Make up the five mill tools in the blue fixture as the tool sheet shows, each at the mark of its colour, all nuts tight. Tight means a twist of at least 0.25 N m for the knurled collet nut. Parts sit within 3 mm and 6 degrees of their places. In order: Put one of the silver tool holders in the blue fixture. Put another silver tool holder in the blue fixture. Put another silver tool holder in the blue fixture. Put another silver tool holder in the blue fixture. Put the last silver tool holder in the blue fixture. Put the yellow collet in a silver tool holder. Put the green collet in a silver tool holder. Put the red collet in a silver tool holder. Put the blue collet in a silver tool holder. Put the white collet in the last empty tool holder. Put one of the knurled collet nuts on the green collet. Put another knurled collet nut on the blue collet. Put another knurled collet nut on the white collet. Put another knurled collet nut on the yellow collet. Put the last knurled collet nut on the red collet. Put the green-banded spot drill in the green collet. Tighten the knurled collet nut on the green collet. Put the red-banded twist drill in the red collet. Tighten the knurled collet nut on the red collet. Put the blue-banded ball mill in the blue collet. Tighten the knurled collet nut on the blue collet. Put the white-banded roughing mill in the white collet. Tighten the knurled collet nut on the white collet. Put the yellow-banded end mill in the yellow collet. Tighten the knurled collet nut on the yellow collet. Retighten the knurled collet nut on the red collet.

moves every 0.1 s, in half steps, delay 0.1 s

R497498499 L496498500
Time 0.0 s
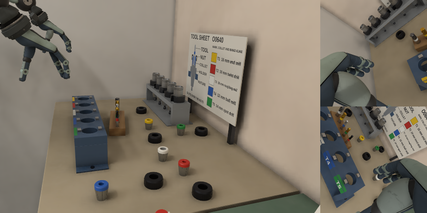C516 R425529412500600500576500564081t513490603i518589604m503590605r489590602e354456420 L393523515500600500423500436081t513510603i518411604m503411605r489410602e304463494

B502499498
B509497494
L500500500 B517495487
B526492481
B533489475
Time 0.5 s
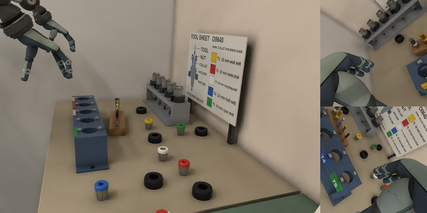C516 R431529410500600500579500562081t513490603i518589604m503590605r489590602e360456420 L402523514500600500421500439081t513510603i518411604m503411605r489410602e314464496

B540487471
R500500500 B545486467
B549484463
B551483461
B553482460
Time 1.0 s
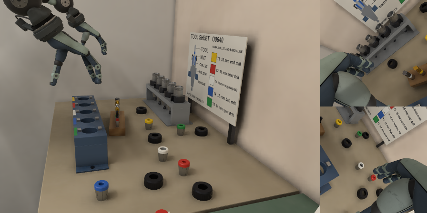C516 R450529402500600500585500552081t513490603i518589604m503590605r489590602e378456420 L434523508500600500415500448081t513510603i518411604m503411605r489410602e339463500

B553482461
B551483462
B549484463
B545485466
B540487470
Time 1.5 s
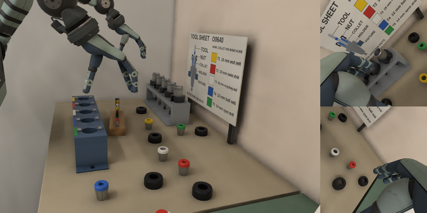C516 R473529387500600500592500539081t513490603i518589604m503590605r489590602e404456416 L473523495500600500408500461081t513510603i518411604m503411605r489410602e378463501

B533489475
B526492481
B518494487
B509497493
hold
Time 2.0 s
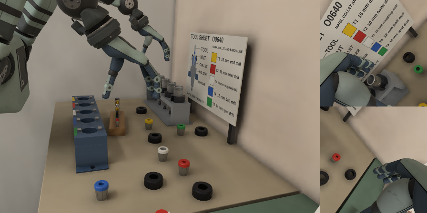C516 R485529378500600500595500532081t513490603i518589604m503590605r489590602e420456412 L493523486500600500405500468081t513510603i518411604m503411605r489410602e401463499

hold
hold
hold
hold
hold
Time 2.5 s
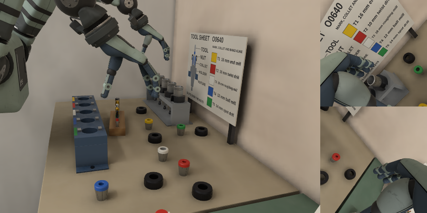C516 R484529378500600500595500532081t513490603i518589604m503590605r489590602e420456411 L492523486500600500405500468081t513510603i518411604m503411605r489410602e401463499

hold
hold
hold
hold
L502506521500502500500t500497501i500503501m500503500r500504500
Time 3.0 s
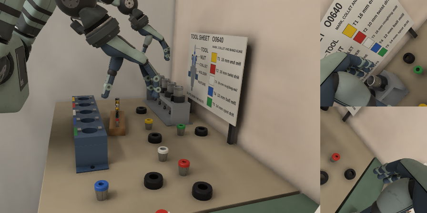C516 R484529378500600500595500532081t513490603i518589604m503590605r489590602e420456411 L492523486500600500405500468081t513510603i518411604m503411605r489410602e401463499

L505514545t500496501i500505501m500505500r500505500
L508520568500504500500t500495501m500505500r500505500
L511522585500506500500t500495500i500505500m500505500r500505500
L511526594499506498500t500495501i500502500m500501500
L513528597499506498500t500485501i500508501m500504500
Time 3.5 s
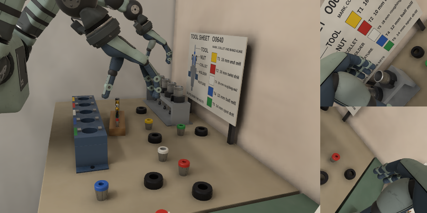C516 R484529378500600500595500532081t513490603i518589604m503590605r489590602e420456412 L496529504500600500404500472073t513503605i518418605m503417605r490418602e403465511

L513530595500506500500t500498500i500501500m500501500
L513528595500506500500t500492500i500505500m500503500
L514528596500508500500t500507499i500497499m499500500
L514528596500508500500m499500500
L513528595499506498500m500499500
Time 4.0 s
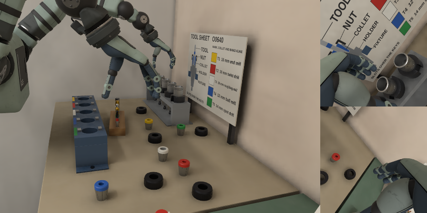C516 R484529378500600500595500532081t513490603i518589604m503590605r489590602e420456411 L501537531499600500402499479068t513500605i518420605m503419605r490418602e407473525

L512528596499506498500
L512526591502506499500
L511522582502504499500
L507518562500504500500
L504512538
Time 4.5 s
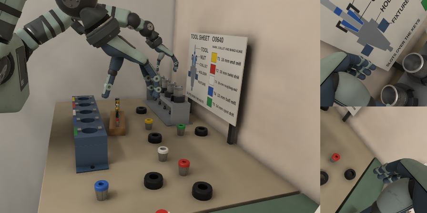C516 R484529378500600500595500532081t513490603i518589604m503590605r489590602e420456411 L505543553500600500401500484071t513503605i518419605m503418605r490418602e410482533

L500504518
hold
L497498499
hold
L497502499
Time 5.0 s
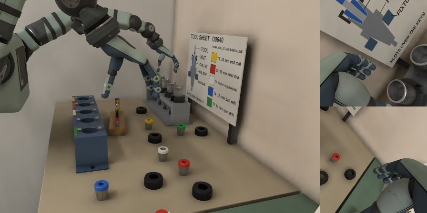C516 R484529378500600500595500532081t513490603i518589604m503590605r489590602e420456411 L505545556500600500401500484071t513503605i518419605m503418605r490418602e412486535

L495520496
L493540495499500498500
L493552495
L495552498
L497552499
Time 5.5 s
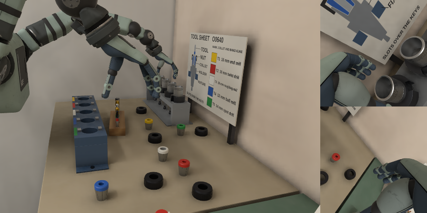C516 R484529378500600500595500532081t513490603i518589604m503590605r489590602e420456411 L505554555500600500401500484071t513503605i518419605m503418605r490418602e412488536

L497552499
L497546499
L497536499
L496520500502500499500
hold
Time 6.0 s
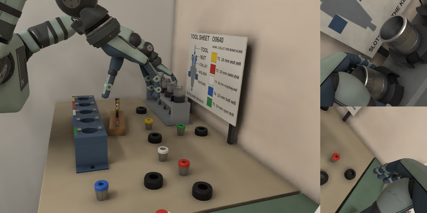C516 R484529378500600500595500532081t513490603i518589604m503590605r489590602e420456411 L505567556500600500401500484071t513503605i518419605m503418605r490418602e414494538

L497498499
Lt500498500i500503500m500502500r500502500
Lt500495500i500506500m500505500r500505500
Li500506500r500505500
Lt500495500i500506500m500505500r500505500
Lt500495500i500501500m500505500r500505500
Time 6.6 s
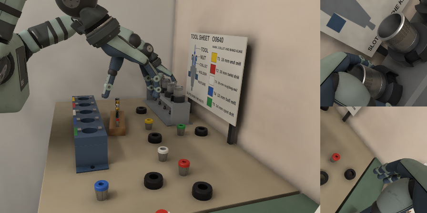C516 R484529378500600500595500532081t513490603i518589604m503590605r489590602e420456411 L505567556501600500401501484062t513498605i518424605m503423605r490423602e414494538

Lt500495500m500505500r500505500
Lt500499500i500503500m500501500r500506500
Lt500488500i500510501m500503500
Lt501477498i500516500m500507499
Lt502469495i499520499m500510499
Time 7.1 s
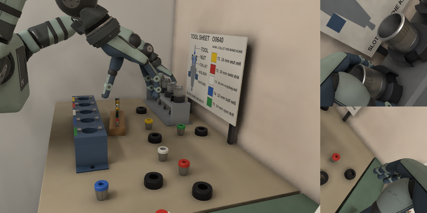C516 R484529378500600500595500532081t513490603i518589604m503590605r489590602e420456411 L505567556501600500401501484058t513495605i518425605m503425605r490430602e414494538

hold
Lt502469495i499521498m501510499r500502500
hold
L497498499r500505500
hold
hold
hold
L496498497
L495496498
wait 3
L495494498
L495492498
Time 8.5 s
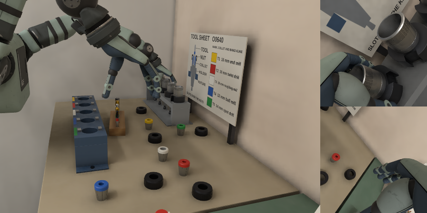C516 R484529378500600500595500532081t513490603i518589604m503590605r489590602e420456411 L505567556501600500401501484056t513494605i518425605m503425605r489432602e414493538

L496488497
L496486497
L497482499t501469494r501502500
L497478499
L496474497
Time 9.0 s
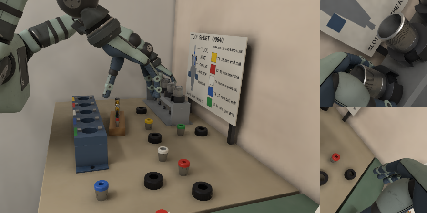C516 R484529379500600500595500532081t513490603i518589604m503590605r489590602e420456411 L504566556500600500401500484056t513494605i518425605m503426605r489432602e413493538

L498472496
L498470496
L498460496
L496456497
L497456499
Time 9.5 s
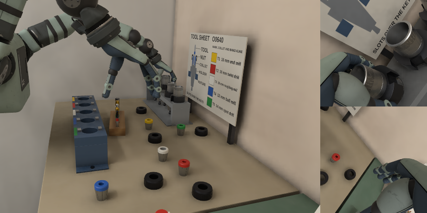C516 R484529379500600500595500532081t513490603i518589604m503590605r489590602e420456411 L504560555500600500401500484056t513494605i518425605m503425605r490432603e412489537

L496454497
L496446497
L496436497
L495428494500502500500
L482432478500508500500
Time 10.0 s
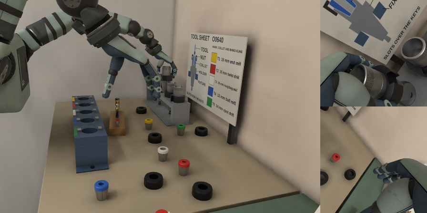C516 R484529379500600500595500532081t513490603i518589604m503590605r489590602e420456411 L504548555500600500401500485056t513494605i518425605m503425605r490432603e410484535

L466442457500516500500
L448462435500526500500e455460512
L438476420499532498500e446462517
L436486416500536500500e451466510
L436488416500536500500e455470505
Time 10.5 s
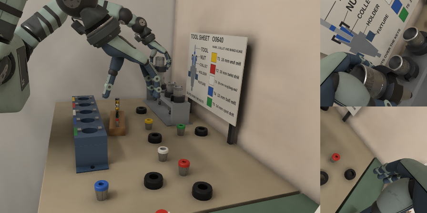C516 R484529378500600500595500532081t513490603i518589604m503590605r489590602e420456411 L494539543500600500400500503056t513494605i518425605m503425605r490432603e399475537

L437488413500536500500e459474503
L436488412500536500500e462478500
L435488414498534501500e465480498
L435488414498534501500
L436488416499534498500
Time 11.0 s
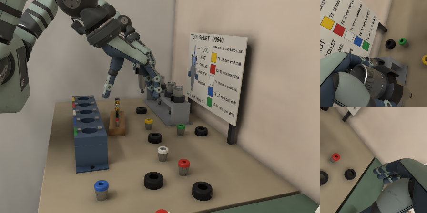C516 R484529378500600500595500532081t513490603i518589604m503590605r489590602e420456411 L475539517500600500408500539056t513494605i518425605m503425605r490432603e385466538

L436488416500536500500
L437488413498536501500
L438488415498534501500
L440490421500532500500
L445490429500530500500
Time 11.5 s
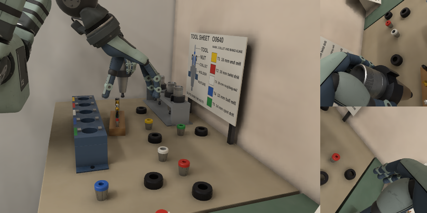C516 R484529378500600500595500532081t513490603i518589604m503590605r489590602e420456411 L458538495500600500426500567056t513494605i518425605m503425605r490432603e378462536

L459490447498522501500
L473490465498514501500
L485490485
L494492497500502500500
hold
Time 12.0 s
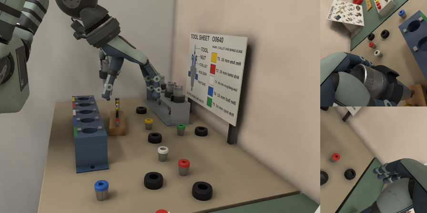C516 R484529378500600500595500532081t513490603i518589604m503590605r489590602e420456411 L450537484500600500437500577056t513494605i518425605m504425605r490432603e377461535

hold
B499500500
B491497500
B477491500
B465486500
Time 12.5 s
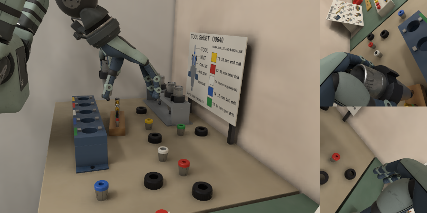C516 R483529378499600499595501532081t513490603i518589604m503590605r489590602e416456408 L449538484499600499437500578056t513494605i518425605m503425605r490432603e373461532

B459484500
B460485500
B470489500
B485494500
hold
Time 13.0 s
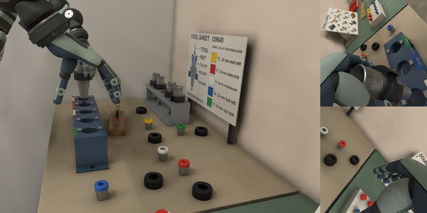C516 R465528363501600500595499532081t513490603i518589604m503590605r489590602e403456397 L431537469501600500437500578056t513494605i518425605m504425605r490432603e360461521

hold
hold
hold
hold
hold
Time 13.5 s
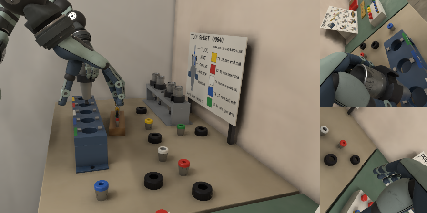C516 R467529364500600500595501532081t513490603i518589604m503590605r489590602e402456397 L432538470500600499437500578056t513494605i518425605m503425605r490432603e359461520

hold
Lt503469495r501503499
hold
hold
L495502498
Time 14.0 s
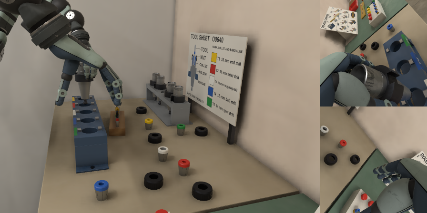C516 R467529364500600500595501532081t513490603i518589604m503590605r489590602e402456397 L432538470500600499437500578056t514494605i518425605m503426605r490433602e359461520

L497518499
L500540500
L500552500t500469494
L498556501
L496554500502500499500
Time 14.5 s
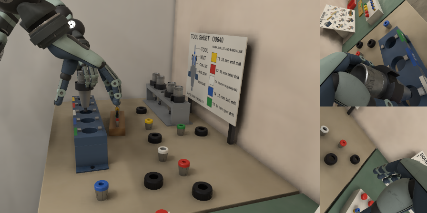C516 R466529364500600500595500532081t513490603i518589604m503590605r489590602e402456397 L433549470500600500437500578056t514494605i518426605m503426605r490433602e367464521

L495544498
L495528498
L497510499
L497498499
hold
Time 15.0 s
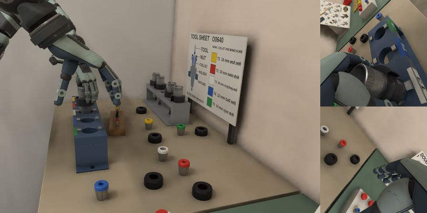C516 R466529364500600500595500532081t513490603i518589604m503590605r489590602e402456397 L433559470500600500437500578056t514494605i518426605m503426605r490433602e372467521

hold
L496504502498502501500
L498516505497502504500
L498520505
L498514501
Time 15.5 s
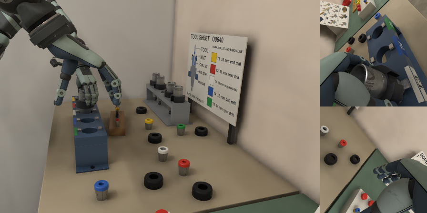C516 R466529364500600500595500532081t513490603i518589604m503590605r489590602e402456397 L433563471498600499438500578056t514494605i518426605m503426605r490433602e375469522

L497510499
L496508497
L497502499
L497496499
hold
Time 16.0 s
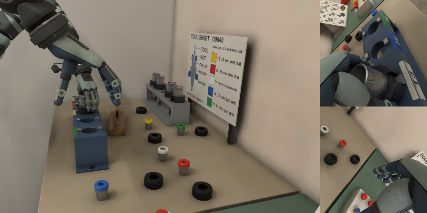C516 R466529364500600500595500532081t513490603i518589604m503590605r489590602e402456397 L433566471499600499438500578056t514495605i518426605m503426605r490433602e377471522

hold
L498500501t500484499i499510500m500505500r500501500
L498498501t501500500i500501500m500501500r500501500
Lt500501500i500499500m500499500r500499500
Lm500499500
Li500499500m500499500r500498500
Lt499500500i500499500m500498500r500498500
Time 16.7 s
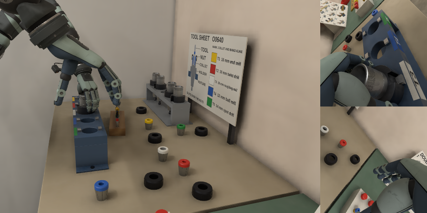C516 R466529364500600500595500532081t513490603i518589604m503590605r489590602e402456397 L433566471498600499438500578061t514497605i518423605m503424606r490431602e377471522

L496498500t500504500i500495500m500495500r500494500
Lt499506500i499494500m500495500r500491500
Lt499504500i499496500m500497500r500490500
Li499500500
Li500502500
hold
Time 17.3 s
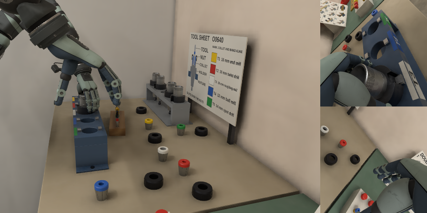C516 R466529364500600500595500532081t513490603i518589604m503590605r489590602e402456397 L433566471498600499437500578070t513502605i517420605m503420606r490420602e377471522

hold
L498480501
L498460501
L497440499
L497426499
L498418501
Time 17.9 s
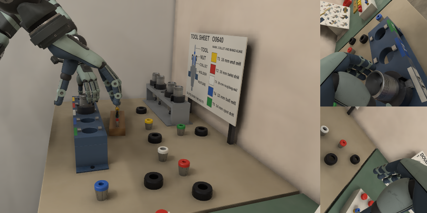C516 R466529364500600500595500532081t513490603i518589604m503590605r489590602e402456397 L433557471499600499438500578070t513502605i518420605m503420606r490420602e372467522

L498416501
L497416499501500497500
L497424499
L500442500
L500460500
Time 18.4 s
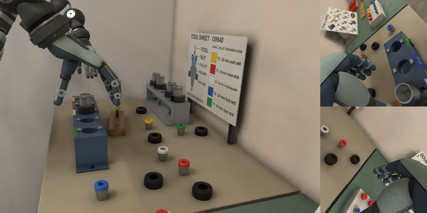C516 R466529364500600500595500532081t513490603i518589604m503590605r489590602e402456397 L433534471500600500437500578070t513502605i518420605m503420606r490420602e358460519

L498480501
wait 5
L498500501
hold
hold
hold
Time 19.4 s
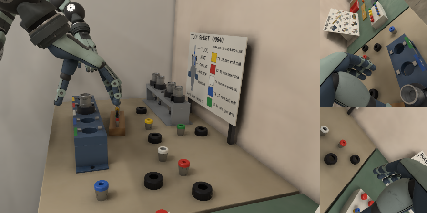C516 R466529364500600500595500532081t513490603i518589604m503590605r489590602e402456397 L433531471500600500437500578070t513502605i518420605m503420606r490420602e357460519

B503500500
B512500500
B525501499
L506504503500500500500 B536501499
B543501499
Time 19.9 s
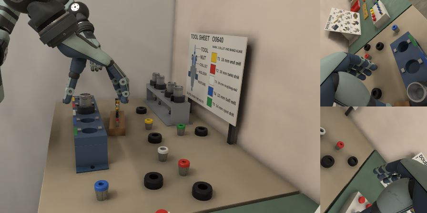C516 R472528365500600500595500531081t513490603i518589604m503590605r489590602e407456399 L438531473500600500438500578070t513502605i518420605m503420606r490420602e363460521

B545501499
B543501499
B535501500
B524500500
B511500500
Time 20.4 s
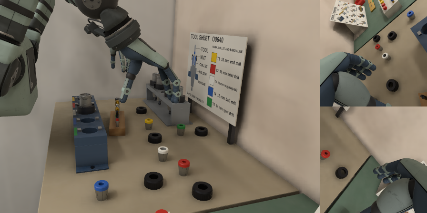C516 R495529373499600499595501531081t513490603i518589604m503590605r489590602e429456406 L462532481500600500438500578070t513502605i518420605m503420606r490420602e384460529

hold
hold
hold
hold
hold
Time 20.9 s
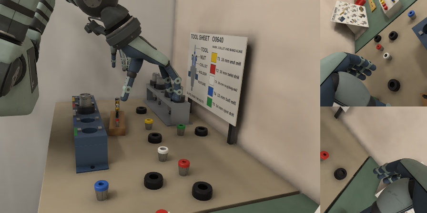C516 R495529373500600500595500531081t513490603i518589604m503590605r489590602e431456407 L462531481500600500438500578070t513502605i518420605m503420606r490420602e387460530

hold
hold
hold
hold
L503502519500492500500t500501500i500499500m500499500r500498500
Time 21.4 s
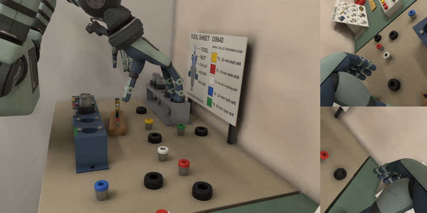C516 R495529373500600500595500531081t513490603i518589604m503590605r489590602e431456407 L462531481500600500438500578070t513502605i518420605m503420606r490420602e387460530

L510504540500482500500
L514506561500474500500r500499500
L516508573500468500500
L516508578500466500500
L516508578502464499500
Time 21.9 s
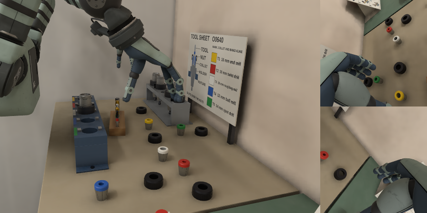C516 R495529374500600500595500531081t513490603i518589604m503590605r489590602e431456407 L467534497500600499420500560072t513503605i518419605m503419606r490418602e384461533

L518508577502464499500
L518508578500466500500
L518508581500466500500
L517508579502464499500
L518508577502464499500
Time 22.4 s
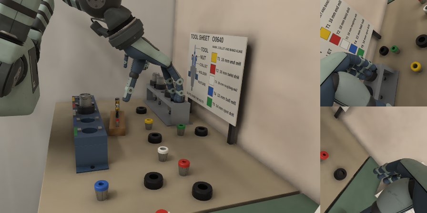C516 R495529374500600500595500531081t513490603i518589604m503590605r489590602e431456407 L472536517500600499406500533072t513503605i518419605m503419606r490418602e383463536

L518508577502464499500
L518508577500466500500
L518508578500466500500
L518508578502464499500
L518508577502464499500
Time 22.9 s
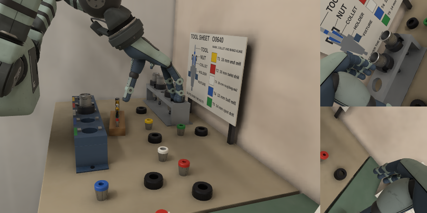C516 R495529374500600500595500531081t513490603i518589604m503590605r489590602e431456407 L478539539500600499400500500072t513503605i518419605m503419606r490418602e386465538

L518508577500464500500
L518508577500466500500
L518508577502466499500
L516508578502464499500
L518506577502464499500
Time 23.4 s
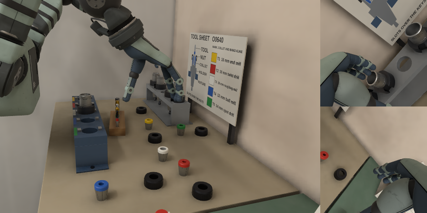C516 R495529374500600500595500531081t513490603i518589604m503590605r489590602e431456407 L484541561500600500406500467072t513503605i518419605m503419606r490418602e394468539

L518508577500464500500
L518508577500466500500
L518508577502466499500
L516508573502466499500
L516506569502468499500
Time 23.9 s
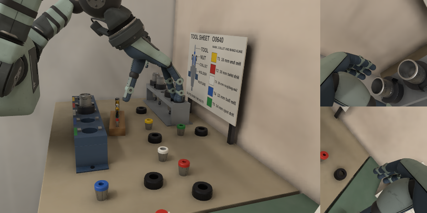C516 R495529374500600500595500531081t513490603i518589604m503590605r489590602e431456407 L490544582500600500422500437072t513503605i518419605m503419606r490418602e406476539

L513504554502474499500
L510502536502484499500
L502500517500492500500
hold
hold
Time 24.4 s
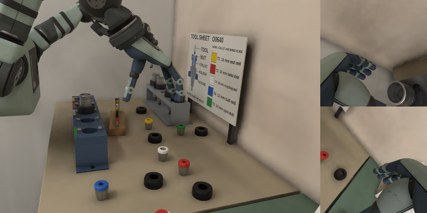C516 R495529374500600500595500531081t513490603i518589604m503590605r489590602e431456407 L493545593500600499434499425072t513503605i518419605m503419606r490418602e415484539

hold
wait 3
L499498498
hold
hold
L494520497
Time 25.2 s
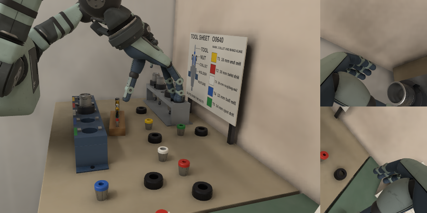C516 R495529374500600500595500531081t513490603i518589604m503590605r489590602e431456407 L493545593500600500434500425072t513503605i518419605m503419606r490418602e416484538

L492542493502498499500
L493552495
L494554497
L496554497
L497550499
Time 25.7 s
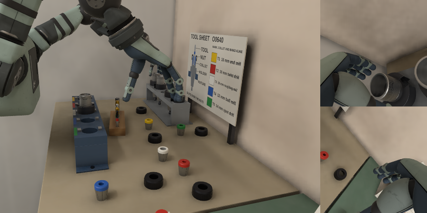C516 R495529374500600500595500531081t513490603i518589604m503590605r489590602e431456407 L492559592500600500435500424072t513503605i518419605m503419606r490418602e416488541

L497546499
L496538497
L498520496
L499504498
hold
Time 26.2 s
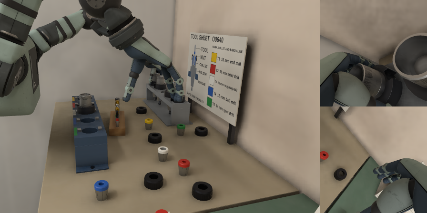C516 R495529374500600500595500531081t513490603i518589604m503590605r489590602e431456407 L492567592500600500435500424072t513503605i518419605m503419606r490418602e417491542

Lt500499500i500502500m500501500r500502500
Lt500496500i500505500m500504500r500505500
Li500505500r500505500
Lt500496500i500505500m500504500r500505500
Lt500497500i500505500m500505500r500505500
Lt500497500i500500501r500505500
Lt500497500i500499500m500505500r500505500
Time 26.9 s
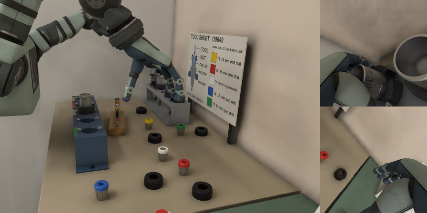C516 R495529374500600500595500531081t513490603i518589604m503590605r489590602e431456407 L492567592500600500435500424061t513498605i518424605m503424606r490426602e417491542

Lt500499500m500499500r500505500
Lt500491500i500507500m500503499r500502500
Lt501479499i500513500m500507499
Lt501470496i499518499m500511498
hold
Lt502471495i499519498m501512498r500501500
hold
Lm501512499
hold
hold
L496496497
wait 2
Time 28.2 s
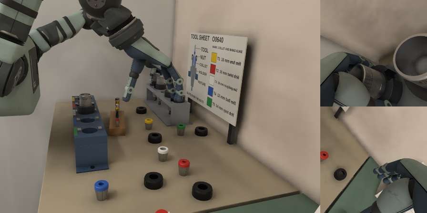C516 R495529374500600500595500531081t513490603i518589604m503590605r489590602e431456407 L492567592500600500435500424056t513494605i518425605m503426605r490430602e417491542

hold
L496494497
L496490497
L496488497
L498484496
L498480496
L498476496
L498472496t500471495
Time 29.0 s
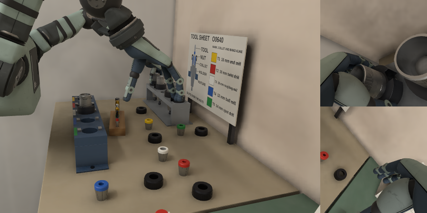C516 R495529374500600499595500531081t513490603i518589604m503590605r489590602e431456407 L492566592500600500435500424056t513494605i518425605m503426606r490431602e416490542

L498472496
L498462496
L498458496
L498456496
L496456497
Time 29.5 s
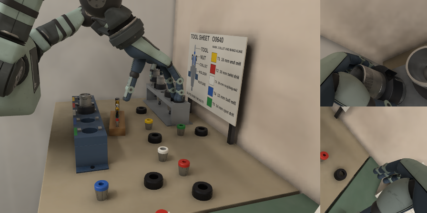C516 R495529374500600499595500531081t513490603i518589604m503590605r489590602e431456407 L492560592500600500435500424056t513494605i518425605m503426606r490431602e415487541

L498448496
L497440495
L497428495
L494422492501502502500
L488436481500512500500
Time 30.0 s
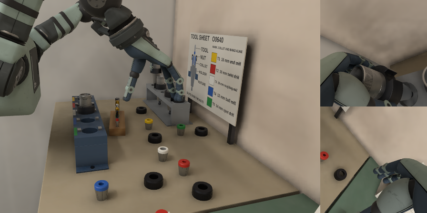C516 R495529374500600499595500531081t513490603i518589604m503590605r489590602e431456407 L492546592500600500435500424056t513494605i518425605m503426606r490431602e414482538

L482456469500524500500e464476510
L475474461500532500500e455476517
L472484458502536499500e453476513
L470490455500538500500e454480511
L471488454500538500500e456484512
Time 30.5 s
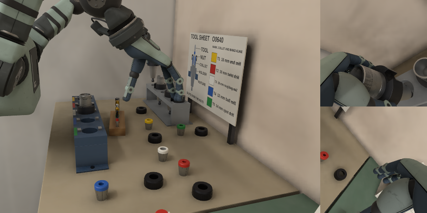C516 R495529374500600499595500531081t513490603i518589604m503590605r489590602e431456407 L486540584500600501417500444056t513494605i518425605m503426606r490431602e400474542

L474486455500536500500e461486511
L474488455500536500500e464490510
L472488456500538500500e466494509
L472488456497538499500e470496507
L473488453497538499500
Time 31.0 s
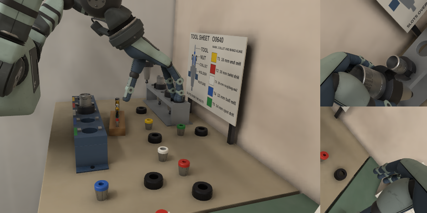C516 R495529374500600499595500531081t513490603i518589604m503590605r489590602e431456407 L479539573500600501403500477056t513494605i518425605m503426606r490431602e389472545

L471488454500536500500
L472488456500536500500
L474488455500538500500
L474488455500538500500
L471488454500536500500
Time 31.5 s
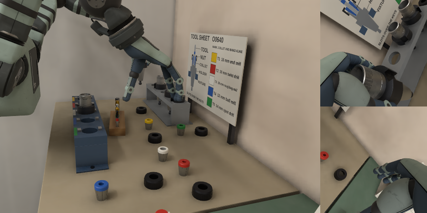C516 R495529374500600499595500531081t513490603i518589604m503590605r489590602e431456407 L472539562500600500401500513056t512494605i518425605m503426606r490431602e381471546

L472488456500536500500
L472488456500538500500
L472490456500538500500
L474490455500536500500t502470495
L474488455498536501500
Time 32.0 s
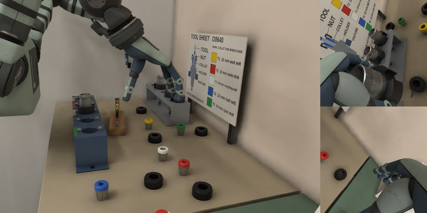C516 R495529374500600499595500531081t513490603i518589604m503590605r489590602e431456407 L466538551500600500410500544056t512494605i518425605m503426606r490431602e377470546

L472488456500536500500
L472490456500536500500
L472490456500538500500
L472490456500538500500
L473488458500536500500
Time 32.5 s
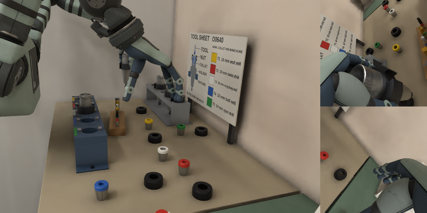C516 R495529374500600499595500531081t513490603i518589604m503590605r489590602e431456407 L458538540500600500431500572056t513494605i518425605m503426606r490431602e375469545

L477490460500530500500
L482490469500524500500
L489490483500514500500
hold
hold
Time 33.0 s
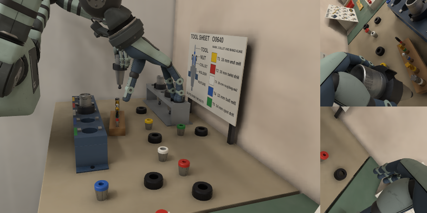C516 R495529374500600500595500531081t513490603i518589604m503590605r489590602e431456407 L453538532500600500452500588056t513494605i518425605m503426606r490431602e375468544

B499500500
B492498500
L495490496 B479496500
L491488491500500500500 B464493500
B453491500
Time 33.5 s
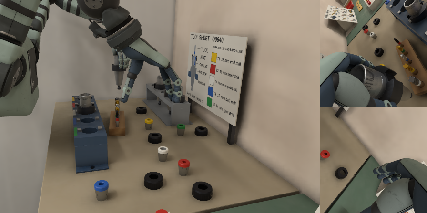C516 R491529372499600499595501531081t513490603i518589604m503590605r489590602e423456403 L449539530500600500451500587056t513494605i518425605m503426606r490431602e367467539

B447489500
B445489500
B449490500
B459492499
B471494499
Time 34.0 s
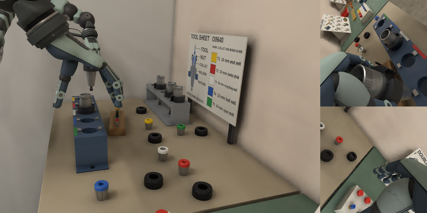C516 R464528356500600500595500531081t513490603i518589604m503590605r489590602e399456389 L422537514500600500452500587056t513494605i518425605m503426606r490431602e344468526

B486497500
hold
hold
hold
hold
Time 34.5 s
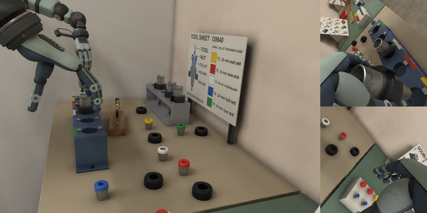C516 R460529354500600499595500531081t513490603i518589604m503590605r489590602e396456387 L419538512500600500452500587056t513494605i518425605m503426606r490431602e341468524

hold
hold
hold
hold
hold
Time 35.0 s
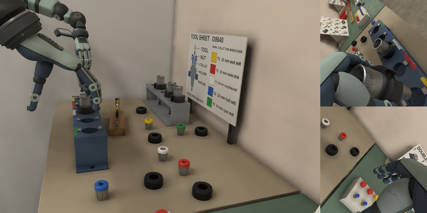C516 R459529354500600500595500531081t513490603i518589604m503590605r489590602e396456387 L418538512500600500452500587056t513494605i518425605m503426606r490431602e340468524

L498506496
L497524495
L495542496
L497552499
L497556499
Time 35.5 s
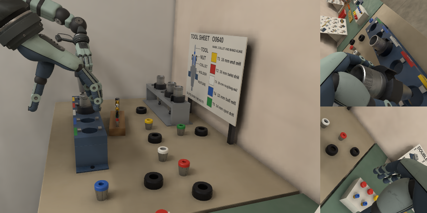C516 R460529354500600500595500531081t513490603i518589604m503590605r489590602e396456387 L418544512500600500452500588056t513494605i518425605m503426606r490431602e343469525

L498552496
L497538495
L495524496
L496506497
hold
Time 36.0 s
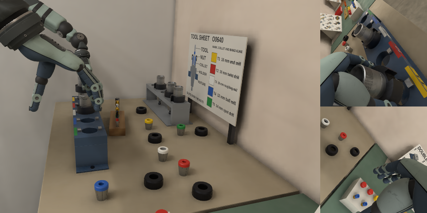C516 R460529354500600499595500531081t513490603i518589604m503590605r489590602e396456387 L419559512500600500452500587056t513494605i518425605m503426606r490431602e348473528

hold
hold
L499504498502502499500
L497516499
L497518499
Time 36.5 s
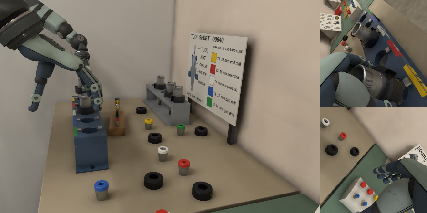C516 R460529354500600500595500531081t513490603i518589604m503590605r489590602e396456387 L418561512500600500452500588056t513494605i518425605m503426606r490431602e350474528

L497512499
L496510497
L498508496
L496502497
hold
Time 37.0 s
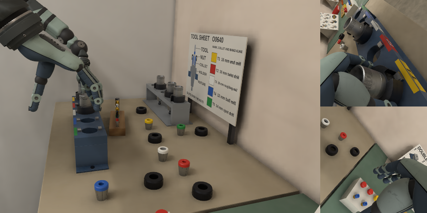C516 R460529354500600500595500531081t513490603i518589604m503590605r489590602e396456387 L418567512500600500452500588056t513494605i518425605m503426606r490431602e352476529

hold
L499498498t500485499i500509500m500506499
Lt500499500i500500501m500501500
Lt500501500i500499500m500499500r500499500
Lm500499500
L497498499i500499499m500499500r500498500
L496498497501500502500t499500500i500499500m500499500r500498500
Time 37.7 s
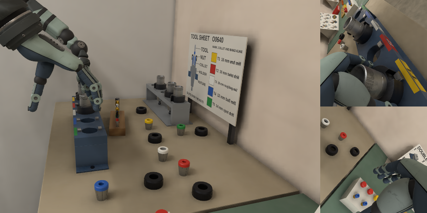C516 R460529354500600500595500531081t513490603i518589604m503590605r489590602e396456387 L419566512501600500452500588061t513497605i518424605m503424606r490430602e352476529

Lt500504500i500495500m500495500r500494500
Lt500506500m500495500r500490500
Li500498500
Lt500502500m500499500
hold
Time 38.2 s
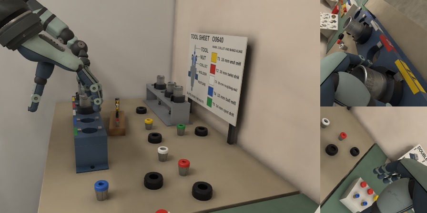C516 R460529354500600500595500531081t513490603i518589604m503590605r489590602e396456387 L418566512500600501452499588071t513502605i518419605m503419606r490421602e352476529

Lt500499500
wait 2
L497478499
L498456501
L499436498
L499428498
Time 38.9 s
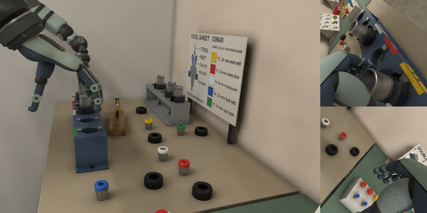C516 R460529354500600500595500531081t513490603i518589604m503590605r489590602e396456387 L418560512500600501452499588070t513502605i518420605m503419606r490419602e350474528

L499434498500492500500
L499450498500484500500
L497462499500476500500e467494497
L497468499500470500500
L497474499500470500500
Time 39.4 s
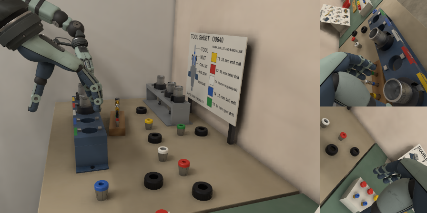C516 R460529354500600500595500531081t513490603i518589604m503590605r489590602e396456387 L418545512500600501438499578070t513502605i518420605m503419606r490419602e339469525

L501480497500472500500e466524527
L501480497500470500500e460562562
L498476501500468500500e467564558
L495474503500468500500e479542533
L496474500500468500500e486524516
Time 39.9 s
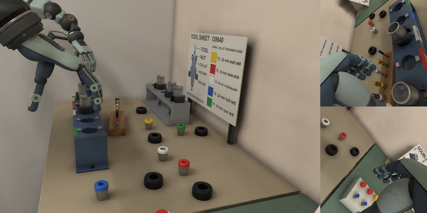C516 R460529354500600500595500531081t513490603i518589604m503590605r489590602e396456387 L419540512500600500420500559070t513502605i518420605m503419606r490419602e332478534

L498472496502468499500e492516511
L498472496502468499500e497510506
L499474498500468500500e498502501
L499476498500472500500e501496497
L499484498500480500500e503496496
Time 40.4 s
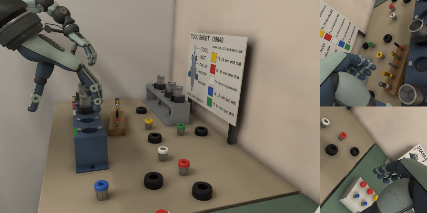C516 R460529354500600500595500531081t513490603i518589604m503590605r489590602e396456387 L418533512500600500405500532070t513502605i518420605m503419606r490419602e329482537

Le504498498
hold
L497498499
hold
B503499500
B512497501
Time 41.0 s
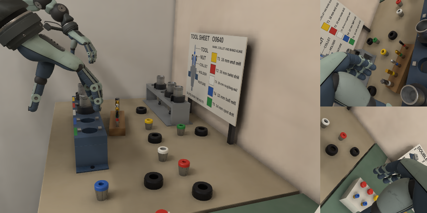C516 R460529354500600500595500531081t513490603i518589604m503590605r489590602e396456387 L418531512500600500404500526070t513502605i518420605m503419606r490419602e329482536

B524495501
B535492502
B543490502
B548489502
B550489502
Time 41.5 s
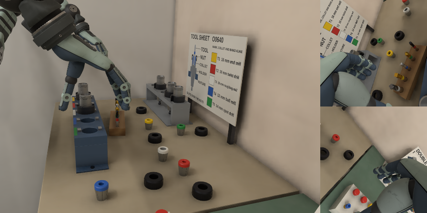C516 R474529356500600500595500532081t513490603i518589604m503590605r489590602e411456389 L432531514500600500403500526070t513502605i518420605m503419606r490419602e343482538

B547489503
B541490503
B533492502
B522495501
hold
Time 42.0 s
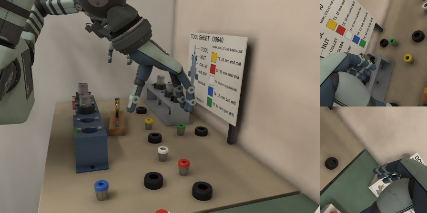C516 R501529359500600500595501533081t513490603i518589604m503590605r489590602e435456391 L457531517500600500403500525070t513502605i518420605m503419606r490419602e366482540

hold
hold
hold
hold
hold
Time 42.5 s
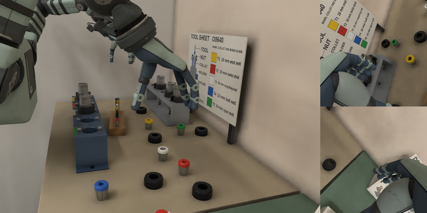C516 R501528359500600500595500533081t513490603i518589604m503590605r489590602e438456392 L457531517501600500403500525070t513502605i518420605m503419606r490419602e368482540

hold
hold
hold
hold
L518504500500502500500t500501500i499499500m500499500r500499500e523500501
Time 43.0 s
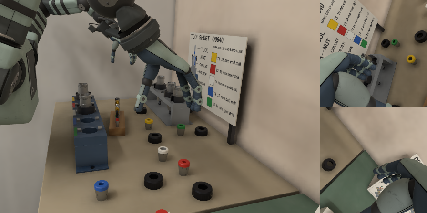C516 R502529359500600500595500533081t513490603i518589604m503590605r489590602e438456392 L458531517500600500403500525070t513502605i518420605m503419606r490419602e368482540

L543510500500506500500e546502505
L566514501500510500500e568504505
L581518503500512500500e581498496
L590520503500512500500e587492486
L591520502501512497500e589490476
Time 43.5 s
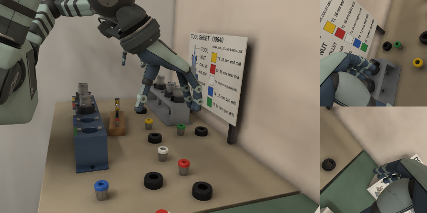C516 R502529360500600499595500533081t513490603i518589604m503590605r489590602e438456392 L474535518499600500406499533072t513503605i517419605m503419606r490418602e387481539

L591520502501514497500
L593520505500514500500
L595520505500512500500
L594522503501512497500
L588520504501512497500
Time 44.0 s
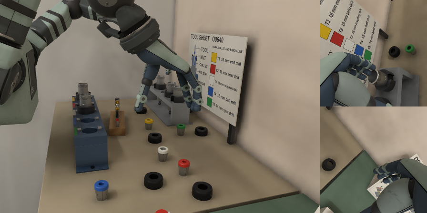C516 R502529359500600500595500533081t513490603i518589604m503590605r489590602e438456392 L501541519499600500410499544072t513503605i517419605m503418606r490418602e413484529

L577516505499510498500
L557510502501508497500
L536506499501506497500
L516502501
hold
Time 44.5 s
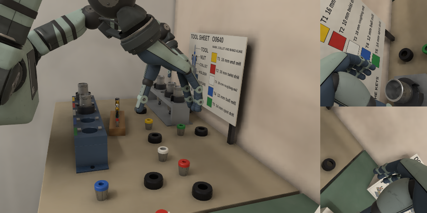C516 R502529359500600500595500533081t513490603i518589604m503590605r489590602e437456392 L518545519500600500414500552072t513503605i517419605m503418606r490418602e427491521

hold
hold
hold
hold
hold
L496500502
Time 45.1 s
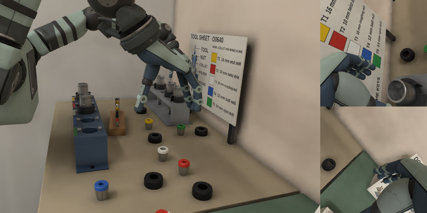C516 R502529359500600500595500533081t513490603i518589604m503590605r489590602e437456392 L518545519500600500414500552072t513503605i517419605m503418606r490418602e428492521

hold
hold
hold
L495520498
L492542497501500502500
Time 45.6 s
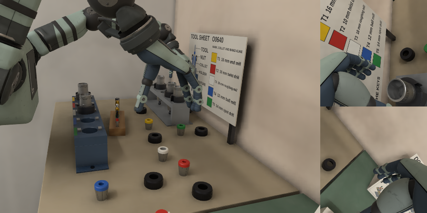C516 R502529359500600500595500533081t513490603i518589604m503590605r489590602e438456392 L518545519501600500414500551072t513503605i517419605m503418606r490418602e428492521

L492552497
L495552498
L496552497
L497552499
L497546499
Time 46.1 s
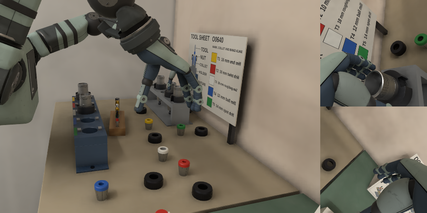C516 R502529359500600500595500533081t513490603i518589604m503590605r489590602e438456392 L517560519499600500414499552072t513503605i517419605m503418606r490418602e428496524

L497536499
L497520499
hold
hold
Lt500499500i500502500m500501500r500502500
Lt500496500i500506500m500504500r500505500
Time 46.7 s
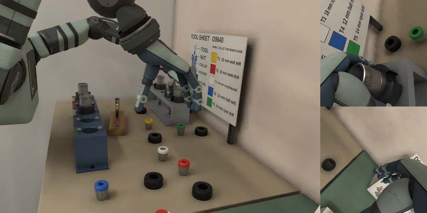C516 R502529359500600500595500533081t513490603i518589604m503590605r489590602e437456392 L517567519500600500414499552072t513503605i517419605m503418606r490418602e429500525

Lr500505500
Lt499496500i500505500m500504500r500505500
Lt499496499i501500500m500504499r500505500
Lt500496500m500504500r500505500
Lt500496500m500505500r500505500
Lt500499500i500502500m500501500r500503500
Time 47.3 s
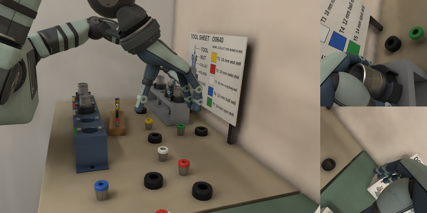C516 R502529359500600500595500533081t513490603i518589604m503590605r489590602e437456392 L517567519500600500414499552061t513496604i518422605m503424605r490428602e429500525

Lt500488500i499508501m500504500
Lt501476498i499515500m501507499
Lt502468495i499519500m501510499
Li500518499
Lt502470494i500519498m500511498
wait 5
L496496497
hold
hold
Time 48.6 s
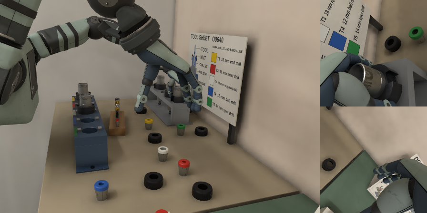C516 R502529359500600500595500533081t513490603i518589604m503590605r489590602e437456392 L517567519499600500414499551056t512493605i518424605m503425605r490430602e429500525

L496494497
L498492496
L498488496
L496486497
L497482499
L497478499
L498474496
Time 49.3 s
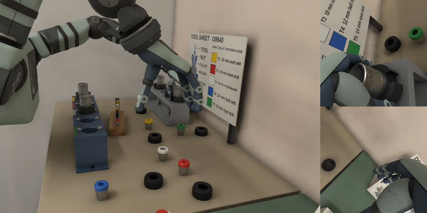C516 R502529360500600500595500533081t513490603i518589604m503590605r489590602e437456392 L517566519499600500414499551056t512493605i519424605m503425605r490430602e428500525

L498472496499500498500
L496464497
L497462499
L496462497
L496460497
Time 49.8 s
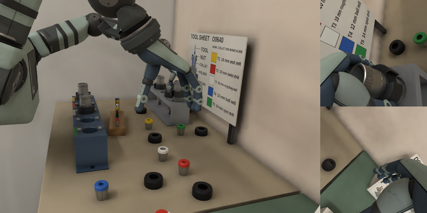C516 R502529360500600500595500533081t513490603i518589604m503590605r489590602e437456392 L517559519499600500414500552056t512493605i519424605m503425605r490430602e428496524

L496452497
L496444497
L496434497
L493430495
L480434474500504500500
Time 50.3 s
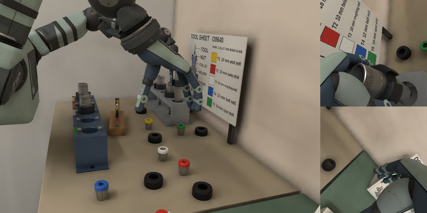C516 R502529360500600500595500533081t513490603i518589604m503590605r489590602e437456392 L517548519500600500414500551056t512493605i519424605m503425605r490430602e427492522

L463444451500508500500e474468502
L448462430500510500500
L439478417500512500500
L437488413500514500500
L437488413499514498500t503470494i498519499m501511499r500501500
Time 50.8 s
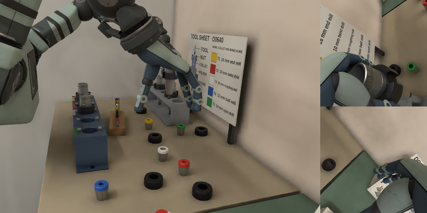C516 R502529360500600500595500533081t513490603i518589604m503590605r489590602e437456392 L505539503499600500419499559056t512493605i519424605m503425605r490430602e418483524

L437490413500512500500
L438488413498512501500
L438488413498514501500
L437488413500514500500
L437488413500514500500
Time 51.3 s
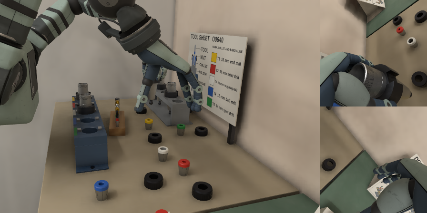C516 R502529359500600500595500533081t513490603i518589604m503590605r489590602e437456392 L488539479499600500427499569056t513493605i518424605m503425605r490430602e409477526

L437486413499514498500e495490494
L439488417498512501500e500492491
L445490425498512501500e502488486
L459490443
L472490463500506500500
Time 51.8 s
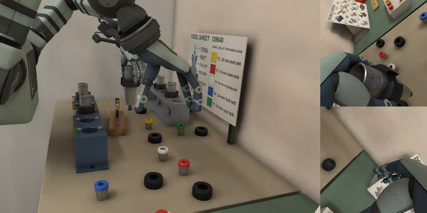C516 R502529359500600500595500533081t513490603i518589604m503590605r489590602e438456392 L472538457500600500436500577056t514493605i518424605m503425605r490430602e407473523

L484490483t500470494
hold
hold
hold
hold
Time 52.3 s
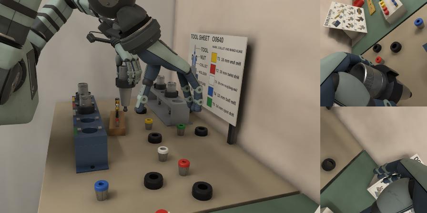C516 R502529359500600500595500533081t513490603i518589604m503590605r489590602e438456392 L470538454499600500437499578056t513493605i518424605m503425605r490430602e407472522

B497498500
B487492500
Lm502511498r500504500 B473484500
B462478500
L487486484501500497500 B456474500
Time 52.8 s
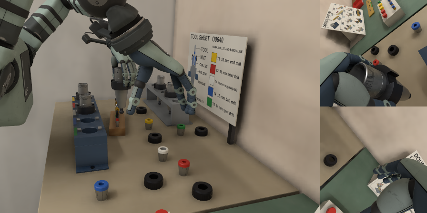C516 R495529351500600499594501533081t513490603i518589604m503590605r489590602e429456383 L463538446499600500437499578056t512493605i518424605m503425605r490431602e399472513

Lr500501500 B454473501
B459476501
L506496508 B468482500
B481489500
hold
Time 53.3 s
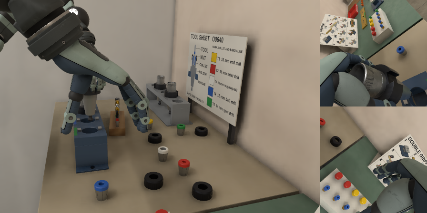C516 R480529333500600500594500533081t513490603i518589604m503590605r489590602e417456367 L447537428500600501437499578056t512493605i518424605m504425605r489431602e386472497

hold
hold
hold
hold
hold
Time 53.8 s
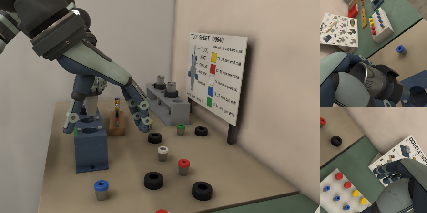C516 R480529334500600500594500533081t513490603i518589604m503590605r489590602e415456366 L448538429500600500437500578056t512493605i518424605m504425605r489431602e384472496

hold
hold
hold
hold
L493506499
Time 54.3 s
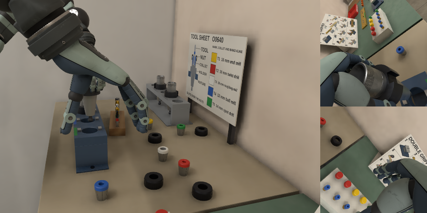C516 R480529334500600500594500533081t513490603i518589604m503590605r489590602e415456366 L448538429500600500437500578056t512493605i518424605m504425605r489431602e384472496

L490522498
L492542502
L496552502
L496558502
L496554497
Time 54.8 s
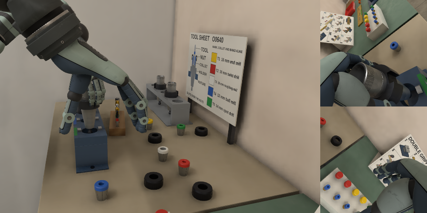C516 R480529333500600500594500533081t513490603i518589604m503590605r489590602e415456366 L447550429500600500437500578056t512493605i518424605m504425605r489431602e388475497

L496540497
L495524498t503470494m500511499r501501500
L496506500
hold
hold
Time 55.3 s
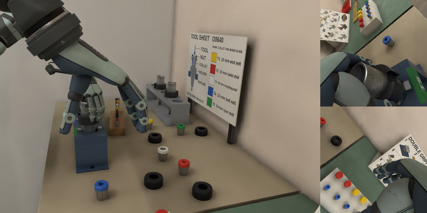C516 R480529333500600500594500533081t513490603i518589604m503590605r489590602e415456366 L447559429500600500437500578056t513493605i518424605m503425606r490431602e393480497

hold
L497492499
L498498501
L498510505496502502500
L497516508
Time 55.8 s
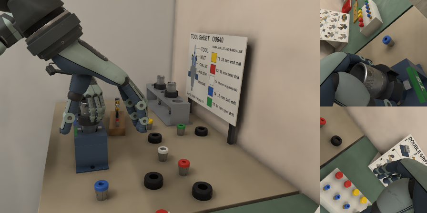C516 R480529333500600500594500533081t513490603i518589604m503590605r489590602e415456366 L447560429499600500437500578056t513493605i518424605m503425606r490431602e393480498

L497516506498500501500
L496512502
L496510497
L496506497
hold
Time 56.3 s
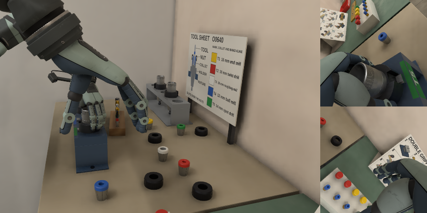C516 R480529333500600500594500533081t513490603i518589604m503590605r489590602e415456366 L447567430498600498438500578056t513493605i518424605m503425606r490431602e395484499

Lt500470494
hold
hold
L498498501t500484498i499510500m501506499
L498496501t501500500i500500501m500501500r500501500
Lt501500500i500499500m500499500r500499500
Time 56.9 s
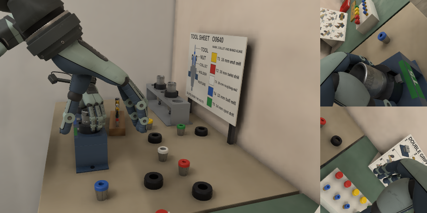C516 R480529333500600500594500533081t513490603i518589604m503590605r489590602e415456366 L447567430499600498438501578057t513494605i518424605m503425606r490431602e396484499

Lt501500500m500499500
Lt500499500i500499500m500499500r500498500
Lt500501500i500499500m500499500r500498500
Lt500504500i500495500m500495500r500494500
Lt500510500i500493500m500493500r500490500
Lt499507500i499495500
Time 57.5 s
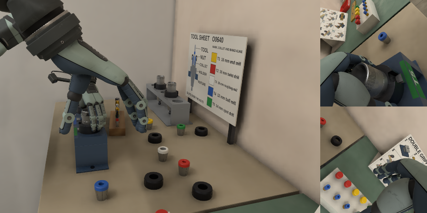C516 R480529333500600500594500533081t513490603i518589604m503590605r489590602e415456366 L447566430499600498437500578070t513500605i518417605m503419606r490424602e395484499

Lt499503500i499500500m500498500
Lt500498500m500501500
Lt500498500i500503500m500502500
Lm500503500
Li500502500
L497496499
L497480499e493498504
L498460501
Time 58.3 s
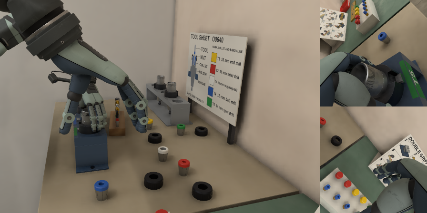C516 R480529333500600500594500533081t513490603i518589604m503590605r489590602e415456366 L447566430498600498437500578070t513502605i518420606m503420606r490420602e395484499

L498440501
L497426499
L497418499
L498416501502500499500
L498418501
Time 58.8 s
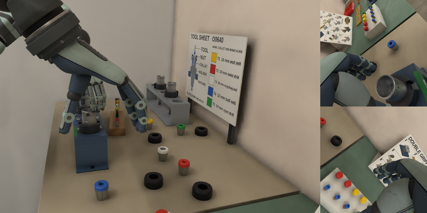C516 R480529333500600500594500533081t513490603i518589604m503590605r489590602e415456366 L447547430499600499438500578070t513502605i518420606m503420606r490420602e386475498

L497424499502500499500
L497440499
L498460501502500499500
L498482501
L499494498
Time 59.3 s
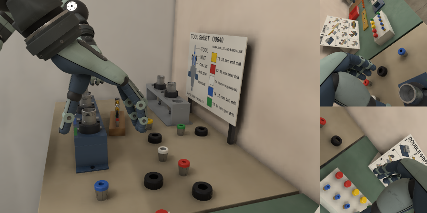C516 R480529333500600500594500533081t513490603i518589604m503590605r489590602e415456366 L447531430500600500437500578070t513502605i518420606m503420606r490420602e381470496

hold
hold
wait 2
L496500502
hold
hold
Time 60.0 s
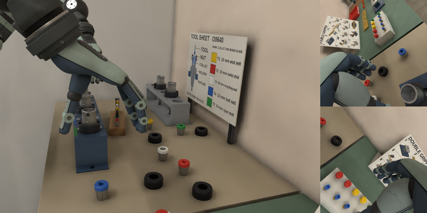C516 R480529333500600500594500533081t513490603i518589604m503590605r489590602e415456366 L447531430500600500437500578070t513502605i518420606m503420606r490420602e381470496

hold
B504502500
B514506500
B527512500
B535516500
B537517500
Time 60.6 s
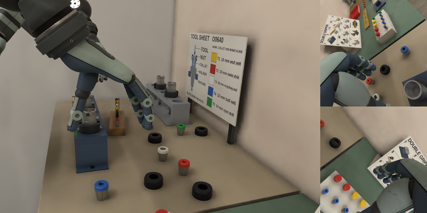C516 R483528336500600500594500533081t513490603i518589604m503590605r489590602e420456370 L450531433500600501437500578070t513502605i518420606m503420606r490420602e386470500

B531514500
B519509500
hold
hold
hold
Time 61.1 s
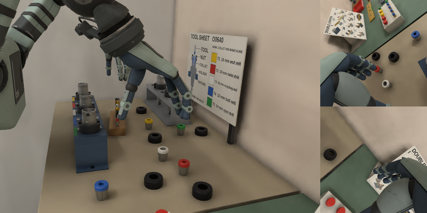C516 R495529349500600499594500533081t513490603i518589604m503590605r489590602e430456380 L462531445500600500438500578070t513502605i518420606m503420606r490420602e395470510

hold
hold
hold
hold
L492496497
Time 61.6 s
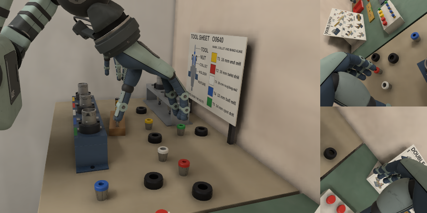C516 R496529348500600500594501533081t513490603i518589604m503590605r489590602e431456380 L463532445499600500437499578070t513502605i518420606m503420606r490420602e396470510

hold
hold
L509502518500492500500t500501500i500499500m500499500r500498500
L517506536500482500500
L522506551500472500500
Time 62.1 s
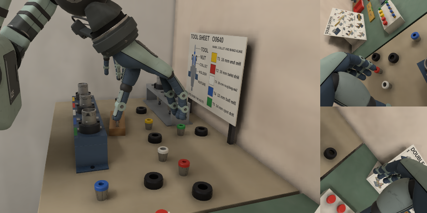C516 R495529348500600500594500533081t513490603i518589604m503590605r489590602e430456380 L463532447500600500434500575071t513502605i518419606m503419606r490419602e395470511

L525508561500466500500
L530508566500466500500
L533508566500466500500
L533508566502464499500
L530510566502464499500
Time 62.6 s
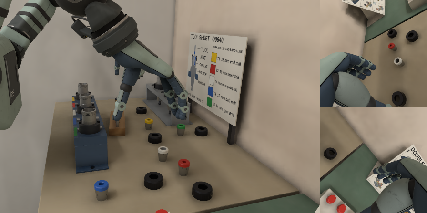C516 R495529348500600500594500533081t513490603i518589604m503590605r489590602e430456380 L471534462499600500416500554072t513503605i518419606m503419606r490418602e394472513

L529508564502466499500
L530508566500466500500
L530508566500464500500
L531508563502466499500
L531508563502466499500
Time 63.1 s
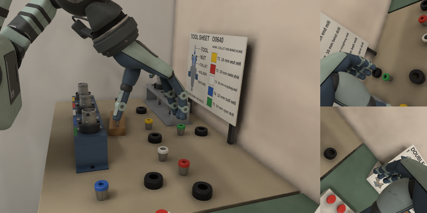C516 R495529348500600500594500533081t513490603i518589604m503590605r489590602e430456380 L481536480499600500403499523072t513503605i518419606m503419606r490418602e395473514

L532508565502466499500e522512500
L530508566500466500500
L531508563500464500500
L531508563502464499500
L530508566502466499500
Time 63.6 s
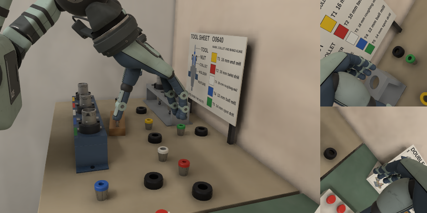C516 R495529348500600500594500533081t513490603i518589604m503590605r489590602e430456380 L490539498499600499401499490072t513503605i518419606m503419606r490418602e401475513

L532508565501466497500
L530508566502464499500
L531508563502466499500
L531508563502466499500
L531508563500466500500
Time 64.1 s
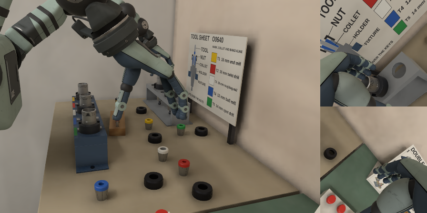C516 R495529348500600500594500533081t513490603i518589604m503590605r489590602e430456380 L500542516500600500410500457072t513503605i518419606m503419606r490418602e410479509

L530508566500464500500
L530508566502464499500
L527508560502468499500
L522506547502474499500
L514502531502482499500
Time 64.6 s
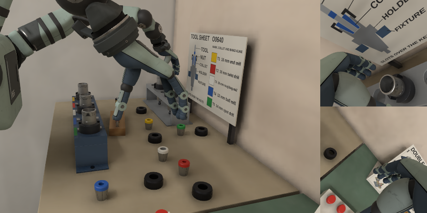C516 R495529348500600500594500533081t513490603i518589604m503590605r489590602e430456380 L509544534499600499428499430072t513503605i518419606m503419606r490418602e425490500

L505498513
L497496504501498497500
L496498500
hold
L496504500
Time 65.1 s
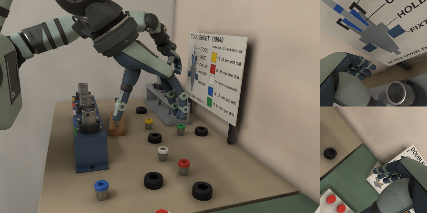C516 R495529348500600500594500533081t513490603i518589604m503590605r489590602e430456380 L512544538500600500434500425072t513503605i518419606m503419606r490418602e430496496

L495522498
L491540496
L491550496
L494552497
L495554498
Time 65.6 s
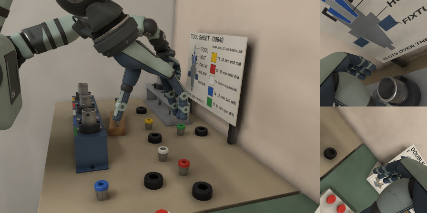C516 R495529348500600500594500533081t513490603i518589604m503590605r489590602e430456380 L511552537500600500434500425072t513503605i518419606m503419606r490418602e429496499

L497552499
L497546499
L497536499500500500500
L495520498
hold
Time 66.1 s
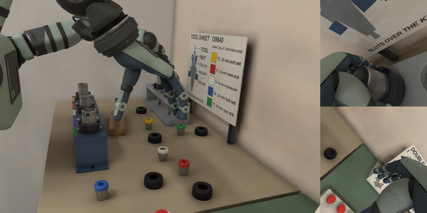C516 R495529348500600500594500533081t513490603i518589604m503590605r489590602e430456380 L511566537500600500434500425072t513503605i518419606m503419606r490418602e429501502

L497498499
Lt500499500i500501500m500501500r500501500
Lt500495500i500504500m500504500r500504500
Li500504500
Lt500496500i500504500m500504500r500504500
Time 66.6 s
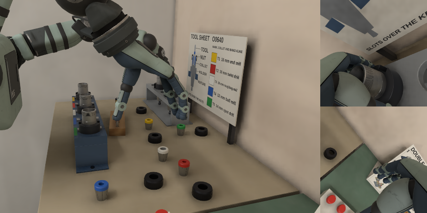C516 R495529348500600500594500533081t513490603i518589604m503590605r489590602e430456380 L511567537500600500434500425066t513500605i518421606m503421606r490420602e429501502

Lt500496500i500504500m500505500r500504500
Lt500496500i500504500m500505500r500504500
Lt500496500i500499500m500505500r500505500
Lt500495500i500503500m500501499r500505500
Lt500483499i500510500m501504499
Lt501472497i500517500m501508499
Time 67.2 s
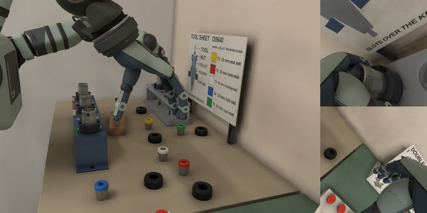C516 R495529348500600500594500533081t513490603i518589604m503590605r489590602e430456380 L511567537500600500434500425059t513496605i518424605m503425605r490428602e429501502

Lt502470495i499518499m501510499
Lt502469495i499519499m500511499r500501500
Lr500502500
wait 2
L497496499
L497494499
L497490499
L497488499
L497484499
L496480500
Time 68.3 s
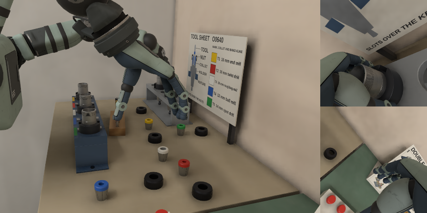C516 R495529348500600500594500533081t513490603i518589604m503590605r489590602e430456380 L511566537500600500434500425057t513494605i518425606m503426605r490431602e429501502

L496476500
L495470498
L495468496
L495460496
L496458497
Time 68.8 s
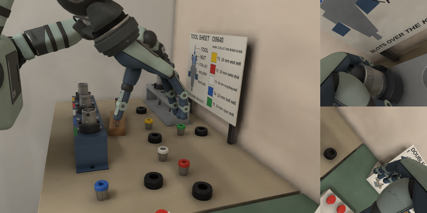C516 R495529348500600500594500533081t513490603i518589604m503590605r489590602e430456380 L511563537500600500434500425056t513494605i518425606m503426606r490431602e429499501

L496456497
L495454498
L495444498
L494434497
L495428494e509500477
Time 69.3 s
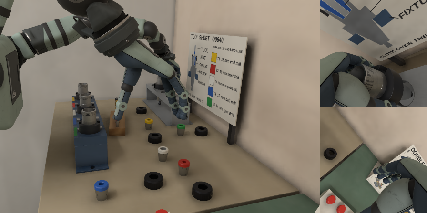C516 R495529348500600499594500533081t513490603i518589604m503590605r489590602e430456380 L511551537500600500434500425056t513494605i518425606m503426606r490431602e429495498

L488436486500508500500e495486491
L480450474500518500500
L473468466500526500500
L470482459500534500500
L471490454500536500500
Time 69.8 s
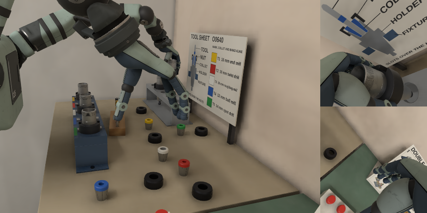C516 R495529348500600500594500533081t513490603i518589604m503590605r489590602e430456380 L509540533500600500425500433056t513494605i518425606m503426606r490431602e423487501

L472490451500536500500
L472490451500536500500
L473488453499536498500
L473488453497536499500
L472488451498536501500
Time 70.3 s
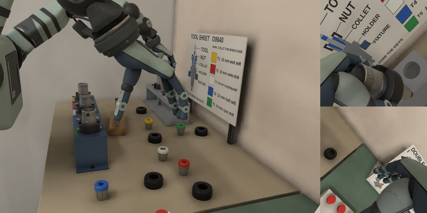C516 R495529348500600500594500533081t513490603i518589604m503590605r489590602e430456380 L502540521500600501407500463056t513494605i518425606m503426606r490431602e410480511

L472488451500536500500
L473488453499536498500
L472490456500536500500
L471490454500536500500
L473488453498536501500
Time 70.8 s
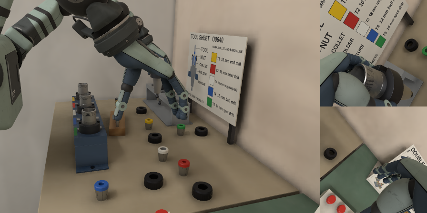C516 R495529348500600500594500533081t513490603i518589604m503590605r489590602e430456380 L494540509500600501400500497056t513494605i518425606m503426606r490431602e401479516

L474488455500536500500
L473490453500536500500
L473490453497536499500
L473488453499536498500e494508510
L471490454500536500500e497508508
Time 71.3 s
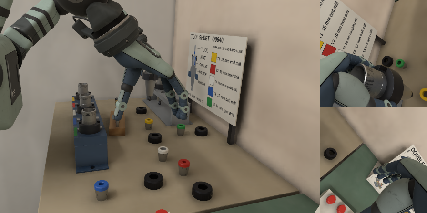C516 R495529348500600500594500533081t513490603i518589604m503590605r489590602e430456380 L487539495500600500406500535056t513494605i518425606m503426606r490431602e396479519

L471490454500536500500e499502503
L473488453500536500500e501498497
L473488453500536500500e503498496
L474490455498536501500e504498495
L474490455498536501500e506496495
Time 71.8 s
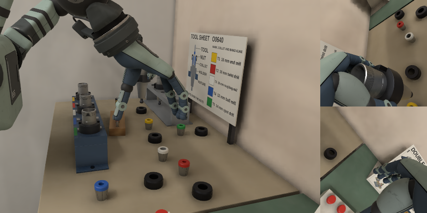C516 R495529348500600500594500533081t513490603i518589604m503590605r489590602e430456380 L480539483500600501424500565056t513494605i518425606m503426606r490431602e395479520

L472490456500534500500e508496494
L473490453500536500500e510496493
L473490453500536500500e512496489
L473490453500536500500e512496489
L471490454500536500500e514496488
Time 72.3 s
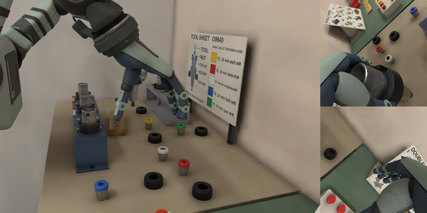C516 R495529348500600500594500533081t513490603i518589604m503590605r489590602e430456380 L474538472500600500447500585056t513494605i518425606m503426606r490431602e397478518

L472490456498536501500e515494485
L474492455498536501500e517494484
L474492455500534500500e518494482
L471490454500534500500e519494481
L471490454499536498500e519494481
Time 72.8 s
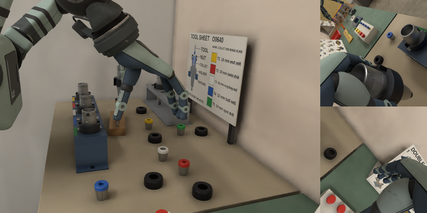C516 R495529348500600500594500533081t513490603i518589604m503590605r489590602e430456380 L466538459500600500482500598056t513494605i518425606m503426606r490431602e401477514

L472490456499536498500e522492477
L476490463500530500500e520494478
L482490471498522501500e515496481
L490492485498512501500
L494492497500504500500
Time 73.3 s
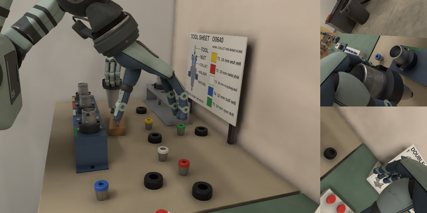C516 R495529348500600500594500533081t513490603i518589604m503590605r489590602e430456380 L461538449500600500509500600056t513494605i518425606m503426606r490431602e405475510

hold
hold
B499500500
B491503500
B477509500
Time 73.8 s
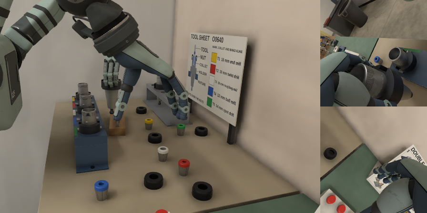C516 R495529348500600500594500533081t513490603i518589604m503590605r489590602e429456380 L460538449500600500511500599056t513494605i518425606m503426606r490431602e403475509

B464513500
B459515500
B464513500
B476509500
hold
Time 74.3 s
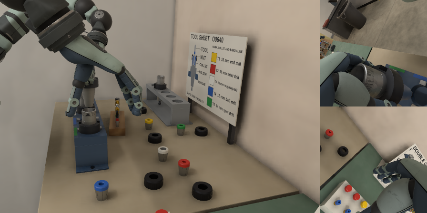C516 R474528348501600500594499533081t513490603i518589604m503590605r489590602e411456380 L439537449501600500511500599056t513494605i518425606m503426606r490431602e386475510

hold
hold
hold
hold
hold
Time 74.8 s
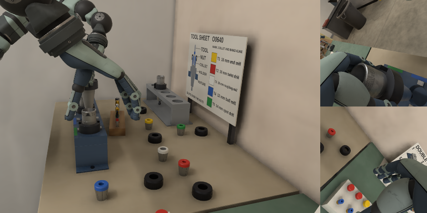C516 R475529348499600500594501533081t513490603i518589604m503590605r489590602e409456380 L441539449499600500510500599056t513494605i518425606m503426606r490431602e384475509

hold
hold
hold
hold
L495504498
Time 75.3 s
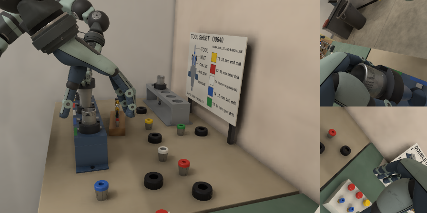C516 R475529348500600500594501533081t513490603i518589604m503590605r489590602e409456380 L440538449500600500510500599056t513494605i518425606m503426606r490431602e384475509

L495520498
L497540499
L500552500
L498558501
L496554500
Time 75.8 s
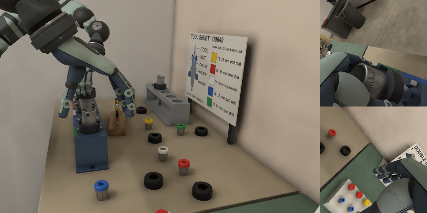C516 R474529348500600500594500533081t513490603i518589604m503590605r489590602e409456380 L440548449500600500510500599056t513494605i518425606m503426606r490431602e387478510

L495540498
L495522498
L496506500
hold
hold
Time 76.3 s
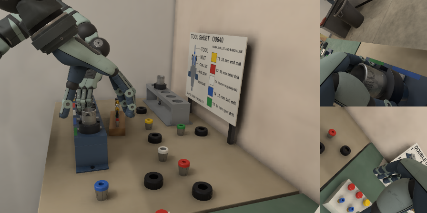C516 R474529348500600500594500533081t513490603i518589604m503590605r489590602e409456380 L440559449500600500510500599056t513494605i518425606m503426606r490431602e391482510

hold
hold
L497490499
L497488499i498520498m502511498
hold
hold
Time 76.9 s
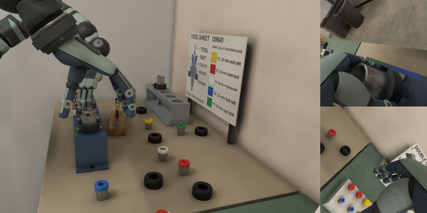C516 R474529348500600500594500533081t513490603i518589604m503590605r489590602e409456380 L440559449500600500510500599056t513494605i518425606m503426606r490431602e391482510

hold
L497506504500502500500
L499518507499504503500
L498518505
L498514501
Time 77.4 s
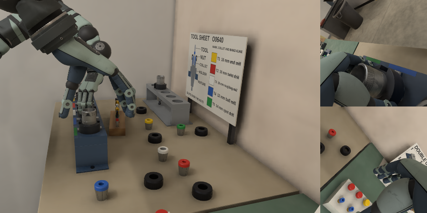C516 R474529348500600500594500533081t513490603i518589604m503590605r489590602e409456380 L440563450498600500512501599056t513494605i517425605m503426606r490431602e393484510

L497512499
L496510500
L496504500
hold
hold
hold
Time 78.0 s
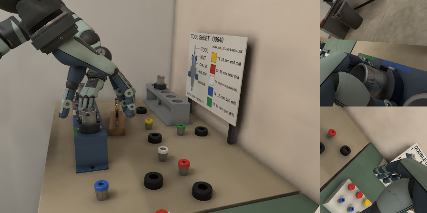C516 R474529348500600500594500533081t513490603i518589604m503590605r489590602e409456380 L440566450499600499512501599056t513494605i517425605m503426605r490431602e394485510

L497500499t500484499i500510500m501505500
L497498499t500499500i500500501m500500501
Lt500501500i500499500m500499500r500499500
hold
Li500499499m500499499r500498500
L496498502t500501500i500499500m500499500r500498500
Lt500504500i500495500m500495500r500494500
Lt500506500i500495500r500491500
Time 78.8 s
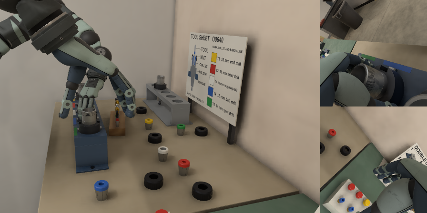C516 R474529348500600500594500533081t513490603i518589604m503590605r489590602e409456380 L440566450499600499512501599062t513498605i517422605m503424605r490429602e394485510

Lt500504500i500497500r500491500
hold
Li500501500
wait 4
L498500501
hold
hold
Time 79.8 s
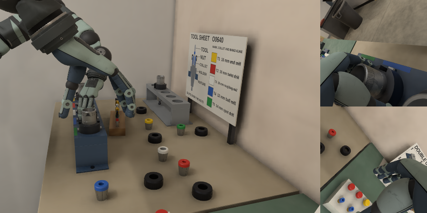C516 R474529348500600500594500533081t513490603i518589604m503590605r489590602e409456380 L440566450499600500512501599070t513502605i517419605m503420605r490419602e394485510

hold
L497478499
L497454499e488488502
L497434499
L498428501500498500500
L498440501500490500500
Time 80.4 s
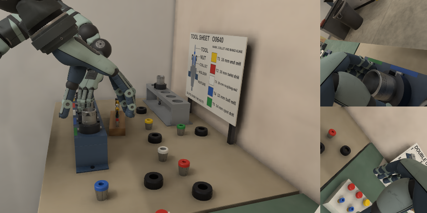C516 R474529348500600500594500533081t513490603i518589604m503590605r489590602e409456380 L440556450499600500512501599070t513502605i517419605m503420605r490419602e390481510

L498458501500480500500
L498472501500472500500
L498478501500468500500
L497480499500466500500
L497482499500464500500
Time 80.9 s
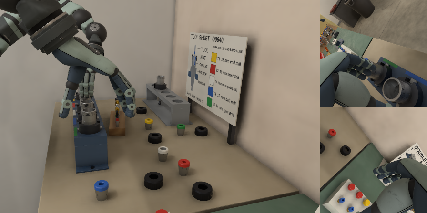C516 R474529348500600500594500533081t513490603i518589604m503590605r489590602e409456380 L440546450499600499489501599070t513502605i517419605m503420605r490419602e383478514

L497484499502464499500
L498484501502464499500
L498484501499466498500
L497484499499466498500e483496507
L497484499500464500500e486494503
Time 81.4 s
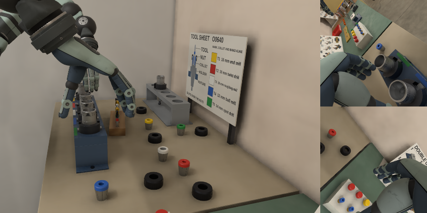C516 R474529348500600500594500533081t513490603i518589604m503590605r489590602e409456380 L440542450499600499459501591070t513502605i517419605m503420605r490419602e378476515

L497484499500464500500
L498484501502466499500
L497482499502466499500
L497482499500466500500
L497484499500464500500
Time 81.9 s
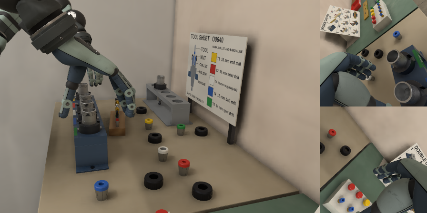C516 R474529348500600500594500533081t513490603i518589604m503590605r489590602e410456380 L440538450500600500431500572070t513502605i517419605m503420605r490419602e373472514

L500484500500464500500
L497484499502466499500
L497484499502466499500
L497484499500466500500
L497486499500468500500
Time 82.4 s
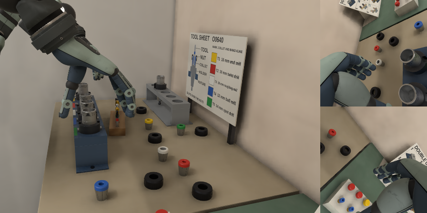C516 R474529348500600500594500533081t513490603i518589604m503590605r489590602e410456380 L440534450500600500411500545070t513502605i517419605m503420605r490419602e370466509

L497488499502472499500
L498492501500484500500
L498496501
L498498501500500500500
hold
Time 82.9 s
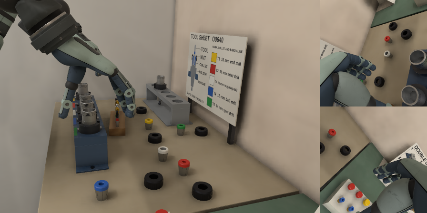C516 R474529348500600500594500533081t513490603i518589604m503590605r489590602e410456380 L440531450500600500404500527070t513502605i517419605m503420605r490419602e369463504

hold
B507500500
B520501500
B532502500
B541502500
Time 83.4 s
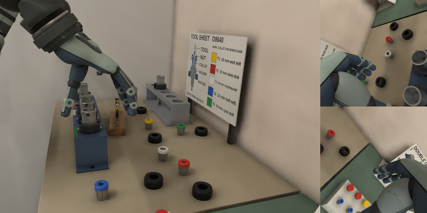C516 R478528349501600500594499533081t513490603i518589604m503590605r489590602e417456383 L444531451501600500404501527070t513502605i517419605m503420605r490419602e376463507

B545502500
B545502500
B538501501
B529501501
B515501500
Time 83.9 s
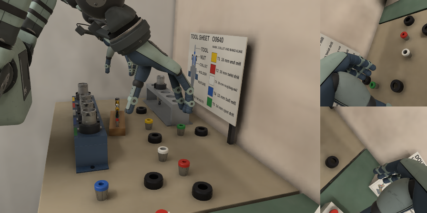C516 R500529359499600499594501533081t513490603i518589604m503590605r489590602e434456390 L466532461500600500404500527070t513502605i517419605m503420605r490419602e393463514

hold
hold
hold
hold
hold
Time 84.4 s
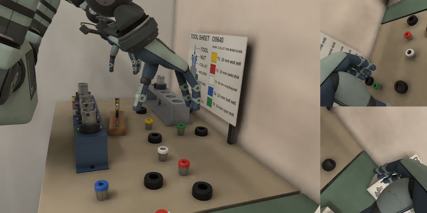C516 R501528359500600500594500533081t513490603i518589604m503590605r489590602e437456392 L467531461501600500404501527070t513502605i517419605m503420605r490419602e396463515

hold
hold
hold
hold
hold
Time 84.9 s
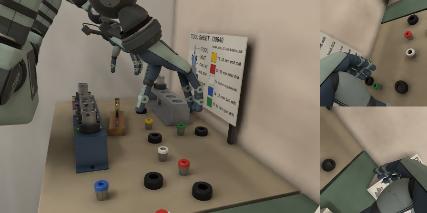C516 R502529360500600500594500533081t513490603i518589604m503590605r489590602e438456392 L468531462500600500404500527070t513502605i517419605m503420605r490419602e397463515

L504502521500492500500i500499500m500499500r500499500
L510506545500484500500
L515506567500476500500t499500500
L517508584500470500500
L520510594500466500500
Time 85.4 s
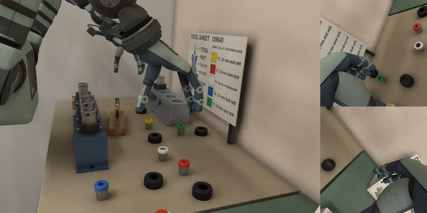C516 R503529360500600500594500533081t513490603i518589604m503590605r489590602e438456392 L472533472500600500401500513071t513503605i517418605m503419605r490418602e395464519

L521510595500464500500
L521512595502464499500
L522510594502464499500
L521510597502464499500
L521510597502464499500e515518515
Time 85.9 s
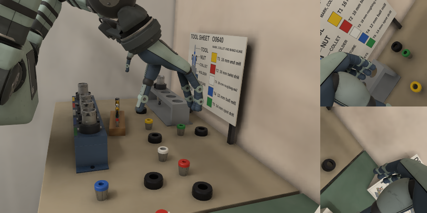C516 R502529360500600500594500533081t513490603i518589604m503590605r489590602e438456392 L478535496500600500402500482071t512503605i517418605m503419605r490418602e395467522

L521510595500464500500
L521512595500464500500
L522512594502464499500
L522510594502464499500
L522508594502464499500
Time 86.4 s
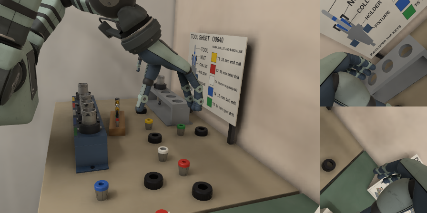C516 R502529360500600500594500533081t513490603i518589604m503590605r489590602e438456392 L486539526500600500415500447071t512503605i517418605m503419605r490418602e401472525

L520510594502464499500
L521512595502464499500
L522510594500464500500
L522510594500464500500
L521510593502464499500
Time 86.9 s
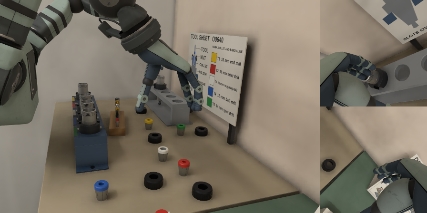C516 R502529360500600500594500533081t513490603i518589604m503590605r489590602e438456392 L492542549500600499436499423071t512503605i517418605m503419605r490418602e411477524

L520510589502466499500
L518508581502470499500
L514504561502478499500
L507502539502484499500
L501498520
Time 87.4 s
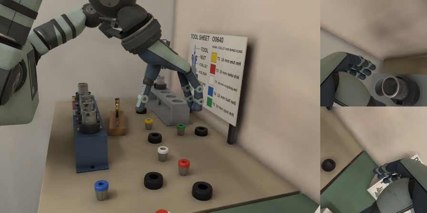C516 R503529360500600500594500533081t513490603i518589604m503590605r489590602e438456392 L499545573500600499462499407071t512503605i517418605m503419605r490418602e430492518

hold
hold
hold
L495516496
L494532492
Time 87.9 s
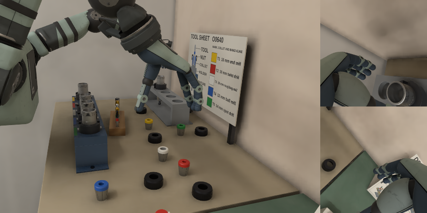C516 R502529360500600500594500533081t513490603i518589604m503590605r489590602e438456392 L499545575500600500464500407071t512503605i517418605m503419605r490418602e431493517

L495540494
L495544496
L494546497
L495542498
L497540499
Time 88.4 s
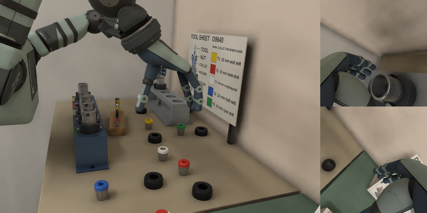C516 R502529360500600500594500533081t513490603i518589604m503590605r489590602e438456392 L498557574500600500464500407071t512503605i517418605m503419605r490418602e429495522

L496540497
L496536497
L497528499
L497514499
hold
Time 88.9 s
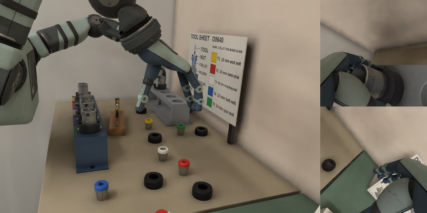C516 R502529360500600500594500533081t513490603i518589604m503590605r489590602e438456392 L498566574500600500464500407071t512503605i517418605m503419605r490418602e429499523

hold
Li500502500m500502500r500501500
Lt500496500i500505500m500505500r500504500
hold
Li500505500m500505500r500504500
Lt500497500i501500500m500505500r500504500
Lt500497500i500499500m500501500r500504500
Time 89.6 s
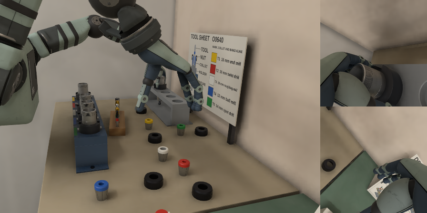C516 R502529360500600500594500533081t513490603i518589604m503590605r489590602e438456392 L498567574500600500464500407062t512498605i517423605m503424605r490423602e429499523

Lt500497500i500499500m500499500r500504500
Lt500497500r500504500
Lt500497500r500504500
Lt500497500r500505500
Lt500496500i500504501m500502500r499500500
Lt501485499i500511500m500505499
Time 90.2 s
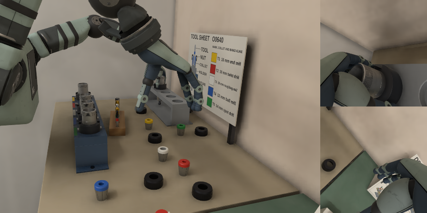C516 R502529360500600500594500533081t513490603i518589604m503590605r489590602e438456392 L498567574500600500464500407060t512495605i518423606m503423605r489430602e429499523

Lt502473496i500516500m500509499r500498500
Lt502470495i500517499m501510499
Lt502469494i499519499m501511499
Lr500502500
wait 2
L497496499
L497494499
L497490499
L497488499
L497484499
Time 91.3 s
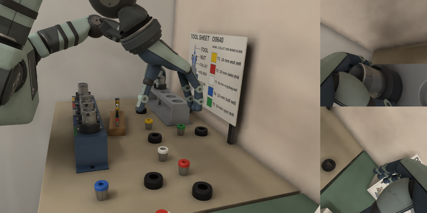C516 R503529360500600500594500533081t513490603i518589604m503590605r489590602e438456392 L498567574500600500464500407056t513493605i518424605m503424605r489430602e429499523

L497480499
L498474496
L497470495
L495470496
L496462497
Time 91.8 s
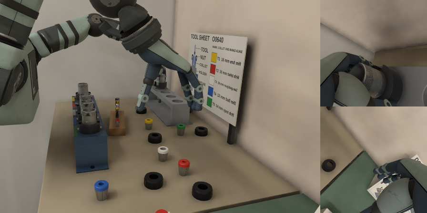C516 R503529360500600499594500533081t513490603i518589604m503590605r489590602e437456392 L498564574500600500464500407056t513493605i518424605m503424605r489430602e429497523

L498458496
L498456496
L495454496502498499500
L495446496
L497436495
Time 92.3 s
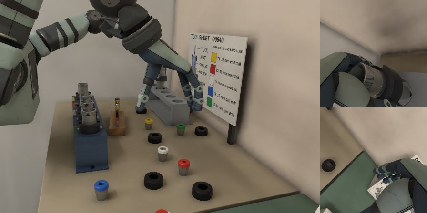C516 R503529360500600499594500533081t513490603i518589604m503590605r489590602e437456392 L499553574500600500465500406056t513493605i518424605m503424605r489430602e429493520

L494430492
L485432472500502500500
L473440449e470454498
L460460424500502500500
L454478409502504499500
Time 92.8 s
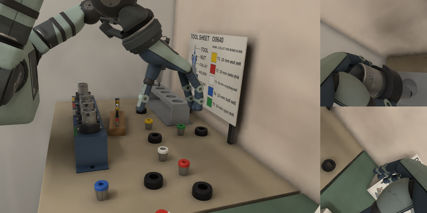C516 R503529360500600499594500533081t513490603i518589604m503590605r489590602e437456392 L495540567500600500464500407056t513493605i518424605m503424605r489430602e425485519

L453488402
L455488402500504500500e462458488
L457488401e467452472
L455488402498502501500e472454463
L453488402498504501500e474464468
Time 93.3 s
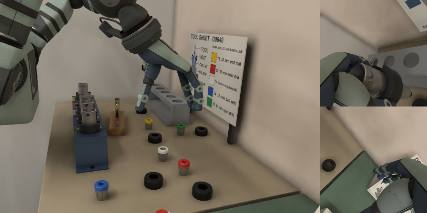C516 R503529360500600499594500533081t513490603i518589604m503590605r489590602e438456392 L481539538500600501460501408056t513493605i518424605m503424605r489430602e409469516

L453488402500504500500e479472473
L454486404500504500500e482468462
L454488404e483464450
L456488408498502501500e487470453
L460490415500502500500e489480463
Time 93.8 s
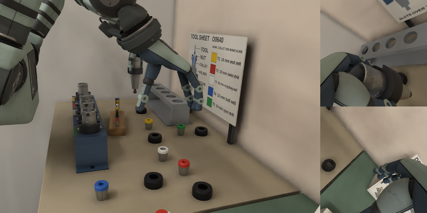C516 R503529360500600499594500533081t513490603i518589604m503590605r489590602e438456392 L470538515500600501457501410056t513493605i518424605m503424605r489430602e403462508

L468490435500502500500e494486471
L479490459e496492479
L490490481e499496489
L495492496e501500497
hold
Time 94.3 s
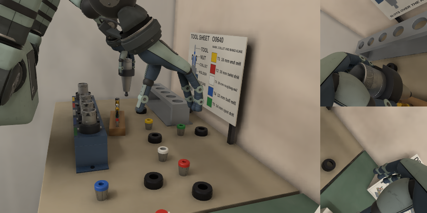C516 R503529360500600500594500533081t513490603i518589604m503590605r489590602e438456392 L464538503500600501456501410056t513493605i518424605m503424605r489430602e401458502

hold
B499500500
B492500500
B478501500
B464501500
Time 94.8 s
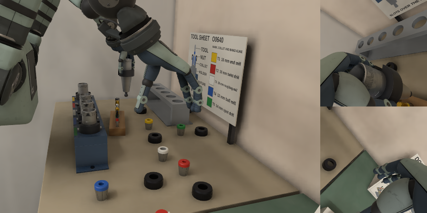C516 R500530359499600499594501533081t513490603i518589604m503590605r489590602e433456391 L462539502499600500456500410056t513493605i518424605m503424605r489430602e397458501

B452501500
B445502500
B445502500
B449502500
B457501500
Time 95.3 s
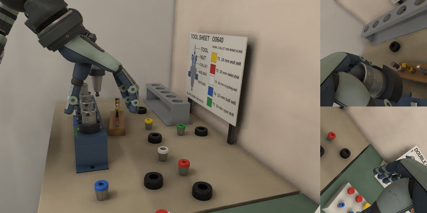C516 R472528350500600500594500533081t513490603i518589604m503590605r489590602e412456384 L434537493501600501456501410056t513493605i518424605m503424605r489430602e375458494

B469501499
B485500500
hold
hold
hold
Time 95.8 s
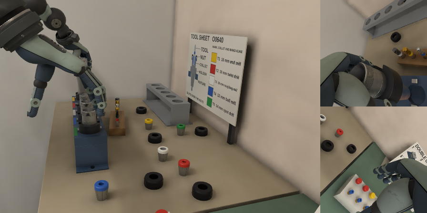C516 R463529347500600500594500533081t513490603i518589604m503590605r489590602e399456379 L425538490500600501456501410056t513493605i518424605m503424605r489430602e363459490

hold
hold
hold
hold
hold
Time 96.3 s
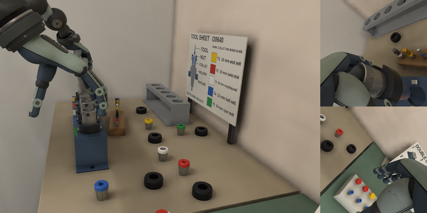C516 R463529347500600500594500533081t513490603i518589604m503590605r489590602e399456380 L425538490500600500456501410056t513493605i518424605m503424605r489430602e362458490

hold
L497494499
L497504499
L500518500500502500500
L503538501
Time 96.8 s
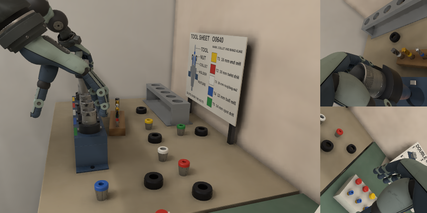C516 R463529347500600500594500533081t513490603i518589604m503590605r489590602e399456380 L426540491500600500456500410056t513493605i518424605m503424605r489430602e363459490

L500552500
L497558499
L496556500
L495542498499500498500
L495524498
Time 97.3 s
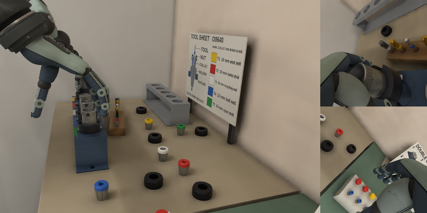C516 R464529347500600500594500533081t513490603i518589604m503590605r489590602e399456380 L426557491500600500456500410056t513493605i518424605m503424605r489430602e374465491

L497508499
L497496499
hold
hold
hold
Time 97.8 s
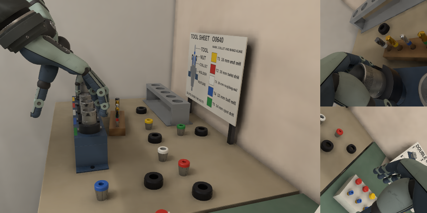C516 R464529347500600500594500533081t513490603i518589604m503590605r489590602e399456380 L426560491500600500456500410056t513493605i518424605m503424605r489430602e376466491

hold
hold
L496490497
hold
hold
hold
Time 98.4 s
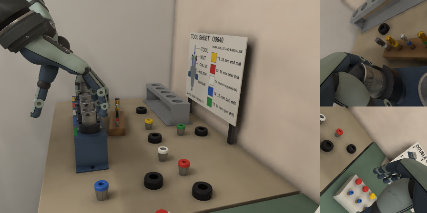C516 R464529347500600500594500533081t513490603i518589604m503590605r489590602e399456380 L426559491500600500456500410056t513493605i518424605m503424605r489430602e375466491

L495502498499502498500
L492514497497502499500
L492518497
L496512500
L496510500
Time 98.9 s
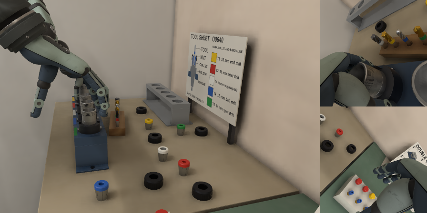C516 R464529347500600500594500533081t513490603i518589604m503590605r489590602e399456380 L425564490500600498455499411056t513493605i518424605m503424605r489430602e377467492

L495508498
L496504497
hold
hold
hold
L498496496t500485499i500510500m500506500
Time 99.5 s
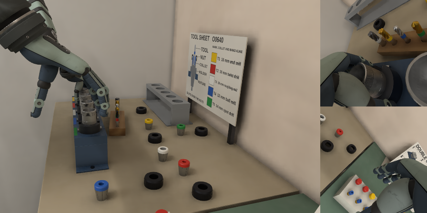C516 R464529348500600500594500533081t513490603i518589604m503590605r489590602e399456380 L425567491500600499455499411056t513493605i518424605m503424605r489430602e379469492

L498494496t500501500i500501500m500501500
Li500499500m500499500r500499500
hold
Lt501500500i500499500m500499500r500498500
Lt500501500r500498500
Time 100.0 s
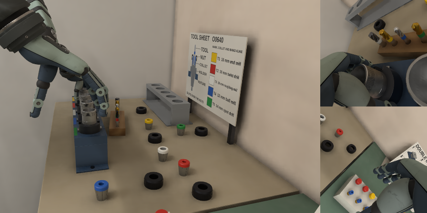C516 R463529347500600500594500533081t513490603i518589604m503590605r489590602e399456380 L425566490501600499455499411061t513495605i518421605m503421605r489428602e379469492

Lt500505500i500496500m500496500r500494500
Lt500508499i500493500m501493499r500491500
Lm501493500
Lt500504500i500499500m501498500
Lt500501500i500502500m500502500
Li500503500m500504500
Li500503500m500503500
Lm500502500
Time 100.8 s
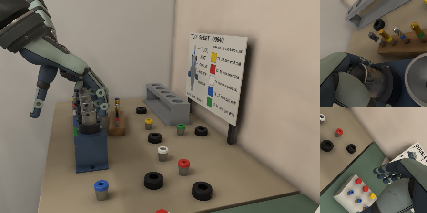C516 R464529347500600500594500533081t513490603i518589604m503590605r489590602e399456379 L425566490500600499455499411072t513502604i518417605m504418605r489419602e379469492

Li500502500
Lm500501500
hold
L496500502
hold
L498500501
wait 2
L497482499
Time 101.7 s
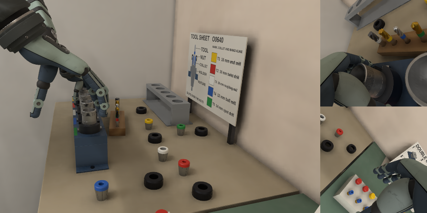C516 R464529347500600500594500533081t513490603i518589604m503590605r489590602e399456380 L425566490500600499455499411070t513502604i518419605m504419605r489419602e379469492

L497464499e478488509
L498450501e467482510
L496438502e461476503
L498434501
L498438501
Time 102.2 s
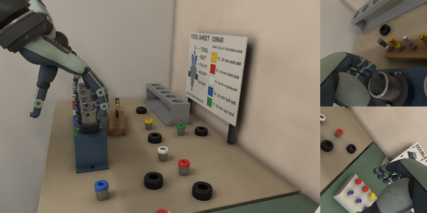C516 R463529347500600500594500533081t513490603i518589604m503590605r489590602e399456380 L425554490500600499455499411070t513502604i518419605m504419605r489419602e372465493

L497454499
L497470499
L500484500
L498494501
hold
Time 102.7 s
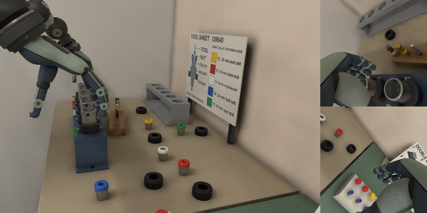C516 R464529347500600500594500533081t513490603i518589604m503590605r489590602e399456380 L425545490500600498455499411070t513502604i518419605m504419605r489419602e366461492

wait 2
Lt500501500i500499500r500501500
Lt500504500i501496500m500497500r500516498
Lt500506499i502493499m501494500r501537485
Lt500507499i502495500m502492500r502543465
Li501496499r502529459
Lr502512472
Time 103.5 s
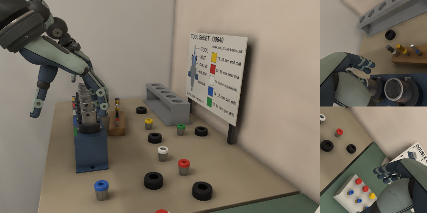C516 R464529347500600500594500533081t513490603i518589604m503590605r489590602e399456380 L425545490500600499455499411081t513507604i519413605m504414605r490455587e365461492

hold
Li500499500m500499500r500501494
Lr500500496
L507502501500504500500t500492501i500507501m500504500r500499497
L524508503500512500500t500489501i500511501m500507500
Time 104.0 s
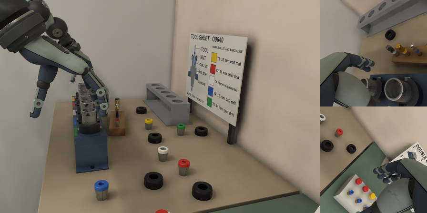C516 R464529347500600500594500533081t513490603i518589604m503590605r489590602e399456380 L425545490500600499455499411081t513510603i520410604m505411605r492467557e365461492

L540516504500522500500t500487501i500512501m500510500
L555522505500530500500t500488500i500510500m500511500
L562526506499534498500t500489500i500510500m500511500
L565526507499534498500t500495500i500504500m500511500
L565524507500534500500t500496500i500504500m500505500
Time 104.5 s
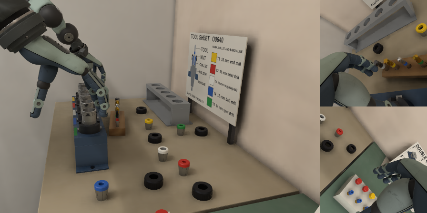C516 R464529347500600500594500533081t513490603i518589604m503590605r489590602e399456380 L438550491500600498436499423055t513493604i520427606m505424605r492466556e371465495

L565524507502534499500i501500500m500500499
L564526505501534497500t500491500i500504500m500501500r500500499
L564526505499534498500t500499500i500501500r499500500
L562524506499534498500t500496500i500503500m500503500
L558524508499534498500t500504500i500501500m500502500
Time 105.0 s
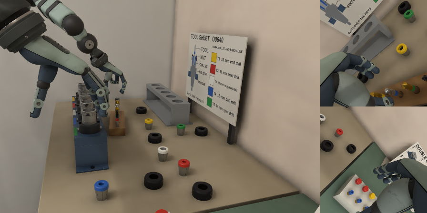C516 R464529347500600500594500533081t513490603i518589604m503590605r489590602e399456380 L456557492499600499415499448043t513486605i520432606m505430605r492466555e380473499

L557522506499532498500t500503500
L557522506502528499500i500499500r501500500
L556526504502528499500
L554532503499530498500
L555536505499530498500
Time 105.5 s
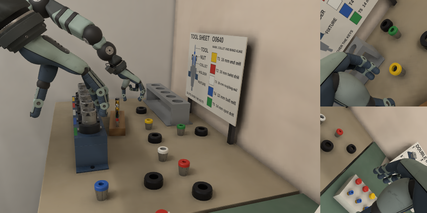C516 R464529347500600500594500533081t513490603i518589604m503590605r489590602e399456380 L475565494499600500403499478045t513489605i520432606m505432605r492466555e390486500

L556540504499530498500
L549536504499526498500
L533526503499518498500
L519514501501512497500
hold
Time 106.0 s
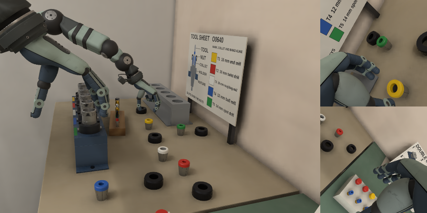C516 R464529347500600500594500533081t513490603i518589604m503590605r489590602e399456380 L488574495499600499400499500045t513489605i520432606m505432605r492466555e398497498

L498500501500500500500
hold
L497498499
L497506499
L496518500
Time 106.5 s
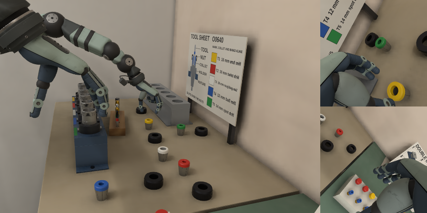C516 R464529347500600500594500533081t513490603i518589604m503590605r489590602e399456380 L489575495499600500400499502045t513489605i520432606m505432605r492466555e398499498

L494530501
L494538501
L496536500
L498528501
L497518499
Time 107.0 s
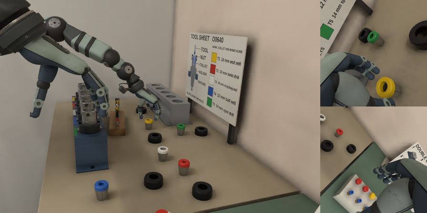C516 R464529347500600500594500533081t513490603i518589604m503590605r489590602e399456379 L488584495499600500400499502045t513489605i520432606m505432605r492466555e400504498

hold
L497500499
Lt500498500i500502500m500502500
Lt500495500i500505500m500505500
Lt500491500i500508500m500508500
Lt500489500i500510500m500510500
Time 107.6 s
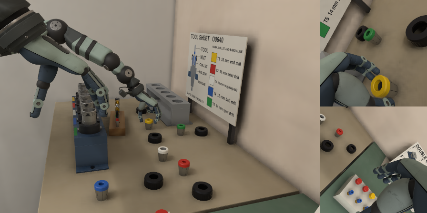C516 R464529347500600500594500533081t513490603i518589604m503590605r489590602e399456379 L488586495499600500400499502042t513488605i520434606m505434605r492466555e400505498

Lt500489500i500511500m500511500
Lt500499500i500502500m500501500
Lt501492497i499503498m500502498r500500498
Lt501485496i499505498m500505497
Lt502483495i499507498m500507497r500500497
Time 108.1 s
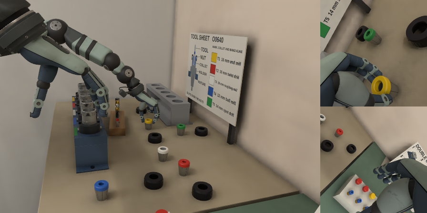C516 R464529347500600500594500533081t513490603i518589604m503590605r489590602e399456379 L488586495499600500400499502028t513481604i520441605m505441605r492466554e400505498

Lt501483496i499509498m500509498
Lr500500498
Lt501484496i499510498r500500498
Lt501489498i499507499m499506498r500500498
L494496501r500500498
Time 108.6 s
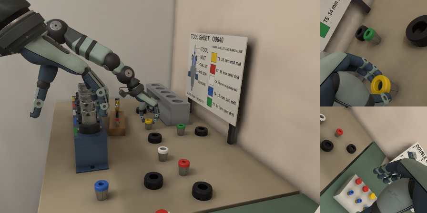C516 R464529347500600500594500533081t513490603i518589604m503590605r489590602e399456380 L488586495500600500400500502026t513480604i520441605m506441605r492466551e400505498

L481482503r500500498
L468464508t501488497m500505498r500500498e476468524
L452444512
L438430515t501487496r500499499
L431422516t501485496i499507498m500506498
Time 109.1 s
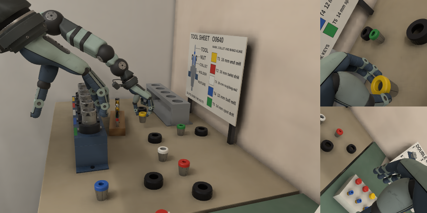C516 R464529347500600500594500533081t513490603i518589604m503590605r489590602e399456379 L480577497500600500400500502027t513481604i520441606m505442605r492466548e395497503

L430422517500500500500t501484496i499508498m500507498r500499499
L430424517t501483496i499509498
L426426518r499499499
L419436518m500508497
L411446520e414470529
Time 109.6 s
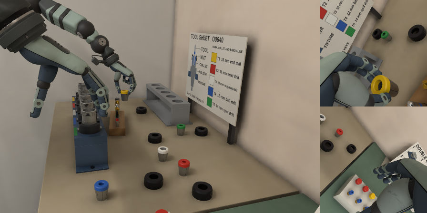C516 R464529347500600500594500533081t513490603i518589604m503590605r489590602e399456379 L461557502501600500400501502026t512480604i520441606m505441605r491464547e375479511

L409452520
L407454521
L407456521
L407456521
L409464520e405516525
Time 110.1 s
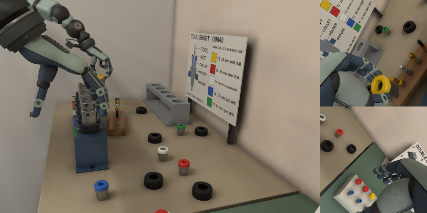C516 R463529347500600500594500533081t513490603i518589604m503590605r489590602e399456379 L433543508501600500400501502026t512480604i520441606m505442605r491464547e343473520

L415474519e416548542
L433484515e443564546
L456494512501498502500e469556536
L479498507e490532519
Le500508504
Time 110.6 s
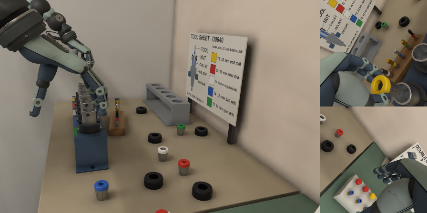C516 R463529348500600499594500533081t513490603i518589604m503590605r489590602e399456379 L418540513501600500400501501026t512480604i520441606m505442605r491464547e328486530

hold
hold
hold
Lt503484496
hold
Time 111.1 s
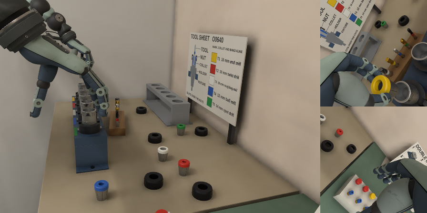C516 R463529347500600500594500533081t513490603i518589604m503590605r489590602e399456380 L418540512500600500400500501026t512480604i520441606m505442605r491464547e328486530

L498498496
hold
hold
L499496498
Lt500483496
L499506498498500501500
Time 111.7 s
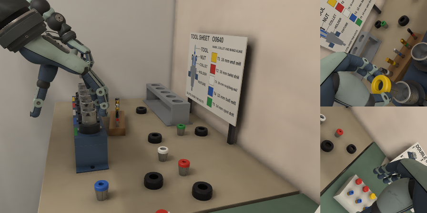C516 R463529348500600500594500533081t513490603i518589604m503590605r489590602e399456380 L418540512500600500400500501026t514480604i520441606m505442605r491464547e328486530

L499520498494500501500e507524514
L497530499492500502500e509538522
L498538501e508538520
L498536501e508532516
L496528497e506524511
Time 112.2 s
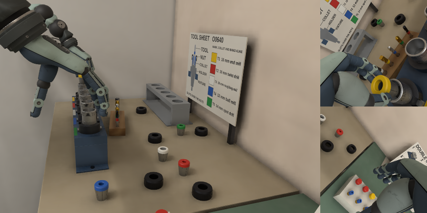C516 R463529348500600500594500533081t513490603i518589604m503590605r489590602e399456380 L419548513499600496400499501026t513480605i520441606m505442605r491464547e330494535

L498520496e505518509
L498516496e504516507
L499512498t501491498i499505499m500504499
Lt500501500i500501500m500501500
Li500499500m500499500
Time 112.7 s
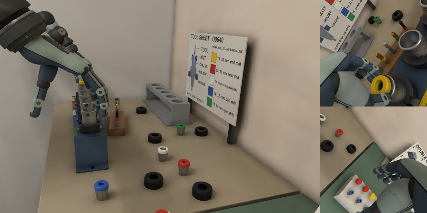C516 R463529348500600500594500533081t513490603i518589604m503590605r489590602e399457380 L419553512499600496400499501027t513482605i520441606m505442605r491464547e331498536

hold
Lt500499500i500498500m500498500
Lt500501500m500498500
Lt500505500i500495500m500494501
Lt500507500i500493500m500490501r500501504
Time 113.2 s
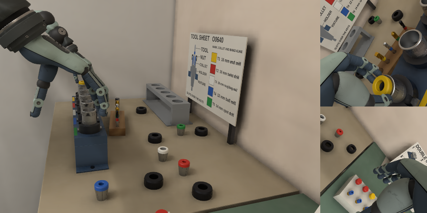C516 R463529348500600500594500533081t513490603i518589604m503590605r489590602e399457380 L419553512499600496400499501033t513484605i521438606m505439605r491464547e331498536

Lm500493500
Lt500503500m500497500r500501504
Li499499500r500501504
Lr501501504
hold
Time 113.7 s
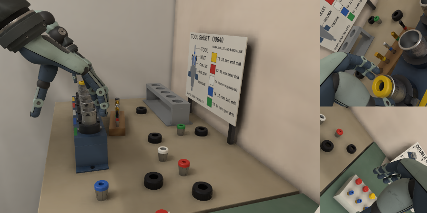C516 R463529348500600500594500533081t513490603i518589604m503590605r489590602e399457380 L419553512499600496400499501044t513489605i520432606m505432605r491466553e331498536

Lt500499500r500500502
Lr500500501
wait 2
L498484496e503500501
L498466496e503498501
L497448499e503490496
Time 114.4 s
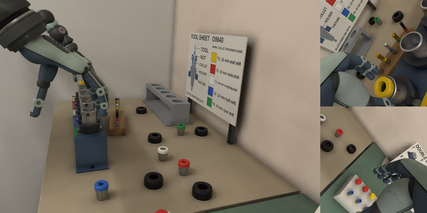C516 R463529348500600500594500533081t513490603i518589604m503590605r489590602e399456380 L419550512499600496400499501044t513488605i520432606m505432605r492466555e331498536

L499436498502500499500e506484495
L499432498504500498500e507478492
L498438496506500499500
L498452496
L499466498
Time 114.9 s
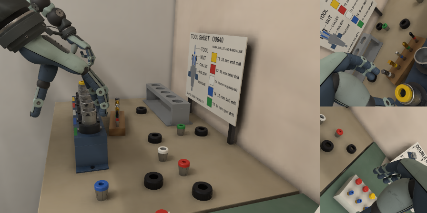C516 R463529348500600500594500533081t513490603i518589604m503590605r489590602e399456380 L418534512500600499400500501044t513488605i520432606m505432605r492466555e332493534

L499482498502500499500
hold
hold
B501500500
B508496500
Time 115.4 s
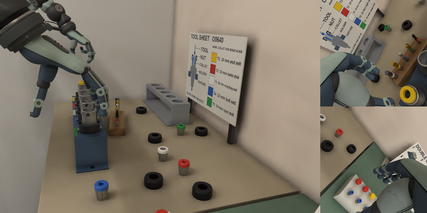C516 R463529348500600500594500533081t513490603i518589604m503590605r489590602e399456380 L419531512500600500400500501044t513488605i520432606m505432605r492466555e332491533

B520489500
B532483500
B539480500
B538481500
L500500500 B529485500
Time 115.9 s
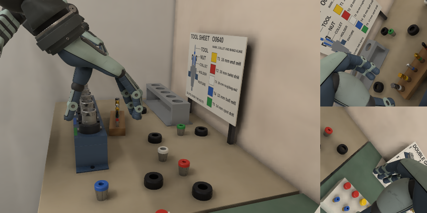C516 R483530345499600500594501533081t513490603i518589604m503590605r489590602e418456377 L439532509500600500400500501044t513488605i520432606m505432605r492466555e351490530

B516491500
hold
hold
hold
hold
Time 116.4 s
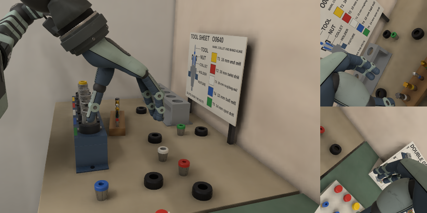C516 R485528344501600500594500533081t513490603i518589604m503590605r489590602e422456376 L440531509501600500400501501044t513488605i520432606m505432605r492466555e354491530

hold
hold
hold
hold
hold
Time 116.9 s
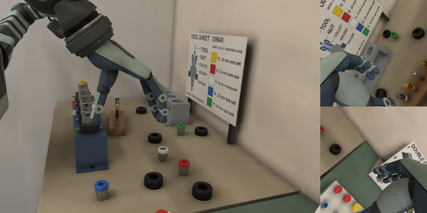C516 R486529344500600500594500533081t513490603i518589604m503590605r489590602e422456376 L441531509500600500400500501044t513488605i520432606m505432605r492466555e355491530

L502500499t500501500
L517510493
L534518487500498500500
L553528481500496500500
L569538477500496500500
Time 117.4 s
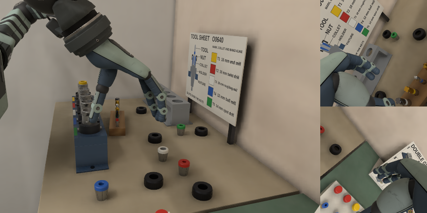C516 R487529344500600500594500533081t513490603i518589604m503590605r489590602e422456376 L447534507500600500400500500044t513489605i520432606m505432605r492466555e358489529

L578544473500496500500m500499500
L581544473501494497500
L581544473501494497500
L579544474500494500500
L579544474
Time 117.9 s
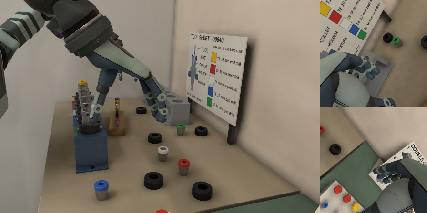C516 R487529344500600500594500533081t513490603i518589604m503590605r489590602e422456376 L469546500500600500400500495045t513489605i520432606m505432605r492466555e379484523

L581544473501496497500
L581544473501494497500
L579544474499494498500e583532461
L579544474499494498500e581538456
L579544474e579540448
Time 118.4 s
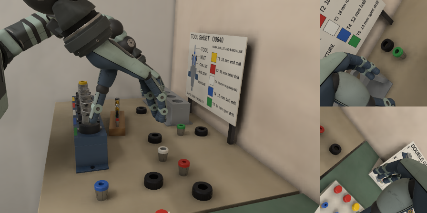C516 R487529344500600500594500533081t513490603i518589604m503590605r489590602e422456376 L492559493499600500400499490045t513489605i520432606m505432605r492466555e403489512

L579542474502496499500e575544440
L579542474502494499500
L575540474501494497500
L568536478501496497500
L551526485
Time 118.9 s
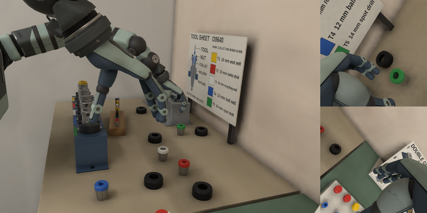C516 R487529344500600500594500533081t513490603i518589604m503590605r489590602e422456376 L516572485500600500401500485045t513489605i520432606m505432605r492466555e425504491

L531516490499498498500
L512506496
L500502500
hold
hold
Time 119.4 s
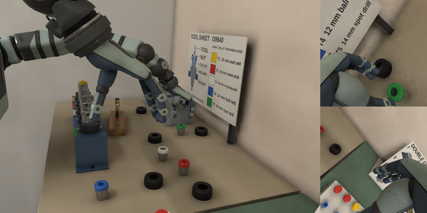C516 R487529344500600500594500533081t513490603i518589604m503590605r489590602e422456376 L521575483500600500401500485045t513489605i520432606m505432605r492466555e428509485

hold
hold
L495498503
hold
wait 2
L495512503
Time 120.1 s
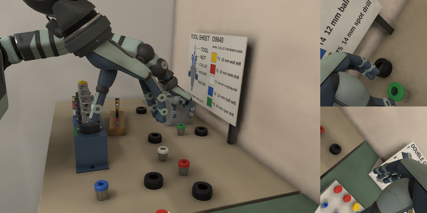C516 R487529344500600500594500533081t513490603i518589604m503590605r489590602e422456376 L520575483500600500401500485045t513489605i520432606m505432605r492466555e428509486

L495528503
L494538501
L496538500503500501500
L496532500
L495524498500500500500
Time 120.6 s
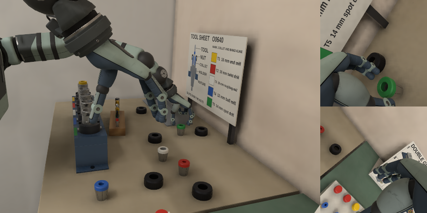C516 R487529344500600500594500533081t513490603i518589604m503590605r489590602e422456376 L520583484500600501401500485045t513489605i520432606m505432605r492466555e429513486

L496512500
hold
hold
Lt500499500i500502500m500502500
Lt500495500i500506500m500505500
Lt500492500i500509500m500509500
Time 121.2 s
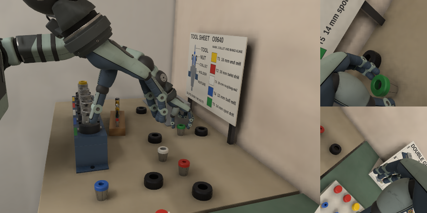C516 R487529344500600500594500533081t513490603i518589604m503590605r489590602e422456376 L520586484500600500401500484042t513488605i520434606m505433605r492466555e429515486

Lt500489500i500511500m500511500
Lt500488500i500507500m500511500
Lt500499499i500502499m500500499
Lt500493497i499504498m500501498r500500499
Lt501486496i499507498m500504497r500500497
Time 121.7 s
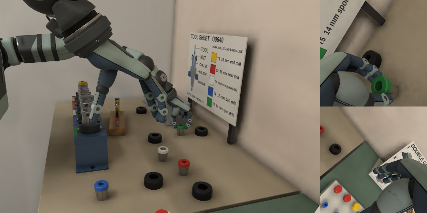C516 R487529344500600500594500533081t513490603i518589604m503590605r489590602e422456376 L520586484500600500401500484028t513482605i520441605m505441605r492466555e429515486

Li499507498
Lt502486497i499509498m500507498
Lt502486497i499510498r500500498
Lt502485496r500500498
Lr500500498
L495496498t501484496r500500498
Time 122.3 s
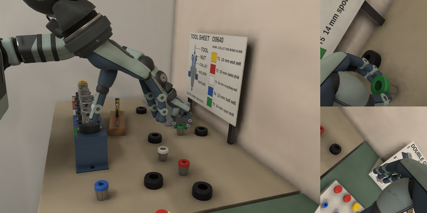C516 R487529344500600500594500533081t513490603i518589604m503590605r489590602e422456376 L520586484500600500401500484026t513481604i520442606m506442605r492466551e429515486

L485486488500504500500m499507498r500500498
L472472472500510500500r500499498
L458458454499516498500
L448446439499520498500
L443442435500522500500t502483496r500499499e474448523
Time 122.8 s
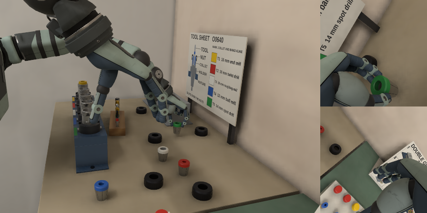C516 R487529344500600500594500533081t513490603i518589604m503590605r489590602e422456376 L513579476500600500400500493026t512480604i520442606m505442605r492465548e424503492

L441442431501524502500e475454517
L442444429498524501500
L442444429498524501500
L441444430498524501500
L441444430500524500500
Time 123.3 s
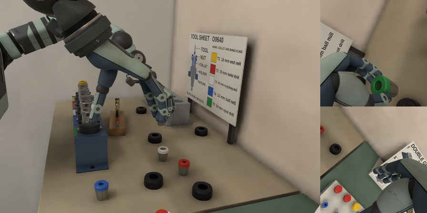C516 R487529344500600500594500533081t513490603i518589604m503590605r489590602e422456376 L497564457500600500401500516026t513480604i520442606m505442605r492464547e417490496

L441444431500524500500
L441444431499522503500
L441444430499522503500
L441444430500524500500
L444446432500524500500e485474488
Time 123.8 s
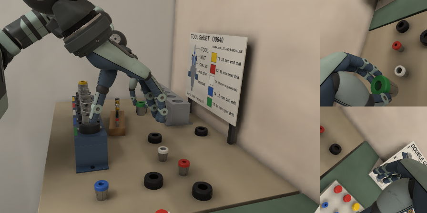C516 R487529344500600500594500533081t513490603i518589604m503590605r489590602e422456376 L483551440500600500406500535026t513480604i520442606m505442605r492464547e412481494

L448452439500520500500i498511497r500499499
L461464455500516500500
L474476471498510501500
L486488487498506501500
hold
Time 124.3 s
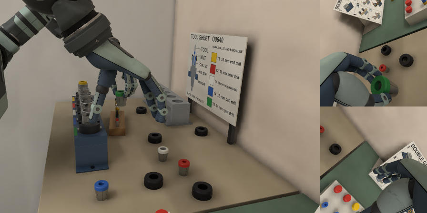C516 R487529344500600500594500533081t513490603i518589604m503590605r489590602e422456376 L470540425500600500414500551026t513480604i520442606m505442605r492463547e407474490

L498496501
hold
hold
hold
B496502500
B486508500
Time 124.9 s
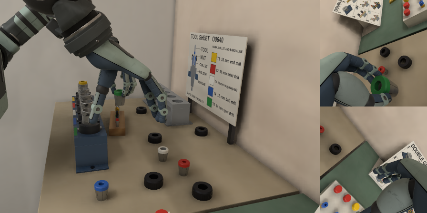C516 R487529344500600500594500533081t513490603i518589604m503590605r489590602e421456376 L470540425500600500414500552026t513480604i520442606m505442605r492463547e407474490

B473516500
B463522499
B461523499
B467520500
B480513500
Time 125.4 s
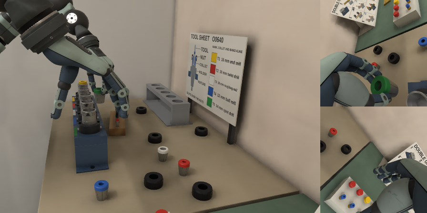C516 R465528348501600500594500533081t513490603i518589604m503590605r489590602e401456380 L449539429501600500414501552026t513480604i520442606m505442605r492463547e386474495

hold
hold
hold
hold
hold
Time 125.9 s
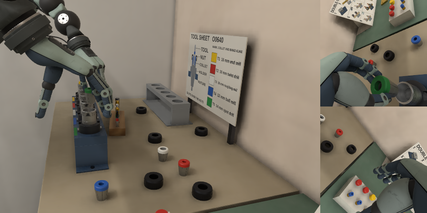C516 R466530348499600500594501533081t513490603i518589604m503590605r489590602e400456381 L449540429499600500414499552026t513480604i520442606m505442605r492463546e385475495

hold
hold
hold
hold
hold
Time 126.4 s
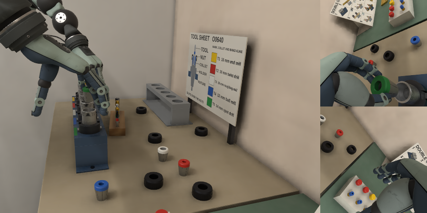C516 R464529348500600500594500533081t513490603i518589604m503590605r489590602e399456381 L448540429500600500414500552026t513480604i520442606m505442605r492463546e385474495

L493510499498500501500
L493526499496500502500
L496536502
L496538502
L496536500
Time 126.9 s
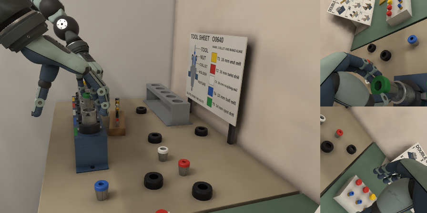C516 R464529348500600500594500533081t513490603i518589604m503590605r489590602e399456381 L448545429499600499414500552026t513480604i520442606m505442605r492463546e387477496

L497526499
L496518502
L496514502t501488497i499508498m501504499
L496508502t500496499i500503499m500502499
Lt500501500i500499500m499500500
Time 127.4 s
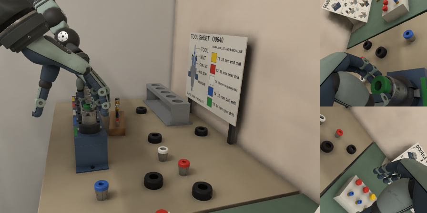C516 R464529348500600500594500533081t513490603i518589604m503590605r489590602e399456381 L447553429499600499414500552026t513481604i520442606m505442605r492463546e390480496

Lm500499500
Li500499500m500499500
Lt501500500i500499500m500498500
Lt500502500i500497500m500496500
Lt500506500i500493500m500492501r500501502
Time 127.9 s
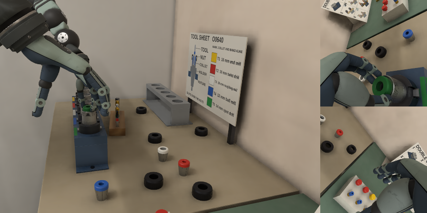C516 R464529348500600500594500533081t513490603i518589604m503590605r489590602e399456381 L447553429499600499414500552030t512483605i520440606m505441605r492463547e389480496

Lt500507500i500493500r500502505
Lt500505500r500502506
Lt500502500m501499500r500502505
Lr500501504
Lt500499500
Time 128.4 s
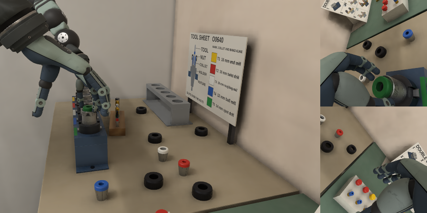C516 R464529348500600500594500533081t513490603i518589604m503590605r489590602e399456381 L447553429499600499414500552044t512489605i520433606m505433605r492466553e390480496

Lr500500502
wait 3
Ri501500500r500493501
Rm501500500r500468497
Ri502500500m502500500r501447475
Rr502455458
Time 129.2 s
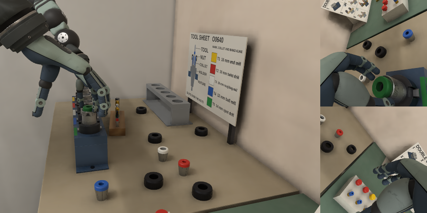C516 R464529348500600500594500533081t513490603i519589604m504590605r489569602e399456381 L447553429499600499414500552043t512488605i520433606m505433605r492466555e390480496

Rr502477462
Rr501495479
hold
Rr500500495
R502504508t500503501i500494501m500497500 L498488501
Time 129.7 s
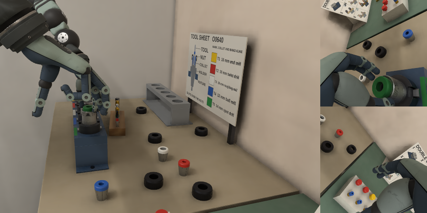C516 R464529348500600500594500533081t513489603i520589604m505590605r492533559e399456381 L447553429499600499414500552043t512488605i520433606m505433605r492466555e390480496

R514512522500498500500t500507501i500490501m500493500 L497468504
R527524538t500510501i500489501m500490500r500500499 L495456521500496500500
R539536554500496500500t500511500i500489500m500489500 L493454547500486500500
R548542565500494500500t500510500i500490500m500489500 L488458572500480500500e460488541
R550544569t500511500i500496500m500489500 L485464587500476500500
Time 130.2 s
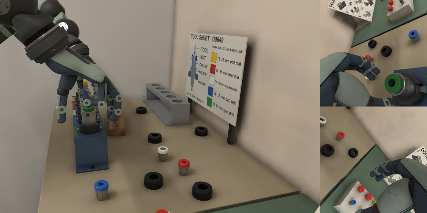C516 R470534356499600500594500535066t513499605i520576606m505580605r492534556e404459384 L447545434499600499412500548043t512488605i520433606m505433605r492466555e384476499

R551546568499496498500t500506500i500497500m500495500 L484468594500474500500
R550546566499494498500t500505500i500497500m500495500 L484468594502474499500
R550546566499494498500t500507500i500496500r500500499 L486468593502474499500
R550546566500496500500t500501500i500499500m500499500 L486468593500472500500
R551546568500496500500t500504500i500498500m500497500 L484468594501472502500
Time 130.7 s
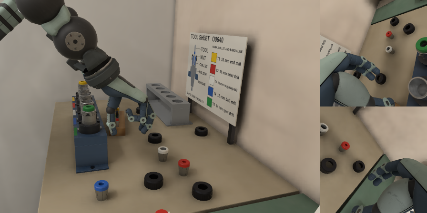C516 R486547375500600500592500539046t513510605i520569606m505569605r492534556e414468393 L444535459500600499403501525043t512488605i520433606m505433605r492466555e370474512

R551546568499494498500t500498500i500500499m500499500e532536510 L486468593503474501500e458506528
R553546567499494498500i500500499r500500501 L486468593502474499500
R552546565502496499500t500498500i500501500m500501500 L486466593500474500500
R552546565502496499500 L486466593500474500500
R552546565499494498500 L486468593503474501500
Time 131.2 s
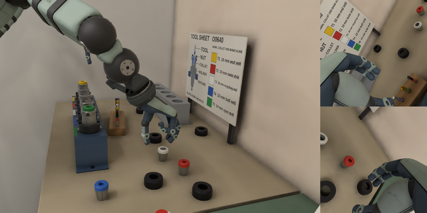C516 R503562395499600500590500544045t513511605i520568605m505568605r492534556e425482397 L441526488500600498400500497043t512488605i520433606m505433605r492466555e355475521

R549546564499494498500 L485468592503472501500
R548542561502496499500 L485468592502472499500
R539534549502496499500 L485468592502474499500
R527524535 L485468592503474501500
R515514519499498498500 L485468592503474501500e500500500
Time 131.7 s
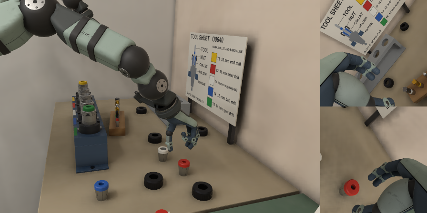C516 R515573411499600500588500548045t513511605i520568605m505568605r492534556e432494397 L438518512501600499403500474043t512488605i520433606m505433605r492466555e349475522

L486468591500474500500e506500499
L487468588500474500500
L486470582503476501500e510482484
L490476566503480501500e511484483
L492482545502486499500
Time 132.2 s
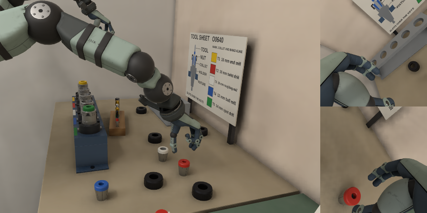C516 R517574413500600500588500548045t513511605i520568605m505568605r492534556e434496397 L435509539500600499414500450043t512488605i520433606m505433605r492466555e349472520

L495490525502492499500
hold
L497498499
L498498496
hold
hold
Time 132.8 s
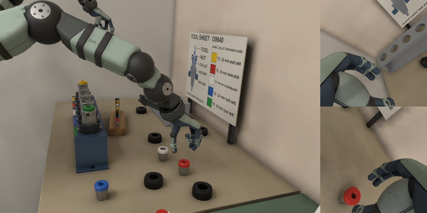C516 R517574413500600500588500548045t513511605i520568605m505568605r492534556e434496397 L434508545501600500416500445043t512488605i520433606m505433605r492466555e350472520

hold
R496498497 L499498494
hold
hold
hold
R499514498
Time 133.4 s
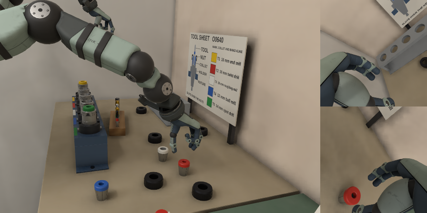C516 R517574413500600500588500548045t513511605i520568605m505568605r492534556e434496397 L434508544501600500416500445043t512488605i520433606m505433605r492466555e350472519

R502530499
R502538499
R502540499
R501536497
R499526498 L498498496
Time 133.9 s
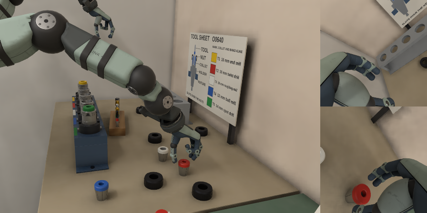C516 R518584413500600500588500548045t513511605i520568605m505568605r492534556e436502397 L434508544501600500416500445043t512488605i520433606m505433605r492466555e350472519

R497512499
hold
hold
Rt500504500i500497500m500496500
Rt500507500i500493500m500493500
Rt500510500i500490500m500490500
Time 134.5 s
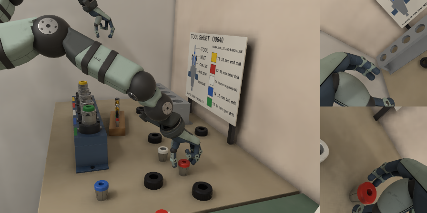C516 R518586413500600500588500548039t513513605i520566605m505565605r492534556e437503397 L434508544501600500416500445043t512488605i520433606m505433605r492466555e350472519

Rt500511500i500489500m500489500
Rt500506500i500494500m500497500
Rt500504499i500499500m500499499r500500499
Rt501511497i499497499m500496498r500500497
Rt501516495i499494498m500493497
hold
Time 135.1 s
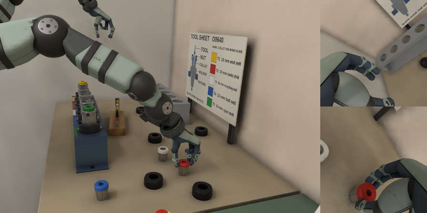C516 R518586413500600500588500548027t513520604i520560606m505559605r492534554e437503397 L434508544501600500416500445043t512488605i520433606m505433605r492466555e350472519

Rt501517496i499490498m500489497r500500498
Rr500500498
Ri499490498m500490497r500500498
Rt502517495r500500498
R492490502
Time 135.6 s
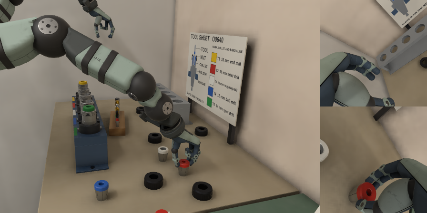C516 R518586413500600500588500548026t513520605i520558606m505558605r492534551e437503397 L434508544501600500416500445043t512488605i520433606m505433605r492466555e350472519

R484474508500496500500r500500498
R470454520502492499500
R454440533500488500500
R441434542500486500500r500501498e461442520
R435438548500484500500e459436508
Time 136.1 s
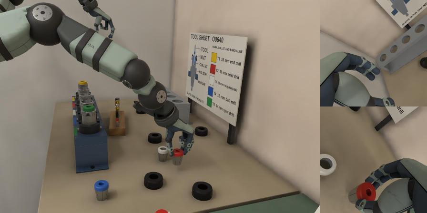C516 R512578418500600500585500553026t513520604i520558606m505558605r492534549e431496401 L435508544500600500416500445043t512488605i520433606m505433605r492466555e350472519

R432450551501482502500e461440498
R429460555501480502500e463448494
R426468557500480500500r500501500e466452491
R424470558500478500500e468454487
R422468559500478500500e471460484
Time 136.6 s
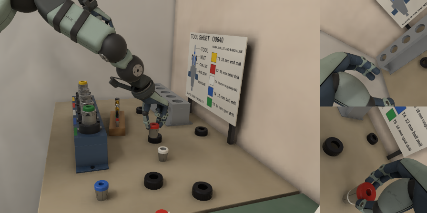C516 R494565434500600500574499567026t513520604i520558606m505558605r492535547e419479402 L435508544501600500416500445043t512488605i520433606m505433605r492466555e350472519

R421468560500480500500e472464481
R421468557499480503500e477470483
R424468558499478503500e479476486
R424468558500480500500e477480494
R424468558500480500500e477484499
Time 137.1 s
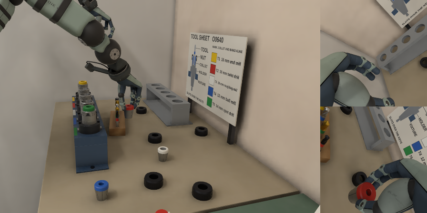C516 R473556452500600500559500581026t513520604i520558606m505558605r492536547e411468397 L434508544501600500416500445043t512488605i520433606m505433605r492466555e350472519

R422468559500478500500e479488499
R422468559501480502500e487490498
R424468558501480502500e488492502
R424468558500480500500e489496506
R423468560500478500500e494502505
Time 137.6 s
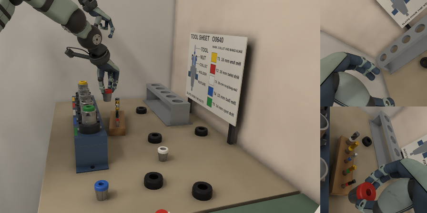C516 R452548469499600500543500590026t513520604i520558606m505558605r492536547e405464397 L434508544501600500416500445043t512488605i520433606m505433605r492466555e350472519

R422468559502478499500e494504510
R426472557502480499500e497506515
R430478552500482500500e498510522 L498498496
R442486544501484502500e499512523
R458494531501488502500e505512518
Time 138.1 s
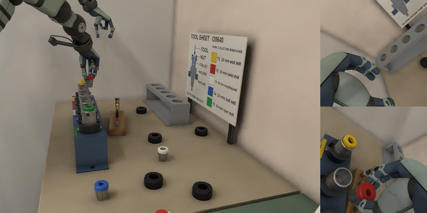C516 R432540486500600500525500597026t513520604i520558606m505558605r492536547e402465400 L434508544501600500416500445043t512488605i520433606m505433605r492466555e350472519

R474498516500494500500e510510511
hold
hold
hold
hold
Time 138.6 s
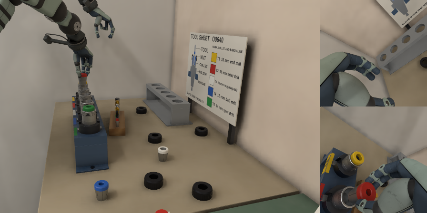C516 R426540491499600500519500598026t513520604i520558606m506558605r492536547e403466402 L435508544501600500416500445043t512488605i520433606m505433605r492466555e350472519

R499498498
R499500498
R501516502501500497500
R500532504
R499540503
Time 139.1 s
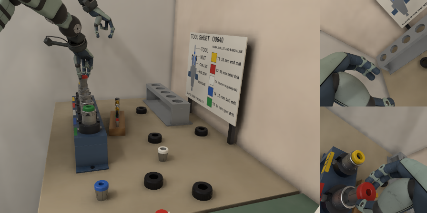C516 R427543492501600500519500598026t513520604i520558606m506558605r492536547e403467403 L434508544501600500416500445043t512488605i520433606m505433605r492466555e350472519

R497538499e520520512
R498528496e523518506
R498518496t501513497i499493498m500493498e518514504
R498510496t500504499i500498499m500498499
Rt500499500i500501500m500501500
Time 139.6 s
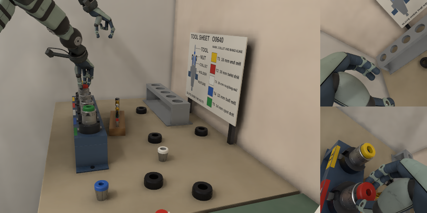C516 R427551492501600500519500598026t513519604i520558605m506558605r492536547e407471405 L435508544501600500416500445043t512488605i520433606m505433605r492466555e350472519

hold
Ri500501500m500501500
Rt501500500i500501500m500501500
Rt500498500i500503500m500503500
Rt500494500i500506500m500507500r500499502
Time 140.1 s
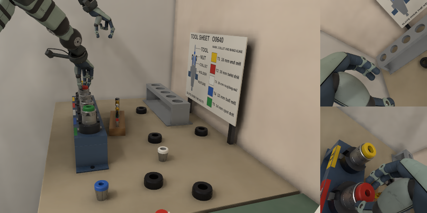C516 R427551492501600500519500598031t513517605i520561605m506560605r492536547e407471406 L434508544501600500416500445043t512488605i520433606m505433605r492466555e350472519

Rt500492500i500507500m500507500r500499504
Rt500495500r500499505
Rt500499500i500502500r500499505
Rr500499504
hold
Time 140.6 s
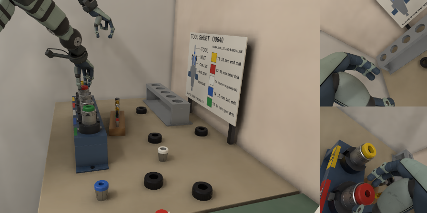C516 R427551492501600500519500598044t513511605i520567605m506567605r492534553e407471406 L434508544501600500416500445043t512488605i520433606m505433605r492466555e350472519

hold
R501478493r500500501
R505462484t500499500i500501500m500501500
R515466456500508500500
R525480426500518500500
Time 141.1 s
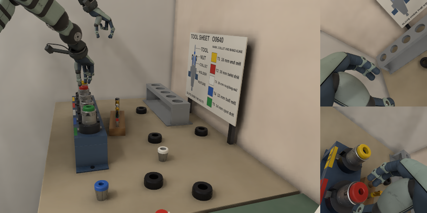C516 R428546488501600500522500598044t513511605i520568605m506568605r492533555e407467401 L434508544501600500416500445043t512488605i520433606m505433605r492466555e350472519

R532490411500522500500
R534496405500522500500
R535498403500522500500
R536498405500522500500
R534498405500520500500
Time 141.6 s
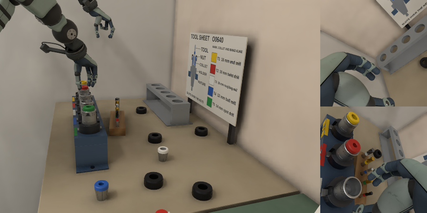C516 R437545465501600500540499592045t513511605i520568605m506568605r492533555e407461386 L434508544501600500416500445043t512488605i520433606m505433605r492466555e350472519

R534498405500522500500
R534498405498522501500
R534498405498522501500
R534500405500522500500e500502430
R534502405500520500500
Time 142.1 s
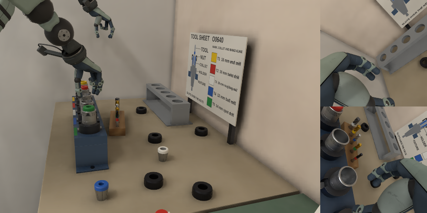C516 R447545437500600500560500580045t513511605i520568605m506568605r492533555e405458363 L434508544501600500416500445043t512488605i520433606m505433605r492466555e350472519

R533512408500520500500
R532524411500520500500
R531536416499518498500
R528546420499518498500
R529552422500518500500
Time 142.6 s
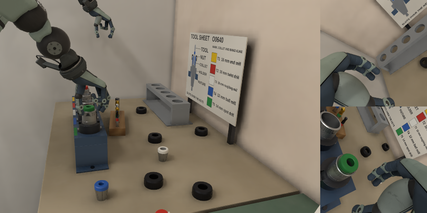C516 R455552415501600500572499569045t513511605i520568605m506568605r492533555e406461350 L434508544501600500416500445043t512488605i520433606m505433605r492466555e350472519

R529552422500518500500
R529550422500518500500
R529550422500518500500
R526548425500518500500
R524544433500516500500
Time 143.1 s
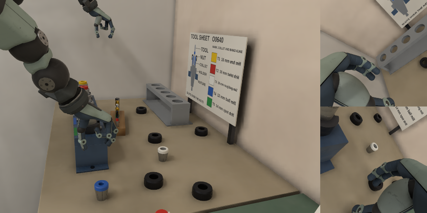C516 R464568391500600500584500554045t513511605i520568605m506568605r492533555e412471336 L435508544501600500416500445043t512488605i520433606m505433605r492466555e350472519

R519532450499512498500
R510520468499508498500
R503508485
R500502496
hold
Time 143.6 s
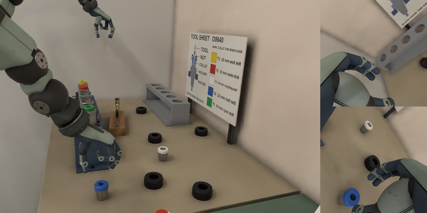C516 R467574383500600500587500549045t513511605i520568605m506568605r492533555e414475331 L434508544501600500416500445043t512488605i520433606m505433605r492466555e350472519

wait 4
R498498501
hold
hold
hold
R499514498e513516495
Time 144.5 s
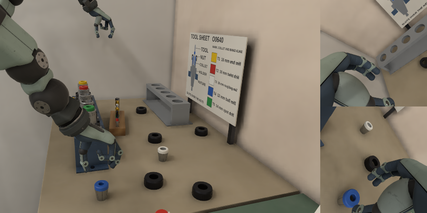C516 R467574383500600500587500549045t513511605i520568605m506568605r492533555e414475332 L435508544501600500416500445043t512488605i520433606m505433605r492466555e350472519

R501532497501502502500
R502542495
R501542497
R499536498
R497528499
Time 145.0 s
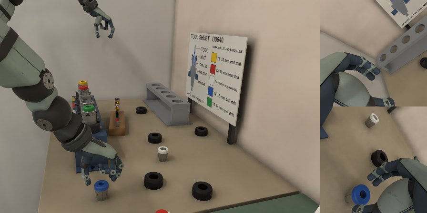C516 R467584382499600500588501548045t513511605i520568605m506568605r492533555e420481331 L435508544500600500416500445043t512488605i520433606m505433605r492466555e350472519

R497514499
R497504499
hold
Rt500502500i500498500m500498500
Rt500505500i500495500m500494500
Rt500509500i500491500m500491500
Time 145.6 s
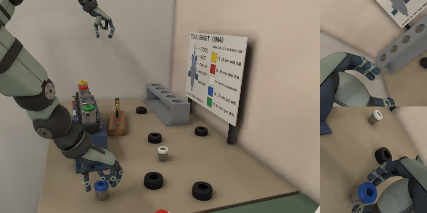C516 R467586382499600500588501548043t513511605i520567605m506567605r492533555e422483331 L435508544501600500416500445043t512488605i520433606m505433605r492466555e350472519

Rt500511500i500490500m500490500
Rt500511500i500489500m500489500
Rt499503500i500494500m500500499
Rt500504498i499498499m499497498
Rt501512496i499497498m499495497r500501498
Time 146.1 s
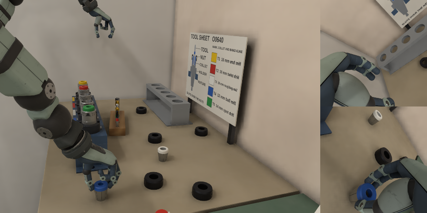C516 R467586382500600500588500548027t513518605i521557606m506559606r492533555e422483331 L435508544501600500416500445043t512488605i520433606m505433605r492466555e350472519

Rt502518495i498493497m499491497r500500497
hold
Ri499492498r500500498
Rr500500498
Rr500500498
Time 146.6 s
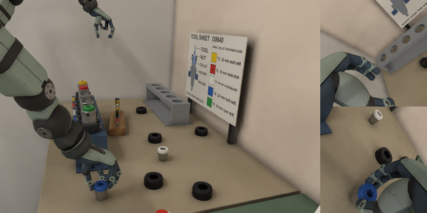C516 R467586382499600500588501548026t513520604i520557605m505558605r492534552e422483331 L435508544501600500416500445043t512488605i520433606m505433605r492466555e350472519

Rr500500498
hold
R498494501r500500498
R496482509502498499500
R491464521502494499500
R483446536500492500500t500517495r500501499
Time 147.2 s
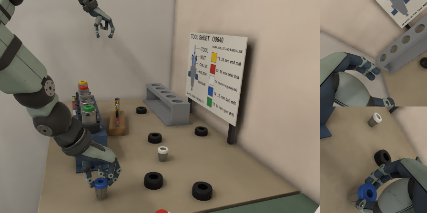C516 R467584384500600501587500549026t513520604i520557605m505558605r492534549e421482332 L435508544500600500416500445043t512488605i520433606m505433605r492466555e350472519

R476432549498490501500
R473426557497486499500
R472426560499486498500
R474426559500486500500t501516496r500501499
R473426557501486502500
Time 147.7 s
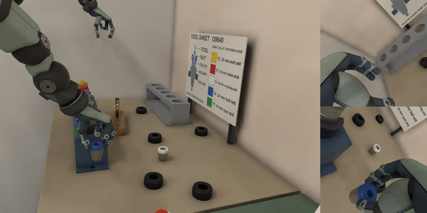C516 R461565399500600500581500559025t512520604i520557605m505559605r492535548e413469340 L434508544501600500416500445043t512488605i520433606m505433605r492466555e350472519

R473424557500486500500
R474424559500486500500
R474426559500486500500e472476524
R473430561500486500500e483486516
R472442567500484500500e508500511
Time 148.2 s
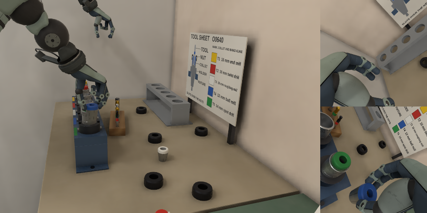C516 R454544416500600500572500569025t512520604i520557605m505559605r492536547e403460347 L434508544501600500416500445043t512488605i520433606m505433605r492466555e350472519

R467460576500482500500e530512518
R466480581500482500500e536510538
R463496585500480500500e525502557
R462506583502480499500
R466510572502482499500
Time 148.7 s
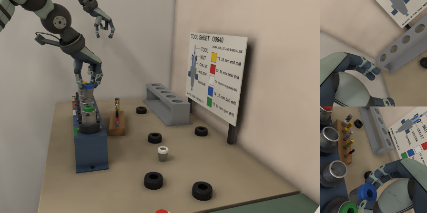C516 R445538441500600500558500582025t512520604i520557605m505559605r492536547e409460359 L435508544500600500416500445043t512488605i520433606m505433605r492466555e350472519

R475510551500488500500
R484508531501492502500
R493504513
hold
hold
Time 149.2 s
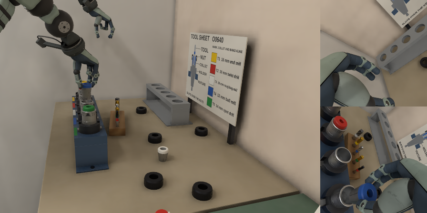C516 R441540449499600500552500586025t512520604i520557605m505559605r492536547e410461367 L435508544501600500416500445043t512488605i520433606m505433605r492466555e350472519

hold
hold
hold
R500498496
hold
hold
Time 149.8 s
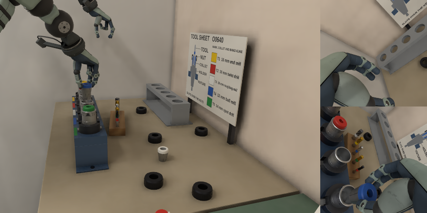C516 R441540449499600500552500585025t512520604i520557605m505559605r492536547e410461367 L434508544501600500416500445043t512488605i520433606m505433605r492466555e350472519

hold
R495514503497500495500
R493532508495500494500
R495540507
R498540501499500498500
R498530496
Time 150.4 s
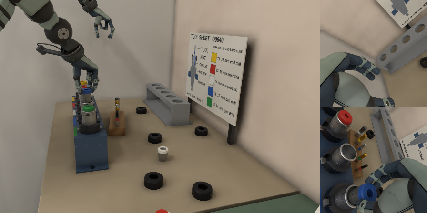C516 R441546451502600497552501585025t512520604i520557605m505559605r492536547e411461372 L434508544501600500416500445043t512488605i520433606m505433605r492466555e350472519

R498520496t502512497i499494499m501493498
R498510496t500504499i499498499m500498499
Rt500499500i500501500m499500500
Rm499501500
Ri500501500m500501500
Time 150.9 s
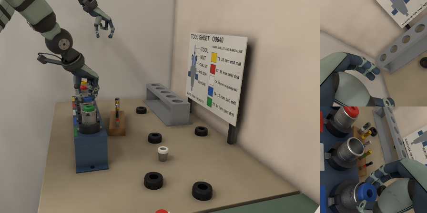C516 R441552451502600497552501585028t513518604i520559605m504560605r492536547e414463374 L434508544501600500416500445043t512488605i520433606m505433605r492466555e350472519

Rt500499500i500501500m500501500
Rt500497500i500503500m500503500
Rt500493500i500507500m500506500r500499502
Rm501506500r500499504
Rt500496500r500498505
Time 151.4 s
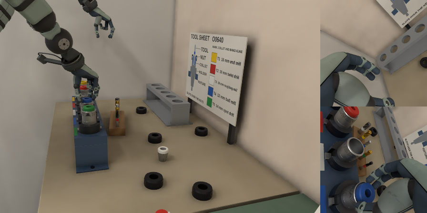C516 R441552451502600497552501585035t512515604i520562605m504563605r492535548e414463374 L434508544501600500416500445043t512488605i520433606m505433605r492466555e350472519

Rr500499505
Rr500500504
Rr500500503
hold
hold
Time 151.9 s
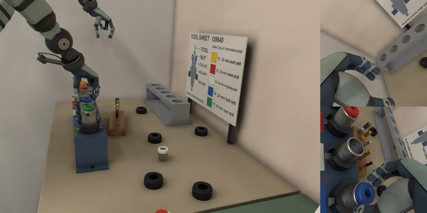C516 R441552451502600497552501585043t512511604i520566605m505567606r492534555e414463374 L434508544501600500416500445043t512488605i520433606m505433605r492466555e350472519

R501478497
R511462494t500499500i500502500m500501500
R540476486500506500500
R572502478501512502500
R589526476503514501500
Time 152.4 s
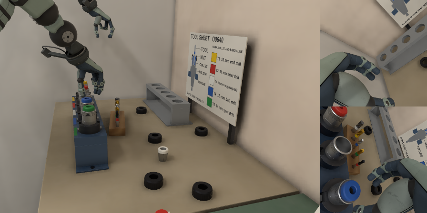C516 R447547449502600497555501584045t512511604i520568605m505568606r492534555e413462371 L434508544501600500416501445043t512488605i520433606m505433605r492466555e350472519

R591538475503514501500
R588542474502514499500
R586542475502514499500
R586542475503516501500
R588544474503516501500
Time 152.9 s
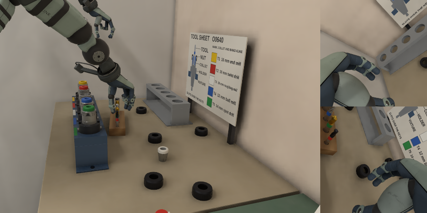C516 R475559441500600499567501574045t512511604i520568605m505568605r492534555e426474371 L434508544501600500416501445043t512488605i520433606m505433605r492466555e350472519

R588544474502514499500e544554506
R586542475502514499500
R583540477502514499500
R575536479502512499500
R557528484502508499500
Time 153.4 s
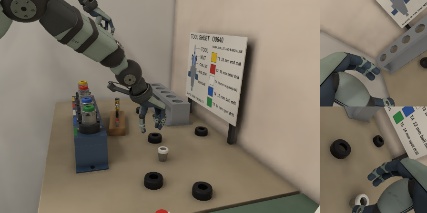C516 R496571434500600499575500566045t512511604i520568605m505568605r492534555e435485373 L435508544501600500416500445043t512488605i520433606m505433605r492466555e350472519

R536518488502506499500
R517506493
R503500496
hold
R497498499
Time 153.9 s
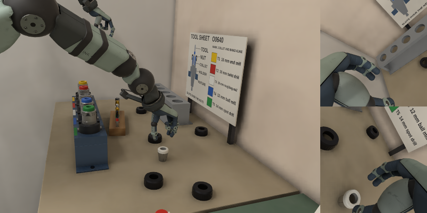C516 R503574432500600500578500563045t512511604i520568605m505568605r492534555e438491374 L434508544501600500416500445043t512488605i520433606m505433605r492466555e350472519

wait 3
R497498499
hold
R497498499
hold
hold
R500514496
R499530494
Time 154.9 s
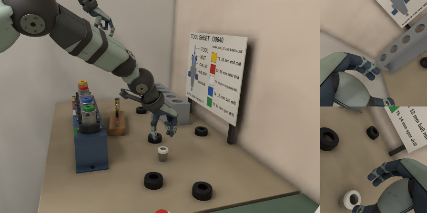C516 R503574433500600500578500563045t512511604i520568605m505568605r492534555e438491374 L434508544501600500416500445043t512488605i520433606m505433605r492466555e350472519

R501538493
R501540493
R498536496
R496526497500500500500
R498512496
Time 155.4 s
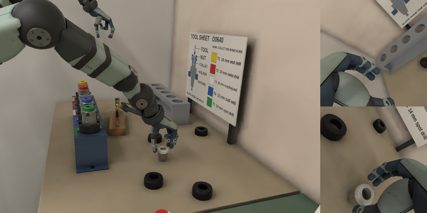C516 R504585432500600500578500563045t512511604i520568605m505568605r492534555e440498375 L435508544501600500416500445043t512488605i520433606m505433605r492466555e350472519

hold
hold
Rt500502500i500498500m500498500
Rt500506500i500495500m500494500
Rt500509500i500491500m500491500
Rt500511500i500489500m500490500
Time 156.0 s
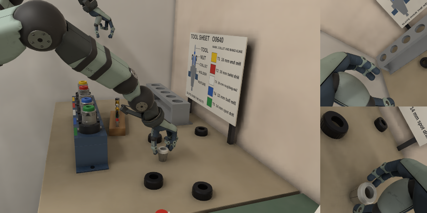C516 R504586431500600500578500563039t512514604i520565605m505565606r492534555e441498375 L434508544501600500416500445043t512488605i520433606m505433605r492466555e350472519

Rt500511500i500489500m500489500
Rt500499500i499501500m500499499
Rt501506498i499499499m500497498r500500499
Rt502514496i499497498m500495497r500500497
Rt502516495i499494498m500493497
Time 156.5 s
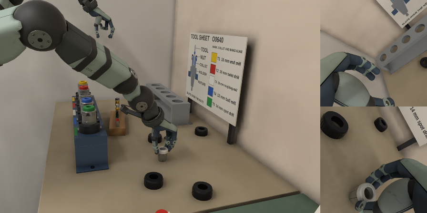C516 R504586431500600500578500563027t513519604i520559605m505559605r492534554e441498375 L434508544501600500416500445043t512488605i520433606m505433605r492466555e350472519

Rt501517496i499491498m500491497
R497498499t500513497i499492499m500492498r500500498
Rt500510498i499494499m500493498r500500498
Rr500500498
R496498500r500500498
R484488504500498500500r500500498
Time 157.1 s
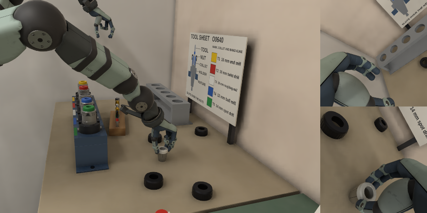C516 R504586432500600500578500563027t513519604i520559605m506559605r492534550e441498375 L434508544501600500416500445043t512488605i520433606m505433605r492466555e350472519

R468476512500494500500
R450460521500490500500
R436450529500486500500t500512497r500501499
R429444533500484500500t501514497i500494499m499493498
R427446534500484500500t501516496i500493498m499492497r500501499
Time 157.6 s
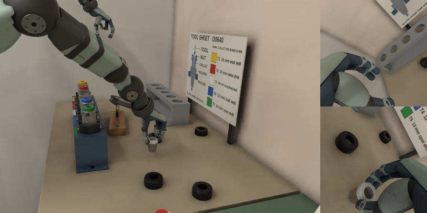C516 R494578437500600500573500568027t513519604i520559605m506559605r492534549e437490375 L435508544501600500416500445043t512488605i520433606m505433605r492466555e350472519

R427448534498486501500t501517496i499492498m499491497r500501499e476462501
R426446536498486501500t501516496e475464504
R425446534500484500500r500501499e471462506
R425446534500484500500
R425446534500484500500
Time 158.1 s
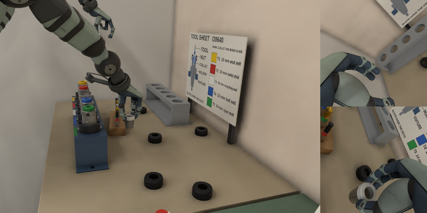C516 R472562449500600500561500579026t513520604i520558605m504558605r492536547e427475376 L435508544500600500416500445043t512488605i520433606m505433605r492466555e350472519

R427448534501484502500
R427448534501484502500
R427448534500484500500
R426446536500484500500
R426450536500486500500
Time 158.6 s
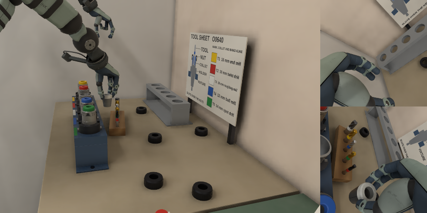C516 R454549459500600500549500587026t513520604i520558605m504558605r492536547e419468378 L435508544501600500416500445043t512488605i520433606m505433605r492466555e350472519

R429460533500486500500
R433472531498486501500
R449484522500488500500
R464494514501492502500
R483498507
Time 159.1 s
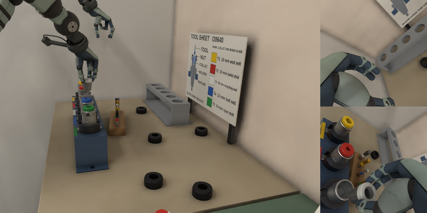C516 R435540469500600500537500593026t513520604i520558605m504558605r492536547e411463383 L434508544501600500416500445043t512488605i520433606m505433605r492466555e350472519

hold
Rt500516496
R498498496
hold
hold
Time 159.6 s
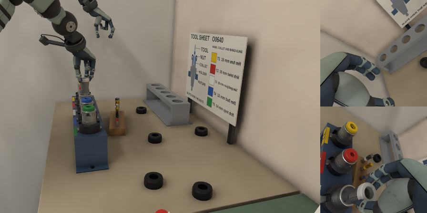C516 R434540470499600500536501593026t512520604i520558605m504558605r492536547e411463383 L435508544501600500416500445043t512488605i520433606m505433605r492466555e350472519

hold
R500498496
hold
hold
hold
R496510502
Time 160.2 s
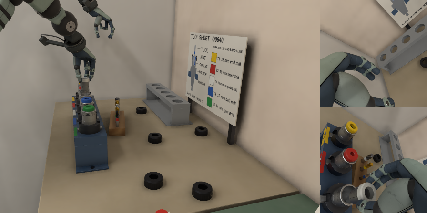C516 R434540470499600500536500593026t512520604i520558605m504558605r492536547e411463383 L434508544501600500416500445043t512488605i520433606m505433605r492466555e350472519

R497524508
R498534505
R498534501500500500500
R497530499
R496522497
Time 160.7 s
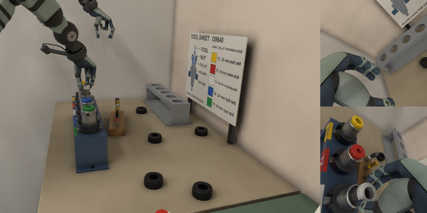C516 R434548471499600499536501593026t512520604i520558605m504558605r492536547e413465386 L435508544501600500416500445043t512488605i520433606m505433605r492466555e350472519

R498516496
R498514496t500512497i499494499m501494498
R498508496t500504499i500498499m500498499
Rt500499500i500501500m499500500
Rm499501500
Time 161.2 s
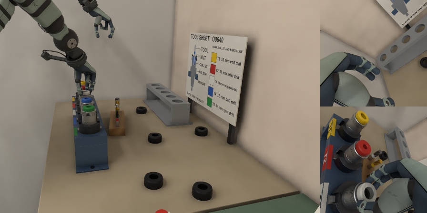C516 R434552471500600500536501593027t512519604i520559605m505559605r492536547e415467388 L434508544501600500416500445043t512488605i520433606m505433605r492466555e350472519

Ri500501500m500501500
Rt500499500i500501500m500502500
Rt500497500i500503500m500504500
Rt500493500i500507500m501508500r500499502
Rt501494500r500498505
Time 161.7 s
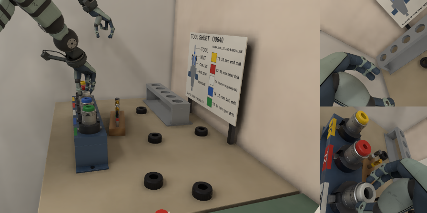C516 R434552471500600499536501593036t512515604i520563605m504564605r492536547e415467388 L434508544501600500416500445043t512488605i520433606m505433605r492466555e350472519

Ri500504500m501504500r500498506
Rt501499500
Rr500500504
hold
hold
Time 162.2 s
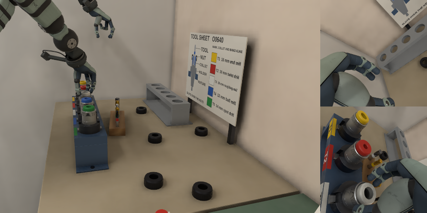C516 R434552471500600499536501593043t513511604i520567605m505568605r492534554e415467388 L434508544501600500416500445043t512488605i520433606m505433605r492466555e350472519

R503478494r500500501
R510462488500502500500t500498500i500502500m500502500
R529466465500510500500t500495500i500506500m500505500
R553480441500518500500t500491500i500509500m500508500
R564492428500520500500m500507500e519502445
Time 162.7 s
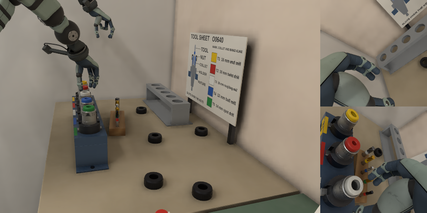C516 R438546466500600499541501591049t513509604i520571605m505571605r492534555e414465384 L434508544501600500416500445043t512488605i520433606m505433605r492466555e350472519

R567498425500520500500
R568504424500522500500
R567508425502522499500
R565512425502520499500
R563518426500520500500
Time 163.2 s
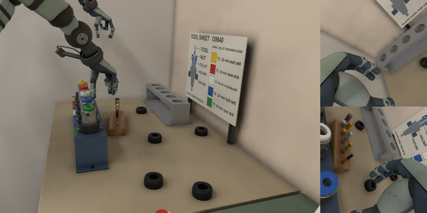C516 R457547445499600500558500581061t513502604i520576605m505576605r492534555e417465368 L434508544501600500416500445043t512488605i520433606m505433605r492466555e350472519

R562532429499520498500
R560542433499518498500
R559548435500518500500
R559548435500518500500
R559548435502518499500
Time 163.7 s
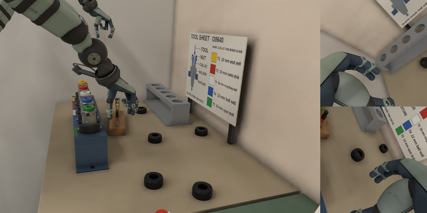C516 R474558426499600500572501569061t513502604i520576605m505576605r492534555e423471359 L435508544501600500416500445043t512488605i520433606m505433605r492466555e350472519

R557548436502520499500
R556548435499520498500e529540478
R557548436499518498500
R556546439500516500500
R550540445502516499500
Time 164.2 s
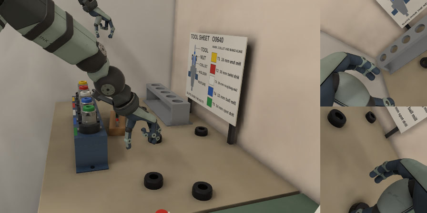C516 R492573406499600500584501554061t513502604i520576605m505576605r492534555e431483351 L435508544501600500416500445043t512488605i520433606m505433605r492466555e350472519

R537530458502512499500
R522520473499508498500
R510508488
hold
hold
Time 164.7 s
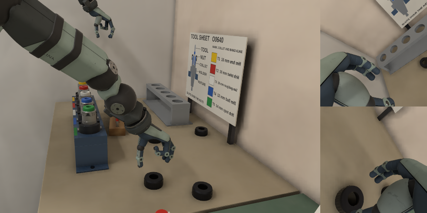C516 R498578399500600500587500549061t513502604i520576605m505576605r492534555e433487350 L435508544501600500416500445043t512488605i520433606m505433605r492466555e350472519

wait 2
R499498498
R498508496
R499524494
R499538494501500502500
R499544494
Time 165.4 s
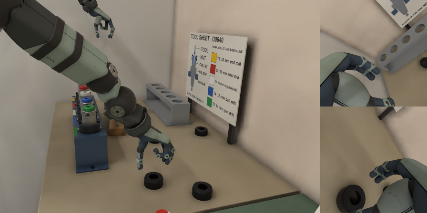C516 R498582399500600500587500549061t513502604i520576605m505576605r492534555e435490350 L434508544501600500416500445043t512488605i520433606m505433605r492466555e350472519

R498542496
R499534498
R498522501
hold
R497500499
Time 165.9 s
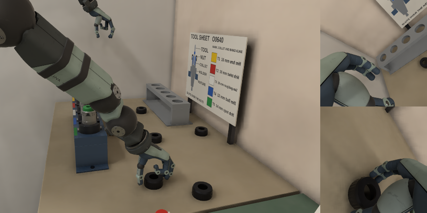C516 R498591398499600500587501549061t513502604i520576605m505576605r492534555e438494351 L435508544501600500416500445043t512488605i520433606m505433605r492466555e350472519

Rt500503500i500497500m500498500
Rt500506500i500494500m500495500
Rt500509500i500491500m500491500
Rt500511500i500489500m500489500
Rt500510500i500494500m500489500
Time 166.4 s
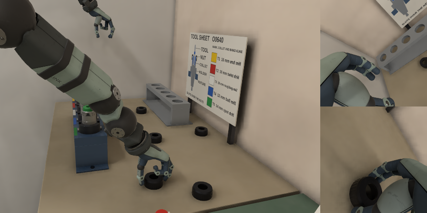C516 R498591398499600500587501549048t513509604i520569605m505570605r492534555e438494351 L435508544501600500416500445043t512488605i520433606m505433605r492466555e350472519

Rt500501500i499500500m500501500
Rt500509499i499497500m500498499r500500499
Rt501518497i499492499m500493498r500500497
Rt502524495i499489498m500489497
Rt502522496
Rt502524495i499487498m500487497r500500498
Rr500500498
Rr500500498
Rr500500498
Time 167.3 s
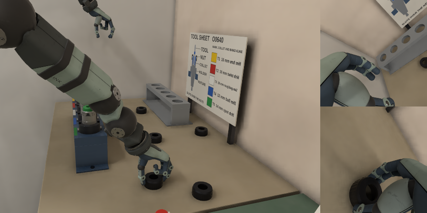C516 R498591398499600500587501549042t513512604i520566605m505567605r492534550e438495351 L435508544501600500416500445043t512488605i520433606m505433605r492466555e350472519

hold
Rm499489498r500500498
R498498501
hold
Rr500501499
hold
R497498499
R494490501
R490476503502496499500r500501499
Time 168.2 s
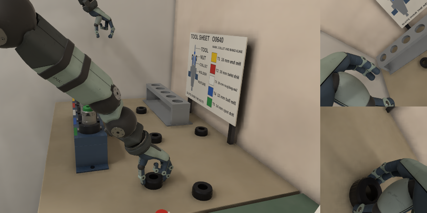C516 R498591399499600500587501549042t513512605i520566605m505567605r492535548e438494351 L435508544501600500416500445043t512488605i520433606m505433605r492466555e350472519

R478460509502488499500
R462448518500478500500
R450440526500472500500
R443434530500468500500
R440432532500466500500
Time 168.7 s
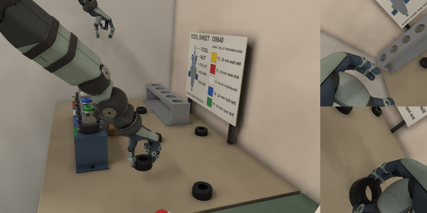C516 R489579404500600500577500564042t513512605i520566605m505567605r492536547e433487348 L434508544501600500416500445043t512488605i520433606m505433605r492466555e350472519

R440432532500466500500e470466486
R440432532500464500500
R440432532500464500500
R440432532498466501500
R442434532498466501500
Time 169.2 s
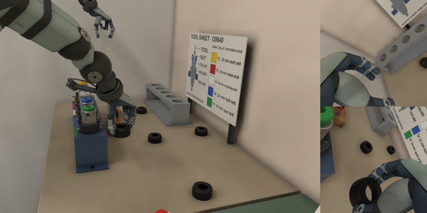C516 R473560414500600500552500586042t513512605i520566605m505567605r492536547e423476345 L435508544501600500416500445043t512488605i520433606m505433605r492466555e350472519

R445438529501468502500
R449442527501470502500
R454448524500472500500
R456454523500474500500
R452468525501474502500
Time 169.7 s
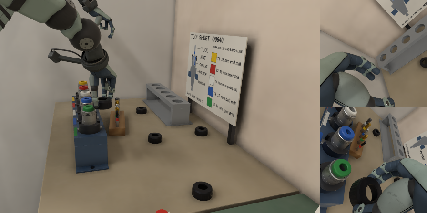C516 R459544422500600500525500597042t513512605i520566605m505567605r492536547e416469345 L435508544501600500416500445043t512488605i520433606m505433605r492466555e350472519

R447484528501470502500
R452500525500472500500
R467510515500480500500
R481510507500490500500
hold
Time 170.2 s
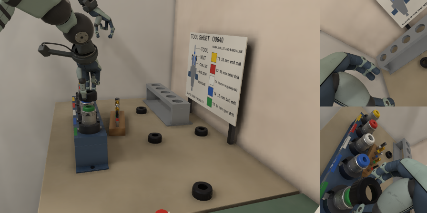C516 R448543429500600500502500600042t513512605i520566605m505567605r492536547e415467348 L435508544501600500416500445043t512488605i520433606m505433605r492466555e350472519

hold
Rt501524495m501488497
hold
R500506500
R503518501499500498500
R502524499498500496500
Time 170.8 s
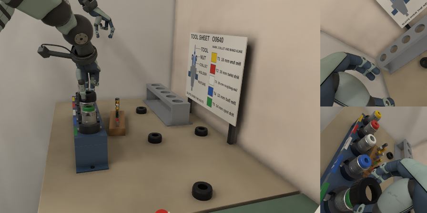C516 R448545429500600500502500600042t512512605i520566605m506567605r492536547e416467349 L434508544501600500416500445043t512488605i520433606m505433605r492466555e350472519

R499520498
R499516498
R499516498
R499516498
R499516498
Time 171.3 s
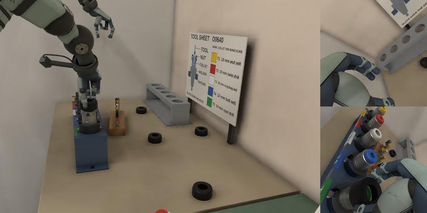C516 R448550429501600499502501600042t512512604i520566605m506567605r492536547e418469350 L434508544501600500416500445043t512488605i520433606m505433605r492466555e350472519

R498510496
R498504496
hold
hold
R498502496500540500500e493494499
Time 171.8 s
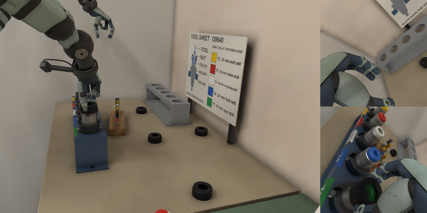C516 R448552429502600499502501600042t512512604i520566605m506567605r492536547e419469351 L434508544501600500416500445043t512488605i520433606m505433605r492466555e350472519

R498504496499580498500
R500504496498594496500
R499504494498596496500t503524495m499488497
R501504493501598497500
R502504490501598497500
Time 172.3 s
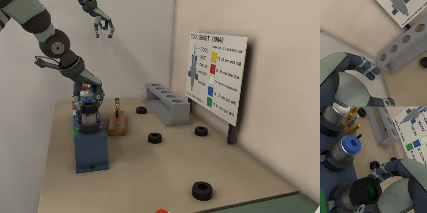C516 R448552430501600499569500572042t512512604i521566605m506567605r492536547e411462358 L434508544501600500416500445043t512488605i520433606m505433605r492466555e350472519

R502504490498596496500e451482614
R503504489498598496500
R503502489500598496500
R503502492499596494500e490524593
R503502492499596494500e521538579
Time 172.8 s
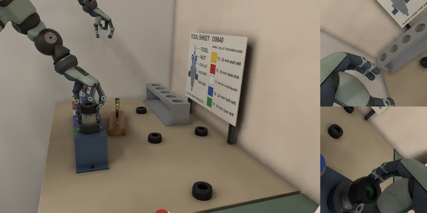C516 R448552430501600498600499491042t514512605i521566605m506566605r492536547e399457386 L434508545501600500416500445043t512488605i520433606m505433605r492466555e351472519

R503502492502592495500t500518497i498491499m500492498e525542570
R501502493500558496500t500507500i499497500m500497500
Rt501501500i500501500m500501500
R498500492499504498500t501501500i501502500m500501500
Rt501501500m500502500
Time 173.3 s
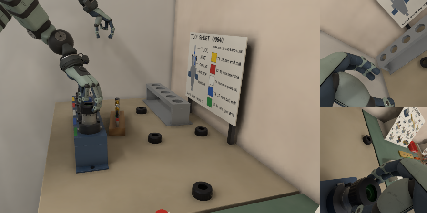C516 R448553430501600498582498442045t514509605i520566605m506566605r492536547e402464399 L435508544501600500416500445043t512488605i520433606m505433605r492466555e351472519

Rt500501500i500502500m500502500
Rt499499500i500503500m500504500
Rt498495500i500507500m500507500r500499502
Rt497494500i499507500m500507500r500499504
Rm500504500r500500505
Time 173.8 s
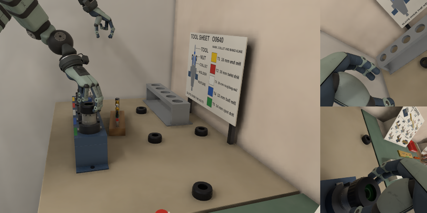C516 R448553429502600498581497442054t514505605i521572605m506572605r492535548e402464400 L435508544501600500416500445043t512488605i520433606m505433605r492466555e351472519

Rt499499500r500499505
Rt500501500r500499504
Rr500499503
Rr500500502
hold
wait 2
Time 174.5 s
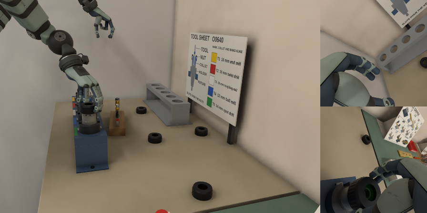C516 R448553429502600498582497442059t513503605i520575605m506575605r492534555e402464400 L434508544501600500416500445043t512488605i520433606m505433605r492466555e350472519

R500500496
hold
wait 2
R498478496
R503458496t500499500i500502500m500502500
R520454487500494500500
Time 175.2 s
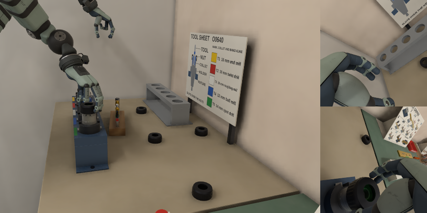C516 R449550429502600498582497442059t513503605i520575605m506575605r492534555e400463398 L435508544501600500416500445043t512488605i520433606m505433605r492466555e350472519

R542462476500488500500
R566478467503482501500
R582494462503476501500
R581514460501476502500
R574530464501478502500
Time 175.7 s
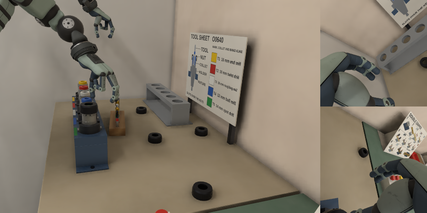C516 R465544421501600499590498456062t513502605i520577605m506577605r492534555e407461387 L435508544501600500416500445043t512488605i520433606m505433605r492466555e351472519

R573538466502480499500
R576542465502478499500
R579544461501476502500
R579544461503478501500
R579544461502478499500
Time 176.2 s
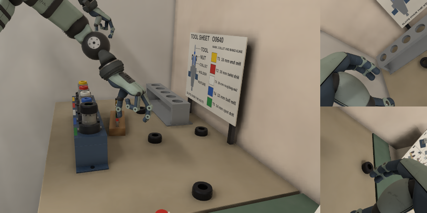C516 R486555411500600499597499475062t513502605i520577605m506577605r492534555e421469378 L434508544501600500416500445043t512488605i520433606m505433605r492466555e350472519

R579544461502476499500
R578544464502478499500
R580544463502478499500
R580544463503476501500
R580544463503476501500
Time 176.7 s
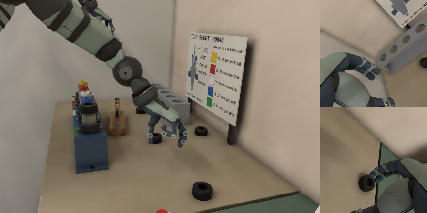C516 R507566401501600500600499494062t513502605i520577605m506577605r492534555e431479372 L434508544501600500416500445043t512488605i520433606m505433605r492466555e350472519

R575542466500478500500
R567538469500480500500
R550526479502486499500
R533516485502492499500
R514506493502496499500
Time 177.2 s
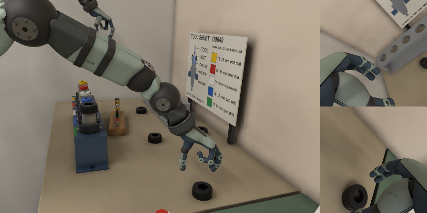C516 R526577392500600500599500514062t513502605i520577605m506577605r492534555e440496368 L435508544501600500416500445043t512488605i520433606m505433605r492466555e350472519

hold
R497498499
hold
hold
hold
hold
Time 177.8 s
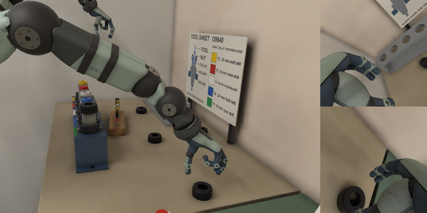C516 R528579391500600500599500515062t513502605i520577605m506577605r492534555e441499368 L435508544501600500416500445043t512488605i520433606m505433605r492466555e350472519

R496498502
hold
hold
hold
R499514494
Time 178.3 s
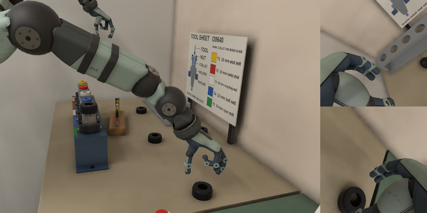C516 R528579391500600500599500515062t513502605i520577605m506577605r492534555e441499368 L435508544501600500416500445043t512488605i520433606m505433605r492466555e350472519

R499532489
R499544489
R498544492
R498538496
R497526499
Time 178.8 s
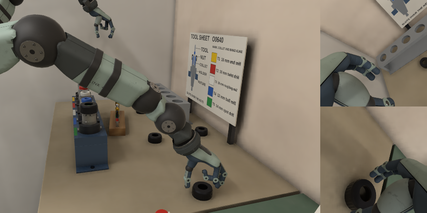C516 R528589389500600500599500515062t513502605i520577605m506577605r492534555e443505368 L435508544501600500416500445043t512488605i520433606m505433605r492466555e350472519

R496514500
R497504499
hold
Rt500501500i500498500m500498500
Rt500504500i500495500m500495500
Rt500508500i500491500m500492500
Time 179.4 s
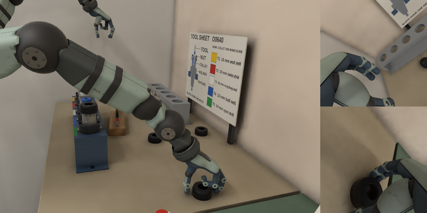C516 R528591389500600500599500515061t513502605i520576605m506576605r492534555e444507368 L435508544501600500416500445043t512488605i520433606m505433605r492466555e350472519

Rt500510500i500490500m500490500
Rt500510500i500489500m500489500
Rt500505500i500495500m500501500
Ri500499499m499499499
Rt501514498i499496499m499495498r500500498
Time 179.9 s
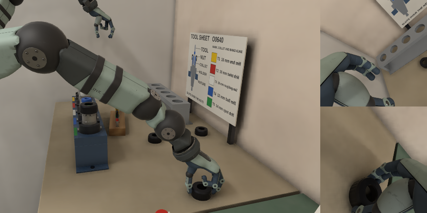C516 R528591389500600500599500515046t513509605i520566605m506569605r492534555e444507368 L435508544501600500416500445043t512488605i520433606m505433605r492466555e350472519

Rt501522496i499491499m499489497
Rt502523496i499489499m500489498r500500498
Rt501523495i499486498m500487497r500500498
Rr500500498
Rr500500498
Rr500500498
hold
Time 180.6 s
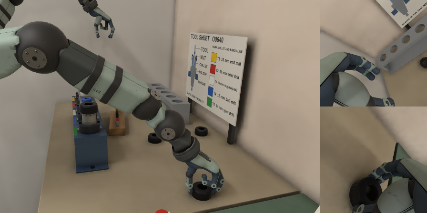C516 R528591389500600500599500515043t513511605i520566605m505567605r492534551e444507368 L435508544501600500416500445043t512488605i520433606m505433605r492466555e350472519

R496496500500498500500r500500498
R488484504500494500500
R478468509500492500500r500500498
R458456524500484500500
R437452535500474500500
R427446542500468500500r500501499
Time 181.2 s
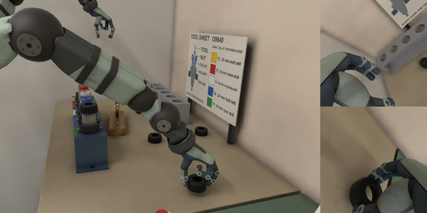C516 R522585394500600500597500525043t512511605i520566605m505567605r492534548e440496366 L435508544501600500416500445043t512488605i520433606m505433605r492466555e350472519

R422444545500466500500e471440484
R421444548500466500500e469444484
R422446545500466500500
R421444548501466502500t502524495i498487498r499501499
R423446547499466503500
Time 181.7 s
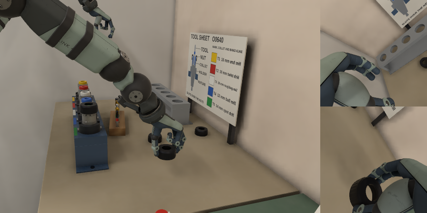C516 R501570407501600500584499555042t512511605i520566605m505567605r492535547e430479362 L435508544500600500416500445043t512488605i520433606m505433605r492466555e350472519

R423444547498466501500
R423444547500466500500
R423446547501466502500
R423446547501466502500
R423446547501466502500
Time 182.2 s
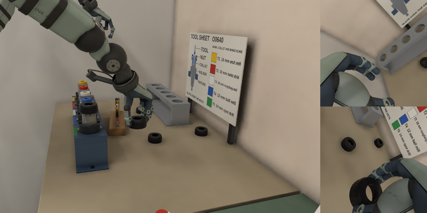C516 R483557420500600500564500577043t512511605i520566605m505567605r491536546e422470361 L434508544501600500416500445043t512488605i520433606m505433605r492466555e350472519

R425446546500466500500
R426448543500466500500
R429450542501468502500
R440464536501474502500
R447478532500478500500
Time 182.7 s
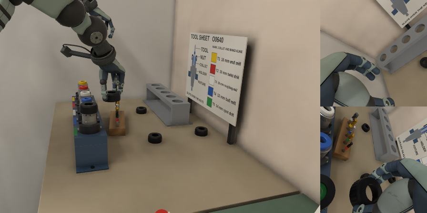C516 R463542434500600500536500593043t512511605i520566605m505567605r491536546e412462362 L434508544501600500416500445043t512488605i520433606m505433605r492466555e350472519

R447492532500476500500
R442498535501472502500
R436504538501472502500
R438510537500474500500
R455516526500480500500
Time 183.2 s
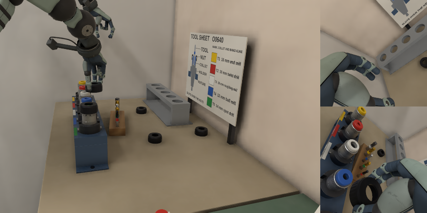C516 R447540445500600500512500599043t512511605i520566605m505567605r491536546e410460367 L435508544501600500416500445043t512488605i520433606m505433605r492466555e350472519

R473516514500488500500
R488508504
R495502498
hold
hold
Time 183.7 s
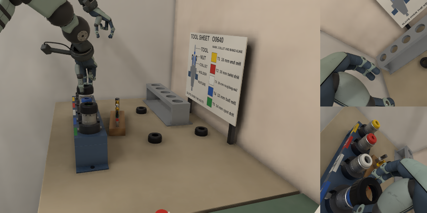C516 R440544450500600500502500600043t512511605i520566605m505567605r491536546e411461370 L435508544501600500416500445043t512488605i520433606m505433605r492466555e350472519

hold
hold
R500498496
R502498495
hold
hold
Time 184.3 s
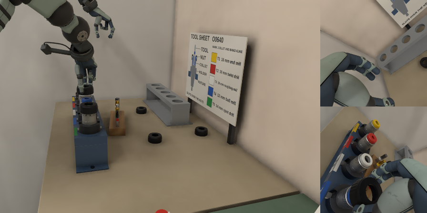C516 R441544449500600500502500600043t512511605i520566605m505567605r491536546e411461370 L434508544501600500416500445043t512488605i520433606m505433605r492466555e350472519

hold
R499510503501500502500
R501520506499500503500
R503522505
R501518502
R497516499
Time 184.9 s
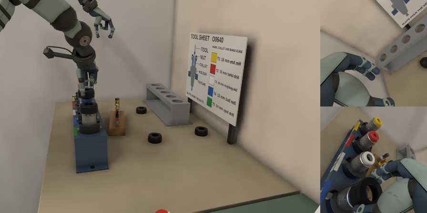C516 R441547451499600499502501600043t512511605i520566605m505567605r491536546e413462372 L435508544501600500416500445043t512488605i520433606m505433605r492466555e350472519

R496516497
R498516496
R498514496
hold
R498502496m501489498
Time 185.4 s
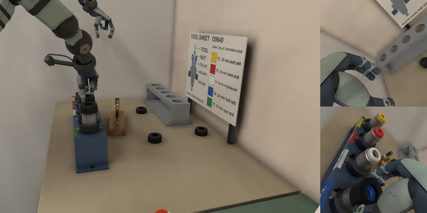C516 R441552451499600499502501600043t512511605i520566605m505566605r491536546e415464374 L434508544501600500416500445043t512488605i520433606m505433605r492466555e350472519

hold
hold
R498502496500536500500e488492502
R498502496497572499500
R500504496496584497500
R499504494496586497500
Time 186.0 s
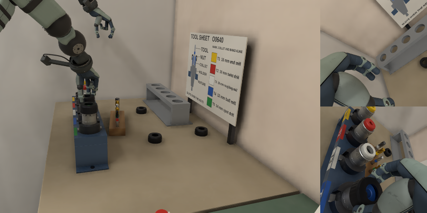C516 R441552451499600500528501596043t512511605i520566605m506567605r491536546e411461375 L435508544500600500416500445043t512488605i520433606m505433605r492466555e350472519

R501504493496586497500
R503504492498586496500e445494567
R503504492498588496500e473508561
R501504493496580497500t501518497i498490498m500491498e503520553
R501502493499550498500t500506500i499497500m500497500
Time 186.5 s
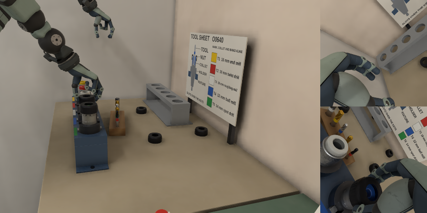C516 R441552451500600500588500547043t513511605i520566605m506567605r491536546e398458390 L434508544501600500416500445043t512488605i520433606m505433605r492466555e350472519

R501502493500520500500t499500500i500501500m500501500
Rt499500500
R499502494t499500500i500501500m500501500
Rt500499500i500501500m500501500
Rt500497500i500503500m500503500
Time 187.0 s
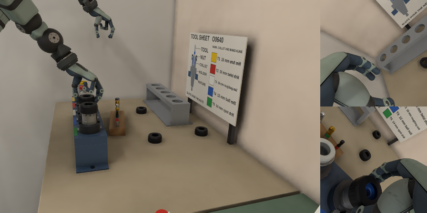C516 R441553451499600500597501525046t512509605i520568605m506568605r491536546e398460394 L435508544501600500416500445043t512488605i520433606m505433605r492466555e351472519

Rt501494500i500507500m500507500r500499503
Ri500507500m499507500r500499504
Rm499504500r500499504
Rt500499500r500499505
hold
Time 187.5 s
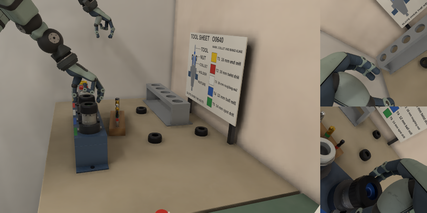C516 R441553451499600499597501525059t513503605i520575605m505575605r491535550e398460394 L434508544501600500416500445043t512488605i520433606m505433605r492466555e350472519

Rr501499504
hold
hold
R499476498e503496489
R504456500500498500500t500499500i500501500m500502500e506494477
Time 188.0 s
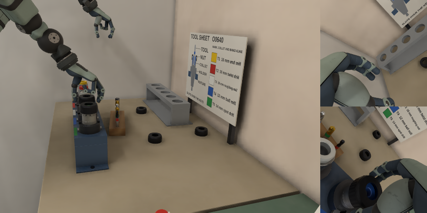C516 R441551451499600499597501525059t513503605i520575605m505575605r492534555e398459393 L434508544501600500416500445043t512488605i520433606m505433605r492466555e350472519

R532454510500492500500e518500479
R562468519500486500500
R579490526500482500500
R586514530502480499500
R580538528502482499500
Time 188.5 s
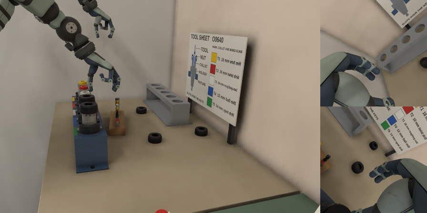C516 R456544455499600499593501536061t513502605i520576605m505577605r492534555e404461391 L434508544501600500416500445043t512488605i520433606m505433605r492466555e351472519

R576558524502482499500
R571566524502482499500
R571568524503482501500
R574568525503482501500
R574568525502484499500
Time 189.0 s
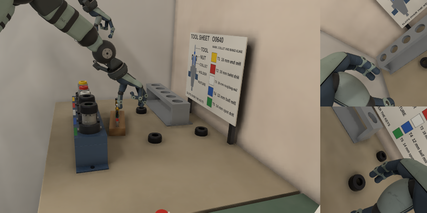C516 R478561462499600499586501551062t513502605i520576605m505577605r492534555e420476397 L434508544501600500416501445043t512488605i520433606m505433605r492466555e350472519

R569564525502484499500
R562558524502484499500
R548544518502488499500
R530528509502492499500
R513512502
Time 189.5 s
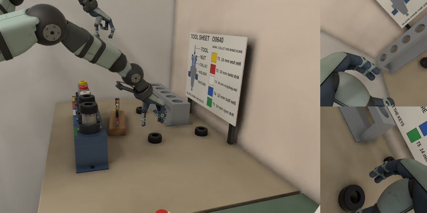C516 R495577468500600499578501562062t513502605i520576605m505577605r492534555e431498404 L435508544501600500416500445043t512488605i520433606m505433605r492466555e350472519

hold
hold
hold
R502516495502500499500
R503534492
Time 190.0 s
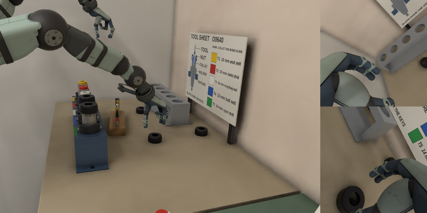C516 R496578468500600500578500563062t513502605i520576605m505577605r492534555e431500405 L434508544501600500416500445043t512488605i520433606m505433605r492466555e350472519

R500542491
R501542493
R498536496
R496528497
R498514496
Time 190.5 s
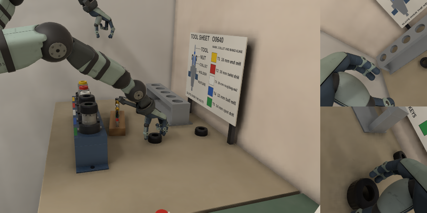C516 R497590467500600500578500563062t513502605i520576605m505577605r492534555e433507405 L435508544501600500416500445043t512488605i520433606m505433605r492466555e350472519

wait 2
Ri500498500m500498500
Rt500504500i500495500m500495500
Rt500507500i500492500m500492500
Rt500510500i500490500m500490500
Rt500510500i500489500m500489500
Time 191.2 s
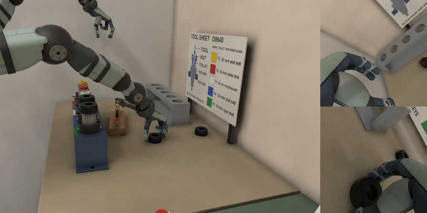C516 R497591467500600500578500563048t513508605i520569605m505569605r492534555e434509405 L434508544501600500416500445043t512488605i520433606m505433605r492466555e350472519

Rt500510500i500495500m500499500
Rt500503500i499499500m500499500
Rt501513498i499496499m500495498r500500498
Rt502520496i499490498m500489497
Rt502522496i499488498m500488497r500500497
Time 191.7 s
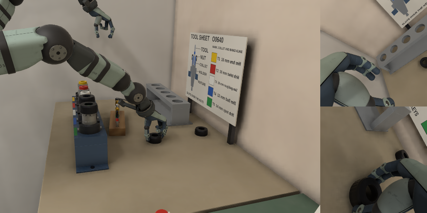C516 R497591467500600500578500563042t513511605i520566605m505567605r492534553e434509405 L434508544501600500416500445043t512488605i520433606m505433605r492466555e350472519

Rt501524495i499487498m500487497
Rr500500498
Rr500500498
Rr500500498
hold
Rt502524495r500500498
hold
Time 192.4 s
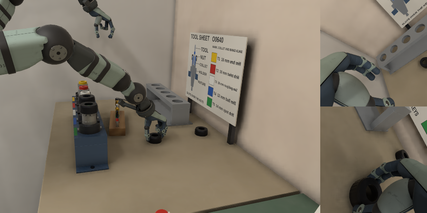C516 R497591467500600500578500563042t513511605i521565605m506566605r492534550e434509405 L434508544501600500416500445043t512488605i520433606m505433605r492466555e350472519

hold
Rr500501499
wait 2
R487482498503496501500r499501499
R476466497503492501500
R461450495500484500500
R444438497500474500500
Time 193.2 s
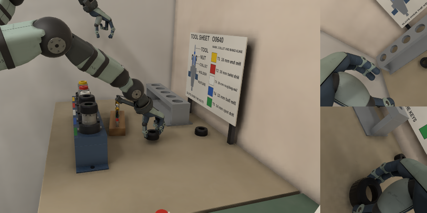C516 R493587467500600501575499567042t513511605i521565605m506566605r491535547e433504404 L435508544501600500416500445043t512488605i520433606m505433605r492466555e350472519

R438432498500470500500
R438436498500472500500
R444444497500474500500
R452454498499478503500
R456460498499480503500
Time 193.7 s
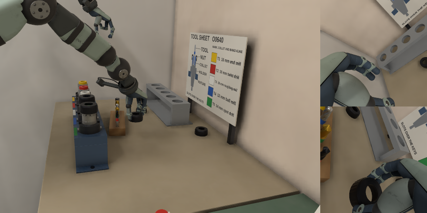C516 R478570468501600501555499584042t513511605i521565605m506566605r491535547e428486397 L434508544501600500416500445043t512488605i520433606m505433605r492466555e350472519

R454460499500478500500
R445452499500474500500
R434444499501470502500e483466475
R431442498501468502500e482466474
R432444499500466500500e480470479
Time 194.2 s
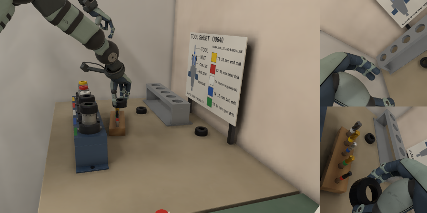C516 R463557469500600501533499594042t513511605i521565605m506566605r491535547e423476392 L434508544501600500416500445043t512488605i520433606m505433605r492466555e350472519

R434444499500468500500
R436446499498470501500
R441452499498472501500
R443462498501474502500
R440476498501472502500
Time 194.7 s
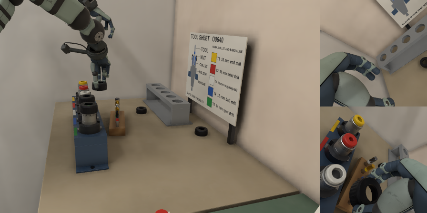C516 R444543470500600501502499600042t513511605i521565605m506566605r491535547e415467386 L434508544501600500416500445043t512488605i520433606m505433605r492466555e350472519

R440492498500472500500
R453504500500478500500
R470510500501486502500
R486506498t503524495m499487497r500501499
hold
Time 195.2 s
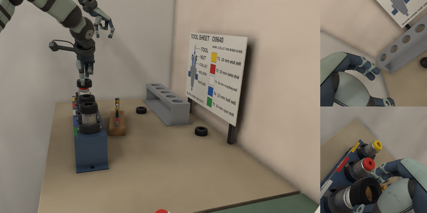C516 R433543471499600501484499599042t513511605i521565605m505566605r491536547e414466386 L434508544501600500416500445043t512488605i520433606m505433605r492466555e350472519

hold
hold
R500510500498500496500
R502522504496500493500
R501522502
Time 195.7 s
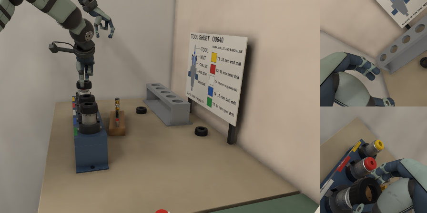C516 R434546471502600499485501599042t514511605i521565605m505566605r491536546e414466388 L434508544501600500416500445043t512488605i520433606m505433605r492466555e350472519

R499518498
R500516496500500500500
R498514496
R498514496
R499514498
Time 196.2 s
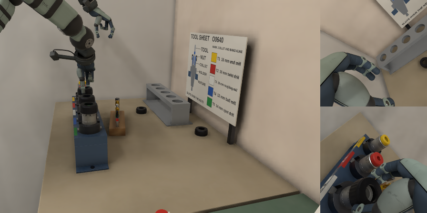C516 R434550471502600499485502599042t514511605i521565605m505566605r491536546e415468389 L435508544501600500416500445043t512488605i520433606m505433605r492466555e350472519

R498508496t500524495
hold
R500502496
hold
R500502496499506498500
R500502496499536498500
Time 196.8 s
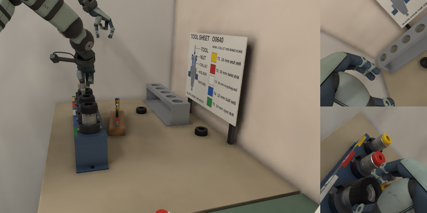C516 R434552472502600499485501599042t514511605i521565605m505566605r491536546e415468390 L434508544501600500416500445043t512488605i520433606m505433605r492466555e350472519

R500502496499566498500
R501504493499582498500
R503504492501586497500
R503504492501584497500e452490538
R503504492501578497500t500518497i498490499m500490498e477504537
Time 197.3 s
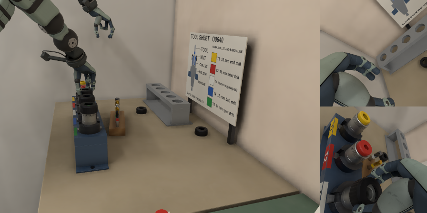C516 R434552472502600499540500591042t513511605i521565605m505566605r491536546e405463394 L434508544501600500416500445043t512488605i520433606m505433605r492466555e350472519

R503504492499550498500t500506500i499497500m500497500
Rt500499500i500501500m499500500e499508512
Rm500501500
hold
Rt499499500i499500500m500501500
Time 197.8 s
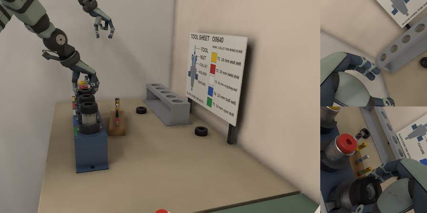C516 R434552471502600499571500571046t513509605i521568606m505568606r491536546e401463398 L435508544501600500416500445043t512488605i520433606m505433605r492466555e351472519

Rt499497500i500502500m500503500
Rt499494500i499506500m500507500r500499503
Rt500494500i499508500m500507500r500498505
Ri499506500m500504500r501498506
Rt500499500i500502500r500499505
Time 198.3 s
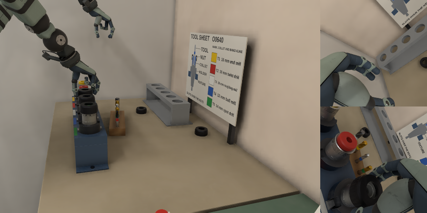C516 R434552471502600498571500571057t513505605i520574606m505574606r491535549e401463398 L434508544501600500416500445043t512488605i520433606m505433605r492466555e351472519

Ri500499500r500499504
hold
Rr500500502
hold
R498494496 L500500496t500502500i500499500m500498500
R498478496 L510516497t500505500i500495500m500495500
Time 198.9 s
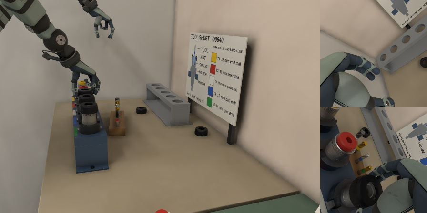C516 R434552471502600498571500571059t513503605i520575606m505575606r491534555e401463398 L434508544501600500416500445043t512488605i520433606m505433605r492466555e351472519

R502460495500502500500 L520534499t500508500i500492500m500492500
R516446478500508500500 L531554499t500508500i500492500m500492500
R529442460500512500500 L542570498500502500500
R542446442502518499500 L546580498500504500500
R551454430502522499500 L549582499
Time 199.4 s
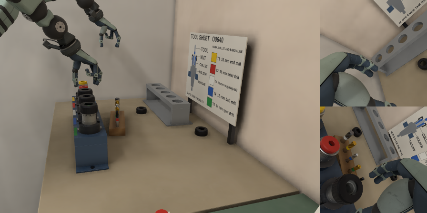C516 R438540465502600499576500566059t513503605i520575606m505575606r491534556e399458388 L443522544500600500416500446061t512497605i520424606m506424605r492466555e357478522

R554456427500524500500 L550582501502502499500
R554458427500524500500 L548582502
R554458427500524500500 L547584500499502498500
R554458427500522500500 L547582500499504498500
R554456427500522500500e514500454 L548582502
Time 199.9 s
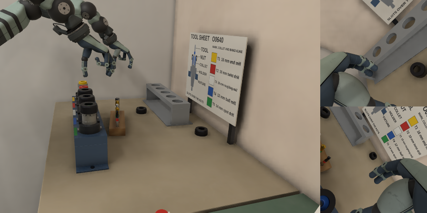C516 R452530447501600499587500549059t513503605i520575606m505575606r491534556e398455377 L456543545500600500415500448062t512498605i520423606m506424605r492466555e367485523

R554456427500524500500e523504454 L547582500502502499500
R556458426500524500500 L549582499502504499500
R556458426500524500500 L549582499
R552456427502522499500 L543576500500502500500
R552456427502522499500 L538568500
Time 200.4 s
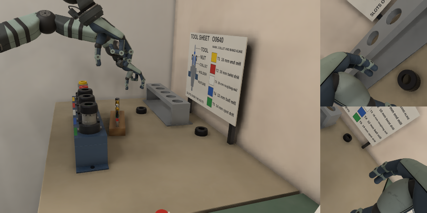C516 R469517425500600499597500526059t513503605i520575606m505575606r491534556e399455364 L471569545500600500413500450062t512498605i520423606m506424605r492466555e385501519

R551460430500522500500 L531552499501502497500
R544464438500520500500 L520534499
R532472454499516498500 L506514499
R520480469499510498500 L499502498500500500500
R507490483
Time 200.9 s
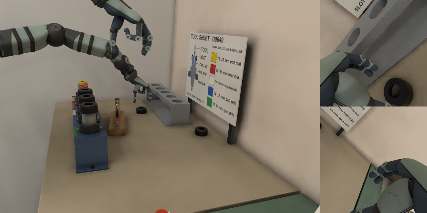C516 R480509409500600500600500510059t513503605i520575606m505575606r491534556e399455363 L478579546500600500413500451062t512498605i520423606m506424605r492466555e391508516

hold
R499500498 L497498499
hold
hold
hold
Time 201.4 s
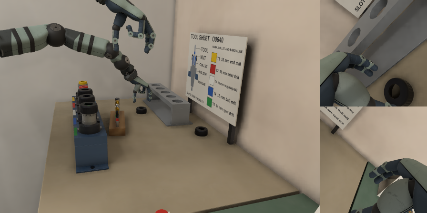C516 R481507407500600500600500508059t513503605i520575606m505575606r491534556e400455363 L478579546500600500413500451062t512498605i520423606m506424605r492466555e391509516

hold
R497500499 L496496500
hold
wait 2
L496514497
L495532496
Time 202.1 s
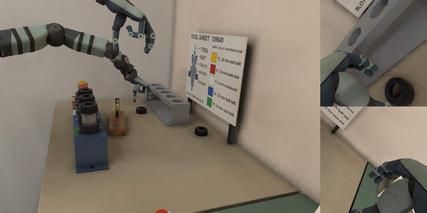C516 R481508407500600500600500508059t513503605i520575606m505575606r491534556e400455363 L477580546500600500413500451062t512498605i520423606m506424605r492466555e391509516

L495542496
L496540497
L496536497
L498526496
L496514497
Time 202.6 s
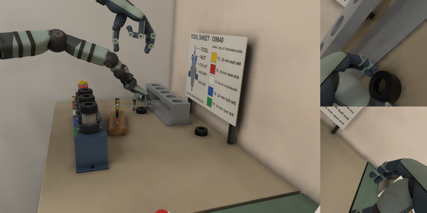C516 R481508407500600500600500508059t513503605i520575606m505575606r491534556e400455363 L477590546500600500413500451062t512498605i520423606m506424605r492466555e392514517

hold
hold
L498498496t500499500m500502500
Lt500496500i500503500m500505500
Lt500492500i500507500m500508500
Lt500490500i500510500m500510500
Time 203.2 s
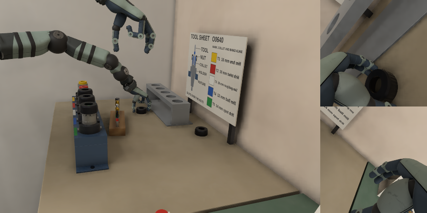C516 R481508407500600500600500508059t513503605i520575606m505575606r491534556e400455363 L477591546500600500413500451057t512496605i520425606m505427605r492466555e392515517

Lt500489500i500510500m500511500
Lt500495500m500501500
Lt501493500i500501500m500503499r500500499
Lt501484498i499504499m500507498r500500498
Lt502477496i499508499m499511497r500500497
Lt502479496
Lt502477494i499513498m500514496r500500498
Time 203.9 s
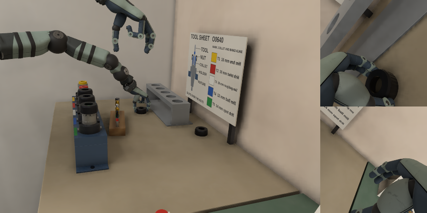C516 R481508407500600500600500508059t513503605i520575606m505575606r491534556e400455363 L477591545500600500413500451043t513488605i520432606m505433605r492466553e392515517

Lt501477495r500500498
Lr500500498
L496494497r500500498
L487480493500498500500e495492507
L477460487500494500500i499512498r500500498e479472516
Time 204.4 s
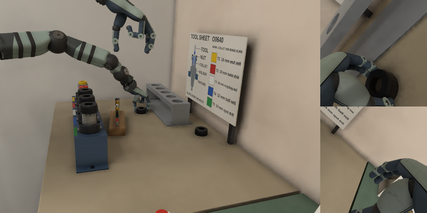C516 R481508407500600500600500508059t513503605i520575606m505575606r491534556e400455363 L477591545500600500413500451042t513488605i520433605m506434605r492466550e392515517

L458440477500486500500
L443428464500480500500
L434422460500478500500m499513497r500499499
L433424458500478500500
L433424458500476500500
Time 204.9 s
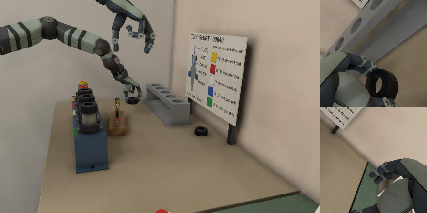C516 R481508407500600500600500508059t513503605i520575606m505575606r491534556e400455363 L465576539501600500420500440042t513488605i521433605m505434605r492466548e381501523

L434424460501476502500
L433428458499476503500m500513497r500499499
L430432457498476501500
L428434457500476500500e471446479
L427434455501474502500e471430461
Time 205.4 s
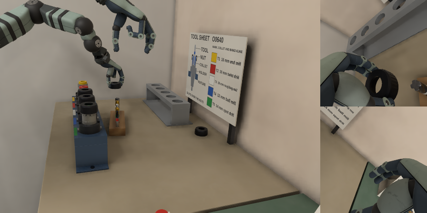C516 R481508407500600500600500508059t513503605i520575606m505575606r491534556e400455363 L447557528501600500435501424042t513488605i520433605m505434605r492465547e370486523

L428436454499474503500e469420446
L428442454499474503500e465420437
L424462454499474503500e466430434
L425484456500474500500e471442436
L445502468500480500500e486466456
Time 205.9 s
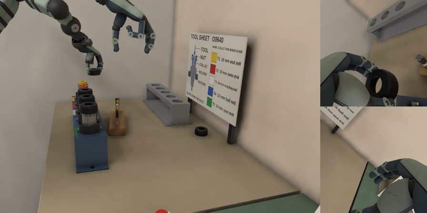C516 R481508407500600500600500508059t513503605i520575606m505575606r491534556e400455363 L427542516500600500454500411042t513488605i520433605m505434605r492464547e359466510

L466510482499488503500
L485508492498494501500
hold
hold
hold
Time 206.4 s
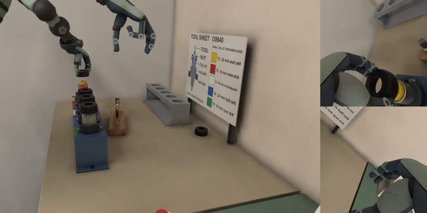C516 R481508408500600500600500508059t513503605i520575606m505575606r491534556e400455363 L418544512501600500464500407042t513488605i520433605m505434605r492464547e356462504

L496512497499500503500
L496524497
L499526498
L499520498
L497516499
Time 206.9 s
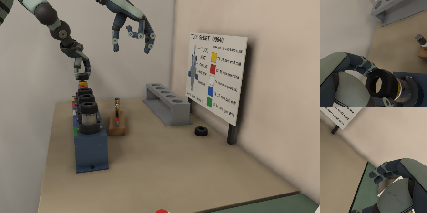C516 R481508407500600500600500508059t513503605i520575606m505575606r491534556e400455363 L418548512499600500464499407042t513488605i520433605m505434605r492464547e359463505

L497516499500500500500
L497516499
L497514499
L499508498
hold
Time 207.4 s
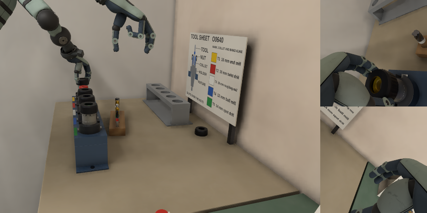C516 R481508407500600500600500508059t513503605i520575606m505575606r491534556e400455363 L418553512499600500464499407042t513488605i521433605m505434605r492464547e362465505

hold
L498500496498542501500
L496500497498584501500
L496500497497598499500e397554597
L496500497497598499500
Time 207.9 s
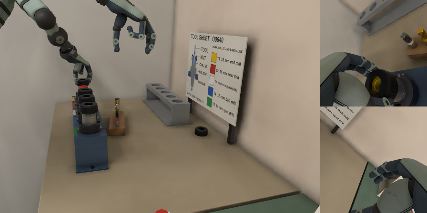C516 R481508407500600500600500508059t513503605i520575606m505575606r491534556e400455363 L418553512498600500431499428042t512488605i520433605m505434605r492464547e348470518

L496502497499598498500e405606595
L497502495499598498500e425624582
L495502496498600501500
L495502496498600501500
L495502496497600499500
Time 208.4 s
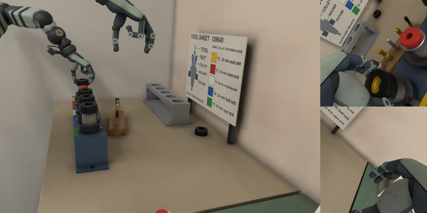C516 R481508408500600500600500508059t513503605i520575606m505575606r491534556e400455363 L418553512499600500401499511042t512488605i520433605m505434605r492464547e330495536

L495502496497600499500
L496502497500598500500
L495502496500598500500
L495500496497600499500
L496500497497600499500
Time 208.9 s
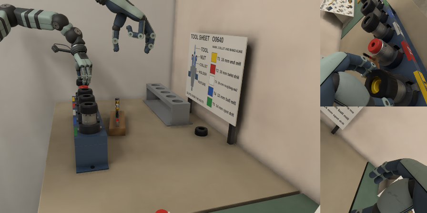C516 R481508407500600500600500508059t513503605i520575606m505575606r491534556e400455363 L418553512500600500450500586042t511488605i520433605m505434605r492464547e343488533

L496502497500600500500
L495502496500592500500t501482497i498509499m501510498
L495500496498556501500t500494500i499503500m500504500
L496500497498520501500t500499500i500499500m500499500
Lt500499500
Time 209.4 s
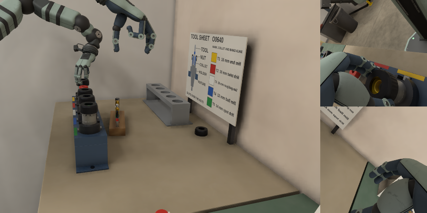C516 R482508407500600500600500508059t513503605i520575606m505575606r491534556e400455363 L419553512499600499518501598043t512490605i520434605m505434605r492464547e362479521

L496500500500502500500t500499500i501498500m500498500
Lt501500500m500499500
L498500496t501502500i500497500m500497500
Lt501506500i500494500m500493500r500501502
Lt501508500i500493500r500501504
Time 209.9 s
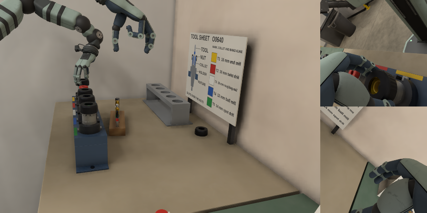C516 R481508407500600500600500508059t513503605i520575606m505575606r491534556e400455363 L418553512499600499520501598048t512491605i520431605m505431606r492464547e363479521

Lt501505500i500496500r500502505
Lt500501500m501499500r500501505
Lt500499500r500500504
Lr500500503
hold
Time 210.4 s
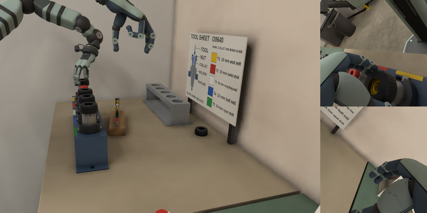C516 R481508407500600500600500508059t513503605i520575606m505575606r491534556e400455363 L418553512499600499520501598060t512497605i520425605m505425606r492466553e363479521

hold
L499476498
L499456498
L498452496500496500500
L496458497500490500500
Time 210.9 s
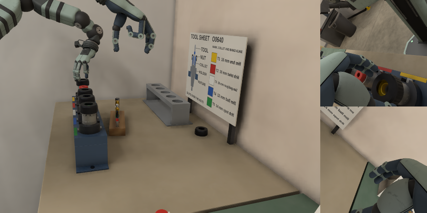C516 R481508408500600500600500508059t513503605i520575606m505575606r491534556e400455363 L418547512499600499519501598059t512497605i520425605m506425606r492466555e362477520

L497470499500480500500
L499480498500470500500
L499486498500464500500e468520530
L497490499500464500500e467524531
L497490499502466499500
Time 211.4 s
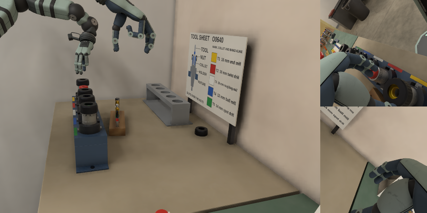C516 R481508408500600500600500508059t513503605i520575606m505575606r491534556e400455363 L418541512500600499491501600059t512497605i520425605m506425606r492466555e352479525

L499488498502466499500
L498488496500464500500
L498490496500464500500
L499488498500466500500
L499488498500466500500
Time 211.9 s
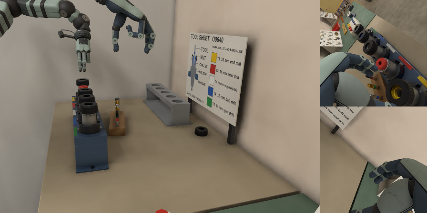C516 R481508408500600500600500508059t513503605i520575606m505575606r491534556e400455363 L418538512500600499462501592059t512497605i520425605m506425606r492466555e344482529

L499488498502464499500
L498490496502464499500
L498490496500466500500
L498488496500466500500e483522511
L498488496500464500500e487526514
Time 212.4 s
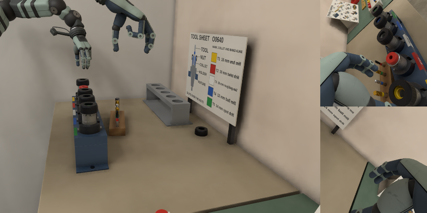C516 R481508408500600500600500508059t513503605i520575606m505575606r491534556e400455363 L418536512500600499433501574059t512497605i520425605m506425606r492466555e336486532

L499490498500466500500e490522512
L499490498500466500500e493518508
L498490496503466501500e497516506
L498488496503464501500e498512505
L498488496500466500500e500508504
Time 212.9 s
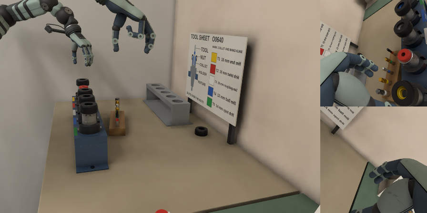C516 R481508408500600500600500508059t513503605i520575606m505575606r491534556e400455363 L418533512500600500410500545059t512497605i520425605m506425606r492466555e332493536

L498490496500468500500e502506504
L499490498500472500500
L499494498500484500500
hold
hold
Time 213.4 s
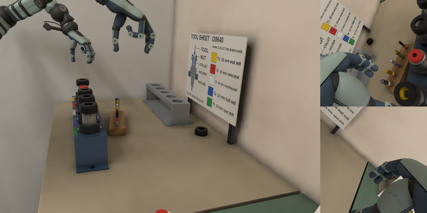C516 R481508408500600500600500508059t513503605i520575606m505575606r491534556e400455363 L418531512500600500403500526059t512497605i520425605m506425606r492466555e332494536

hold
hold
hold
L500498496
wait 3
B502499500
B510498500
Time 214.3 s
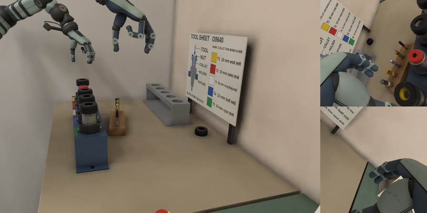C516 R481508408500600500600500508059t513503605i520575606m505575606r491534556e400455363 L418531512500600500404500526059t512497605i520425605m506425606r492466555e333494536

R501500497 B521495500
L506502499501500502500 B532492500
B540490501
B546489501
B549488500
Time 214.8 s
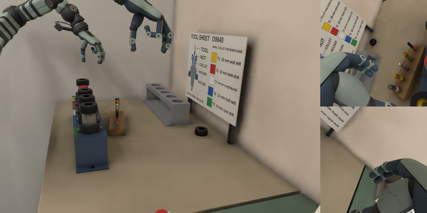C516 R497508409500600500600500508059t513503605i520575606m505575606r491534556e419456365 L434531513500600500403500526059t512497605i520425605m506425606r492466555e351493537

B552488500
B551488501
B546489501
B540490500
B532492500
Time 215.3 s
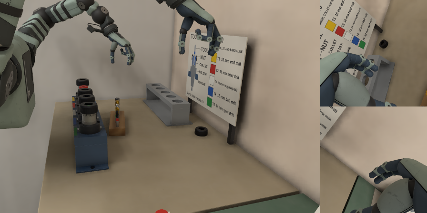C516 R526508413500600500600500508059t513503605i520575606m505575606r491534556e446455368 L462532517499600500403499526059t512497605i520425605m506425606r492466555e378494540

B523494500
B512497500
hold
hold
hold
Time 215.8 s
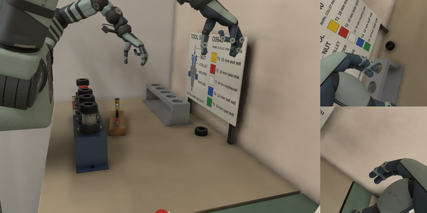C516 R533508413500600500600500508059t513503605i520575606m505575606r491534556e452455368 L470531517500600500403500526059t512497605i520425605m506425606r492466555e384494541

hold
hold
hold
hold
hold
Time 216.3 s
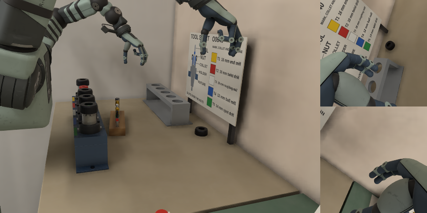C516 R534508413500600500600500508059t513503605i520575606m505575606r491534556e452455369 L470532517499600500403499526059t512497605i520425605m506425606r492466555e384493541

R496498497 L513510491500502500500t500501500i500498500m500498500
L536524483500504500500
L559538476500506500500
L574548468500508500500
L579552465500510500500
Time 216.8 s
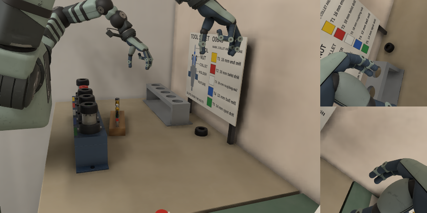C516 R533508413500600500600500508059t513503605i520575606m505575606r491534556e452455369 L478536514499600500404499529062t512497605i520423605m506423606r492466555e391491540

L581552465501510497500
L581554465501508497500
L581554465499508498500
L581554465499510498500
L581554465501510497500
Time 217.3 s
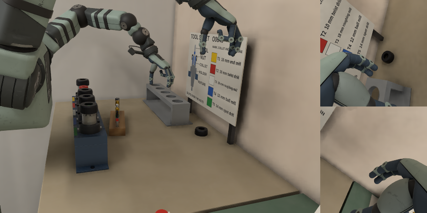C516 R533508413500600500600500508059t513503605i520575606m505575606r491534556e452455369 L502553504499600500408499538062t512498605i520423605m506423606r492466555e418491533

L581554465501510497500
L582554466499508498500
L582554466499508498500
L581554465501510497500
L577552466501510497500
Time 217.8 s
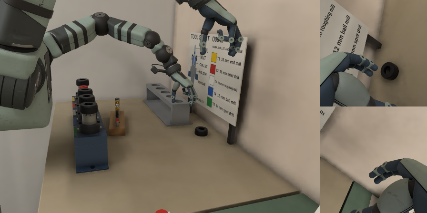C516 R533508413500600500600500508059t513503605i520575606m505575606r491534556e452455368 L523567495499600500411500545062t512498605i520423605m506423606r492466555e437497523

L570546470501508497500
L551534478500506500500
L533522485500504500500
L514510493
hold
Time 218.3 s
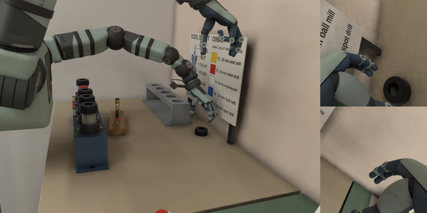C516 R534508413500600500600500508059t513503605i520575606m505575606r491534556e452455368 L540578488499600500414499552062t512498605i520423605m506423606r492466555e452509508

hold
hold
hold
hold
L498498501
hold
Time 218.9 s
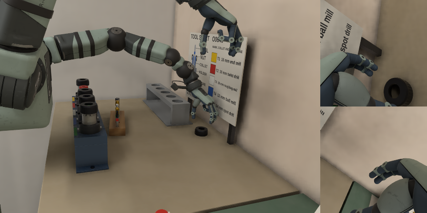C516 R534508413500600500600500508059t513503605i520575606m505575606r491534556e452455368 L541579488500600500414500552062t512498605i520423605m506423606r492466555e453510507

hold
hold
L496516500
L496532500
L496542502
L496542502499500498500
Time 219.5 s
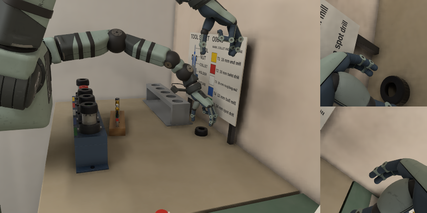C516 R533508413500600500600500508059t513503605i520575606m505575606r491534556e452455368 L541582488500600500414500552062t512498605i520423605m506423606r492466555e453512507

L496536500
L497528499
L497514499
hold
hold
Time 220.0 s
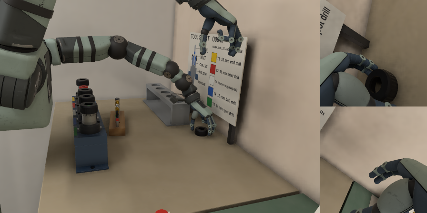C516 R534508413500600500600500508059t513503605i520575606m505575606r491534556e452455368 L540591488500600500414500552062t512498605i520423605m506423606r492466555e454517507

L497498499i500502500m500502500
Lt500496500i500505500m500505500
Lt500493500i500508500m500508500
Lt500490500i500510500m500510500
Lt500490500i500511500m500511500
Lt500491500i500499500m500506500
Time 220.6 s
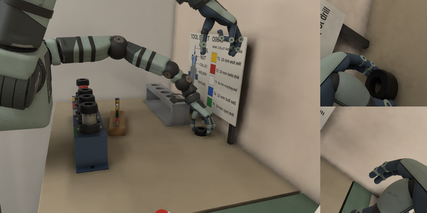C516 R534508413500600500600500508059t513503605i520575606m505575606r491534556e452455368 L541591488500600500414500552046t512490605i520432605m506432606r492466555e454517507

Lt500497500i499501500m500502499
Lt501487498i499505499m499505498r500499498
Lt502479496i499511499m499510497r500500497
Lt502478496i499511499m500511497
Lt501476495i499513498m500514496r500500498
Lr500500498
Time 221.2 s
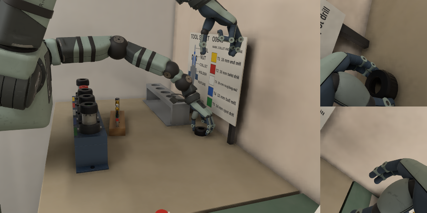C516 R534508413500600500600500508059t513503605i520575606m505575606r491534556e452455368 L541591488500600500414500552042t513489605i520434605m505433605r492466552e454517507

Lr500500498
Lm500513497r500500498
hold
L496494500r500500498
L489478506500496500500e494494510
L481458512500492500500
L468440521500486500500r500499499
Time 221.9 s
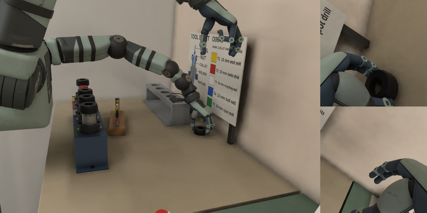C516 R534508413500600500600500508059t513503605i520575606m505575606r491534556e452455368 L540590489500600500414500550042t513489605i521434605m506434605r492466549e453516509

L455424530500478500500
L446416535500476500500
L446416535500476500500
L451426532500478500500r499499499
L458436528501480502500
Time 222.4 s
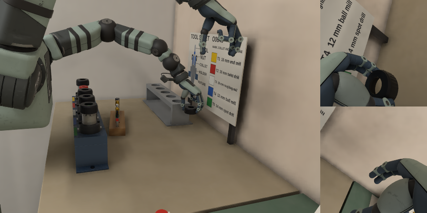C516 R533508413500600500600500508059t513503605i520575606m505575606r491534556e452455368 L527568498501600500405501531042t512489605i521434605m506434605r492465548e437498523

L458452528501480502500
L453468531500478500500e459486526
L442474540500472500500e449490531
L432476547500466500500e442488531
L425476551500464500500e439490530
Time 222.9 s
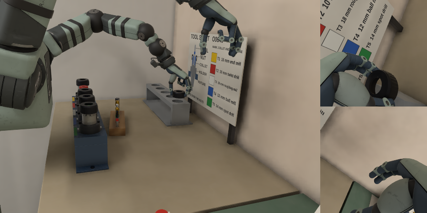C516 R534508413500600500600500508059t513503605i520575606m505575606r491534556e452455368 L514558508501600500400501508042t512489605i521434605m506434605r491464547e423492531

L423476552501464502500
L425476551501464502500
L425476551500464500500
L425476551500464500500
L427476550501464502500
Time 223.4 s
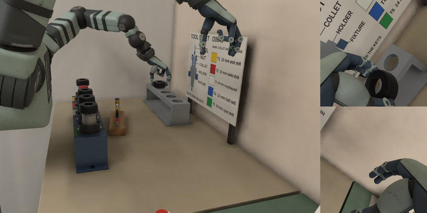C516 R533508413500600500600500508059t513503605i520575606m505575606r491534556e452455368 L496552522501600500403501477042t512489605i521434605m506434605r491464547e408491537

L427476550501464502500
L426476548501464502500
L425476551501464502500
L425476551501464502500e451500501
L428476549500466500500e453492496
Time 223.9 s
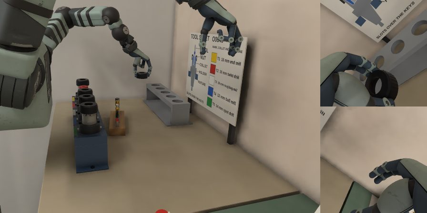C516 R533508413500600500600500508059t513503605i520575606m505575606r491534556e452455369 L476547536500600500416500445042t512489605i521434605m506434605r491464547e393492540

L435476543500468500500e460496496
L448480534501474502500e473496496
L465488520501484502500e483492493
L484492508501492502500e493490495
Le501492497
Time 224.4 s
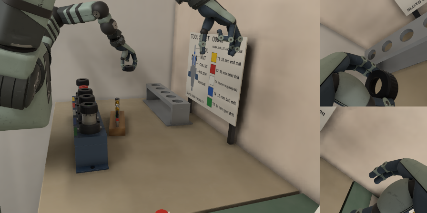C516 R533508413500600500600500508059t513503605i520575606m505575606r491534556e452456369 L460542548500600500434500425042t512489605i521434605m506434605r491464547e381491540

hold
L498498496
hold
B495496500
B486488500
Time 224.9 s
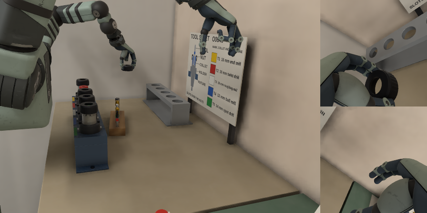C516 R533508413500600500600500508059t513503605i520575606m505575606r491534556e452455369 L460542548500600500434500425042t512489605i521434605m506434605r491464547e381491539

B477480500
B469473500
B462467500
B456463500
B453461500
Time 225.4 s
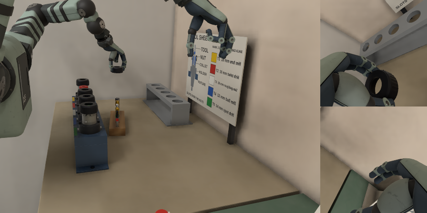C516 R523508394500600500600500508059t513503605i520575606m505575606r491534556e443455352 L449542529500600500434500425042t512489605i521434605m506434605r491464547e372491523

B453459501
B454460501
B457463500
B461467500
B468473500
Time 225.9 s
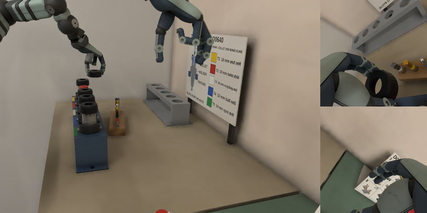C516 R505507363500600500600500508059t513503605i520575606m505575606r491534556e424455319 L431542498500600500434500425042t512489605i521434605m506434605r491464547e353491490

B477480500
B486488500
hold
L501502506
hold
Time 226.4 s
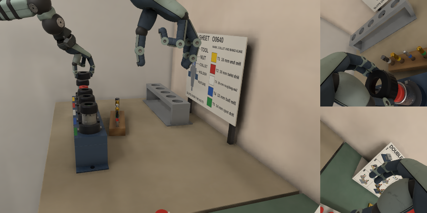C516 R500508356500600500600500508059t513503605i520575606m505575606r491534556e419456312 L426542490500600500434500424042t512489605i521434605m506434605r491464547e348491482

hold
hold
hold
hold
hold
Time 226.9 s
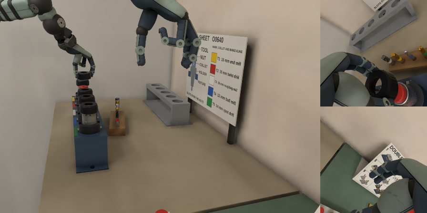C516 R500507356500600500600500508059t513503605i520575606m505575606r491534556e419455312 L426542491500600500434500424042t512489605i521434605m506434605r491464547e348491482

L499502498
L496514497
L493526495497500499500
L495528494
L496524497
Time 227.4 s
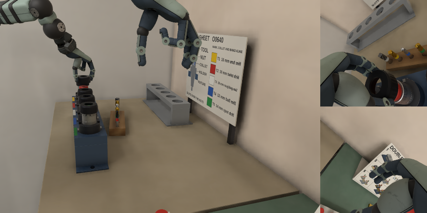C516 R500508356500600500600500508059t513503605i520575606m505575606r491534556e419455312 L426547491500600499435499424042t512489605i521434605m506434605r491464547e348494484

L498522496
L498520496
L498518496
L499514498
L499506498
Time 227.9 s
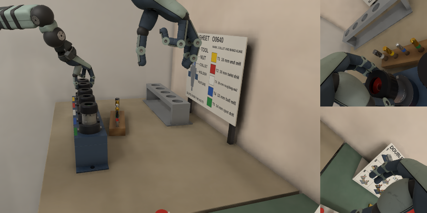C516 R500508356500600500600500508059t513503605i520575606m505575606r491534556e419455312 L426552491500600499434499424042t512489605i521434605m506434605r491464547e348496485

hold
L498500496
hold
L498500496500506500500
L498500496498542501500
L498500496498580501500
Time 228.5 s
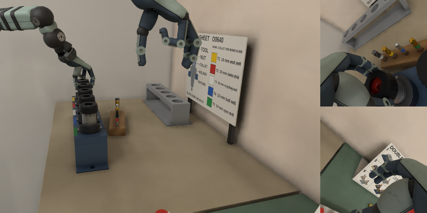C516 R500508356500600500600500508059t513503605i520575606m505575606r491534556e419455312 L426553491500600499430499428042t512489605i521434605m505434605r491464547e347497485

L496502497499596498500
L496502497499600498500
L498502496500598500500
L498502496500598500500
L498500496500598500500e536450499
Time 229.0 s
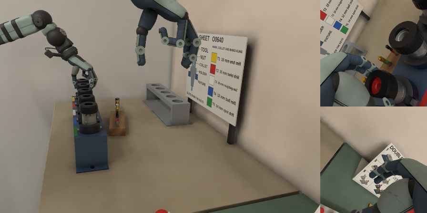C516 R500508356500600500600500508059t513503605i520575606m505575606r491534556e419455312 L426553491500600499401500510042t513489605i521434605m505434605r491464547e339515488

L496500497500600500500
L496502497497600499500
L497502499497598499500
L499502498500598500500
L501500497502598499500e639414438
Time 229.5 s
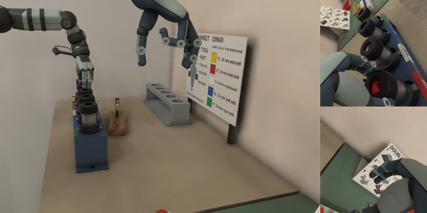C516 R500508356500600500600500508059t513503605i520575606m505575606r491534556e419455312 L426553491500600499458501591042t513488605i521434605m505434605r491464547e364491482

L501500497499598498500e626434430
L497500499500592500500t499482497i498509499m500509498
L497500499501558502500t499494500i499503500m500503500e562486463
Lt500501500i501500500m500500499
L497500499500504500500i501500500m500499500
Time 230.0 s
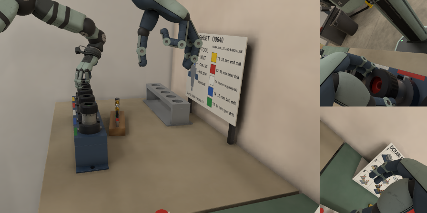C516 R501508356500600500600500508059t513503605i520575606m505575606r491534556e419455312 L426553491499600499519502598044t515490605i520433606m505434606r491464547e384481470

Lt499501500i500499500
Lm500499500
Lt500503500i500497500m500498500
L498498496t500505500i500493500m500494500r500501502
Lt499506500i499492500m500493500r501502505
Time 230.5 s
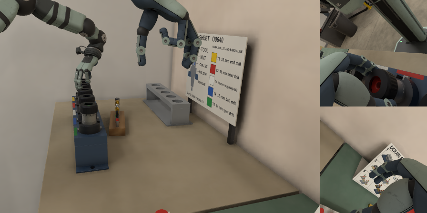C516 R500508356500600500600500508059t513503605i520575606m505575606r491534556e419455312 L426553491499600498520502598051t514493605i521429606m505430606r491464547e384481469

Lt499504500i499495500r501502505
Li499499500m500498500r500501505
Lr500500504
hold
Lr500500502
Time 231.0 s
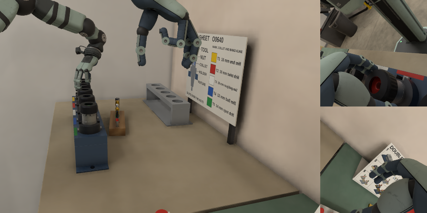C516 R500508356500600500600500508059t513503605i520575606m505575606r491534556e419455312 L426553491499600498520502598060t513497605i520425606m505425606r492466555e384481469

Lt500499500
hold
hold
hold
L500498496
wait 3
L498476496
L498454496
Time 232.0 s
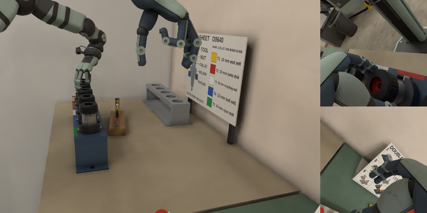C516 R500508356500600500600500508059t513503605i520575606m505575606r491534556e419455312 L426553491499600498520502598059t513496605i520425606m505425606r492466555e384481469

L498450496e493484490
L498458496500492500500
L497476499500460500500
L497492499502428499500
L497500499500414500500
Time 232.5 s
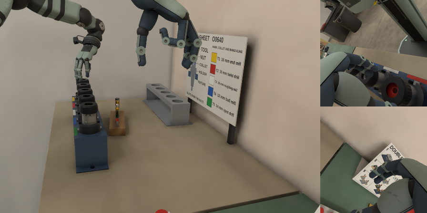C516 R500508356500600500600500508059t513503605i520575606m505575606r491534556e419455312 L426543490499600499507501600059t513496605i520425606m505425606r492466555e379477469

L496498497500410500500
L496498497500410500500
L498498496500412500500e398564538
R500500496 L502498495500412500500e417598544
L503498496502416499500m500501500e443610539
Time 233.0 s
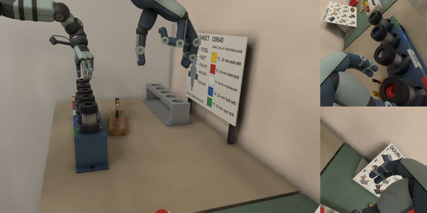C516 R500507356500600500600500508059t513503605i520575606m505575606r491534556e419455312 L426543490500600498430501571059t513496605i520425606m505425606r492466555e349487481

L510498502503436501500t500497500i500504500m500505500e478574523
L523498501503460501500t500493500i500507500m500508500e506522508
L534498496500470500500t500490500i500510500m500510500e517498502
L540498495500468500500t499490500i500511500m500511500e522492502
L541498497500468500500t499490500i500505500m500506500e526492502
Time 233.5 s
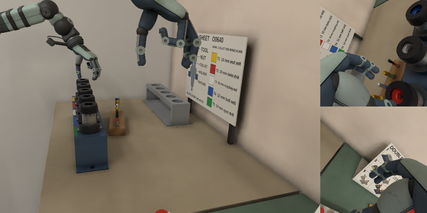C516 R500508356500600500600500508059t513503605i520575606m505575606r491534556e419455312 L432543490501600499402501522043t513489605i520433606m505434606r492466555e345502486

L539498497502468499500t500497500i500505500m500505500e530488500
L539500497502466499500t500497500i500503500e532480497
L539500497500466500500t500496499i500504499m500504499e536476495
L537510497500470500500t500499500i500501500m500500499
L532524497501472502500t500499500
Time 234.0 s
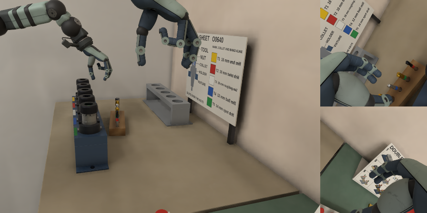C516 R500508357500600500600500508059t513503605i520575606m505575606r491534556e419455312 L442543490500600500400500493029t513482605i520440605m505441606r492466555e352499486

L533538498502470499500m500499500
L538546498502468499500
L538550496500468500500
L537548497500470500500
L530538498502476499500
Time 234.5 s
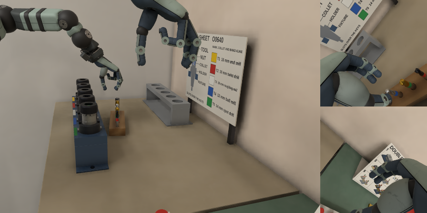C516 R500508356500600500600500508059t513503605i520575606m505575606r491534556e419455312 L454556490499600500408499461029t512481605i520440606m505440605r492466555e366495484

L519526497502482499500
L508512498500490500500
L501502497
hold
hold
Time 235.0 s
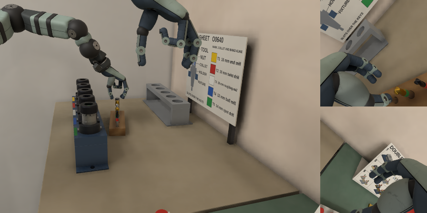C516 R500508356500600500600500508059t513503605i520575606m505575606r491534556e419455311 L458561490499600500413499451029t512481605i520440606m505440605r492466555e371495483

L498512496
L498530496
L498540496501500497500
L496542497
L496542497
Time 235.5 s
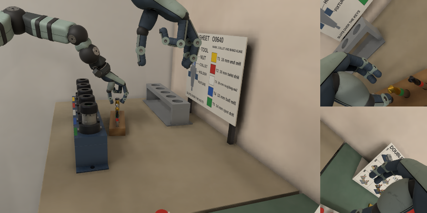C516 R500508356500600500600500508059t513503605i520575606m505575606r491534556e419455312 L458568490500600500413500451029t512481605i520440606m505440605r492466555e371498484

L498540496
L499532498
L499524498
L496514497
hold
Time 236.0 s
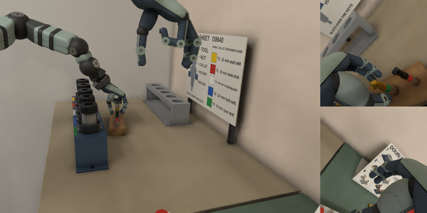C516 R500508356500600500600500508059t513503605i520575606m505575606r491534556e419455312 L458577490500600500413500451029t512481605i520440606m505440605r492466555e372501485

hold
L499496498t500497500i500503500m500501501
Lt500494500i500506500m500504501
Lt500494500i500506500m500505500
Lt500495500i500506500m500506500
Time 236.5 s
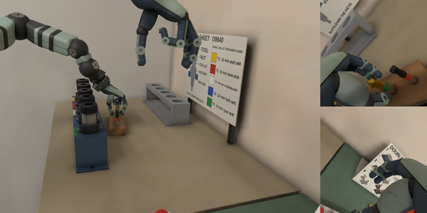C516 R500508356500600500600500508059t513503605i520575606m505575606r491534556e419455312 L457577490501600500413501451024t513479605i520443606m505442606r492466555e372501485

Lt500495500i500506500m500506500
Lt500495500i500506500m500506500
Lt500495500i500507500m500506500
Lt500494499i500507499m500506499
Lt500497499i500503499m500502499
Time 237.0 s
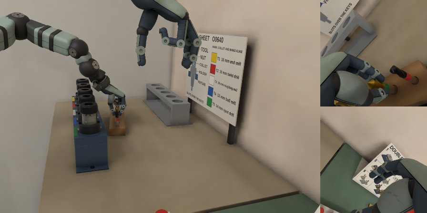C516 R500508356500600500600500508059t513503605i520575606m505575606r491534556e419455312 L457577490501600500413501451009t513472605i520452606m506451606r492466555e372501485

Lt501492497i499503498m500503498r500500498
Lt501491497
Lt501490497i499504499m499505498r500500497
Lt501492498
Lr500500498
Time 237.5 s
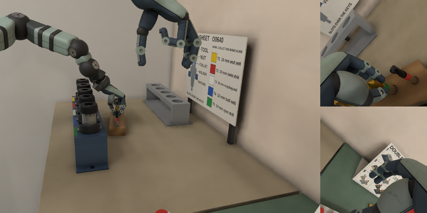C516 R500508356500600500600500508059t513503605i520575606m505575606r491534556e419455312 L457577490501600500413501451007t513471605i520452606m506451606r492466553e372501485

hold
L499494498r500500498
L499478498
L498456496
L499434494r500499499
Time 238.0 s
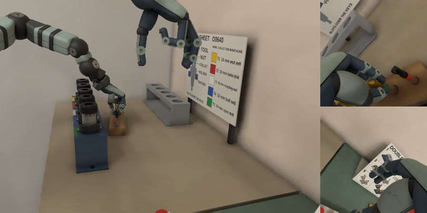C516 R500508356500600500600500508059t513503605i520575606m505575606r491534556e419455312 L458576490501600500413500451007t513471605i520453606m505451606r492466550e372500485

L498418488500502500500
L496408475500508500500
L495408460501516502500
L492422446501522502500
L490436433500528500500
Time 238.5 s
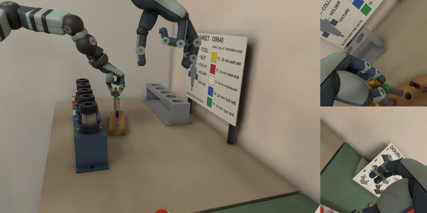C516 R500508356500600500600500508059t513503605i520575606m505575606r491534556e419455312 L456552483500600500409500459007t513471605i520453606m505451606r492465550e367490481

L489448422500532500500
L486456417500532500500
L487460414500534500500e495488494
L487460414498536501500
L488462416498534501500
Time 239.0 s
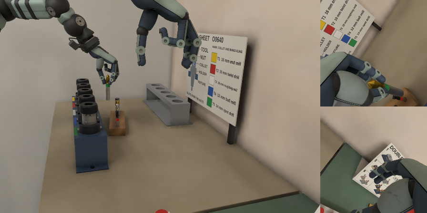C516 R500508356500600500600500508059t513503605i520575606m505575606r491534556e419455312 L453540464501600501401501485007t513471605i520453606m505451606r492465549e364486479

L489462418500534500500
L486462417500534500500
L486462417498532501500
L487468419498532501500
L488476425500530500500
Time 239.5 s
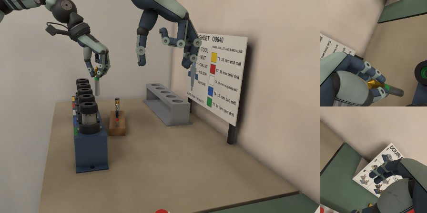C516 R500508356500600500600500508059t513503605i520575606m505575606r491534556e419455312 L449530439500600500402500521007t513471605i520453606m505451606r492465549e365479475

L491484444500522500500t499492498i499505498r500499499
L494490463500514500500
L496494479497508499500
L496498493
hold
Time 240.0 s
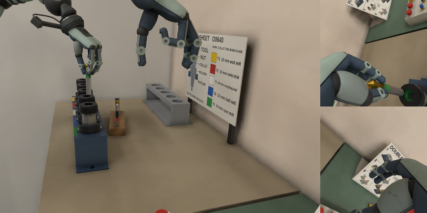C516 R500508356500600500600500508059t513503605i520575606m505575606r491534556e419455312 L447527428500600500407500536006t512471605i520454605m505451606r492464549e366477473

hold
hold
hold
L497512499502500499500t502492497i499503499
L497528499503500501500
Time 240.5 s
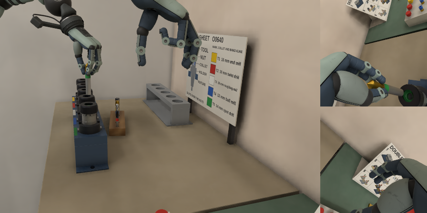C516 R500508356500600500600500508059t513503605i520575606m505575606r491534556e419455312 L447527428500600499407501536006t512471605i520454605m505451606r492464549e366477473

L497534499
L497530499502500499500
L497524499
L499518498e511512508
L499514498
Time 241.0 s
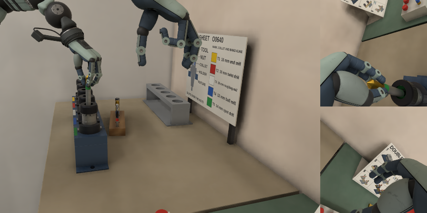C516 R500508356500600500600500508059t513503605i520575606m505575606r491534556e419455312 L447536429500600501407500536006t513471604i520454606m505451606r492464549e368480475

L497512499
L497506499
hold
hold
L498510496
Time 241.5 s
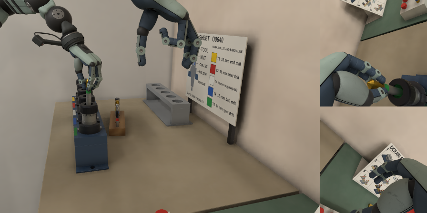C516 R500508356500600500600500508059t513503605i520575606m505575606r491534556e419455312 L447538429500600501407500536006t513471604i520454606m505451606r492464549e368481476

L498520496
L497524499
L497526499
L497524499
L499518498t500494499i499503499m500503499
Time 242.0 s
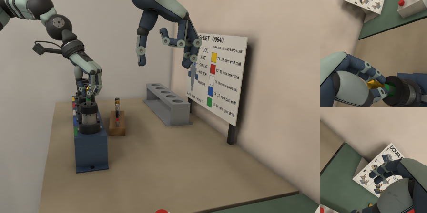C516 R500508356500600500600500508059t513503605i520575606m505575606r491534556e419455312 L447545429500600501407500536006t513471604i520454606m505451606r492464549e369484477

L499510498t500498500i500501500m500501500
Lt500501500i500499500m500499500
hold
Li500499500m500499500
Lt500501500i500499500m500499500
Lt500503500i500496500m500497500
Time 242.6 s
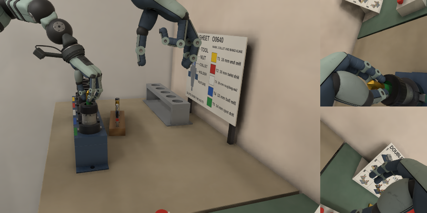C516 R500508356500600500600500508059t513503605i520575606m505575606r491534556e419455312 L447546429500600501407500536010t512473605i521452606m505450606r492464549e370484477

Lt500507500i500491500m500493500r500501502
Lt500508500i500490500m500492500r500501504
Lt500505500i499493500r500501505
Lt500501500r500501504
Lm500499499r500501503
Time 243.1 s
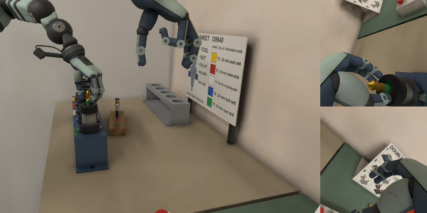C516 R500508356500600500600500508059t513503605i520575606m505575606r491534556e419455312 L447546429500600501407500536026t512480605i520442606m505441606r492466553e370484477

hold
Lr500500501
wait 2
L496498497500456500500t500503500i500497500m501498500
L496498497500412500500t500506500i500494500m501494500
L500498496502398499500t500510500i500491500m500491500
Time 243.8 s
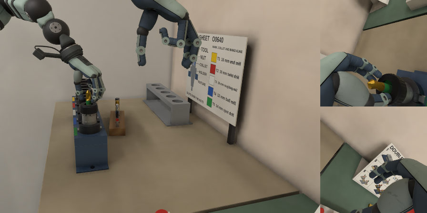C516 R500508357500600500600500508059t513503605i520575606m505575606r491534556e419455312 L447546429500600501401500514028t512481605i520440606m505440605r492466555e371482475

L500498496502398499500t500511500i500489500m500489500e572432399
L500498496501398497500t500510500i500490500m500491500
L499500498499398498500e563448370
L497500499499398498500e549456357
L497498499501396497500e543472358
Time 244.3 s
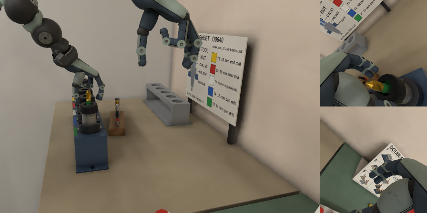C516 R501508356500600500600500508059t513503605i520575606m505575606r491534556e419455312 L447546429500600500440500420055t512494605i520427606m505427605r492466555e389462439

L497498499502396499500e542494370
L498498501500398500500e545512391
L498498501499400498500e547526412
L498502501499406498500e547536430
L497516499500442500500
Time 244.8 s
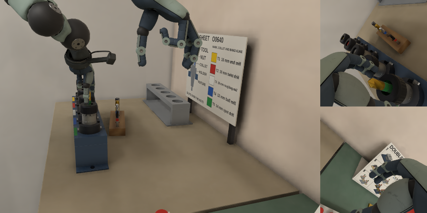C516 R501508356500600500600500508059t513503605i520575606m505575606r491534556e419455312 L447546428501600501524500403056t512495605i520426606m505427605r492466555e398463414

L496530500t500499500m500502500
L495534503498498501500t500496500i500503500m500505500
L495530503
L496516502i500503500m500505500
Lt500497500i500504500
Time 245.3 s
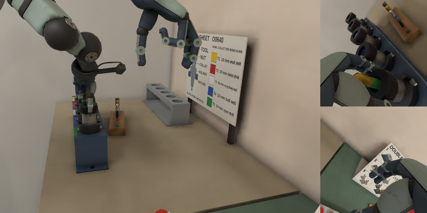C516 R500508356500600500600500508059t513503605i520575606m505575606r491534556e419455312 L447554429500600500540500408049t512491605i520429606m505431605r492466555e405469412

Lt500497500m499500500
Lt500497500i500504500m500499500
L498500501500508500500t501493499m500505499
L498500501500544500500t501482497i499508499m500511498r500500498
L498498501499582498500t502472493i499514498m500516496
L497498499497598499500t502474494i499513498m500514497r500500497
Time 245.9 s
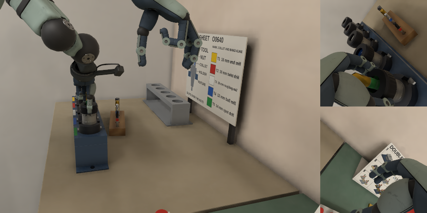C516 R501508356500600500600500508059t513503605i520575606m505575606r491534556e419456312 L447554429499600500526500404044t512488604i520432606m505432605r492466555e403467413

L498498501498600501500t502476495m500514497
L498498501500600500500t501481497i499510499m500512498r500500498
L499498498499600498500t501486498i500508499m500509498r500500498
L499498498499600498500t500490499i500505500m501507499r500500498
L497498499499602498500t500492499i500504499m501506499r500500498
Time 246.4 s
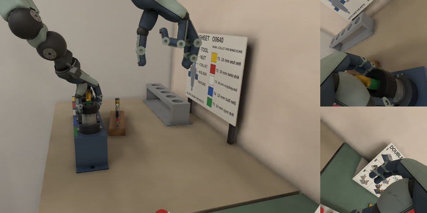C516 R500508356500600500600500508059t513503605i520575606m505575606r491534556e419456312 L447554429499600500437500423043t512488605i520432605m505433605r492466551e387458427

L497498499498602501500t500494499i500503499m501505499r500499498
L497498499500602500500t501495499m500504499e445550637
L499498498500600500500t501494499i500503500m500505499r500499500
L497498499500600500500t501490499i499505500m500507499r500499500
L496498497500604500500t501486499i499506500m500508499r500499499
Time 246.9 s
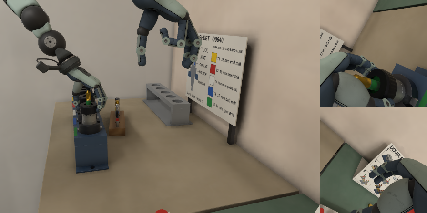C516 R500508357500600500600500508059t513503605i520575606m505575606r491534556e419455311 L447554429499600500400499508044t513489604i520432605m505433605r492465549e372466460

L498498496500604500500t500485498i499507499
L498498496500602500500t500486498r500499498
L496498497502602499500t500488498i500506499
L496498497502602499500t500490499i500505500m501507499
L496500497500602500500t500491499i500504500m501506499
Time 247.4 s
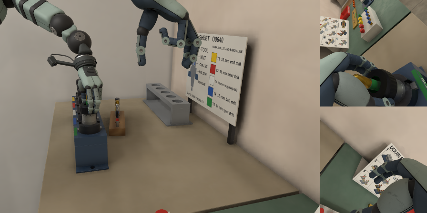C516 R500508356500600500600500508059t513503605i520575606m505575606r491534556e419455311 L447554429500600500459500591043t513488604i520432605m505433606r492464547e378476468

L496498497498602501500t500492499
L496498497500602500500m500505499
L496500497500602500500
L496498497501600502500t500491499
L497498499500602500500t500490499m500506499
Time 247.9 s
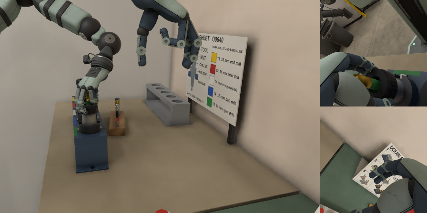C516 R500508356500600500600500508059t513503605i520575606m505575606r491534556e419455311 L447554429500600500552500585044t513489604i520433605m505433606r492464547e399474450

L497498499500600500500t500489499
L497498499502600499500
L497498499502594499500t499492499i500503500m500505499
L497498499500558500500t500497500i500501500m500502500e522508434
L497498499500512500500t500501500i500499500m500499500
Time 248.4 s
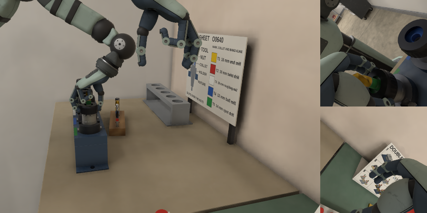C516 R500508356500600500600500508059t513503605i520575606m505575606r491534556e419455311 L447554429500600500599500517044t513489604i520432605m505433606r492464547e408473425

L496500502500458500500
L496500502500416500500t499501500i500499500m500499500
L496500502500400500500t500501500i500499500m500499500
L496498502500398500500t500503500i500497500m500497500
L497498499499400498500t500505500i500495500m500494500r500501502
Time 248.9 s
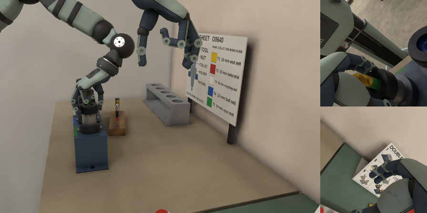C516 R501508356500600500600500508059t513503605i520575606m505575606r491534556e419455311 L447554429500600501582500557048t512491605i520431605m505431606r492464547e405474440

L497498499499398498500t500504500i500496500r500501504
L497498499500398500500t500502500r500501504
L497498499500400500500m501499499r500501505
L497498499500400500500r500501504
L499498498500398500500r500501504
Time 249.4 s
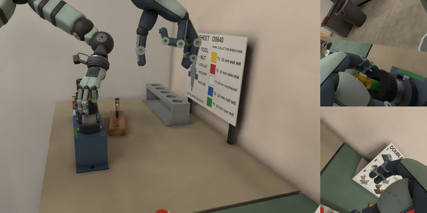C516 R500508356500600500600500508059t513503605i520575606m505575606r491534556e419455311 L447554429500600500500500600057t512495605i520426605m505426606r492465551e386473460

L499498498502400499500
L499498498502400499500e448484505
L499498498500400500500
L500498500500398500500
L499498498502398499500
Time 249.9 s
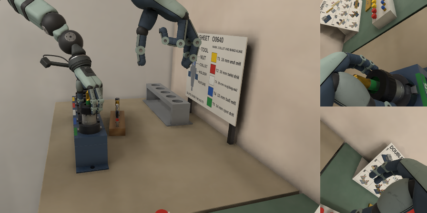C516 R500508356500600500600500508059t513503605i520575606m505575606r491534556e419455312 L447554429499600500418499557057t512495605i520426605m506426605r492466555e371468463

L500496496502400499500
L500498496502400499500e545462409
L501498497500398500500e557476407
L500498500499398498500
L499500498501398497500
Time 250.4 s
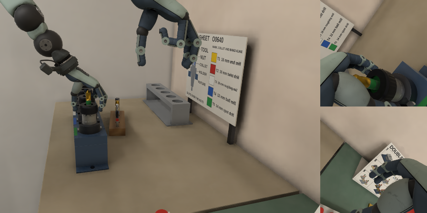C516 R500508356500600500600500508059t513503605i520575606m505575606r491534556e419455312 L447553429499600500410499456057t512495605i520426605m506426605r492466555e381456434

L498500496502398499500
L499498498500398500500
L498498501500398500500e562530445
L498500501500400500500t500499500i500501500m500502500
L498502501500398500500t500495500i500505500m500505500
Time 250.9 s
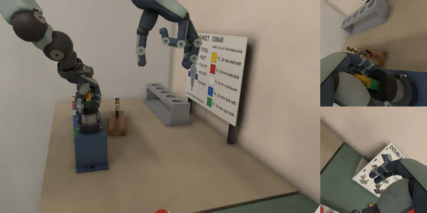C516 R500508356500600500600500508059t513503605i520575606m505575606r491534556e419455312 L447553428500600500486500401057t512495605i520426605m506426605r492466555e396462413

L496500502500406500500
L496500500500442500500t500495500i500505500m500505500
Lt500496500i500504500m500504500
Li499502500m500502500
Lt501488499i499506499m499506499r500500498
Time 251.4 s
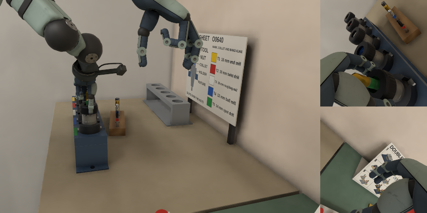C516 R501508356500600500600500508059t513503605i520575606m505575606r491534556e419455311 L447554429500600500540500408046t512490605i520431605m506431605r492466555e404468410

L497498499500508500500t502477496i499511499m499510498
L497498499500544500500t502472493i499514498m499513497r500500497
L498498501500582500500t501476494i499513498m500512497
L496498502499598498500t500478495i499514498m500513497r500500498
L496498502499600498500t500483497i499511499m500511498r500500498
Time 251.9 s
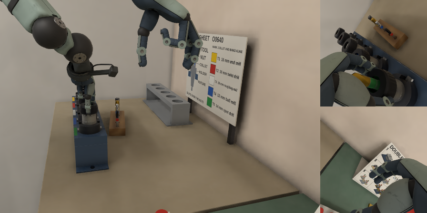C516 R500508356500600500600500508059t513503605i520575606m505575606r491534556e419455311 L447554429499600500499500400042t513487604i520432605m505432605r492466552e395461413

L498498501500600500500t499487498i499508499m500508499r500500498
L498498501500602500500t499491498i499506499m501506499r500500498
L498498501497600499500t498493499i500505499m501505499r500500498
L497498499498600501500t498495500i500504500m501503500r500499498e446506621
L497498499500602500500t499493500m500504500r500499499
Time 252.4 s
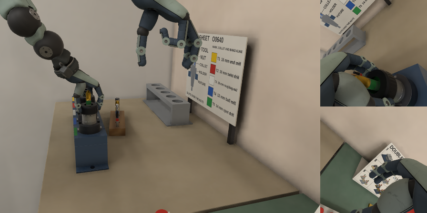C516 R500508356500600500600500508059t513503605i520575606m505575606r491534556e419455312 L447554429499600499417499444044t512489604i520433605m505432605r492466549e380457436

L497498499500602500500t500490499i499505500m500505499
L496498500500602500500t501488499i499506500m500506499r500499499
L498500501500602500500i499506499
L498500501500602500500
L497498499500602500500t500490499
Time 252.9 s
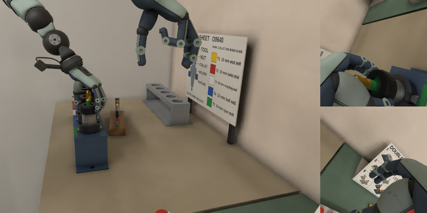C516 R500508356500600500600500508059t513503605i520575606m505575606r491534556e419455312 L447554429499600500404499527044t512489605i520433606m505433605r492464548e370467462

L499498498500602500500i500505500m500505499
L499500498500602500500t499491499
L499498498499602498500r500499499
L499498498500602500500
L499500498502602499500
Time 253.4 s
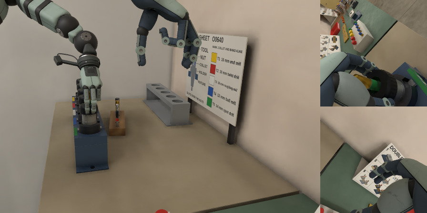C516 R500508356500600500600500508059t513503605i520575606m505575606r491534556e419455312 L447554429500600500468500595044t513489605i520433606m505433605r492464547e379474466

L498500496500602500500
L498498496500602500500
L498498496500600500500t499491499i499504499r500501501
L498498496502600499500
L498498496502600499500
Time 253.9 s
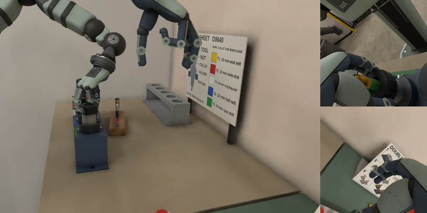C516 R500508356500600500600500508059t513503605i520575606m505575606r491534556e419455312 L447554429500600499568500574044t513489605i520433605m505433605r492464547e402474444

L498498496502602499500t499490499i499505500
L498498496500594500500t499492499i500504500m500504499
L498498496501558502500t500497500i500501500m500501500
L496498497503512501500t499500500i500500499m500499500
L497498499502458499500t499501500i500499500
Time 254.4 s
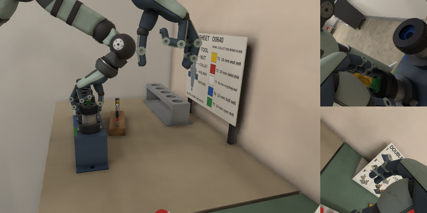C516 R500508356500600500600500508059t513503605i520575606m505575606r491534556e419455311 L447554429499600500600501510045t514489605i521432605m505432606r492464547e409473424

L497500499501418497500m500499500
L496500502500402500500t500501500i500499500m500499500
L496500502500398500500t500503500i500497500m500497500
L496498500500398500500t500506500i499495500m500495500r500501502
L497496499500398500500t500504500r500501504e440496570
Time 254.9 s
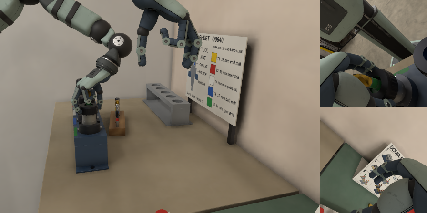C516 R501508356500600500600500508059t513503605i520575606m505575606r491534556e419455311 L447554429500600500570500572049t513492605i521430605m505430606r492464547e402474446

L497498499500398500500r500501505
L498498496500400500500r500501505e427494554
L497498499500400500500r500501504
L498498501502400499500
L498500501502400499500
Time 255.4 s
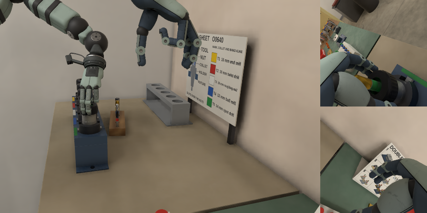C516 R500508356500600500600500508059t513503605i520575606m505575606r491534556e419455311 L447554429500600500471500596057t513495605i520426605m505426605r492466554e378471463

L499498498500400500500
L501498497500400500500
L501498497502398499500
L499498498502398499500
L498498496502400499500e523456415
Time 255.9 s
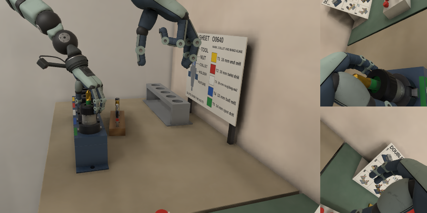C516 R500508356500600500600500508059t513503605i520575606m505575606r491534556e419455312 L447554429499600500408499540057t513495605i520426605m505426605r492466555e371465459

L500498496500400500500e542468417
L501498497499400498500e556476408
L500498500501398497500
L499498498502398499500
L498498496500398500500e559510401
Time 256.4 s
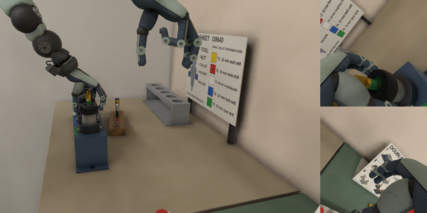C516 R500508356500600500600500508059t513503605i520575606m505575606r491534556e419455312 L447554429500600500420500440057t513495605i520426605m505426605r492466555e384456426

L497500499500398500500
L498500501500398500500
L498500501500400500500i500501500m500502500
L498500501502400499500t500497500i500505500m500505500
L498500501502406499500
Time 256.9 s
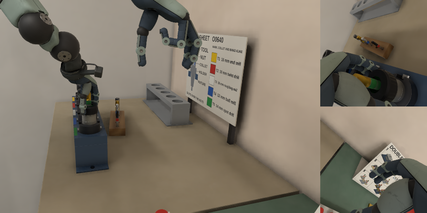C516 R500508356500600500600500508059t513503605i520575606m505575606r491534556e419455312 L447553429500600500495500400057t513495605i520426605m505427605r492466555e396462413

L496500500500442500500t500497500i500505500m500505500
L496500500500480500500t500497500i501500500m500501500
Lt500497500i500499500
Lt500497500i500499500
Lt500497500
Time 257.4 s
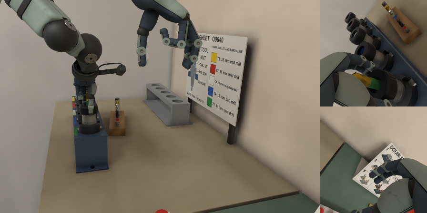C516 R500508356500600500600500508059t513503605i520575606m505575606r491534556e419455311 L447554429500600500540500408049t513491605i520430605m505430606r492466555e403468409

Lt500497500i500503500m500503500
L499500503t500488498i499507499m500508498r500500499
L498500505t501478496i499513499m500513497r500500497
Lt502472493i499515498m500515496
Lt502476494i499511498m500512497
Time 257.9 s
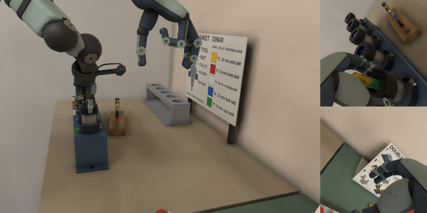C516 R500508356500600500600500508059t513503605i520575606m505575606r491534556e419455312 L447554429500600500540500408043t512488605i520432605m505432605r492466554e404468409

Lt502477495i499511498r500500498
Lt502482497i499509499m500510498r500500498
L499498503500524500500t502487498i500506500m500507499r500500498
L499498503500564500500t501491499i500504500m500505499r500500498
L496498502499592498500t501493499i500503500m500504499r500499498
L496498502497602499500t502495500m500503500
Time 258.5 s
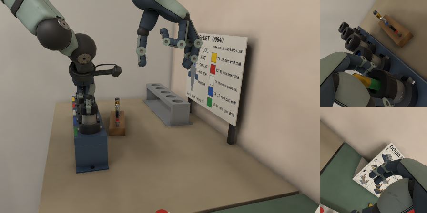C516 R501508356500600500600500508059t513503605i520575606m505575606r491534556e419455312 L447554429499600500518501402043t512489604i520433605m505433605r492466550e400465410

L499498503498602501500t501493500m500504500
L498498501500602500500t500489499i500504500m500505500r500499500e447476566
L498500501499600498500t500485498i500505500m500506499r500499499
L498500501499600498500t500484497i500506499
L498498501500600500500t500487498r500499499
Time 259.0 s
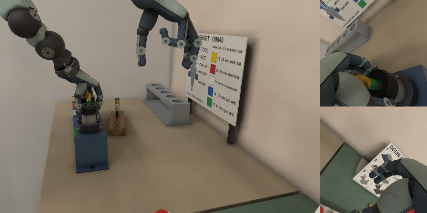C516 R500508356500600500600500508059t513503605i520575606m505575606r491534556e419455312 L447554429499600500429500429044t514489605i520433605m505434606r492465548e384456426

L498498501500600500500t499489499i499505500m501505499
L498498501500602500500t499491499
L498500501500602500500t499492499i500504500m500504499
L497500499500602500500m500504499
L497500499500604500500t499493499
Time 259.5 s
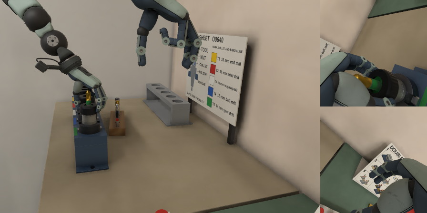C516 R500508356500600500600500508059t513503605i520575606m505575606r491534556e419455312 L447554429500600500404500527044t514489605i520432606m505433606r492464547e370468463

L497500499501604502500t499492499
L497500499501602502500t499490499m500505499
L497500499500602500500t499489499i499506499m500506499
L497498499500602500500t499488498
L497500499501602502500
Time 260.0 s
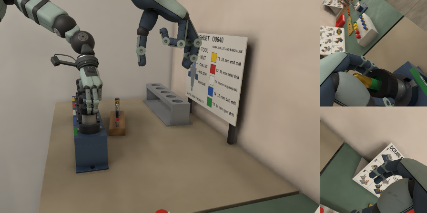C516 R500508356500600500600500508059t513503605i520575606m505575606r491534556e419455312 L447554429500600500459500591044t513488604i520432606m505433606r492464547e377474466

L497500499501602502500t499490499
L497498499500600500500
L497498499500602500500
L497498499502602499500t500491499
L497498499502600499500
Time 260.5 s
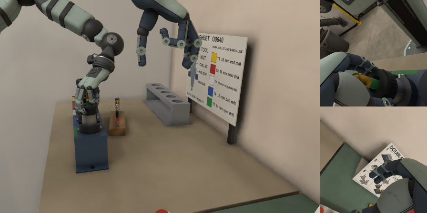C516 R500508356500600500600500508059t513503605i520575606m505575606r491534556e419455312 L447554429500600500561500579044t512488604i520432605m505432606r492464547e401474447

L497498499500600500500t501492499r500500499
L497498499500600500500
L496498500500578500500t500496500i500503500m500503500
L496498502500534500500t500499500i500499500m500499500r500500501
L496498502500482500500t499500500r500500501
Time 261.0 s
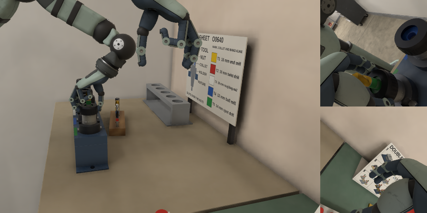C516 R500508356500600500600500508059t513503605i520575606m505575606r491534556e419455312 L447554429500600500599500512044t513489605i520432605m505433606r492464547e409473424

L496500502500432500500t499500500i500499500m500499500
L497500504500402500500i500499500m500499500
L497500504500394500500t501501500i500498500m500498500
L496498500500392500500t501505500i500495500m500495500
L497498499502394499500i500495500m500495499r500501504e438496575
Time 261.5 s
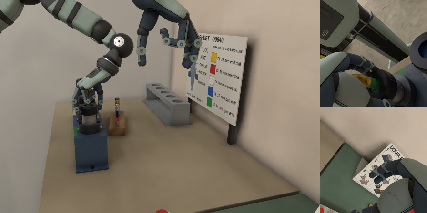C516 R500508356500600500600500508059t513503605i520575606m505575606r491534556e419455311 L447554429500600500567500574049t512490605i520429605m505429606r492464547e399474449

L499498498502396499500i500498500m500497499
L499498498500394500500r500501505
L497498499499396498500r500501504e420494551
L497498499499394498500r500501504
L497498499500394500500
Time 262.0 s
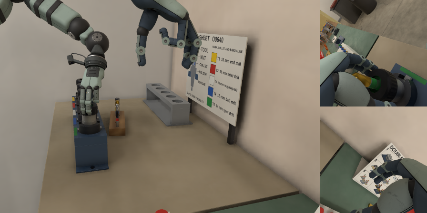C516 R500508356500600500600500508059t513503605i520575606m505575606r491534556e419455311 L447554429500600500473500596056t512495605i520426605m505426605r492466554e379471463

L499498498500394500500
L501498497502396499500
L501498497502394499500
L499498498502394499500e509456435
L499498498500394500500e531466434
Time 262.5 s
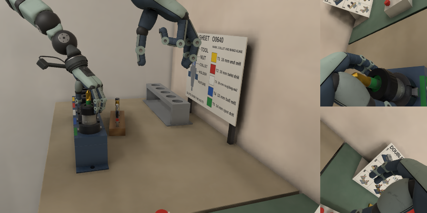C516 R500508356500600500600500508059t513503605i520575606m505575606r491534556e419455312 L447554429499600500404499528056t512495605i520426605m505426605r492466555e371462455

L501498497500396500500e554484443
L501498497502394499500e569488425
L501498497502394499500
L501498497500394500500
L498498496500392500500
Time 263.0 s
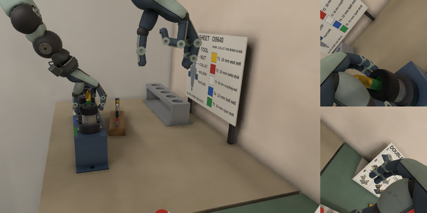C516 R500508356500600500600500508059t513503605i520575606m505575606r491534556e419456312 L447554430499600500419499442056t512495605i520426605m505426605r492466555e383459437

L496500497502392499500
L497500499502394499500t500497500i500504500m500504500
L498500501500396500500t500496500i500505500m500505500
L498500501500420500500t500496500i500505500
L498500501500462500500t500496500i500504500m500505500
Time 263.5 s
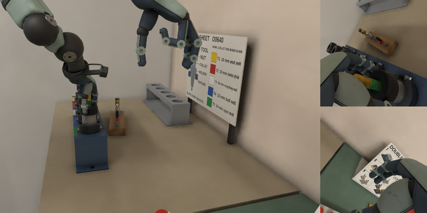C516 R501508356500600500600500508059t513503605i520575606m505575606r491534556e419456312 L447554429500600500514500401050t512492605i520430605m505430605r492466555e402466414

L496500500t500496500i500503500
Lt500495500i500503500
L496498500500500500500t501483498i499508499m500507499r500500498
Lt502472494i498513498m500512497
Lt502472494i498514498m500512497r500500497
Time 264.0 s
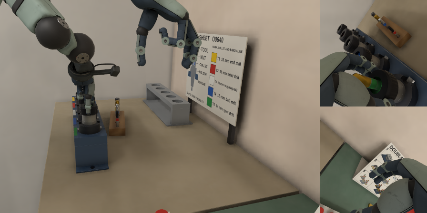C516 R500508356500600500600500508059t513503605i520575606m505575606r491534556e419455312 L447554429500600500524500403044t513489605i520433605m505433605r492466555e402467414

L497500504500524500500t502475494i499515498m500513497
L497498504499566498500t502480496i499512499m500510498r500500498e468474530
L496498502499594498500t502484498i499509499m500508499r500500498
L498500501499604498500t502488498i499507499m501505499r500500498
L498500501500604500500t500491499i499505499m501503499r500500498
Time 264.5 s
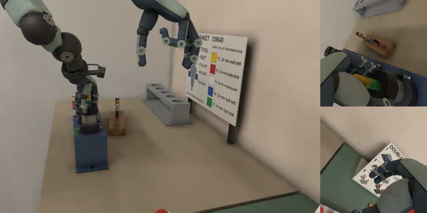C516 R500508356500600500600500508059t513503605i520575606m505575606r491534556e419455312 L447554429500600500471500404043t513489605i520434606m504434605r492466551e393460422

L498498501498602501500t499493499i500504499m501502499r500500498
L498498501498602501500t499494500i500503500m500502500r500499498e442504614
L498498501500602500500t499492500i500505500m500503500r500499499
L498498501499600498500t500487498i499507499m500505499
L496500502500598500500t500485498i499508499m500506499r500499499
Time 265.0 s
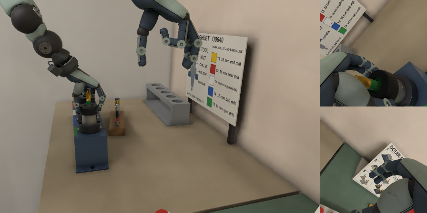C516 R500508356500600500600500508059t513503605i520575606m505575606r491534556e419455312 L447554429499600500405499470044t513490605i520433605m505433605r492465548e376462452

L498500501500600500500t500485498
L498500501500602500500t499487498
L498500501500604500500t498489498i499507499m500505499
L497500499500604500500t498490499r500500499
L497500499501604502500t498491499i500506499m501504499e539524509
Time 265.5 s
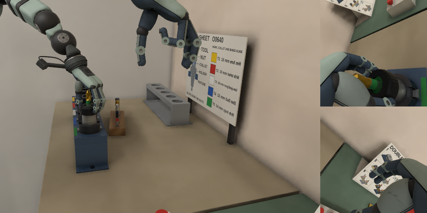C516 R500508356500600500600500508059t513503605i520575606m505575606r491534556e419455312 L447554429500600500415500553043t514489605i520433605m505433605r492464548e370474470

L496500497501606502500
L494500497500606500500t497492499i500508499
L492500497500608500500t496490498i500510499m501505499
L495498498501608502500t497489499m500507499
L495500498502606504500
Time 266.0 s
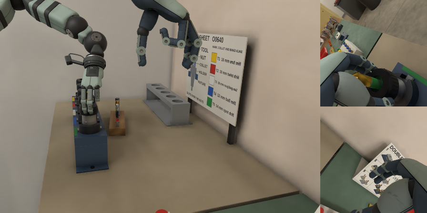C516 R500508356500600500600500508059t513503605i520575606m505575606r491534556e419455311 L448554429501600500497500600043t513488604i520432605m505433605r492464547e384477466

L497500499501588502500t496488499
L500500500501548502500t493488498
L496500502501516502500
Lt495490499i500507500m501505499
Lt496484497i499510499m501508498r500500501
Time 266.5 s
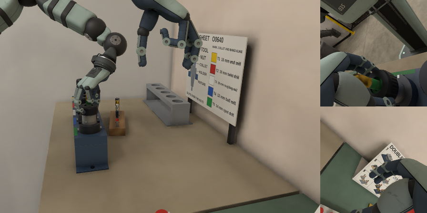C516 R500508356500600500600500508059t513503605i520575606m505575606r491534556e419455312 L447554429500600500556500583043t513489605i520433605m504433605r492464547e398475452

Lt498474494i499514498m501514496
L500500500502512499500t499470492i498516497m501516495
L500500500500544500500t499470492i498517497m500517495
L499500498500568500500r500500499
L499500498500574500500t496470491
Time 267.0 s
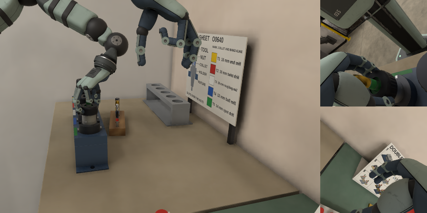C516 R500508356500600500600500508059t513503605i520575606m505575606r491534556e419455312 L447554429500600500567500575041t515487605i520434605m504433605r492464548e401474448

L499498498500570500500t493470491
L498498501499562498500t489470491
L498498501499548498500
L500498500500526500500t485471491i500518496m503515495
Lt483471491i499516497
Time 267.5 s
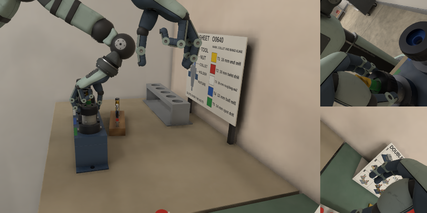C516 R500508356500600500600500508059t513503605i520575606m505575606r491534556e419455312 L447554430500600500597500526038t521486604i520436605m503434605r492464547e408473429

L501500493t484474492i500512498m502515496
Lt485476493i500511498m501514496
L502500490502500499500t493485497i500506499m501509498
L502500490502490499500t498497500i499501500m500502500
L502500490499484498500t501500500i499500500m499500500
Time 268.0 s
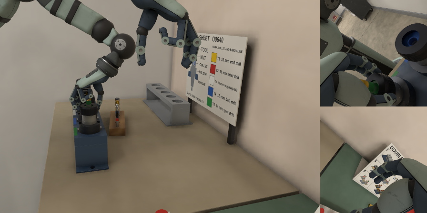C516 R500508357500600500600500508059t513503605i520575606m505575606r491534556e419455312 L447554430500600500596500527038t519486604i521437605m505433605r492464547e407473430

L501500493499490498500t499500500i499499500m499500500
Lt498500500
Lt498501500i499500500m500500499
Lt498504500i499497500m500497500
Lt495508500i499493500m500493500r500501503
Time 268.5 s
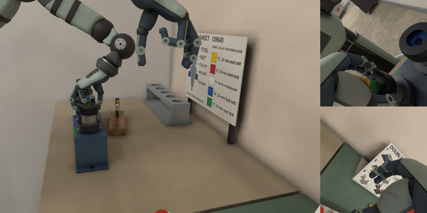C516 R500508356500600500600500508059t513503605i520575606m505575606r491534556e419455311 L447554429500600500595500532043t521488605i521434606m505431605r492464547e407473431

Lt492509499i498491499m501491500r500502505
Lt494505500i499494500m501495500r500502507
Lt497501500i500498500m501500500
Li501501500m500503500r500500504
hold
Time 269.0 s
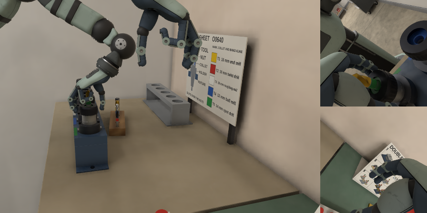C516 R500508356500600500600500508059t513503605i520575606m505575606r491534556e419455311 L447554429500600500595500532059t513496604i520425605m506424605r492467554e407473431

Li500501500
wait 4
L497498499
hold
hold
L497476499
L497452499
L497432499
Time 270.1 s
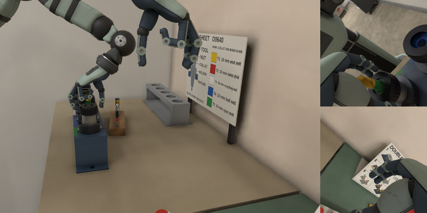C516 R501508356500600500600500508059t513503605i520575606m505575606r491534556e419455311 L447550429500600500595500532057t513496604i520426605m505426605r492466555e406472432

L497422499
L497432499
L498454501500492500500
L498476501500458500500
L498494501500424500500
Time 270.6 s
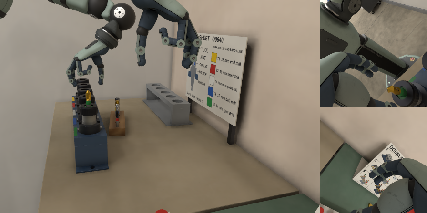C516 R500508356500600500600500508059t513503605i520575606m505575606r491534556e419455311 L447534429501600500592499539057t513496604i520426605m505426605r492466555e400468435

L496500502498408501500
L496500502498404501500
L496498500500404500500
L497498499502404499500
L497498499500406500500
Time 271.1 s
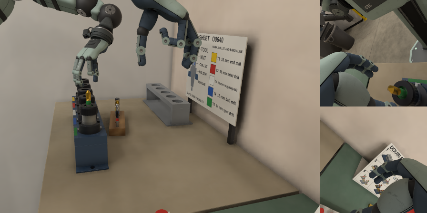C516 R500508356500600500600500508059t513503605i520575606m505575606r491534556e419455311 L447534429500600500528500596057t513496604i520426605m505426605r492466555e388470456

L497498499500406500500
L499498498500404500500
L499498498500404500500
L499498498500404500500
L498498496502404499500
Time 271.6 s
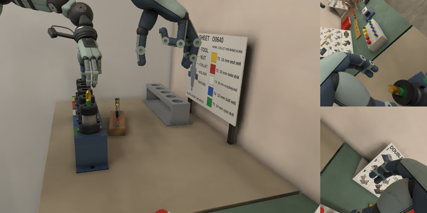C516 R500508356500600500600500508059t513503605i520575606m505575606r491534556e419455311 L447534429499600500441500581057t513496604i520426605m505426605r492466555e369473469

L498498496502404499500e482498500
L501498497500404500500e509504504
L500500500500406500500e526484480
L501500502502410499500t499498500i500502500m500502500e538468460
L503502514502434499500t499495500i500505500m500505500
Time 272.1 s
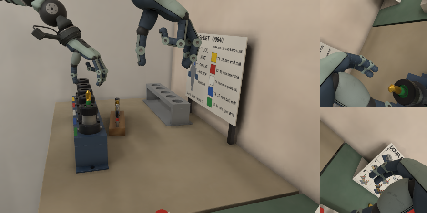C516 R500508356500600500600500508059t513503605i520575606m505575606r491534556e419455312 L447534430500600500400500495056t513495604i520427605m505426605r492466555e367469465

L506510533500462500500t500491500i500508500m500508500
L509516556500470500500t500489500i500510500m500510500
L512520570500466500500t500489500i500511500m500511500
L513522572500464500500t500498500i500501500m500501500
L514522570502464499500t501489498i500506499m500506498r500500499
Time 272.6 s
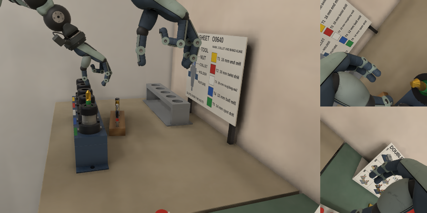C516 R500508356500600500600500508059t513503605i520575606m505575606r491534556e419455312 L450538443500600499407499464032t513483605i520439605m505439605r492466555e370469464

L515520567502464499500t500499500i500503500m500503500r499500500
L512520566500466500500t500497500m500504500r500500501e528516506
L511526564500468500500t500494499i500503500m500502500r500499500
L511532560502472499500t501481495i499509498m500508497r500500498
L511540555502472499500t500501500i500501500m500500501r500501500
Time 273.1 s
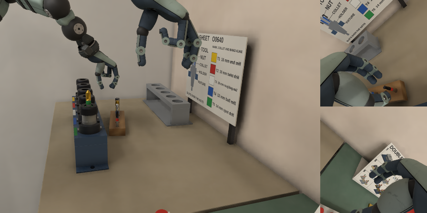C516 R500508356500600500600500508059t513503605i520575606m505575606r491534556e419455312 L455545461500600499423499436021t513476604i520443605m505443605r492466555e376472466

L510546553500470500500i500497500m500498501r500501501
L512550557502468499500t499510503r500500501
L513552559502470499500
L508542545500476500500
L502528530500484500500
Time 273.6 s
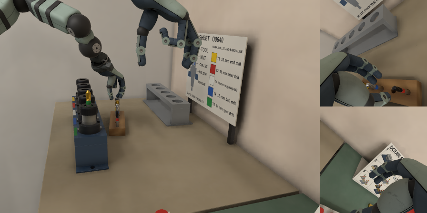C516 R501508356500600500600500508059t513503605i520575606m505575606r491534556e419455312 L459559478499600499446499416024t512479605i520442605m505442605r492466555e388480466

L500512513502492499500
hold
hold
hold
hold
hold
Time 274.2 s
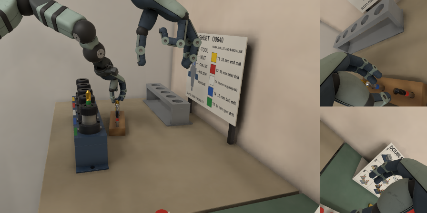C516 R500508356500600500600500508059t513503605i520575606m505575606r491534556e419455311 L459561480500600500449500414024t512479605i520442605m505442605r492466555e389481466

L499498498
L501496497
hold
hold
hold
L496514497
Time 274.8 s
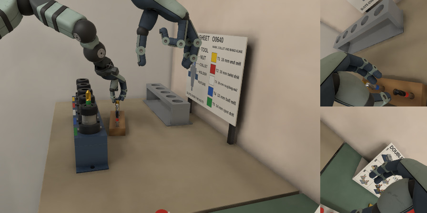C516 R500508356500600500600500508059t513503605i520575606m505575606r491534556e419455311 L460561480500600500449500414024t512479605i520442605m505442605r492466555e389481466

L495530496
L495540496
L495544496
L498542496
L498540496
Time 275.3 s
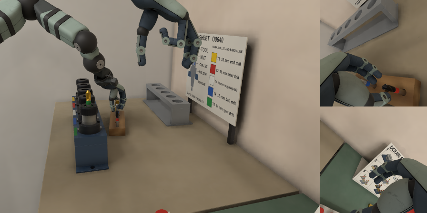C516 R500508356500600500600500508059t513503605i520575606m505575606r491534556e419455312 L459570479500600500449500414024t512479605i520442605m505442605r492466555e392484467

L497532499e512524510
L497524499
L497514499
hold
hold
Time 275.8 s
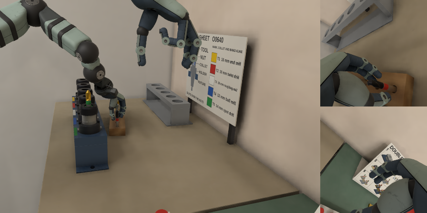C516 R500508356500600500600500508059t513503605i520575606m505575606r491534556e419455311 L459578479500600500449500414024t512479605i520442605m505442605r492466555e395489469

Lt500496499m500501500
Lt500493499i500503500m500505500
hold
Lt500496500i500503500m500505500
Lt500497500i500503500m500505500
Li500503500m500505500
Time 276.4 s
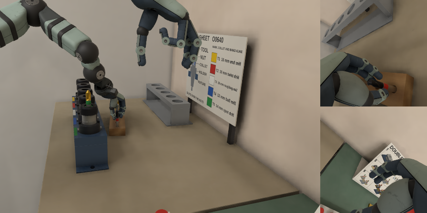C516 R500508356500600500600500508059t513503605i520575606m505575606r491534556e419455311 L459577479500600500449500414013t513472604i520446605m505448605r492466555e395489469

Lt500497500i500503500m500505500
Lt500497500i500503500m500505500
Lt500497500i500503500m500505500
Lt500496500i500504500m500505500
Lt500498500i500504500m500504500
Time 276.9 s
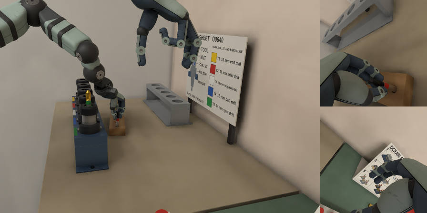C516 R500508356500600500600500508059t513503605i520575606m505575606r491534556e419455311 L459577479500600500449500414004t513469604i520450605m505456606r492466555e395489469

Lt500498499i500500499m500501499
Lt501494498i499501499m500501499r500500498
hold
Lt501494498i499504499m500502499r500500497
hold
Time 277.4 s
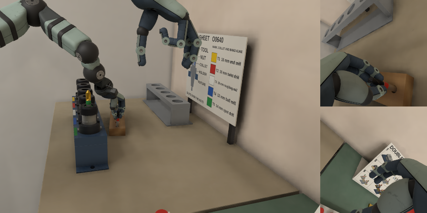C516 R500508356500600500600500508059t513503605i520575606m505575606r491534556e419455311 L459577479500600500449500414001t513467604i520449605m505457605r492466554e395489469

Lt500496499r500500498
Lr500500498
Lr500500498
hold
L499498498e509482479
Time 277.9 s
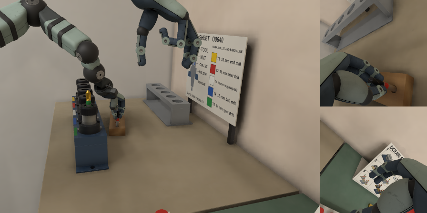C516 R500508356500600500600500508059t513503605i520575606m505575606r491534556e419455311 L459577479500600500449500414001t513467604i520450605m505458604r492466550e395489469

Lt501495498m499500500r500499499e517464459
Le522460448
Le525462444
Le526468441
Lt501497500m501499501e527472439
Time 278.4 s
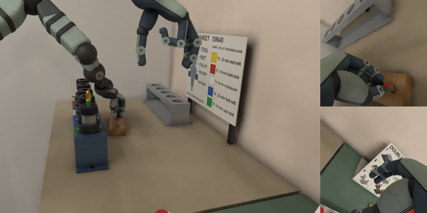C516 R500508356500600500600500508059t513503605i520575606m505575606r491534556e419455311 L459577479500600500449500414000t512467604i520449605m504458604r492465549e399480458

Lt501498500e528478433
Lr500500501e530486432
Le530492432
L499498498e532498431
L499498498499502498500e533506433
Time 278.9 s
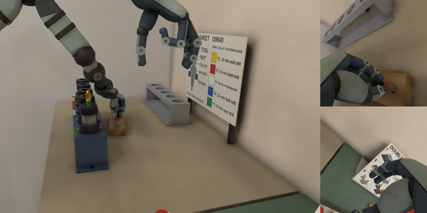C516 R500508356500600500600500508059t513503605i520575606m505575606r491534556e419455312 L459577479500600500449500414001t513467604i520450605m505457605r491465550e406475440

Le531512434
L497492499e524512442
L499470498e504496464
L496448502
L488428504500502500500
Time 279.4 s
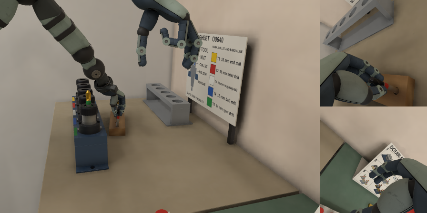C516 R501508356500600500600500508059t513503605i520575606m505575606r491534556e419455311 L459572479500600500448500414001t513467604i520450605m505458605r491465550e409473423

L474418507500506500500
L457412513500512500500
L446412517500516500500
L439414521500518500500e432456495
L439414521500518500500
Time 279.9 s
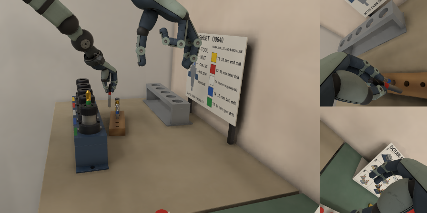C516 R500508356500600500600500508059t513503605i520575606m505575606r491534556e419455311 L449551482501600500440500420001t513467604i520450605m505457605r491465550e396462422

L440414518500518500500
L436418520501518502500e433472497
L432430522501520502500e454482490
L434448521498520501500e475492491
L446470517498516501500e491498496
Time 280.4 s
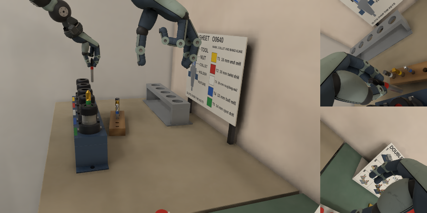C516 R500508356500600500600500508059t513503605i520575606m505575606r491534556e419455312 L430529489500600500425500434001t513467604i520450605m505457605r491465550e376453419

L464486510500510500500
L482496505e501500502
L494498501e507502501
hold
Lt500496498
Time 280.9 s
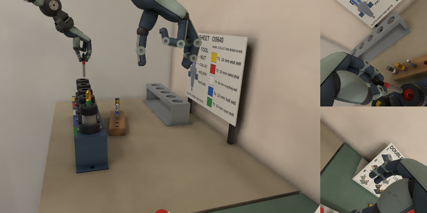C516 R500508356500600500600500508059t513503605i520575606m505575606r491534556e419455312 L426527491500600500422500437001t513467604i520450605m505457605r491465550e376453419

L496502497
L493516499497500499500e516504505
L493528499496500497500e530508509
L495532498496500497500e534512509
L495530498498500496500e531512508
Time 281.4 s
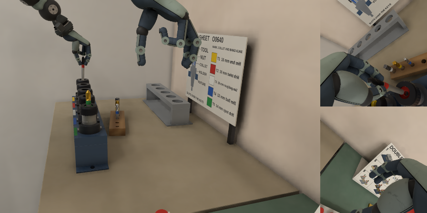C516 R500508356500600500600500508059t513503605i520575606m505575606r491534556e419455312 L425532491501600498422500437001t512467604i520450605m505457605r491465550e379453420

L496522500
L497516499t501496499
L496514497
L496510497
L499508498
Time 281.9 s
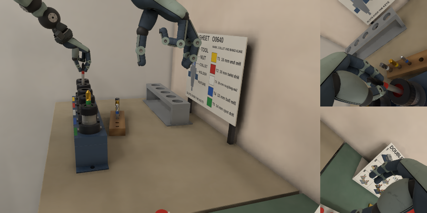C516 R500508356500600500600500508059t513503605i520575606m505575606r491534556e419455312 L425537491502600498422500437001t512467604i520450605m505457605r491465550e383455422

Lt502495499i500505499r500500499
hold
L497500499m500501500
L496496497m500502499r500499499
L497484499
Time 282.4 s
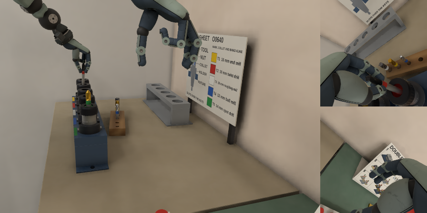C516 R500508356500600500600500508059t513503605i520575606m505575606r491534556e419455312 L425538491502600497422500437000t513467604i521450605m505458605r491465549e384455422

L497470499m499503498
L497464499
L499464498
L499466498t501497499i499504499m500501500r500501501
L499472498
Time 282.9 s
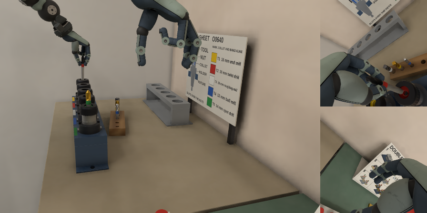C516 R500508356500600500600500508059t513503605i520575606m505575606r491534556e419455312 L425530491502600497422500437000t513467604i521450605m505459604r491464549e381454420

L499484498t502497499
Lr500500501
hold
hold
L497510499504500498500
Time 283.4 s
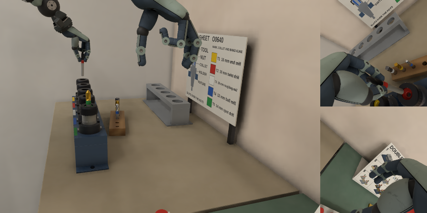C516 R500508356500600500600500508059t513503605i520575606m505575606r491534556e419455312 L425528491502600497422500437000t513468604i520450606m505459605r491465550e380454419

L496520500507500496500
L496522500506500495500
L496522500506500495500
L498524501
L497524499
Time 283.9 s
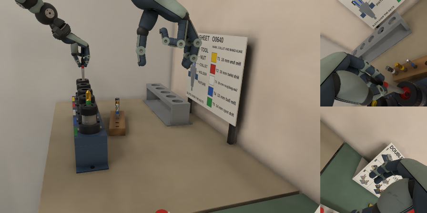C516 R500508356500600500600500508059t513503605i520575606m505575606r491534556e419455312 L425534491506600503422506437000t513468604i520450606m505459605r491465550e382454420

L497520499
L497518499
L497516499
L499512498
L499506498
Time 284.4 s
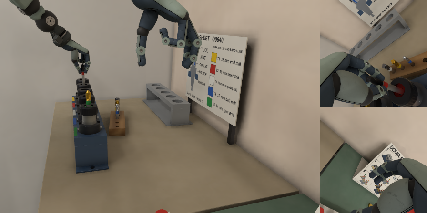C516 R500508356500600500600500508059t513503605i520575606m505575606r491534556e419455312 L425539491506600503422506437000t513468604i520450606m505459605r491465550e383455422

hold
hold
hold
L497510499
L497520499
L499526498
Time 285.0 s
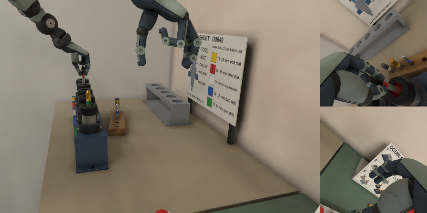C516 R500508356500600500600500508059t513503605i520575606m505575606r491534556e419455312 L424542491506600502422506437000t513468604i520450606m505459605r491465550e384456423

L499526498
L496522497
L496518497t501497499i499503499
L497510499t500499500i500501500
Lt500501500i500499500m500499500
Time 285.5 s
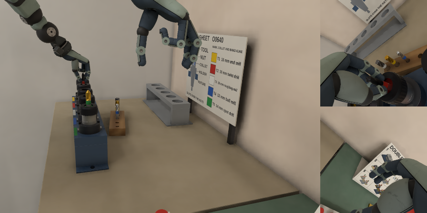C516 R500508356500600500600500508059t513503605i520575606m505575606r491534556e419455312 L424547491506600502422506437001t513468604i520450606m505459605r491465550e386457426

hold
Lt500501500i500499500m500498500
Lt500501500i500499500m500498500
Lt500503500i500497500m500496500
Lt500507500i500494500m500491501r500500502
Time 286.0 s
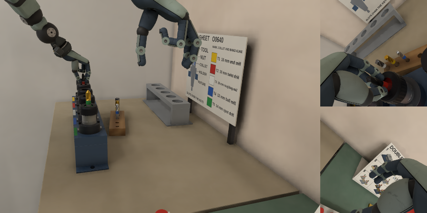C516 R500508356500600500600500508059t513503605i520575606m505575606r491534556e419455312 L424548491506600502422506437005t513470604i520448606m505457604r491465550e387457426

Lt500508500i500493500m500487501r500501503
Li500496500r500501504
Li499499500
Li499501500r500500502
hold
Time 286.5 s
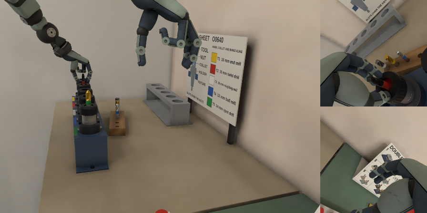C516 R500508356500600500600500508059t513503605i520575606m505575606r491534556e419455312 L424548491506600502422506437022t513478604i520443606m505444605r492466555e387457426

hold
Lt500503500i500498500m500497500
Lt500506500i500494500m500493500
Lt500509500i500491500m500490500
Lt500511500i500489500m500489500
Lt500512500i500489500m500489500
hold
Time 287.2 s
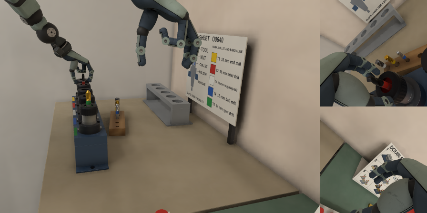C516 R500508356500600500600500508059t513503605i520575606m505575606r491534556e419455312 L424548491506600502422506437043t513488605i520432606m505432606r491466555e387457426

hold
hold
hold
hold
L499498498
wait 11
L499504498501500502500
L503518496498500505500
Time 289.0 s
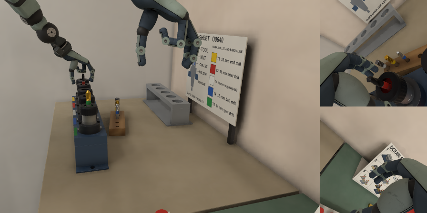C516 R500508356500600500600500508059t513503605i520575606m505575606r491534556e419455312 L425548491506600503422506437055t513495604i520427606m505427605r491466555e387457426

L505528497497500506500t500496500i500502500m500504500
L505528497497500506500t500494500i500503500m500505500
L503520496498500505500m500505500
L501508497499500503500t500496500i500503500m500504500
L499500498t500501500i500503500
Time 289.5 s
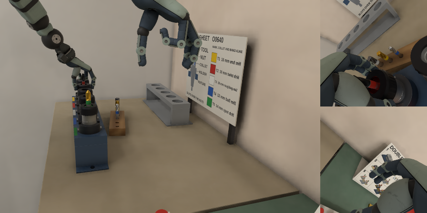C516 R500508356500600500600500508059t513503605i520575606m505575606r491534556e419455312 L426554491500600500422500437048t513491604i520429606m505431606r491466555e391460428

Li500504500m501500500
Lt501490499m500505498
L497498499500524500500t502477496i499508499m500511497r500500498e492502524
L497498499500566500500t502469493i499513498m500515496
L499498498500594500500t501473494i499512498m500513497r500500498
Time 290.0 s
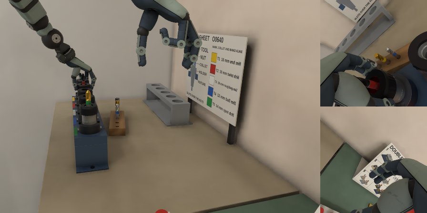C516 R501508356500600500600500508059t513503605i520575606m505575606r491534556e419455312 L426554491500600500410500457043t513488604i519433606m505433605r491466554e388460435

L500498500499604498500t501476495m500513497r500500498
L499498498500606500500t501481497i500508499m500511498r500500498
L499498498500604500500t500486498i500505499m500508499r500500498
L501498497500604500500t499490499i500503500m501506499r500500498
L500500496498604501500t498492499i500502500m501505499r500500498
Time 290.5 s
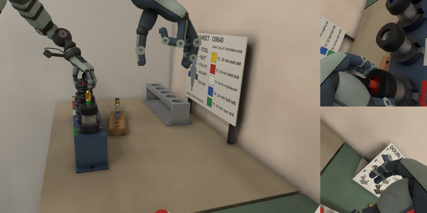C516 R500508356500600500600500508059t513503605i520575606m505575606r491534556e419455312 L426554491500600500410500543043t514489605i520433605m505434605r492466551e381467456

L500500496498604501500t498493500i500501500m501504500r500500498e484568578
L500500496498604501500m500503500r500499499e476576576
L498498496500580500500t500496500m500502500
L499498498500534500500t501499500i499500500m500500499r500500501
L500498496500486500500t500501500i499500500m500500499
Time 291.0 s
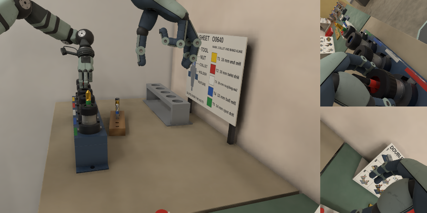C516 R500508357500600500600500508059t513503605i520575606m505575606r491534556e419455311 L426554491500600500474500596045t513490605i520432605m505433606r492465549e378484474

L499498494500438500500t500501500i500499500
L497498495500410500500t500501500m500499500e494430445
L496496497502402499500t501501500i501498500
L497496499503404501500t500499500i500501500m500501500r500501505
L500498500503402501500t501488499i499506499m500506499r500500504
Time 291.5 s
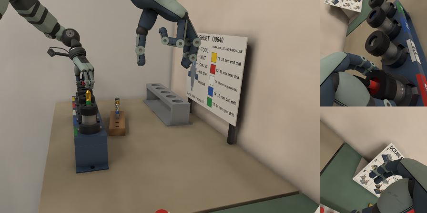C516 R500507356500600500600500508059t513503605i520575606m505575606r491534556e419455311 L426554491500600500414500551049t513492605i520431606m505432605r492466551e376468461

L500500500502424499500t501476496i499512499m500512498r500500501
L497498499502466499500t502470493i499515498m499515496r500500498
L497498499500492500500t503474494i499513498m499513497r500500498
Lt503477495r500500498
Lt503483497i499510499m500510498r500500498
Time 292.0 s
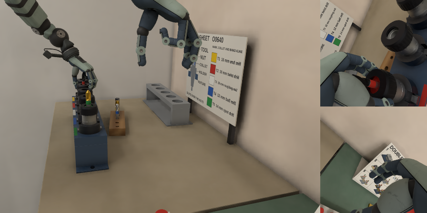C516 R500508356500600500600500508059t513503605i520575606m505575606r491534556e419455312 L426554491500600500402500519042t512488604i520433605m505433605r492466552e376463454

L498498496500524500500t502490499i499507499m500507499r500500498
L498498496500562500500t502493499i499505499m500506499r500500498
L498498496500590500500t501494500i499504500m501505500r500499498
L498498496500598500500t501495500m501504500r500499499
L498498496498598501500t500493500r500499500
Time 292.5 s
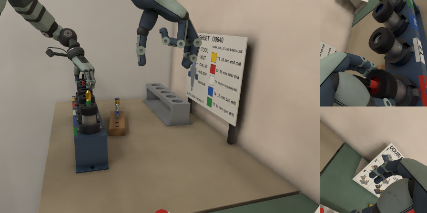C516 R500508357500600500600500508059t513503605i520575606m505575606r491534556e419455312 L426554491500600500429500571044t513490605i520433606m505434606r492465548e377472465

L497500495498598501500t500491499i500505499m500505499
L496500497500574500500t500495500i500502500m500502500
L497498499500534500500t500499500i500499500m500499500
L498498496500484500500t500501500
L497500495500436500500t499502500i500499500m500499500
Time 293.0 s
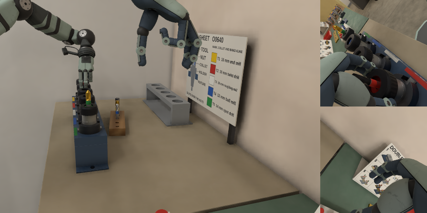C516 R500508357500600500600500508059t513503605i520575606m505575606r491534556e419455311 L426554491500600499468501595046t514491605i520432606m505433606r492465549e378483474

L497498495500410500500
L496496497503402501500t500501500i500498500m500498500
L497496499503402501500t500504500i500495500m500495500
L497498499502402499500i500495500m500494500r500501503
L500498500502404499500t500502500r500501504
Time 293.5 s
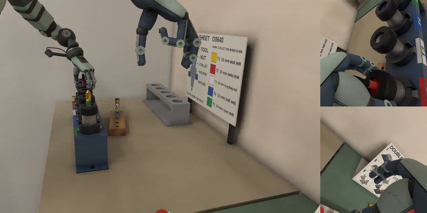C516 R500508356500600500600500508059t513503605i520575606m505575606r491534556e419455312 L426554491500600500406500533055t513495605i520428606m505428606r492465549e377466457

L499496498500404500500r500501505
L499496498502404499500
L499498498502404499500r500500503
L500498496502404499500t500498500i500502500m500503500
L501498497500404500500t500496500i500504500m500505500
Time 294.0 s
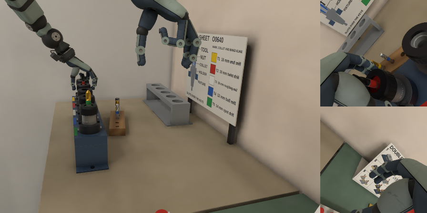C516 R500508356500600500600500508059t513503605i520575606m505575606r491534556e419455312 L425554491500600500412500452057t513495605i520426606m505426606r492466555e382458439

L501498497500426500500
L499498498502464499500t500497500i500504500m500506500
Lt500497500i500504500
Lt499497500m500501500
Lt500497500m500503499
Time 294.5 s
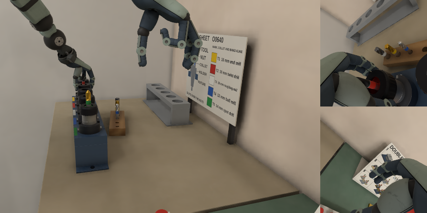C516 R500508356500600500600500508059t513503605i520575606m505575606r491534556e419455312 L426554491500600501440501420047t513491605i520432606m505432606r492466556e391459423

L499498498t500485498i499507499m500509497r500500498
L499498498500506500500t502474495i499513498m500514496
L499500498498540501500t502472493i499514497m500515495r500500497
L499498498498578501500t502475494m500515496
L497498499499596498500t502480496i499511498m500512497r500500498
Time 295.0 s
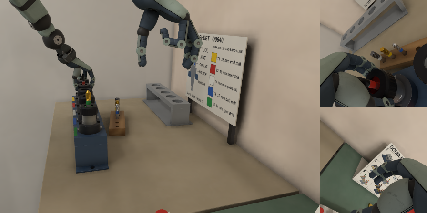C516 R500508356500600500600500508059t513503605i520575606m505575606r491534556e419455312 L426554491499600500419499441042t512488605i520433605m505434605r492466553e385458432

L499498498499600498500t502485497i499509499m500510498r500500498
L499498498500598500500t501489499i499506500m500507499r500500498
L498498496500598500500t500492499i499505500m500506499r500500498
L498498496500598500500t499494500i500504500m501504500r500500498
L498500496500598500500t499495500i500503500m501503500r500499498
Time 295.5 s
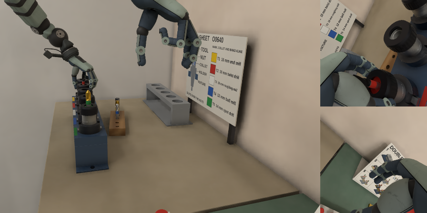C516 R500508356500600500600500508059t513503605i520575606m505575606r491534556e419455312 L426554491500600500405500531044t514490605i520434605m505434605r492466550e376465457

L498500496500598500500r500499499
L498500496500596500500t500491499i500504499m500504499r500499500
L497500495500596500500t500488499i499505500m500506499r500499500
L498500496498590501500t500490499i500504499m500505499
L497498499500554500500t500497500i500501500m500501500
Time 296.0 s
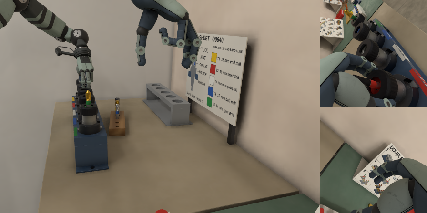C516 R500508356500600500600500508059t513503605i520575606m505575606r491534556e419455311 L426554491500600499467501595044t514490605i520434605m505435605r492464549e378483474

L496498497500512500500t499497500i500499500m500499500r500502506
L497498495501486502500t498498500i500502500
L498498496501474502500t499494500m500502500
L498498496500480500500t501488499i499505500m500506499r500500501
L498498496500492500500t503481497i499508499m500510498r500500498
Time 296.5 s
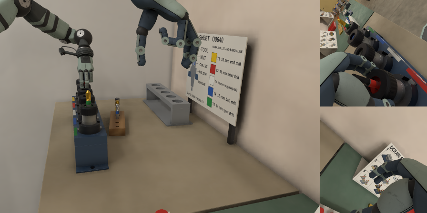C516 R500508356500600500600500508059t513503605i520575606m505575606r491534556e419455311 L426554491500600500463500593045t511490605i520433605m505433606r492466554e378482473

Lt504480496i499509499m500510497
Lt504483497i499508499m500509498r500500498
Lt504487498i499506499m500507498r500500498
Lt503490499i499504500m500505499r500500498
L497498495t503492499i499503499m500504499r500500498
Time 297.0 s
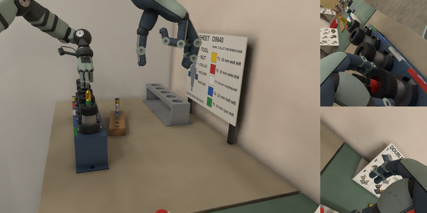C516 R500508356500600500600500508059t513503605i520575606m505575606r491534556e419455311 L426554491500600500462500592043t513489604i520433605m505434605r492466551e378481473

Lt502493500i499502500m500503500r500500498
Lr500499499
L495498496t503490499i500503500m500504499r500499499
Lt503488499i500505500m500505499r500499499
L497498495t503486498i500506499m500506498r500499498
L497498495500508500500t503487498
L497498495500522500500t503488499i499504500
L497498495500524500500t501494500i500502500m500502500
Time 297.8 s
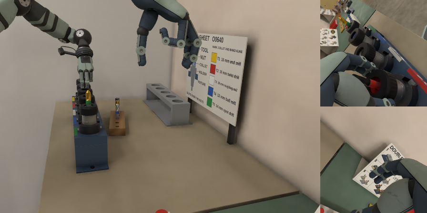C516 R500508356500600500600500508059t513503605i520575606m505575606r491534556e419455311 L426554491500600500466500594043t513490605i520434605m504434605r492465548e378483474

Lt499500500i501500500m500499500r500500501
L496498493500480500500i500499500
L497498495500438500500t499500500i500499500m500499500
L498498496500412500500t501500500i500498500m500498500e491434448
L498496496502404499500t501500500i500498500
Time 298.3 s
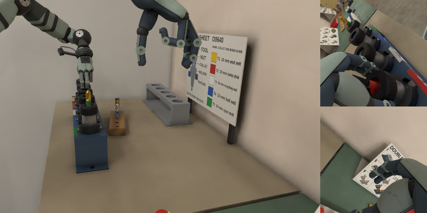C516 R500508357500600500600500508059t513503605i520575606m505575606r491534556e419455311 L426554491500600499454501589047t512492605i520432605m504433605r492465548e379479471

L497496499502402499500t501504500i500495500m500495500
L498498501502402499500t501505500i500495500m501495500r500501503
L500498500503404501500t500503500r500501504
L499496498503404501500m501498500r500501505
L498496496502404499500t500499500r500501504
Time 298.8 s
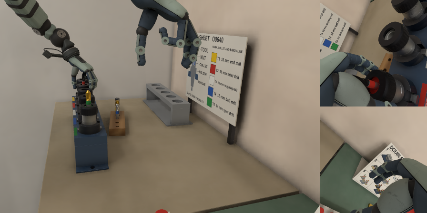C516 R500508356500600500600500508059t513503605i520575606m505575606r491534556e419455312 L426554491500600500401500516056t513496605i520427605m505427605r492465551e376463453

L500498496502404499500
L501498497500404500500t500497500i500503500m500504500r500500502
L501498497500404500500t500495500i500505500m500505500
L501498497502426499500i500505500m500505500
L499498498502464499500t500496500i500505500m500499500
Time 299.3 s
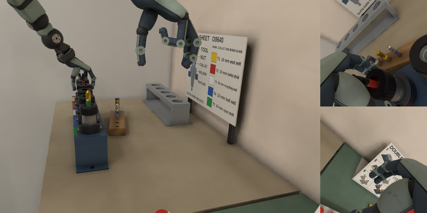C516 R500508356500600500600500508059t513503605i520575606m505575606r491534556e419455312 L425554490500600500428500430052t513493605i520429605m505429605r492466555e387458428

Lt499500500i500501500m500501500
Lt500493500i500503500m500504500r500500499
Lt501483498i499508499m500510498r500500497
Lt502473494i499514498m500514496
L499498498500508500500t502474493i498515498m500514496
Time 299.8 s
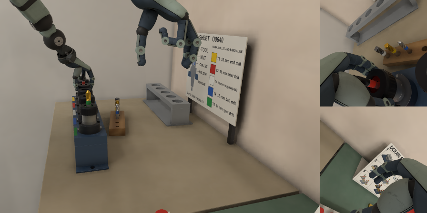C516 R500508356500600500600500508059t513503605i520575606m505575606r491534556e419455311 L425554490500600500440500420044t513488605i520431605m505431605r492466554e390458423

L499498498500542500500t501475494i498515498m500515497r500500498
L497498499500578500500t501480496i499513499m500512498r500500498e451494580
L497498499497594499500t501484497i499510499m500510498r500500498
L497500499498598501500t501489498i499507499m500508498r500500498
L499500498500598500500t500493499i499505499m500505499r500500498
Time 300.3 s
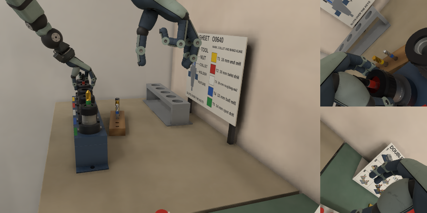C516 R500508356500600500600500508059t513503605i520575606m505575606r491534556e419455311 L426554490500600500409500458043t513487605i520433606m505432605r492466551e381458438

L499498498500598500500t500494500i500504500r500499498
L498498496500598500500t500494500m500503500
L498500496500598500500t500490499i500505500m500504500r500499499
L498500496500598500500t500486498i499506499m500506499r500499499
L500500496500598500500t500483497i499507499m500507498
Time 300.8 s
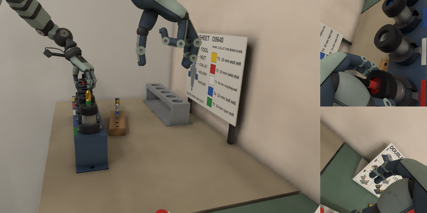C516 R500508356500600500600500508059t513503605i520575606m505575606r491534556e419455312 L426554491500600500412500548044t513490605i520433606m505433605r492465548e376467460

L499500494498596501500t500485498r500499499
L500498496498590501500t500489499i500504500m500504500
L498498496500554500500t500496500i500501500m500501500
L500498496500514500500t500498500i499500500m501500500r500502507
L499500494500486500500t499498500i499501500
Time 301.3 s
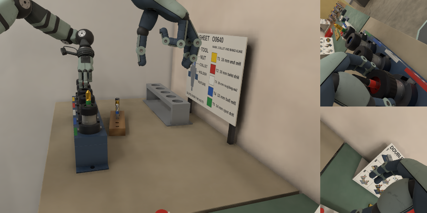C516 R500508357500600500600500508059t513503605i520575606m505575606r491534556e419455311 L426554491501600500474500596044t513489605i520433606m505432605r492464547e378484474

L499500494500474500500t499494500i500502500m501502500r500502507
L498498496500480500500t500486498i500505499m500505499r500500501
Lt502479496i500508499m499509498r500500498
Lt504476496i499510499m499510498
Lt504480497i499508499m499509498r500500498
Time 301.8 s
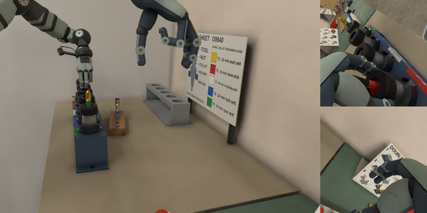C516 R500508356500600500600500508059t513503605i520575606m505575606r491534556e419455311 L425554491500600500462500592043t512489604i520434605m505433605r492466553e378481472

L500498496500502500500t503486498i499506499m500506499r500500498
L500498496500516500500t502489498i499504499m500505499r500500498
L500498496500526500500t501493500i500503500m500503500
L498498496500518500500t499497500i500501500m500501500r500500501
L497498495500498500500t498499500i501500500m500499500
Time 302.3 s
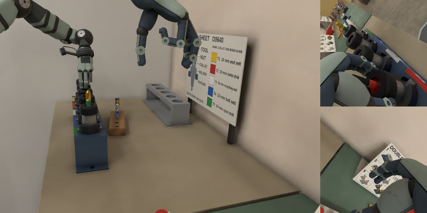C516 R500508357500600500600500508059t513503605i520575606m505575606r491534556e419455311 L426554491500600500472501596044t515490604i520434605m505433605r492466550e378484474

L499498494500460500500t498500500
L500498496500422500500t499500500i500499500m500499500
L498496496502406499500m500498500
L496496497503402501500t501501500i499496500m500496500
L496496497501402502500t501504500i500494500m500494500r500500501
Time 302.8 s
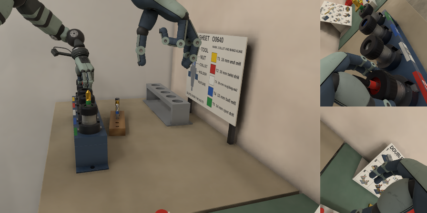C516 R500508356500600500600500508059t513503605i520575606m505575606r491534556e419455311 L426554491501600499431501573048t512492605i520432605m505432605r492466552e378473466

L499498498502402499500m500496500r500500502
L500498500502404499500t500503500i500497500r500500503
L500498500502404499500
L499498498502404499500
L498498496502404499500t500499500i500502500m500502500r500500501
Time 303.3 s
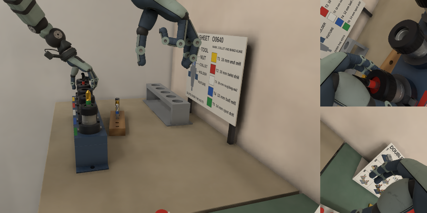C516 R500508356500600500600500508059t513503605i520575606m505575606r491534556e419455312 L426554491500600500401500487056t513496605i520427605m505427605r492466554e378460446

L501496497500404500500t500496500i500505500m500505500
L501496497500410500500i500505500
L501498497502444499500t500496500i500505500m500505500
L499500498502480499500t500496500i500501500m501500500
Lt500496500
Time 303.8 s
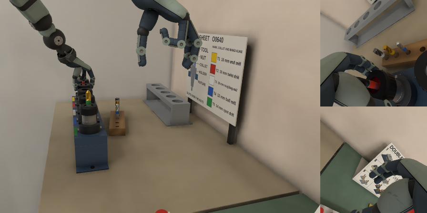C516 R501508356500600500600500508059t513503605i520575606m505575606r491534556e419455312 L426554490500600501439501421049t513492605i520431605m505430605r492466555e391459423

Lt500499500i500501500m500502500
Lt500490499i499506500m499507499r500500499
Lt501479496i499512498m499512497r500500497
L499498498498522501500t502472493i498516498m500515496
L497498499498562501500t502476495i499513498m500513497
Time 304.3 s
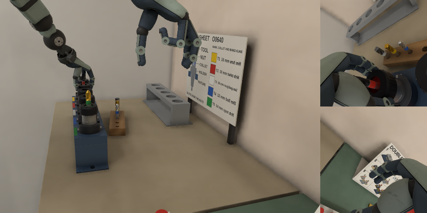C516 R500508356500600500600500508059t513503605i520575606m505575606r491534556e419455312 L426554491500600501440501420043t513488605i520432605m505432605r492466554e391459423

L497498499500590500500t501479495r500500498
L497500499499598498500t501484497i499510499m500510498r500500498
L497498499500598500500t500489498i499508499m500508499r500500498
L499498498500598500500t500492499i499506499m500506499r500500498
L498500496500598500500t499494500i499505500m500505500r500500498
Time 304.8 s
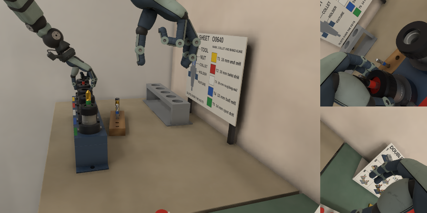C516 R500507357500600500600500508059t513503605i520575606m505575606r491534556e419455311 L426554491500600500401500485043t513488604i520433605m505432605r492466551e378459446

L498500496500598500500t499495500i500503500m501503500r500499498
L498498496500598500500r500499499
L498500496500596500500t500491499i500503500r500499500
L498500496498596501500t500488499i500505500m500505499r500499500
L500500496498596501500t500487498r500499499
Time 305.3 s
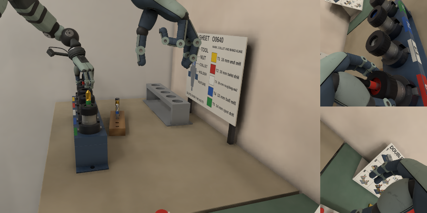C516 R500508356500600500600500508059t513503605i520575606m505575606r491534556e419455312 L426554491501600500436500577044t513490605i520434605m506433606r492465549e377476469

L498500496500574500500t500494500i500502500m500502500
L498498496500532500500t499500500i500499500m500499500r500501500
L499498494501498502500t499500500i500501500m500501500
L499500494501478502500
L498498496500476500500t500494499i499503499m500503499r500501507
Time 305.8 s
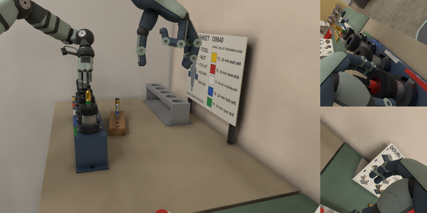C516 R500508356500600500600500508059t513503605i520575606m505575606r491534556e419455311 L425554491500600500470500595046t513491605i521433606m505433606r492465548e378482473

L499498498t501487499i499505499m500505499r500501505
L499500498500496500500t502481497i499507499m500508498r500500501
Lt502483498
Lt502486498
L500498496500508500500t502489499i499506500m499506499r500500498
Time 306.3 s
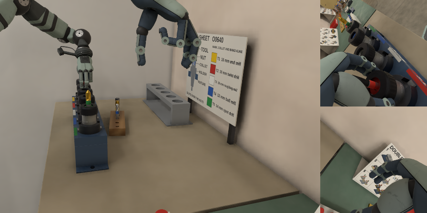C516 R500508356500600500600500508059t513503605i520575606m505575606r491534556e419455312 L425554491500600500462500592043t513489604i521434605m506433605r492466551e378481472

L500498496500522500500t501491499i499505499m499505499r500500498
L498498496500524500500t500495500i500502500m500502500r500500499
Lt498499500i501500500m501499500r500500501
L500498496500480500500t498500500i500499500
L500498496500438500500t498500500i500499500m501499500
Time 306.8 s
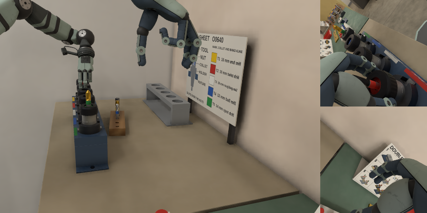C516 R500508357500600500600500508059t513503605i520575606m505575606r491534556e419455312 L426554491500600500474500597044t515490605i521434606m505433606r492466550e378484475

L498498496502410499500t499500500m500499500
L496496497502402499500t501500500i500499500m500498500
L496496497502402499500t501503500i500495500m500495500e488440438
L499498498502404499500t500504500i500494500m500495500r500500502
L499498498500404500500t500503500r500500504
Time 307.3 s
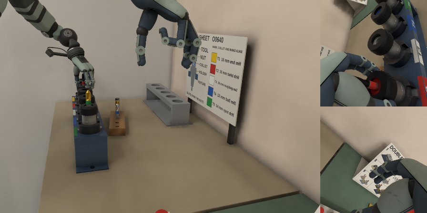C516 R500508356500600500600500508059t513503605i520575606m505575606r491534556e419455311 L426554490500600500414501550049t513492605i521431606m506430606r492466551e377468460

L497498499500404500500t500501500i499498500
L499498498503404501500
L501496497503404501500r500500501
L501496497502404499500t500497500i500503500m499504500
L501498497502404499500t500495500i500504500m499505500
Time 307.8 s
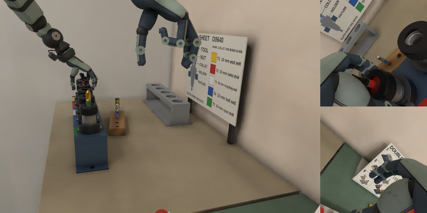C516 R500508356500600500600500508059t513503605i520575606m505575606r491534556e419455312 L425554491500600500412500453056t513495605i520427606m506427606r492466555e384457434

L499498498502426499500i500504500m500505500
L499498498499464498500t500496500i500504500m500504500
Lt500498500i500501500m500502500
L496500500500500500500t500490499i500505499m500506498r500500499
Lt501479496i499510499m500511497r500500498
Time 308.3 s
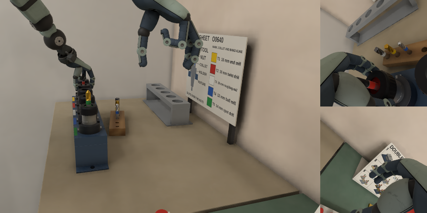C516 R501508356500600500600500508059t513503605i520575606m505575606r491534556e419455312 L426554490500600500440500420047t513490605i520431606m505430606r492466555e390459424

Lt502472493i499514498m499515496
L497498499500522500500t501476495m499514497r500500498
L497498499498562501500t501478495m500515497r500500498
L497498499498588501500t500482497i499511499m501512498r500500498
L496500500499596498500t500487498i499508499m501510498r500500498
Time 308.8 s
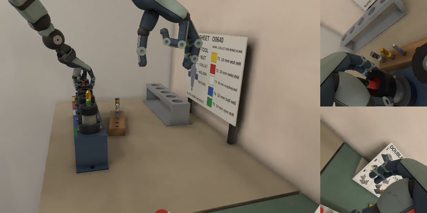C516 R501508356500600500600500508059t513503605i520575606m505575606r491534556e419455311 L426554490499600500424500435042t513487604i520433605m504432605r492466552e386457430

L497500499500598500500t500491499i499506500m500508499r500500498
L499498498500598500500t499493499i499504500m500506499r500500498
L499500498500598500500t499495500i499503500m500505500r500499498
L499500498500598500500t499495500i499502500
L499500498500598500500t499493499r500499500
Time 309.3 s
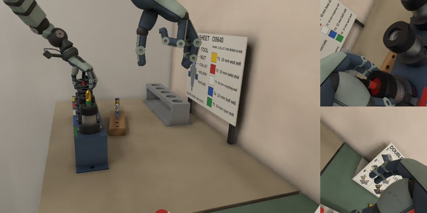C516 R500508356500600500600500508059t513503605i520575606m505575606r491534556e419455312 L426554490500600500402500522044t514489605i520433606m505433605r492465549e375463454

L499500498500598500500t499490499i500503500m501505499
L498500496498598501500t499486498i500505499m500506498r500500499
L500500496498598501500r500499499
L500500496500574500500t499493500i500502500m500503500r500500499
L501498497500532500500t501500500i500499501m500500501r500500501
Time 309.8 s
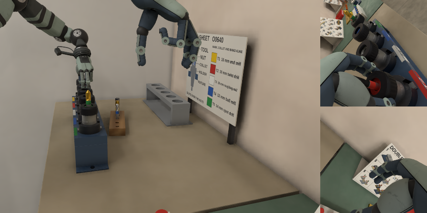C516 R500508357500600500600500508059t513503605i520575606m505575606r491534556e419455312 L425554491500600500467501594043t514489605i520434605m505433605r492464548e378483474

L500498496500498500500t498499500i500501500m500501500r500501506
L499500494500478500500m500502499
L500500496500476500500t499495499m500503499r500501506
L501498497500486500500t502488499i499504500m500505499r500501501
Lt503481497i499507499m500508498r500500498
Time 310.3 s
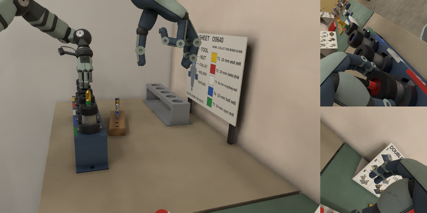C516 R500508356500600500600500508059t513503605i520575606m505575606r491534556e419455312 L425554491500600500462500593045t512490604i520433605m505432605r492466555e378481473

Lt503479497i499508499m500510498
Lt502482497m500509498r500500498
L500498496500508500500t501485498i499506499m500507499r500500498
L500498496500524500500t500488498i499505499m500506499r500500498
L500498496500524500500t500494500i500502500m500503500r500500499
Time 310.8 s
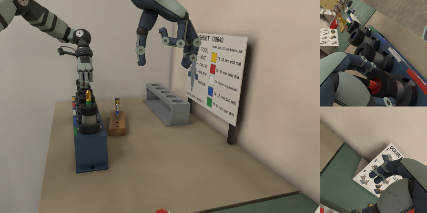C516 R500508356500600500600500508059t513503605i520575606m505575606r491534556e419455312 L426554491500600499466501594043t515489605i520434605m505433605r492466551e378483474

L498498496t499500500i501500500m500499500r500500501
L499498494500480500500i500499500
L499498494500440500500t499500500m500499500
L498498496502412499500t499500500i500499500m500499500
L496498497502402499500i500498500m500498500
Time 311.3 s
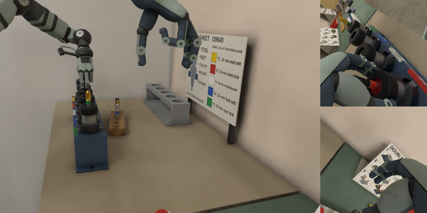C516 R500508357500600500600500508059t513503605i520575606m505575606r491534556e419455311 L426554490500600499454501589047t514492605i520433605m505432605r492466552e378479471

L496496497502402499500t501503500i500495500m500495500
L497496499500402500500t500504500i500494500m500495500r500500502
L500498500500404500500t499504500r500501503
L500498500503404501500t499501500
L499498498503402501500t499500500r500500502
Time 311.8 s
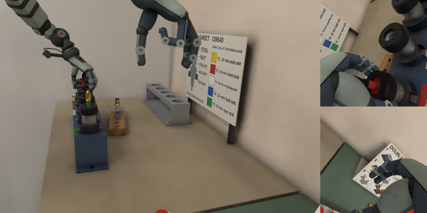C516 R500508356500600500600500508059t513503605i520575606m505575606r491534556e419455312 L426554490500600499401501516056t514495605i521427605m505427605r492466553e377463453

L498498496502404499500i499500500r500500501
L500496496502404499500t499497500i499504500m500504500
L501496497500404500500t500495500i500505500m500505500e571506395
L501498497502426499500i500505500m500505500
L499500498502464499500t500496500i500505500m500504500
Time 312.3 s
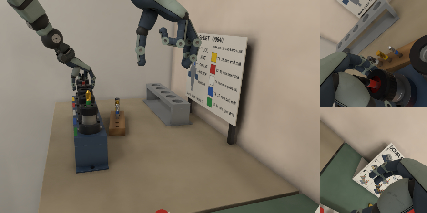C516 R500508356500600500600500508059t513503605i520575606m505575606r491534556e419455312 L425554490500600500428500431051t513493605i520429605m505429605r492466555e388458428

Lt500496500i499500500m500500499
Lt500494500i500503500m500504499
Lt501484498i499508499m500509498r500500498
L497498499500522500500t501474494i499515498m500515497
L499500498498562501500t501474493i498516497r500500497
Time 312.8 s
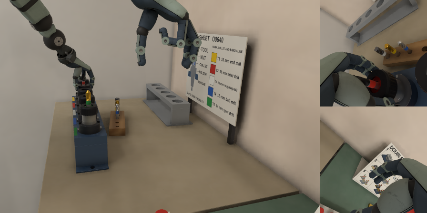C516 R500508356500600500600500508059t513503605i520575606m505575606r491534556e419455312 L426554490500600501438501421044t514487605i520431605m505431605r492466554e390459424

L497500499498590501500t501475494i498517498m500516497
L497498499499598498500t501480495i499513498m500513497r500500498
L497498499499598498500t500484497i499510499m500511498r500500498
L499500498500598500500t499489498i499508499m500508499r500500498
L499500498501598502500t499492499i499506500m500506499r500500498
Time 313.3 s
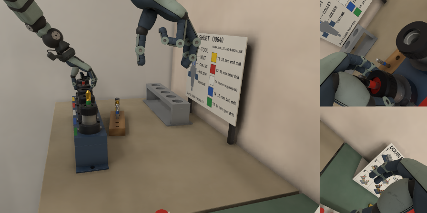C516 R500507357500600500600500508059t513503605i520575606m505575606r491534556e419455312 L426554490501600500401501485043t514488604i520433605m505432605r492466551e378460445

L499498498500598500500t499494500i500504500m500504500r500500498
L498498496498598501500t499495500i500503500m500503500r500499499
L498500496498598501500t499493500
L498500496500596500500t499489498i499504499m500504499
L500500496500598500500t499486498i499505499m500506499r500499499
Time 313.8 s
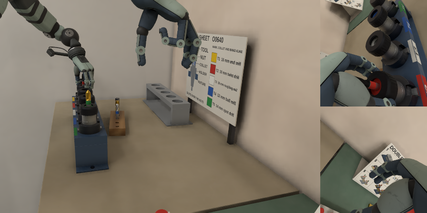C516 R500508356500600500600500508059t513503605i520575606m505575606r491534556e419455312 L426554490500600500429500571044t513490605i520434605m505433606r492466549e377473465

L501500497500574500500t500493500i500503500m500503500
L499498498500532500500t500500501i500499500m500499500r500501500
L500498496500498500500t498498500m501501500r500501505
L500500496500478500500i500501500
L500498496500476500500t499493499i500503500m500504499r500500506
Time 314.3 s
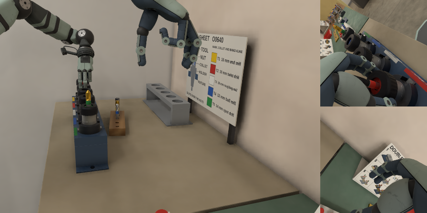C516 R500508356500600500600500508059t513503605i520575606m505575606r491534556e419455311 L425554491501600500470500595045t514490605i520433605m505432606r492466551e378482473

L500498496500486500500t501483497i499508499m499508498r500500501
Lt503474494i499512498m499512496r500500498
Lt503476495i499511498m500511497
Lt503481497i499508499m500509498r500500498
L500498496500508500500t502487498i499505499m500506499r500500498
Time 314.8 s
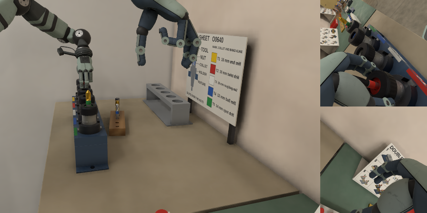C516 R500508357500600500600500508059t513503605i520575606m505575606r491534556e419455312 L425554491500600500462500592042t513488605i521434605m505433605r492466552e378481472

L500498496500522500500t501490499i499504500m500504500r500500498
L498498496500524500500t500495500i500502500m500502500r500500499
Lt498499500i501500500m501500500r500500501
L497498495500480500500t498500500m500499500
L499498494500438500500i500499500
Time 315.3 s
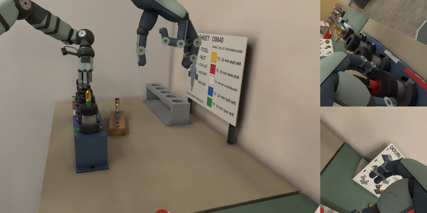C516 R500508357500600500600500508059t513503605i520575606m505575606r491534556e419455312 L426554491500600500474500597045t515490605i521433605m505433605r492466550e378484475

L498498496500412500500t499500500m500499500e494434449
L497496499500404500500i500498500m500498500
L496496497502402499500t501503500i500495500m500495500
L499498498503402501500t501504500i500494500m500494500r500500502
L499498498503404501500t500504500m500496500r500500503
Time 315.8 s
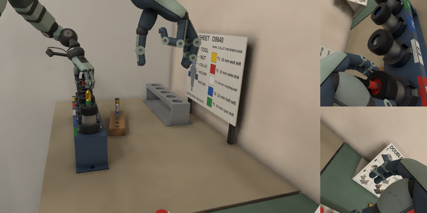C516 R500508356500600500600500508059t513503605i520575606m505575606r491534556e419455311 L426554490501600499414501551049t513492605i521431605m505430605r492466551e376468461

L499498498502404499500t499501500i499498500r500500503
L499498498502404499500r500500502
L499498498500404500500
L501496497500404500500t500497500i500504500m500504500r500500501
L501498497502404499500t500496500i500505500m500505500
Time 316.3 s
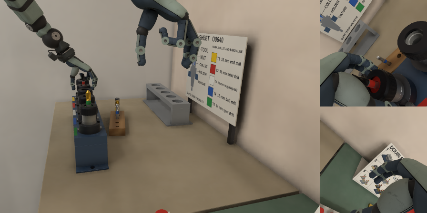C516 R500508356500600500600500508059t513503605i520575606m505575606r491534556e419455312 L425554491500600500408500461056t513495605i520427605m505426605r492466555e381458439

L501498497502426499500i500505500m500505500
L499498498502464499500t500496500i500504500m500505500
Lt500496500i499500500m500501500
Lt500501500i500501500
Lt500493499i499504500m500505499r500500499
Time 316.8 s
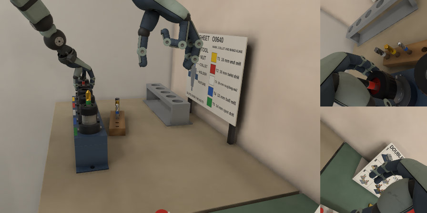C516 R501508356500600500600500508059t513503605i520575606m505575606r491534556e419455312 L426554490500600501440501420047t513490605i520431605m506430606r492466555e390459423

L497498499498522501500t501481497i499511499m499511498r500500497
L499500498498562501500t502471493i499516498m499515496
L498500496500588500500t502474494
L496500497499596498500t502476494i499516497r500500498
L499498498497600499500t501480496i499513498m501512497r500500498e461524593
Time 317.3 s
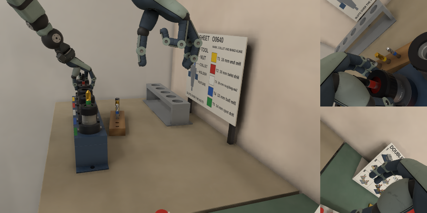C516 R500508356500600500600500508059t513503605i520575606m505575606r491534556e419455311 L426554491500600501414500449042t513487604i520432605m504432605r492466552e382457435

L499498498500600500500t501485498i499511499m501510499r500500498
L498498496500598500500t501489498i499508499m501507499r500500498
L500500496500598500500t500492499i499506499m501505499r500500498
L498500496500598500500t500494499i499504499m501504499r500499498
L497498495500598500500t500494500i499503500m501502500
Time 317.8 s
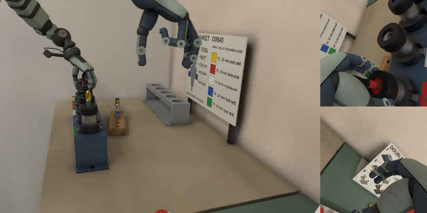C516 R500508356500600500600500508059t513503605i520575606m505575606r491534556e419456312 L426554491500600500408500540044t513489604i520433605m505433605r492466549e376466458

L497498495500598500500t501490499i499504500m500504499
L499500494498596501500t501485498i500506500m500506499
L499500498498572501500t500493500i500503500m500503500
L499498498500532500500t499500500i500499500m500499500
L500498496500498500500t498498500m500501500r500501505
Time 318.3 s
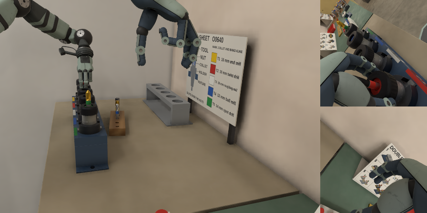C516 R500508357500600500600500508059t513503605i520575606m505575606r491534556e419456312 L425554491501600499474501596044t515489605i520433605m505432606r492465548e378484475

L499500494500478500500t497498500i500501500
L500500496500476500500t499493500i500503500m500503500r500501506
L501498497501486502500t501485498i500506499m500506498r500500501
Lt503478496i499509499m499510498r500500498
Lt503478496i499509499
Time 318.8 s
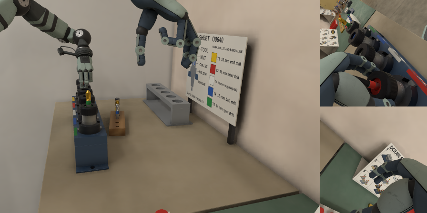C516 R500507356500600500600500508059t513503605i520575606m505575606r491534556e419456312 L425554491500600500462500592044t512490605i520433605m506433605r492466554e378481472

Lt503482497i499508499m499508498r500500498
L500498496499508498500t501487498i499506499m500506498r500500498
L500498496500522500500t501489499i499505500m500505499r500500498
L498498496500524500500t500494500i500502500m500502500r500500499
Lt499499500i501500500m500499500r500500501
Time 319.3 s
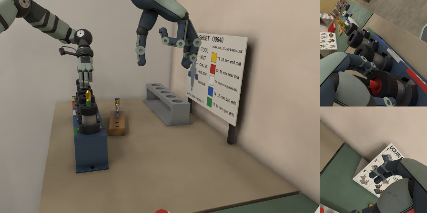C516 R500508357500600500600500508059t513503605i520575606m505575606r491534556e419456312 L426554491500600500471500596043t516489605i520433605m505433605r492466550e378484475

L499498494500480500500t498500500i501500500
L499498494500438500500t498500500i500499500m500499500e497446463
L498498496502412499500t499500500m500499500
L496498497502404499500t501499500i500498500m500498500
L496498497502400499500t502503500i500495500m500495500
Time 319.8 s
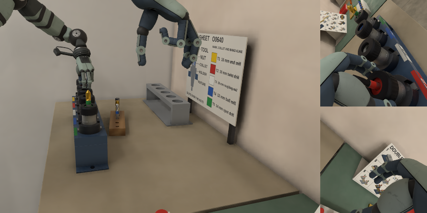C516 R500508357500600500600500508059t513503605i520575606m505575606r491534556e419455311 L426554491500600499439501579048t513492605i520432605m505432605r492466551e377475468

L497498499502402499500t501504500i500494500m500495500r500500502
L499498498500402500500t500504500r500500503
L499496498500404500500t499501500r500500503
L499496498503404501500r500500503
L499498498503404501500
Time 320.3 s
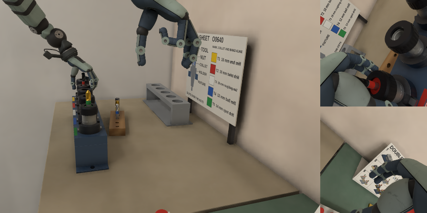C516 R500508356500600500600500508059t513503605i520575606m505575606r491534556e419455312 L425554491500600499401500488057t514495605i520426605m505427605r492466554e378459444

L499498498502404499500t499497500i500503500m500503500
L501498497500404500500t499496500i500505500m500505500
L501498497500426500500
L501498497502464499500t500496500i500505500m501505500
Lt500496500m501500500
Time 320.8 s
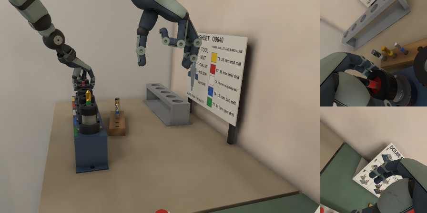C516 R501508356500600500600500508059t513503605i520575606m505575606r491534556e419455312 L426554490500600500439500421049t513492605i520430605m505430605r492466556e390458424

Lt500496500i499500500
Lt500495500i499503500m500503500r500500499
L497498499500522500500t501484497i499509499m499510498r500500498
L497498499500558500500t502474494i498516498m499515497r500500497
L496500500498584501500m500515496
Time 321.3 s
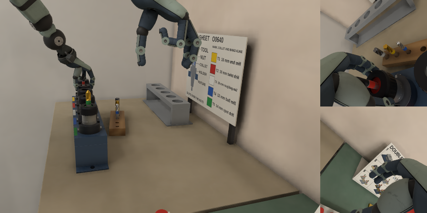C516 R501508356500600500600500508059t513503605i520575606m505575606r491534556e419455311 L426554490499600501430500428043t513487605i520432605m505431605r492466554e386457430

L496500500497592499500t501477495i499515498r500500498
L497498499499592498500t499482497i499512499m500512498r500500498
L497498499500592500500t498487498i499509499m500509499r500500498
L499500498500592500500t498490498i499507499m500507499r500500498
L499500498500594500500t497493499i500505499m501505499r500500498
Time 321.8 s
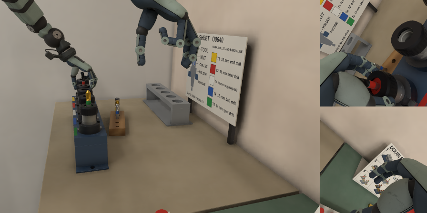C516 R500508356500600500600500508059t513503605i520575606m505575606r491534556e419455311 L426554490500600500400500507042t514488605i520434606m505433605r492466551e375462453

L497500499500572500500t497494499i500503499m501503499r500500498
L497500499500534500500t496495500i500502500m501502500r500499499
hold
L498498496t496491499i500505500m500504500
Lt497483497i499509499m500508498
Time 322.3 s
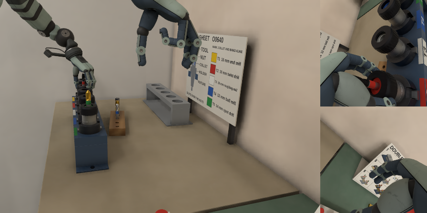C516 R500508356500600500600500508059t513503605i520575606m505575606r491534556e419455311 L425554490500600500412501547044t514489605i520433606m505432606r492465549e375467460

Lt499473493i499514497m500514496
L500498500500518500500t499469491i499516497m500516495r499499499
L499498498500550500500t499469491i499516497
L501498497500570500500m500516496r500499498
L501498497500574500500
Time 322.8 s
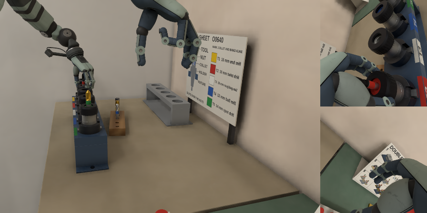C516 R500508356500600500600500508059t513503605i520575606m505575606r491534556e419455312 L425554491500600500420500561041t514488605i521435605m505433605r491464548e375470463

L500498496500568500500t496469491
L499498494500558500500
L497498495500542500500t490469491m501513496
Lt487469491
hold
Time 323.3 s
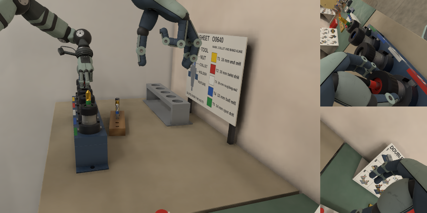C516 R500508356500600500600500508059t513503605i520575606m505575606r491534556e419455311 L425554491500600500466500594039t520487605i521436605m504434605r492464547e378481473

Lt487473492i498511498
Lt487475493i499509498m501513497
L505498497500496500500t495488498i499505499m501507499
L505498497501486497500t501500500i501500500m500501500
L504498498501482497500m499500500
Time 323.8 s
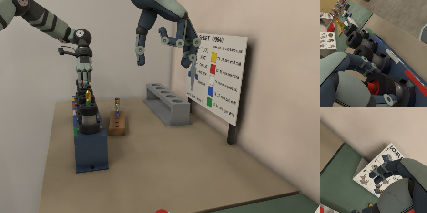C516 R500507356500600500600500508059t513503605i520575606m505575606r491534556e419455312 L425554491500600499464500593040t518487605i521437605m505434605r492464547e377480472

L502498499500490500500t499500500i500499500m499499500
Lt499500500i499499500m500499500
Li499498500m500498500
L501498497t498504500i499495500m500495500r500500501
Lt495508500i499490500m500492500r500501504
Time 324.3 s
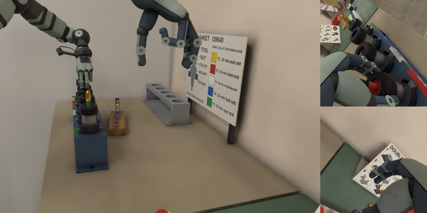C516 R500508356500600500600500508059t513503605i520575606m505575606r491534556e419455312 L425554491500600499458501591045t520490605i521434605m505431606r492464547e377480472

Lt493508499
Lt495503500i499496500m501497500r500501504
Lm501501500r500501504
Lt499498500i500501500r500501504
Lr500501503
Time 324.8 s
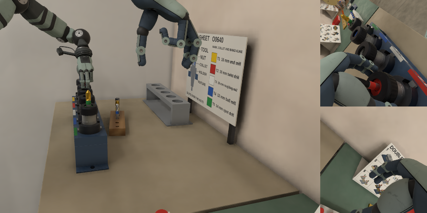C516 R500508356500600500600500508059t513503605i520575606m505575606r491534556e419455311 L426554491500600499458501591059t513497605i520426605m505425606r492466553e377480472

hold
Lr500500501
L498486496
L498464496
L498440496
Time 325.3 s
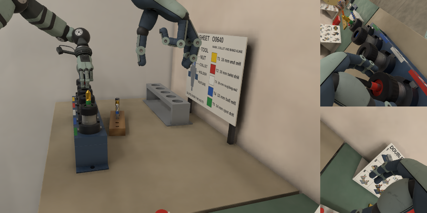C516 R500508356500600500600500508059t513503605i520575606m505575606r491534556e419455311 L426550491500600500458501591057t513495604i520426605m506426606r492466555e376479472

L498422496
L498426496
L498444496
L501464497500482500500
L501484497500448500500
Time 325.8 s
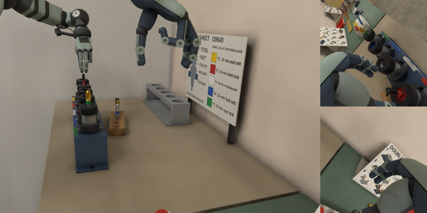C516 R500508357500600500600500508059t513503605i520575606m505575606r491534556e419455311 L426534491500600500453501588057t513495604i520426605m506426606r492466555e367475471

L499496494500426500500
L497496495502418499500
L496496497503416501500e515446420
L496498500501418502500e541458415
L498500501502418499500e565472409
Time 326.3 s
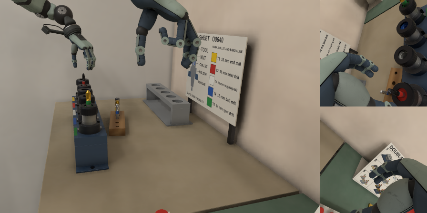C516 R500507356500600500600500508059t513503605i520575606m505575606r491534556e419455311 L425534490500600500408500538057t513495604i520426605m506426606r492466555e368461455

L502500499502418499500e573482406
L509496500502432499500t500496500i500503500m500503500
L520490503502454499500t500493500i500507500m500507500
L529492508500468500500t500490500i500510500m500510500
L533496512500470500500t500489500i500511500m500511500
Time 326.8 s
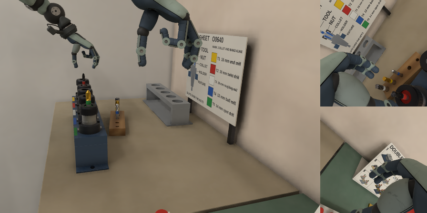C516 R500508356500600500600500508059t513503605i520575606m505575606r491534556e419455312 L429533491500600500402500478048t513491604i520431605m506430606r492466555e381456433

L538498512502468499500t500497500i500501500m500502499
L540498511502466499500t501488498i499505499m500506498r500500499
L538508507500468500500t500501500i500503500m500503500r500501500
L533526507500470500500t500498500i500505500m500504500
L530542509502472499500t500495500i500503500r499500500e550528492
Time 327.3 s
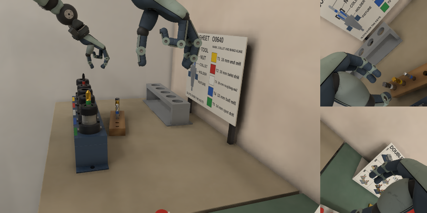C516 R500508356500600500600500508059t513503605i520575606m505575606r491534556e419455312 L439534494500600500414500449028t513481604i520440605m506440605r492466555e390459427

L531550511502472499500t501482495i499508498m499507497r500499498e554532495
L535558511500470500500t499500500i501500500m500501500r500499500e553538497
L537562510500466500500t499505501i500498501m500499501e553542497
L537562510502466499500e553546497
L537562510502468499500t500504501e550548501
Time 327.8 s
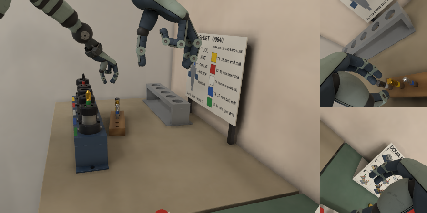C516 R500508356500600500600500508059t513503605i520575606m505575606r491534556e419455312 L449550498500600500432500426023t512477604i520442605m505442605r492466555e403468425

L531552508502472499500e542544503
L522538507500480500500e530534502
L511522503499488498500
hold
hold
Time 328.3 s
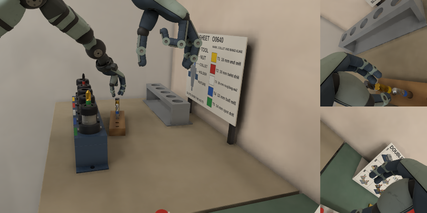C516 R500508356500600500600500508059t513503605i520575606m505575606r491534556e419455311 L456561500500600500448500414026t512480604i520441606m505441605r492466555e412477425

hold
hold
hold
hold
L499500503
hold
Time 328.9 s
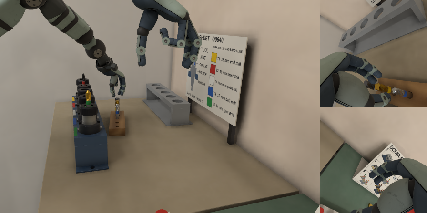C516 R500508356500600500600500508059t513503605i520575606m505575606r491534556e419455311 L456561500500600500448500415026t512480604i520441606m505441605r492466555e412477426

hold
hold
L497514499
L496530500501498502500
L496540500
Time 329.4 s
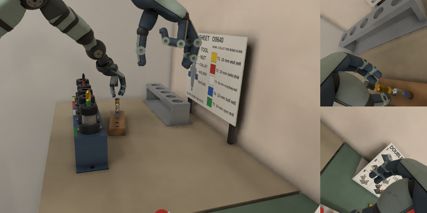C516 R500508356500600500600500508059t513503605i520575606m505575606r491534556e419455311 L456562500500600500448500415026t512480604i520441606m505441605r492466555e413478426

L497542499
L497542499
L496540497
L499532498
L497524499
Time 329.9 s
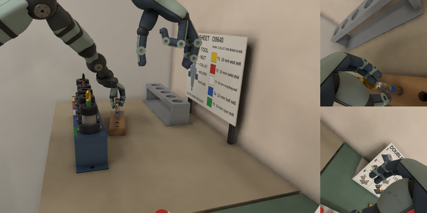C516 R500508356500600500600500508059t513503605i520575606m505575606r491534556e419455311 L455575500499600500449500414026t512480604i520441606m505441605r492466555e417485429

L497512499
hold
hold
Lt500498500i500503500m500502500
Lt500495500i500506500m500505500
Lt500495500i500506500
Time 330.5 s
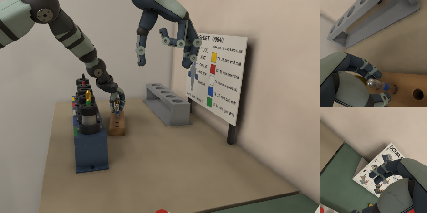C516 R500508356500600500600500508059t513503605i520575606m505575606r491534556e419455311 L455577500499600500449500414024t512479604i520443606m505442605r492466555e418486429

Lt500495500i500507499m500505500
Lt500496500i500507499m500505500
Lt500496500i500506500m500505500
Lt500496500i500504500m500505500
Lt500496500i500505500m500505500
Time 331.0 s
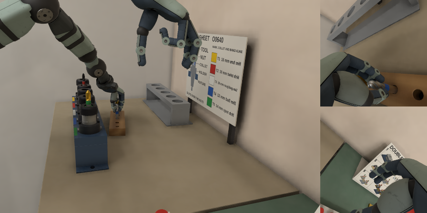C516 R500508356500600500600500508059t513503605i520575606m505575606r491534556e419455311 L456577500499600500449500414009t513472605i520452606m505450605r492466555e418486429

Lt500501500i500500499m500505500
Lt500496499i500502499m500501499
Lt501492497i499503499m500502498r500500498
Lt501492498i500502500m500501499
L497500499i499503499r500500498
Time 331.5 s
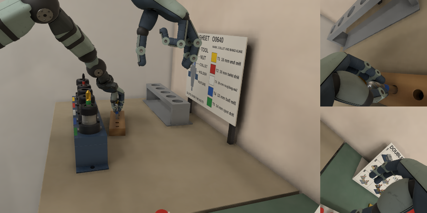C516 R500508356500600500600500508059t513503605i520575606m505575606r491534556e419455311 L456577500499600500449500414005t513471604i520454605m505452605r492466554e418486429

Lm500503499r500500498
Lr500500498
Lt500496498r500500498
Lt500496499
hold
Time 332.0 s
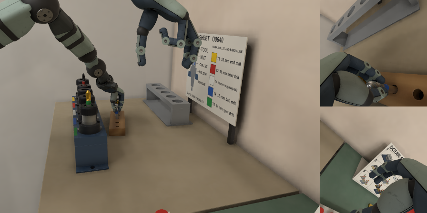C516 R500508356500600500600500508059t513503605i520575606m505575606r491534556e419455311 L455577500499600500449500414006t513471604i520454605m506452605r492466551e418486429

Lt500495499i500502500e490490519
Le475476538
Le468476546
Le467480549
Le466484552
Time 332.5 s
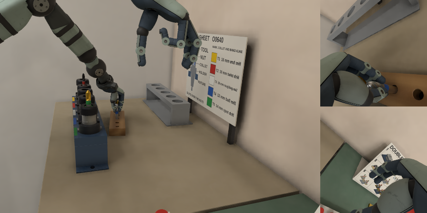C516 R500508356500600500600500508059t513503605i520575606m505575606r491534556e419455311 L455577500499600500449500414005t513471605i520454606m506452605r492466551e413481436

Le466490552
Le464496553
Lt500494499i499503499r500499499e465500554
L498500501e465506554
Lt500494498e467512553
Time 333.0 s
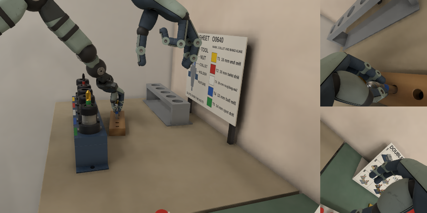C516 R500508356500600500600500508059t513503605i520575606m505575606r491534556e419455311 L456577500499600500449500414005t513471605i520454606m506452605r492465550e403478450

Le467516553
Lt501493497m499504498r500500499e468522551
Lt501493498e470526547
Le472530546
Le474534545
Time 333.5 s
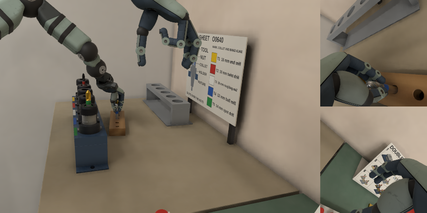C516 R500508356500600500600500508059t513503605i520575606m505575606r491534556e419455311 L456577500500600500449500414005t513471604i520454606m505452605r492465549e392484467

Le475538543
Le477542539
Le480544535
L498500496e484544531
Le487546527
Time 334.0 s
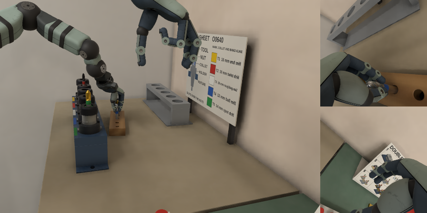C516 R500508356500600500600500508059t513503605i520575606m505575606r491534556e419455311 L456577500500600500449500414005t513470604i520454606m505452605r492465549e385495478

Le489542522
L497482499
L497460499
L499440489500502500500
L496428479500508500500
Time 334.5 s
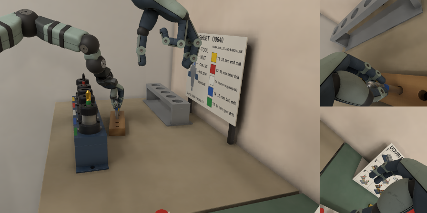C516 R500508357500600500600500508059t513503605i520575606m505575606r491534556e419455311 L455570500499600500448500415005t513470604i520454606m505452605r492465549e381496480

L490430464500518500500
L483442450500528500500t499494498i499504498
L481446442500534500500
L482444440500536500500
L481444438500536500500
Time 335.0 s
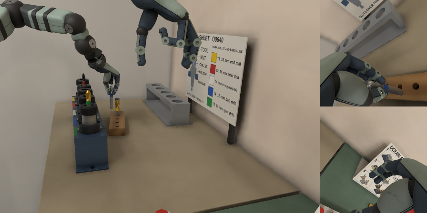C516 R500508356500600500600500508059t513503605i520575606m505575606r491534556e419455311 L452555489500600501430500429005t512471604i520455605m505452605r492465549e373491480

L481446438498536501500
L483446437498536501500
L483446437500536500500
L483448441500534500500e478496500
L483452446498534501500
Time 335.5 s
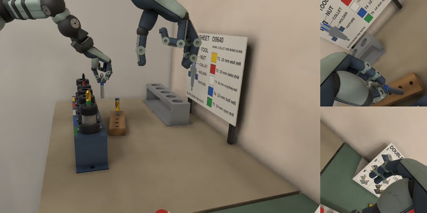C516 R500508356500600500600500508059t513503605i520575606m505575606r491534556e419455312 L447541472500600501410501457005t512471604i520455605m505452605r492465549e362487480

L484452443498534501500i500502499
L482450440500532500500
L481456438500532500500
L482468440500534500500
L484480448500530500500e499504503
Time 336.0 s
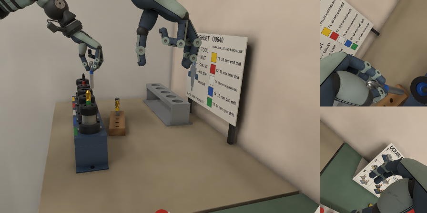C516 R500508356500600500600500508059t513503605i520575606m505575606r491534556e419455312 L441528455500600501400500491004t512471604i520455605m505452605r492465549e357485479

L489490461498522501500
L493496479498512501500
hold
L498498496
hold
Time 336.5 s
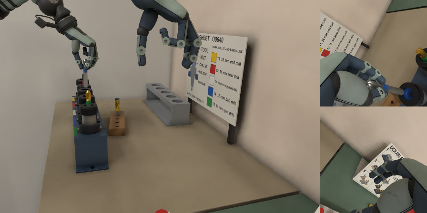C516 R500508356500600500600500508059t513503605i520575606m505575606r491534556e419455312 L440527450500600500400500501004t512471604i520455605m505452605r492465549e357485480

hold
hold
L499512498502500499500
L500528496505500497500
L500532496
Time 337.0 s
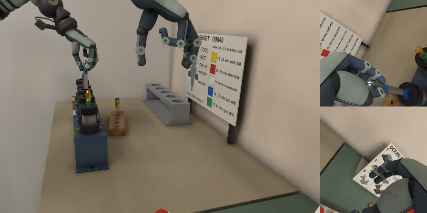C516 R500508356500600500600500508059t513503605i520575606m505575606r491534556e419455312 L440530450501600502400501501004t512471604i520455605m505452605r492465549e357486480

L500530496504500500500
L499524498
L498518496
L498514496
L499512498
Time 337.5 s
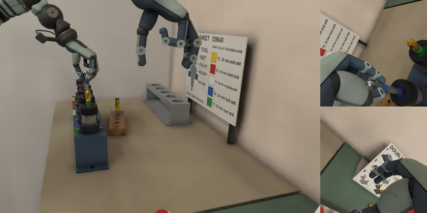C516 R500508356500600500600500508059t513503605i520575606m505575606r491534556e419455312 L440537449501600504400501501004t512471604i520455605m505452605r492465549e358488481

L497506499
hold
Lt501493498
hold
hold
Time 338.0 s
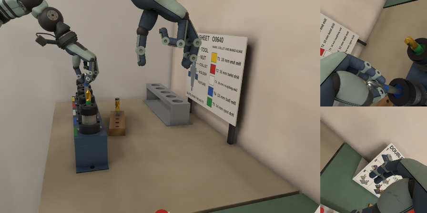C516 R500508356500600500600500508059t513503605i520575606m505575606r491534556e419455312 L440538450501600504400501501004t513470604i520455605m505452605r492465549e358489482

hold
L498498496
hold
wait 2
L499508498
L498520496
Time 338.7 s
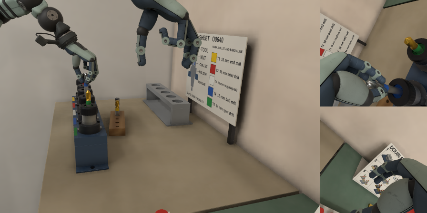C516 R500508356500600500600500508059t513503605i520575606m505575606r491534556e419455312 L440538449501600504400501501004t513470604i520455605m505452605r492465549e358489482

L498526496
L499524498
L499522498
L497520499t500495499m500503499
L499510498t500498500i500501500m500501500
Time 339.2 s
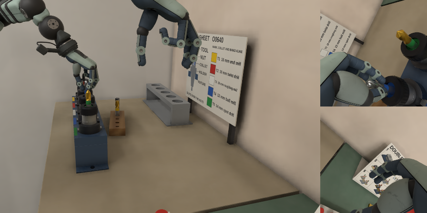C516 R500508356500600500600500508059t513503605i520575606m505575606r491534556e419455312 L440545449501600504400501501004t513470604i520455605m505452605r492465549e359491483

Lt500501500i500499500m500499500
L498498496
Lt500501500i500499500m500499500
Lt500501500i500498500m500499500
Lt500503500i500496500m500497500
Lt500507500i500491500m500493500r500501502
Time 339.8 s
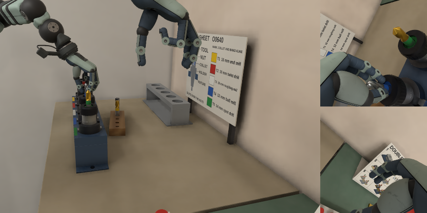C516 R500508356500600500600500508059t513503605i520575606m505575606r491534556e419455312 L440546449501600504400501501008t513472605i520453605m505450606r492465549e359492483

Lt500507500i500491501m500492500r500501504
Lt500504500r500501504
Li500496500r500500504
Lr500500503
hold
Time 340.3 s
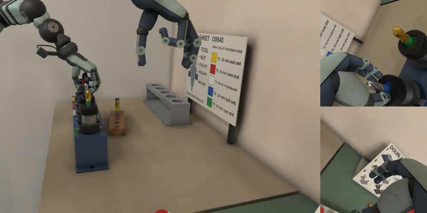C516 R500508356500600500600500508059t513503605i520575606m505575606r491534556e419455312 L440546449501600504400501501024t512479605i520443606m505442606r492466553e359492483

hold
hold
L499498498499460498500t500503500i499497500m501497500
L498498496498418496500t500507500i499494500m501494500
L499498494500404496500t500510500i500491500m500491500e578398416
L502498495501402497500t500511500i500489500m500489500e579382380
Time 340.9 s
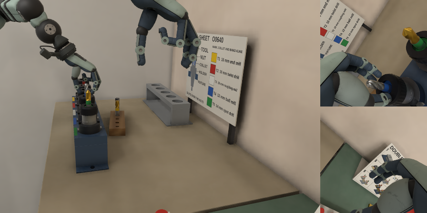C516 R500507357500600499600500508059t513503605i520575606m505575606r491534556e419455312 L440546449501600503404502471029t512481605i520440605m505439606r492466555e364484478

L501498497500402496500t500510500i500490500m500490500e577396358
L497498499502402495500t500507500e574426357
L496498500500400496500e572454361
L498498501500402496500e567480382
L500498500500402496500e565500396
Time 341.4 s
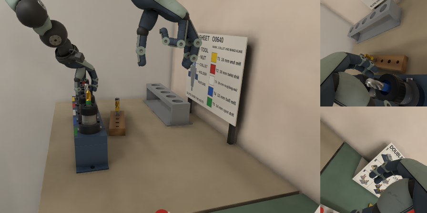C516 R500508356500600500600500508059t513503605i520575606m505575606r491534556e419455312 L440546449501600504475504403055t512494605i520427605m505427606r492466555e387460436

L499500498500410496500e558512413
L499498498501446497500
L497500499500482500500
L495516503496498500500
L496530505t500499500i500502500m500502500
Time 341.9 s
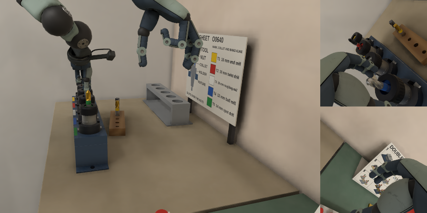C516 R501508356500600500600500508059t513503605i520575606m505575606r491534556e419455312 L440546449501600504528504404056t512495605i520427605m505427606r492466555e395461425

L497534504496500500500t500496500i500505500m500505500
L498528501495500503500i500505500
L498516501t500496500i500505500m500505500
Lt500496500i501500500m500501500
Lt500498500i500501500m500502499
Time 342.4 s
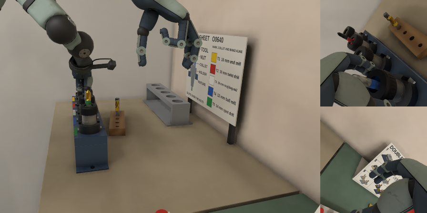C516 R501508356500600500600500508059t513503605i520575606m505575606r491534556e419455312 L440553450500600500528500404048t512491605i520431605m505431606r492466555e398464428

Lt501489499i499506500m500506499r500500499
L497500499499508498500t502478496i499512499m500512497r500500497
L497500499499546498500t502472493i499515498m499515496
L497498499500586500500t501476495i499513498m499513497
L497498499500602500500t501478495r500500498
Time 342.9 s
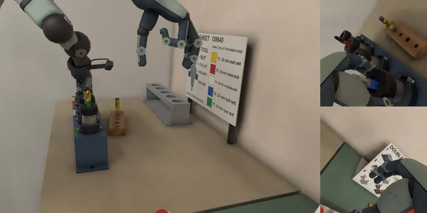C516 R501508356500600500600500508059t513503605i520575606m505575606r491534556e419455312 L440554450500600500513500401042t513487604i520433605m505432605r492466553e395462430

L498498501500606500500t500483497i499510499m500511498r500500498
L498498501500608500500t499488498i499508499m501508499r500500498
L497498499497606499500t499491499i500506499m501506499r500500498e407524616
L497498499497602499500t499494499i500505499m501505499r500500498
L498500501500598500500t499496500i500503500m500504500r500499498
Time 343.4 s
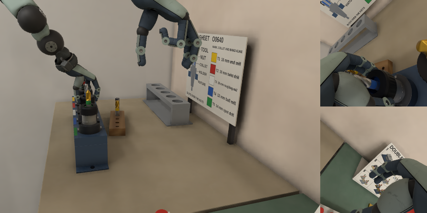C516 R500508356500600500600500508059t513503605i520575606m505575606r491534556e419455312 L440554449500600499418499443043t512489605i520433605m505433605r492466550e367463458

L497500499502598499500r500499500
L497498499500602500500t499491499i500504500m500504499
L497500499501606502500t500487498i499506499m500506498r500499500e465570559
L497500499500606500500t500486498i499507499m500507498r500499499
L499500498500608500500t499488499m500507499r500499498
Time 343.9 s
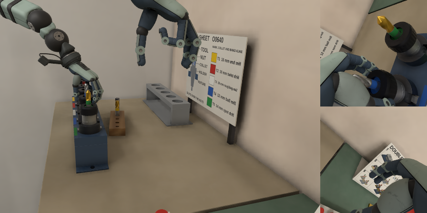C516 R500508356500600500600500508059t513503605i520575606m505575606r491534556e419456312 L440554449500600499406500535043t513489604i520433605m505433605r492464549e354481477

L499500498502608499500t499489499i500506500
L499498498502608499500i500505500m500506499
L499500498500608500500t499490499
L499500498501608502500t499491499m500505499
L499500498501608502500t499492499i499504499
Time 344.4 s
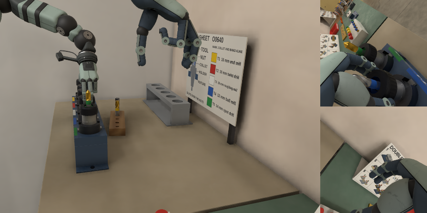C516 R500508356500600500600500508059t513503605i520575606m505575606r491534556e419456312 L440553450500600499482501598043t513489605i520433606m505433605r492464547e375477471

L501500497500606500500
L500500496502606499500
L500500496503608501500t498491499i499506500
L500498496503610501500t498489499m500507499
L500498496503608501500e576498379
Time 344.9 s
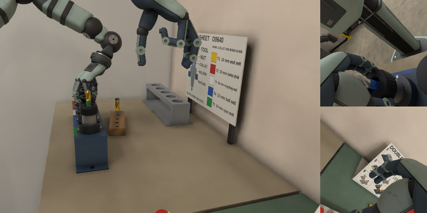C516 R500508356500600500600500508059t513503605i520575606m505575606r491534556e419455312 L440554450500600500574500567044t513489605i520433605m505433605r492464547e400472445

L500500496500606500500t499490499m501506499
L498498496500578500500t499496500i500503500m500503500e550516402
Lt501500500i500499500m500499500
L498500496502474499500t499500500
L497500499502426499500t499501500i500499500m500499500
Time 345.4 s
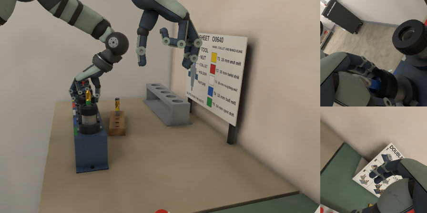C516 R501508356500600500600500508059t513503605i520575606m505575606r491534556e419455311 L440553450500600500600500510045t514490605i520432606m505432606r492464547e409473426

L496500502500400500500m500499500
L496500502500394500500t500502500i500498500m500498500
L497498499500394500500t500505500i500495500m500495500r500501501
L498498496500396500500r500501504
L496498497500396500500t500503500r500501504
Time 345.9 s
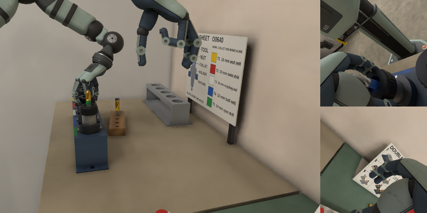C516 R500508356500600500600500508059t513503605i520575606m505575606r491534556e419455311 L440554450500600500548500588053t513493605i520428606m505428606r492464548e390473457

L497498499500398500500r500501505
L499498498500398500500r500501504
L499498498502396499500r500501504
L497498499502396499500
L497498499500398500500
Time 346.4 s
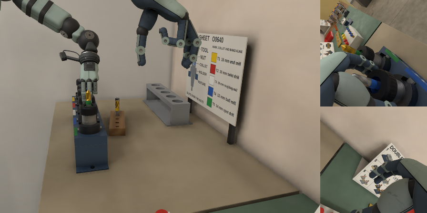C516 R500508356500600500600500508059t513503605i520575606m505575606r491534556e419455311 L440554450499600500452500588057t513495605i520426606m505426606r492466555e367469465

L499498498500404500500
L501498497502410499500e466482482
L501498497502414499500e468506508
L499498498502406499500e487504505
L498498501502400499500
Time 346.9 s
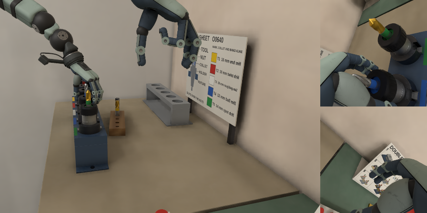C516 R500508356500600500600500508059t513503605i520575606m505575606r491534556e419455312 L440554449499600499402500518057t513495605i520426606m505426606r492466555e357467464

L499498498502400499500e560460442
L501498493500400500500e579478452
L500498496500398500500e593478431
L500498500500396500500
L499498498502396499500
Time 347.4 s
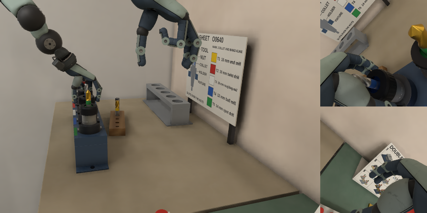C516 R500508356500600500600500508059t513503605i520575606m505575606r491534556e419455312 L440554450500600500429499429057t513495605i520426606m505426606r492466555e377459444

L498500496502396499500
L499500498502394499500e583522439
L498500501500396500500
L498500501500396500500e569534459
L498500501500396500500i500501500m500502500e565538457
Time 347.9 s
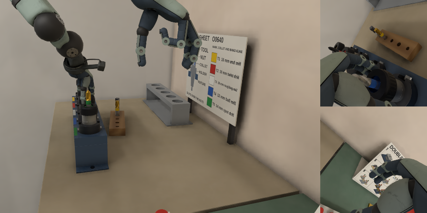C516 R500508356500600500600500508059t513503605i520575606m505575606r491534556e419456312 L440553449500600500511500401057t513495605i520426606m505426606r492466555e394462429

L497500499500396500500t500497500i500503500m500505500e560540460
L497498499500406500500e550540470
L497498499500446500500t500497500i500503500m500505500
L496500500500484500500t500497500i500504500m500500499
Lt500497500
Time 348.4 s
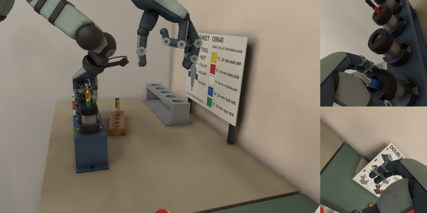C516 R501508356500600500600500508059t513503605i520575606m505575606r491534556e419455311 L440553449500600500582500443050t513492605i520429606m505430606r492466555e407471421

Lt500497500i500504500
Lt500500499i499500500
Lt500492499i499504499m500505499r500500499
L498500501t501481497i499510499m500511499r500500497
L496500502t502471493i499516497m500515497
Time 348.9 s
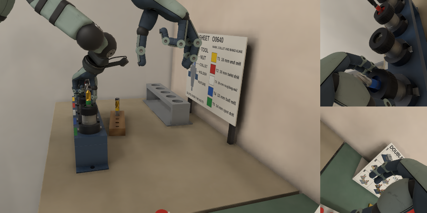C516 R500508356500600500600500508059t513503605i520575606m505575606r491534556e419455311 L440553449500600500582500443046t513489604i520431606m505431605r492466555e407471421

Lt502474494i499515498m500513497
Lm500513497r500500498
Lt502480496i499512498m500510498r500500498
Lt501486498i499509499m500507499r500500498
L498500501500528500500t501491499i499506499m500505499r500500498
L498500501500570500500t501493500i499505500m500503500r500500498
L498500501500596500500t501495500i499504500m500502500r500499498
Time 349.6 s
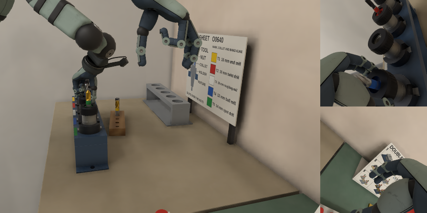C516 R501508356500600500600500508059t513503605i520575606m505575606r491534556e419455311 L440554450500600500572500430043t512489604i520433605m505433605r492466550e404467421

L498500501500604500500t501495500r500499499
L498500501500604500500t501491499i500505499m500504499
L498500501499606498500t501488498i500507499m500505499r500499499
L500500500497604499500t501486498m500506499
L500500500500604500500t500486498i499508499
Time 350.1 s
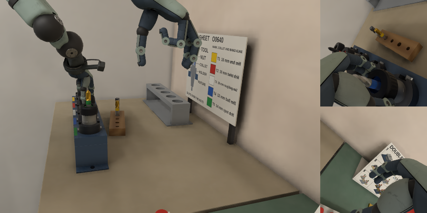C516 R500508356500600500600500508059t513503605i520575606m505575606r491534556e419455312 L440554450500600500481500402043t513489604i520433605m505433605r492465548e385457427

L500498500500604500500m501506499r500499499
L498498501500600500500t500488498i500507499m501505499
L498500501499598498500
L497500499500598500500
L497498499500600500500t501489499i499506500m500504499
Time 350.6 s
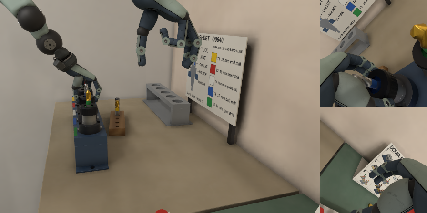C516 R500508356500600500600500508059t513503605i520575606m505575606r491534556e419455312 L440554450500600499409500459043t513489604i520433605m505433605r492464547e364461454

L497500499500604500500
L497500499500604500500t501490499
L499500498501606502500e502546546
L499500498502606499500
L497500499500606500500t499489499i500508499m500506499
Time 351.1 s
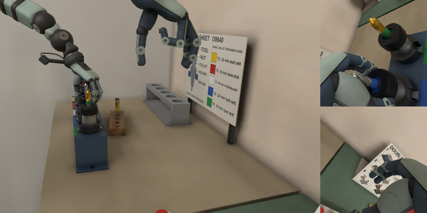C516 R500508356500600500600500508059t513503605i520575606m505575606r491534556e419456312 L440554450500600499416500554043t514489604i520432606m505433605r492464547e358474471

L496500497500604500500
L496500497500604500500t499489499
L496500497500604500500
L496500497501604502500
L497500499501604502500
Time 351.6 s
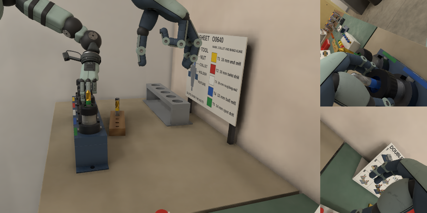C516 R500508356500600500600500508059t513503605i520575606m505575606r491534556e419456312 L440554450500600499490501600043t512488604i520433605m505433605r492464547e376474467

L497500499500606500500t501490499i499507499m501505499
L497498499500604500500
L497498499500604500500t501491499
L497500499500604500500
L497500499500602500500t502490499e567506382
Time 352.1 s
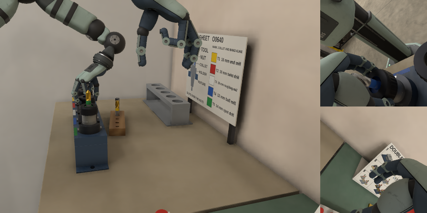C516 R500508356500600500600500508059t513503605i520575606m505575606r491534556e419455312 L440554450500600500584500554043t512489604i520433605m505433605r492464547e403472440

L497498499500582500500t501494500i500504500m500503500e554516400
L497498499500540500500t500499500i500501500m500501500
L498498501500490500500t499500500i500499500m500499500
L496500502499438498500t499501500m500499500
L496500502499406498500i500499500m500499500
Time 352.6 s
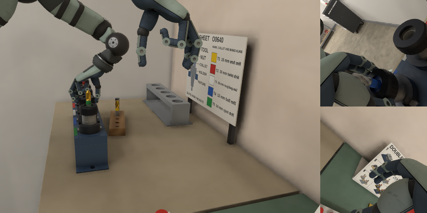C516 R501508356500600500600500508059t513503605i520575606m505575606r491534556e419455311 L440554450500600501598500522046t512490605i520431605m505432605r492464547e407473435

L496500502500396500500t500501500i500499500m500499500
L497498499500396500500t500504500i500495500m500495500
L496498497500396500500t500505500m500494500r500502504
L496498497500396500500m500496500r500501504
L497498499500396500500t501502500m500499500r500501504
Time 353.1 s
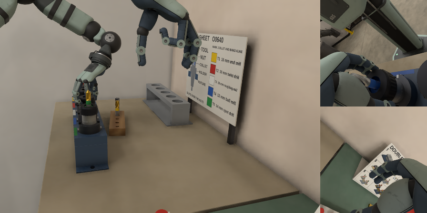C516 R500508356500600500600500508059t513503605i520575606m505575606r491534556e419455311 L440554450500600500545500589054t512493605i520427605m505427605r492464548e392473456

L499498498500398500500r500501504
L499498498502396499500r500501504
L497498499502396499500
L499498498500396500500r500500502
L499498498500396500500
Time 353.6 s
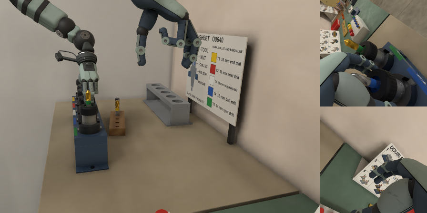C516 R500508356500600500600500508059t513503605i520575606m505575606r491534556e419455311 L440554450499600500449500586057t513495605i520426605m505426605r492466554e369469464

L499498498502398499500e466468461
L499496498502406499500e507446418
L499496498502420499500e544438385
L503496496502432499500e556450378
L501498497500434500500e556468378
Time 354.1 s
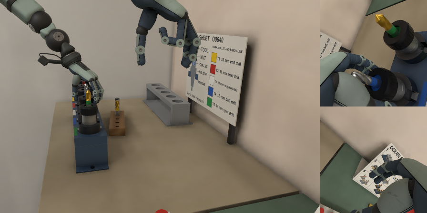C516 R500507356500600500600500508059t513503605i520575606m505575606r491534556e419455312 L440554450500600500400500507057t513495605i520426605m505426605r492466555e368455441

L499500498499422498500e559482363
L499500498499408498500e562498346
L498500496500402500500e551514365
L498500496500400500500e536516422
L500498500502398499500e532512483
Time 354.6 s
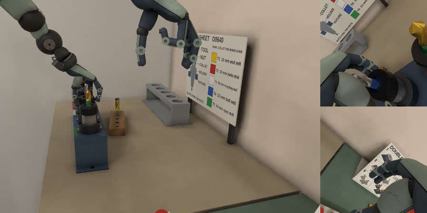C516 R500508356500600500600500508059t513503605i520575606m505575606r491534556e419456312 L440554450499600500421499439057t513495605i520426605m505426605r492466555e379454410

L499498503502396499500e543514522
L499500503501396497500e556522547
L498500501499394498500e567532551
L497500499500396500500
L497500499500396500500t500499500i500501500m500501500
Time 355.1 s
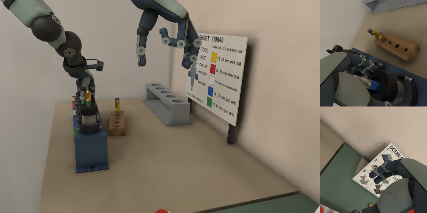C516 R500508356500600500600500508059t513503605i520575606m505575606r491534556e419455312 L440554450501600500517500401057t513495605i520426605m505426605r492466555e395461415

L497500499500396500500t500496500i500505500m500505500
L496500500500402500500
L496500500500436500500t500496500i500505500m500505500
Lt500496500i500504500m500504500
Lt500496500m500501500
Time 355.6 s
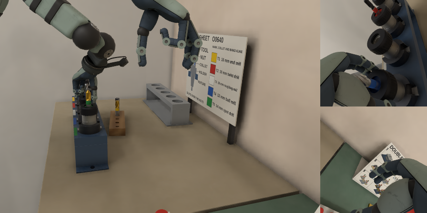C516 R501508356500600500600500508059t513503605i520575606m505575606r491534556e419455311 L440554450500600500582500443048t513491605i520431605m505431605r492466555e406470417

L496498497500500500500t500495500i499503500m500503500
Lt501484498i499507499m500508498r500500498
Lt501473494i498513498m500513496
L498498501500506500500t501475495r500500497
L497498499500540500500t501477495i499514498m500513497
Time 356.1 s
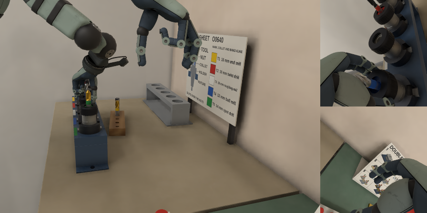C516 R501508356500600500600500508059t513503605i520575606m505575606r491534556e419455311 L440554450500600500582500442042t513488605i520433605m505433605r492466554e406470417

L497498499500580500500t501482497i499511499m500510498r500500498
L496498500500600500500t500486498i499508499m500508499r500500498
L498498501500606500500t500490498i499506499m500506499r500500498
L498498501498604501500t499493499i499505499m500505499r500500498e439462516
L498498501498604501500t499494500i500504500m500504500r500500498
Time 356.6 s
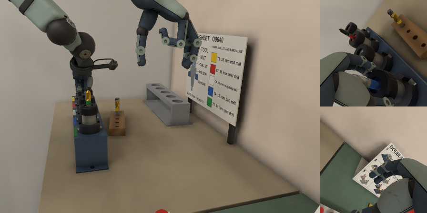C516 R500508356500600500600500508059t513503605i520575606m505575606r491534556e419455311 L440554450500600501524500403043t513489605i520433605m505433605r492466551e395461415

L498498501500604500500r500499498
L497498499499604498500t499490499i499505500m500505499
L497498499499600498500t499487498i499506499m500506498
L497498499500598500500t499489498r500499499
L498498501500596500500t499490499m500506499
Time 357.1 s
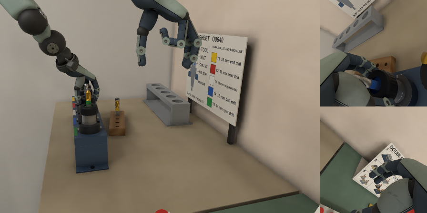C516 R500508356500600500600500508059t513503605i520575606m505575606r491534556e419455312 L440554450500600500433500426043t513489605i520433606m505433605r492465548e376454430

L496498502500590500500t499491499e424544635
L496498502500590500500i500505500e425572645
L496498502500598500500e440582622
L498498501500602500500
L497500499500604500500t498491499m500505499
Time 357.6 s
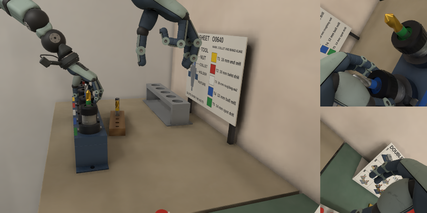C516 R500508356500600500600500508059t513503605i520575606m505575606r491534556e419455312 L440554450500600499401500517044t514489605i521433606m505433605r492464547e356470468

L497500499500606500500t498492499
L498500501501606502500
L498498501501606502500
L497498499500606500500
L497500499500604500500t498492499i499506499
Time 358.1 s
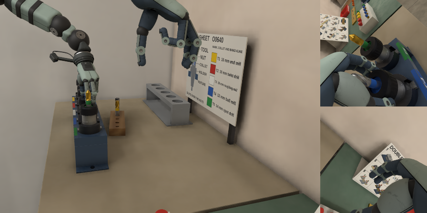C516 R500508356500600500600500508059t513503605i520575606m505575606r491534556e419455312 L440554450500600499452501588044t513489605i521433606m505432605r492464547e366474470

L499498498501604502500m501506499
L499498498503606501500
L499500498503606501500
L499498498501606502500t499492499
L499498498501604502500
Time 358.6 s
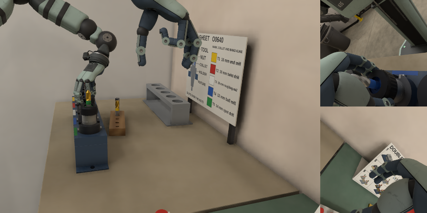C516 R500508356500600500600500508059t513503605i520575606m505575606r491534556e419455312 L440554450501600500548500588044t512488604i520433605m506432606r492464547e391473457

L499498498503606501500
L499498498503606501500e570508375
L498498496503584501500t500495500i500503500m500504500
L498498496501542502500t500499500i500501500m500501500e529516448
L497498499500490500500t499500500i500499500m500499500
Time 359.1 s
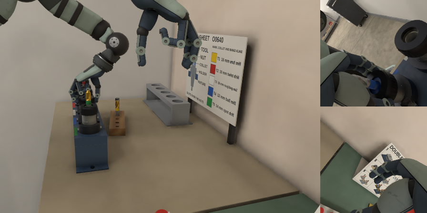C516 R500508356500600500600500508059t513503605i520575606m505575606r491534556e419455312 L440554450500600500599500514044t512489604i521433605m506432606r492464547e408473427

L498500501500436500500t499500500m500499500
L498500501500402500500t500501500i500499500m500499500
L496498502500394500500i499499500m500499500
L496498500500394500500t500505500i500495500m500495500
L496498497500392500500t500505500i499495500m500495499r500501503
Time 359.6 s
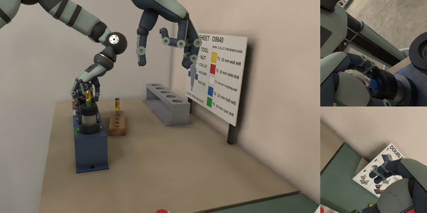C516 R500508356500600500600500508059t513503605i520575606m505575606r491534556e419455311 L440554450500600500575500566048t512490605i521431605m506430606r492464547e400474448

L498498496500392500500r500501504
L499498498500394500500i499499500m500499500r500501505
L497498499500394500500r500501505
L497498499500394500500m500501500
L499498498502394499500
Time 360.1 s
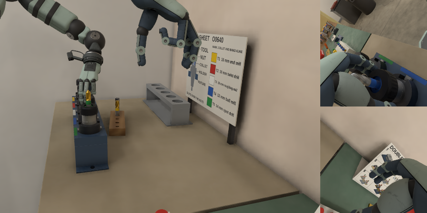C516 R500508356500600500600500508059t513503605i520575606m505575606r491534556e419455311 L440554450500600499472501596057t512495605i520426605m506426606r492466554e373469464

L499498498502394499500r500500501
L499498498500402500500
L499498498500418500500
L499498498502428499500e498466454
L499498498502430499500e536444400
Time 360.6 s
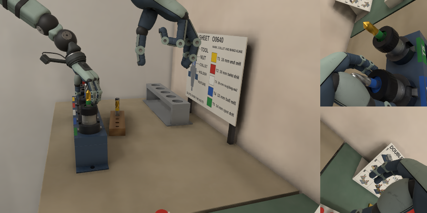C516 R500508356500600500600500508059t513503605i520575606m505575606r491534556e419455312 L440554450500600499410500543057t512495605i520426605m506426605r492466555e361464460

L501498497500420500500e567438352
L502496495500408500500e575456332
L500496496500402500500e569482331
L498498496502402499500
L497500499500400500500e546516386
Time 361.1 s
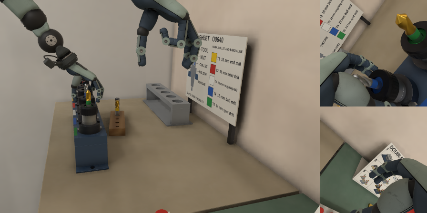C516 R500508356500600500600500508059t513503605i520575606m505575606r491534556e419455312 L440554450499600500406499465057t512495605i520426605m506426605r492466555e375452422

L498500501499396498500e536516447
L501500502501392497500e539514502
L501500502502392499500m500501500e553518536
L498500501500392500500t501496500i500504500m500505500e565528547
L497500499500394500500
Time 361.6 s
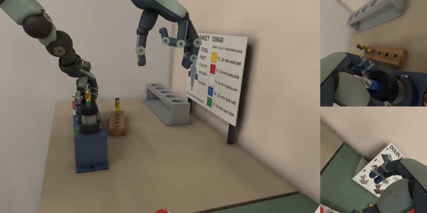C516 R500508356500600500600500508059t513503605i520575606m505575606r491534556e419455312 L440554450500600500487500401056t512495605i520426605m506427605r492466555e390458413

L496500497500428500500t500496500i500504500m500505500
L496500497500472500500t500496500i500505500m500504500
Lt500496500m499500500
L496498500t500496500i500502500m499503500
L497498499500504500500t501485498i500506499m499508498r500500498
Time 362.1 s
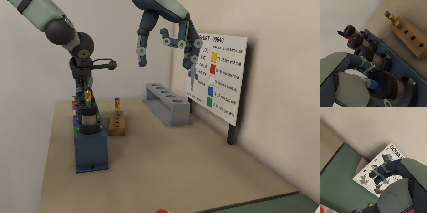C516 R500508356500600500600500508059t513503605i520575606m505575606r491534556e419455311 L440554450500600500530500405046t513490605i520432605m505431605r492466555e395461413

L500498500500536500500t502475495i499512499m500513497
L500498500500578500500t502473493i499513498m500513496r500500498e455474517
L498498501499600498500t502474494i499514498m500514497r500500498
L498498501499606498500t502480496i499512498m500512497r500500498
L498498501500606500500t501484497i499509499m501510498r500500498
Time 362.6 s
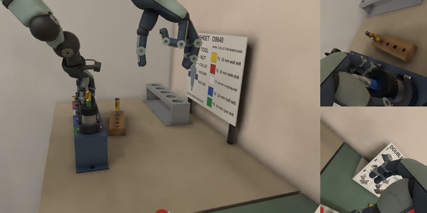C516 R500508356500600500600500508059t513503605i520575606m505575606r491534556e419455312 L440554450500600500481500402042t513487604i520433605m505433605r492466553e387457417

L498498501500604500500t500489498i499507499m501507499r500500498
L498498501500596500500t500492499i500505499m501505499r500500498
L497498499500588500500t500494500i500504500m500504500r500500498
L497498499500584500500t500494500i500503500m500503500r500499498e428546639
L497498499500584500500t499492499i499504500m500504499e429574652
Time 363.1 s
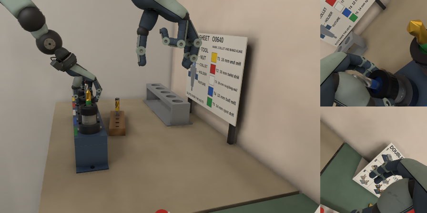C516 R500508356500600500600500508059t513503605i520575606m505575606r491534556e419455312 L440554450500600500407500464044t513489605i520432605m505433605r492466549e364458450

L497500499500588500500t500489499i499506500m500506499e443578620
L497500499500594500500t500487498i499507499m500507498r500499499
L499500498501602502500t499487498
L498500496501606502500i500508499
L496498497500606500500m501507499
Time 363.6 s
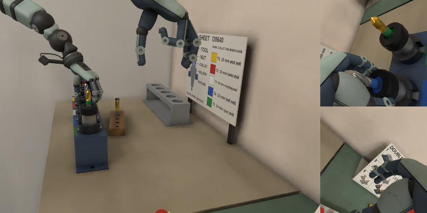C516 R500508356500600500600500508059t513503605i520575606m505575606r491534556e419455312 L440554450500600500414500550043t514489605i519432605m505433605r492464548e358473470

L496498497500608500500t498488498
L497498499500608500500t495489498
L497500499500606500500t493491499i499507500m501507499
L496500497500608500500t493491499i500506500m501506499
L492500497501608502500i500509499
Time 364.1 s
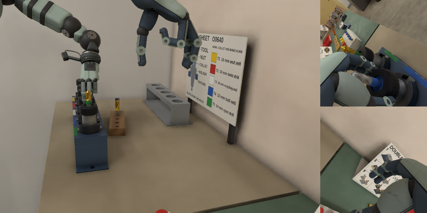C516 R501508356500600500600500508059t513503605i520575606m505575606r491534556e419455311 L440554450500600500496500600044t515488604i520431606m505433606r492464548e380473465

L495500498501604502500t496490499m501507499
L496500500501570502500t498491499
L499500498500528500500i500506499
Lt495490499i500505500
Lt493489498
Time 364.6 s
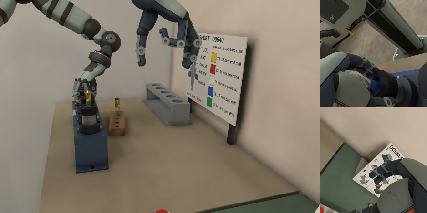C516 R500508356500600500600500508059t513503605i520575606m505575606r491534556e419455311 L440554450500600499554501584043t515489605i520433605m505433606r492464548e393473455

Lt494480496i499510499m500511497
L500500500501504502500t496470492i499515497m500516495
L500500500500530500500i499516497
L499500498502560499500
L499500498502574499500t494471492m501516495
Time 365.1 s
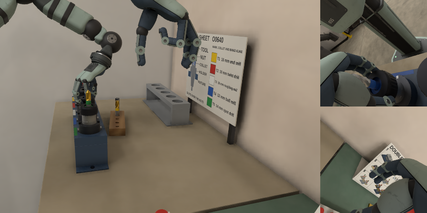C516 R500508356500600500600500508059t513503605i520575606m505575606r491534556e419455312 L440554450500600499561501579042t516487604i520433605m504433606r492464548e395473453

L499500498500574500500
L498500501498566501500t488471491
L498498501500556500500e537510438
L499498498500538500500
L500498496500518500500t488471491i499514497
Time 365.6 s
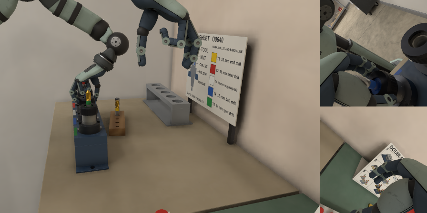C516 R500508356500600500600500508059t513503605i520575606m505575606r491534556e419455312 L440554450500600500595500531040t519487604i520434605m504434605r492464548e406473434

hold
Lt485472491
Lt490475493i499512498m502514496
L500498496500494500500t495490499i500505500m501506499
L500498496500484500500t500501500i500499500m500500501
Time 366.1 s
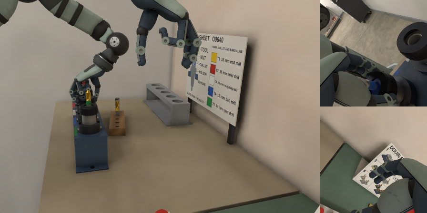C516 R500508356500600500600500508059t513503605i520575606m505575606r491534556e419455312 L440554450499600500597501526040t519487604i520435605m504434605r492464548e407473432

L501498497499488498500m500499500
hold
Lt499500500i500499500m500500499
L498500496t500502500i500498500m499499500
Lt498507500i499494500m500495500r500501502
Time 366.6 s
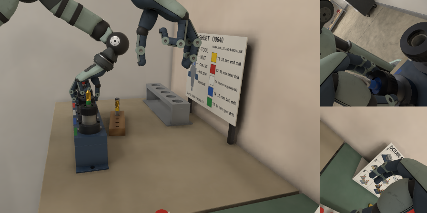C516 R500508356500600500600500508059t513503605i520575606m505575606r491534556e419455311 L440554450500600500594500533045t520489604i521432605m504431605r492464548e406473436

Lt495509500i499492500m500492500r500501504
Lt494506500i500495500m501495500r500502505
Lt495502500i500499500m501499500r500501505
Lt497499500i500502500r500501504
hold
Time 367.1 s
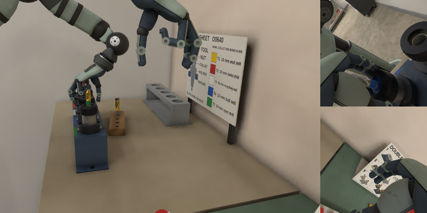C516 R500508356500600500600500508059t513503605i520575606m505575606r491534556e419455311 L440554450500600500594500533058t513496605i520426605m505426606r492466554e406473436

Li500501500
hold
L497498499
L497480499
L498458501
L498436501
L497422499
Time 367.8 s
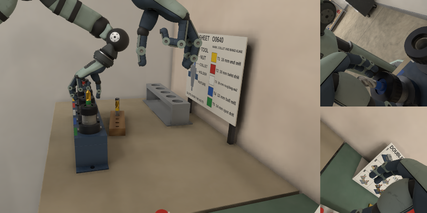C516 R500508356500600500600500508059t513503605i520575606m505575606r491534556e419455311 L440549450500600500595500533057t513495605i520426605m505426606r492466555e404471437

L497432499
L497452499500496500500
L499472498500468500500
L500490500500432500500
L496500502500414500500
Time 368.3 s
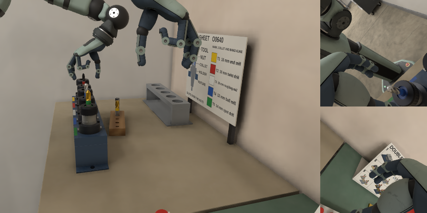C516 R500508356500600500600500508059t513503605i520575606m505575606r491534556e419455311 L440534450500600500591500542057t513495605i520426605m505426606r492466555e396468444

L495500503500408500500
L496498500500410500500
L498498496500410500500
L498498496500408500500
L499498498500410500500e422508541
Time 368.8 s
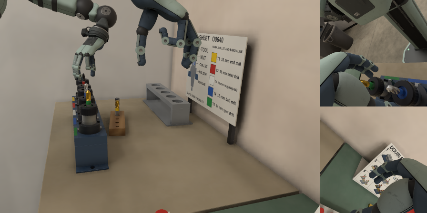C516 R500508356500600500600500508059t513503605i520575606m505575606r491534556e419455311 L440534450500600500528500596057t513495605i520426605m505426606r492466555e380469460

L497498499500410500500
L497498499502410499500
L497498499502410499500
L500498496500412500500e438524524
L500498496500412500500e451550544
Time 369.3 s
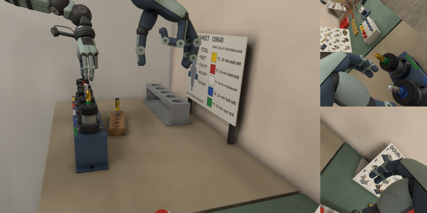C516 R500508356500600500600500508059t513503605i520575606m505575606r491534556e419455312 L440534450500600500437500578057t513495605i520426605m505426606r492466555e354473470

L500498500502414499500e467548540
L499504516502432499500t500496500i500504500m500504500e488532524
L503510532500460500500t500493500i500507500m500508500e501526520
L507516553500472500500t500490500i500510500m500510500e508532523
L511522573502470499500t500498500i500501500m500501500e512544528
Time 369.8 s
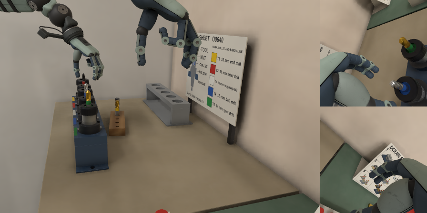C516 R500508356500600500600500508059t513503605i520575606m505575606r491534556e419455312 L440535453500600499405500531050t513492605i520430605m505429606r492466555e350481477

L511524582503466501500t500490499i500505500m500505499r500500499e515548528
L510524580501466502500t499500500i500502500m500503500r500500501e517542523
L509524579500466500500t500497500i500505500m500505500e513532516
L510524576502466499500t500495499i500504499m500503499r500500501e512518510
L511526573502468499500t500501500i500501500m500501500
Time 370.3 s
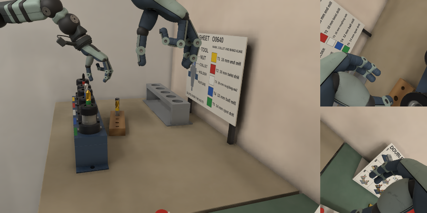C516 R500508357500600500600500508059t513503605i520575606m505575606r491534556e419455312 L445543478500600499400500496035t513485604i520437605m505438605r492467556e354494484

L511526569502470499500t500499500i500501500m500501500
L510530571502468499500i500499500
L511534578503466501500
L511536582500466500500
L511534582502464499500m500499500
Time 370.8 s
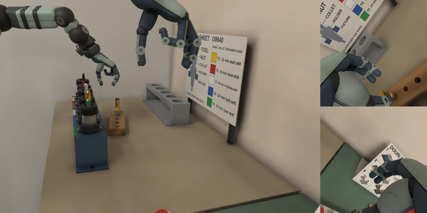C516 R500508356500600500600500508059t513503605i520575606m505575606r491534556e419455312 L448550497500600500405500469032t513483604i520438605m505439605r492466556e358495485

L510534580502464499500
L511530578502466499500
L509524561502474499500
L506518542502482499500
L502508521502490499500
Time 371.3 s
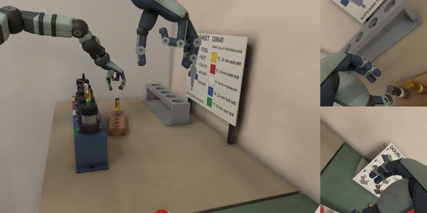C516 R500508356500600500600500508059t513503605i520575606m505575606r491534556e419455311 L452560518500600500419500441033t513483604i520438605m505438605r492466556e368496484

hold
hold
L498496496500500500500
hold
hold
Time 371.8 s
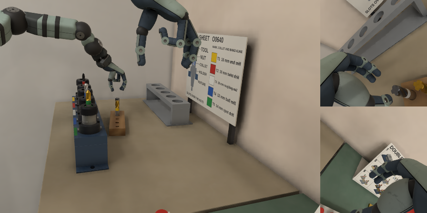C516 R500508356500600500600500508059t513503605i520575606m505575606r491534556e419455311 L453561521500600500422500437033t513483604i520438605m505438605r492466556e370497484

L497510495
L499524494
L499534494500498500500
L497540495
L497542495
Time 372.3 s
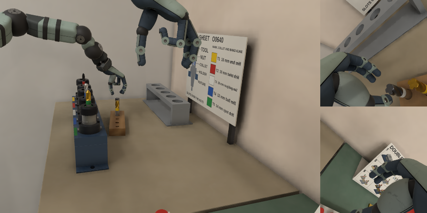C516 R500508356500600500600500508059t513503605i520575606m505575606r491534556e419455311 L453566521500600500422500437033t513483604i520438605m505438605r492466556e370499484

L498540496
L498534496
L499526498
L499516498
hold
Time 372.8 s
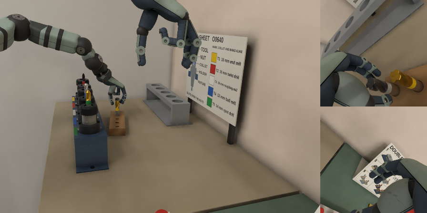C516 R500508356500600500600500508059t513503605i520575606m505575606r491534556e419455311 L453577521500600500423500437033t513483604i520438605m505438605r492466556e371503486

hold
Lm500501500
Lt500496500i500503500m500504500
Lt500495500i500504500m500505500
Li500504500m500505500
Lt500496500i500504500m500505500
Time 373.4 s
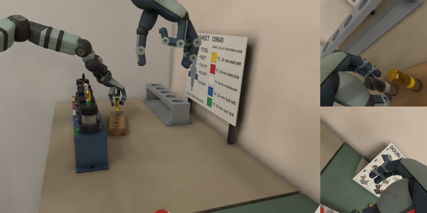C516 R500508356500600500600500508059t513503605i520575606m505575606r491534556e419455311 L453577521500600500423500437025t513479604i520441605m505442605r492466556e371503486

Lt500496500i500504500m500505500
Lt500496500i500504500m500505500
Lt500496500i500504500m500505500
Lt500496500i500504500m500505500
Lt500501500i500504500m501500500
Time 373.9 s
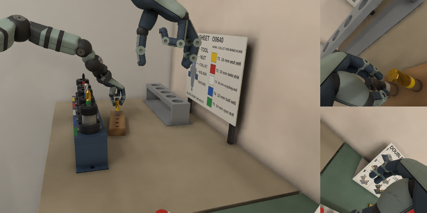C516 R500508356500600500600500508059t513503605i520575606m505575606r491534556e419455311 L453577521500600500423500437015t513475604i520446605m505448606r492466556e371503486

Li500504500
Li500505500m500499499
Lt500494499i499500500m500503499
Lt500492499m500504499r500500498
hold
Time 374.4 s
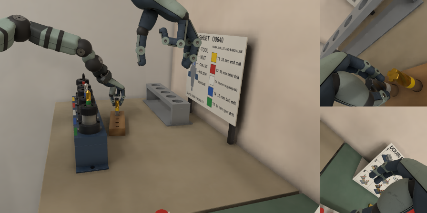C516 R500508356500600500600500508059t513503605i520575606m505575606r491534556e419455311 L453577521500600500423500437014t513476605i520450606m505448605r492466556e371503486

Lt500495499i500502499r500500497
Lt500496499
Lr500500498
Lr500499498
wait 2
L498498496
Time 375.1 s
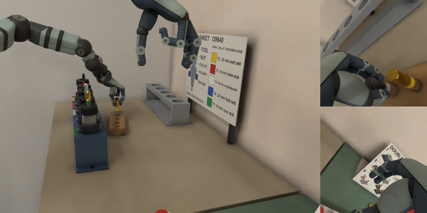C516 R500508356500600500600500508059t513503605i520575606m505575606r491534556e419455311 L453577521500600500423500437013t513474605i520449605m506449606r492465551e371503486

L499496494
hold
hold
L499478498
L498454496
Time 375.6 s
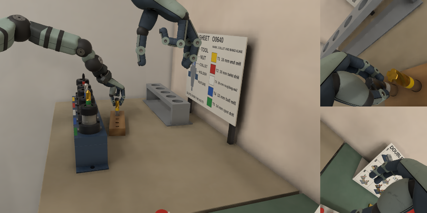C516 R500508357500600500600500508059t513503605i520575606m505575606r491534556e419455311 L453576520500600500422500437013t513474605i520449605m506449606r492465551e371502485

L498432492
L495418487501502502500
L492408477501506502500t501495498m499505498
L487408466500510500500t501494498r500500499
L481414451500514500500t501493498i499503499m499506498
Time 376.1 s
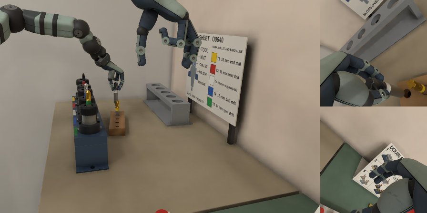C516 R500508356500600500600500508059t513503605i520575606m505575606r491534556e419455311 L452557517500600500421500439012t513474605i520449605m505449606r492465551e368495483

L476426438500518500500m500505498e463482494
L473436426500522500500r500499499
L469446419498524501500
L469450415498524501500
L472450416500524500500
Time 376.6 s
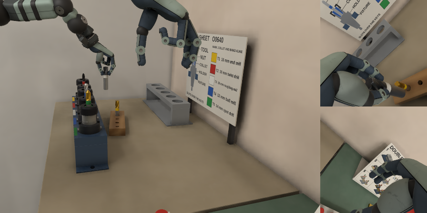C516 R500508356500600500600500508059t513503605i520575606m505575606r491534556e419455312 L444539499500600500410500456012t514474604i519449605m505450606r492465549e356490482

L470450416500524500500
L470452416498524501500
L471462418498524501500
L474474424500522500500e488504502
L478484441500516500500e497512506
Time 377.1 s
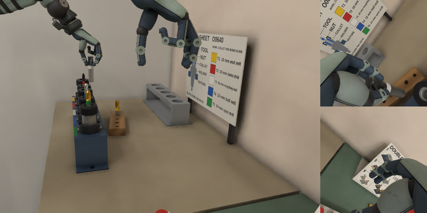C516 R500507356500600500600500508059t513503605i520575606m505575606r491534556e419455312 L435528475500600500402501479012t514474604i519449605m505450606r492464549e347488481

L486492460498510501500t499493498
L493496479498506501500
hold
hold
hold
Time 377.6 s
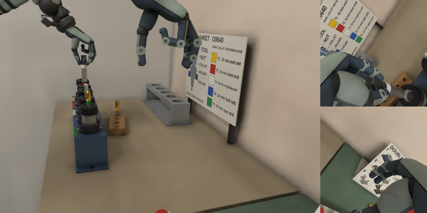C516 R500508356500600500600500508059t513503605i520575606m505575606r491534556e419455312 L433527470500600500401500484012t513474604i519449605m505450606r492464549e347489481

L496512497
L496526500499500498500
L496530500
L497528499499500498500e502526512
L498522496e504524512
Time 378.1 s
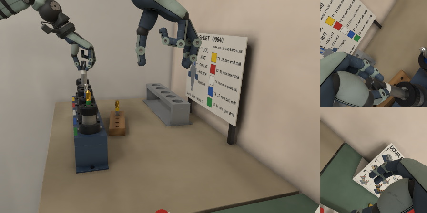C516 R500508356500600500600500508059t513503605i520575606m505575606r491534556e419455312 L433532470501600499401501484012t513474604i519449605m505450606r492464549e346493483

L498516496e504516507
L498512496
L498510496t498493499i500502500
hold
hold
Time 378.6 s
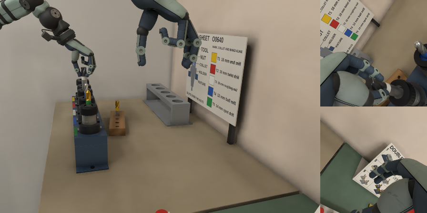C516 R500508356500600500600500508059t513503605i520575606m505575606r491534556e419455312 L433537470501600499401501484012t512474605i520450605m505450606r492464549e346497485

hold
hold
L498508496
L498520496
L499526498
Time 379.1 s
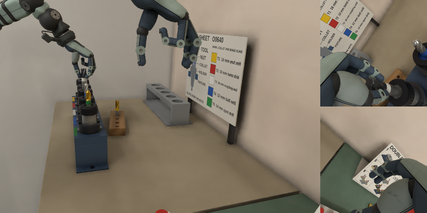C516 R500508356500600500600500508059t513503605i520575606m505575606r491534556e419455312 L433539470501600499401501484012t512474605i520450605m505450606r492464549e346498485

L499524498t501493497m500506497
L498520496
L498518496t500495498i500501499m500504498
L498510496t499498500i500501500m500501500
Lt499500501i500499500m500499500
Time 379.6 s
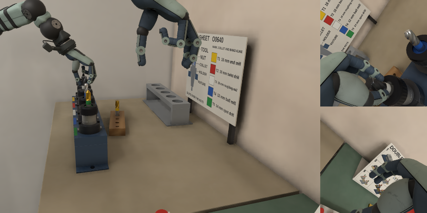C516 R500508356500600500600500508059t513503605i520575606m505575606r491534556e419455312 L433545470501600499401501484013t512475605i520450605m506450606r492464549e346502486

Lt499500500
Lt500501500i500499500m500499500
Lt500501500i500498500m500499500
Lt500503500i500497500m500497500
Lt500505500i500494500m499493500r500501502
Lt501506500i500492500m500492500r500501504
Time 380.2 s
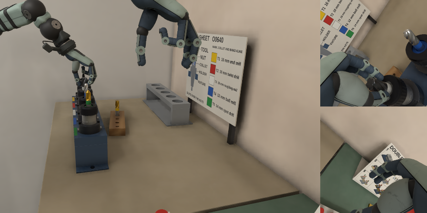C516 R500508356500600500600500508059t513503605i520575606m505575606r491534556e419455312 L433545470501600499401501484019t512477605i520446605m506446606r492464549e346501486

Lr500501504
Lr500501504
hold
hold
hold
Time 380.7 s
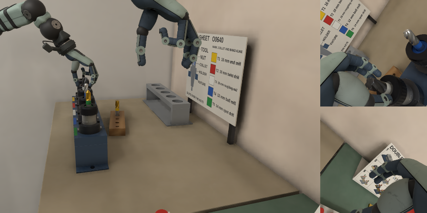C516 R500508356500600500600500508059t513503605i520575606m505575606r491534556e419455312 L433545470501600499401501484031t513482605i520439605m506439606r492466555e346501486

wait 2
L499500498500458500500t500502500i500498500m500498500
L499500498498416501500t500505500i500495500m500495500
L499498494501402502500t500508500i500492500m500492500
L501496493501402502500t500510500i500490500m500490500e588372422
L500498496500402500500t500509500i500492500e591366389
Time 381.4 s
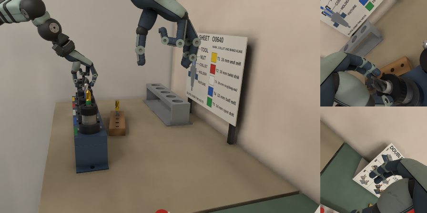C516 R500508357500600500600500508059t513503605i520575606m505575606r491534556e419455312 L432546470500600499421500439040t513486605i520435606m506434606r492466555e355487481

L499496498499400498500m500495499e595384367
L497496499500400500500t500503499e600420367
L497496499500408500500e592454382
L500498500502442499500e557478423
L500500500
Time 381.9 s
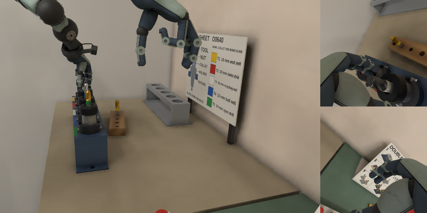C516 R500508356500600500600500508059t513503605i520575606m505575606r491534556e419455312 L433545470501600499501499400056t512495604i520427606m506426605r492466555e379461448

L496516502
L496532502t500497500i500501500m500502500
L498538501501500502500t500494500i500504500m500505500
L499532498t500494500
L501516497t500495500i500504500m500505500
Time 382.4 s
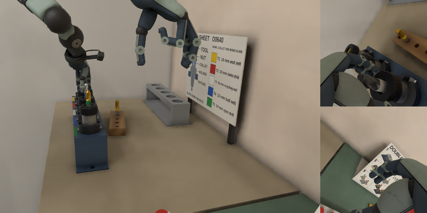C516 R500507356500600500600500508059t513503605i520575606m505575606r491534556e419455312 L433551470501600500510499401052t512493604i520428606m506428605r492466555e385462445

L499504498t500499500i500500499m499500500
Lt501491500i500504500m499504500
Lt502480497i499509499m500509498r500500498
L497498499500508500500t502470492i499515498m500515496
L497498499500546500500t502473493i499514498r500500497
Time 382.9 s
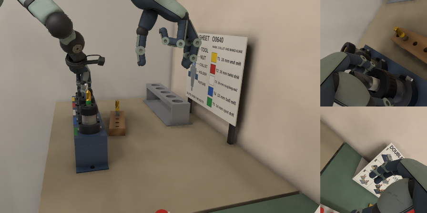C516 R500508356500600500600500508059t513503605i520575606m505575606r491534556e419455311 L433553470500600500510500401044t513488604i520431605m505431605r492466555e386463446

L498498501500586500500t501475494m500514497
L496498502500602500500t501480496i499511499m500512498r500500498
L496498502500602500500t500485497i499508499m500509498r500500498
L497500499500586500500t499489498i499506500m500506499r500500498
L499500498500568500500t498492499i499504500m500505499r500500498e417556575
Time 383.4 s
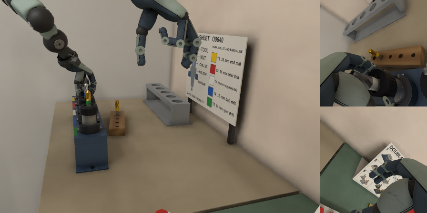C516 R500508356500600500600500508059t513503605i520575606m505575606r491534556e419455312 L433553470500600500435500424043t514487605i521432605m505432605r492466551e361466463

L499498498500560500500t498494500i499503500m501504500r500499498e426594591
L499498498500566500500e429628598
L497500499500578500500t499490499i499504500m501505499e439640582
L497500499500586500500t499486498i499505500m500506499r499499499e459626555
L497500499501596502500i500506500m500507499e484594533
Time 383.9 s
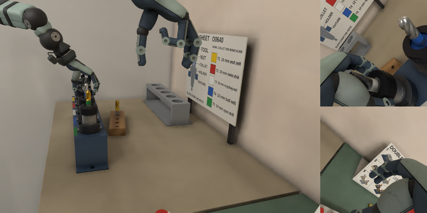C516 R500508356500600500600500508059t513503605i520575606m505575606r491534556e419455312 L433553470500600500402500481044t513489605i520432605m506432605r492465548e343498485

L497500499501604502500i500506499
L499500498498608501500r500499499
L499500498498608501500
L499500498500608500500t498489499i499504500m500506499
L499500498500608500500t498490499m500505499
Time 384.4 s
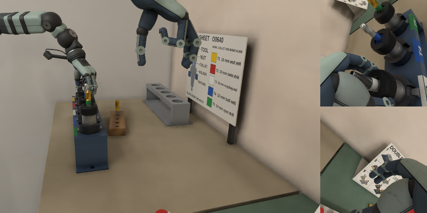C516 R500508356500600500600500508059t513503605i520575606m505575606r491534556e419455312 L433553470500600499423500564043t513488605i520433605m506432606r491464547e348499486

L499500498500608500500t498491499
L501500497501608502500m500506499
L502500495501606502500t499490498i499506499
L502500495500608500500t499489498m500507498e628446399
L500500496502608499500
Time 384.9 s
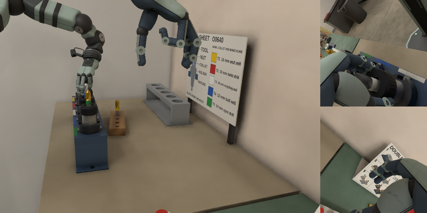C516 R500508356500600500600500508059t513503605i520575606m505575606r491534556e419455312 L433554470500600499523501597044t514488605i520433605m506432605r491464547e385477465

L498498496503610501500t497487498m500506499
L500498496501608502500
L500498496503606501500
L498498496503594501500i500506500
L498498496501578502500
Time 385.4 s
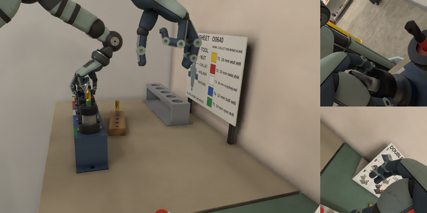C516 R500508356500600500600500508059t513503605i520575606m505575606r491534556e419455312 L433554471501600500595500532043t513488604i520432605m506432605r491464547e407474436

L498498496501566502500t498490499i500504500m500505499
L497498495500542500500t499496500i499501500m500502500
L497498495500510500500t501500500i499500500m500499500e514518497
L496500497500466500500t500501500i499500500e476490576
L497500499500430500500i500499500
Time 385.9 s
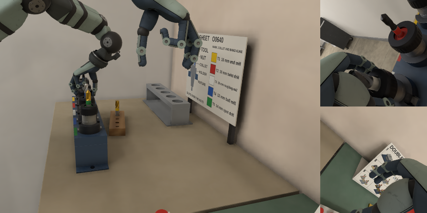C516 R500508356500600500600500508059t513503605i520575606m505575606r491534556e419455311 L433554470499600501600501498046t513489605i520431605m506431605r491464547e413479430

L496498502499410498500t500501500m500499500
L496498500499398498500t500503500i500497500m500497500
L496498497500394500500t500506500i500495500m500495500r500501502
L498498496500392500500t500505500i500496500r500502505
L499498498502394499500t500503500i500499500m499498500r500502506
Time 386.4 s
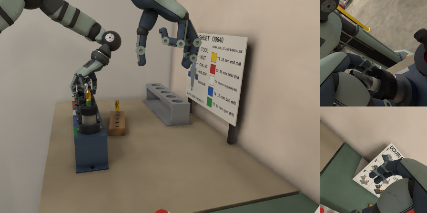C516 R500508357500600500600500508059t513503605i520575606m505575606r491534556e419455311 L433554470500600500563500578054t513494605i520427606m506427605r491464548e392476460

L497498499500394500500r500501505
L497498499500392500500r500500504
L496498497502394499500
L496498497502394499500e408482510
L499498498500394500500
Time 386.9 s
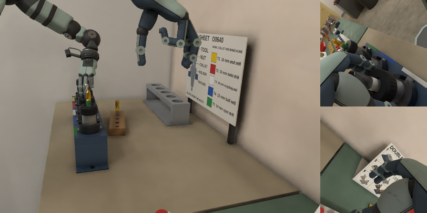C516 R500508357500600500600500508059t513503605i520575606m505575606r491534556e419455311 L433554470500600500476500597057t513495605i520427606m505426605r491466555e373473467

L499498498500394500500
L499498498502392499500e475450443
L499498498502394499500e529426401
L503494496502394499500e552432387
L503496496502392499500e561448384
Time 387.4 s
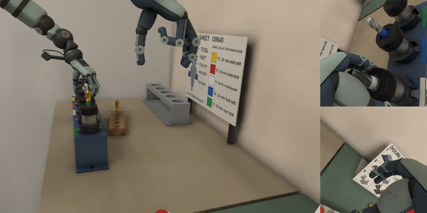C516 R500507356500600500600500508059t513503605i520575606m505575606r491534556e419455312 L432554470499600500402499520057t513495605i520427606m505426605r491466555e363458450

L499498498502392499500e575464375
L499498498501394497500
L499498498501398497500
L499498498500398500500
L499500498500394500500e562522420
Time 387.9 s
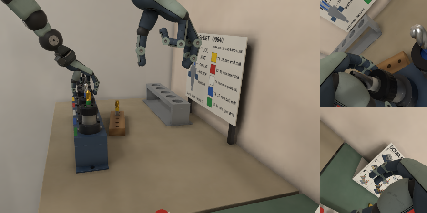C516 R500508356500600500600500508059t513503605i520575606m505575606r491534556e419455312 L433553470500600500424500435057t513495605i520427606m505426605r491466555e378453423

L502500499502392499500e544520477
L500498500501392497500e543522509
L498498501499392498500e551526521
L498500501500392500500
L498500501500392500500t500497500i500502500m500503500
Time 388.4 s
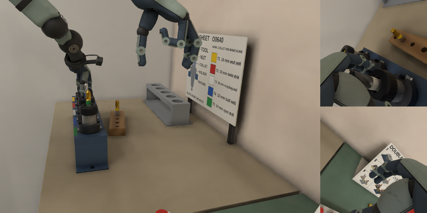C516 R500508356500600500600500508059t513503605i520575606m505575606r491534556e419455312 L433553470500600500525500403057t513495605i520427606m505426605r491466555e395461416

L497500499502394499500t500495500i500504500m500505500
L497500499500414500500i500504500m500505500
L497500499500456500500t500495500i500504500m500505500
Lt500499500i499500500m500501500
Lt500494500i499503500m500503500
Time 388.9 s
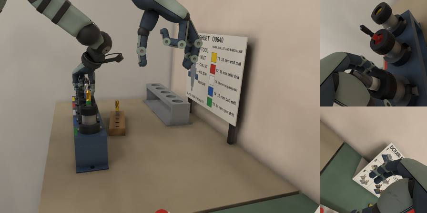C516 R501508356500600500600500508059t513503605i520575606m505575606r491534556e419455311 L433554470500600500582500443048t513491605i520430606m505430605r491466555e404468421

Lt501483498i499508499m500508498r500500498
L499500498500522500500t502472494i499514498m500513497
L498500501500564500500i499514498m500513496r500500498
L497498499500596500500t501475494i499515498m500515497r500500498
L497498499500606500500t501479496i500512499m500512498r500500498
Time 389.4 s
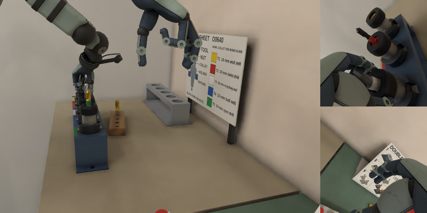C516 R501508356500600500600500508059t513503605i520575606m505575606r491534556e419455311 L433554470500600500567500426042t513487605i519432605m505432605r491466553e401465418

L498498501498608501500t500484497i500510499m500510498r500500498
L498498501498608501500t500488498i499507499m500507498r500500498
L498498501499608498500t499492499i499505500m500506499r500500498
L499498498499608498500t499494499m500504499r500499498
L497498499500606500500t499495500i500504500r500499498
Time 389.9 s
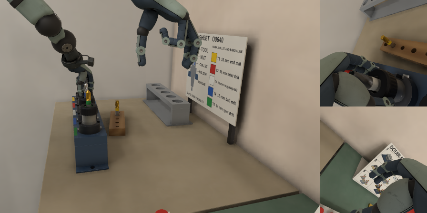C516 R500508356500600500600500508059t513503605i520575606m505575606r491534556e419455312 L433554470500600500462499407044t513488605i520432606m505432605r491466550e379454423

L497500499500606500500t500492499i500505499m501505499e435496575
L497498499500606500500t500489499i500506499m501507499e458506562
L499498498500608500500t500486498i499507499r500499499e477514564
L499498498500610500500t500487498m500508499e514522556
L499498498500610500500m500507499r500499499e550528544
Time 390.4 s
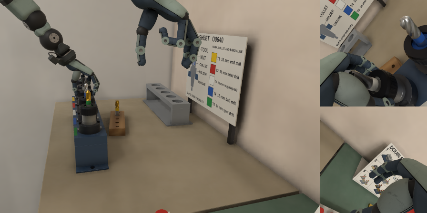C516 R500508356500600500600500508059t513503605i520575606m505575606r491534556e419456312 L433554470500600499401500483043t513488605i520433605m505433605r491464548e370456441

L499498498500608500500t500488499i499506500e552536552
L499498498500608500500t500489499i499505500m500506499
L498498496500608500500t499490499m500505499
L498498496500608500500t499490499
L498500496498608501500t499491499i500504499m501504499
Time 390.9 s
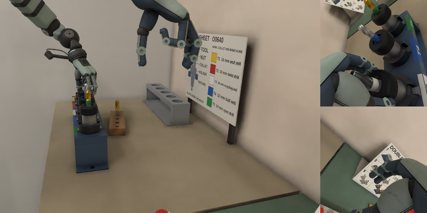C516 R500508356500600500600500508059t513503605i520575606m505575606r491534556e419455312 L433553470500600500427500569044t513489605i520433606m505433605r491463547e379464453

L498498496498608501500
L498498496500608500500
L498498496500606500500t500490499
L498498496500606500500t500489499i499505500m500505499e537554523
L498498496500606500500t500488498m500506499
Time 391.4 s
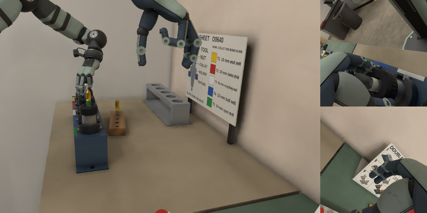C516 R500508356500600500600500508059t513503605i520575606m505575606r491534556e419455311 L433553470500600500522500597044t513489605i520433605m505433605r491463547e390480465

L497498495501606502500i499506500e551512469
L497500495501606502500e566488427
L497498495501596502500t499490499e571484407
L498498496500574500500e564494410
L498500496500558500500e562504402
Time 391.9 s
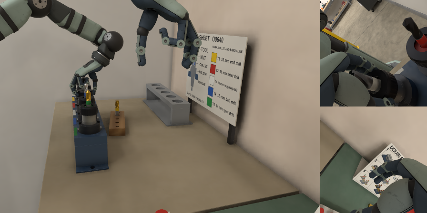C516 R500508356500600500600500508059t513503605i520575606m505575606r491534556e419455311 L433554470500600500594500535044t514489604i520433605m505433605r491463547e404482452

L496500497500552500500t498490499i500505499m500505499
L498498496500544500500t499494500i500503500m500503500
Lt500499500i500501500m500501500
L497498499499496498500t500501500i499500500m500499500e489486506
L496500500499466498500i499500500e459464564
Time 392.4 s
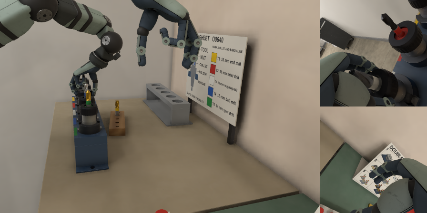C516 R501508356500600500600500508059t513503605i520575606m505575606r491534556e419455312 L433553470499600500600501494045t514489605i521432606m505432606r491463547e418485427

L496500500499444498500t500501500i499500500
L497498499502436499500t500501500i500499500m500499500
L497498499502422499500t500504500i500496500m500496500
L496498497500404500500t500506500i500495500m500495500r500501503
L496498497499396498500t500504500r500501504
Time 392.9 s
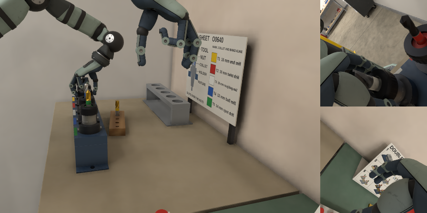C516 R500508356500600500600500508059t513503605i520575606m505575606r491534556e419455311 L433554470500600501590500544049t513492605i520430606m505430606r491463547e404478449

L497498499499394498500t499502500i500499500r500501504
L497498499500392500500r500501504
L497498499500392500500r500501504
L499498498502394499500t500499500r500501503
L498498496502396499500r500501502
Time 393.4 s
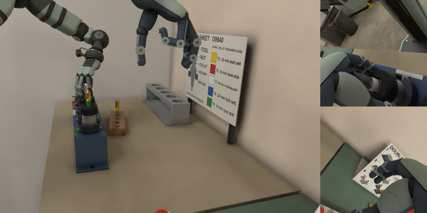C516 R500508356500600500600500508059t513503605i520575606m505575606r491534556e419455311 L433553470500600500500500600057t513496605i520426606m505426606r491466554e377473466

L498498496500394500500
L499498498500394500500
L499498498502394499500
L499498498502394499500e466460452
L499498498502394499500e510446420
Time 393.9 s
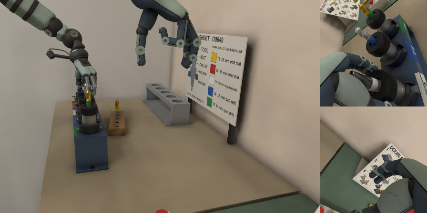C516 R500508356500600500600500508059t513503605i520575606m505575606r491534556e419455312 L433554470500600499421500561056t513495605i520427606m505426606r491466555e361466463

L501496497502394499500e543444396
L501496497502394499500e566454380
L501498497502396499500e584470368
L501498497500398500500
L501498497499400498500
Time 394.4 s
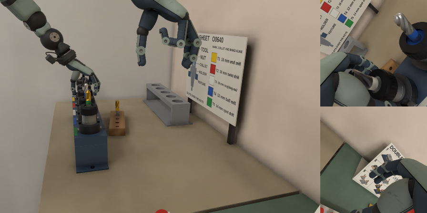C516 R500508356500600500600500508059t513503605i520575606m505575606r491534556e419455312 L433554470499600500406499465056t513495605i520427606m505426606r491466555e373454433

L500498500501396497500e567518395
L497500499502394499500e551520437
L500498500502394499500e538518487
L500498500499392498500e543522514
L498500501499390498500
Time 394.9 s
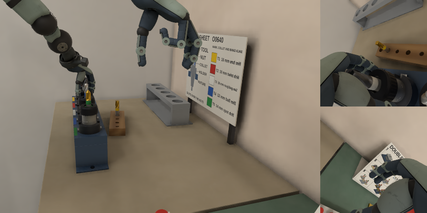C516 R500508356500600500600500508059t513503605i520575606m505575606r491534556e419455312 L433553470500600500488500401056t513495605i520427606m505426606r491466555e389458413

L498500501500392500500t500501500i500499500
L499500498500392500500t500497500i500503500m500504500
L499500498500394500500t500496500i500504500m500505500
L497500499500422500500m500505500
L496500500500464500500t500496500i500504500m500505500
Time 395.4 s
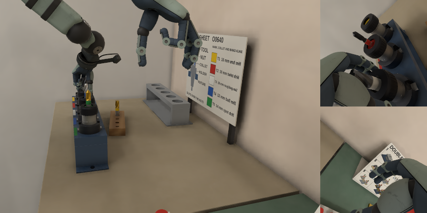C516 R501508356500600500600500508059t513503605i520575606m505575606r491534556e419455312 L433553470500600500572500431052t513493605i520429606m505429606r491466555e402466417

Lt500496500i500504500m500500499
Lt500499500i500500499m500501500
Lt500491499i500503500m500505499r500500499
L500500500500530500500t501479497i499509499m500511498r500500498
L498500501500574500500t502471493i499515498m500515496
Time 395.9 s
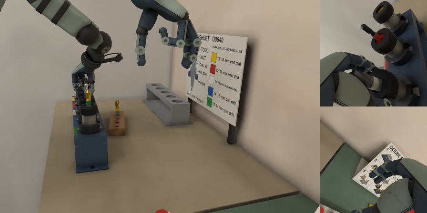C516 R500508356500600500600500508059t513503605i520575606m505575606r491534556e419455311 L433553470500600500582500443046t513490605i520431605m505432605r491466555e404468419

L497498499500600500500t501475494i499513498m500513496r500500498
L497498499500606500500t501476495i499513498m500514497r500500498e438458503
L498498501500606500500t501481497i499510499m500512498r500500498
L498498501498606501500t500487498i499508499m500510498r500500498
L497498499499606498500t500490499i499506500m500507499r500500498e432470533
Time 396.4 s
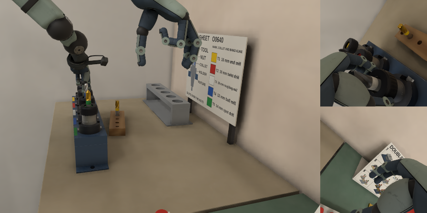C516 R500508356500600500600500508059t513503605i520575606m505575606r491534556e419455311 L433554470500600500508500400042t513488605i520433605m505433605r491466552e390458417

L497498499499608498500t499494499i499503500m500505499r500500498
L497498499500604500500t499494499r500499498e424486578
L497500499500600500500t499496499i500503499m500504499e444498565
L497498499500600500500t499492499i500504499m500505499r500499500e463506558
L499498498500604500500t500488499i500506500m500507499r500499499e481514562
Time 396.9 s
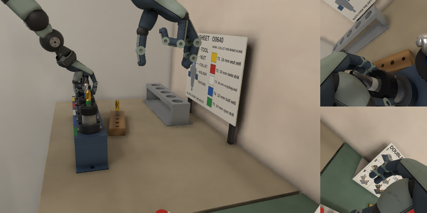C516 R500508356500600500600500508059t513503605i520575606m505575606r491534556e419455312 L433554470500600500421500439044t513489604i520432605m505433605r491465549e372453432

L499498498500606500500t500485498i499507499m500509498e514522556
L499498498500608500500e548528545
L499498498500608500500t500487498i499506499m501507498r500499499e552536552
L499498498500608500500t499489499i499505500
L499498498500610500500m501506499
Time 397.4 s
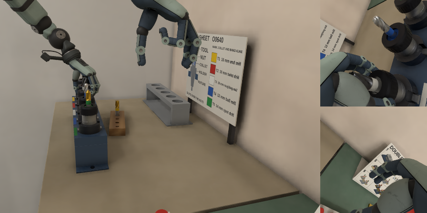C516 R500508356500600500600500508059t513503605i520575606m505575606r491534556e419455312 L433554470500600500406500534043t513489605i520433605m505433605r491464548e376459446

L498498496498608501500t499489499i500504500r500500499
L498498496498608501500
L498498496500608500500t499490499m500506499
L498498496500606500500
L498498496500608500500t500491499m500505499
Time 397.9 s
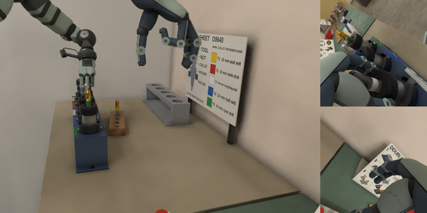C516 R500508357500600500600500508059t513503605i520575606m505575606r491534556e419455311 L433554470500600500481500598044t513489605i520433605m505433605r491464547e385473461

L498498496500606500500i499503500
L498498496501606502500r500500501e539538502
L498498496501606502500t499491499e551508464
L497498495500606500500t499491499i499505499m500506499e567488429
L497498495500596500500t499490499m500507499e572486408
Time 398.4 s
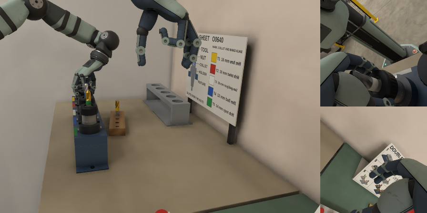C516 R500508357500600500600500508059t513503605i520575606m505575606r491534556e419455311 L433554471500600500574500567044t513489605i520433606m505433606r491464547e397484463

L498498496500574500500e564496410
L498500496500558500500r500500499
L497500495500552500500
L498498496500544500500t499494499i500503500m500504499
L498496496t500499500i500501500m500501500r500500501
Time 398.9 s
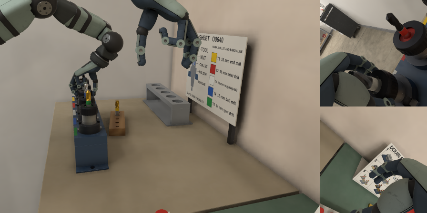C516 R500508357500600500600500508059t513503605i520575606m505575606r491534556e419455311 L433554471500600500600500503044t513489605i520433605m505433606r491464547e415483434

L496498497502494499500t500501500i500499500m500499500r500500501e489486506
L496500500502464499500t499501500e457466565
L496500500499444498500t499501500i499499500m500499500
L496498502499438498500t500501500
L497498499500422500500t500504500i500496500m500496500
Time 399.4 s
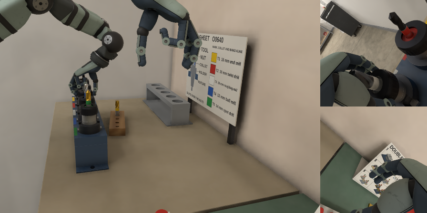C516 R500508356500600500600500508059t513503605i520575606m505575606r491534556e419455311 L433554470500600500599500516047t513491605i520431605m505431606r491464548e410479439

L498498496502404499500t500505500m500495500r500501503
L496498497502392499500t499504500m500496499r500501504
L497500499500390500500t499502500r500501504
L497500499499392498500r500501504
L497498499502392499500r500501504
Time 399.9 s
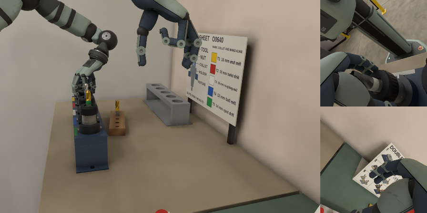C516 R500508356500600500600500508059t513503605i520575606m505575606r491534556e419455311 L433554470500600500538500592056t513495605i520427605m505426605r491465552e386476464

L497498499502394499500
L498498496500394500500t500499500
L498498496500394500500
L499498498502392499500
L499496498502392499500
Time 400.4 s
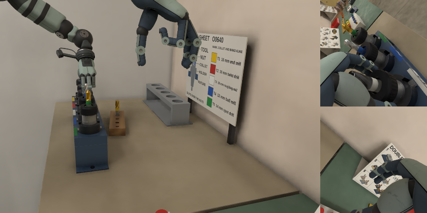C516 R500508356500600500600500508059t513503605i520575606m505575606r491534556e419456312 L433554470499600500441500581056t513495605i520427605m505426605r491466555e364468464

L499496498502392499500e469456449
L499498498502394499500e517444416
L501498497502392499500e547444396
L501498497502392499500e561456384
L501498497502392499500
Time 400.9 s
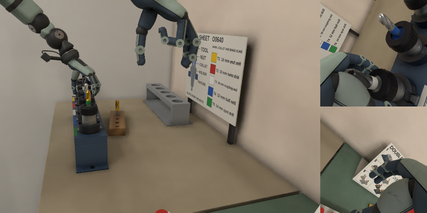C516 R500508356500600500600500508059t513503605i520575606m505575606r491534556e419455312 L433554470499600500400499490056t513495605i520427605m505426605r491466555e368455441

L501496497501394497500
L499496498501398497500
L499500498499396498500
L500500500500392500500i500501500m500501500e567526429
L500500500500392500500t500496500i500505500m500504500e549522486
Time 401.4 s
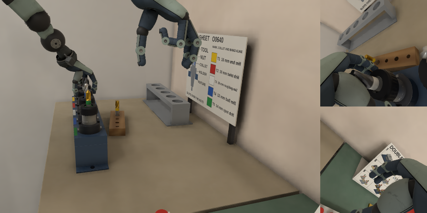C516 R500508356500600500600500508059t513503605i520575606m505575606r491534556e419455312 L433554470499600500455499411056t513495605i520427605m505426605r491466555e386456412

L500498500501392497500t500495500m500505500e544522524
L498500501501422497500i500505500m500505500
L497500499500468500500t500496500i500503500m500505500
Lt500497500m500501500
Lt501486499i499507500m500506499r500500498
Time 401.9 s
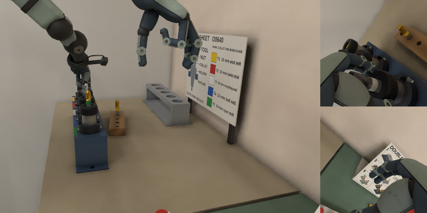C516 R501508356500600500600500508059t513503605i520575606m505575606r491534556e419455311 L433554470500600500519500402046t513490605i520432605m505431605r491466555e392459415

Lt502475495i499513498m500511497
L497498499500532500500t502473493i498515497m500514496r500500498
L498498501500576500500i498517497m500515496r500500498
L496498502499600498500t500478495i499513498m500512497r500500498e434470546
L496498500499606498500t500482497i499511499m500510499r500500498
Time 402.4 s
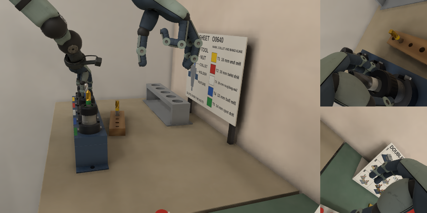C516 R501508356500600500600500508059t513503605i520575606m505575606r491534556e419455311 L433554470500600500481500402042t514487604i520433605m505432605r491466552e384455419

L497498499500606500500t499487498i499508499m500508499r500500498
L497500499498606501500t499491499i499507500m500506500r500500498e437496574
L497500499498608501500t498494499i499505499m500504499r500499498e467506553
L497498499500606500500t498495500i500504500r500499498e499514546
L497498499500608500500i499505499m501504499e515522555
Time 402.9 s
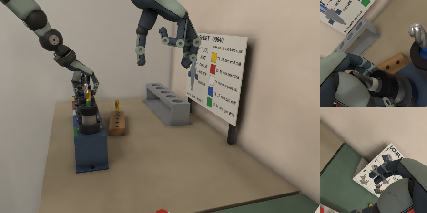C516 R500508356500600500600500508059t513503605i520575606m505575606r491534556e419455312 L433554470500600500407500464044t513489605i520432605m505432605r491465549e371454437

L498498501500608500500t499491499i499506500m501505499
L496500502500608500500t500485498i499508499m500507499r500499499
L496500502498608501500t500481497i499509499m500508499
L498500501498608501500t498483497i500508499m500507499
L497500499500610500500t497486498i500507499m500506499
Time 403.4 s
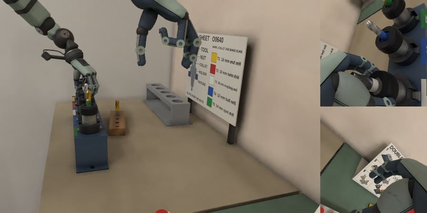C516 R500507356500600500600500508059t513503605i520575606m505575606r491534556e419455312 L433553470500600500414500552043t514489605i520434605m505433605r491464548e373461452

L497498499501608502500t496488498i500506499m500505499r500500499
L499498498501608502500t494491498i500505499m501504499
L499500498499610503500t492493499i500503500m501503500
L499500498499610503500r500500501
L501500497501608502500m500503499
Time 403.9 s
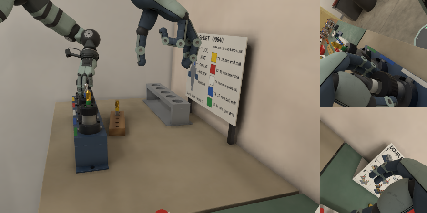C516 R500508356500600500600500508059t513503605i520575606m505575606r491534556e419455312 L433553470500600500499500600043t515489604i520434605m505433605r491464547e385475464

L500500496500608500500t494491499
L498498496501576502500t498489499i499506500m500505499
L498498496501532502500t498487498i499506499r500500499
Li499507499
hold
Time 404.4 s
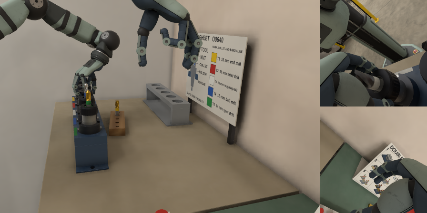C516 R501508356500600500600500508059t513503605i520575606m505575606r491534556e419455311 L433553470500600500567500574043t511489604i520433606m505434605r491464548e395484464

Lt501479496i499511498m501508498r500500501
L496498500502502499500t503469492i499516497m500513496r500500501
L496498500502524499500
L495498498501556502500t503469492i499517497m500514497r500500499e534496466
L496498500501572502500e550488440
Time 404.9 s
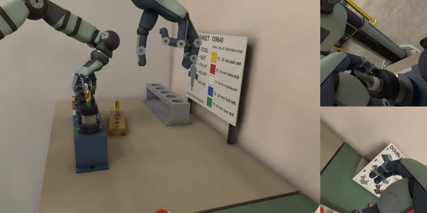C516 R500508356500600500600500508059t513503605i520575606m505575606r491534556e419455311 L433554470501600500573500569041t512488604i519434605m504435605r491464548e397484463

L496498500501572502500t498469491m501512496e556490426
L495500503500566500500e558498420
L494500505500558500500t491469491i500519496m502511496
L495498507501540502500
Lt487469491i501520496m502510497
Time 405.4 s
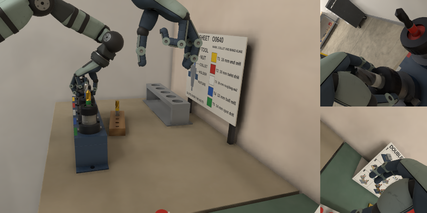C516 R500508355500600500600500508059t513503605i520575606m505575606r491534556e419455311 L433554469500600499599500516040t521487604i518432605m503437605r491464547e410482443

L494498510502508499500t485469491
hold
Lt498474493i501518497m501508498
Lt508484497m501506499
Lt511491499i499513498m500504500
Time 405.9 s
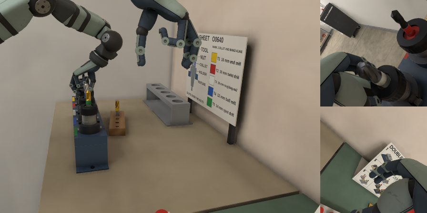C516 R500508356500600500600500508059t513503605i520575606m505575606r491534556e419455312 L433553469500600500600500508018t499472600i520438605m505445603r491464547e413482438

L499504507500494500500t510494500i499511499m500502501r500500501
L499504507500482500500t509499501i499507499m500498501r500501504e480490526
L497504508502482499500t507508503i500501500m500492502r500500506
L497504508502490499500t511515504i500496500m500488502r500502507
Lt514520503i500491500m500487501
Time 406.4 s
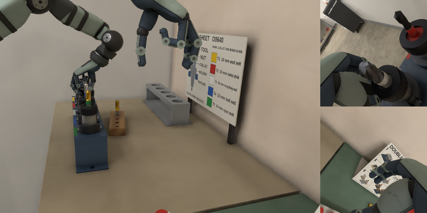C516 R500508356500600500600500508059t513503605i520575606m505575606r491534556e419455312 L433553469500600500599500516020t500474601i520439605m505444604r491465550e410480440

Lt514522501i500487499m500488500r500501503
Lt513517499i500489499m500491500
Lt504507500i500495500
Lt499498500i500500501
Lt496495501
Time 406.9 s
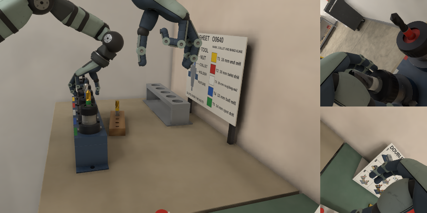C516 R500508357500600500600500508059t513503605i520575606m505575606r491534556e419455312 L433554470500600500598500517063t517501604i520424605m505427605r491466555e410480441

Lt497496500i500502500
Lt498498500
hold
hold
hold
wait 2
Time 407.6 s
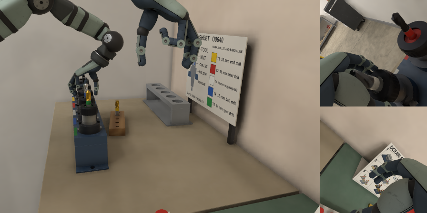C516 R500508356500600500600500508059t513503605i520575606m505575606r491534556e419455311 L433553470500600500598500518057t513495604i520426605m505426605r491466555e410480441

L496500500
hold
hold
L496500497500494500500
L497500499500462500500
L497500499500428500500
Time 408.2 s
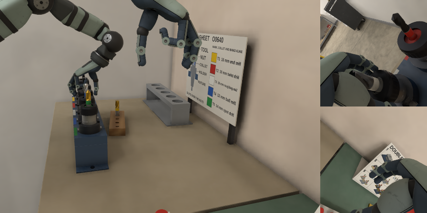C516 R500508356500600500600500508059t513503605i520575606m505575606r491534556e419455311 L433554470500600500598500519057t513495604i520426605m505426605r491466555e410480441

L496500500500412500500
L496498500500410500500
L497498499500410500500
L499498498502416499500t500498500i500502500m500502500
L499498498502448499500t500495500i500505500m500505500
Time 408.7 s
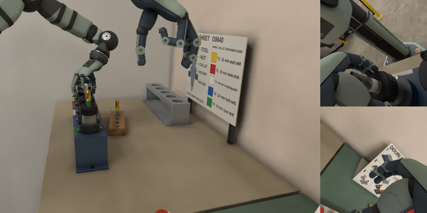C516 R500508357500600500600500508059t513503605i520575606m505575606r491534556e419455311 L433554471499600500555501583057t513495604i520426605m505426605r491466555e392478461

L498498501t500495500i500505500
Lt500495500i500505500m500505500
L500500500i500501500m500502500
Lt500488499i499506500m500506499r500500499
Lt501477496i499511499m500511497r500500497
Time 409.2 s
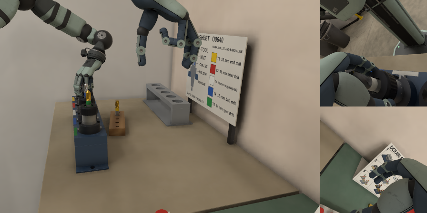C516 R500508356500600500600500508059t513503605i520575606m505575606r491534556e419455312 L433554471500600500535500594046t513490604i520431605m505431606r491466555e388477464

L499500498500508500500t502472493i499515498m500515496
L499500498500542500500t502475495i499513498m500513497
L499498498500574500500t500478495r500500498
L499498498500556500500t496483497i500511499m500510498r500500498
L496500500500522500500t490487498i501509499m501508499r500500498
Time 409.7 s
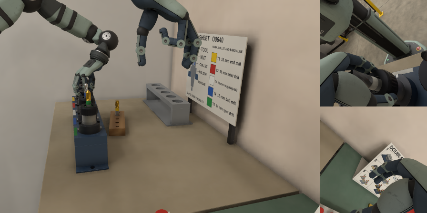C516 R501508356500600500600500508059t513503605i520575606m505575606r491534556e419455311 L434554470500600500564500577042t520487604i519432605m504433605r491466552e394479461

Lt489491498i501507499m502505499r500500498
Lt489489498i500510499r500499498
Lt493479495i499513498m502511497
L501498497500508500500t498471492i499515498m500516496r500499498
L503498496500536500500t499470492
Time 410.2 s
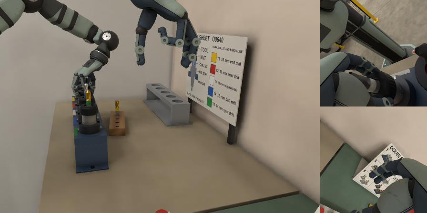C516 R500507357500600500600500508059t513503605i520575606m505575606r491534556e419455312 L433554471500600500568500573041t513487604i520434605m505432605r491465549e396479459

L500498496500564500500i499515497m500517495r500499498
L500498496500574500500i498516497e555502437
L500498496500572500500t492471491m501517495
L500500496500564500500t488472491
L502500490500554500500t487474492i499511498e553514420
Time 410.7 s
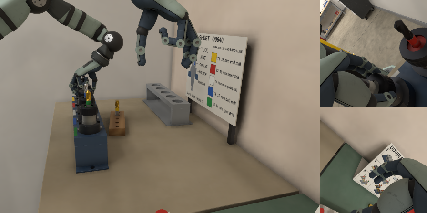C516 R500508357500600500600500508059t513503605i520575606m505575606r491534556e419455312 L432554472500600500596500527035t521484604i520438605m505434605r491464547e406479447

L502498487500534500500t485478493i499509498m501514496e535508441
Lt484483495i500505499m501511497
Lt484489497i500503499m501509498
Lt485492498i500502500m500507499
L500500487497502499500t495496500i500501500m500505500
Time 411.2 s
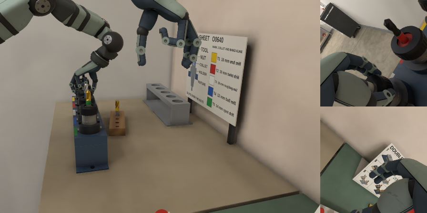C516 R500508357500600499600500508059t513503605i520575606m505575606r491534556e419455311 L433554473499600501600501509032t522481604i521439605m506434605r491464547e413481436

L502500486497492499500t496498500m500502500
L501500488497484499500t499500500i499500500m500500499
L500500491499488498500t498501500i499499500m499500500
L500500491499496498500m499500500
Lt498501500i499500500m499499500
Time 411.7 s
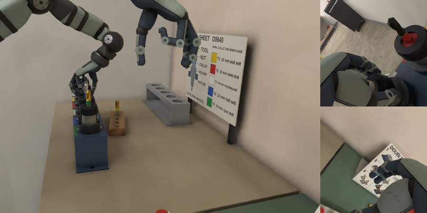C516 R500507357500600500600500508059t513503605i520575606m505575606r491534556e419455311 L433554472499600501598500517037t525483604i521436605m506431606r491464547e410480440

Lt497502500i499498500m500498500
L501498493t493509500i499494499m500494499r500501503
Lt491513500i499491499m500491499r500501504
Lt489513500i499491500m499494500r500501504
Lt493505500i500496500m499498500r500501505
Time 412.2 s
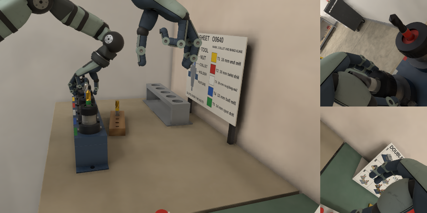C516 R500508356500600500600500508059t513503605i520575606m505575606r491534556e419455311 L433554471500600500599500517056t518494604i520428605m506424605r491465550e410480440

Lt496500500m500502500r500501504
Lt499497500i500502500m500503500r500501504
Lm500503500
hold
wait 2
L496476497
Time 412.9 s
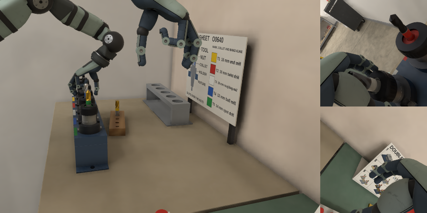C516 R500508356500600500600500508059t513503605i520575606m505575606r491534556e419455311 L433554471500600500598500517056t513495604i520426605m505426605r491466555e410480440

L496452497
L496432500
L497424499
L497434499
L497454499500492500500
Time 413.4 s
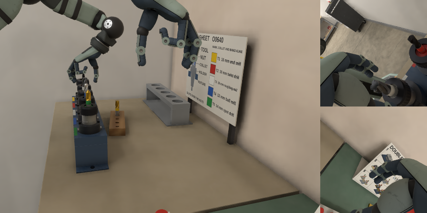C516 R500508356500600500600500508059t513503605i520575606m505575606r491534556e419455311 L433538471500600500599500517056t513495604i520427605m505426605r491466555e399472446

L499478498500458500500
L500494500500422500500
L498500501500408500500
L496498500500404500500
L495498498502404499500
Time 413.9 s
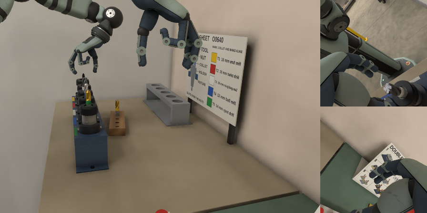C516 R500508356500600500600500508059t513503605i520575606m505575606r491534556e419455311 L433534471500600500573500569056t513495604i520427605m505426605r491466555e387472459

L496498497502404499500
L499498498500406500500
L499500498500406500500
L499500498502404499500
L497498499502410499500
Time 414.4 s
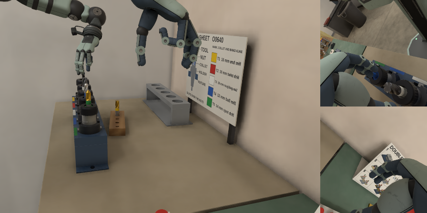C516 R500508356500600500600500508059t513503605i520575606m505575606r491534556e419455311 L433534471499600500489500599056t513495604i520427605m505426605r491466555e366470467

L496496497499436498500e441502508
L498498496499464498500
L502500499502476499500e487494493
L502500499503476501500e511472469
L498496496500476500500e521464458
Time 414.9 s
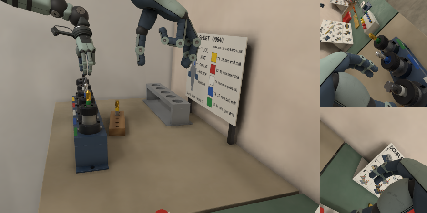C516 R500508357500600500600500508059t513503605i520575606m505575606r491534556e419455312 L433534471500600500445500583056t513495604i520427605m505426605r491466555e357467464

L497496495500478500500e521470462
L497498495500478500500e519478467
L496500497500474500500e518478466
L497500499500450500500e530464437
L500498500500424500500t500497500i500502500m500501500e544456407
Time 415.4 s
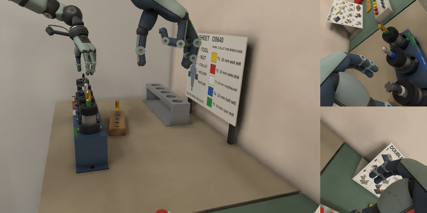C516 R500508356500600500600500508059t513503605i520575606m505575606r491534556e419455312 L433534471500600500428500570056t513495604i520427605m505426605r491466555e361461456

L506502508500436500500t500494500i500506500m500505500e547474430
L512510523501462497500t500491500i500509500m500508500e545498474
L520522542500470500500t500489500i500511500m500511500e551512498
L523526553500468500500t500496500i500505500m500505500e549516508
L525526552500468500500t500497500i500504500m500505500
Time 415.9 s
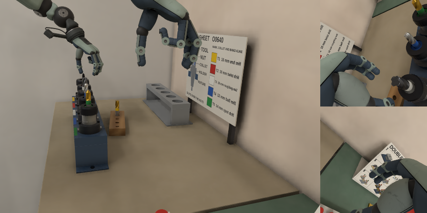C516 R500508356500600500600500508059t513503605i520575606m505575606r491534556e419455312 L437538478500600500403500523037t513485604i520437605m505435605r491466555e375457442

L523524549502468499500t500501500i500501500m500501500
L522524547502466499500t500491499i500505500m500505499r500500499
L523526549502466499500t500499500i500501500m500502500r501500500
L524532551502468499500t500496500i500502500m500502500
L527538551500470500500t500502500i500499500m500499500r500500501
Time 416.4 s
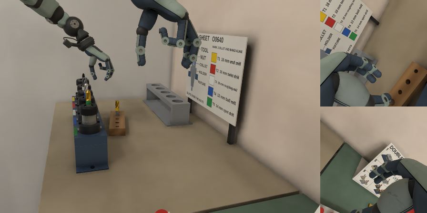C516 R500508356500600500600500508059t513503605i520575606m505575606r491534556e419455311 L443544491500600500400500495028t513480604i520441605m505440605r492466555e382461446

L526540550500468500500t500501500i500499500
L522540547502468499500
L521540545502468499500
L521538545502468499500e528536524
L519530535502474499500
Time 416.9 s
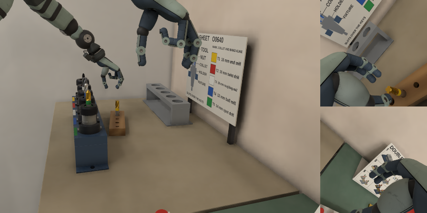C516 R500508356500600500600500508059t513503605i520575606m505575606r491534556e419455311 L451556505500600499406499465030t513482604i520440605m505439605r492466556e391470452

L511522526502482499500
L505510513502490499500
hold
hold
hold
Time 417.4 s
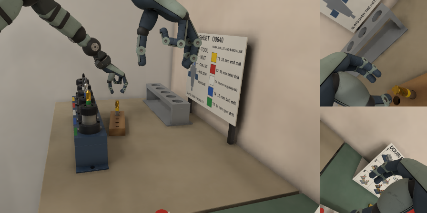C516 R500508356500600500600500508059t513503605i520575606m505575606r491534556e419455312 L454561511500600500413500451030t513482604i520440605m505439605r492466556e394474455

hold
hold
L501498497
hold
hold
L498512496
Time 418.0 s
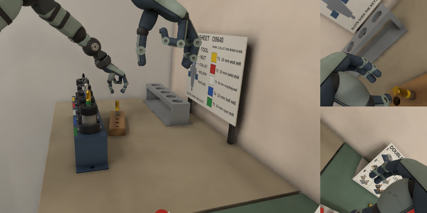C516 R500508356500600500600500508059t513503605i520575606m505575606r491534556e419456312 L454561511500600500413500451030t513482604i520440605m505439605r492466556e395474455

L497528495
L497538495
L497542495
L498542496
L498540496
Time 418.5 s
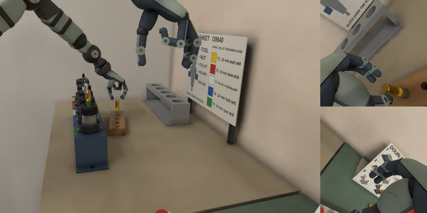C516 R500508356500600500600500508059t513503605i520575606m505575606r491534556e419456312 L454569510500600500413500451030t513482604i520440605m505439605r492466556e397478457

L499534498
L499524498
L497512499
hold
L498498496
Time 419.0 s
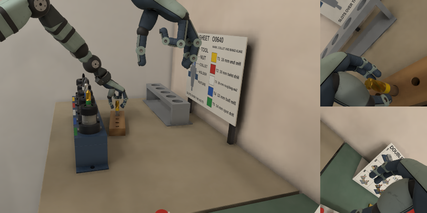C516 R500508356500600500600500508059t513503605i520575606m505575606r491534556e419456312 L454577510500600500413500451030t513482604i520440605m505439605r492466556e399482459

Lt500499500i500501500m500501500
Lt500496500i500504500m500504500
hold
Li500505500m500504500
Lt500497500i500505500m500504500
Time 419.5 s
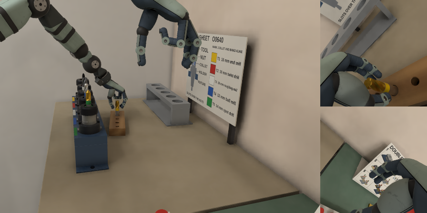C516 R500508356500600500600500508059t513503605i520575606m505575606r491534556e419456311 L454577510500600500413500451024t513479604i520443605m505442605r492466556e399482459

Li500505500m500504500
Lt500497500i500505500m500504500
Lt500497500i500505500m500504500
Lt500497500i500505500m500504500
Lt500497500i500505500m500504500
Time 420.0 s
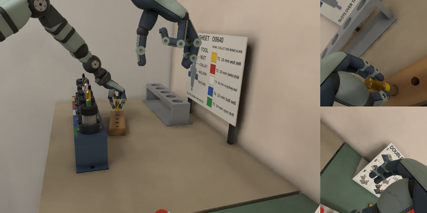C516 R500508356500600500600500508059t513503605i520575606m505575606r491534556e419456312 L454577510500600500413500451013t513475604i520450605m505448605r492466556e399482459

Lt500497500i500505500m500504500
Lt500499500i500501500m500500499
Lt500494498i499502498m500501499r500500498
hold
Lt500493498i499504498m500503499r500500497
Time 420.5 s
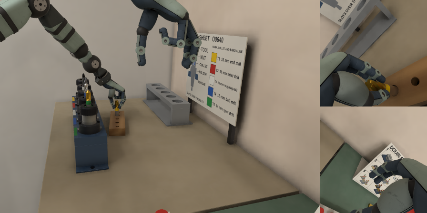C516 R500508356500600500600500508059t513503605i520575606m505575606r491534556e419456312 L454577510500600500413500451010t513474604i520453605m505450605r492466555e399482459

Lt501494499i499504499m500504499
Lr500500498
Lr500500498
Lr500500498
L499494498
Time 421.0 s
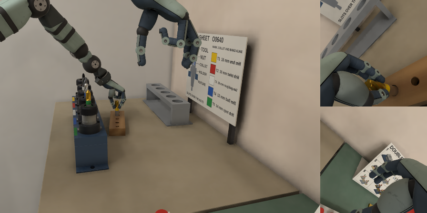C516 R500508356500600500600500508059t513503605i520575606m505575606r491534556e419456312 L454577510500600500413500451009t513474604i520453605m505450605r492466552e399482459

L499476498r500499498
L497452499
L490428498500498500500
L478414496500494500500
L459408499500490500500
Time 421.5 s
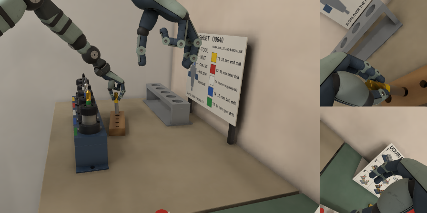C516 R500508356500600500600500508059t513503605i520575606m505575606r491534556e419455311 L453566510500600500413500450009t513474604i520453605m505450605r492465549e396477457

L445410499500486500500
L436412499500482500500
L436412499498482501500
L436410499498482501500
L436414499500482500500
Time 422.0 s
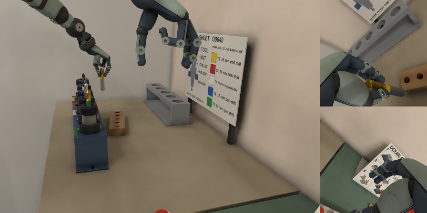C516 R500508356500600500600500508059t513503605i520575606m505575606r491534556e419456312 L436539511500600499423500437009t513474604i520453605m505450605r492465549e380460444

L432428499501482502500e471470454
L428444500501480502500e495480451
L441464499500484500500e509490461
L459484499500488500500e512498476
L478494500e510500488
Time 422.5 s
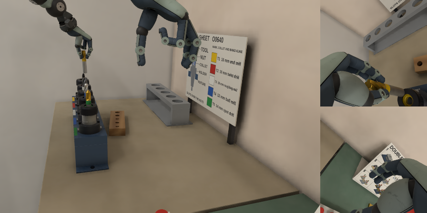C516 R500508356500600500600500508059t513503605i520575606m505575606r491534556e419455312 L420527512500600500433500426009t513474604i520453605m505450605r492465549e376455434

hold
hold
L498498496
L498500496
L500512496501500502500e522508500
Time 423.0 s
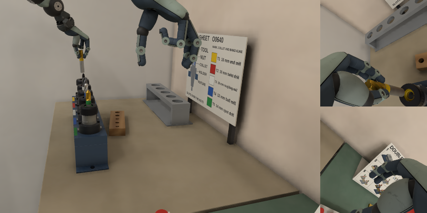C516 R500508356500600500600500508059t513503605i520575606m505575606r491534556e419455312 L419527512500600500434500425009t513474604i520453605m505450605r492465549e377455433

L500526496503500505500e539514497
L501530497503500505500i500503499r500499499e536514499
L501530497502500504500e522510504
L498524496
L496516497
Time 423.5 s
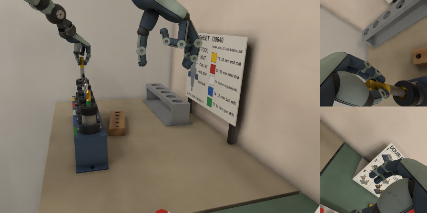C516 R501508356500600500600500508059t513503605i520575606m505575606r491534556e419455312 L419535512496600502434499425009t513474604i521453605m506450605r492464548e384457433

L496514497
L499512498
hold
hold
hold
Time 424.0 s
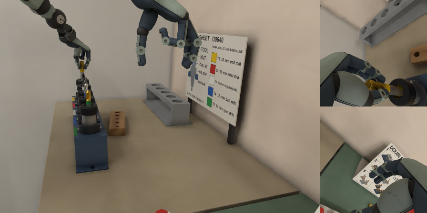C516 R500508356500600500600500508059t513503605i520575606m505575606r491534556e419455312 L419538512496600501434499425009t513474604i521453605m506450605r492464548e385458434

hold
L498498496
L498500496
L499508498
L499518498
L496524497
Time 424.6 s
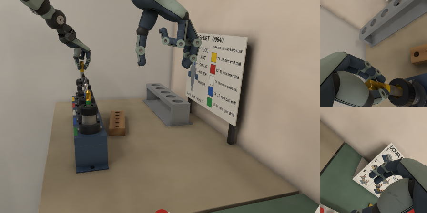C516 R500508356500600500600500508059t513503605i520575606m505575606r491534556e419455312 L419539511497600502434499425009t513474604i521453605m506450605r492464548e385458434

L496526497
L499522498
L499518498t501495499i499501500
Lt500498500m500501500
Lt500501500i500500499m500499500
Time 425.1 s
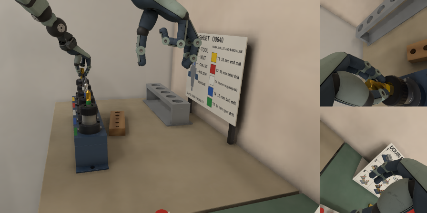C516 R500508356500600500600500508059t513503605i520575606m505575606r491534556e419455312 L419546512497600501434499425009t513474604i521453605m506450605r492464548e387460437

L498498496i500500499
Lt500501500i500499500m500499500
Lt500501500m500499500
Lt500503500i500496500m500497500
Lt500506500i500491500m500492500r500501502
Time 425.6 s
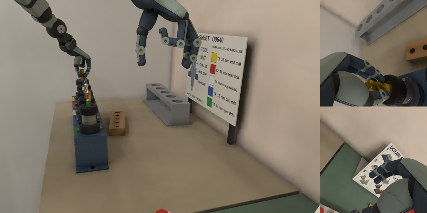C516 R500508356500600500600500508059t513503605i520575606m505575606r491534556e419455312 L419546511497600502434499425013t513475605i520452605m506448605r492464548e387460437

Lt500506500i500489500m500492500r500501504
Lt500504500i500492500r500501505
L497498499t500501500m500498500r500501504
Lr500501503
hold
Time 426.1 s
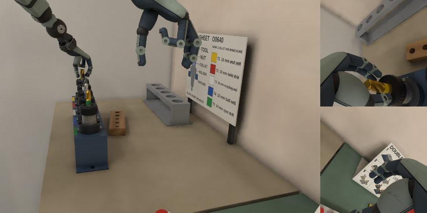C516 R500508356500600500600500508059t513503605i520575606m505575606r491534556e419455312 L419546511496600501434499425028t513481605i520441605m506440605r492466553e387460437

hold
L499498498500484500500t500503500i500497500m500497500r500500501
L499498498502472499500t500506500i500494500m500494500
L500498496502480499500t500509500i500491500m500491500
Lt500511500i500489500m500490500
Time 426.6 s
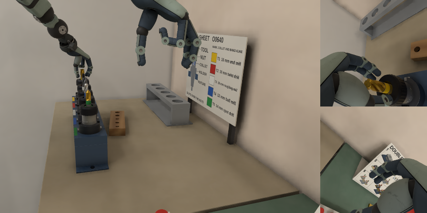C516 R500508356500600500600500508059t513503605i520575606m505575606r491534556e419455312 L419546511497600502444499417036t513485605i520436605m506436605r492466555e389460434

L497498499t500509500m500492500
hold
hold
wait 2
L499500498
L497514499499500498500
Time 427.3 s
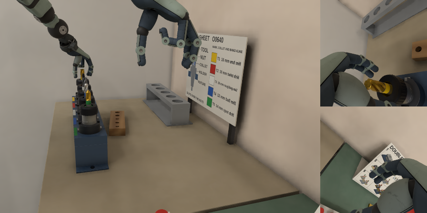C516 R500508356500600500600500508059t513503605i520575606m505575606r491534556e419455312 L419546511497600502445499416056t513495605i520427605m506427605r492466556e390460434

L496530500498500496500t500499500i500502500m500502500
L496536500497500495500t500496500i500506500m500505500
L496532500
L497518499t500496500i500505500m500505500
Lt500497500
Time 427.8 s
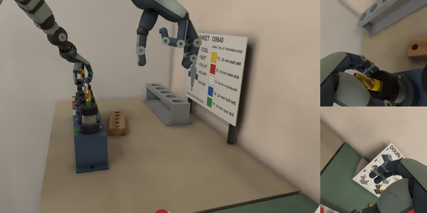C516 R500508356500600500600500508059t513503605i520575606m505575606r491534556e419455312 L419553512499600500445499416049t513492605i520432605m506431606r492466556e391462438

Lt500501500i499500500m500501500
Lt500490499i499505500m500505499r500500499
L497498499499506498500t501479496i499511498m499511497r500500497
L497498499499540498500t502470493i499516497m499515495
L497498499500574500500t501475495i499513498m500513497
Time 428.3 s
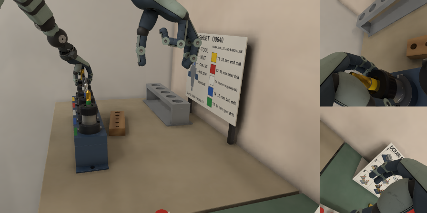C516 R500508356500600500600500508059t513503605i520575606m505575606r491534556e419455312 L419554512500600499440499420043t513489604i520434605m505433605r492466554e388462442

L497498499500590500500t501479496r500500498
L497498499500594500500t500484497i499510499m500509498r500500498
L497498499500594500500t500488499i499508500m500507499r500500498
L499498498500594500500t499491499i499506499m500506499r500500498
L498498496500594500500t498493499i499505499m500504499r500500498
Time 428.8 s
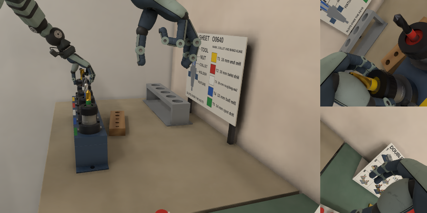C516 R500508356500600500600500508059t513503605i520575606m505575606r491534556e419455312 L419554512500600500400500492043t514490605i520434606m505434605r492466551e375470463

L498498496500594500500t498495499i500503499r500499498
L498498496498590501500t498495500i500503500m500503500r500499500
L498498496498582501500t499494500
L497498499500554500500t500497500i500501500m500501500
L497498499500516500500t500499500i499500500m500500499r500501500
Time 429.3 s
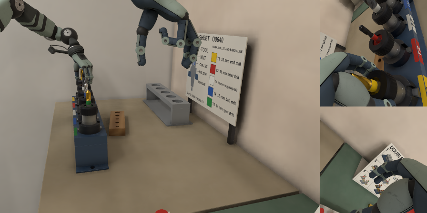C516 R500508357500600500600500508059t513503605i520575606m505575606r491534556e419455311 L419554512500600500424500565045t513491605i520435605m505434606r492465549e370486479

L500498496500468500500t500501500i499500500m500500499e508462476
L499498494500424500500t500502500
L498496496502402499500i500499500m500499500
L497496499503394501500t500503500i500498500m500497501
L497498499501392502500t500505500i500494500m500494501r500500501
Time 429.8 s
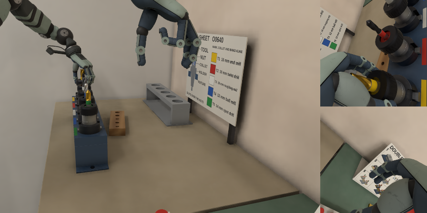C516 R500508356500600500600500508059t513503605i520575606m505575606r491534556e419455311 L419554512500600499402500521048t513493605i520432605m505432605r492466549e374471465

L497498499502392499500t500503500m500495500r500500503
L497498499502392499500t500501500r500500504e557462411
L499496498502392499500r500500504
L501498497503394501500m500499500r500500503
L501498497501394502500t499499500
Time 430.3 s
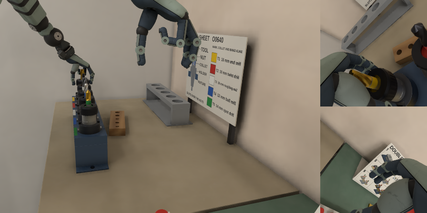C516 R500508356500600500600500508059t513503605i520575606m505575606r491534556e419455312 L418554512500600500433500426057t513496605i520427605m505427605r492467554e389462441

L503498496500392500500
L503500496500392500500r500500501
L502500499500392500500
L500500500502392499500
L500500500502392499500t500497500i500503500m500504500
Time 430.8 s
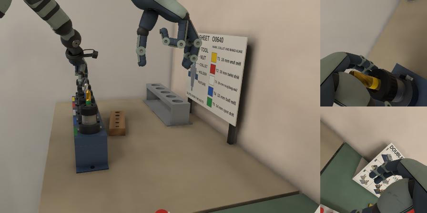C516 R500508356500600500600500508059t513503605i520575606m505575606r491534556e419455312 L418554512500600500528500404056t512495605i520427605m505426605r492467555e405470429

L499500498500392500500t500496500i500504500m500505500
L499500498500420500500t500496500i500505500m500505500
L499500498500464500500t500496500i500505500m500505500
Lt500496500
Li500501500m500502500
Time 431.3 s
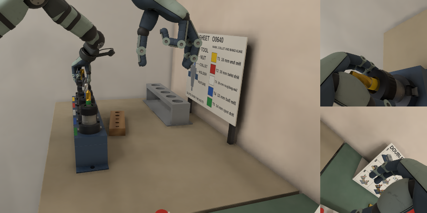C516 R500508357500600500600500508059t513503605i520575606m505575606r491534556e419455311 L419554512500600500582500443046t512491605i520432605m505432606r492467556e409477435

Lt501486498i500506499m500507498r500500498
L499500498500526500500t502475495i499512498m500512497
L499498498500566500500t502473494i499514498m499514496r500500497
L498498496500590500500t501475495i499514498m500514497
L498498496500596500500t500480496i499511498m500512497r500500498
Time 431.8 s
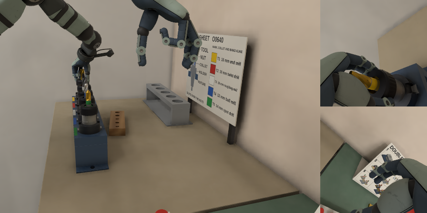C516 R501508356500600500600500508059t513503605i520575606m505575606r491534556e419455311 L419554512500600500566500425042t513488604i520433605m505433605r492466553e408474432

L497498499498598501500t499485497i499509499m500509498r500500498
L497498499500598500500t499490499i499507500m500507499r500500498
L497498499500596500500t499492499i499505500m500505499r500500498
L496498497500596500500t498494500i499504500r500500498
L496498497500596500500t498495500i500503500m500504500r500499499
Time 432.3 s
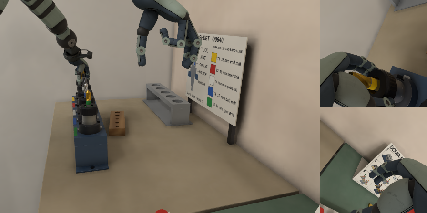C516 R500508356500600500600500508059t513503605i520575606m505575606r491534556e419455311 L419554512500600500481500402043t513489605i520433606m505433605r492466550e397464432

L497498499497598499500
L497498499497598499500t499493499i500505499m500505499r500499500
L497498499500596500500t499490499m500506499r500499499
L497498499500596500500t499488498i499506499m500507498
L497498499500598500500r500499498
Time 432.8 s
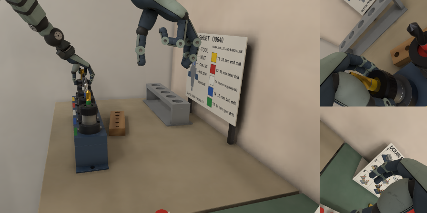C516 R500508356500600500600500508059t513503605i520575606m505575606r491534556e419455311 L419554512500600500411500455044t513490605i520434605m505433606r492465549e379463452

L497498499500600500500t499489499m500506499
L499498498498598501500t499490499i499504500m501505499
L499498498498596501500t499491499m501504499
L498500496497592499500
L497498499500572500500t499495500i500502500m500502500
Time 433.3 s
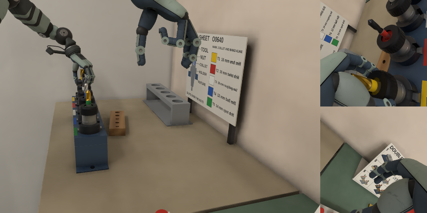C516 R500508357500600500600500508059t513503605i520575606m505575606r491534556e419455312 L419554512500600500410500544044t513490605i520434605m506434605r492464547e371478473

L496498500502534499500t500499500i500499500m499500500
L496498497500502500500t499496500m499500500r500501506
L496498497501480502500t498497500r500502508
L497498499501476502500t499491499i500504499m500504499
L497498499500486500500t501485498i499508499m500508498r500500501
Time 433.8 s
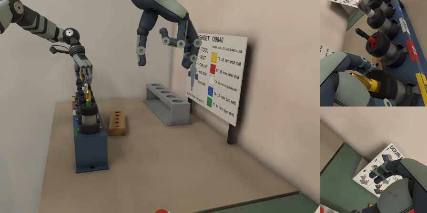C516 R500508356500600500600500508059t513503605i520575606m505575606r491534556e419455311 L419554512500600500424500565045t513491605i520433606m505433605r492466552e369486479

Lt503479496i499511498m500511497r500500498
Lt503482497i499509499m500510498
Lt502485498i499508499m500508498r500500498
L498498496500508500500t501490499i499506499m500506499r500500498
L498498496500522500500t500492499i499505499m500505499r500500498
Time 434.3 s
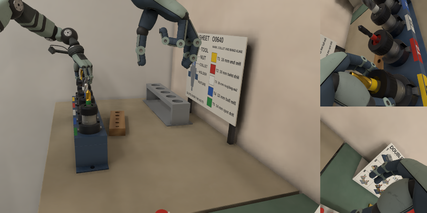C516 R500508356500600500600500508059t513503605i520575606m505575606r491534556e419455312 L419554512500600500421500561043t514489604i520434605m505433605r492466552e369484478

L498498496500524500500t500495500i500503500m500503500r500500499
Lt500499500i501500500m501500500r500500501
L500498496500484500500t499500500m500499500
L500498496500442500500t499500500i500499500
L500498496500412500500t499500500m500499500
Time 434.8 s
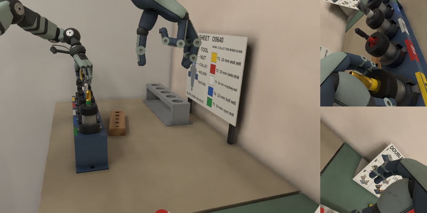C516 R500508357500600500600500508059t513503605i520575606m505575606r491534556e419455311 L419554512500600499425500566046t514490605i521433605m506432605r492466551e369487479

L498496496503398501500t501500500i499498500m500499500
L496496497503392501500t501503500i500495500m500495500
L497496499503390501500t501505500i500495500m500495500r500500502
L497498499502392499500t499503500i500496500r500500503
L497498499502392499500m500498500
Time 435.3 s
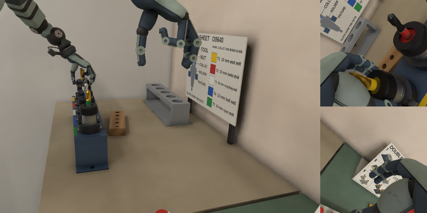C516 R500508356500600500600500508059t513503605i520575606m505575606r491534556e419455312 L419554512500600499405499467055t514495605i520428605m505428605r492466553e380464453

L499498498502392499500r500500502
L501498497501392502500
L503498496501392502500
L503498496502392499500e569528441
L504500498502394499500
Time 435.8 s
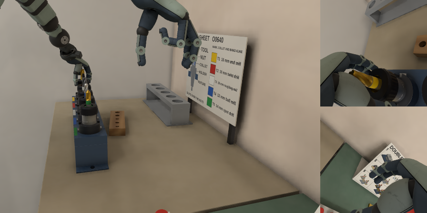C516 R500508356500600500600500508059t513503605i520575606m505575606r491534556e419455312 L418554512500600500470499405056t513495605i520427605m505427605r492466555e395464434

L502500499500392500500
L500500500500392500500t500498500i500503500m500502500
L500500500500390500500t500495500i500505500m500505500
L501502497500404500500i500505500
L499502498500446500500t500495500i500505500m500505500
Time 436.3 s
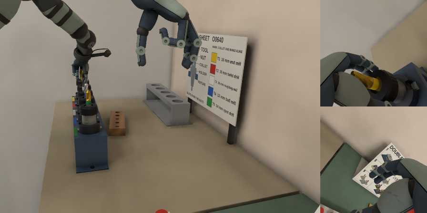C516 R500508356500600500600500508059t513503605i520575606m505575606r491534556e419455311 L418554512500600500566500425053t513494605i520429605m505428605r492466555e407473432

Lt500499500i500501500m500501500
Lt500492499i499504500m500504499r500500499
Lt501481497i499509499m500509498r500500498
L498498496500514500500t502471493i498515498m500514496
L499498498500550500500t501474494i499514498r500500498
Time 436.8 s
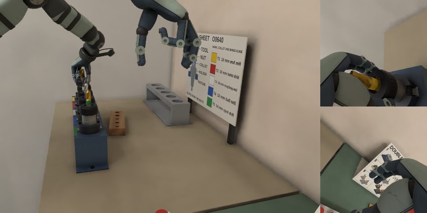C516 R500508356500600500600500508059t513503605i520575606m505575606r491534556e419455311 L418554512500600500582500443044t513489604i520432605m505432605r492466554e409477436

L499496498500582500500t501476495i499514498m500514497r500500498
L498496496500594500500t500480496i499511498m500511498r500500498
L497498499500596500500t500485498i499509499m500509499r500500498
L499498498500598500500t499489499i499507499m500507499r500500498
L499496498500596500500t498492499i499505499m500505499r500500498
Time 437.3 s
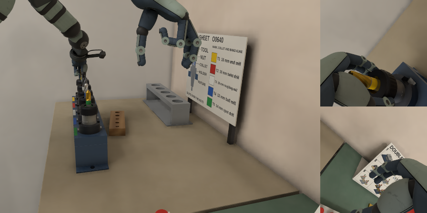C516 R500508356500600500600500508059t513503605i520575606m505575606r491534556e419455311 L419554512500600500516500401043t514488604i520433605m505433605r492466551e400466430

L497498499497596499500t498495500i499504500m500504500r500500498
L496498497497596499500i500503500r500499499
L496498497500596500500t499493499i500504500m500504499
L497498499500596500500t499489498i500507499m500506498r500499499
L497498499500596500500t499488498i499507499m500507498e442518580
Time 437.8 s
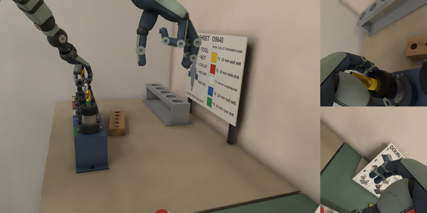C516 R500508356500600500600500508059t513503605i520575606m505575606r491534556e419455311 L419554512499600500438500422044t513489605i520433605m505432606r492465549e386461442

L497498499499596498500r500499498
L497498499498598501500
L497498499498598501500m500506499
L497498499500598500500
L499498498500598500500
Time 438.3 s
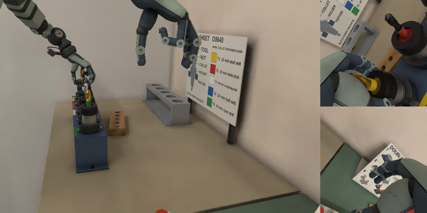C516 R500508356500600500600500508059t513503605i520575606m505575606r491534556e419456312 L419554512500600500400500502043t513489604i520434605m505433605r492464547e373469463

L501498497498594501500
L499498498498584501500t499492500i500504500m500504500
L496498500500548500500t500497500i500501500m500501500
L497498499501510502500t499497500i499500500m501500500r500502509
L498498496501484502500t498497500i499501500m500501500
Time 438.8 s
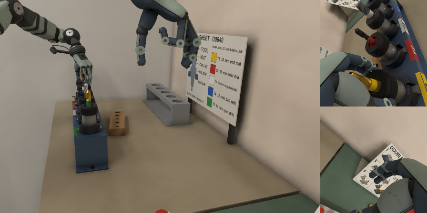C516 R500508357500600500600500508059t513503605i520575606m505575606r491534556e419456312 L419554512501600500429501570044t514490605i521433605m505433606r492464547e368488480

L496498497500474500500t499494500i499502500m500503500r500501506
L497498499500482500500t501487499i499505500m499506499r500499500
L497498499t503481497i499509499m499510498r500500497
Lt503479496i499511498m500511497
Lt502481497i499510499r500500498
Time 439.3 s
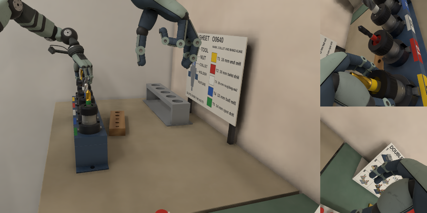C516 R500508356500600500600500508059t513503605i520575606m505575606r491534556e419456312 L419554512500600500420500561044t513489605i520433605m505433606r492466554e369484478

L498498496501504502500t501486498i499508499m500508498r500500498
L498498496500518500500t501489499i499506500m500506499r500500498
L498498496500526500500t500493499i500504500m500504499
L497498499500516500500t500497500i500501500m500501500r500500501
L498498496500494500500t499500500i500500499m501500500
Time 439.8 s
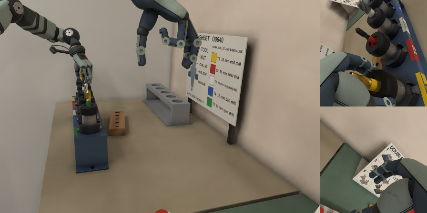C516 R500508357500600500600500508059t513503605i520575606m505575606r491534556e419455312 L419554512500600500429500570044t515489605i520433606m505433605r492466550e368489480

L499498494500454500500i500499500m500499500
L500498496500418500500t499501500e522416439
L499496498503400501500i500499500m500499500
L496496497503394501500t501502500i500497500m500497500
L496496497502392499500t501505500i500495500m500495500r500500501
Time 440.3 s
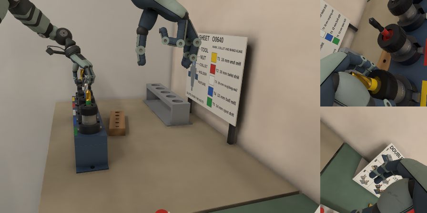C516 R500508356500600500600500508059t513503605i520575606m505575606r491534556e419455311 L419554512500600499403500525048t513491605i520431605m505431606r492466552e372474469

L499498498502392499500t500504500r500500502
L498498501501392502500r500500503
L499498498501394502500
L503498496502392499500
L503498496502392499500
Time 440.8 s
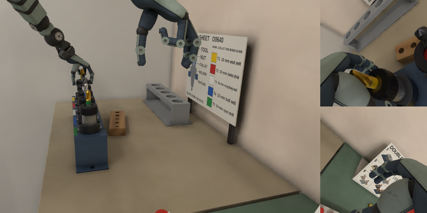C516 R500508356500600500600500508059t513503605i520575606m505575606r491534556e419455312 L418554512500600499429499429056t513495605i520426605m505427606r492466555e384461445

L501498497501394502500
L501500497501392502500
L502500499502390499500
L502500499502392499500t499499500i500501500m500502500r500500501
L502500499500392500500t499496500i500504500m500505500
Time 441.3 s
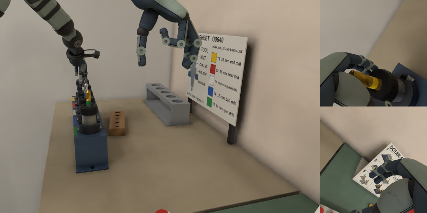C516 R500508356500600500600500508059t513503605i520575606m505575606r491534556e419455312 L418554512500600500534500406057t513495605i520426605m505427606r492466555e405470430

L499500498500396500500
L499500498500432500500t500496500i500505500m500505500
L499500498500476500500t500496500i500505500
Lm500501500
Li500502500m500502500
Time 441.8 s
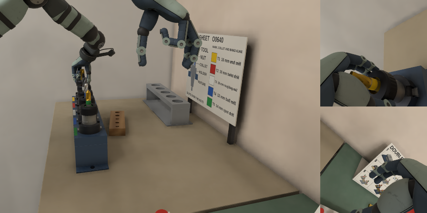C516 R500508357500600500600500508059t513503605i520575606m505575606r491534556e419455311 L419554512500600500582500443047t512491605i520432605m505431606r492466556e409476436

L498498496500506500500t501486498i499507499m500508498r500500498
L499500498500538500500t502475495i498513498m500513496
L499498498500574500500t502472494i498515498m500514496r500500497
L499498498500592500500t501478495i499512498m500511497
L499498498500598500500t501483497i499509499m500509498r500500498
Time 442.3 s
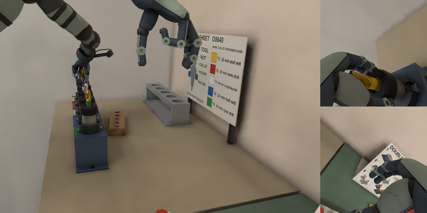C516 R500508356500600500600500508059t513503605i520575606m505575606r491534556e419455311 L418554512500600500555500417042t513488605i520433605m505433605r492466553e405470431

L499498498500596500500t500487498i499507499m500507499r500500498
L497498499500596500500t500492499i499505499m500505499r500500498
L497498499498596501500t499494499i500504499m501504499r500500498
L497498499498596501500t499496500i500503500m501503500r500500498
L497498499499596498500t499495500i500504500r500500498
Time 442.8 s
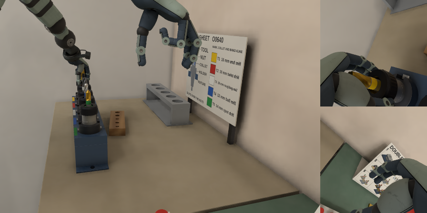C516 R500508356500600500600500508059t513503605i520575606m505575606r491534556e419455311 L419554512499600500467499406044t513489604i520432605m505432605r492466550e390462438

L499498498499596498500t500492499i500505500m500505499r500499498
L499498498500598500500t500488498i499507499m500507498
L499498498500598500500t500487498r500499499
L498498496500598500500t500486498i499509499m500508498r500499499
L498496496500598500500i500508499m500507499
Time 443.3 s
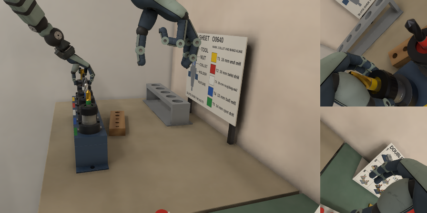C516 R500508356500600500600500508059t513503605i520575606m505575606r491534556e419455312 L419554512500600499405500470043t513489604i520433605m505433605r492465548e373466459

L498498496500596500500
L498498496500596500500t500487498i499507499
L500498496500596500500t500488499m500506499
L500498496500592500500t500491499i499505500m500505499
L496498497500558500500t500496500i500502500m500501500
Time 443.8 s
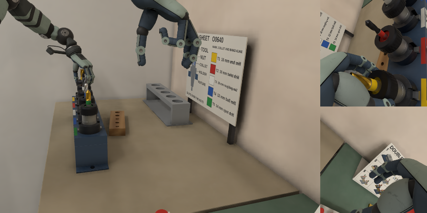C516 R500508356500600500600500508059t513503605i520575606m505575606r491534556e419455311 L419554512500600500419500558044t513490604i520434605m505434605r492464547e368485478

L496498497500516500500t500497500i500500501m501500500r500502508
L498498496500488500500i500501500
L498498496501474502500t499495500i499502500
L498498496501478502500t501489499i499505499m500505499r500500501
Lt503482498i499508499m499509498r500500497
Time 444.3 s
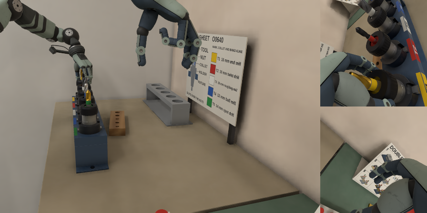C516 R500508356500600500600500508059t513503605i520575606m505575606r491534556e419455311 L419554512500600500423500564045t512490604i520432606m506432605r492466555e368485478

Lt504480497i499509499m499510498
Lt504482497
L498498496500502500500t503485498i499507500m500508499r500500498
L498498496500514500500t502487498i500506499m500507498r500500498
L498498496500526500500t501490499i500505499m500505499
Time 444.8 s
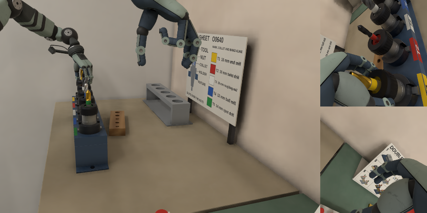C516 R500508356500600500600500508059t513503605i520575606m505575606r491534556e419455311 L419554512500600500422500562043t513488605i520433606m505433605r492466551e368485478

L498498496500520500500t500496500i500502500m500502500r500500501
L498498496500502500500t499500500i500499500m500499500
L499498494500462500500
L499498494500422500500t499500500i500499500m500499500
L498494496502402499500t501500500m500499500
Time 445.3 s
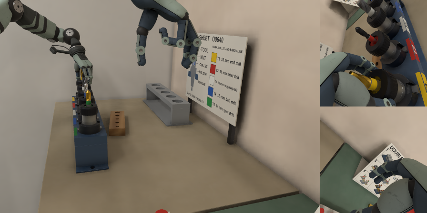C516 R500508357500600500600500508059t513503605i520575606m505575606r491534556e419455311 L419554512500600500421500561046t512491605i520432605m505432605r492466552e369484477

L499494498502396499500t501501500i500497500m500497500
L497496499502392499500t501505500i500495500m500495500r500500501
L497498499502392499500t501505500r500500502
L497498499501392502500t500503500r500500503
L499498498501392502500
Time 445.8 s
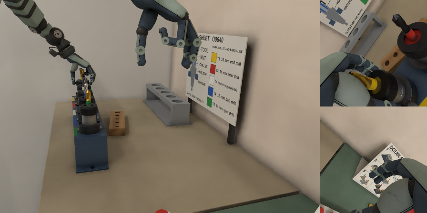C516 R500508356500600500600500508059t513503605i520575606m505575606r491534556e419455312 L418554512500600499409500458056t513495605i520427605m505427605r492466553e379462451

L501498497502394499500t500499500r500500502
L503498496502394499500
L503498496500392500500
L501500497500390500500
L502500499501392502500
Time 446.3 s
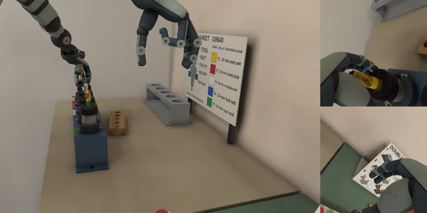C516 R500508356500600500600500508059t513503605i520575606m505575606r491534556e419455312 L418554512500600499479499402056t513495605i520426605m505427605r492466555e395463433

L502500499501392502500m500501500
L502500499502392499500t500496500i500504500m500504500
L499502498502392499500i500505500m500505500
L499502498500424500500t500496500i500505500m500505500
L499500498500468500500t500496500i500505500m500504500
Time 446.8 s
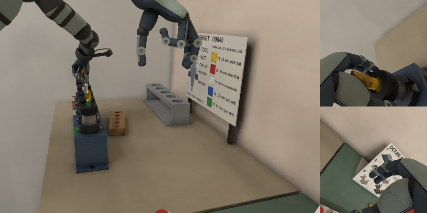C516 R500508356500600500600500508059t513503605i520575606m505575606r491534556e419455311 L418554512500600500573500432050t513492605i520429605m505430605r492466555e408474434

Lt500499500i500501500m500501500
Lt500488499i499505500m500506499r500500499
Lt501476496i499511499m500511497r500500497
L499498498498530501500t501471493i499514498m500514496
L497498499498570501500t501475495i499513498m500513497e488474464
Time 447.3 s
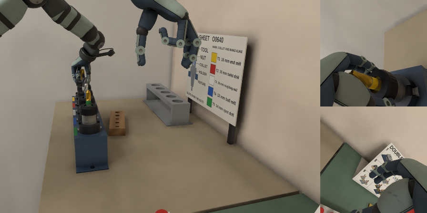C516 R500508356500600500600500508059t513503605i520575606m505575606r491534556e419455311 L419554512500600500582500443044t513489605i520433606m505433605r492466554e409476436

L497498499499592498500t501477495r500500498
L497498499499596498500t501482497i499510499m500510498r500500498
L497498499500596500500t500487498i499508499m500508499r500500498
L497498499500596500500t499491499i499506499m500506499r500500498
L499498498500596500500t499493499i500504499m501505499r500500498
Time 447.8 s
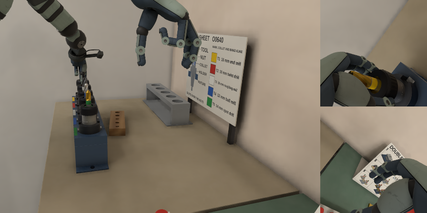C516 R500508356500600500600500508059t513503605i520575606m505575606r491534556e419455311 L418554512500600500516500401043t514489605i520433606m505433605r492466551e402467430

L499498498500596500500t499494499m501504499r500499498
L497498499499596498500i500504500
L497498499499598498500t499490499i499505500m500505499
L497498499500598500500t500486499i499507500m500507499r500499499
L499498498500598500500t500485498i499507499
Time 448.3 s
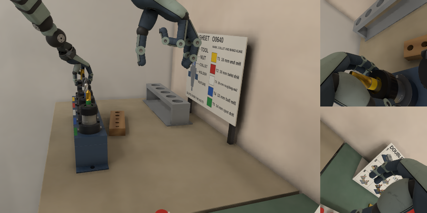C516 R500508356500600500600500508059t513503605i520575606m505575606r491534556e419455311 L419554512500600500431500428044t513490604i520433605m505433605r492465548e384461445

L499498498500598500500t500486498
L499498498500598500500t500488499i499506500m500506499
L498498496501596502500t499489499i500505500m500505499r500499499
L500498496499596503500t499490499
L500498496498596501500i500505499m500504499
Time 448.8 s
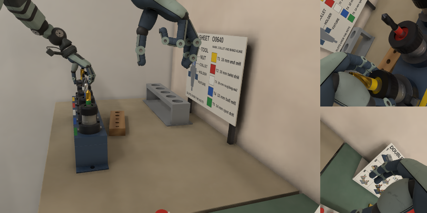C516 R500508357500600500600500508059t513503605i520575606m505575606r491534556e419455312 L419554512500600500401500512044t514490605i520433606m505434605r492464547e372471466

L500500496498594501500t499491499i499503499
L496498497500566500500t500495500i500501500m500502500
L496498497502526499500t499499500i499500500m501500500r500501502
L497498495500496500500t499498500i500502500m500501500r500503509
L497498495498476501500t500493499i499505499m500504499r500503507
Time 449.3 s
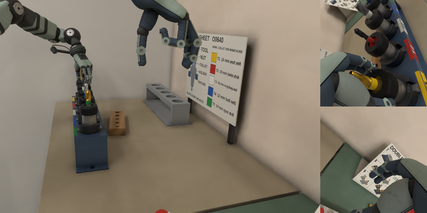C516 R500508357500600500600500508059t513503605i520575606m505575606r491534556e419455311 L419554512501600500429500571045t513490605i520432606m505433606r492464547e368488480

L498498496500476500500t501485498i499508499m500507498r500501503
L498498496500488500500t503478496i499511498m500511497r500500498
Lt504480497i499510499
Lt504483497i499509499m500509498r500500498
Lt504485498i499507499m500507498r500500498
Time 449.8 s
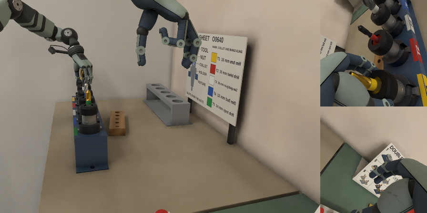C516 R500508357500600500600500508059t513503605i520575606m505575606r491534556e419455311 L419554512500600499421500561043t512489604i520434605m505434605r492466552e369484478

Lt503488499i499506500m500506499r500500498
L498498496501502502500t503490499i499505499m500505499r500500498
L498498496500516500500r500499498
L498498496500526500500t502493500i500504500m500504500r500500499
L496498497502518499500t500498500i500501500m500501500r500500501
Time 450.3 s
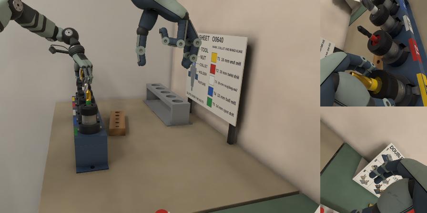C516 R500508356500600500600500508059t513503605i520575606m505575606r491534556e419455311 L419554512500600500424500565044t513490604i519433605m505434605r492466549e368486479

L497498495500496500500t498500500i500500501m500499500
L499498494500454500500t498501500i500499500
L500498496500418500500m500499500
L498494496502400499500t501500500i500499500m500498500
L497494499503394501500t501503500i500497500m500496500
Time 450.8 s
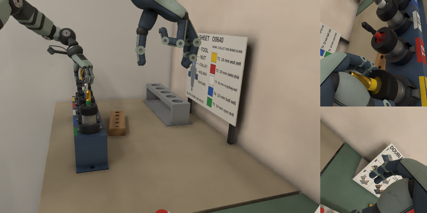C516 R500508356500600500600500508059t513503605i520575606m505575606r491534556e419455311 L419554512500600499406500535047t512491605i520431605m505432605r492466550e372474469

L497496499503392501500t501505500i500495500m500495500r500500502
L497498499502392499500t500504500r500500504
L499498498502392499500t500502500r500500504
L501498497503392501500r500500503
L501498497501392502500t500499500r500500502
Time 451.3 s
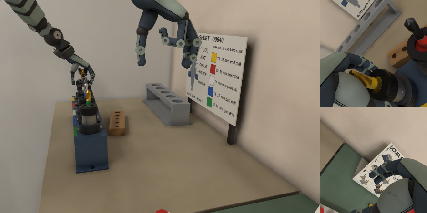C516 R500508356500600500600500508059t513503605i520575606m505575606r491534556e419455312 L418554512500600499423500437057t512496605i520427605m505427605r492466554e385462444

L501498497500392500500
L503500496502394499500
L501500497502394499500e560530460
L502500499500392500500
L500500500500390500500t500499500i500501500m501501500
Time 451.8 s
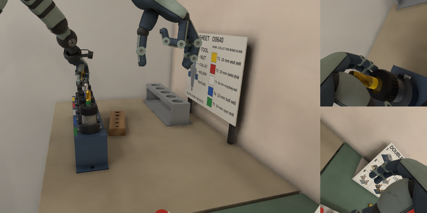C516 R501508356500600500600500508059t513503605i520575606m505575606r491534556e419455312 L418554512500600500503500400056t512495605i520427605m505427605r492466555e399466430

L500500500500390500500t500495500i500504500m501505500
L499500498500396500500
L499502498500434500500t500495500i500505500m500505500
L499500498500476500500t500499500i500501500m500501500
L498498496t501490499i500504500m500505499
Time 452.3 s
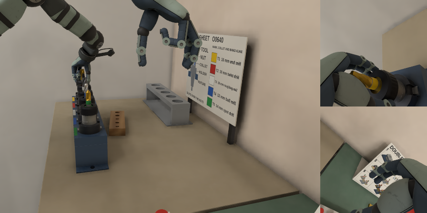C516 R501508357500600500600500508059t513503605i520575606m505575606r491534556e419455311 L419554512500600500582500443047t512490605i520431605m506431605r492466555e409476436

Lt501479497i499509499m499510498r500500498
L499498498500506500500t502470493i499514498m499515496
L497498499500536500500t501474494i499513498m499513497r500500497
L497498499500572500500t501477495i499513498m500514497
L496498497500590500500t500481497i499510499m500511498r500500498
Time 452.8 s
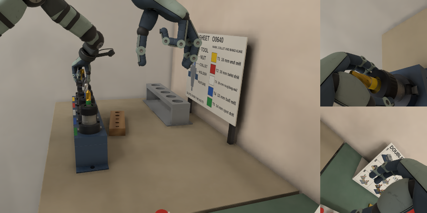C516 R501508356500600500600500508059t513503605i520575606m505575606r491534556e419455311 L419554512500600500575500434042t513487605i520433605m505433605r492466553e408475435

L497498499500594500500t500486497i500507499m501508498r500500498
L497498499500594500500t499490499i500505500m500506499r500500498
L497498499500594500500t498493499i500504500m500505499r500500498
L497498499500592500500t498494499m500504499r500499498
L497498499500592500500
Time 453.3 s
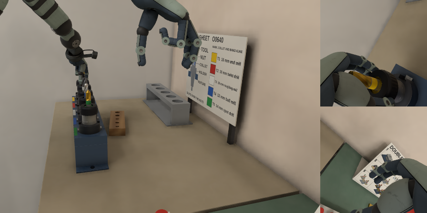C516 R500508356500600500600500508059t513503605i520575606m505575606r491534556e419455312 L419554512500600500488500401044t513489605i520433606m505433605r492466550e394463434

L497498499498594501500t498492499m501505499
L497498499498594501500t498488499i499505499m500506499r500499499e435496570
L497498499499594498500t498487498i499506499m500507499
L497498499499594498500
L497498499500594500500r500499499
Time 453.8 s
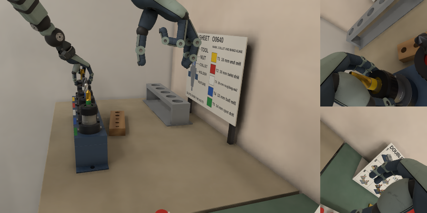C516 R500508356500600500600500508059t513503605i520575606m505575606r491534556e419455311 L419554512500600500421500439044t514489605i520433605m505433605r492464548e380461448

L497498499500590500500t495488499
L497498499498560501500
L499500494498524501500
Lt494489498m502504499
Lt495486498i501509500m502505499
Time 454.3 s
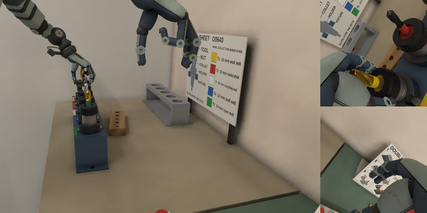C516 R500508357500600499600500508059t513503605i520575606m505575606r491534556e419455311 L418554513500600500400500495044t514489605i519431605m504434605r492463547e372468462

Lt497477495i500512499m501511498r500501501
L497498499500504500500t501469492i499515498m500515496
L499498498500530500500i499515497
L499498498500562500500t501468491i499516497m500516495r500500499
L500498496498574501500
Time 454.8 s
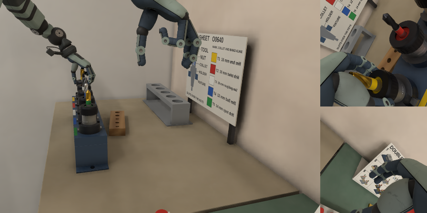C516 R500508356500600500600500508059t513503605i520575606m505575606r491534556e419455312 L419554512500600500401500511042t513488605i520433605m505434605r492464548e370472468

L498498492498572501500
L497498490500564500500
L496498488500556500500t495469491i499517497m501513497
L494498488500536500500
Lt491469491
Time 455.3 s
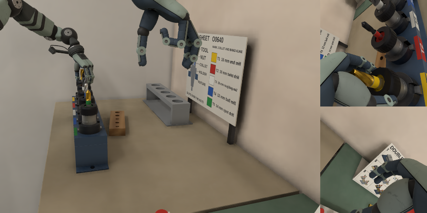C516 R501508357500600500600500508059t513503605i520575606m505575606r491534556e419455311 L419554513501600500422500562041t518488605i519433605m504437605r492464547e368485478

hold
Lt490469490m502512496
L494498489499504503500t494474494i500514498m501510497
L494498489499494503500t496490499i500505500m501504499
L494498489499486503500t500501500i500499500m501500500
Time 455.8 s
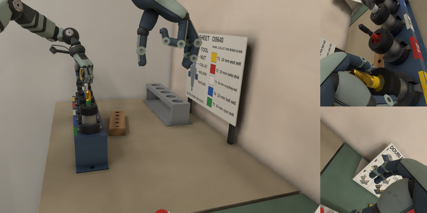C516 R500508357500600500600500508059t513503605i520575606m505575606r491534556e419455311 L419554513500600500421500561041t518488605i518432606m503436605r492464547e368484478

L494498489500490500500m500499500
L495500491500496500500t501500500i500499500
Lt501500500i500499500m500500499
Lt501502500i500497500m501499500
Lt500506500i501494500m501494500r500501502
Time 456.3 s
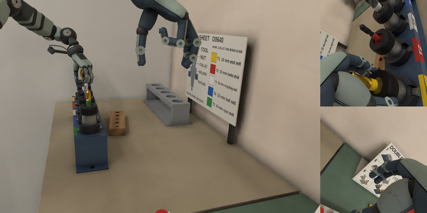C516 R500508356500600500600500508059t513503605i520575606m505575606r491534556e419455311 L419554512500600500418500557047t518491605i518430606m503433605r492464547e369482476

Lt497506500i501494500m502492500r500501504
Lt496504500i501496500m502493500r500500505
Lt496501500i501500500m501498500r500501505
Lt498499500r500501504
Lt499499500i501502500m500501500r500501503
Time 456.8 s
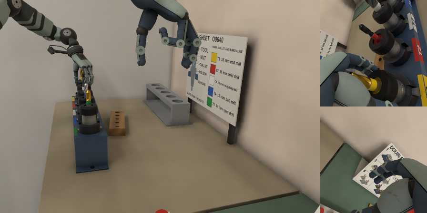C516 R500508356500600500600500508059t513503605i520575606m505575606r491534556e419455311 L419554512500600500418500557058t514496605i519425606m505426605r492466553e369482476

Lt499499500r500500502
hold
L498494496
L498478496
L499456498
L498436496
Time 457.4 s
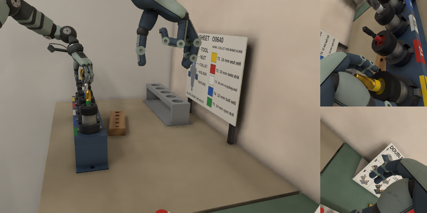C516 R500508357500600500600500508059t513503605i520575606m505575606r491534556e419455311 L419551512500600500418500557057t513495605i520426606m505426605r492466555e368482476

L497422495
L502428483500492500500
L510446468500482500500
L517470450500474500500
L520490440500468500500
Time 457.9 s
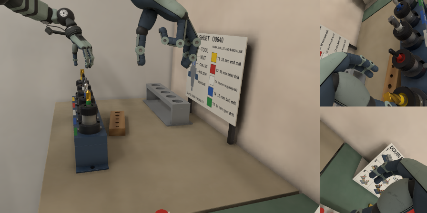C516 R500508357500600500600500508059t513503605i520575606m505575606r491534556e419455311 L421534506500600500412500547057t513495605i520426606m505426605r492466555e365470467

L521498437500466500500
L520500440500466500500e538454421
L513500452500472500500e540470434
L508500464500480500500e530482450
L505500479500488500500
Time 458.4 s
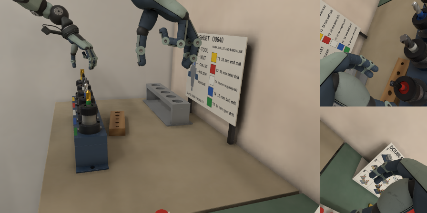C516 R500508356500600500600500508059t513503605i520575606m505575606r491534556e419455312 L425534493500600500403500522057t513495605i520426606m505426605r492466555e372460450

hold
hold
L499500498500458500500e537492454
L499502498500422500500e568490410
L501512493502444499500
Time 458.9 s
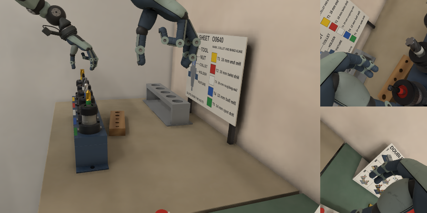C516 R500507357500600499600500508059t513503605i520575606m505575606r491534556e419455312 L425535492500600500400500497057t513495605i520426606m505426605r492466555e377458442

L501530493502480499500
L498544501
L496550505
L497550504
L499546498i500501500m500502500
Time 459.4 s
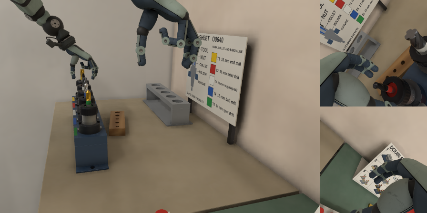C516 R500508357500600500600500508059t513503605i520575606m505575606r491534556e419455312 L426546491500600500402500480057t513495605i520426606m505426605r492466555e387460437

L500540496t500496500i500504500m500505500
L500532496
L499516498i500504500m500505500
L497504499t500497500i500505500m500504500
Lt500497500
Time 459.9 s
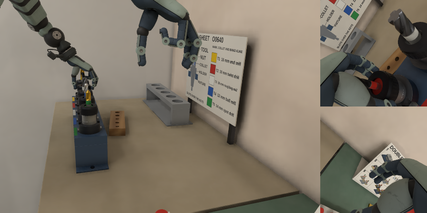C516 R500508356500600500600500508059t513503605i520575606m505575606r491534556e419455312 L426554491500600500402500480047t513492605i520432606m505432605r492466555e389463441

Lt500497500m500501500
L497498499500504500500t500491499i499505499m500506499
L497498499500528500500t501480496i499510498m500511497r500500497
L497498499500550500500t502471493i499515497m500515495
L497498499500538500500t500475495i499512498m500513497
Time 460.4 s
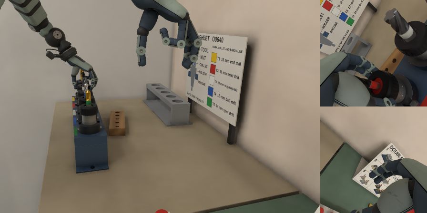C516 R500508356500600500600500508059t513503605i520575606m505575606r491534556e419455312 L426554491500600500400500494043t515489604i520433605m504434605r492466554e388463443

Lt497481497i500510499m501509498r500500498
L499498494500504500500t493487498i500508499m501506499r500500498
Lt492486498i500509499r500500498
Lt494476495i499514498m501511497r500500498
L497498495500506500500t496473493i499515497m501513496r500500498
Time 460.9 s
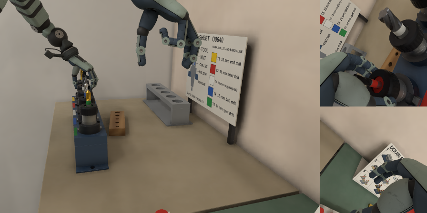C516 R500508356500600500600500508059t513503605i520575606m505575606r491534556e419455311 L426554492500600500400500506042t515488605i519433605m504435605r492466550e387465448

L499498494498534501500t497470492i499519497m501516496r500500498
L499498494498564501500r500499498e497532554
L498498492497576499500
L496500488498574501500t492470491i500519496e480534558
L495500487500566500500e475532551
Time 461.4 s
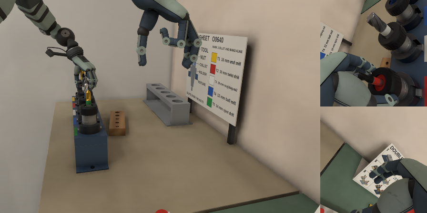C516 R501508357500600499600500508059t513503605i520575606m505575606r491534556e419455311 L427554493500600500412500547041t521488604i518433606m503438605r492465548e386470457

L493500486500556500500t487469491i501520496m502512496r499499499e478530543
L491500487498534501500e486522530
L491502491499514503500t501479495i501514498m501504499
Lt511489499i500513498m500504500
Lt511497501i500510499m500502501
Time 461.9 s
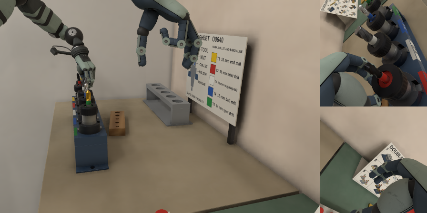C516 R501508356500600500600500508059t513503605i520575606m505575606r491534556e419455311 L427553491501600500431500573018t502473601i520438605m505447603r491464547e381474465

L491506496499498503500t509498501i500509499m500500501
L490506494499490503500t508502501i500505499m500495501r500501502
L490506494499482503500t508503502i500505500r501501504
L490506494499484503500t509509503i500499500m500491502r501502508
L491504496t510512502i500495500m500489501
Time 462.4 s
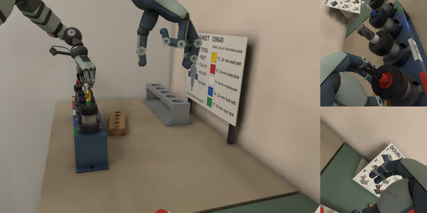C516 R500508356500600500600500508059t513503605i520575606m505575606r491534556e419455311 L427553491500600500426500567024t502477602i520438605m505443604r492465549e381473464

L491502496500498500500t512516502i500491500m500488501
Lt511517500i500489499m500488500r500500502
Lt508514499i500490499
Lt501504500i500496500
Lt498497500i500501500
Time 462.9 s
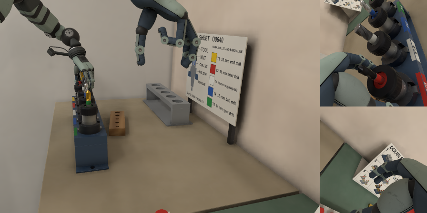C516 R500507356500600500600500508059t513503605i520575606m505575606r491534556e419455312 L426554491500600500424500565063t516500604i520423605m505427605r492466555e381473464

L501498497500492500500t496495500
L501498497500456500500i500502500
L498498496500418500500t499499500
L497496495502400499500
L498496496503396501500t500497500i500503500m500502500
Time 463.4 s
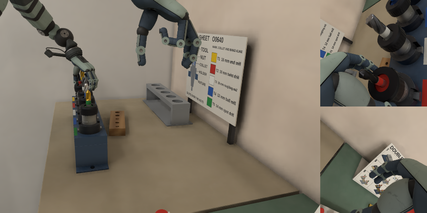C516 R500508357500600500600500508059t513503605i520575606m505575606r491534556e419455312 L426554491500600499404500528057t512496604i520426605m505426605r492466556e381467457

L499498498501398502500t500499500i500506500m500505500
L499498498502404499500i500506500
L501498497502440499500i500505500m500505500
L501498497t502494500i500501500m500501500
L500498500500498500500t502484500i500505500m500504499r500500498
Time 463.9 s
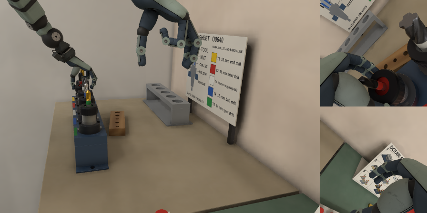C516 R500508356500600500600500508059t513503605i520575606m505575606r491534556e419455312 L426553491500600500411500454052t511497604i520433605m505432605r492466556e387459435

L498500501t502473497i499511499m500510498
Lt502469493i499515497m500514496r500500497
L499498498500516500500t502472494i499514498m500512497
L501500497500540500500t502475495r500500498
L501500497500554500500t501480496i499511498m500510498r500500498
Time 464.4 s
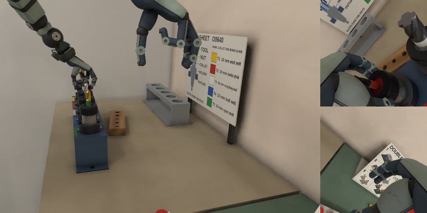C516 R500508356500600500600500508059t513503605i520575606m505575606r491534556e419455312 L426553491500600500407500462042t513489605i520434605m505434605r492466552e386459436

L499500498499558498500t498484498i499509499m500506499r500500498
L499500494499544498500t493488498i500507499m501503499r500500498
L500498491500522500500t491492499i501506500m502500500r500500498
Lt491494499i502505500m502499500
L499498494t493494499m501501500r500499499
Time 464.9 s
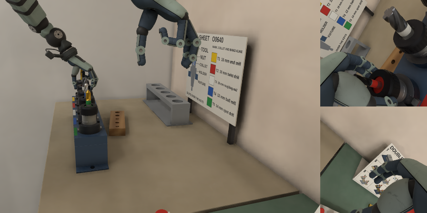C516 R500508356500600500600500508059t513503605i520575606m505575606r491534556e419455311 L426554491500600500400500496044t515490605i520434605m505434605r492466549e382462447

Lt495486498i500508499m500506499
Lt498475495i499512498m500512498
Lt499469492i498515497m500514496r499499499
Lt499469492
L498498501500522500500t499468492i498516497m500515496
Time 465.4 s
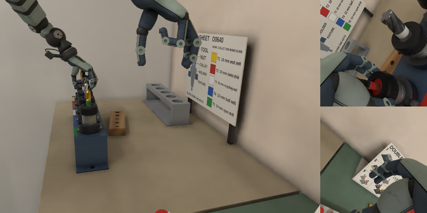C516 R500508356500600500600500508059t513503605i520575606m505575606r491534556e419455312 L426554491500600500400500496042t513489604i521435605m505434605r491465548e382462447

L498498501498554501500r500499499
L498500501498570501500t497468491
L497500499500574500500t492468491
L497500495500568500500t486469490i499517496m501513496
L496498497500558500500t481470491
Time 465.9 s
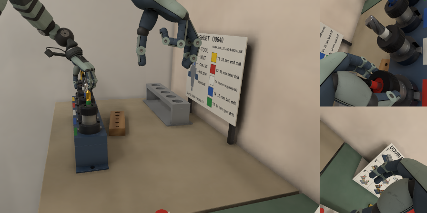C516 R500508356500600500600500508059t513503605i520575606m505575606r491534556e419455312 L426554490500600499414500551037t525486604i520437605m504436605r491464547e380469460

L498498505502540499500t480474492i499513497m501513496
Lt480478494i500511498m501511497
Lt484485496i500504500m501510498
L504502507500502500500t485489497i500502499m501508498
Lt486492499i500501500m501507499
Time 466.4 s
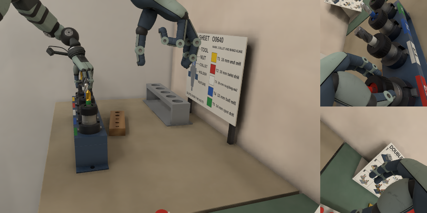C516 R500508356500600500600500508059t513503605i520575606m505575606r491534556e419456312 L425553490500600499424500565033t521483604i521440605m506434605r491464547e380472464

L504502507502500499500t490494499m500506499
L503502505502492499500t494497499i500501500m500503499
L502502504502482499500t503499499i499500500m499500500
L502502504502482499500i499500500m499499500
Lt502499500i499499500
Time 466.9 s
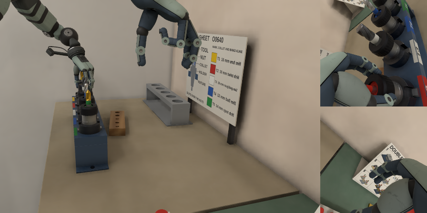C516 R500508356500600500600500508059t513503605i520575606m505575606r491534556e419456312 L426553491500600500420500560039t521487604i521437605m506432606r491464547e380471462

L500498504500496500500t499499500m500499500
Lt498499500i499500500m500499500
Lt496504500i499496500m500495500r500501502
Lt492508501i499492500m500492500r500501504
Lt490509500i498491499m500494499r500501504
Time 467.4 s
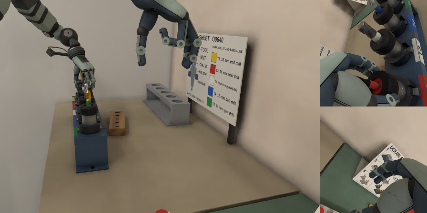C516 R500508356500600500600500508059t513503605i520575606m505575606r491534556e419455312 L426554491500600500419500558050t519491604i521430605m506427606r491464549e380471462

Lt493505500i499495500m500498500r500501505
Lt497501500i500499500m500501500r500501504
Lm500502500r500501504
L500498496500474500500t500499500i500501500
L500498496500432500500t500499500i500501500
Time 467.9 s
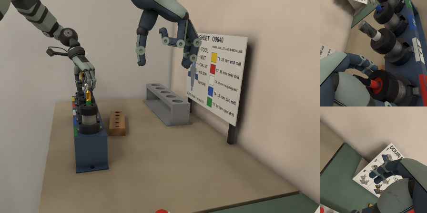C516 R500508357500600500600500508059t513503605i520575606m505575606r491534556e419455312 L426554491500600499414500551058t513496605i520426605m506426605r491466555e380469460

L498498496503408501500e517456428
L498496496503402501500
L498496496502402499500
L499498498500402500500
L499498498500402500500t500496500i500504500m500504500
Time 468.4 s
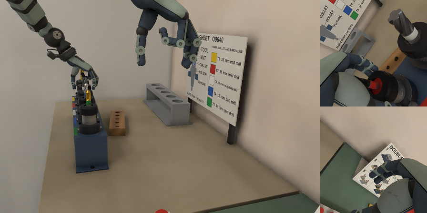C516 R500508356500600500600500508059t513503605i520575606m505575606r491534556e419455312 L426554491500600499407499462057t513495605i520426605m506426605r491466556e385459438

L499498498502404499500t500495500i500505500m500505500
L499498498502428499500i500505500m500505500e557516418
L501498497502468499500t500496500i500505500m500505500
Li500501500m500501500
Lt501487499i499505500m500506499r500500498
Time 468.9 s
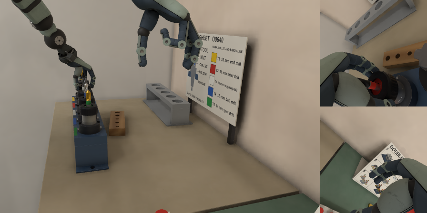C516 R501508356500600500600500508059t513503605i520575606m505575606r491534556e419455312 L426553491500600501438501422047t513491605i520432605m506431605r491466556e395461421

Lt502476496i499510499m499511498
Lt502471493i499514498m499514496r500500497
L497500499500508500500t501475494i499513498m499512497
L498500501498536501500t501477495i499514498m500513497r500500498
L498500501498562501500t500481497i499511499m500511498r500500498
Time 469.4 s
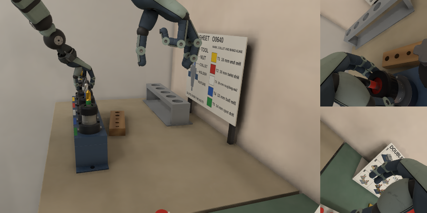C516 R500508356500600500600500508059t513503605i520575606m505575606r491534556e419455312 L426553491500600500433500426043t514488605i520433605m504432605r491466552e394461422

L498500501500574500500t498485498i500509499m501508499r500500498
L496500502500578500500t494489498i500505499m501506499r500500498
L495500503500578500500t490493499i500503500m501504500r500499498
L496500502500570500500t490495499i500503500m502503500r500499498
L496498505500542500500t489493499m501505499
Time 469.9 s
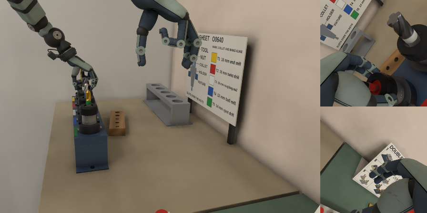C516 R500508356500600500600500508059t513503605i520575606m505575606r491534556e419455311 L426554490500600500401500485041t520488605i520435605m505433605r491465549e384460442

Lt488482496i499507499m501509498
Lt495471492i499513497m500514495
Lt496469492i499514497m500515496r500499499
L497500504502508499500t496468491i499515497m500516495
L497498504500538500500
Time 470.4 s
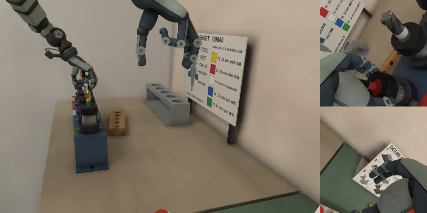C516 R500508356500600500600500508059t513503605i520575606m505575606r491534556e419455312 L426554491500600500400500498041t515488605i521435605m506434605r491464548e382462447

L499498503500566500500i498515497
L498500501500574500500t492469491r500500499
L496500500500572500500t487469490
L498500505500562500500
L500500509500550500500t483474492i499511498m500515496
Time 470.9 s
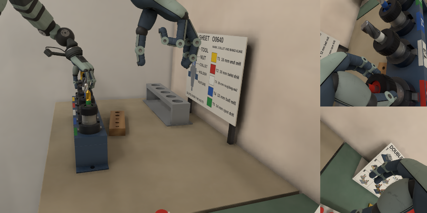C516 R500507356500600500600500508059t513503605i520575606m505575606r491534556e419455312 L426553490500600499415500552036t522484604i520438605m505434605r491464547e380468459

L503502510502530499500t484480494i500506499m500514496
Lt485486496i500504499m500510498
Lt485491498i500502500m501508499
Lt486494499i500501500m501507499
L504502507502498499500t492497500i500499500m500504499
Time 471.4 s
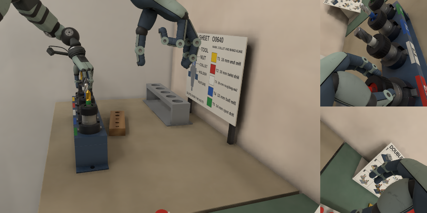C516 R500508356500600500600500508059t513503605i520575606m505575606r491534556e420455312 L425553490500600500425500566032t522481604i521440605m506434605r491464547e380472464

L504504507500488500500t497499500i500501500m499501500
L504504507500482500500t499500500i500500499m499500500
L501502506502488499500t499500500i500499500m499499500
Lt498500500
Lt497500500i499500500m500499500
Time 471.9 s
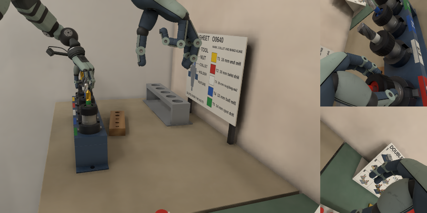C516 R500508356500600500600500508059t513503605i520575606m505575606r491534556e420455312 L426553491500600500419500559036t525483604i521437605m506432605r491464547e380471462

Lt496503500i499498500m500497500
Lt493509500i499493500m500493499r500501503
Lt488513500i499489500m500491499r500502505
Lt489512500i498490500m500494500r500502507
Lt492505500i499495500m500499500
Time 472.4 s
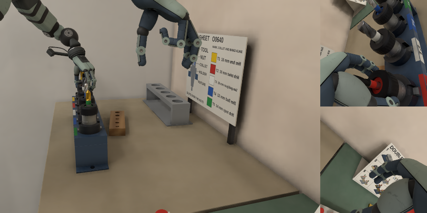C516 R500508357500600500600500508059t513503605i520575606m505575606r491534556e419455312 L426554491500600500419500559056t517494604i520428605m506424605r491466550e380471462

Lt497500500i500501500m500502500r500500504
Lt499497500m500503500
hold
hold
hold
L499476498
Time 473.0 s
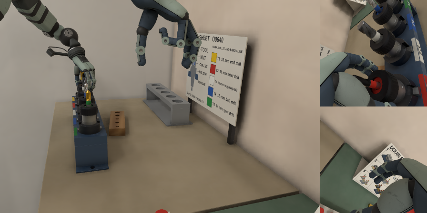C516 R500508356500600500600500508059t513503605i520575606m505575606r491534556e419455312 L426554491500600500419500559057t512495604i520427605m506426605r491466555e380471462

L498452496
L498430496
L495416496t500501500i500499500
L484414490t500504500i500495500m500496500
L467416484t500508500i500492500m500493500
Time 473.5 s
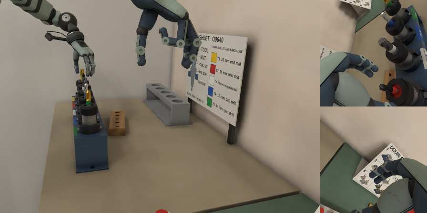C516 R500508356500600500600500508059t513503605i520575606m505575606r491534556e419455311 L425537491500600500419500559057t512495604i520426605m506426605r491466555e374466459

L450424479t500510500i500493500m500490500
L442432476t500511499i500492500m500489500
L451448480t500508499i500494500m500491500
L468468487e487494489
L486484494i500497499e503498496
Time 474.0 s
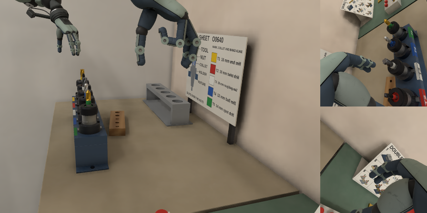C516 R500507356500600500600500508059t513503605i520575606m505575606r491534556e419455312 L412519486500600500419500559081t512510603i520413605m506411605r491466555e360459452

Le503500501
hold
hold
L495498496
hold
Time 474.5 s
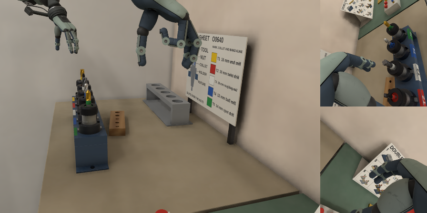C516 R500508356500600500600500508059t513503605i520575606m505575606r491534556e419455312 L412519486500600500419500559081t512510603i520413605m506410605r491466555e360459452

hold
hold
hold
hold
hold
hold
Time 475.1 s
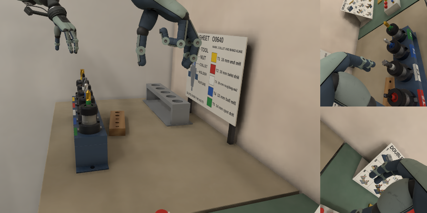C516 R500508356500600500600500508059t513503605i520575606m505575606r491534556e419455312 L412519486500600500419500559081t512510603i520413605m506410605r491466555e360459452

hold
hold
hold
hold
hold
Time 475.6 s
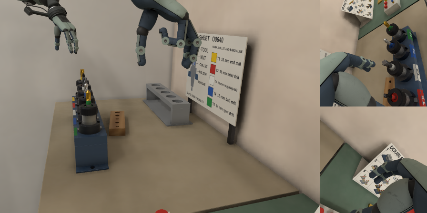C516 R500508356500600500600500508059t513503605i520575606m505575606r491534556e419455312 L412519486500600500419500559081t512510603i520413605m506410605r491466555e360459452

done
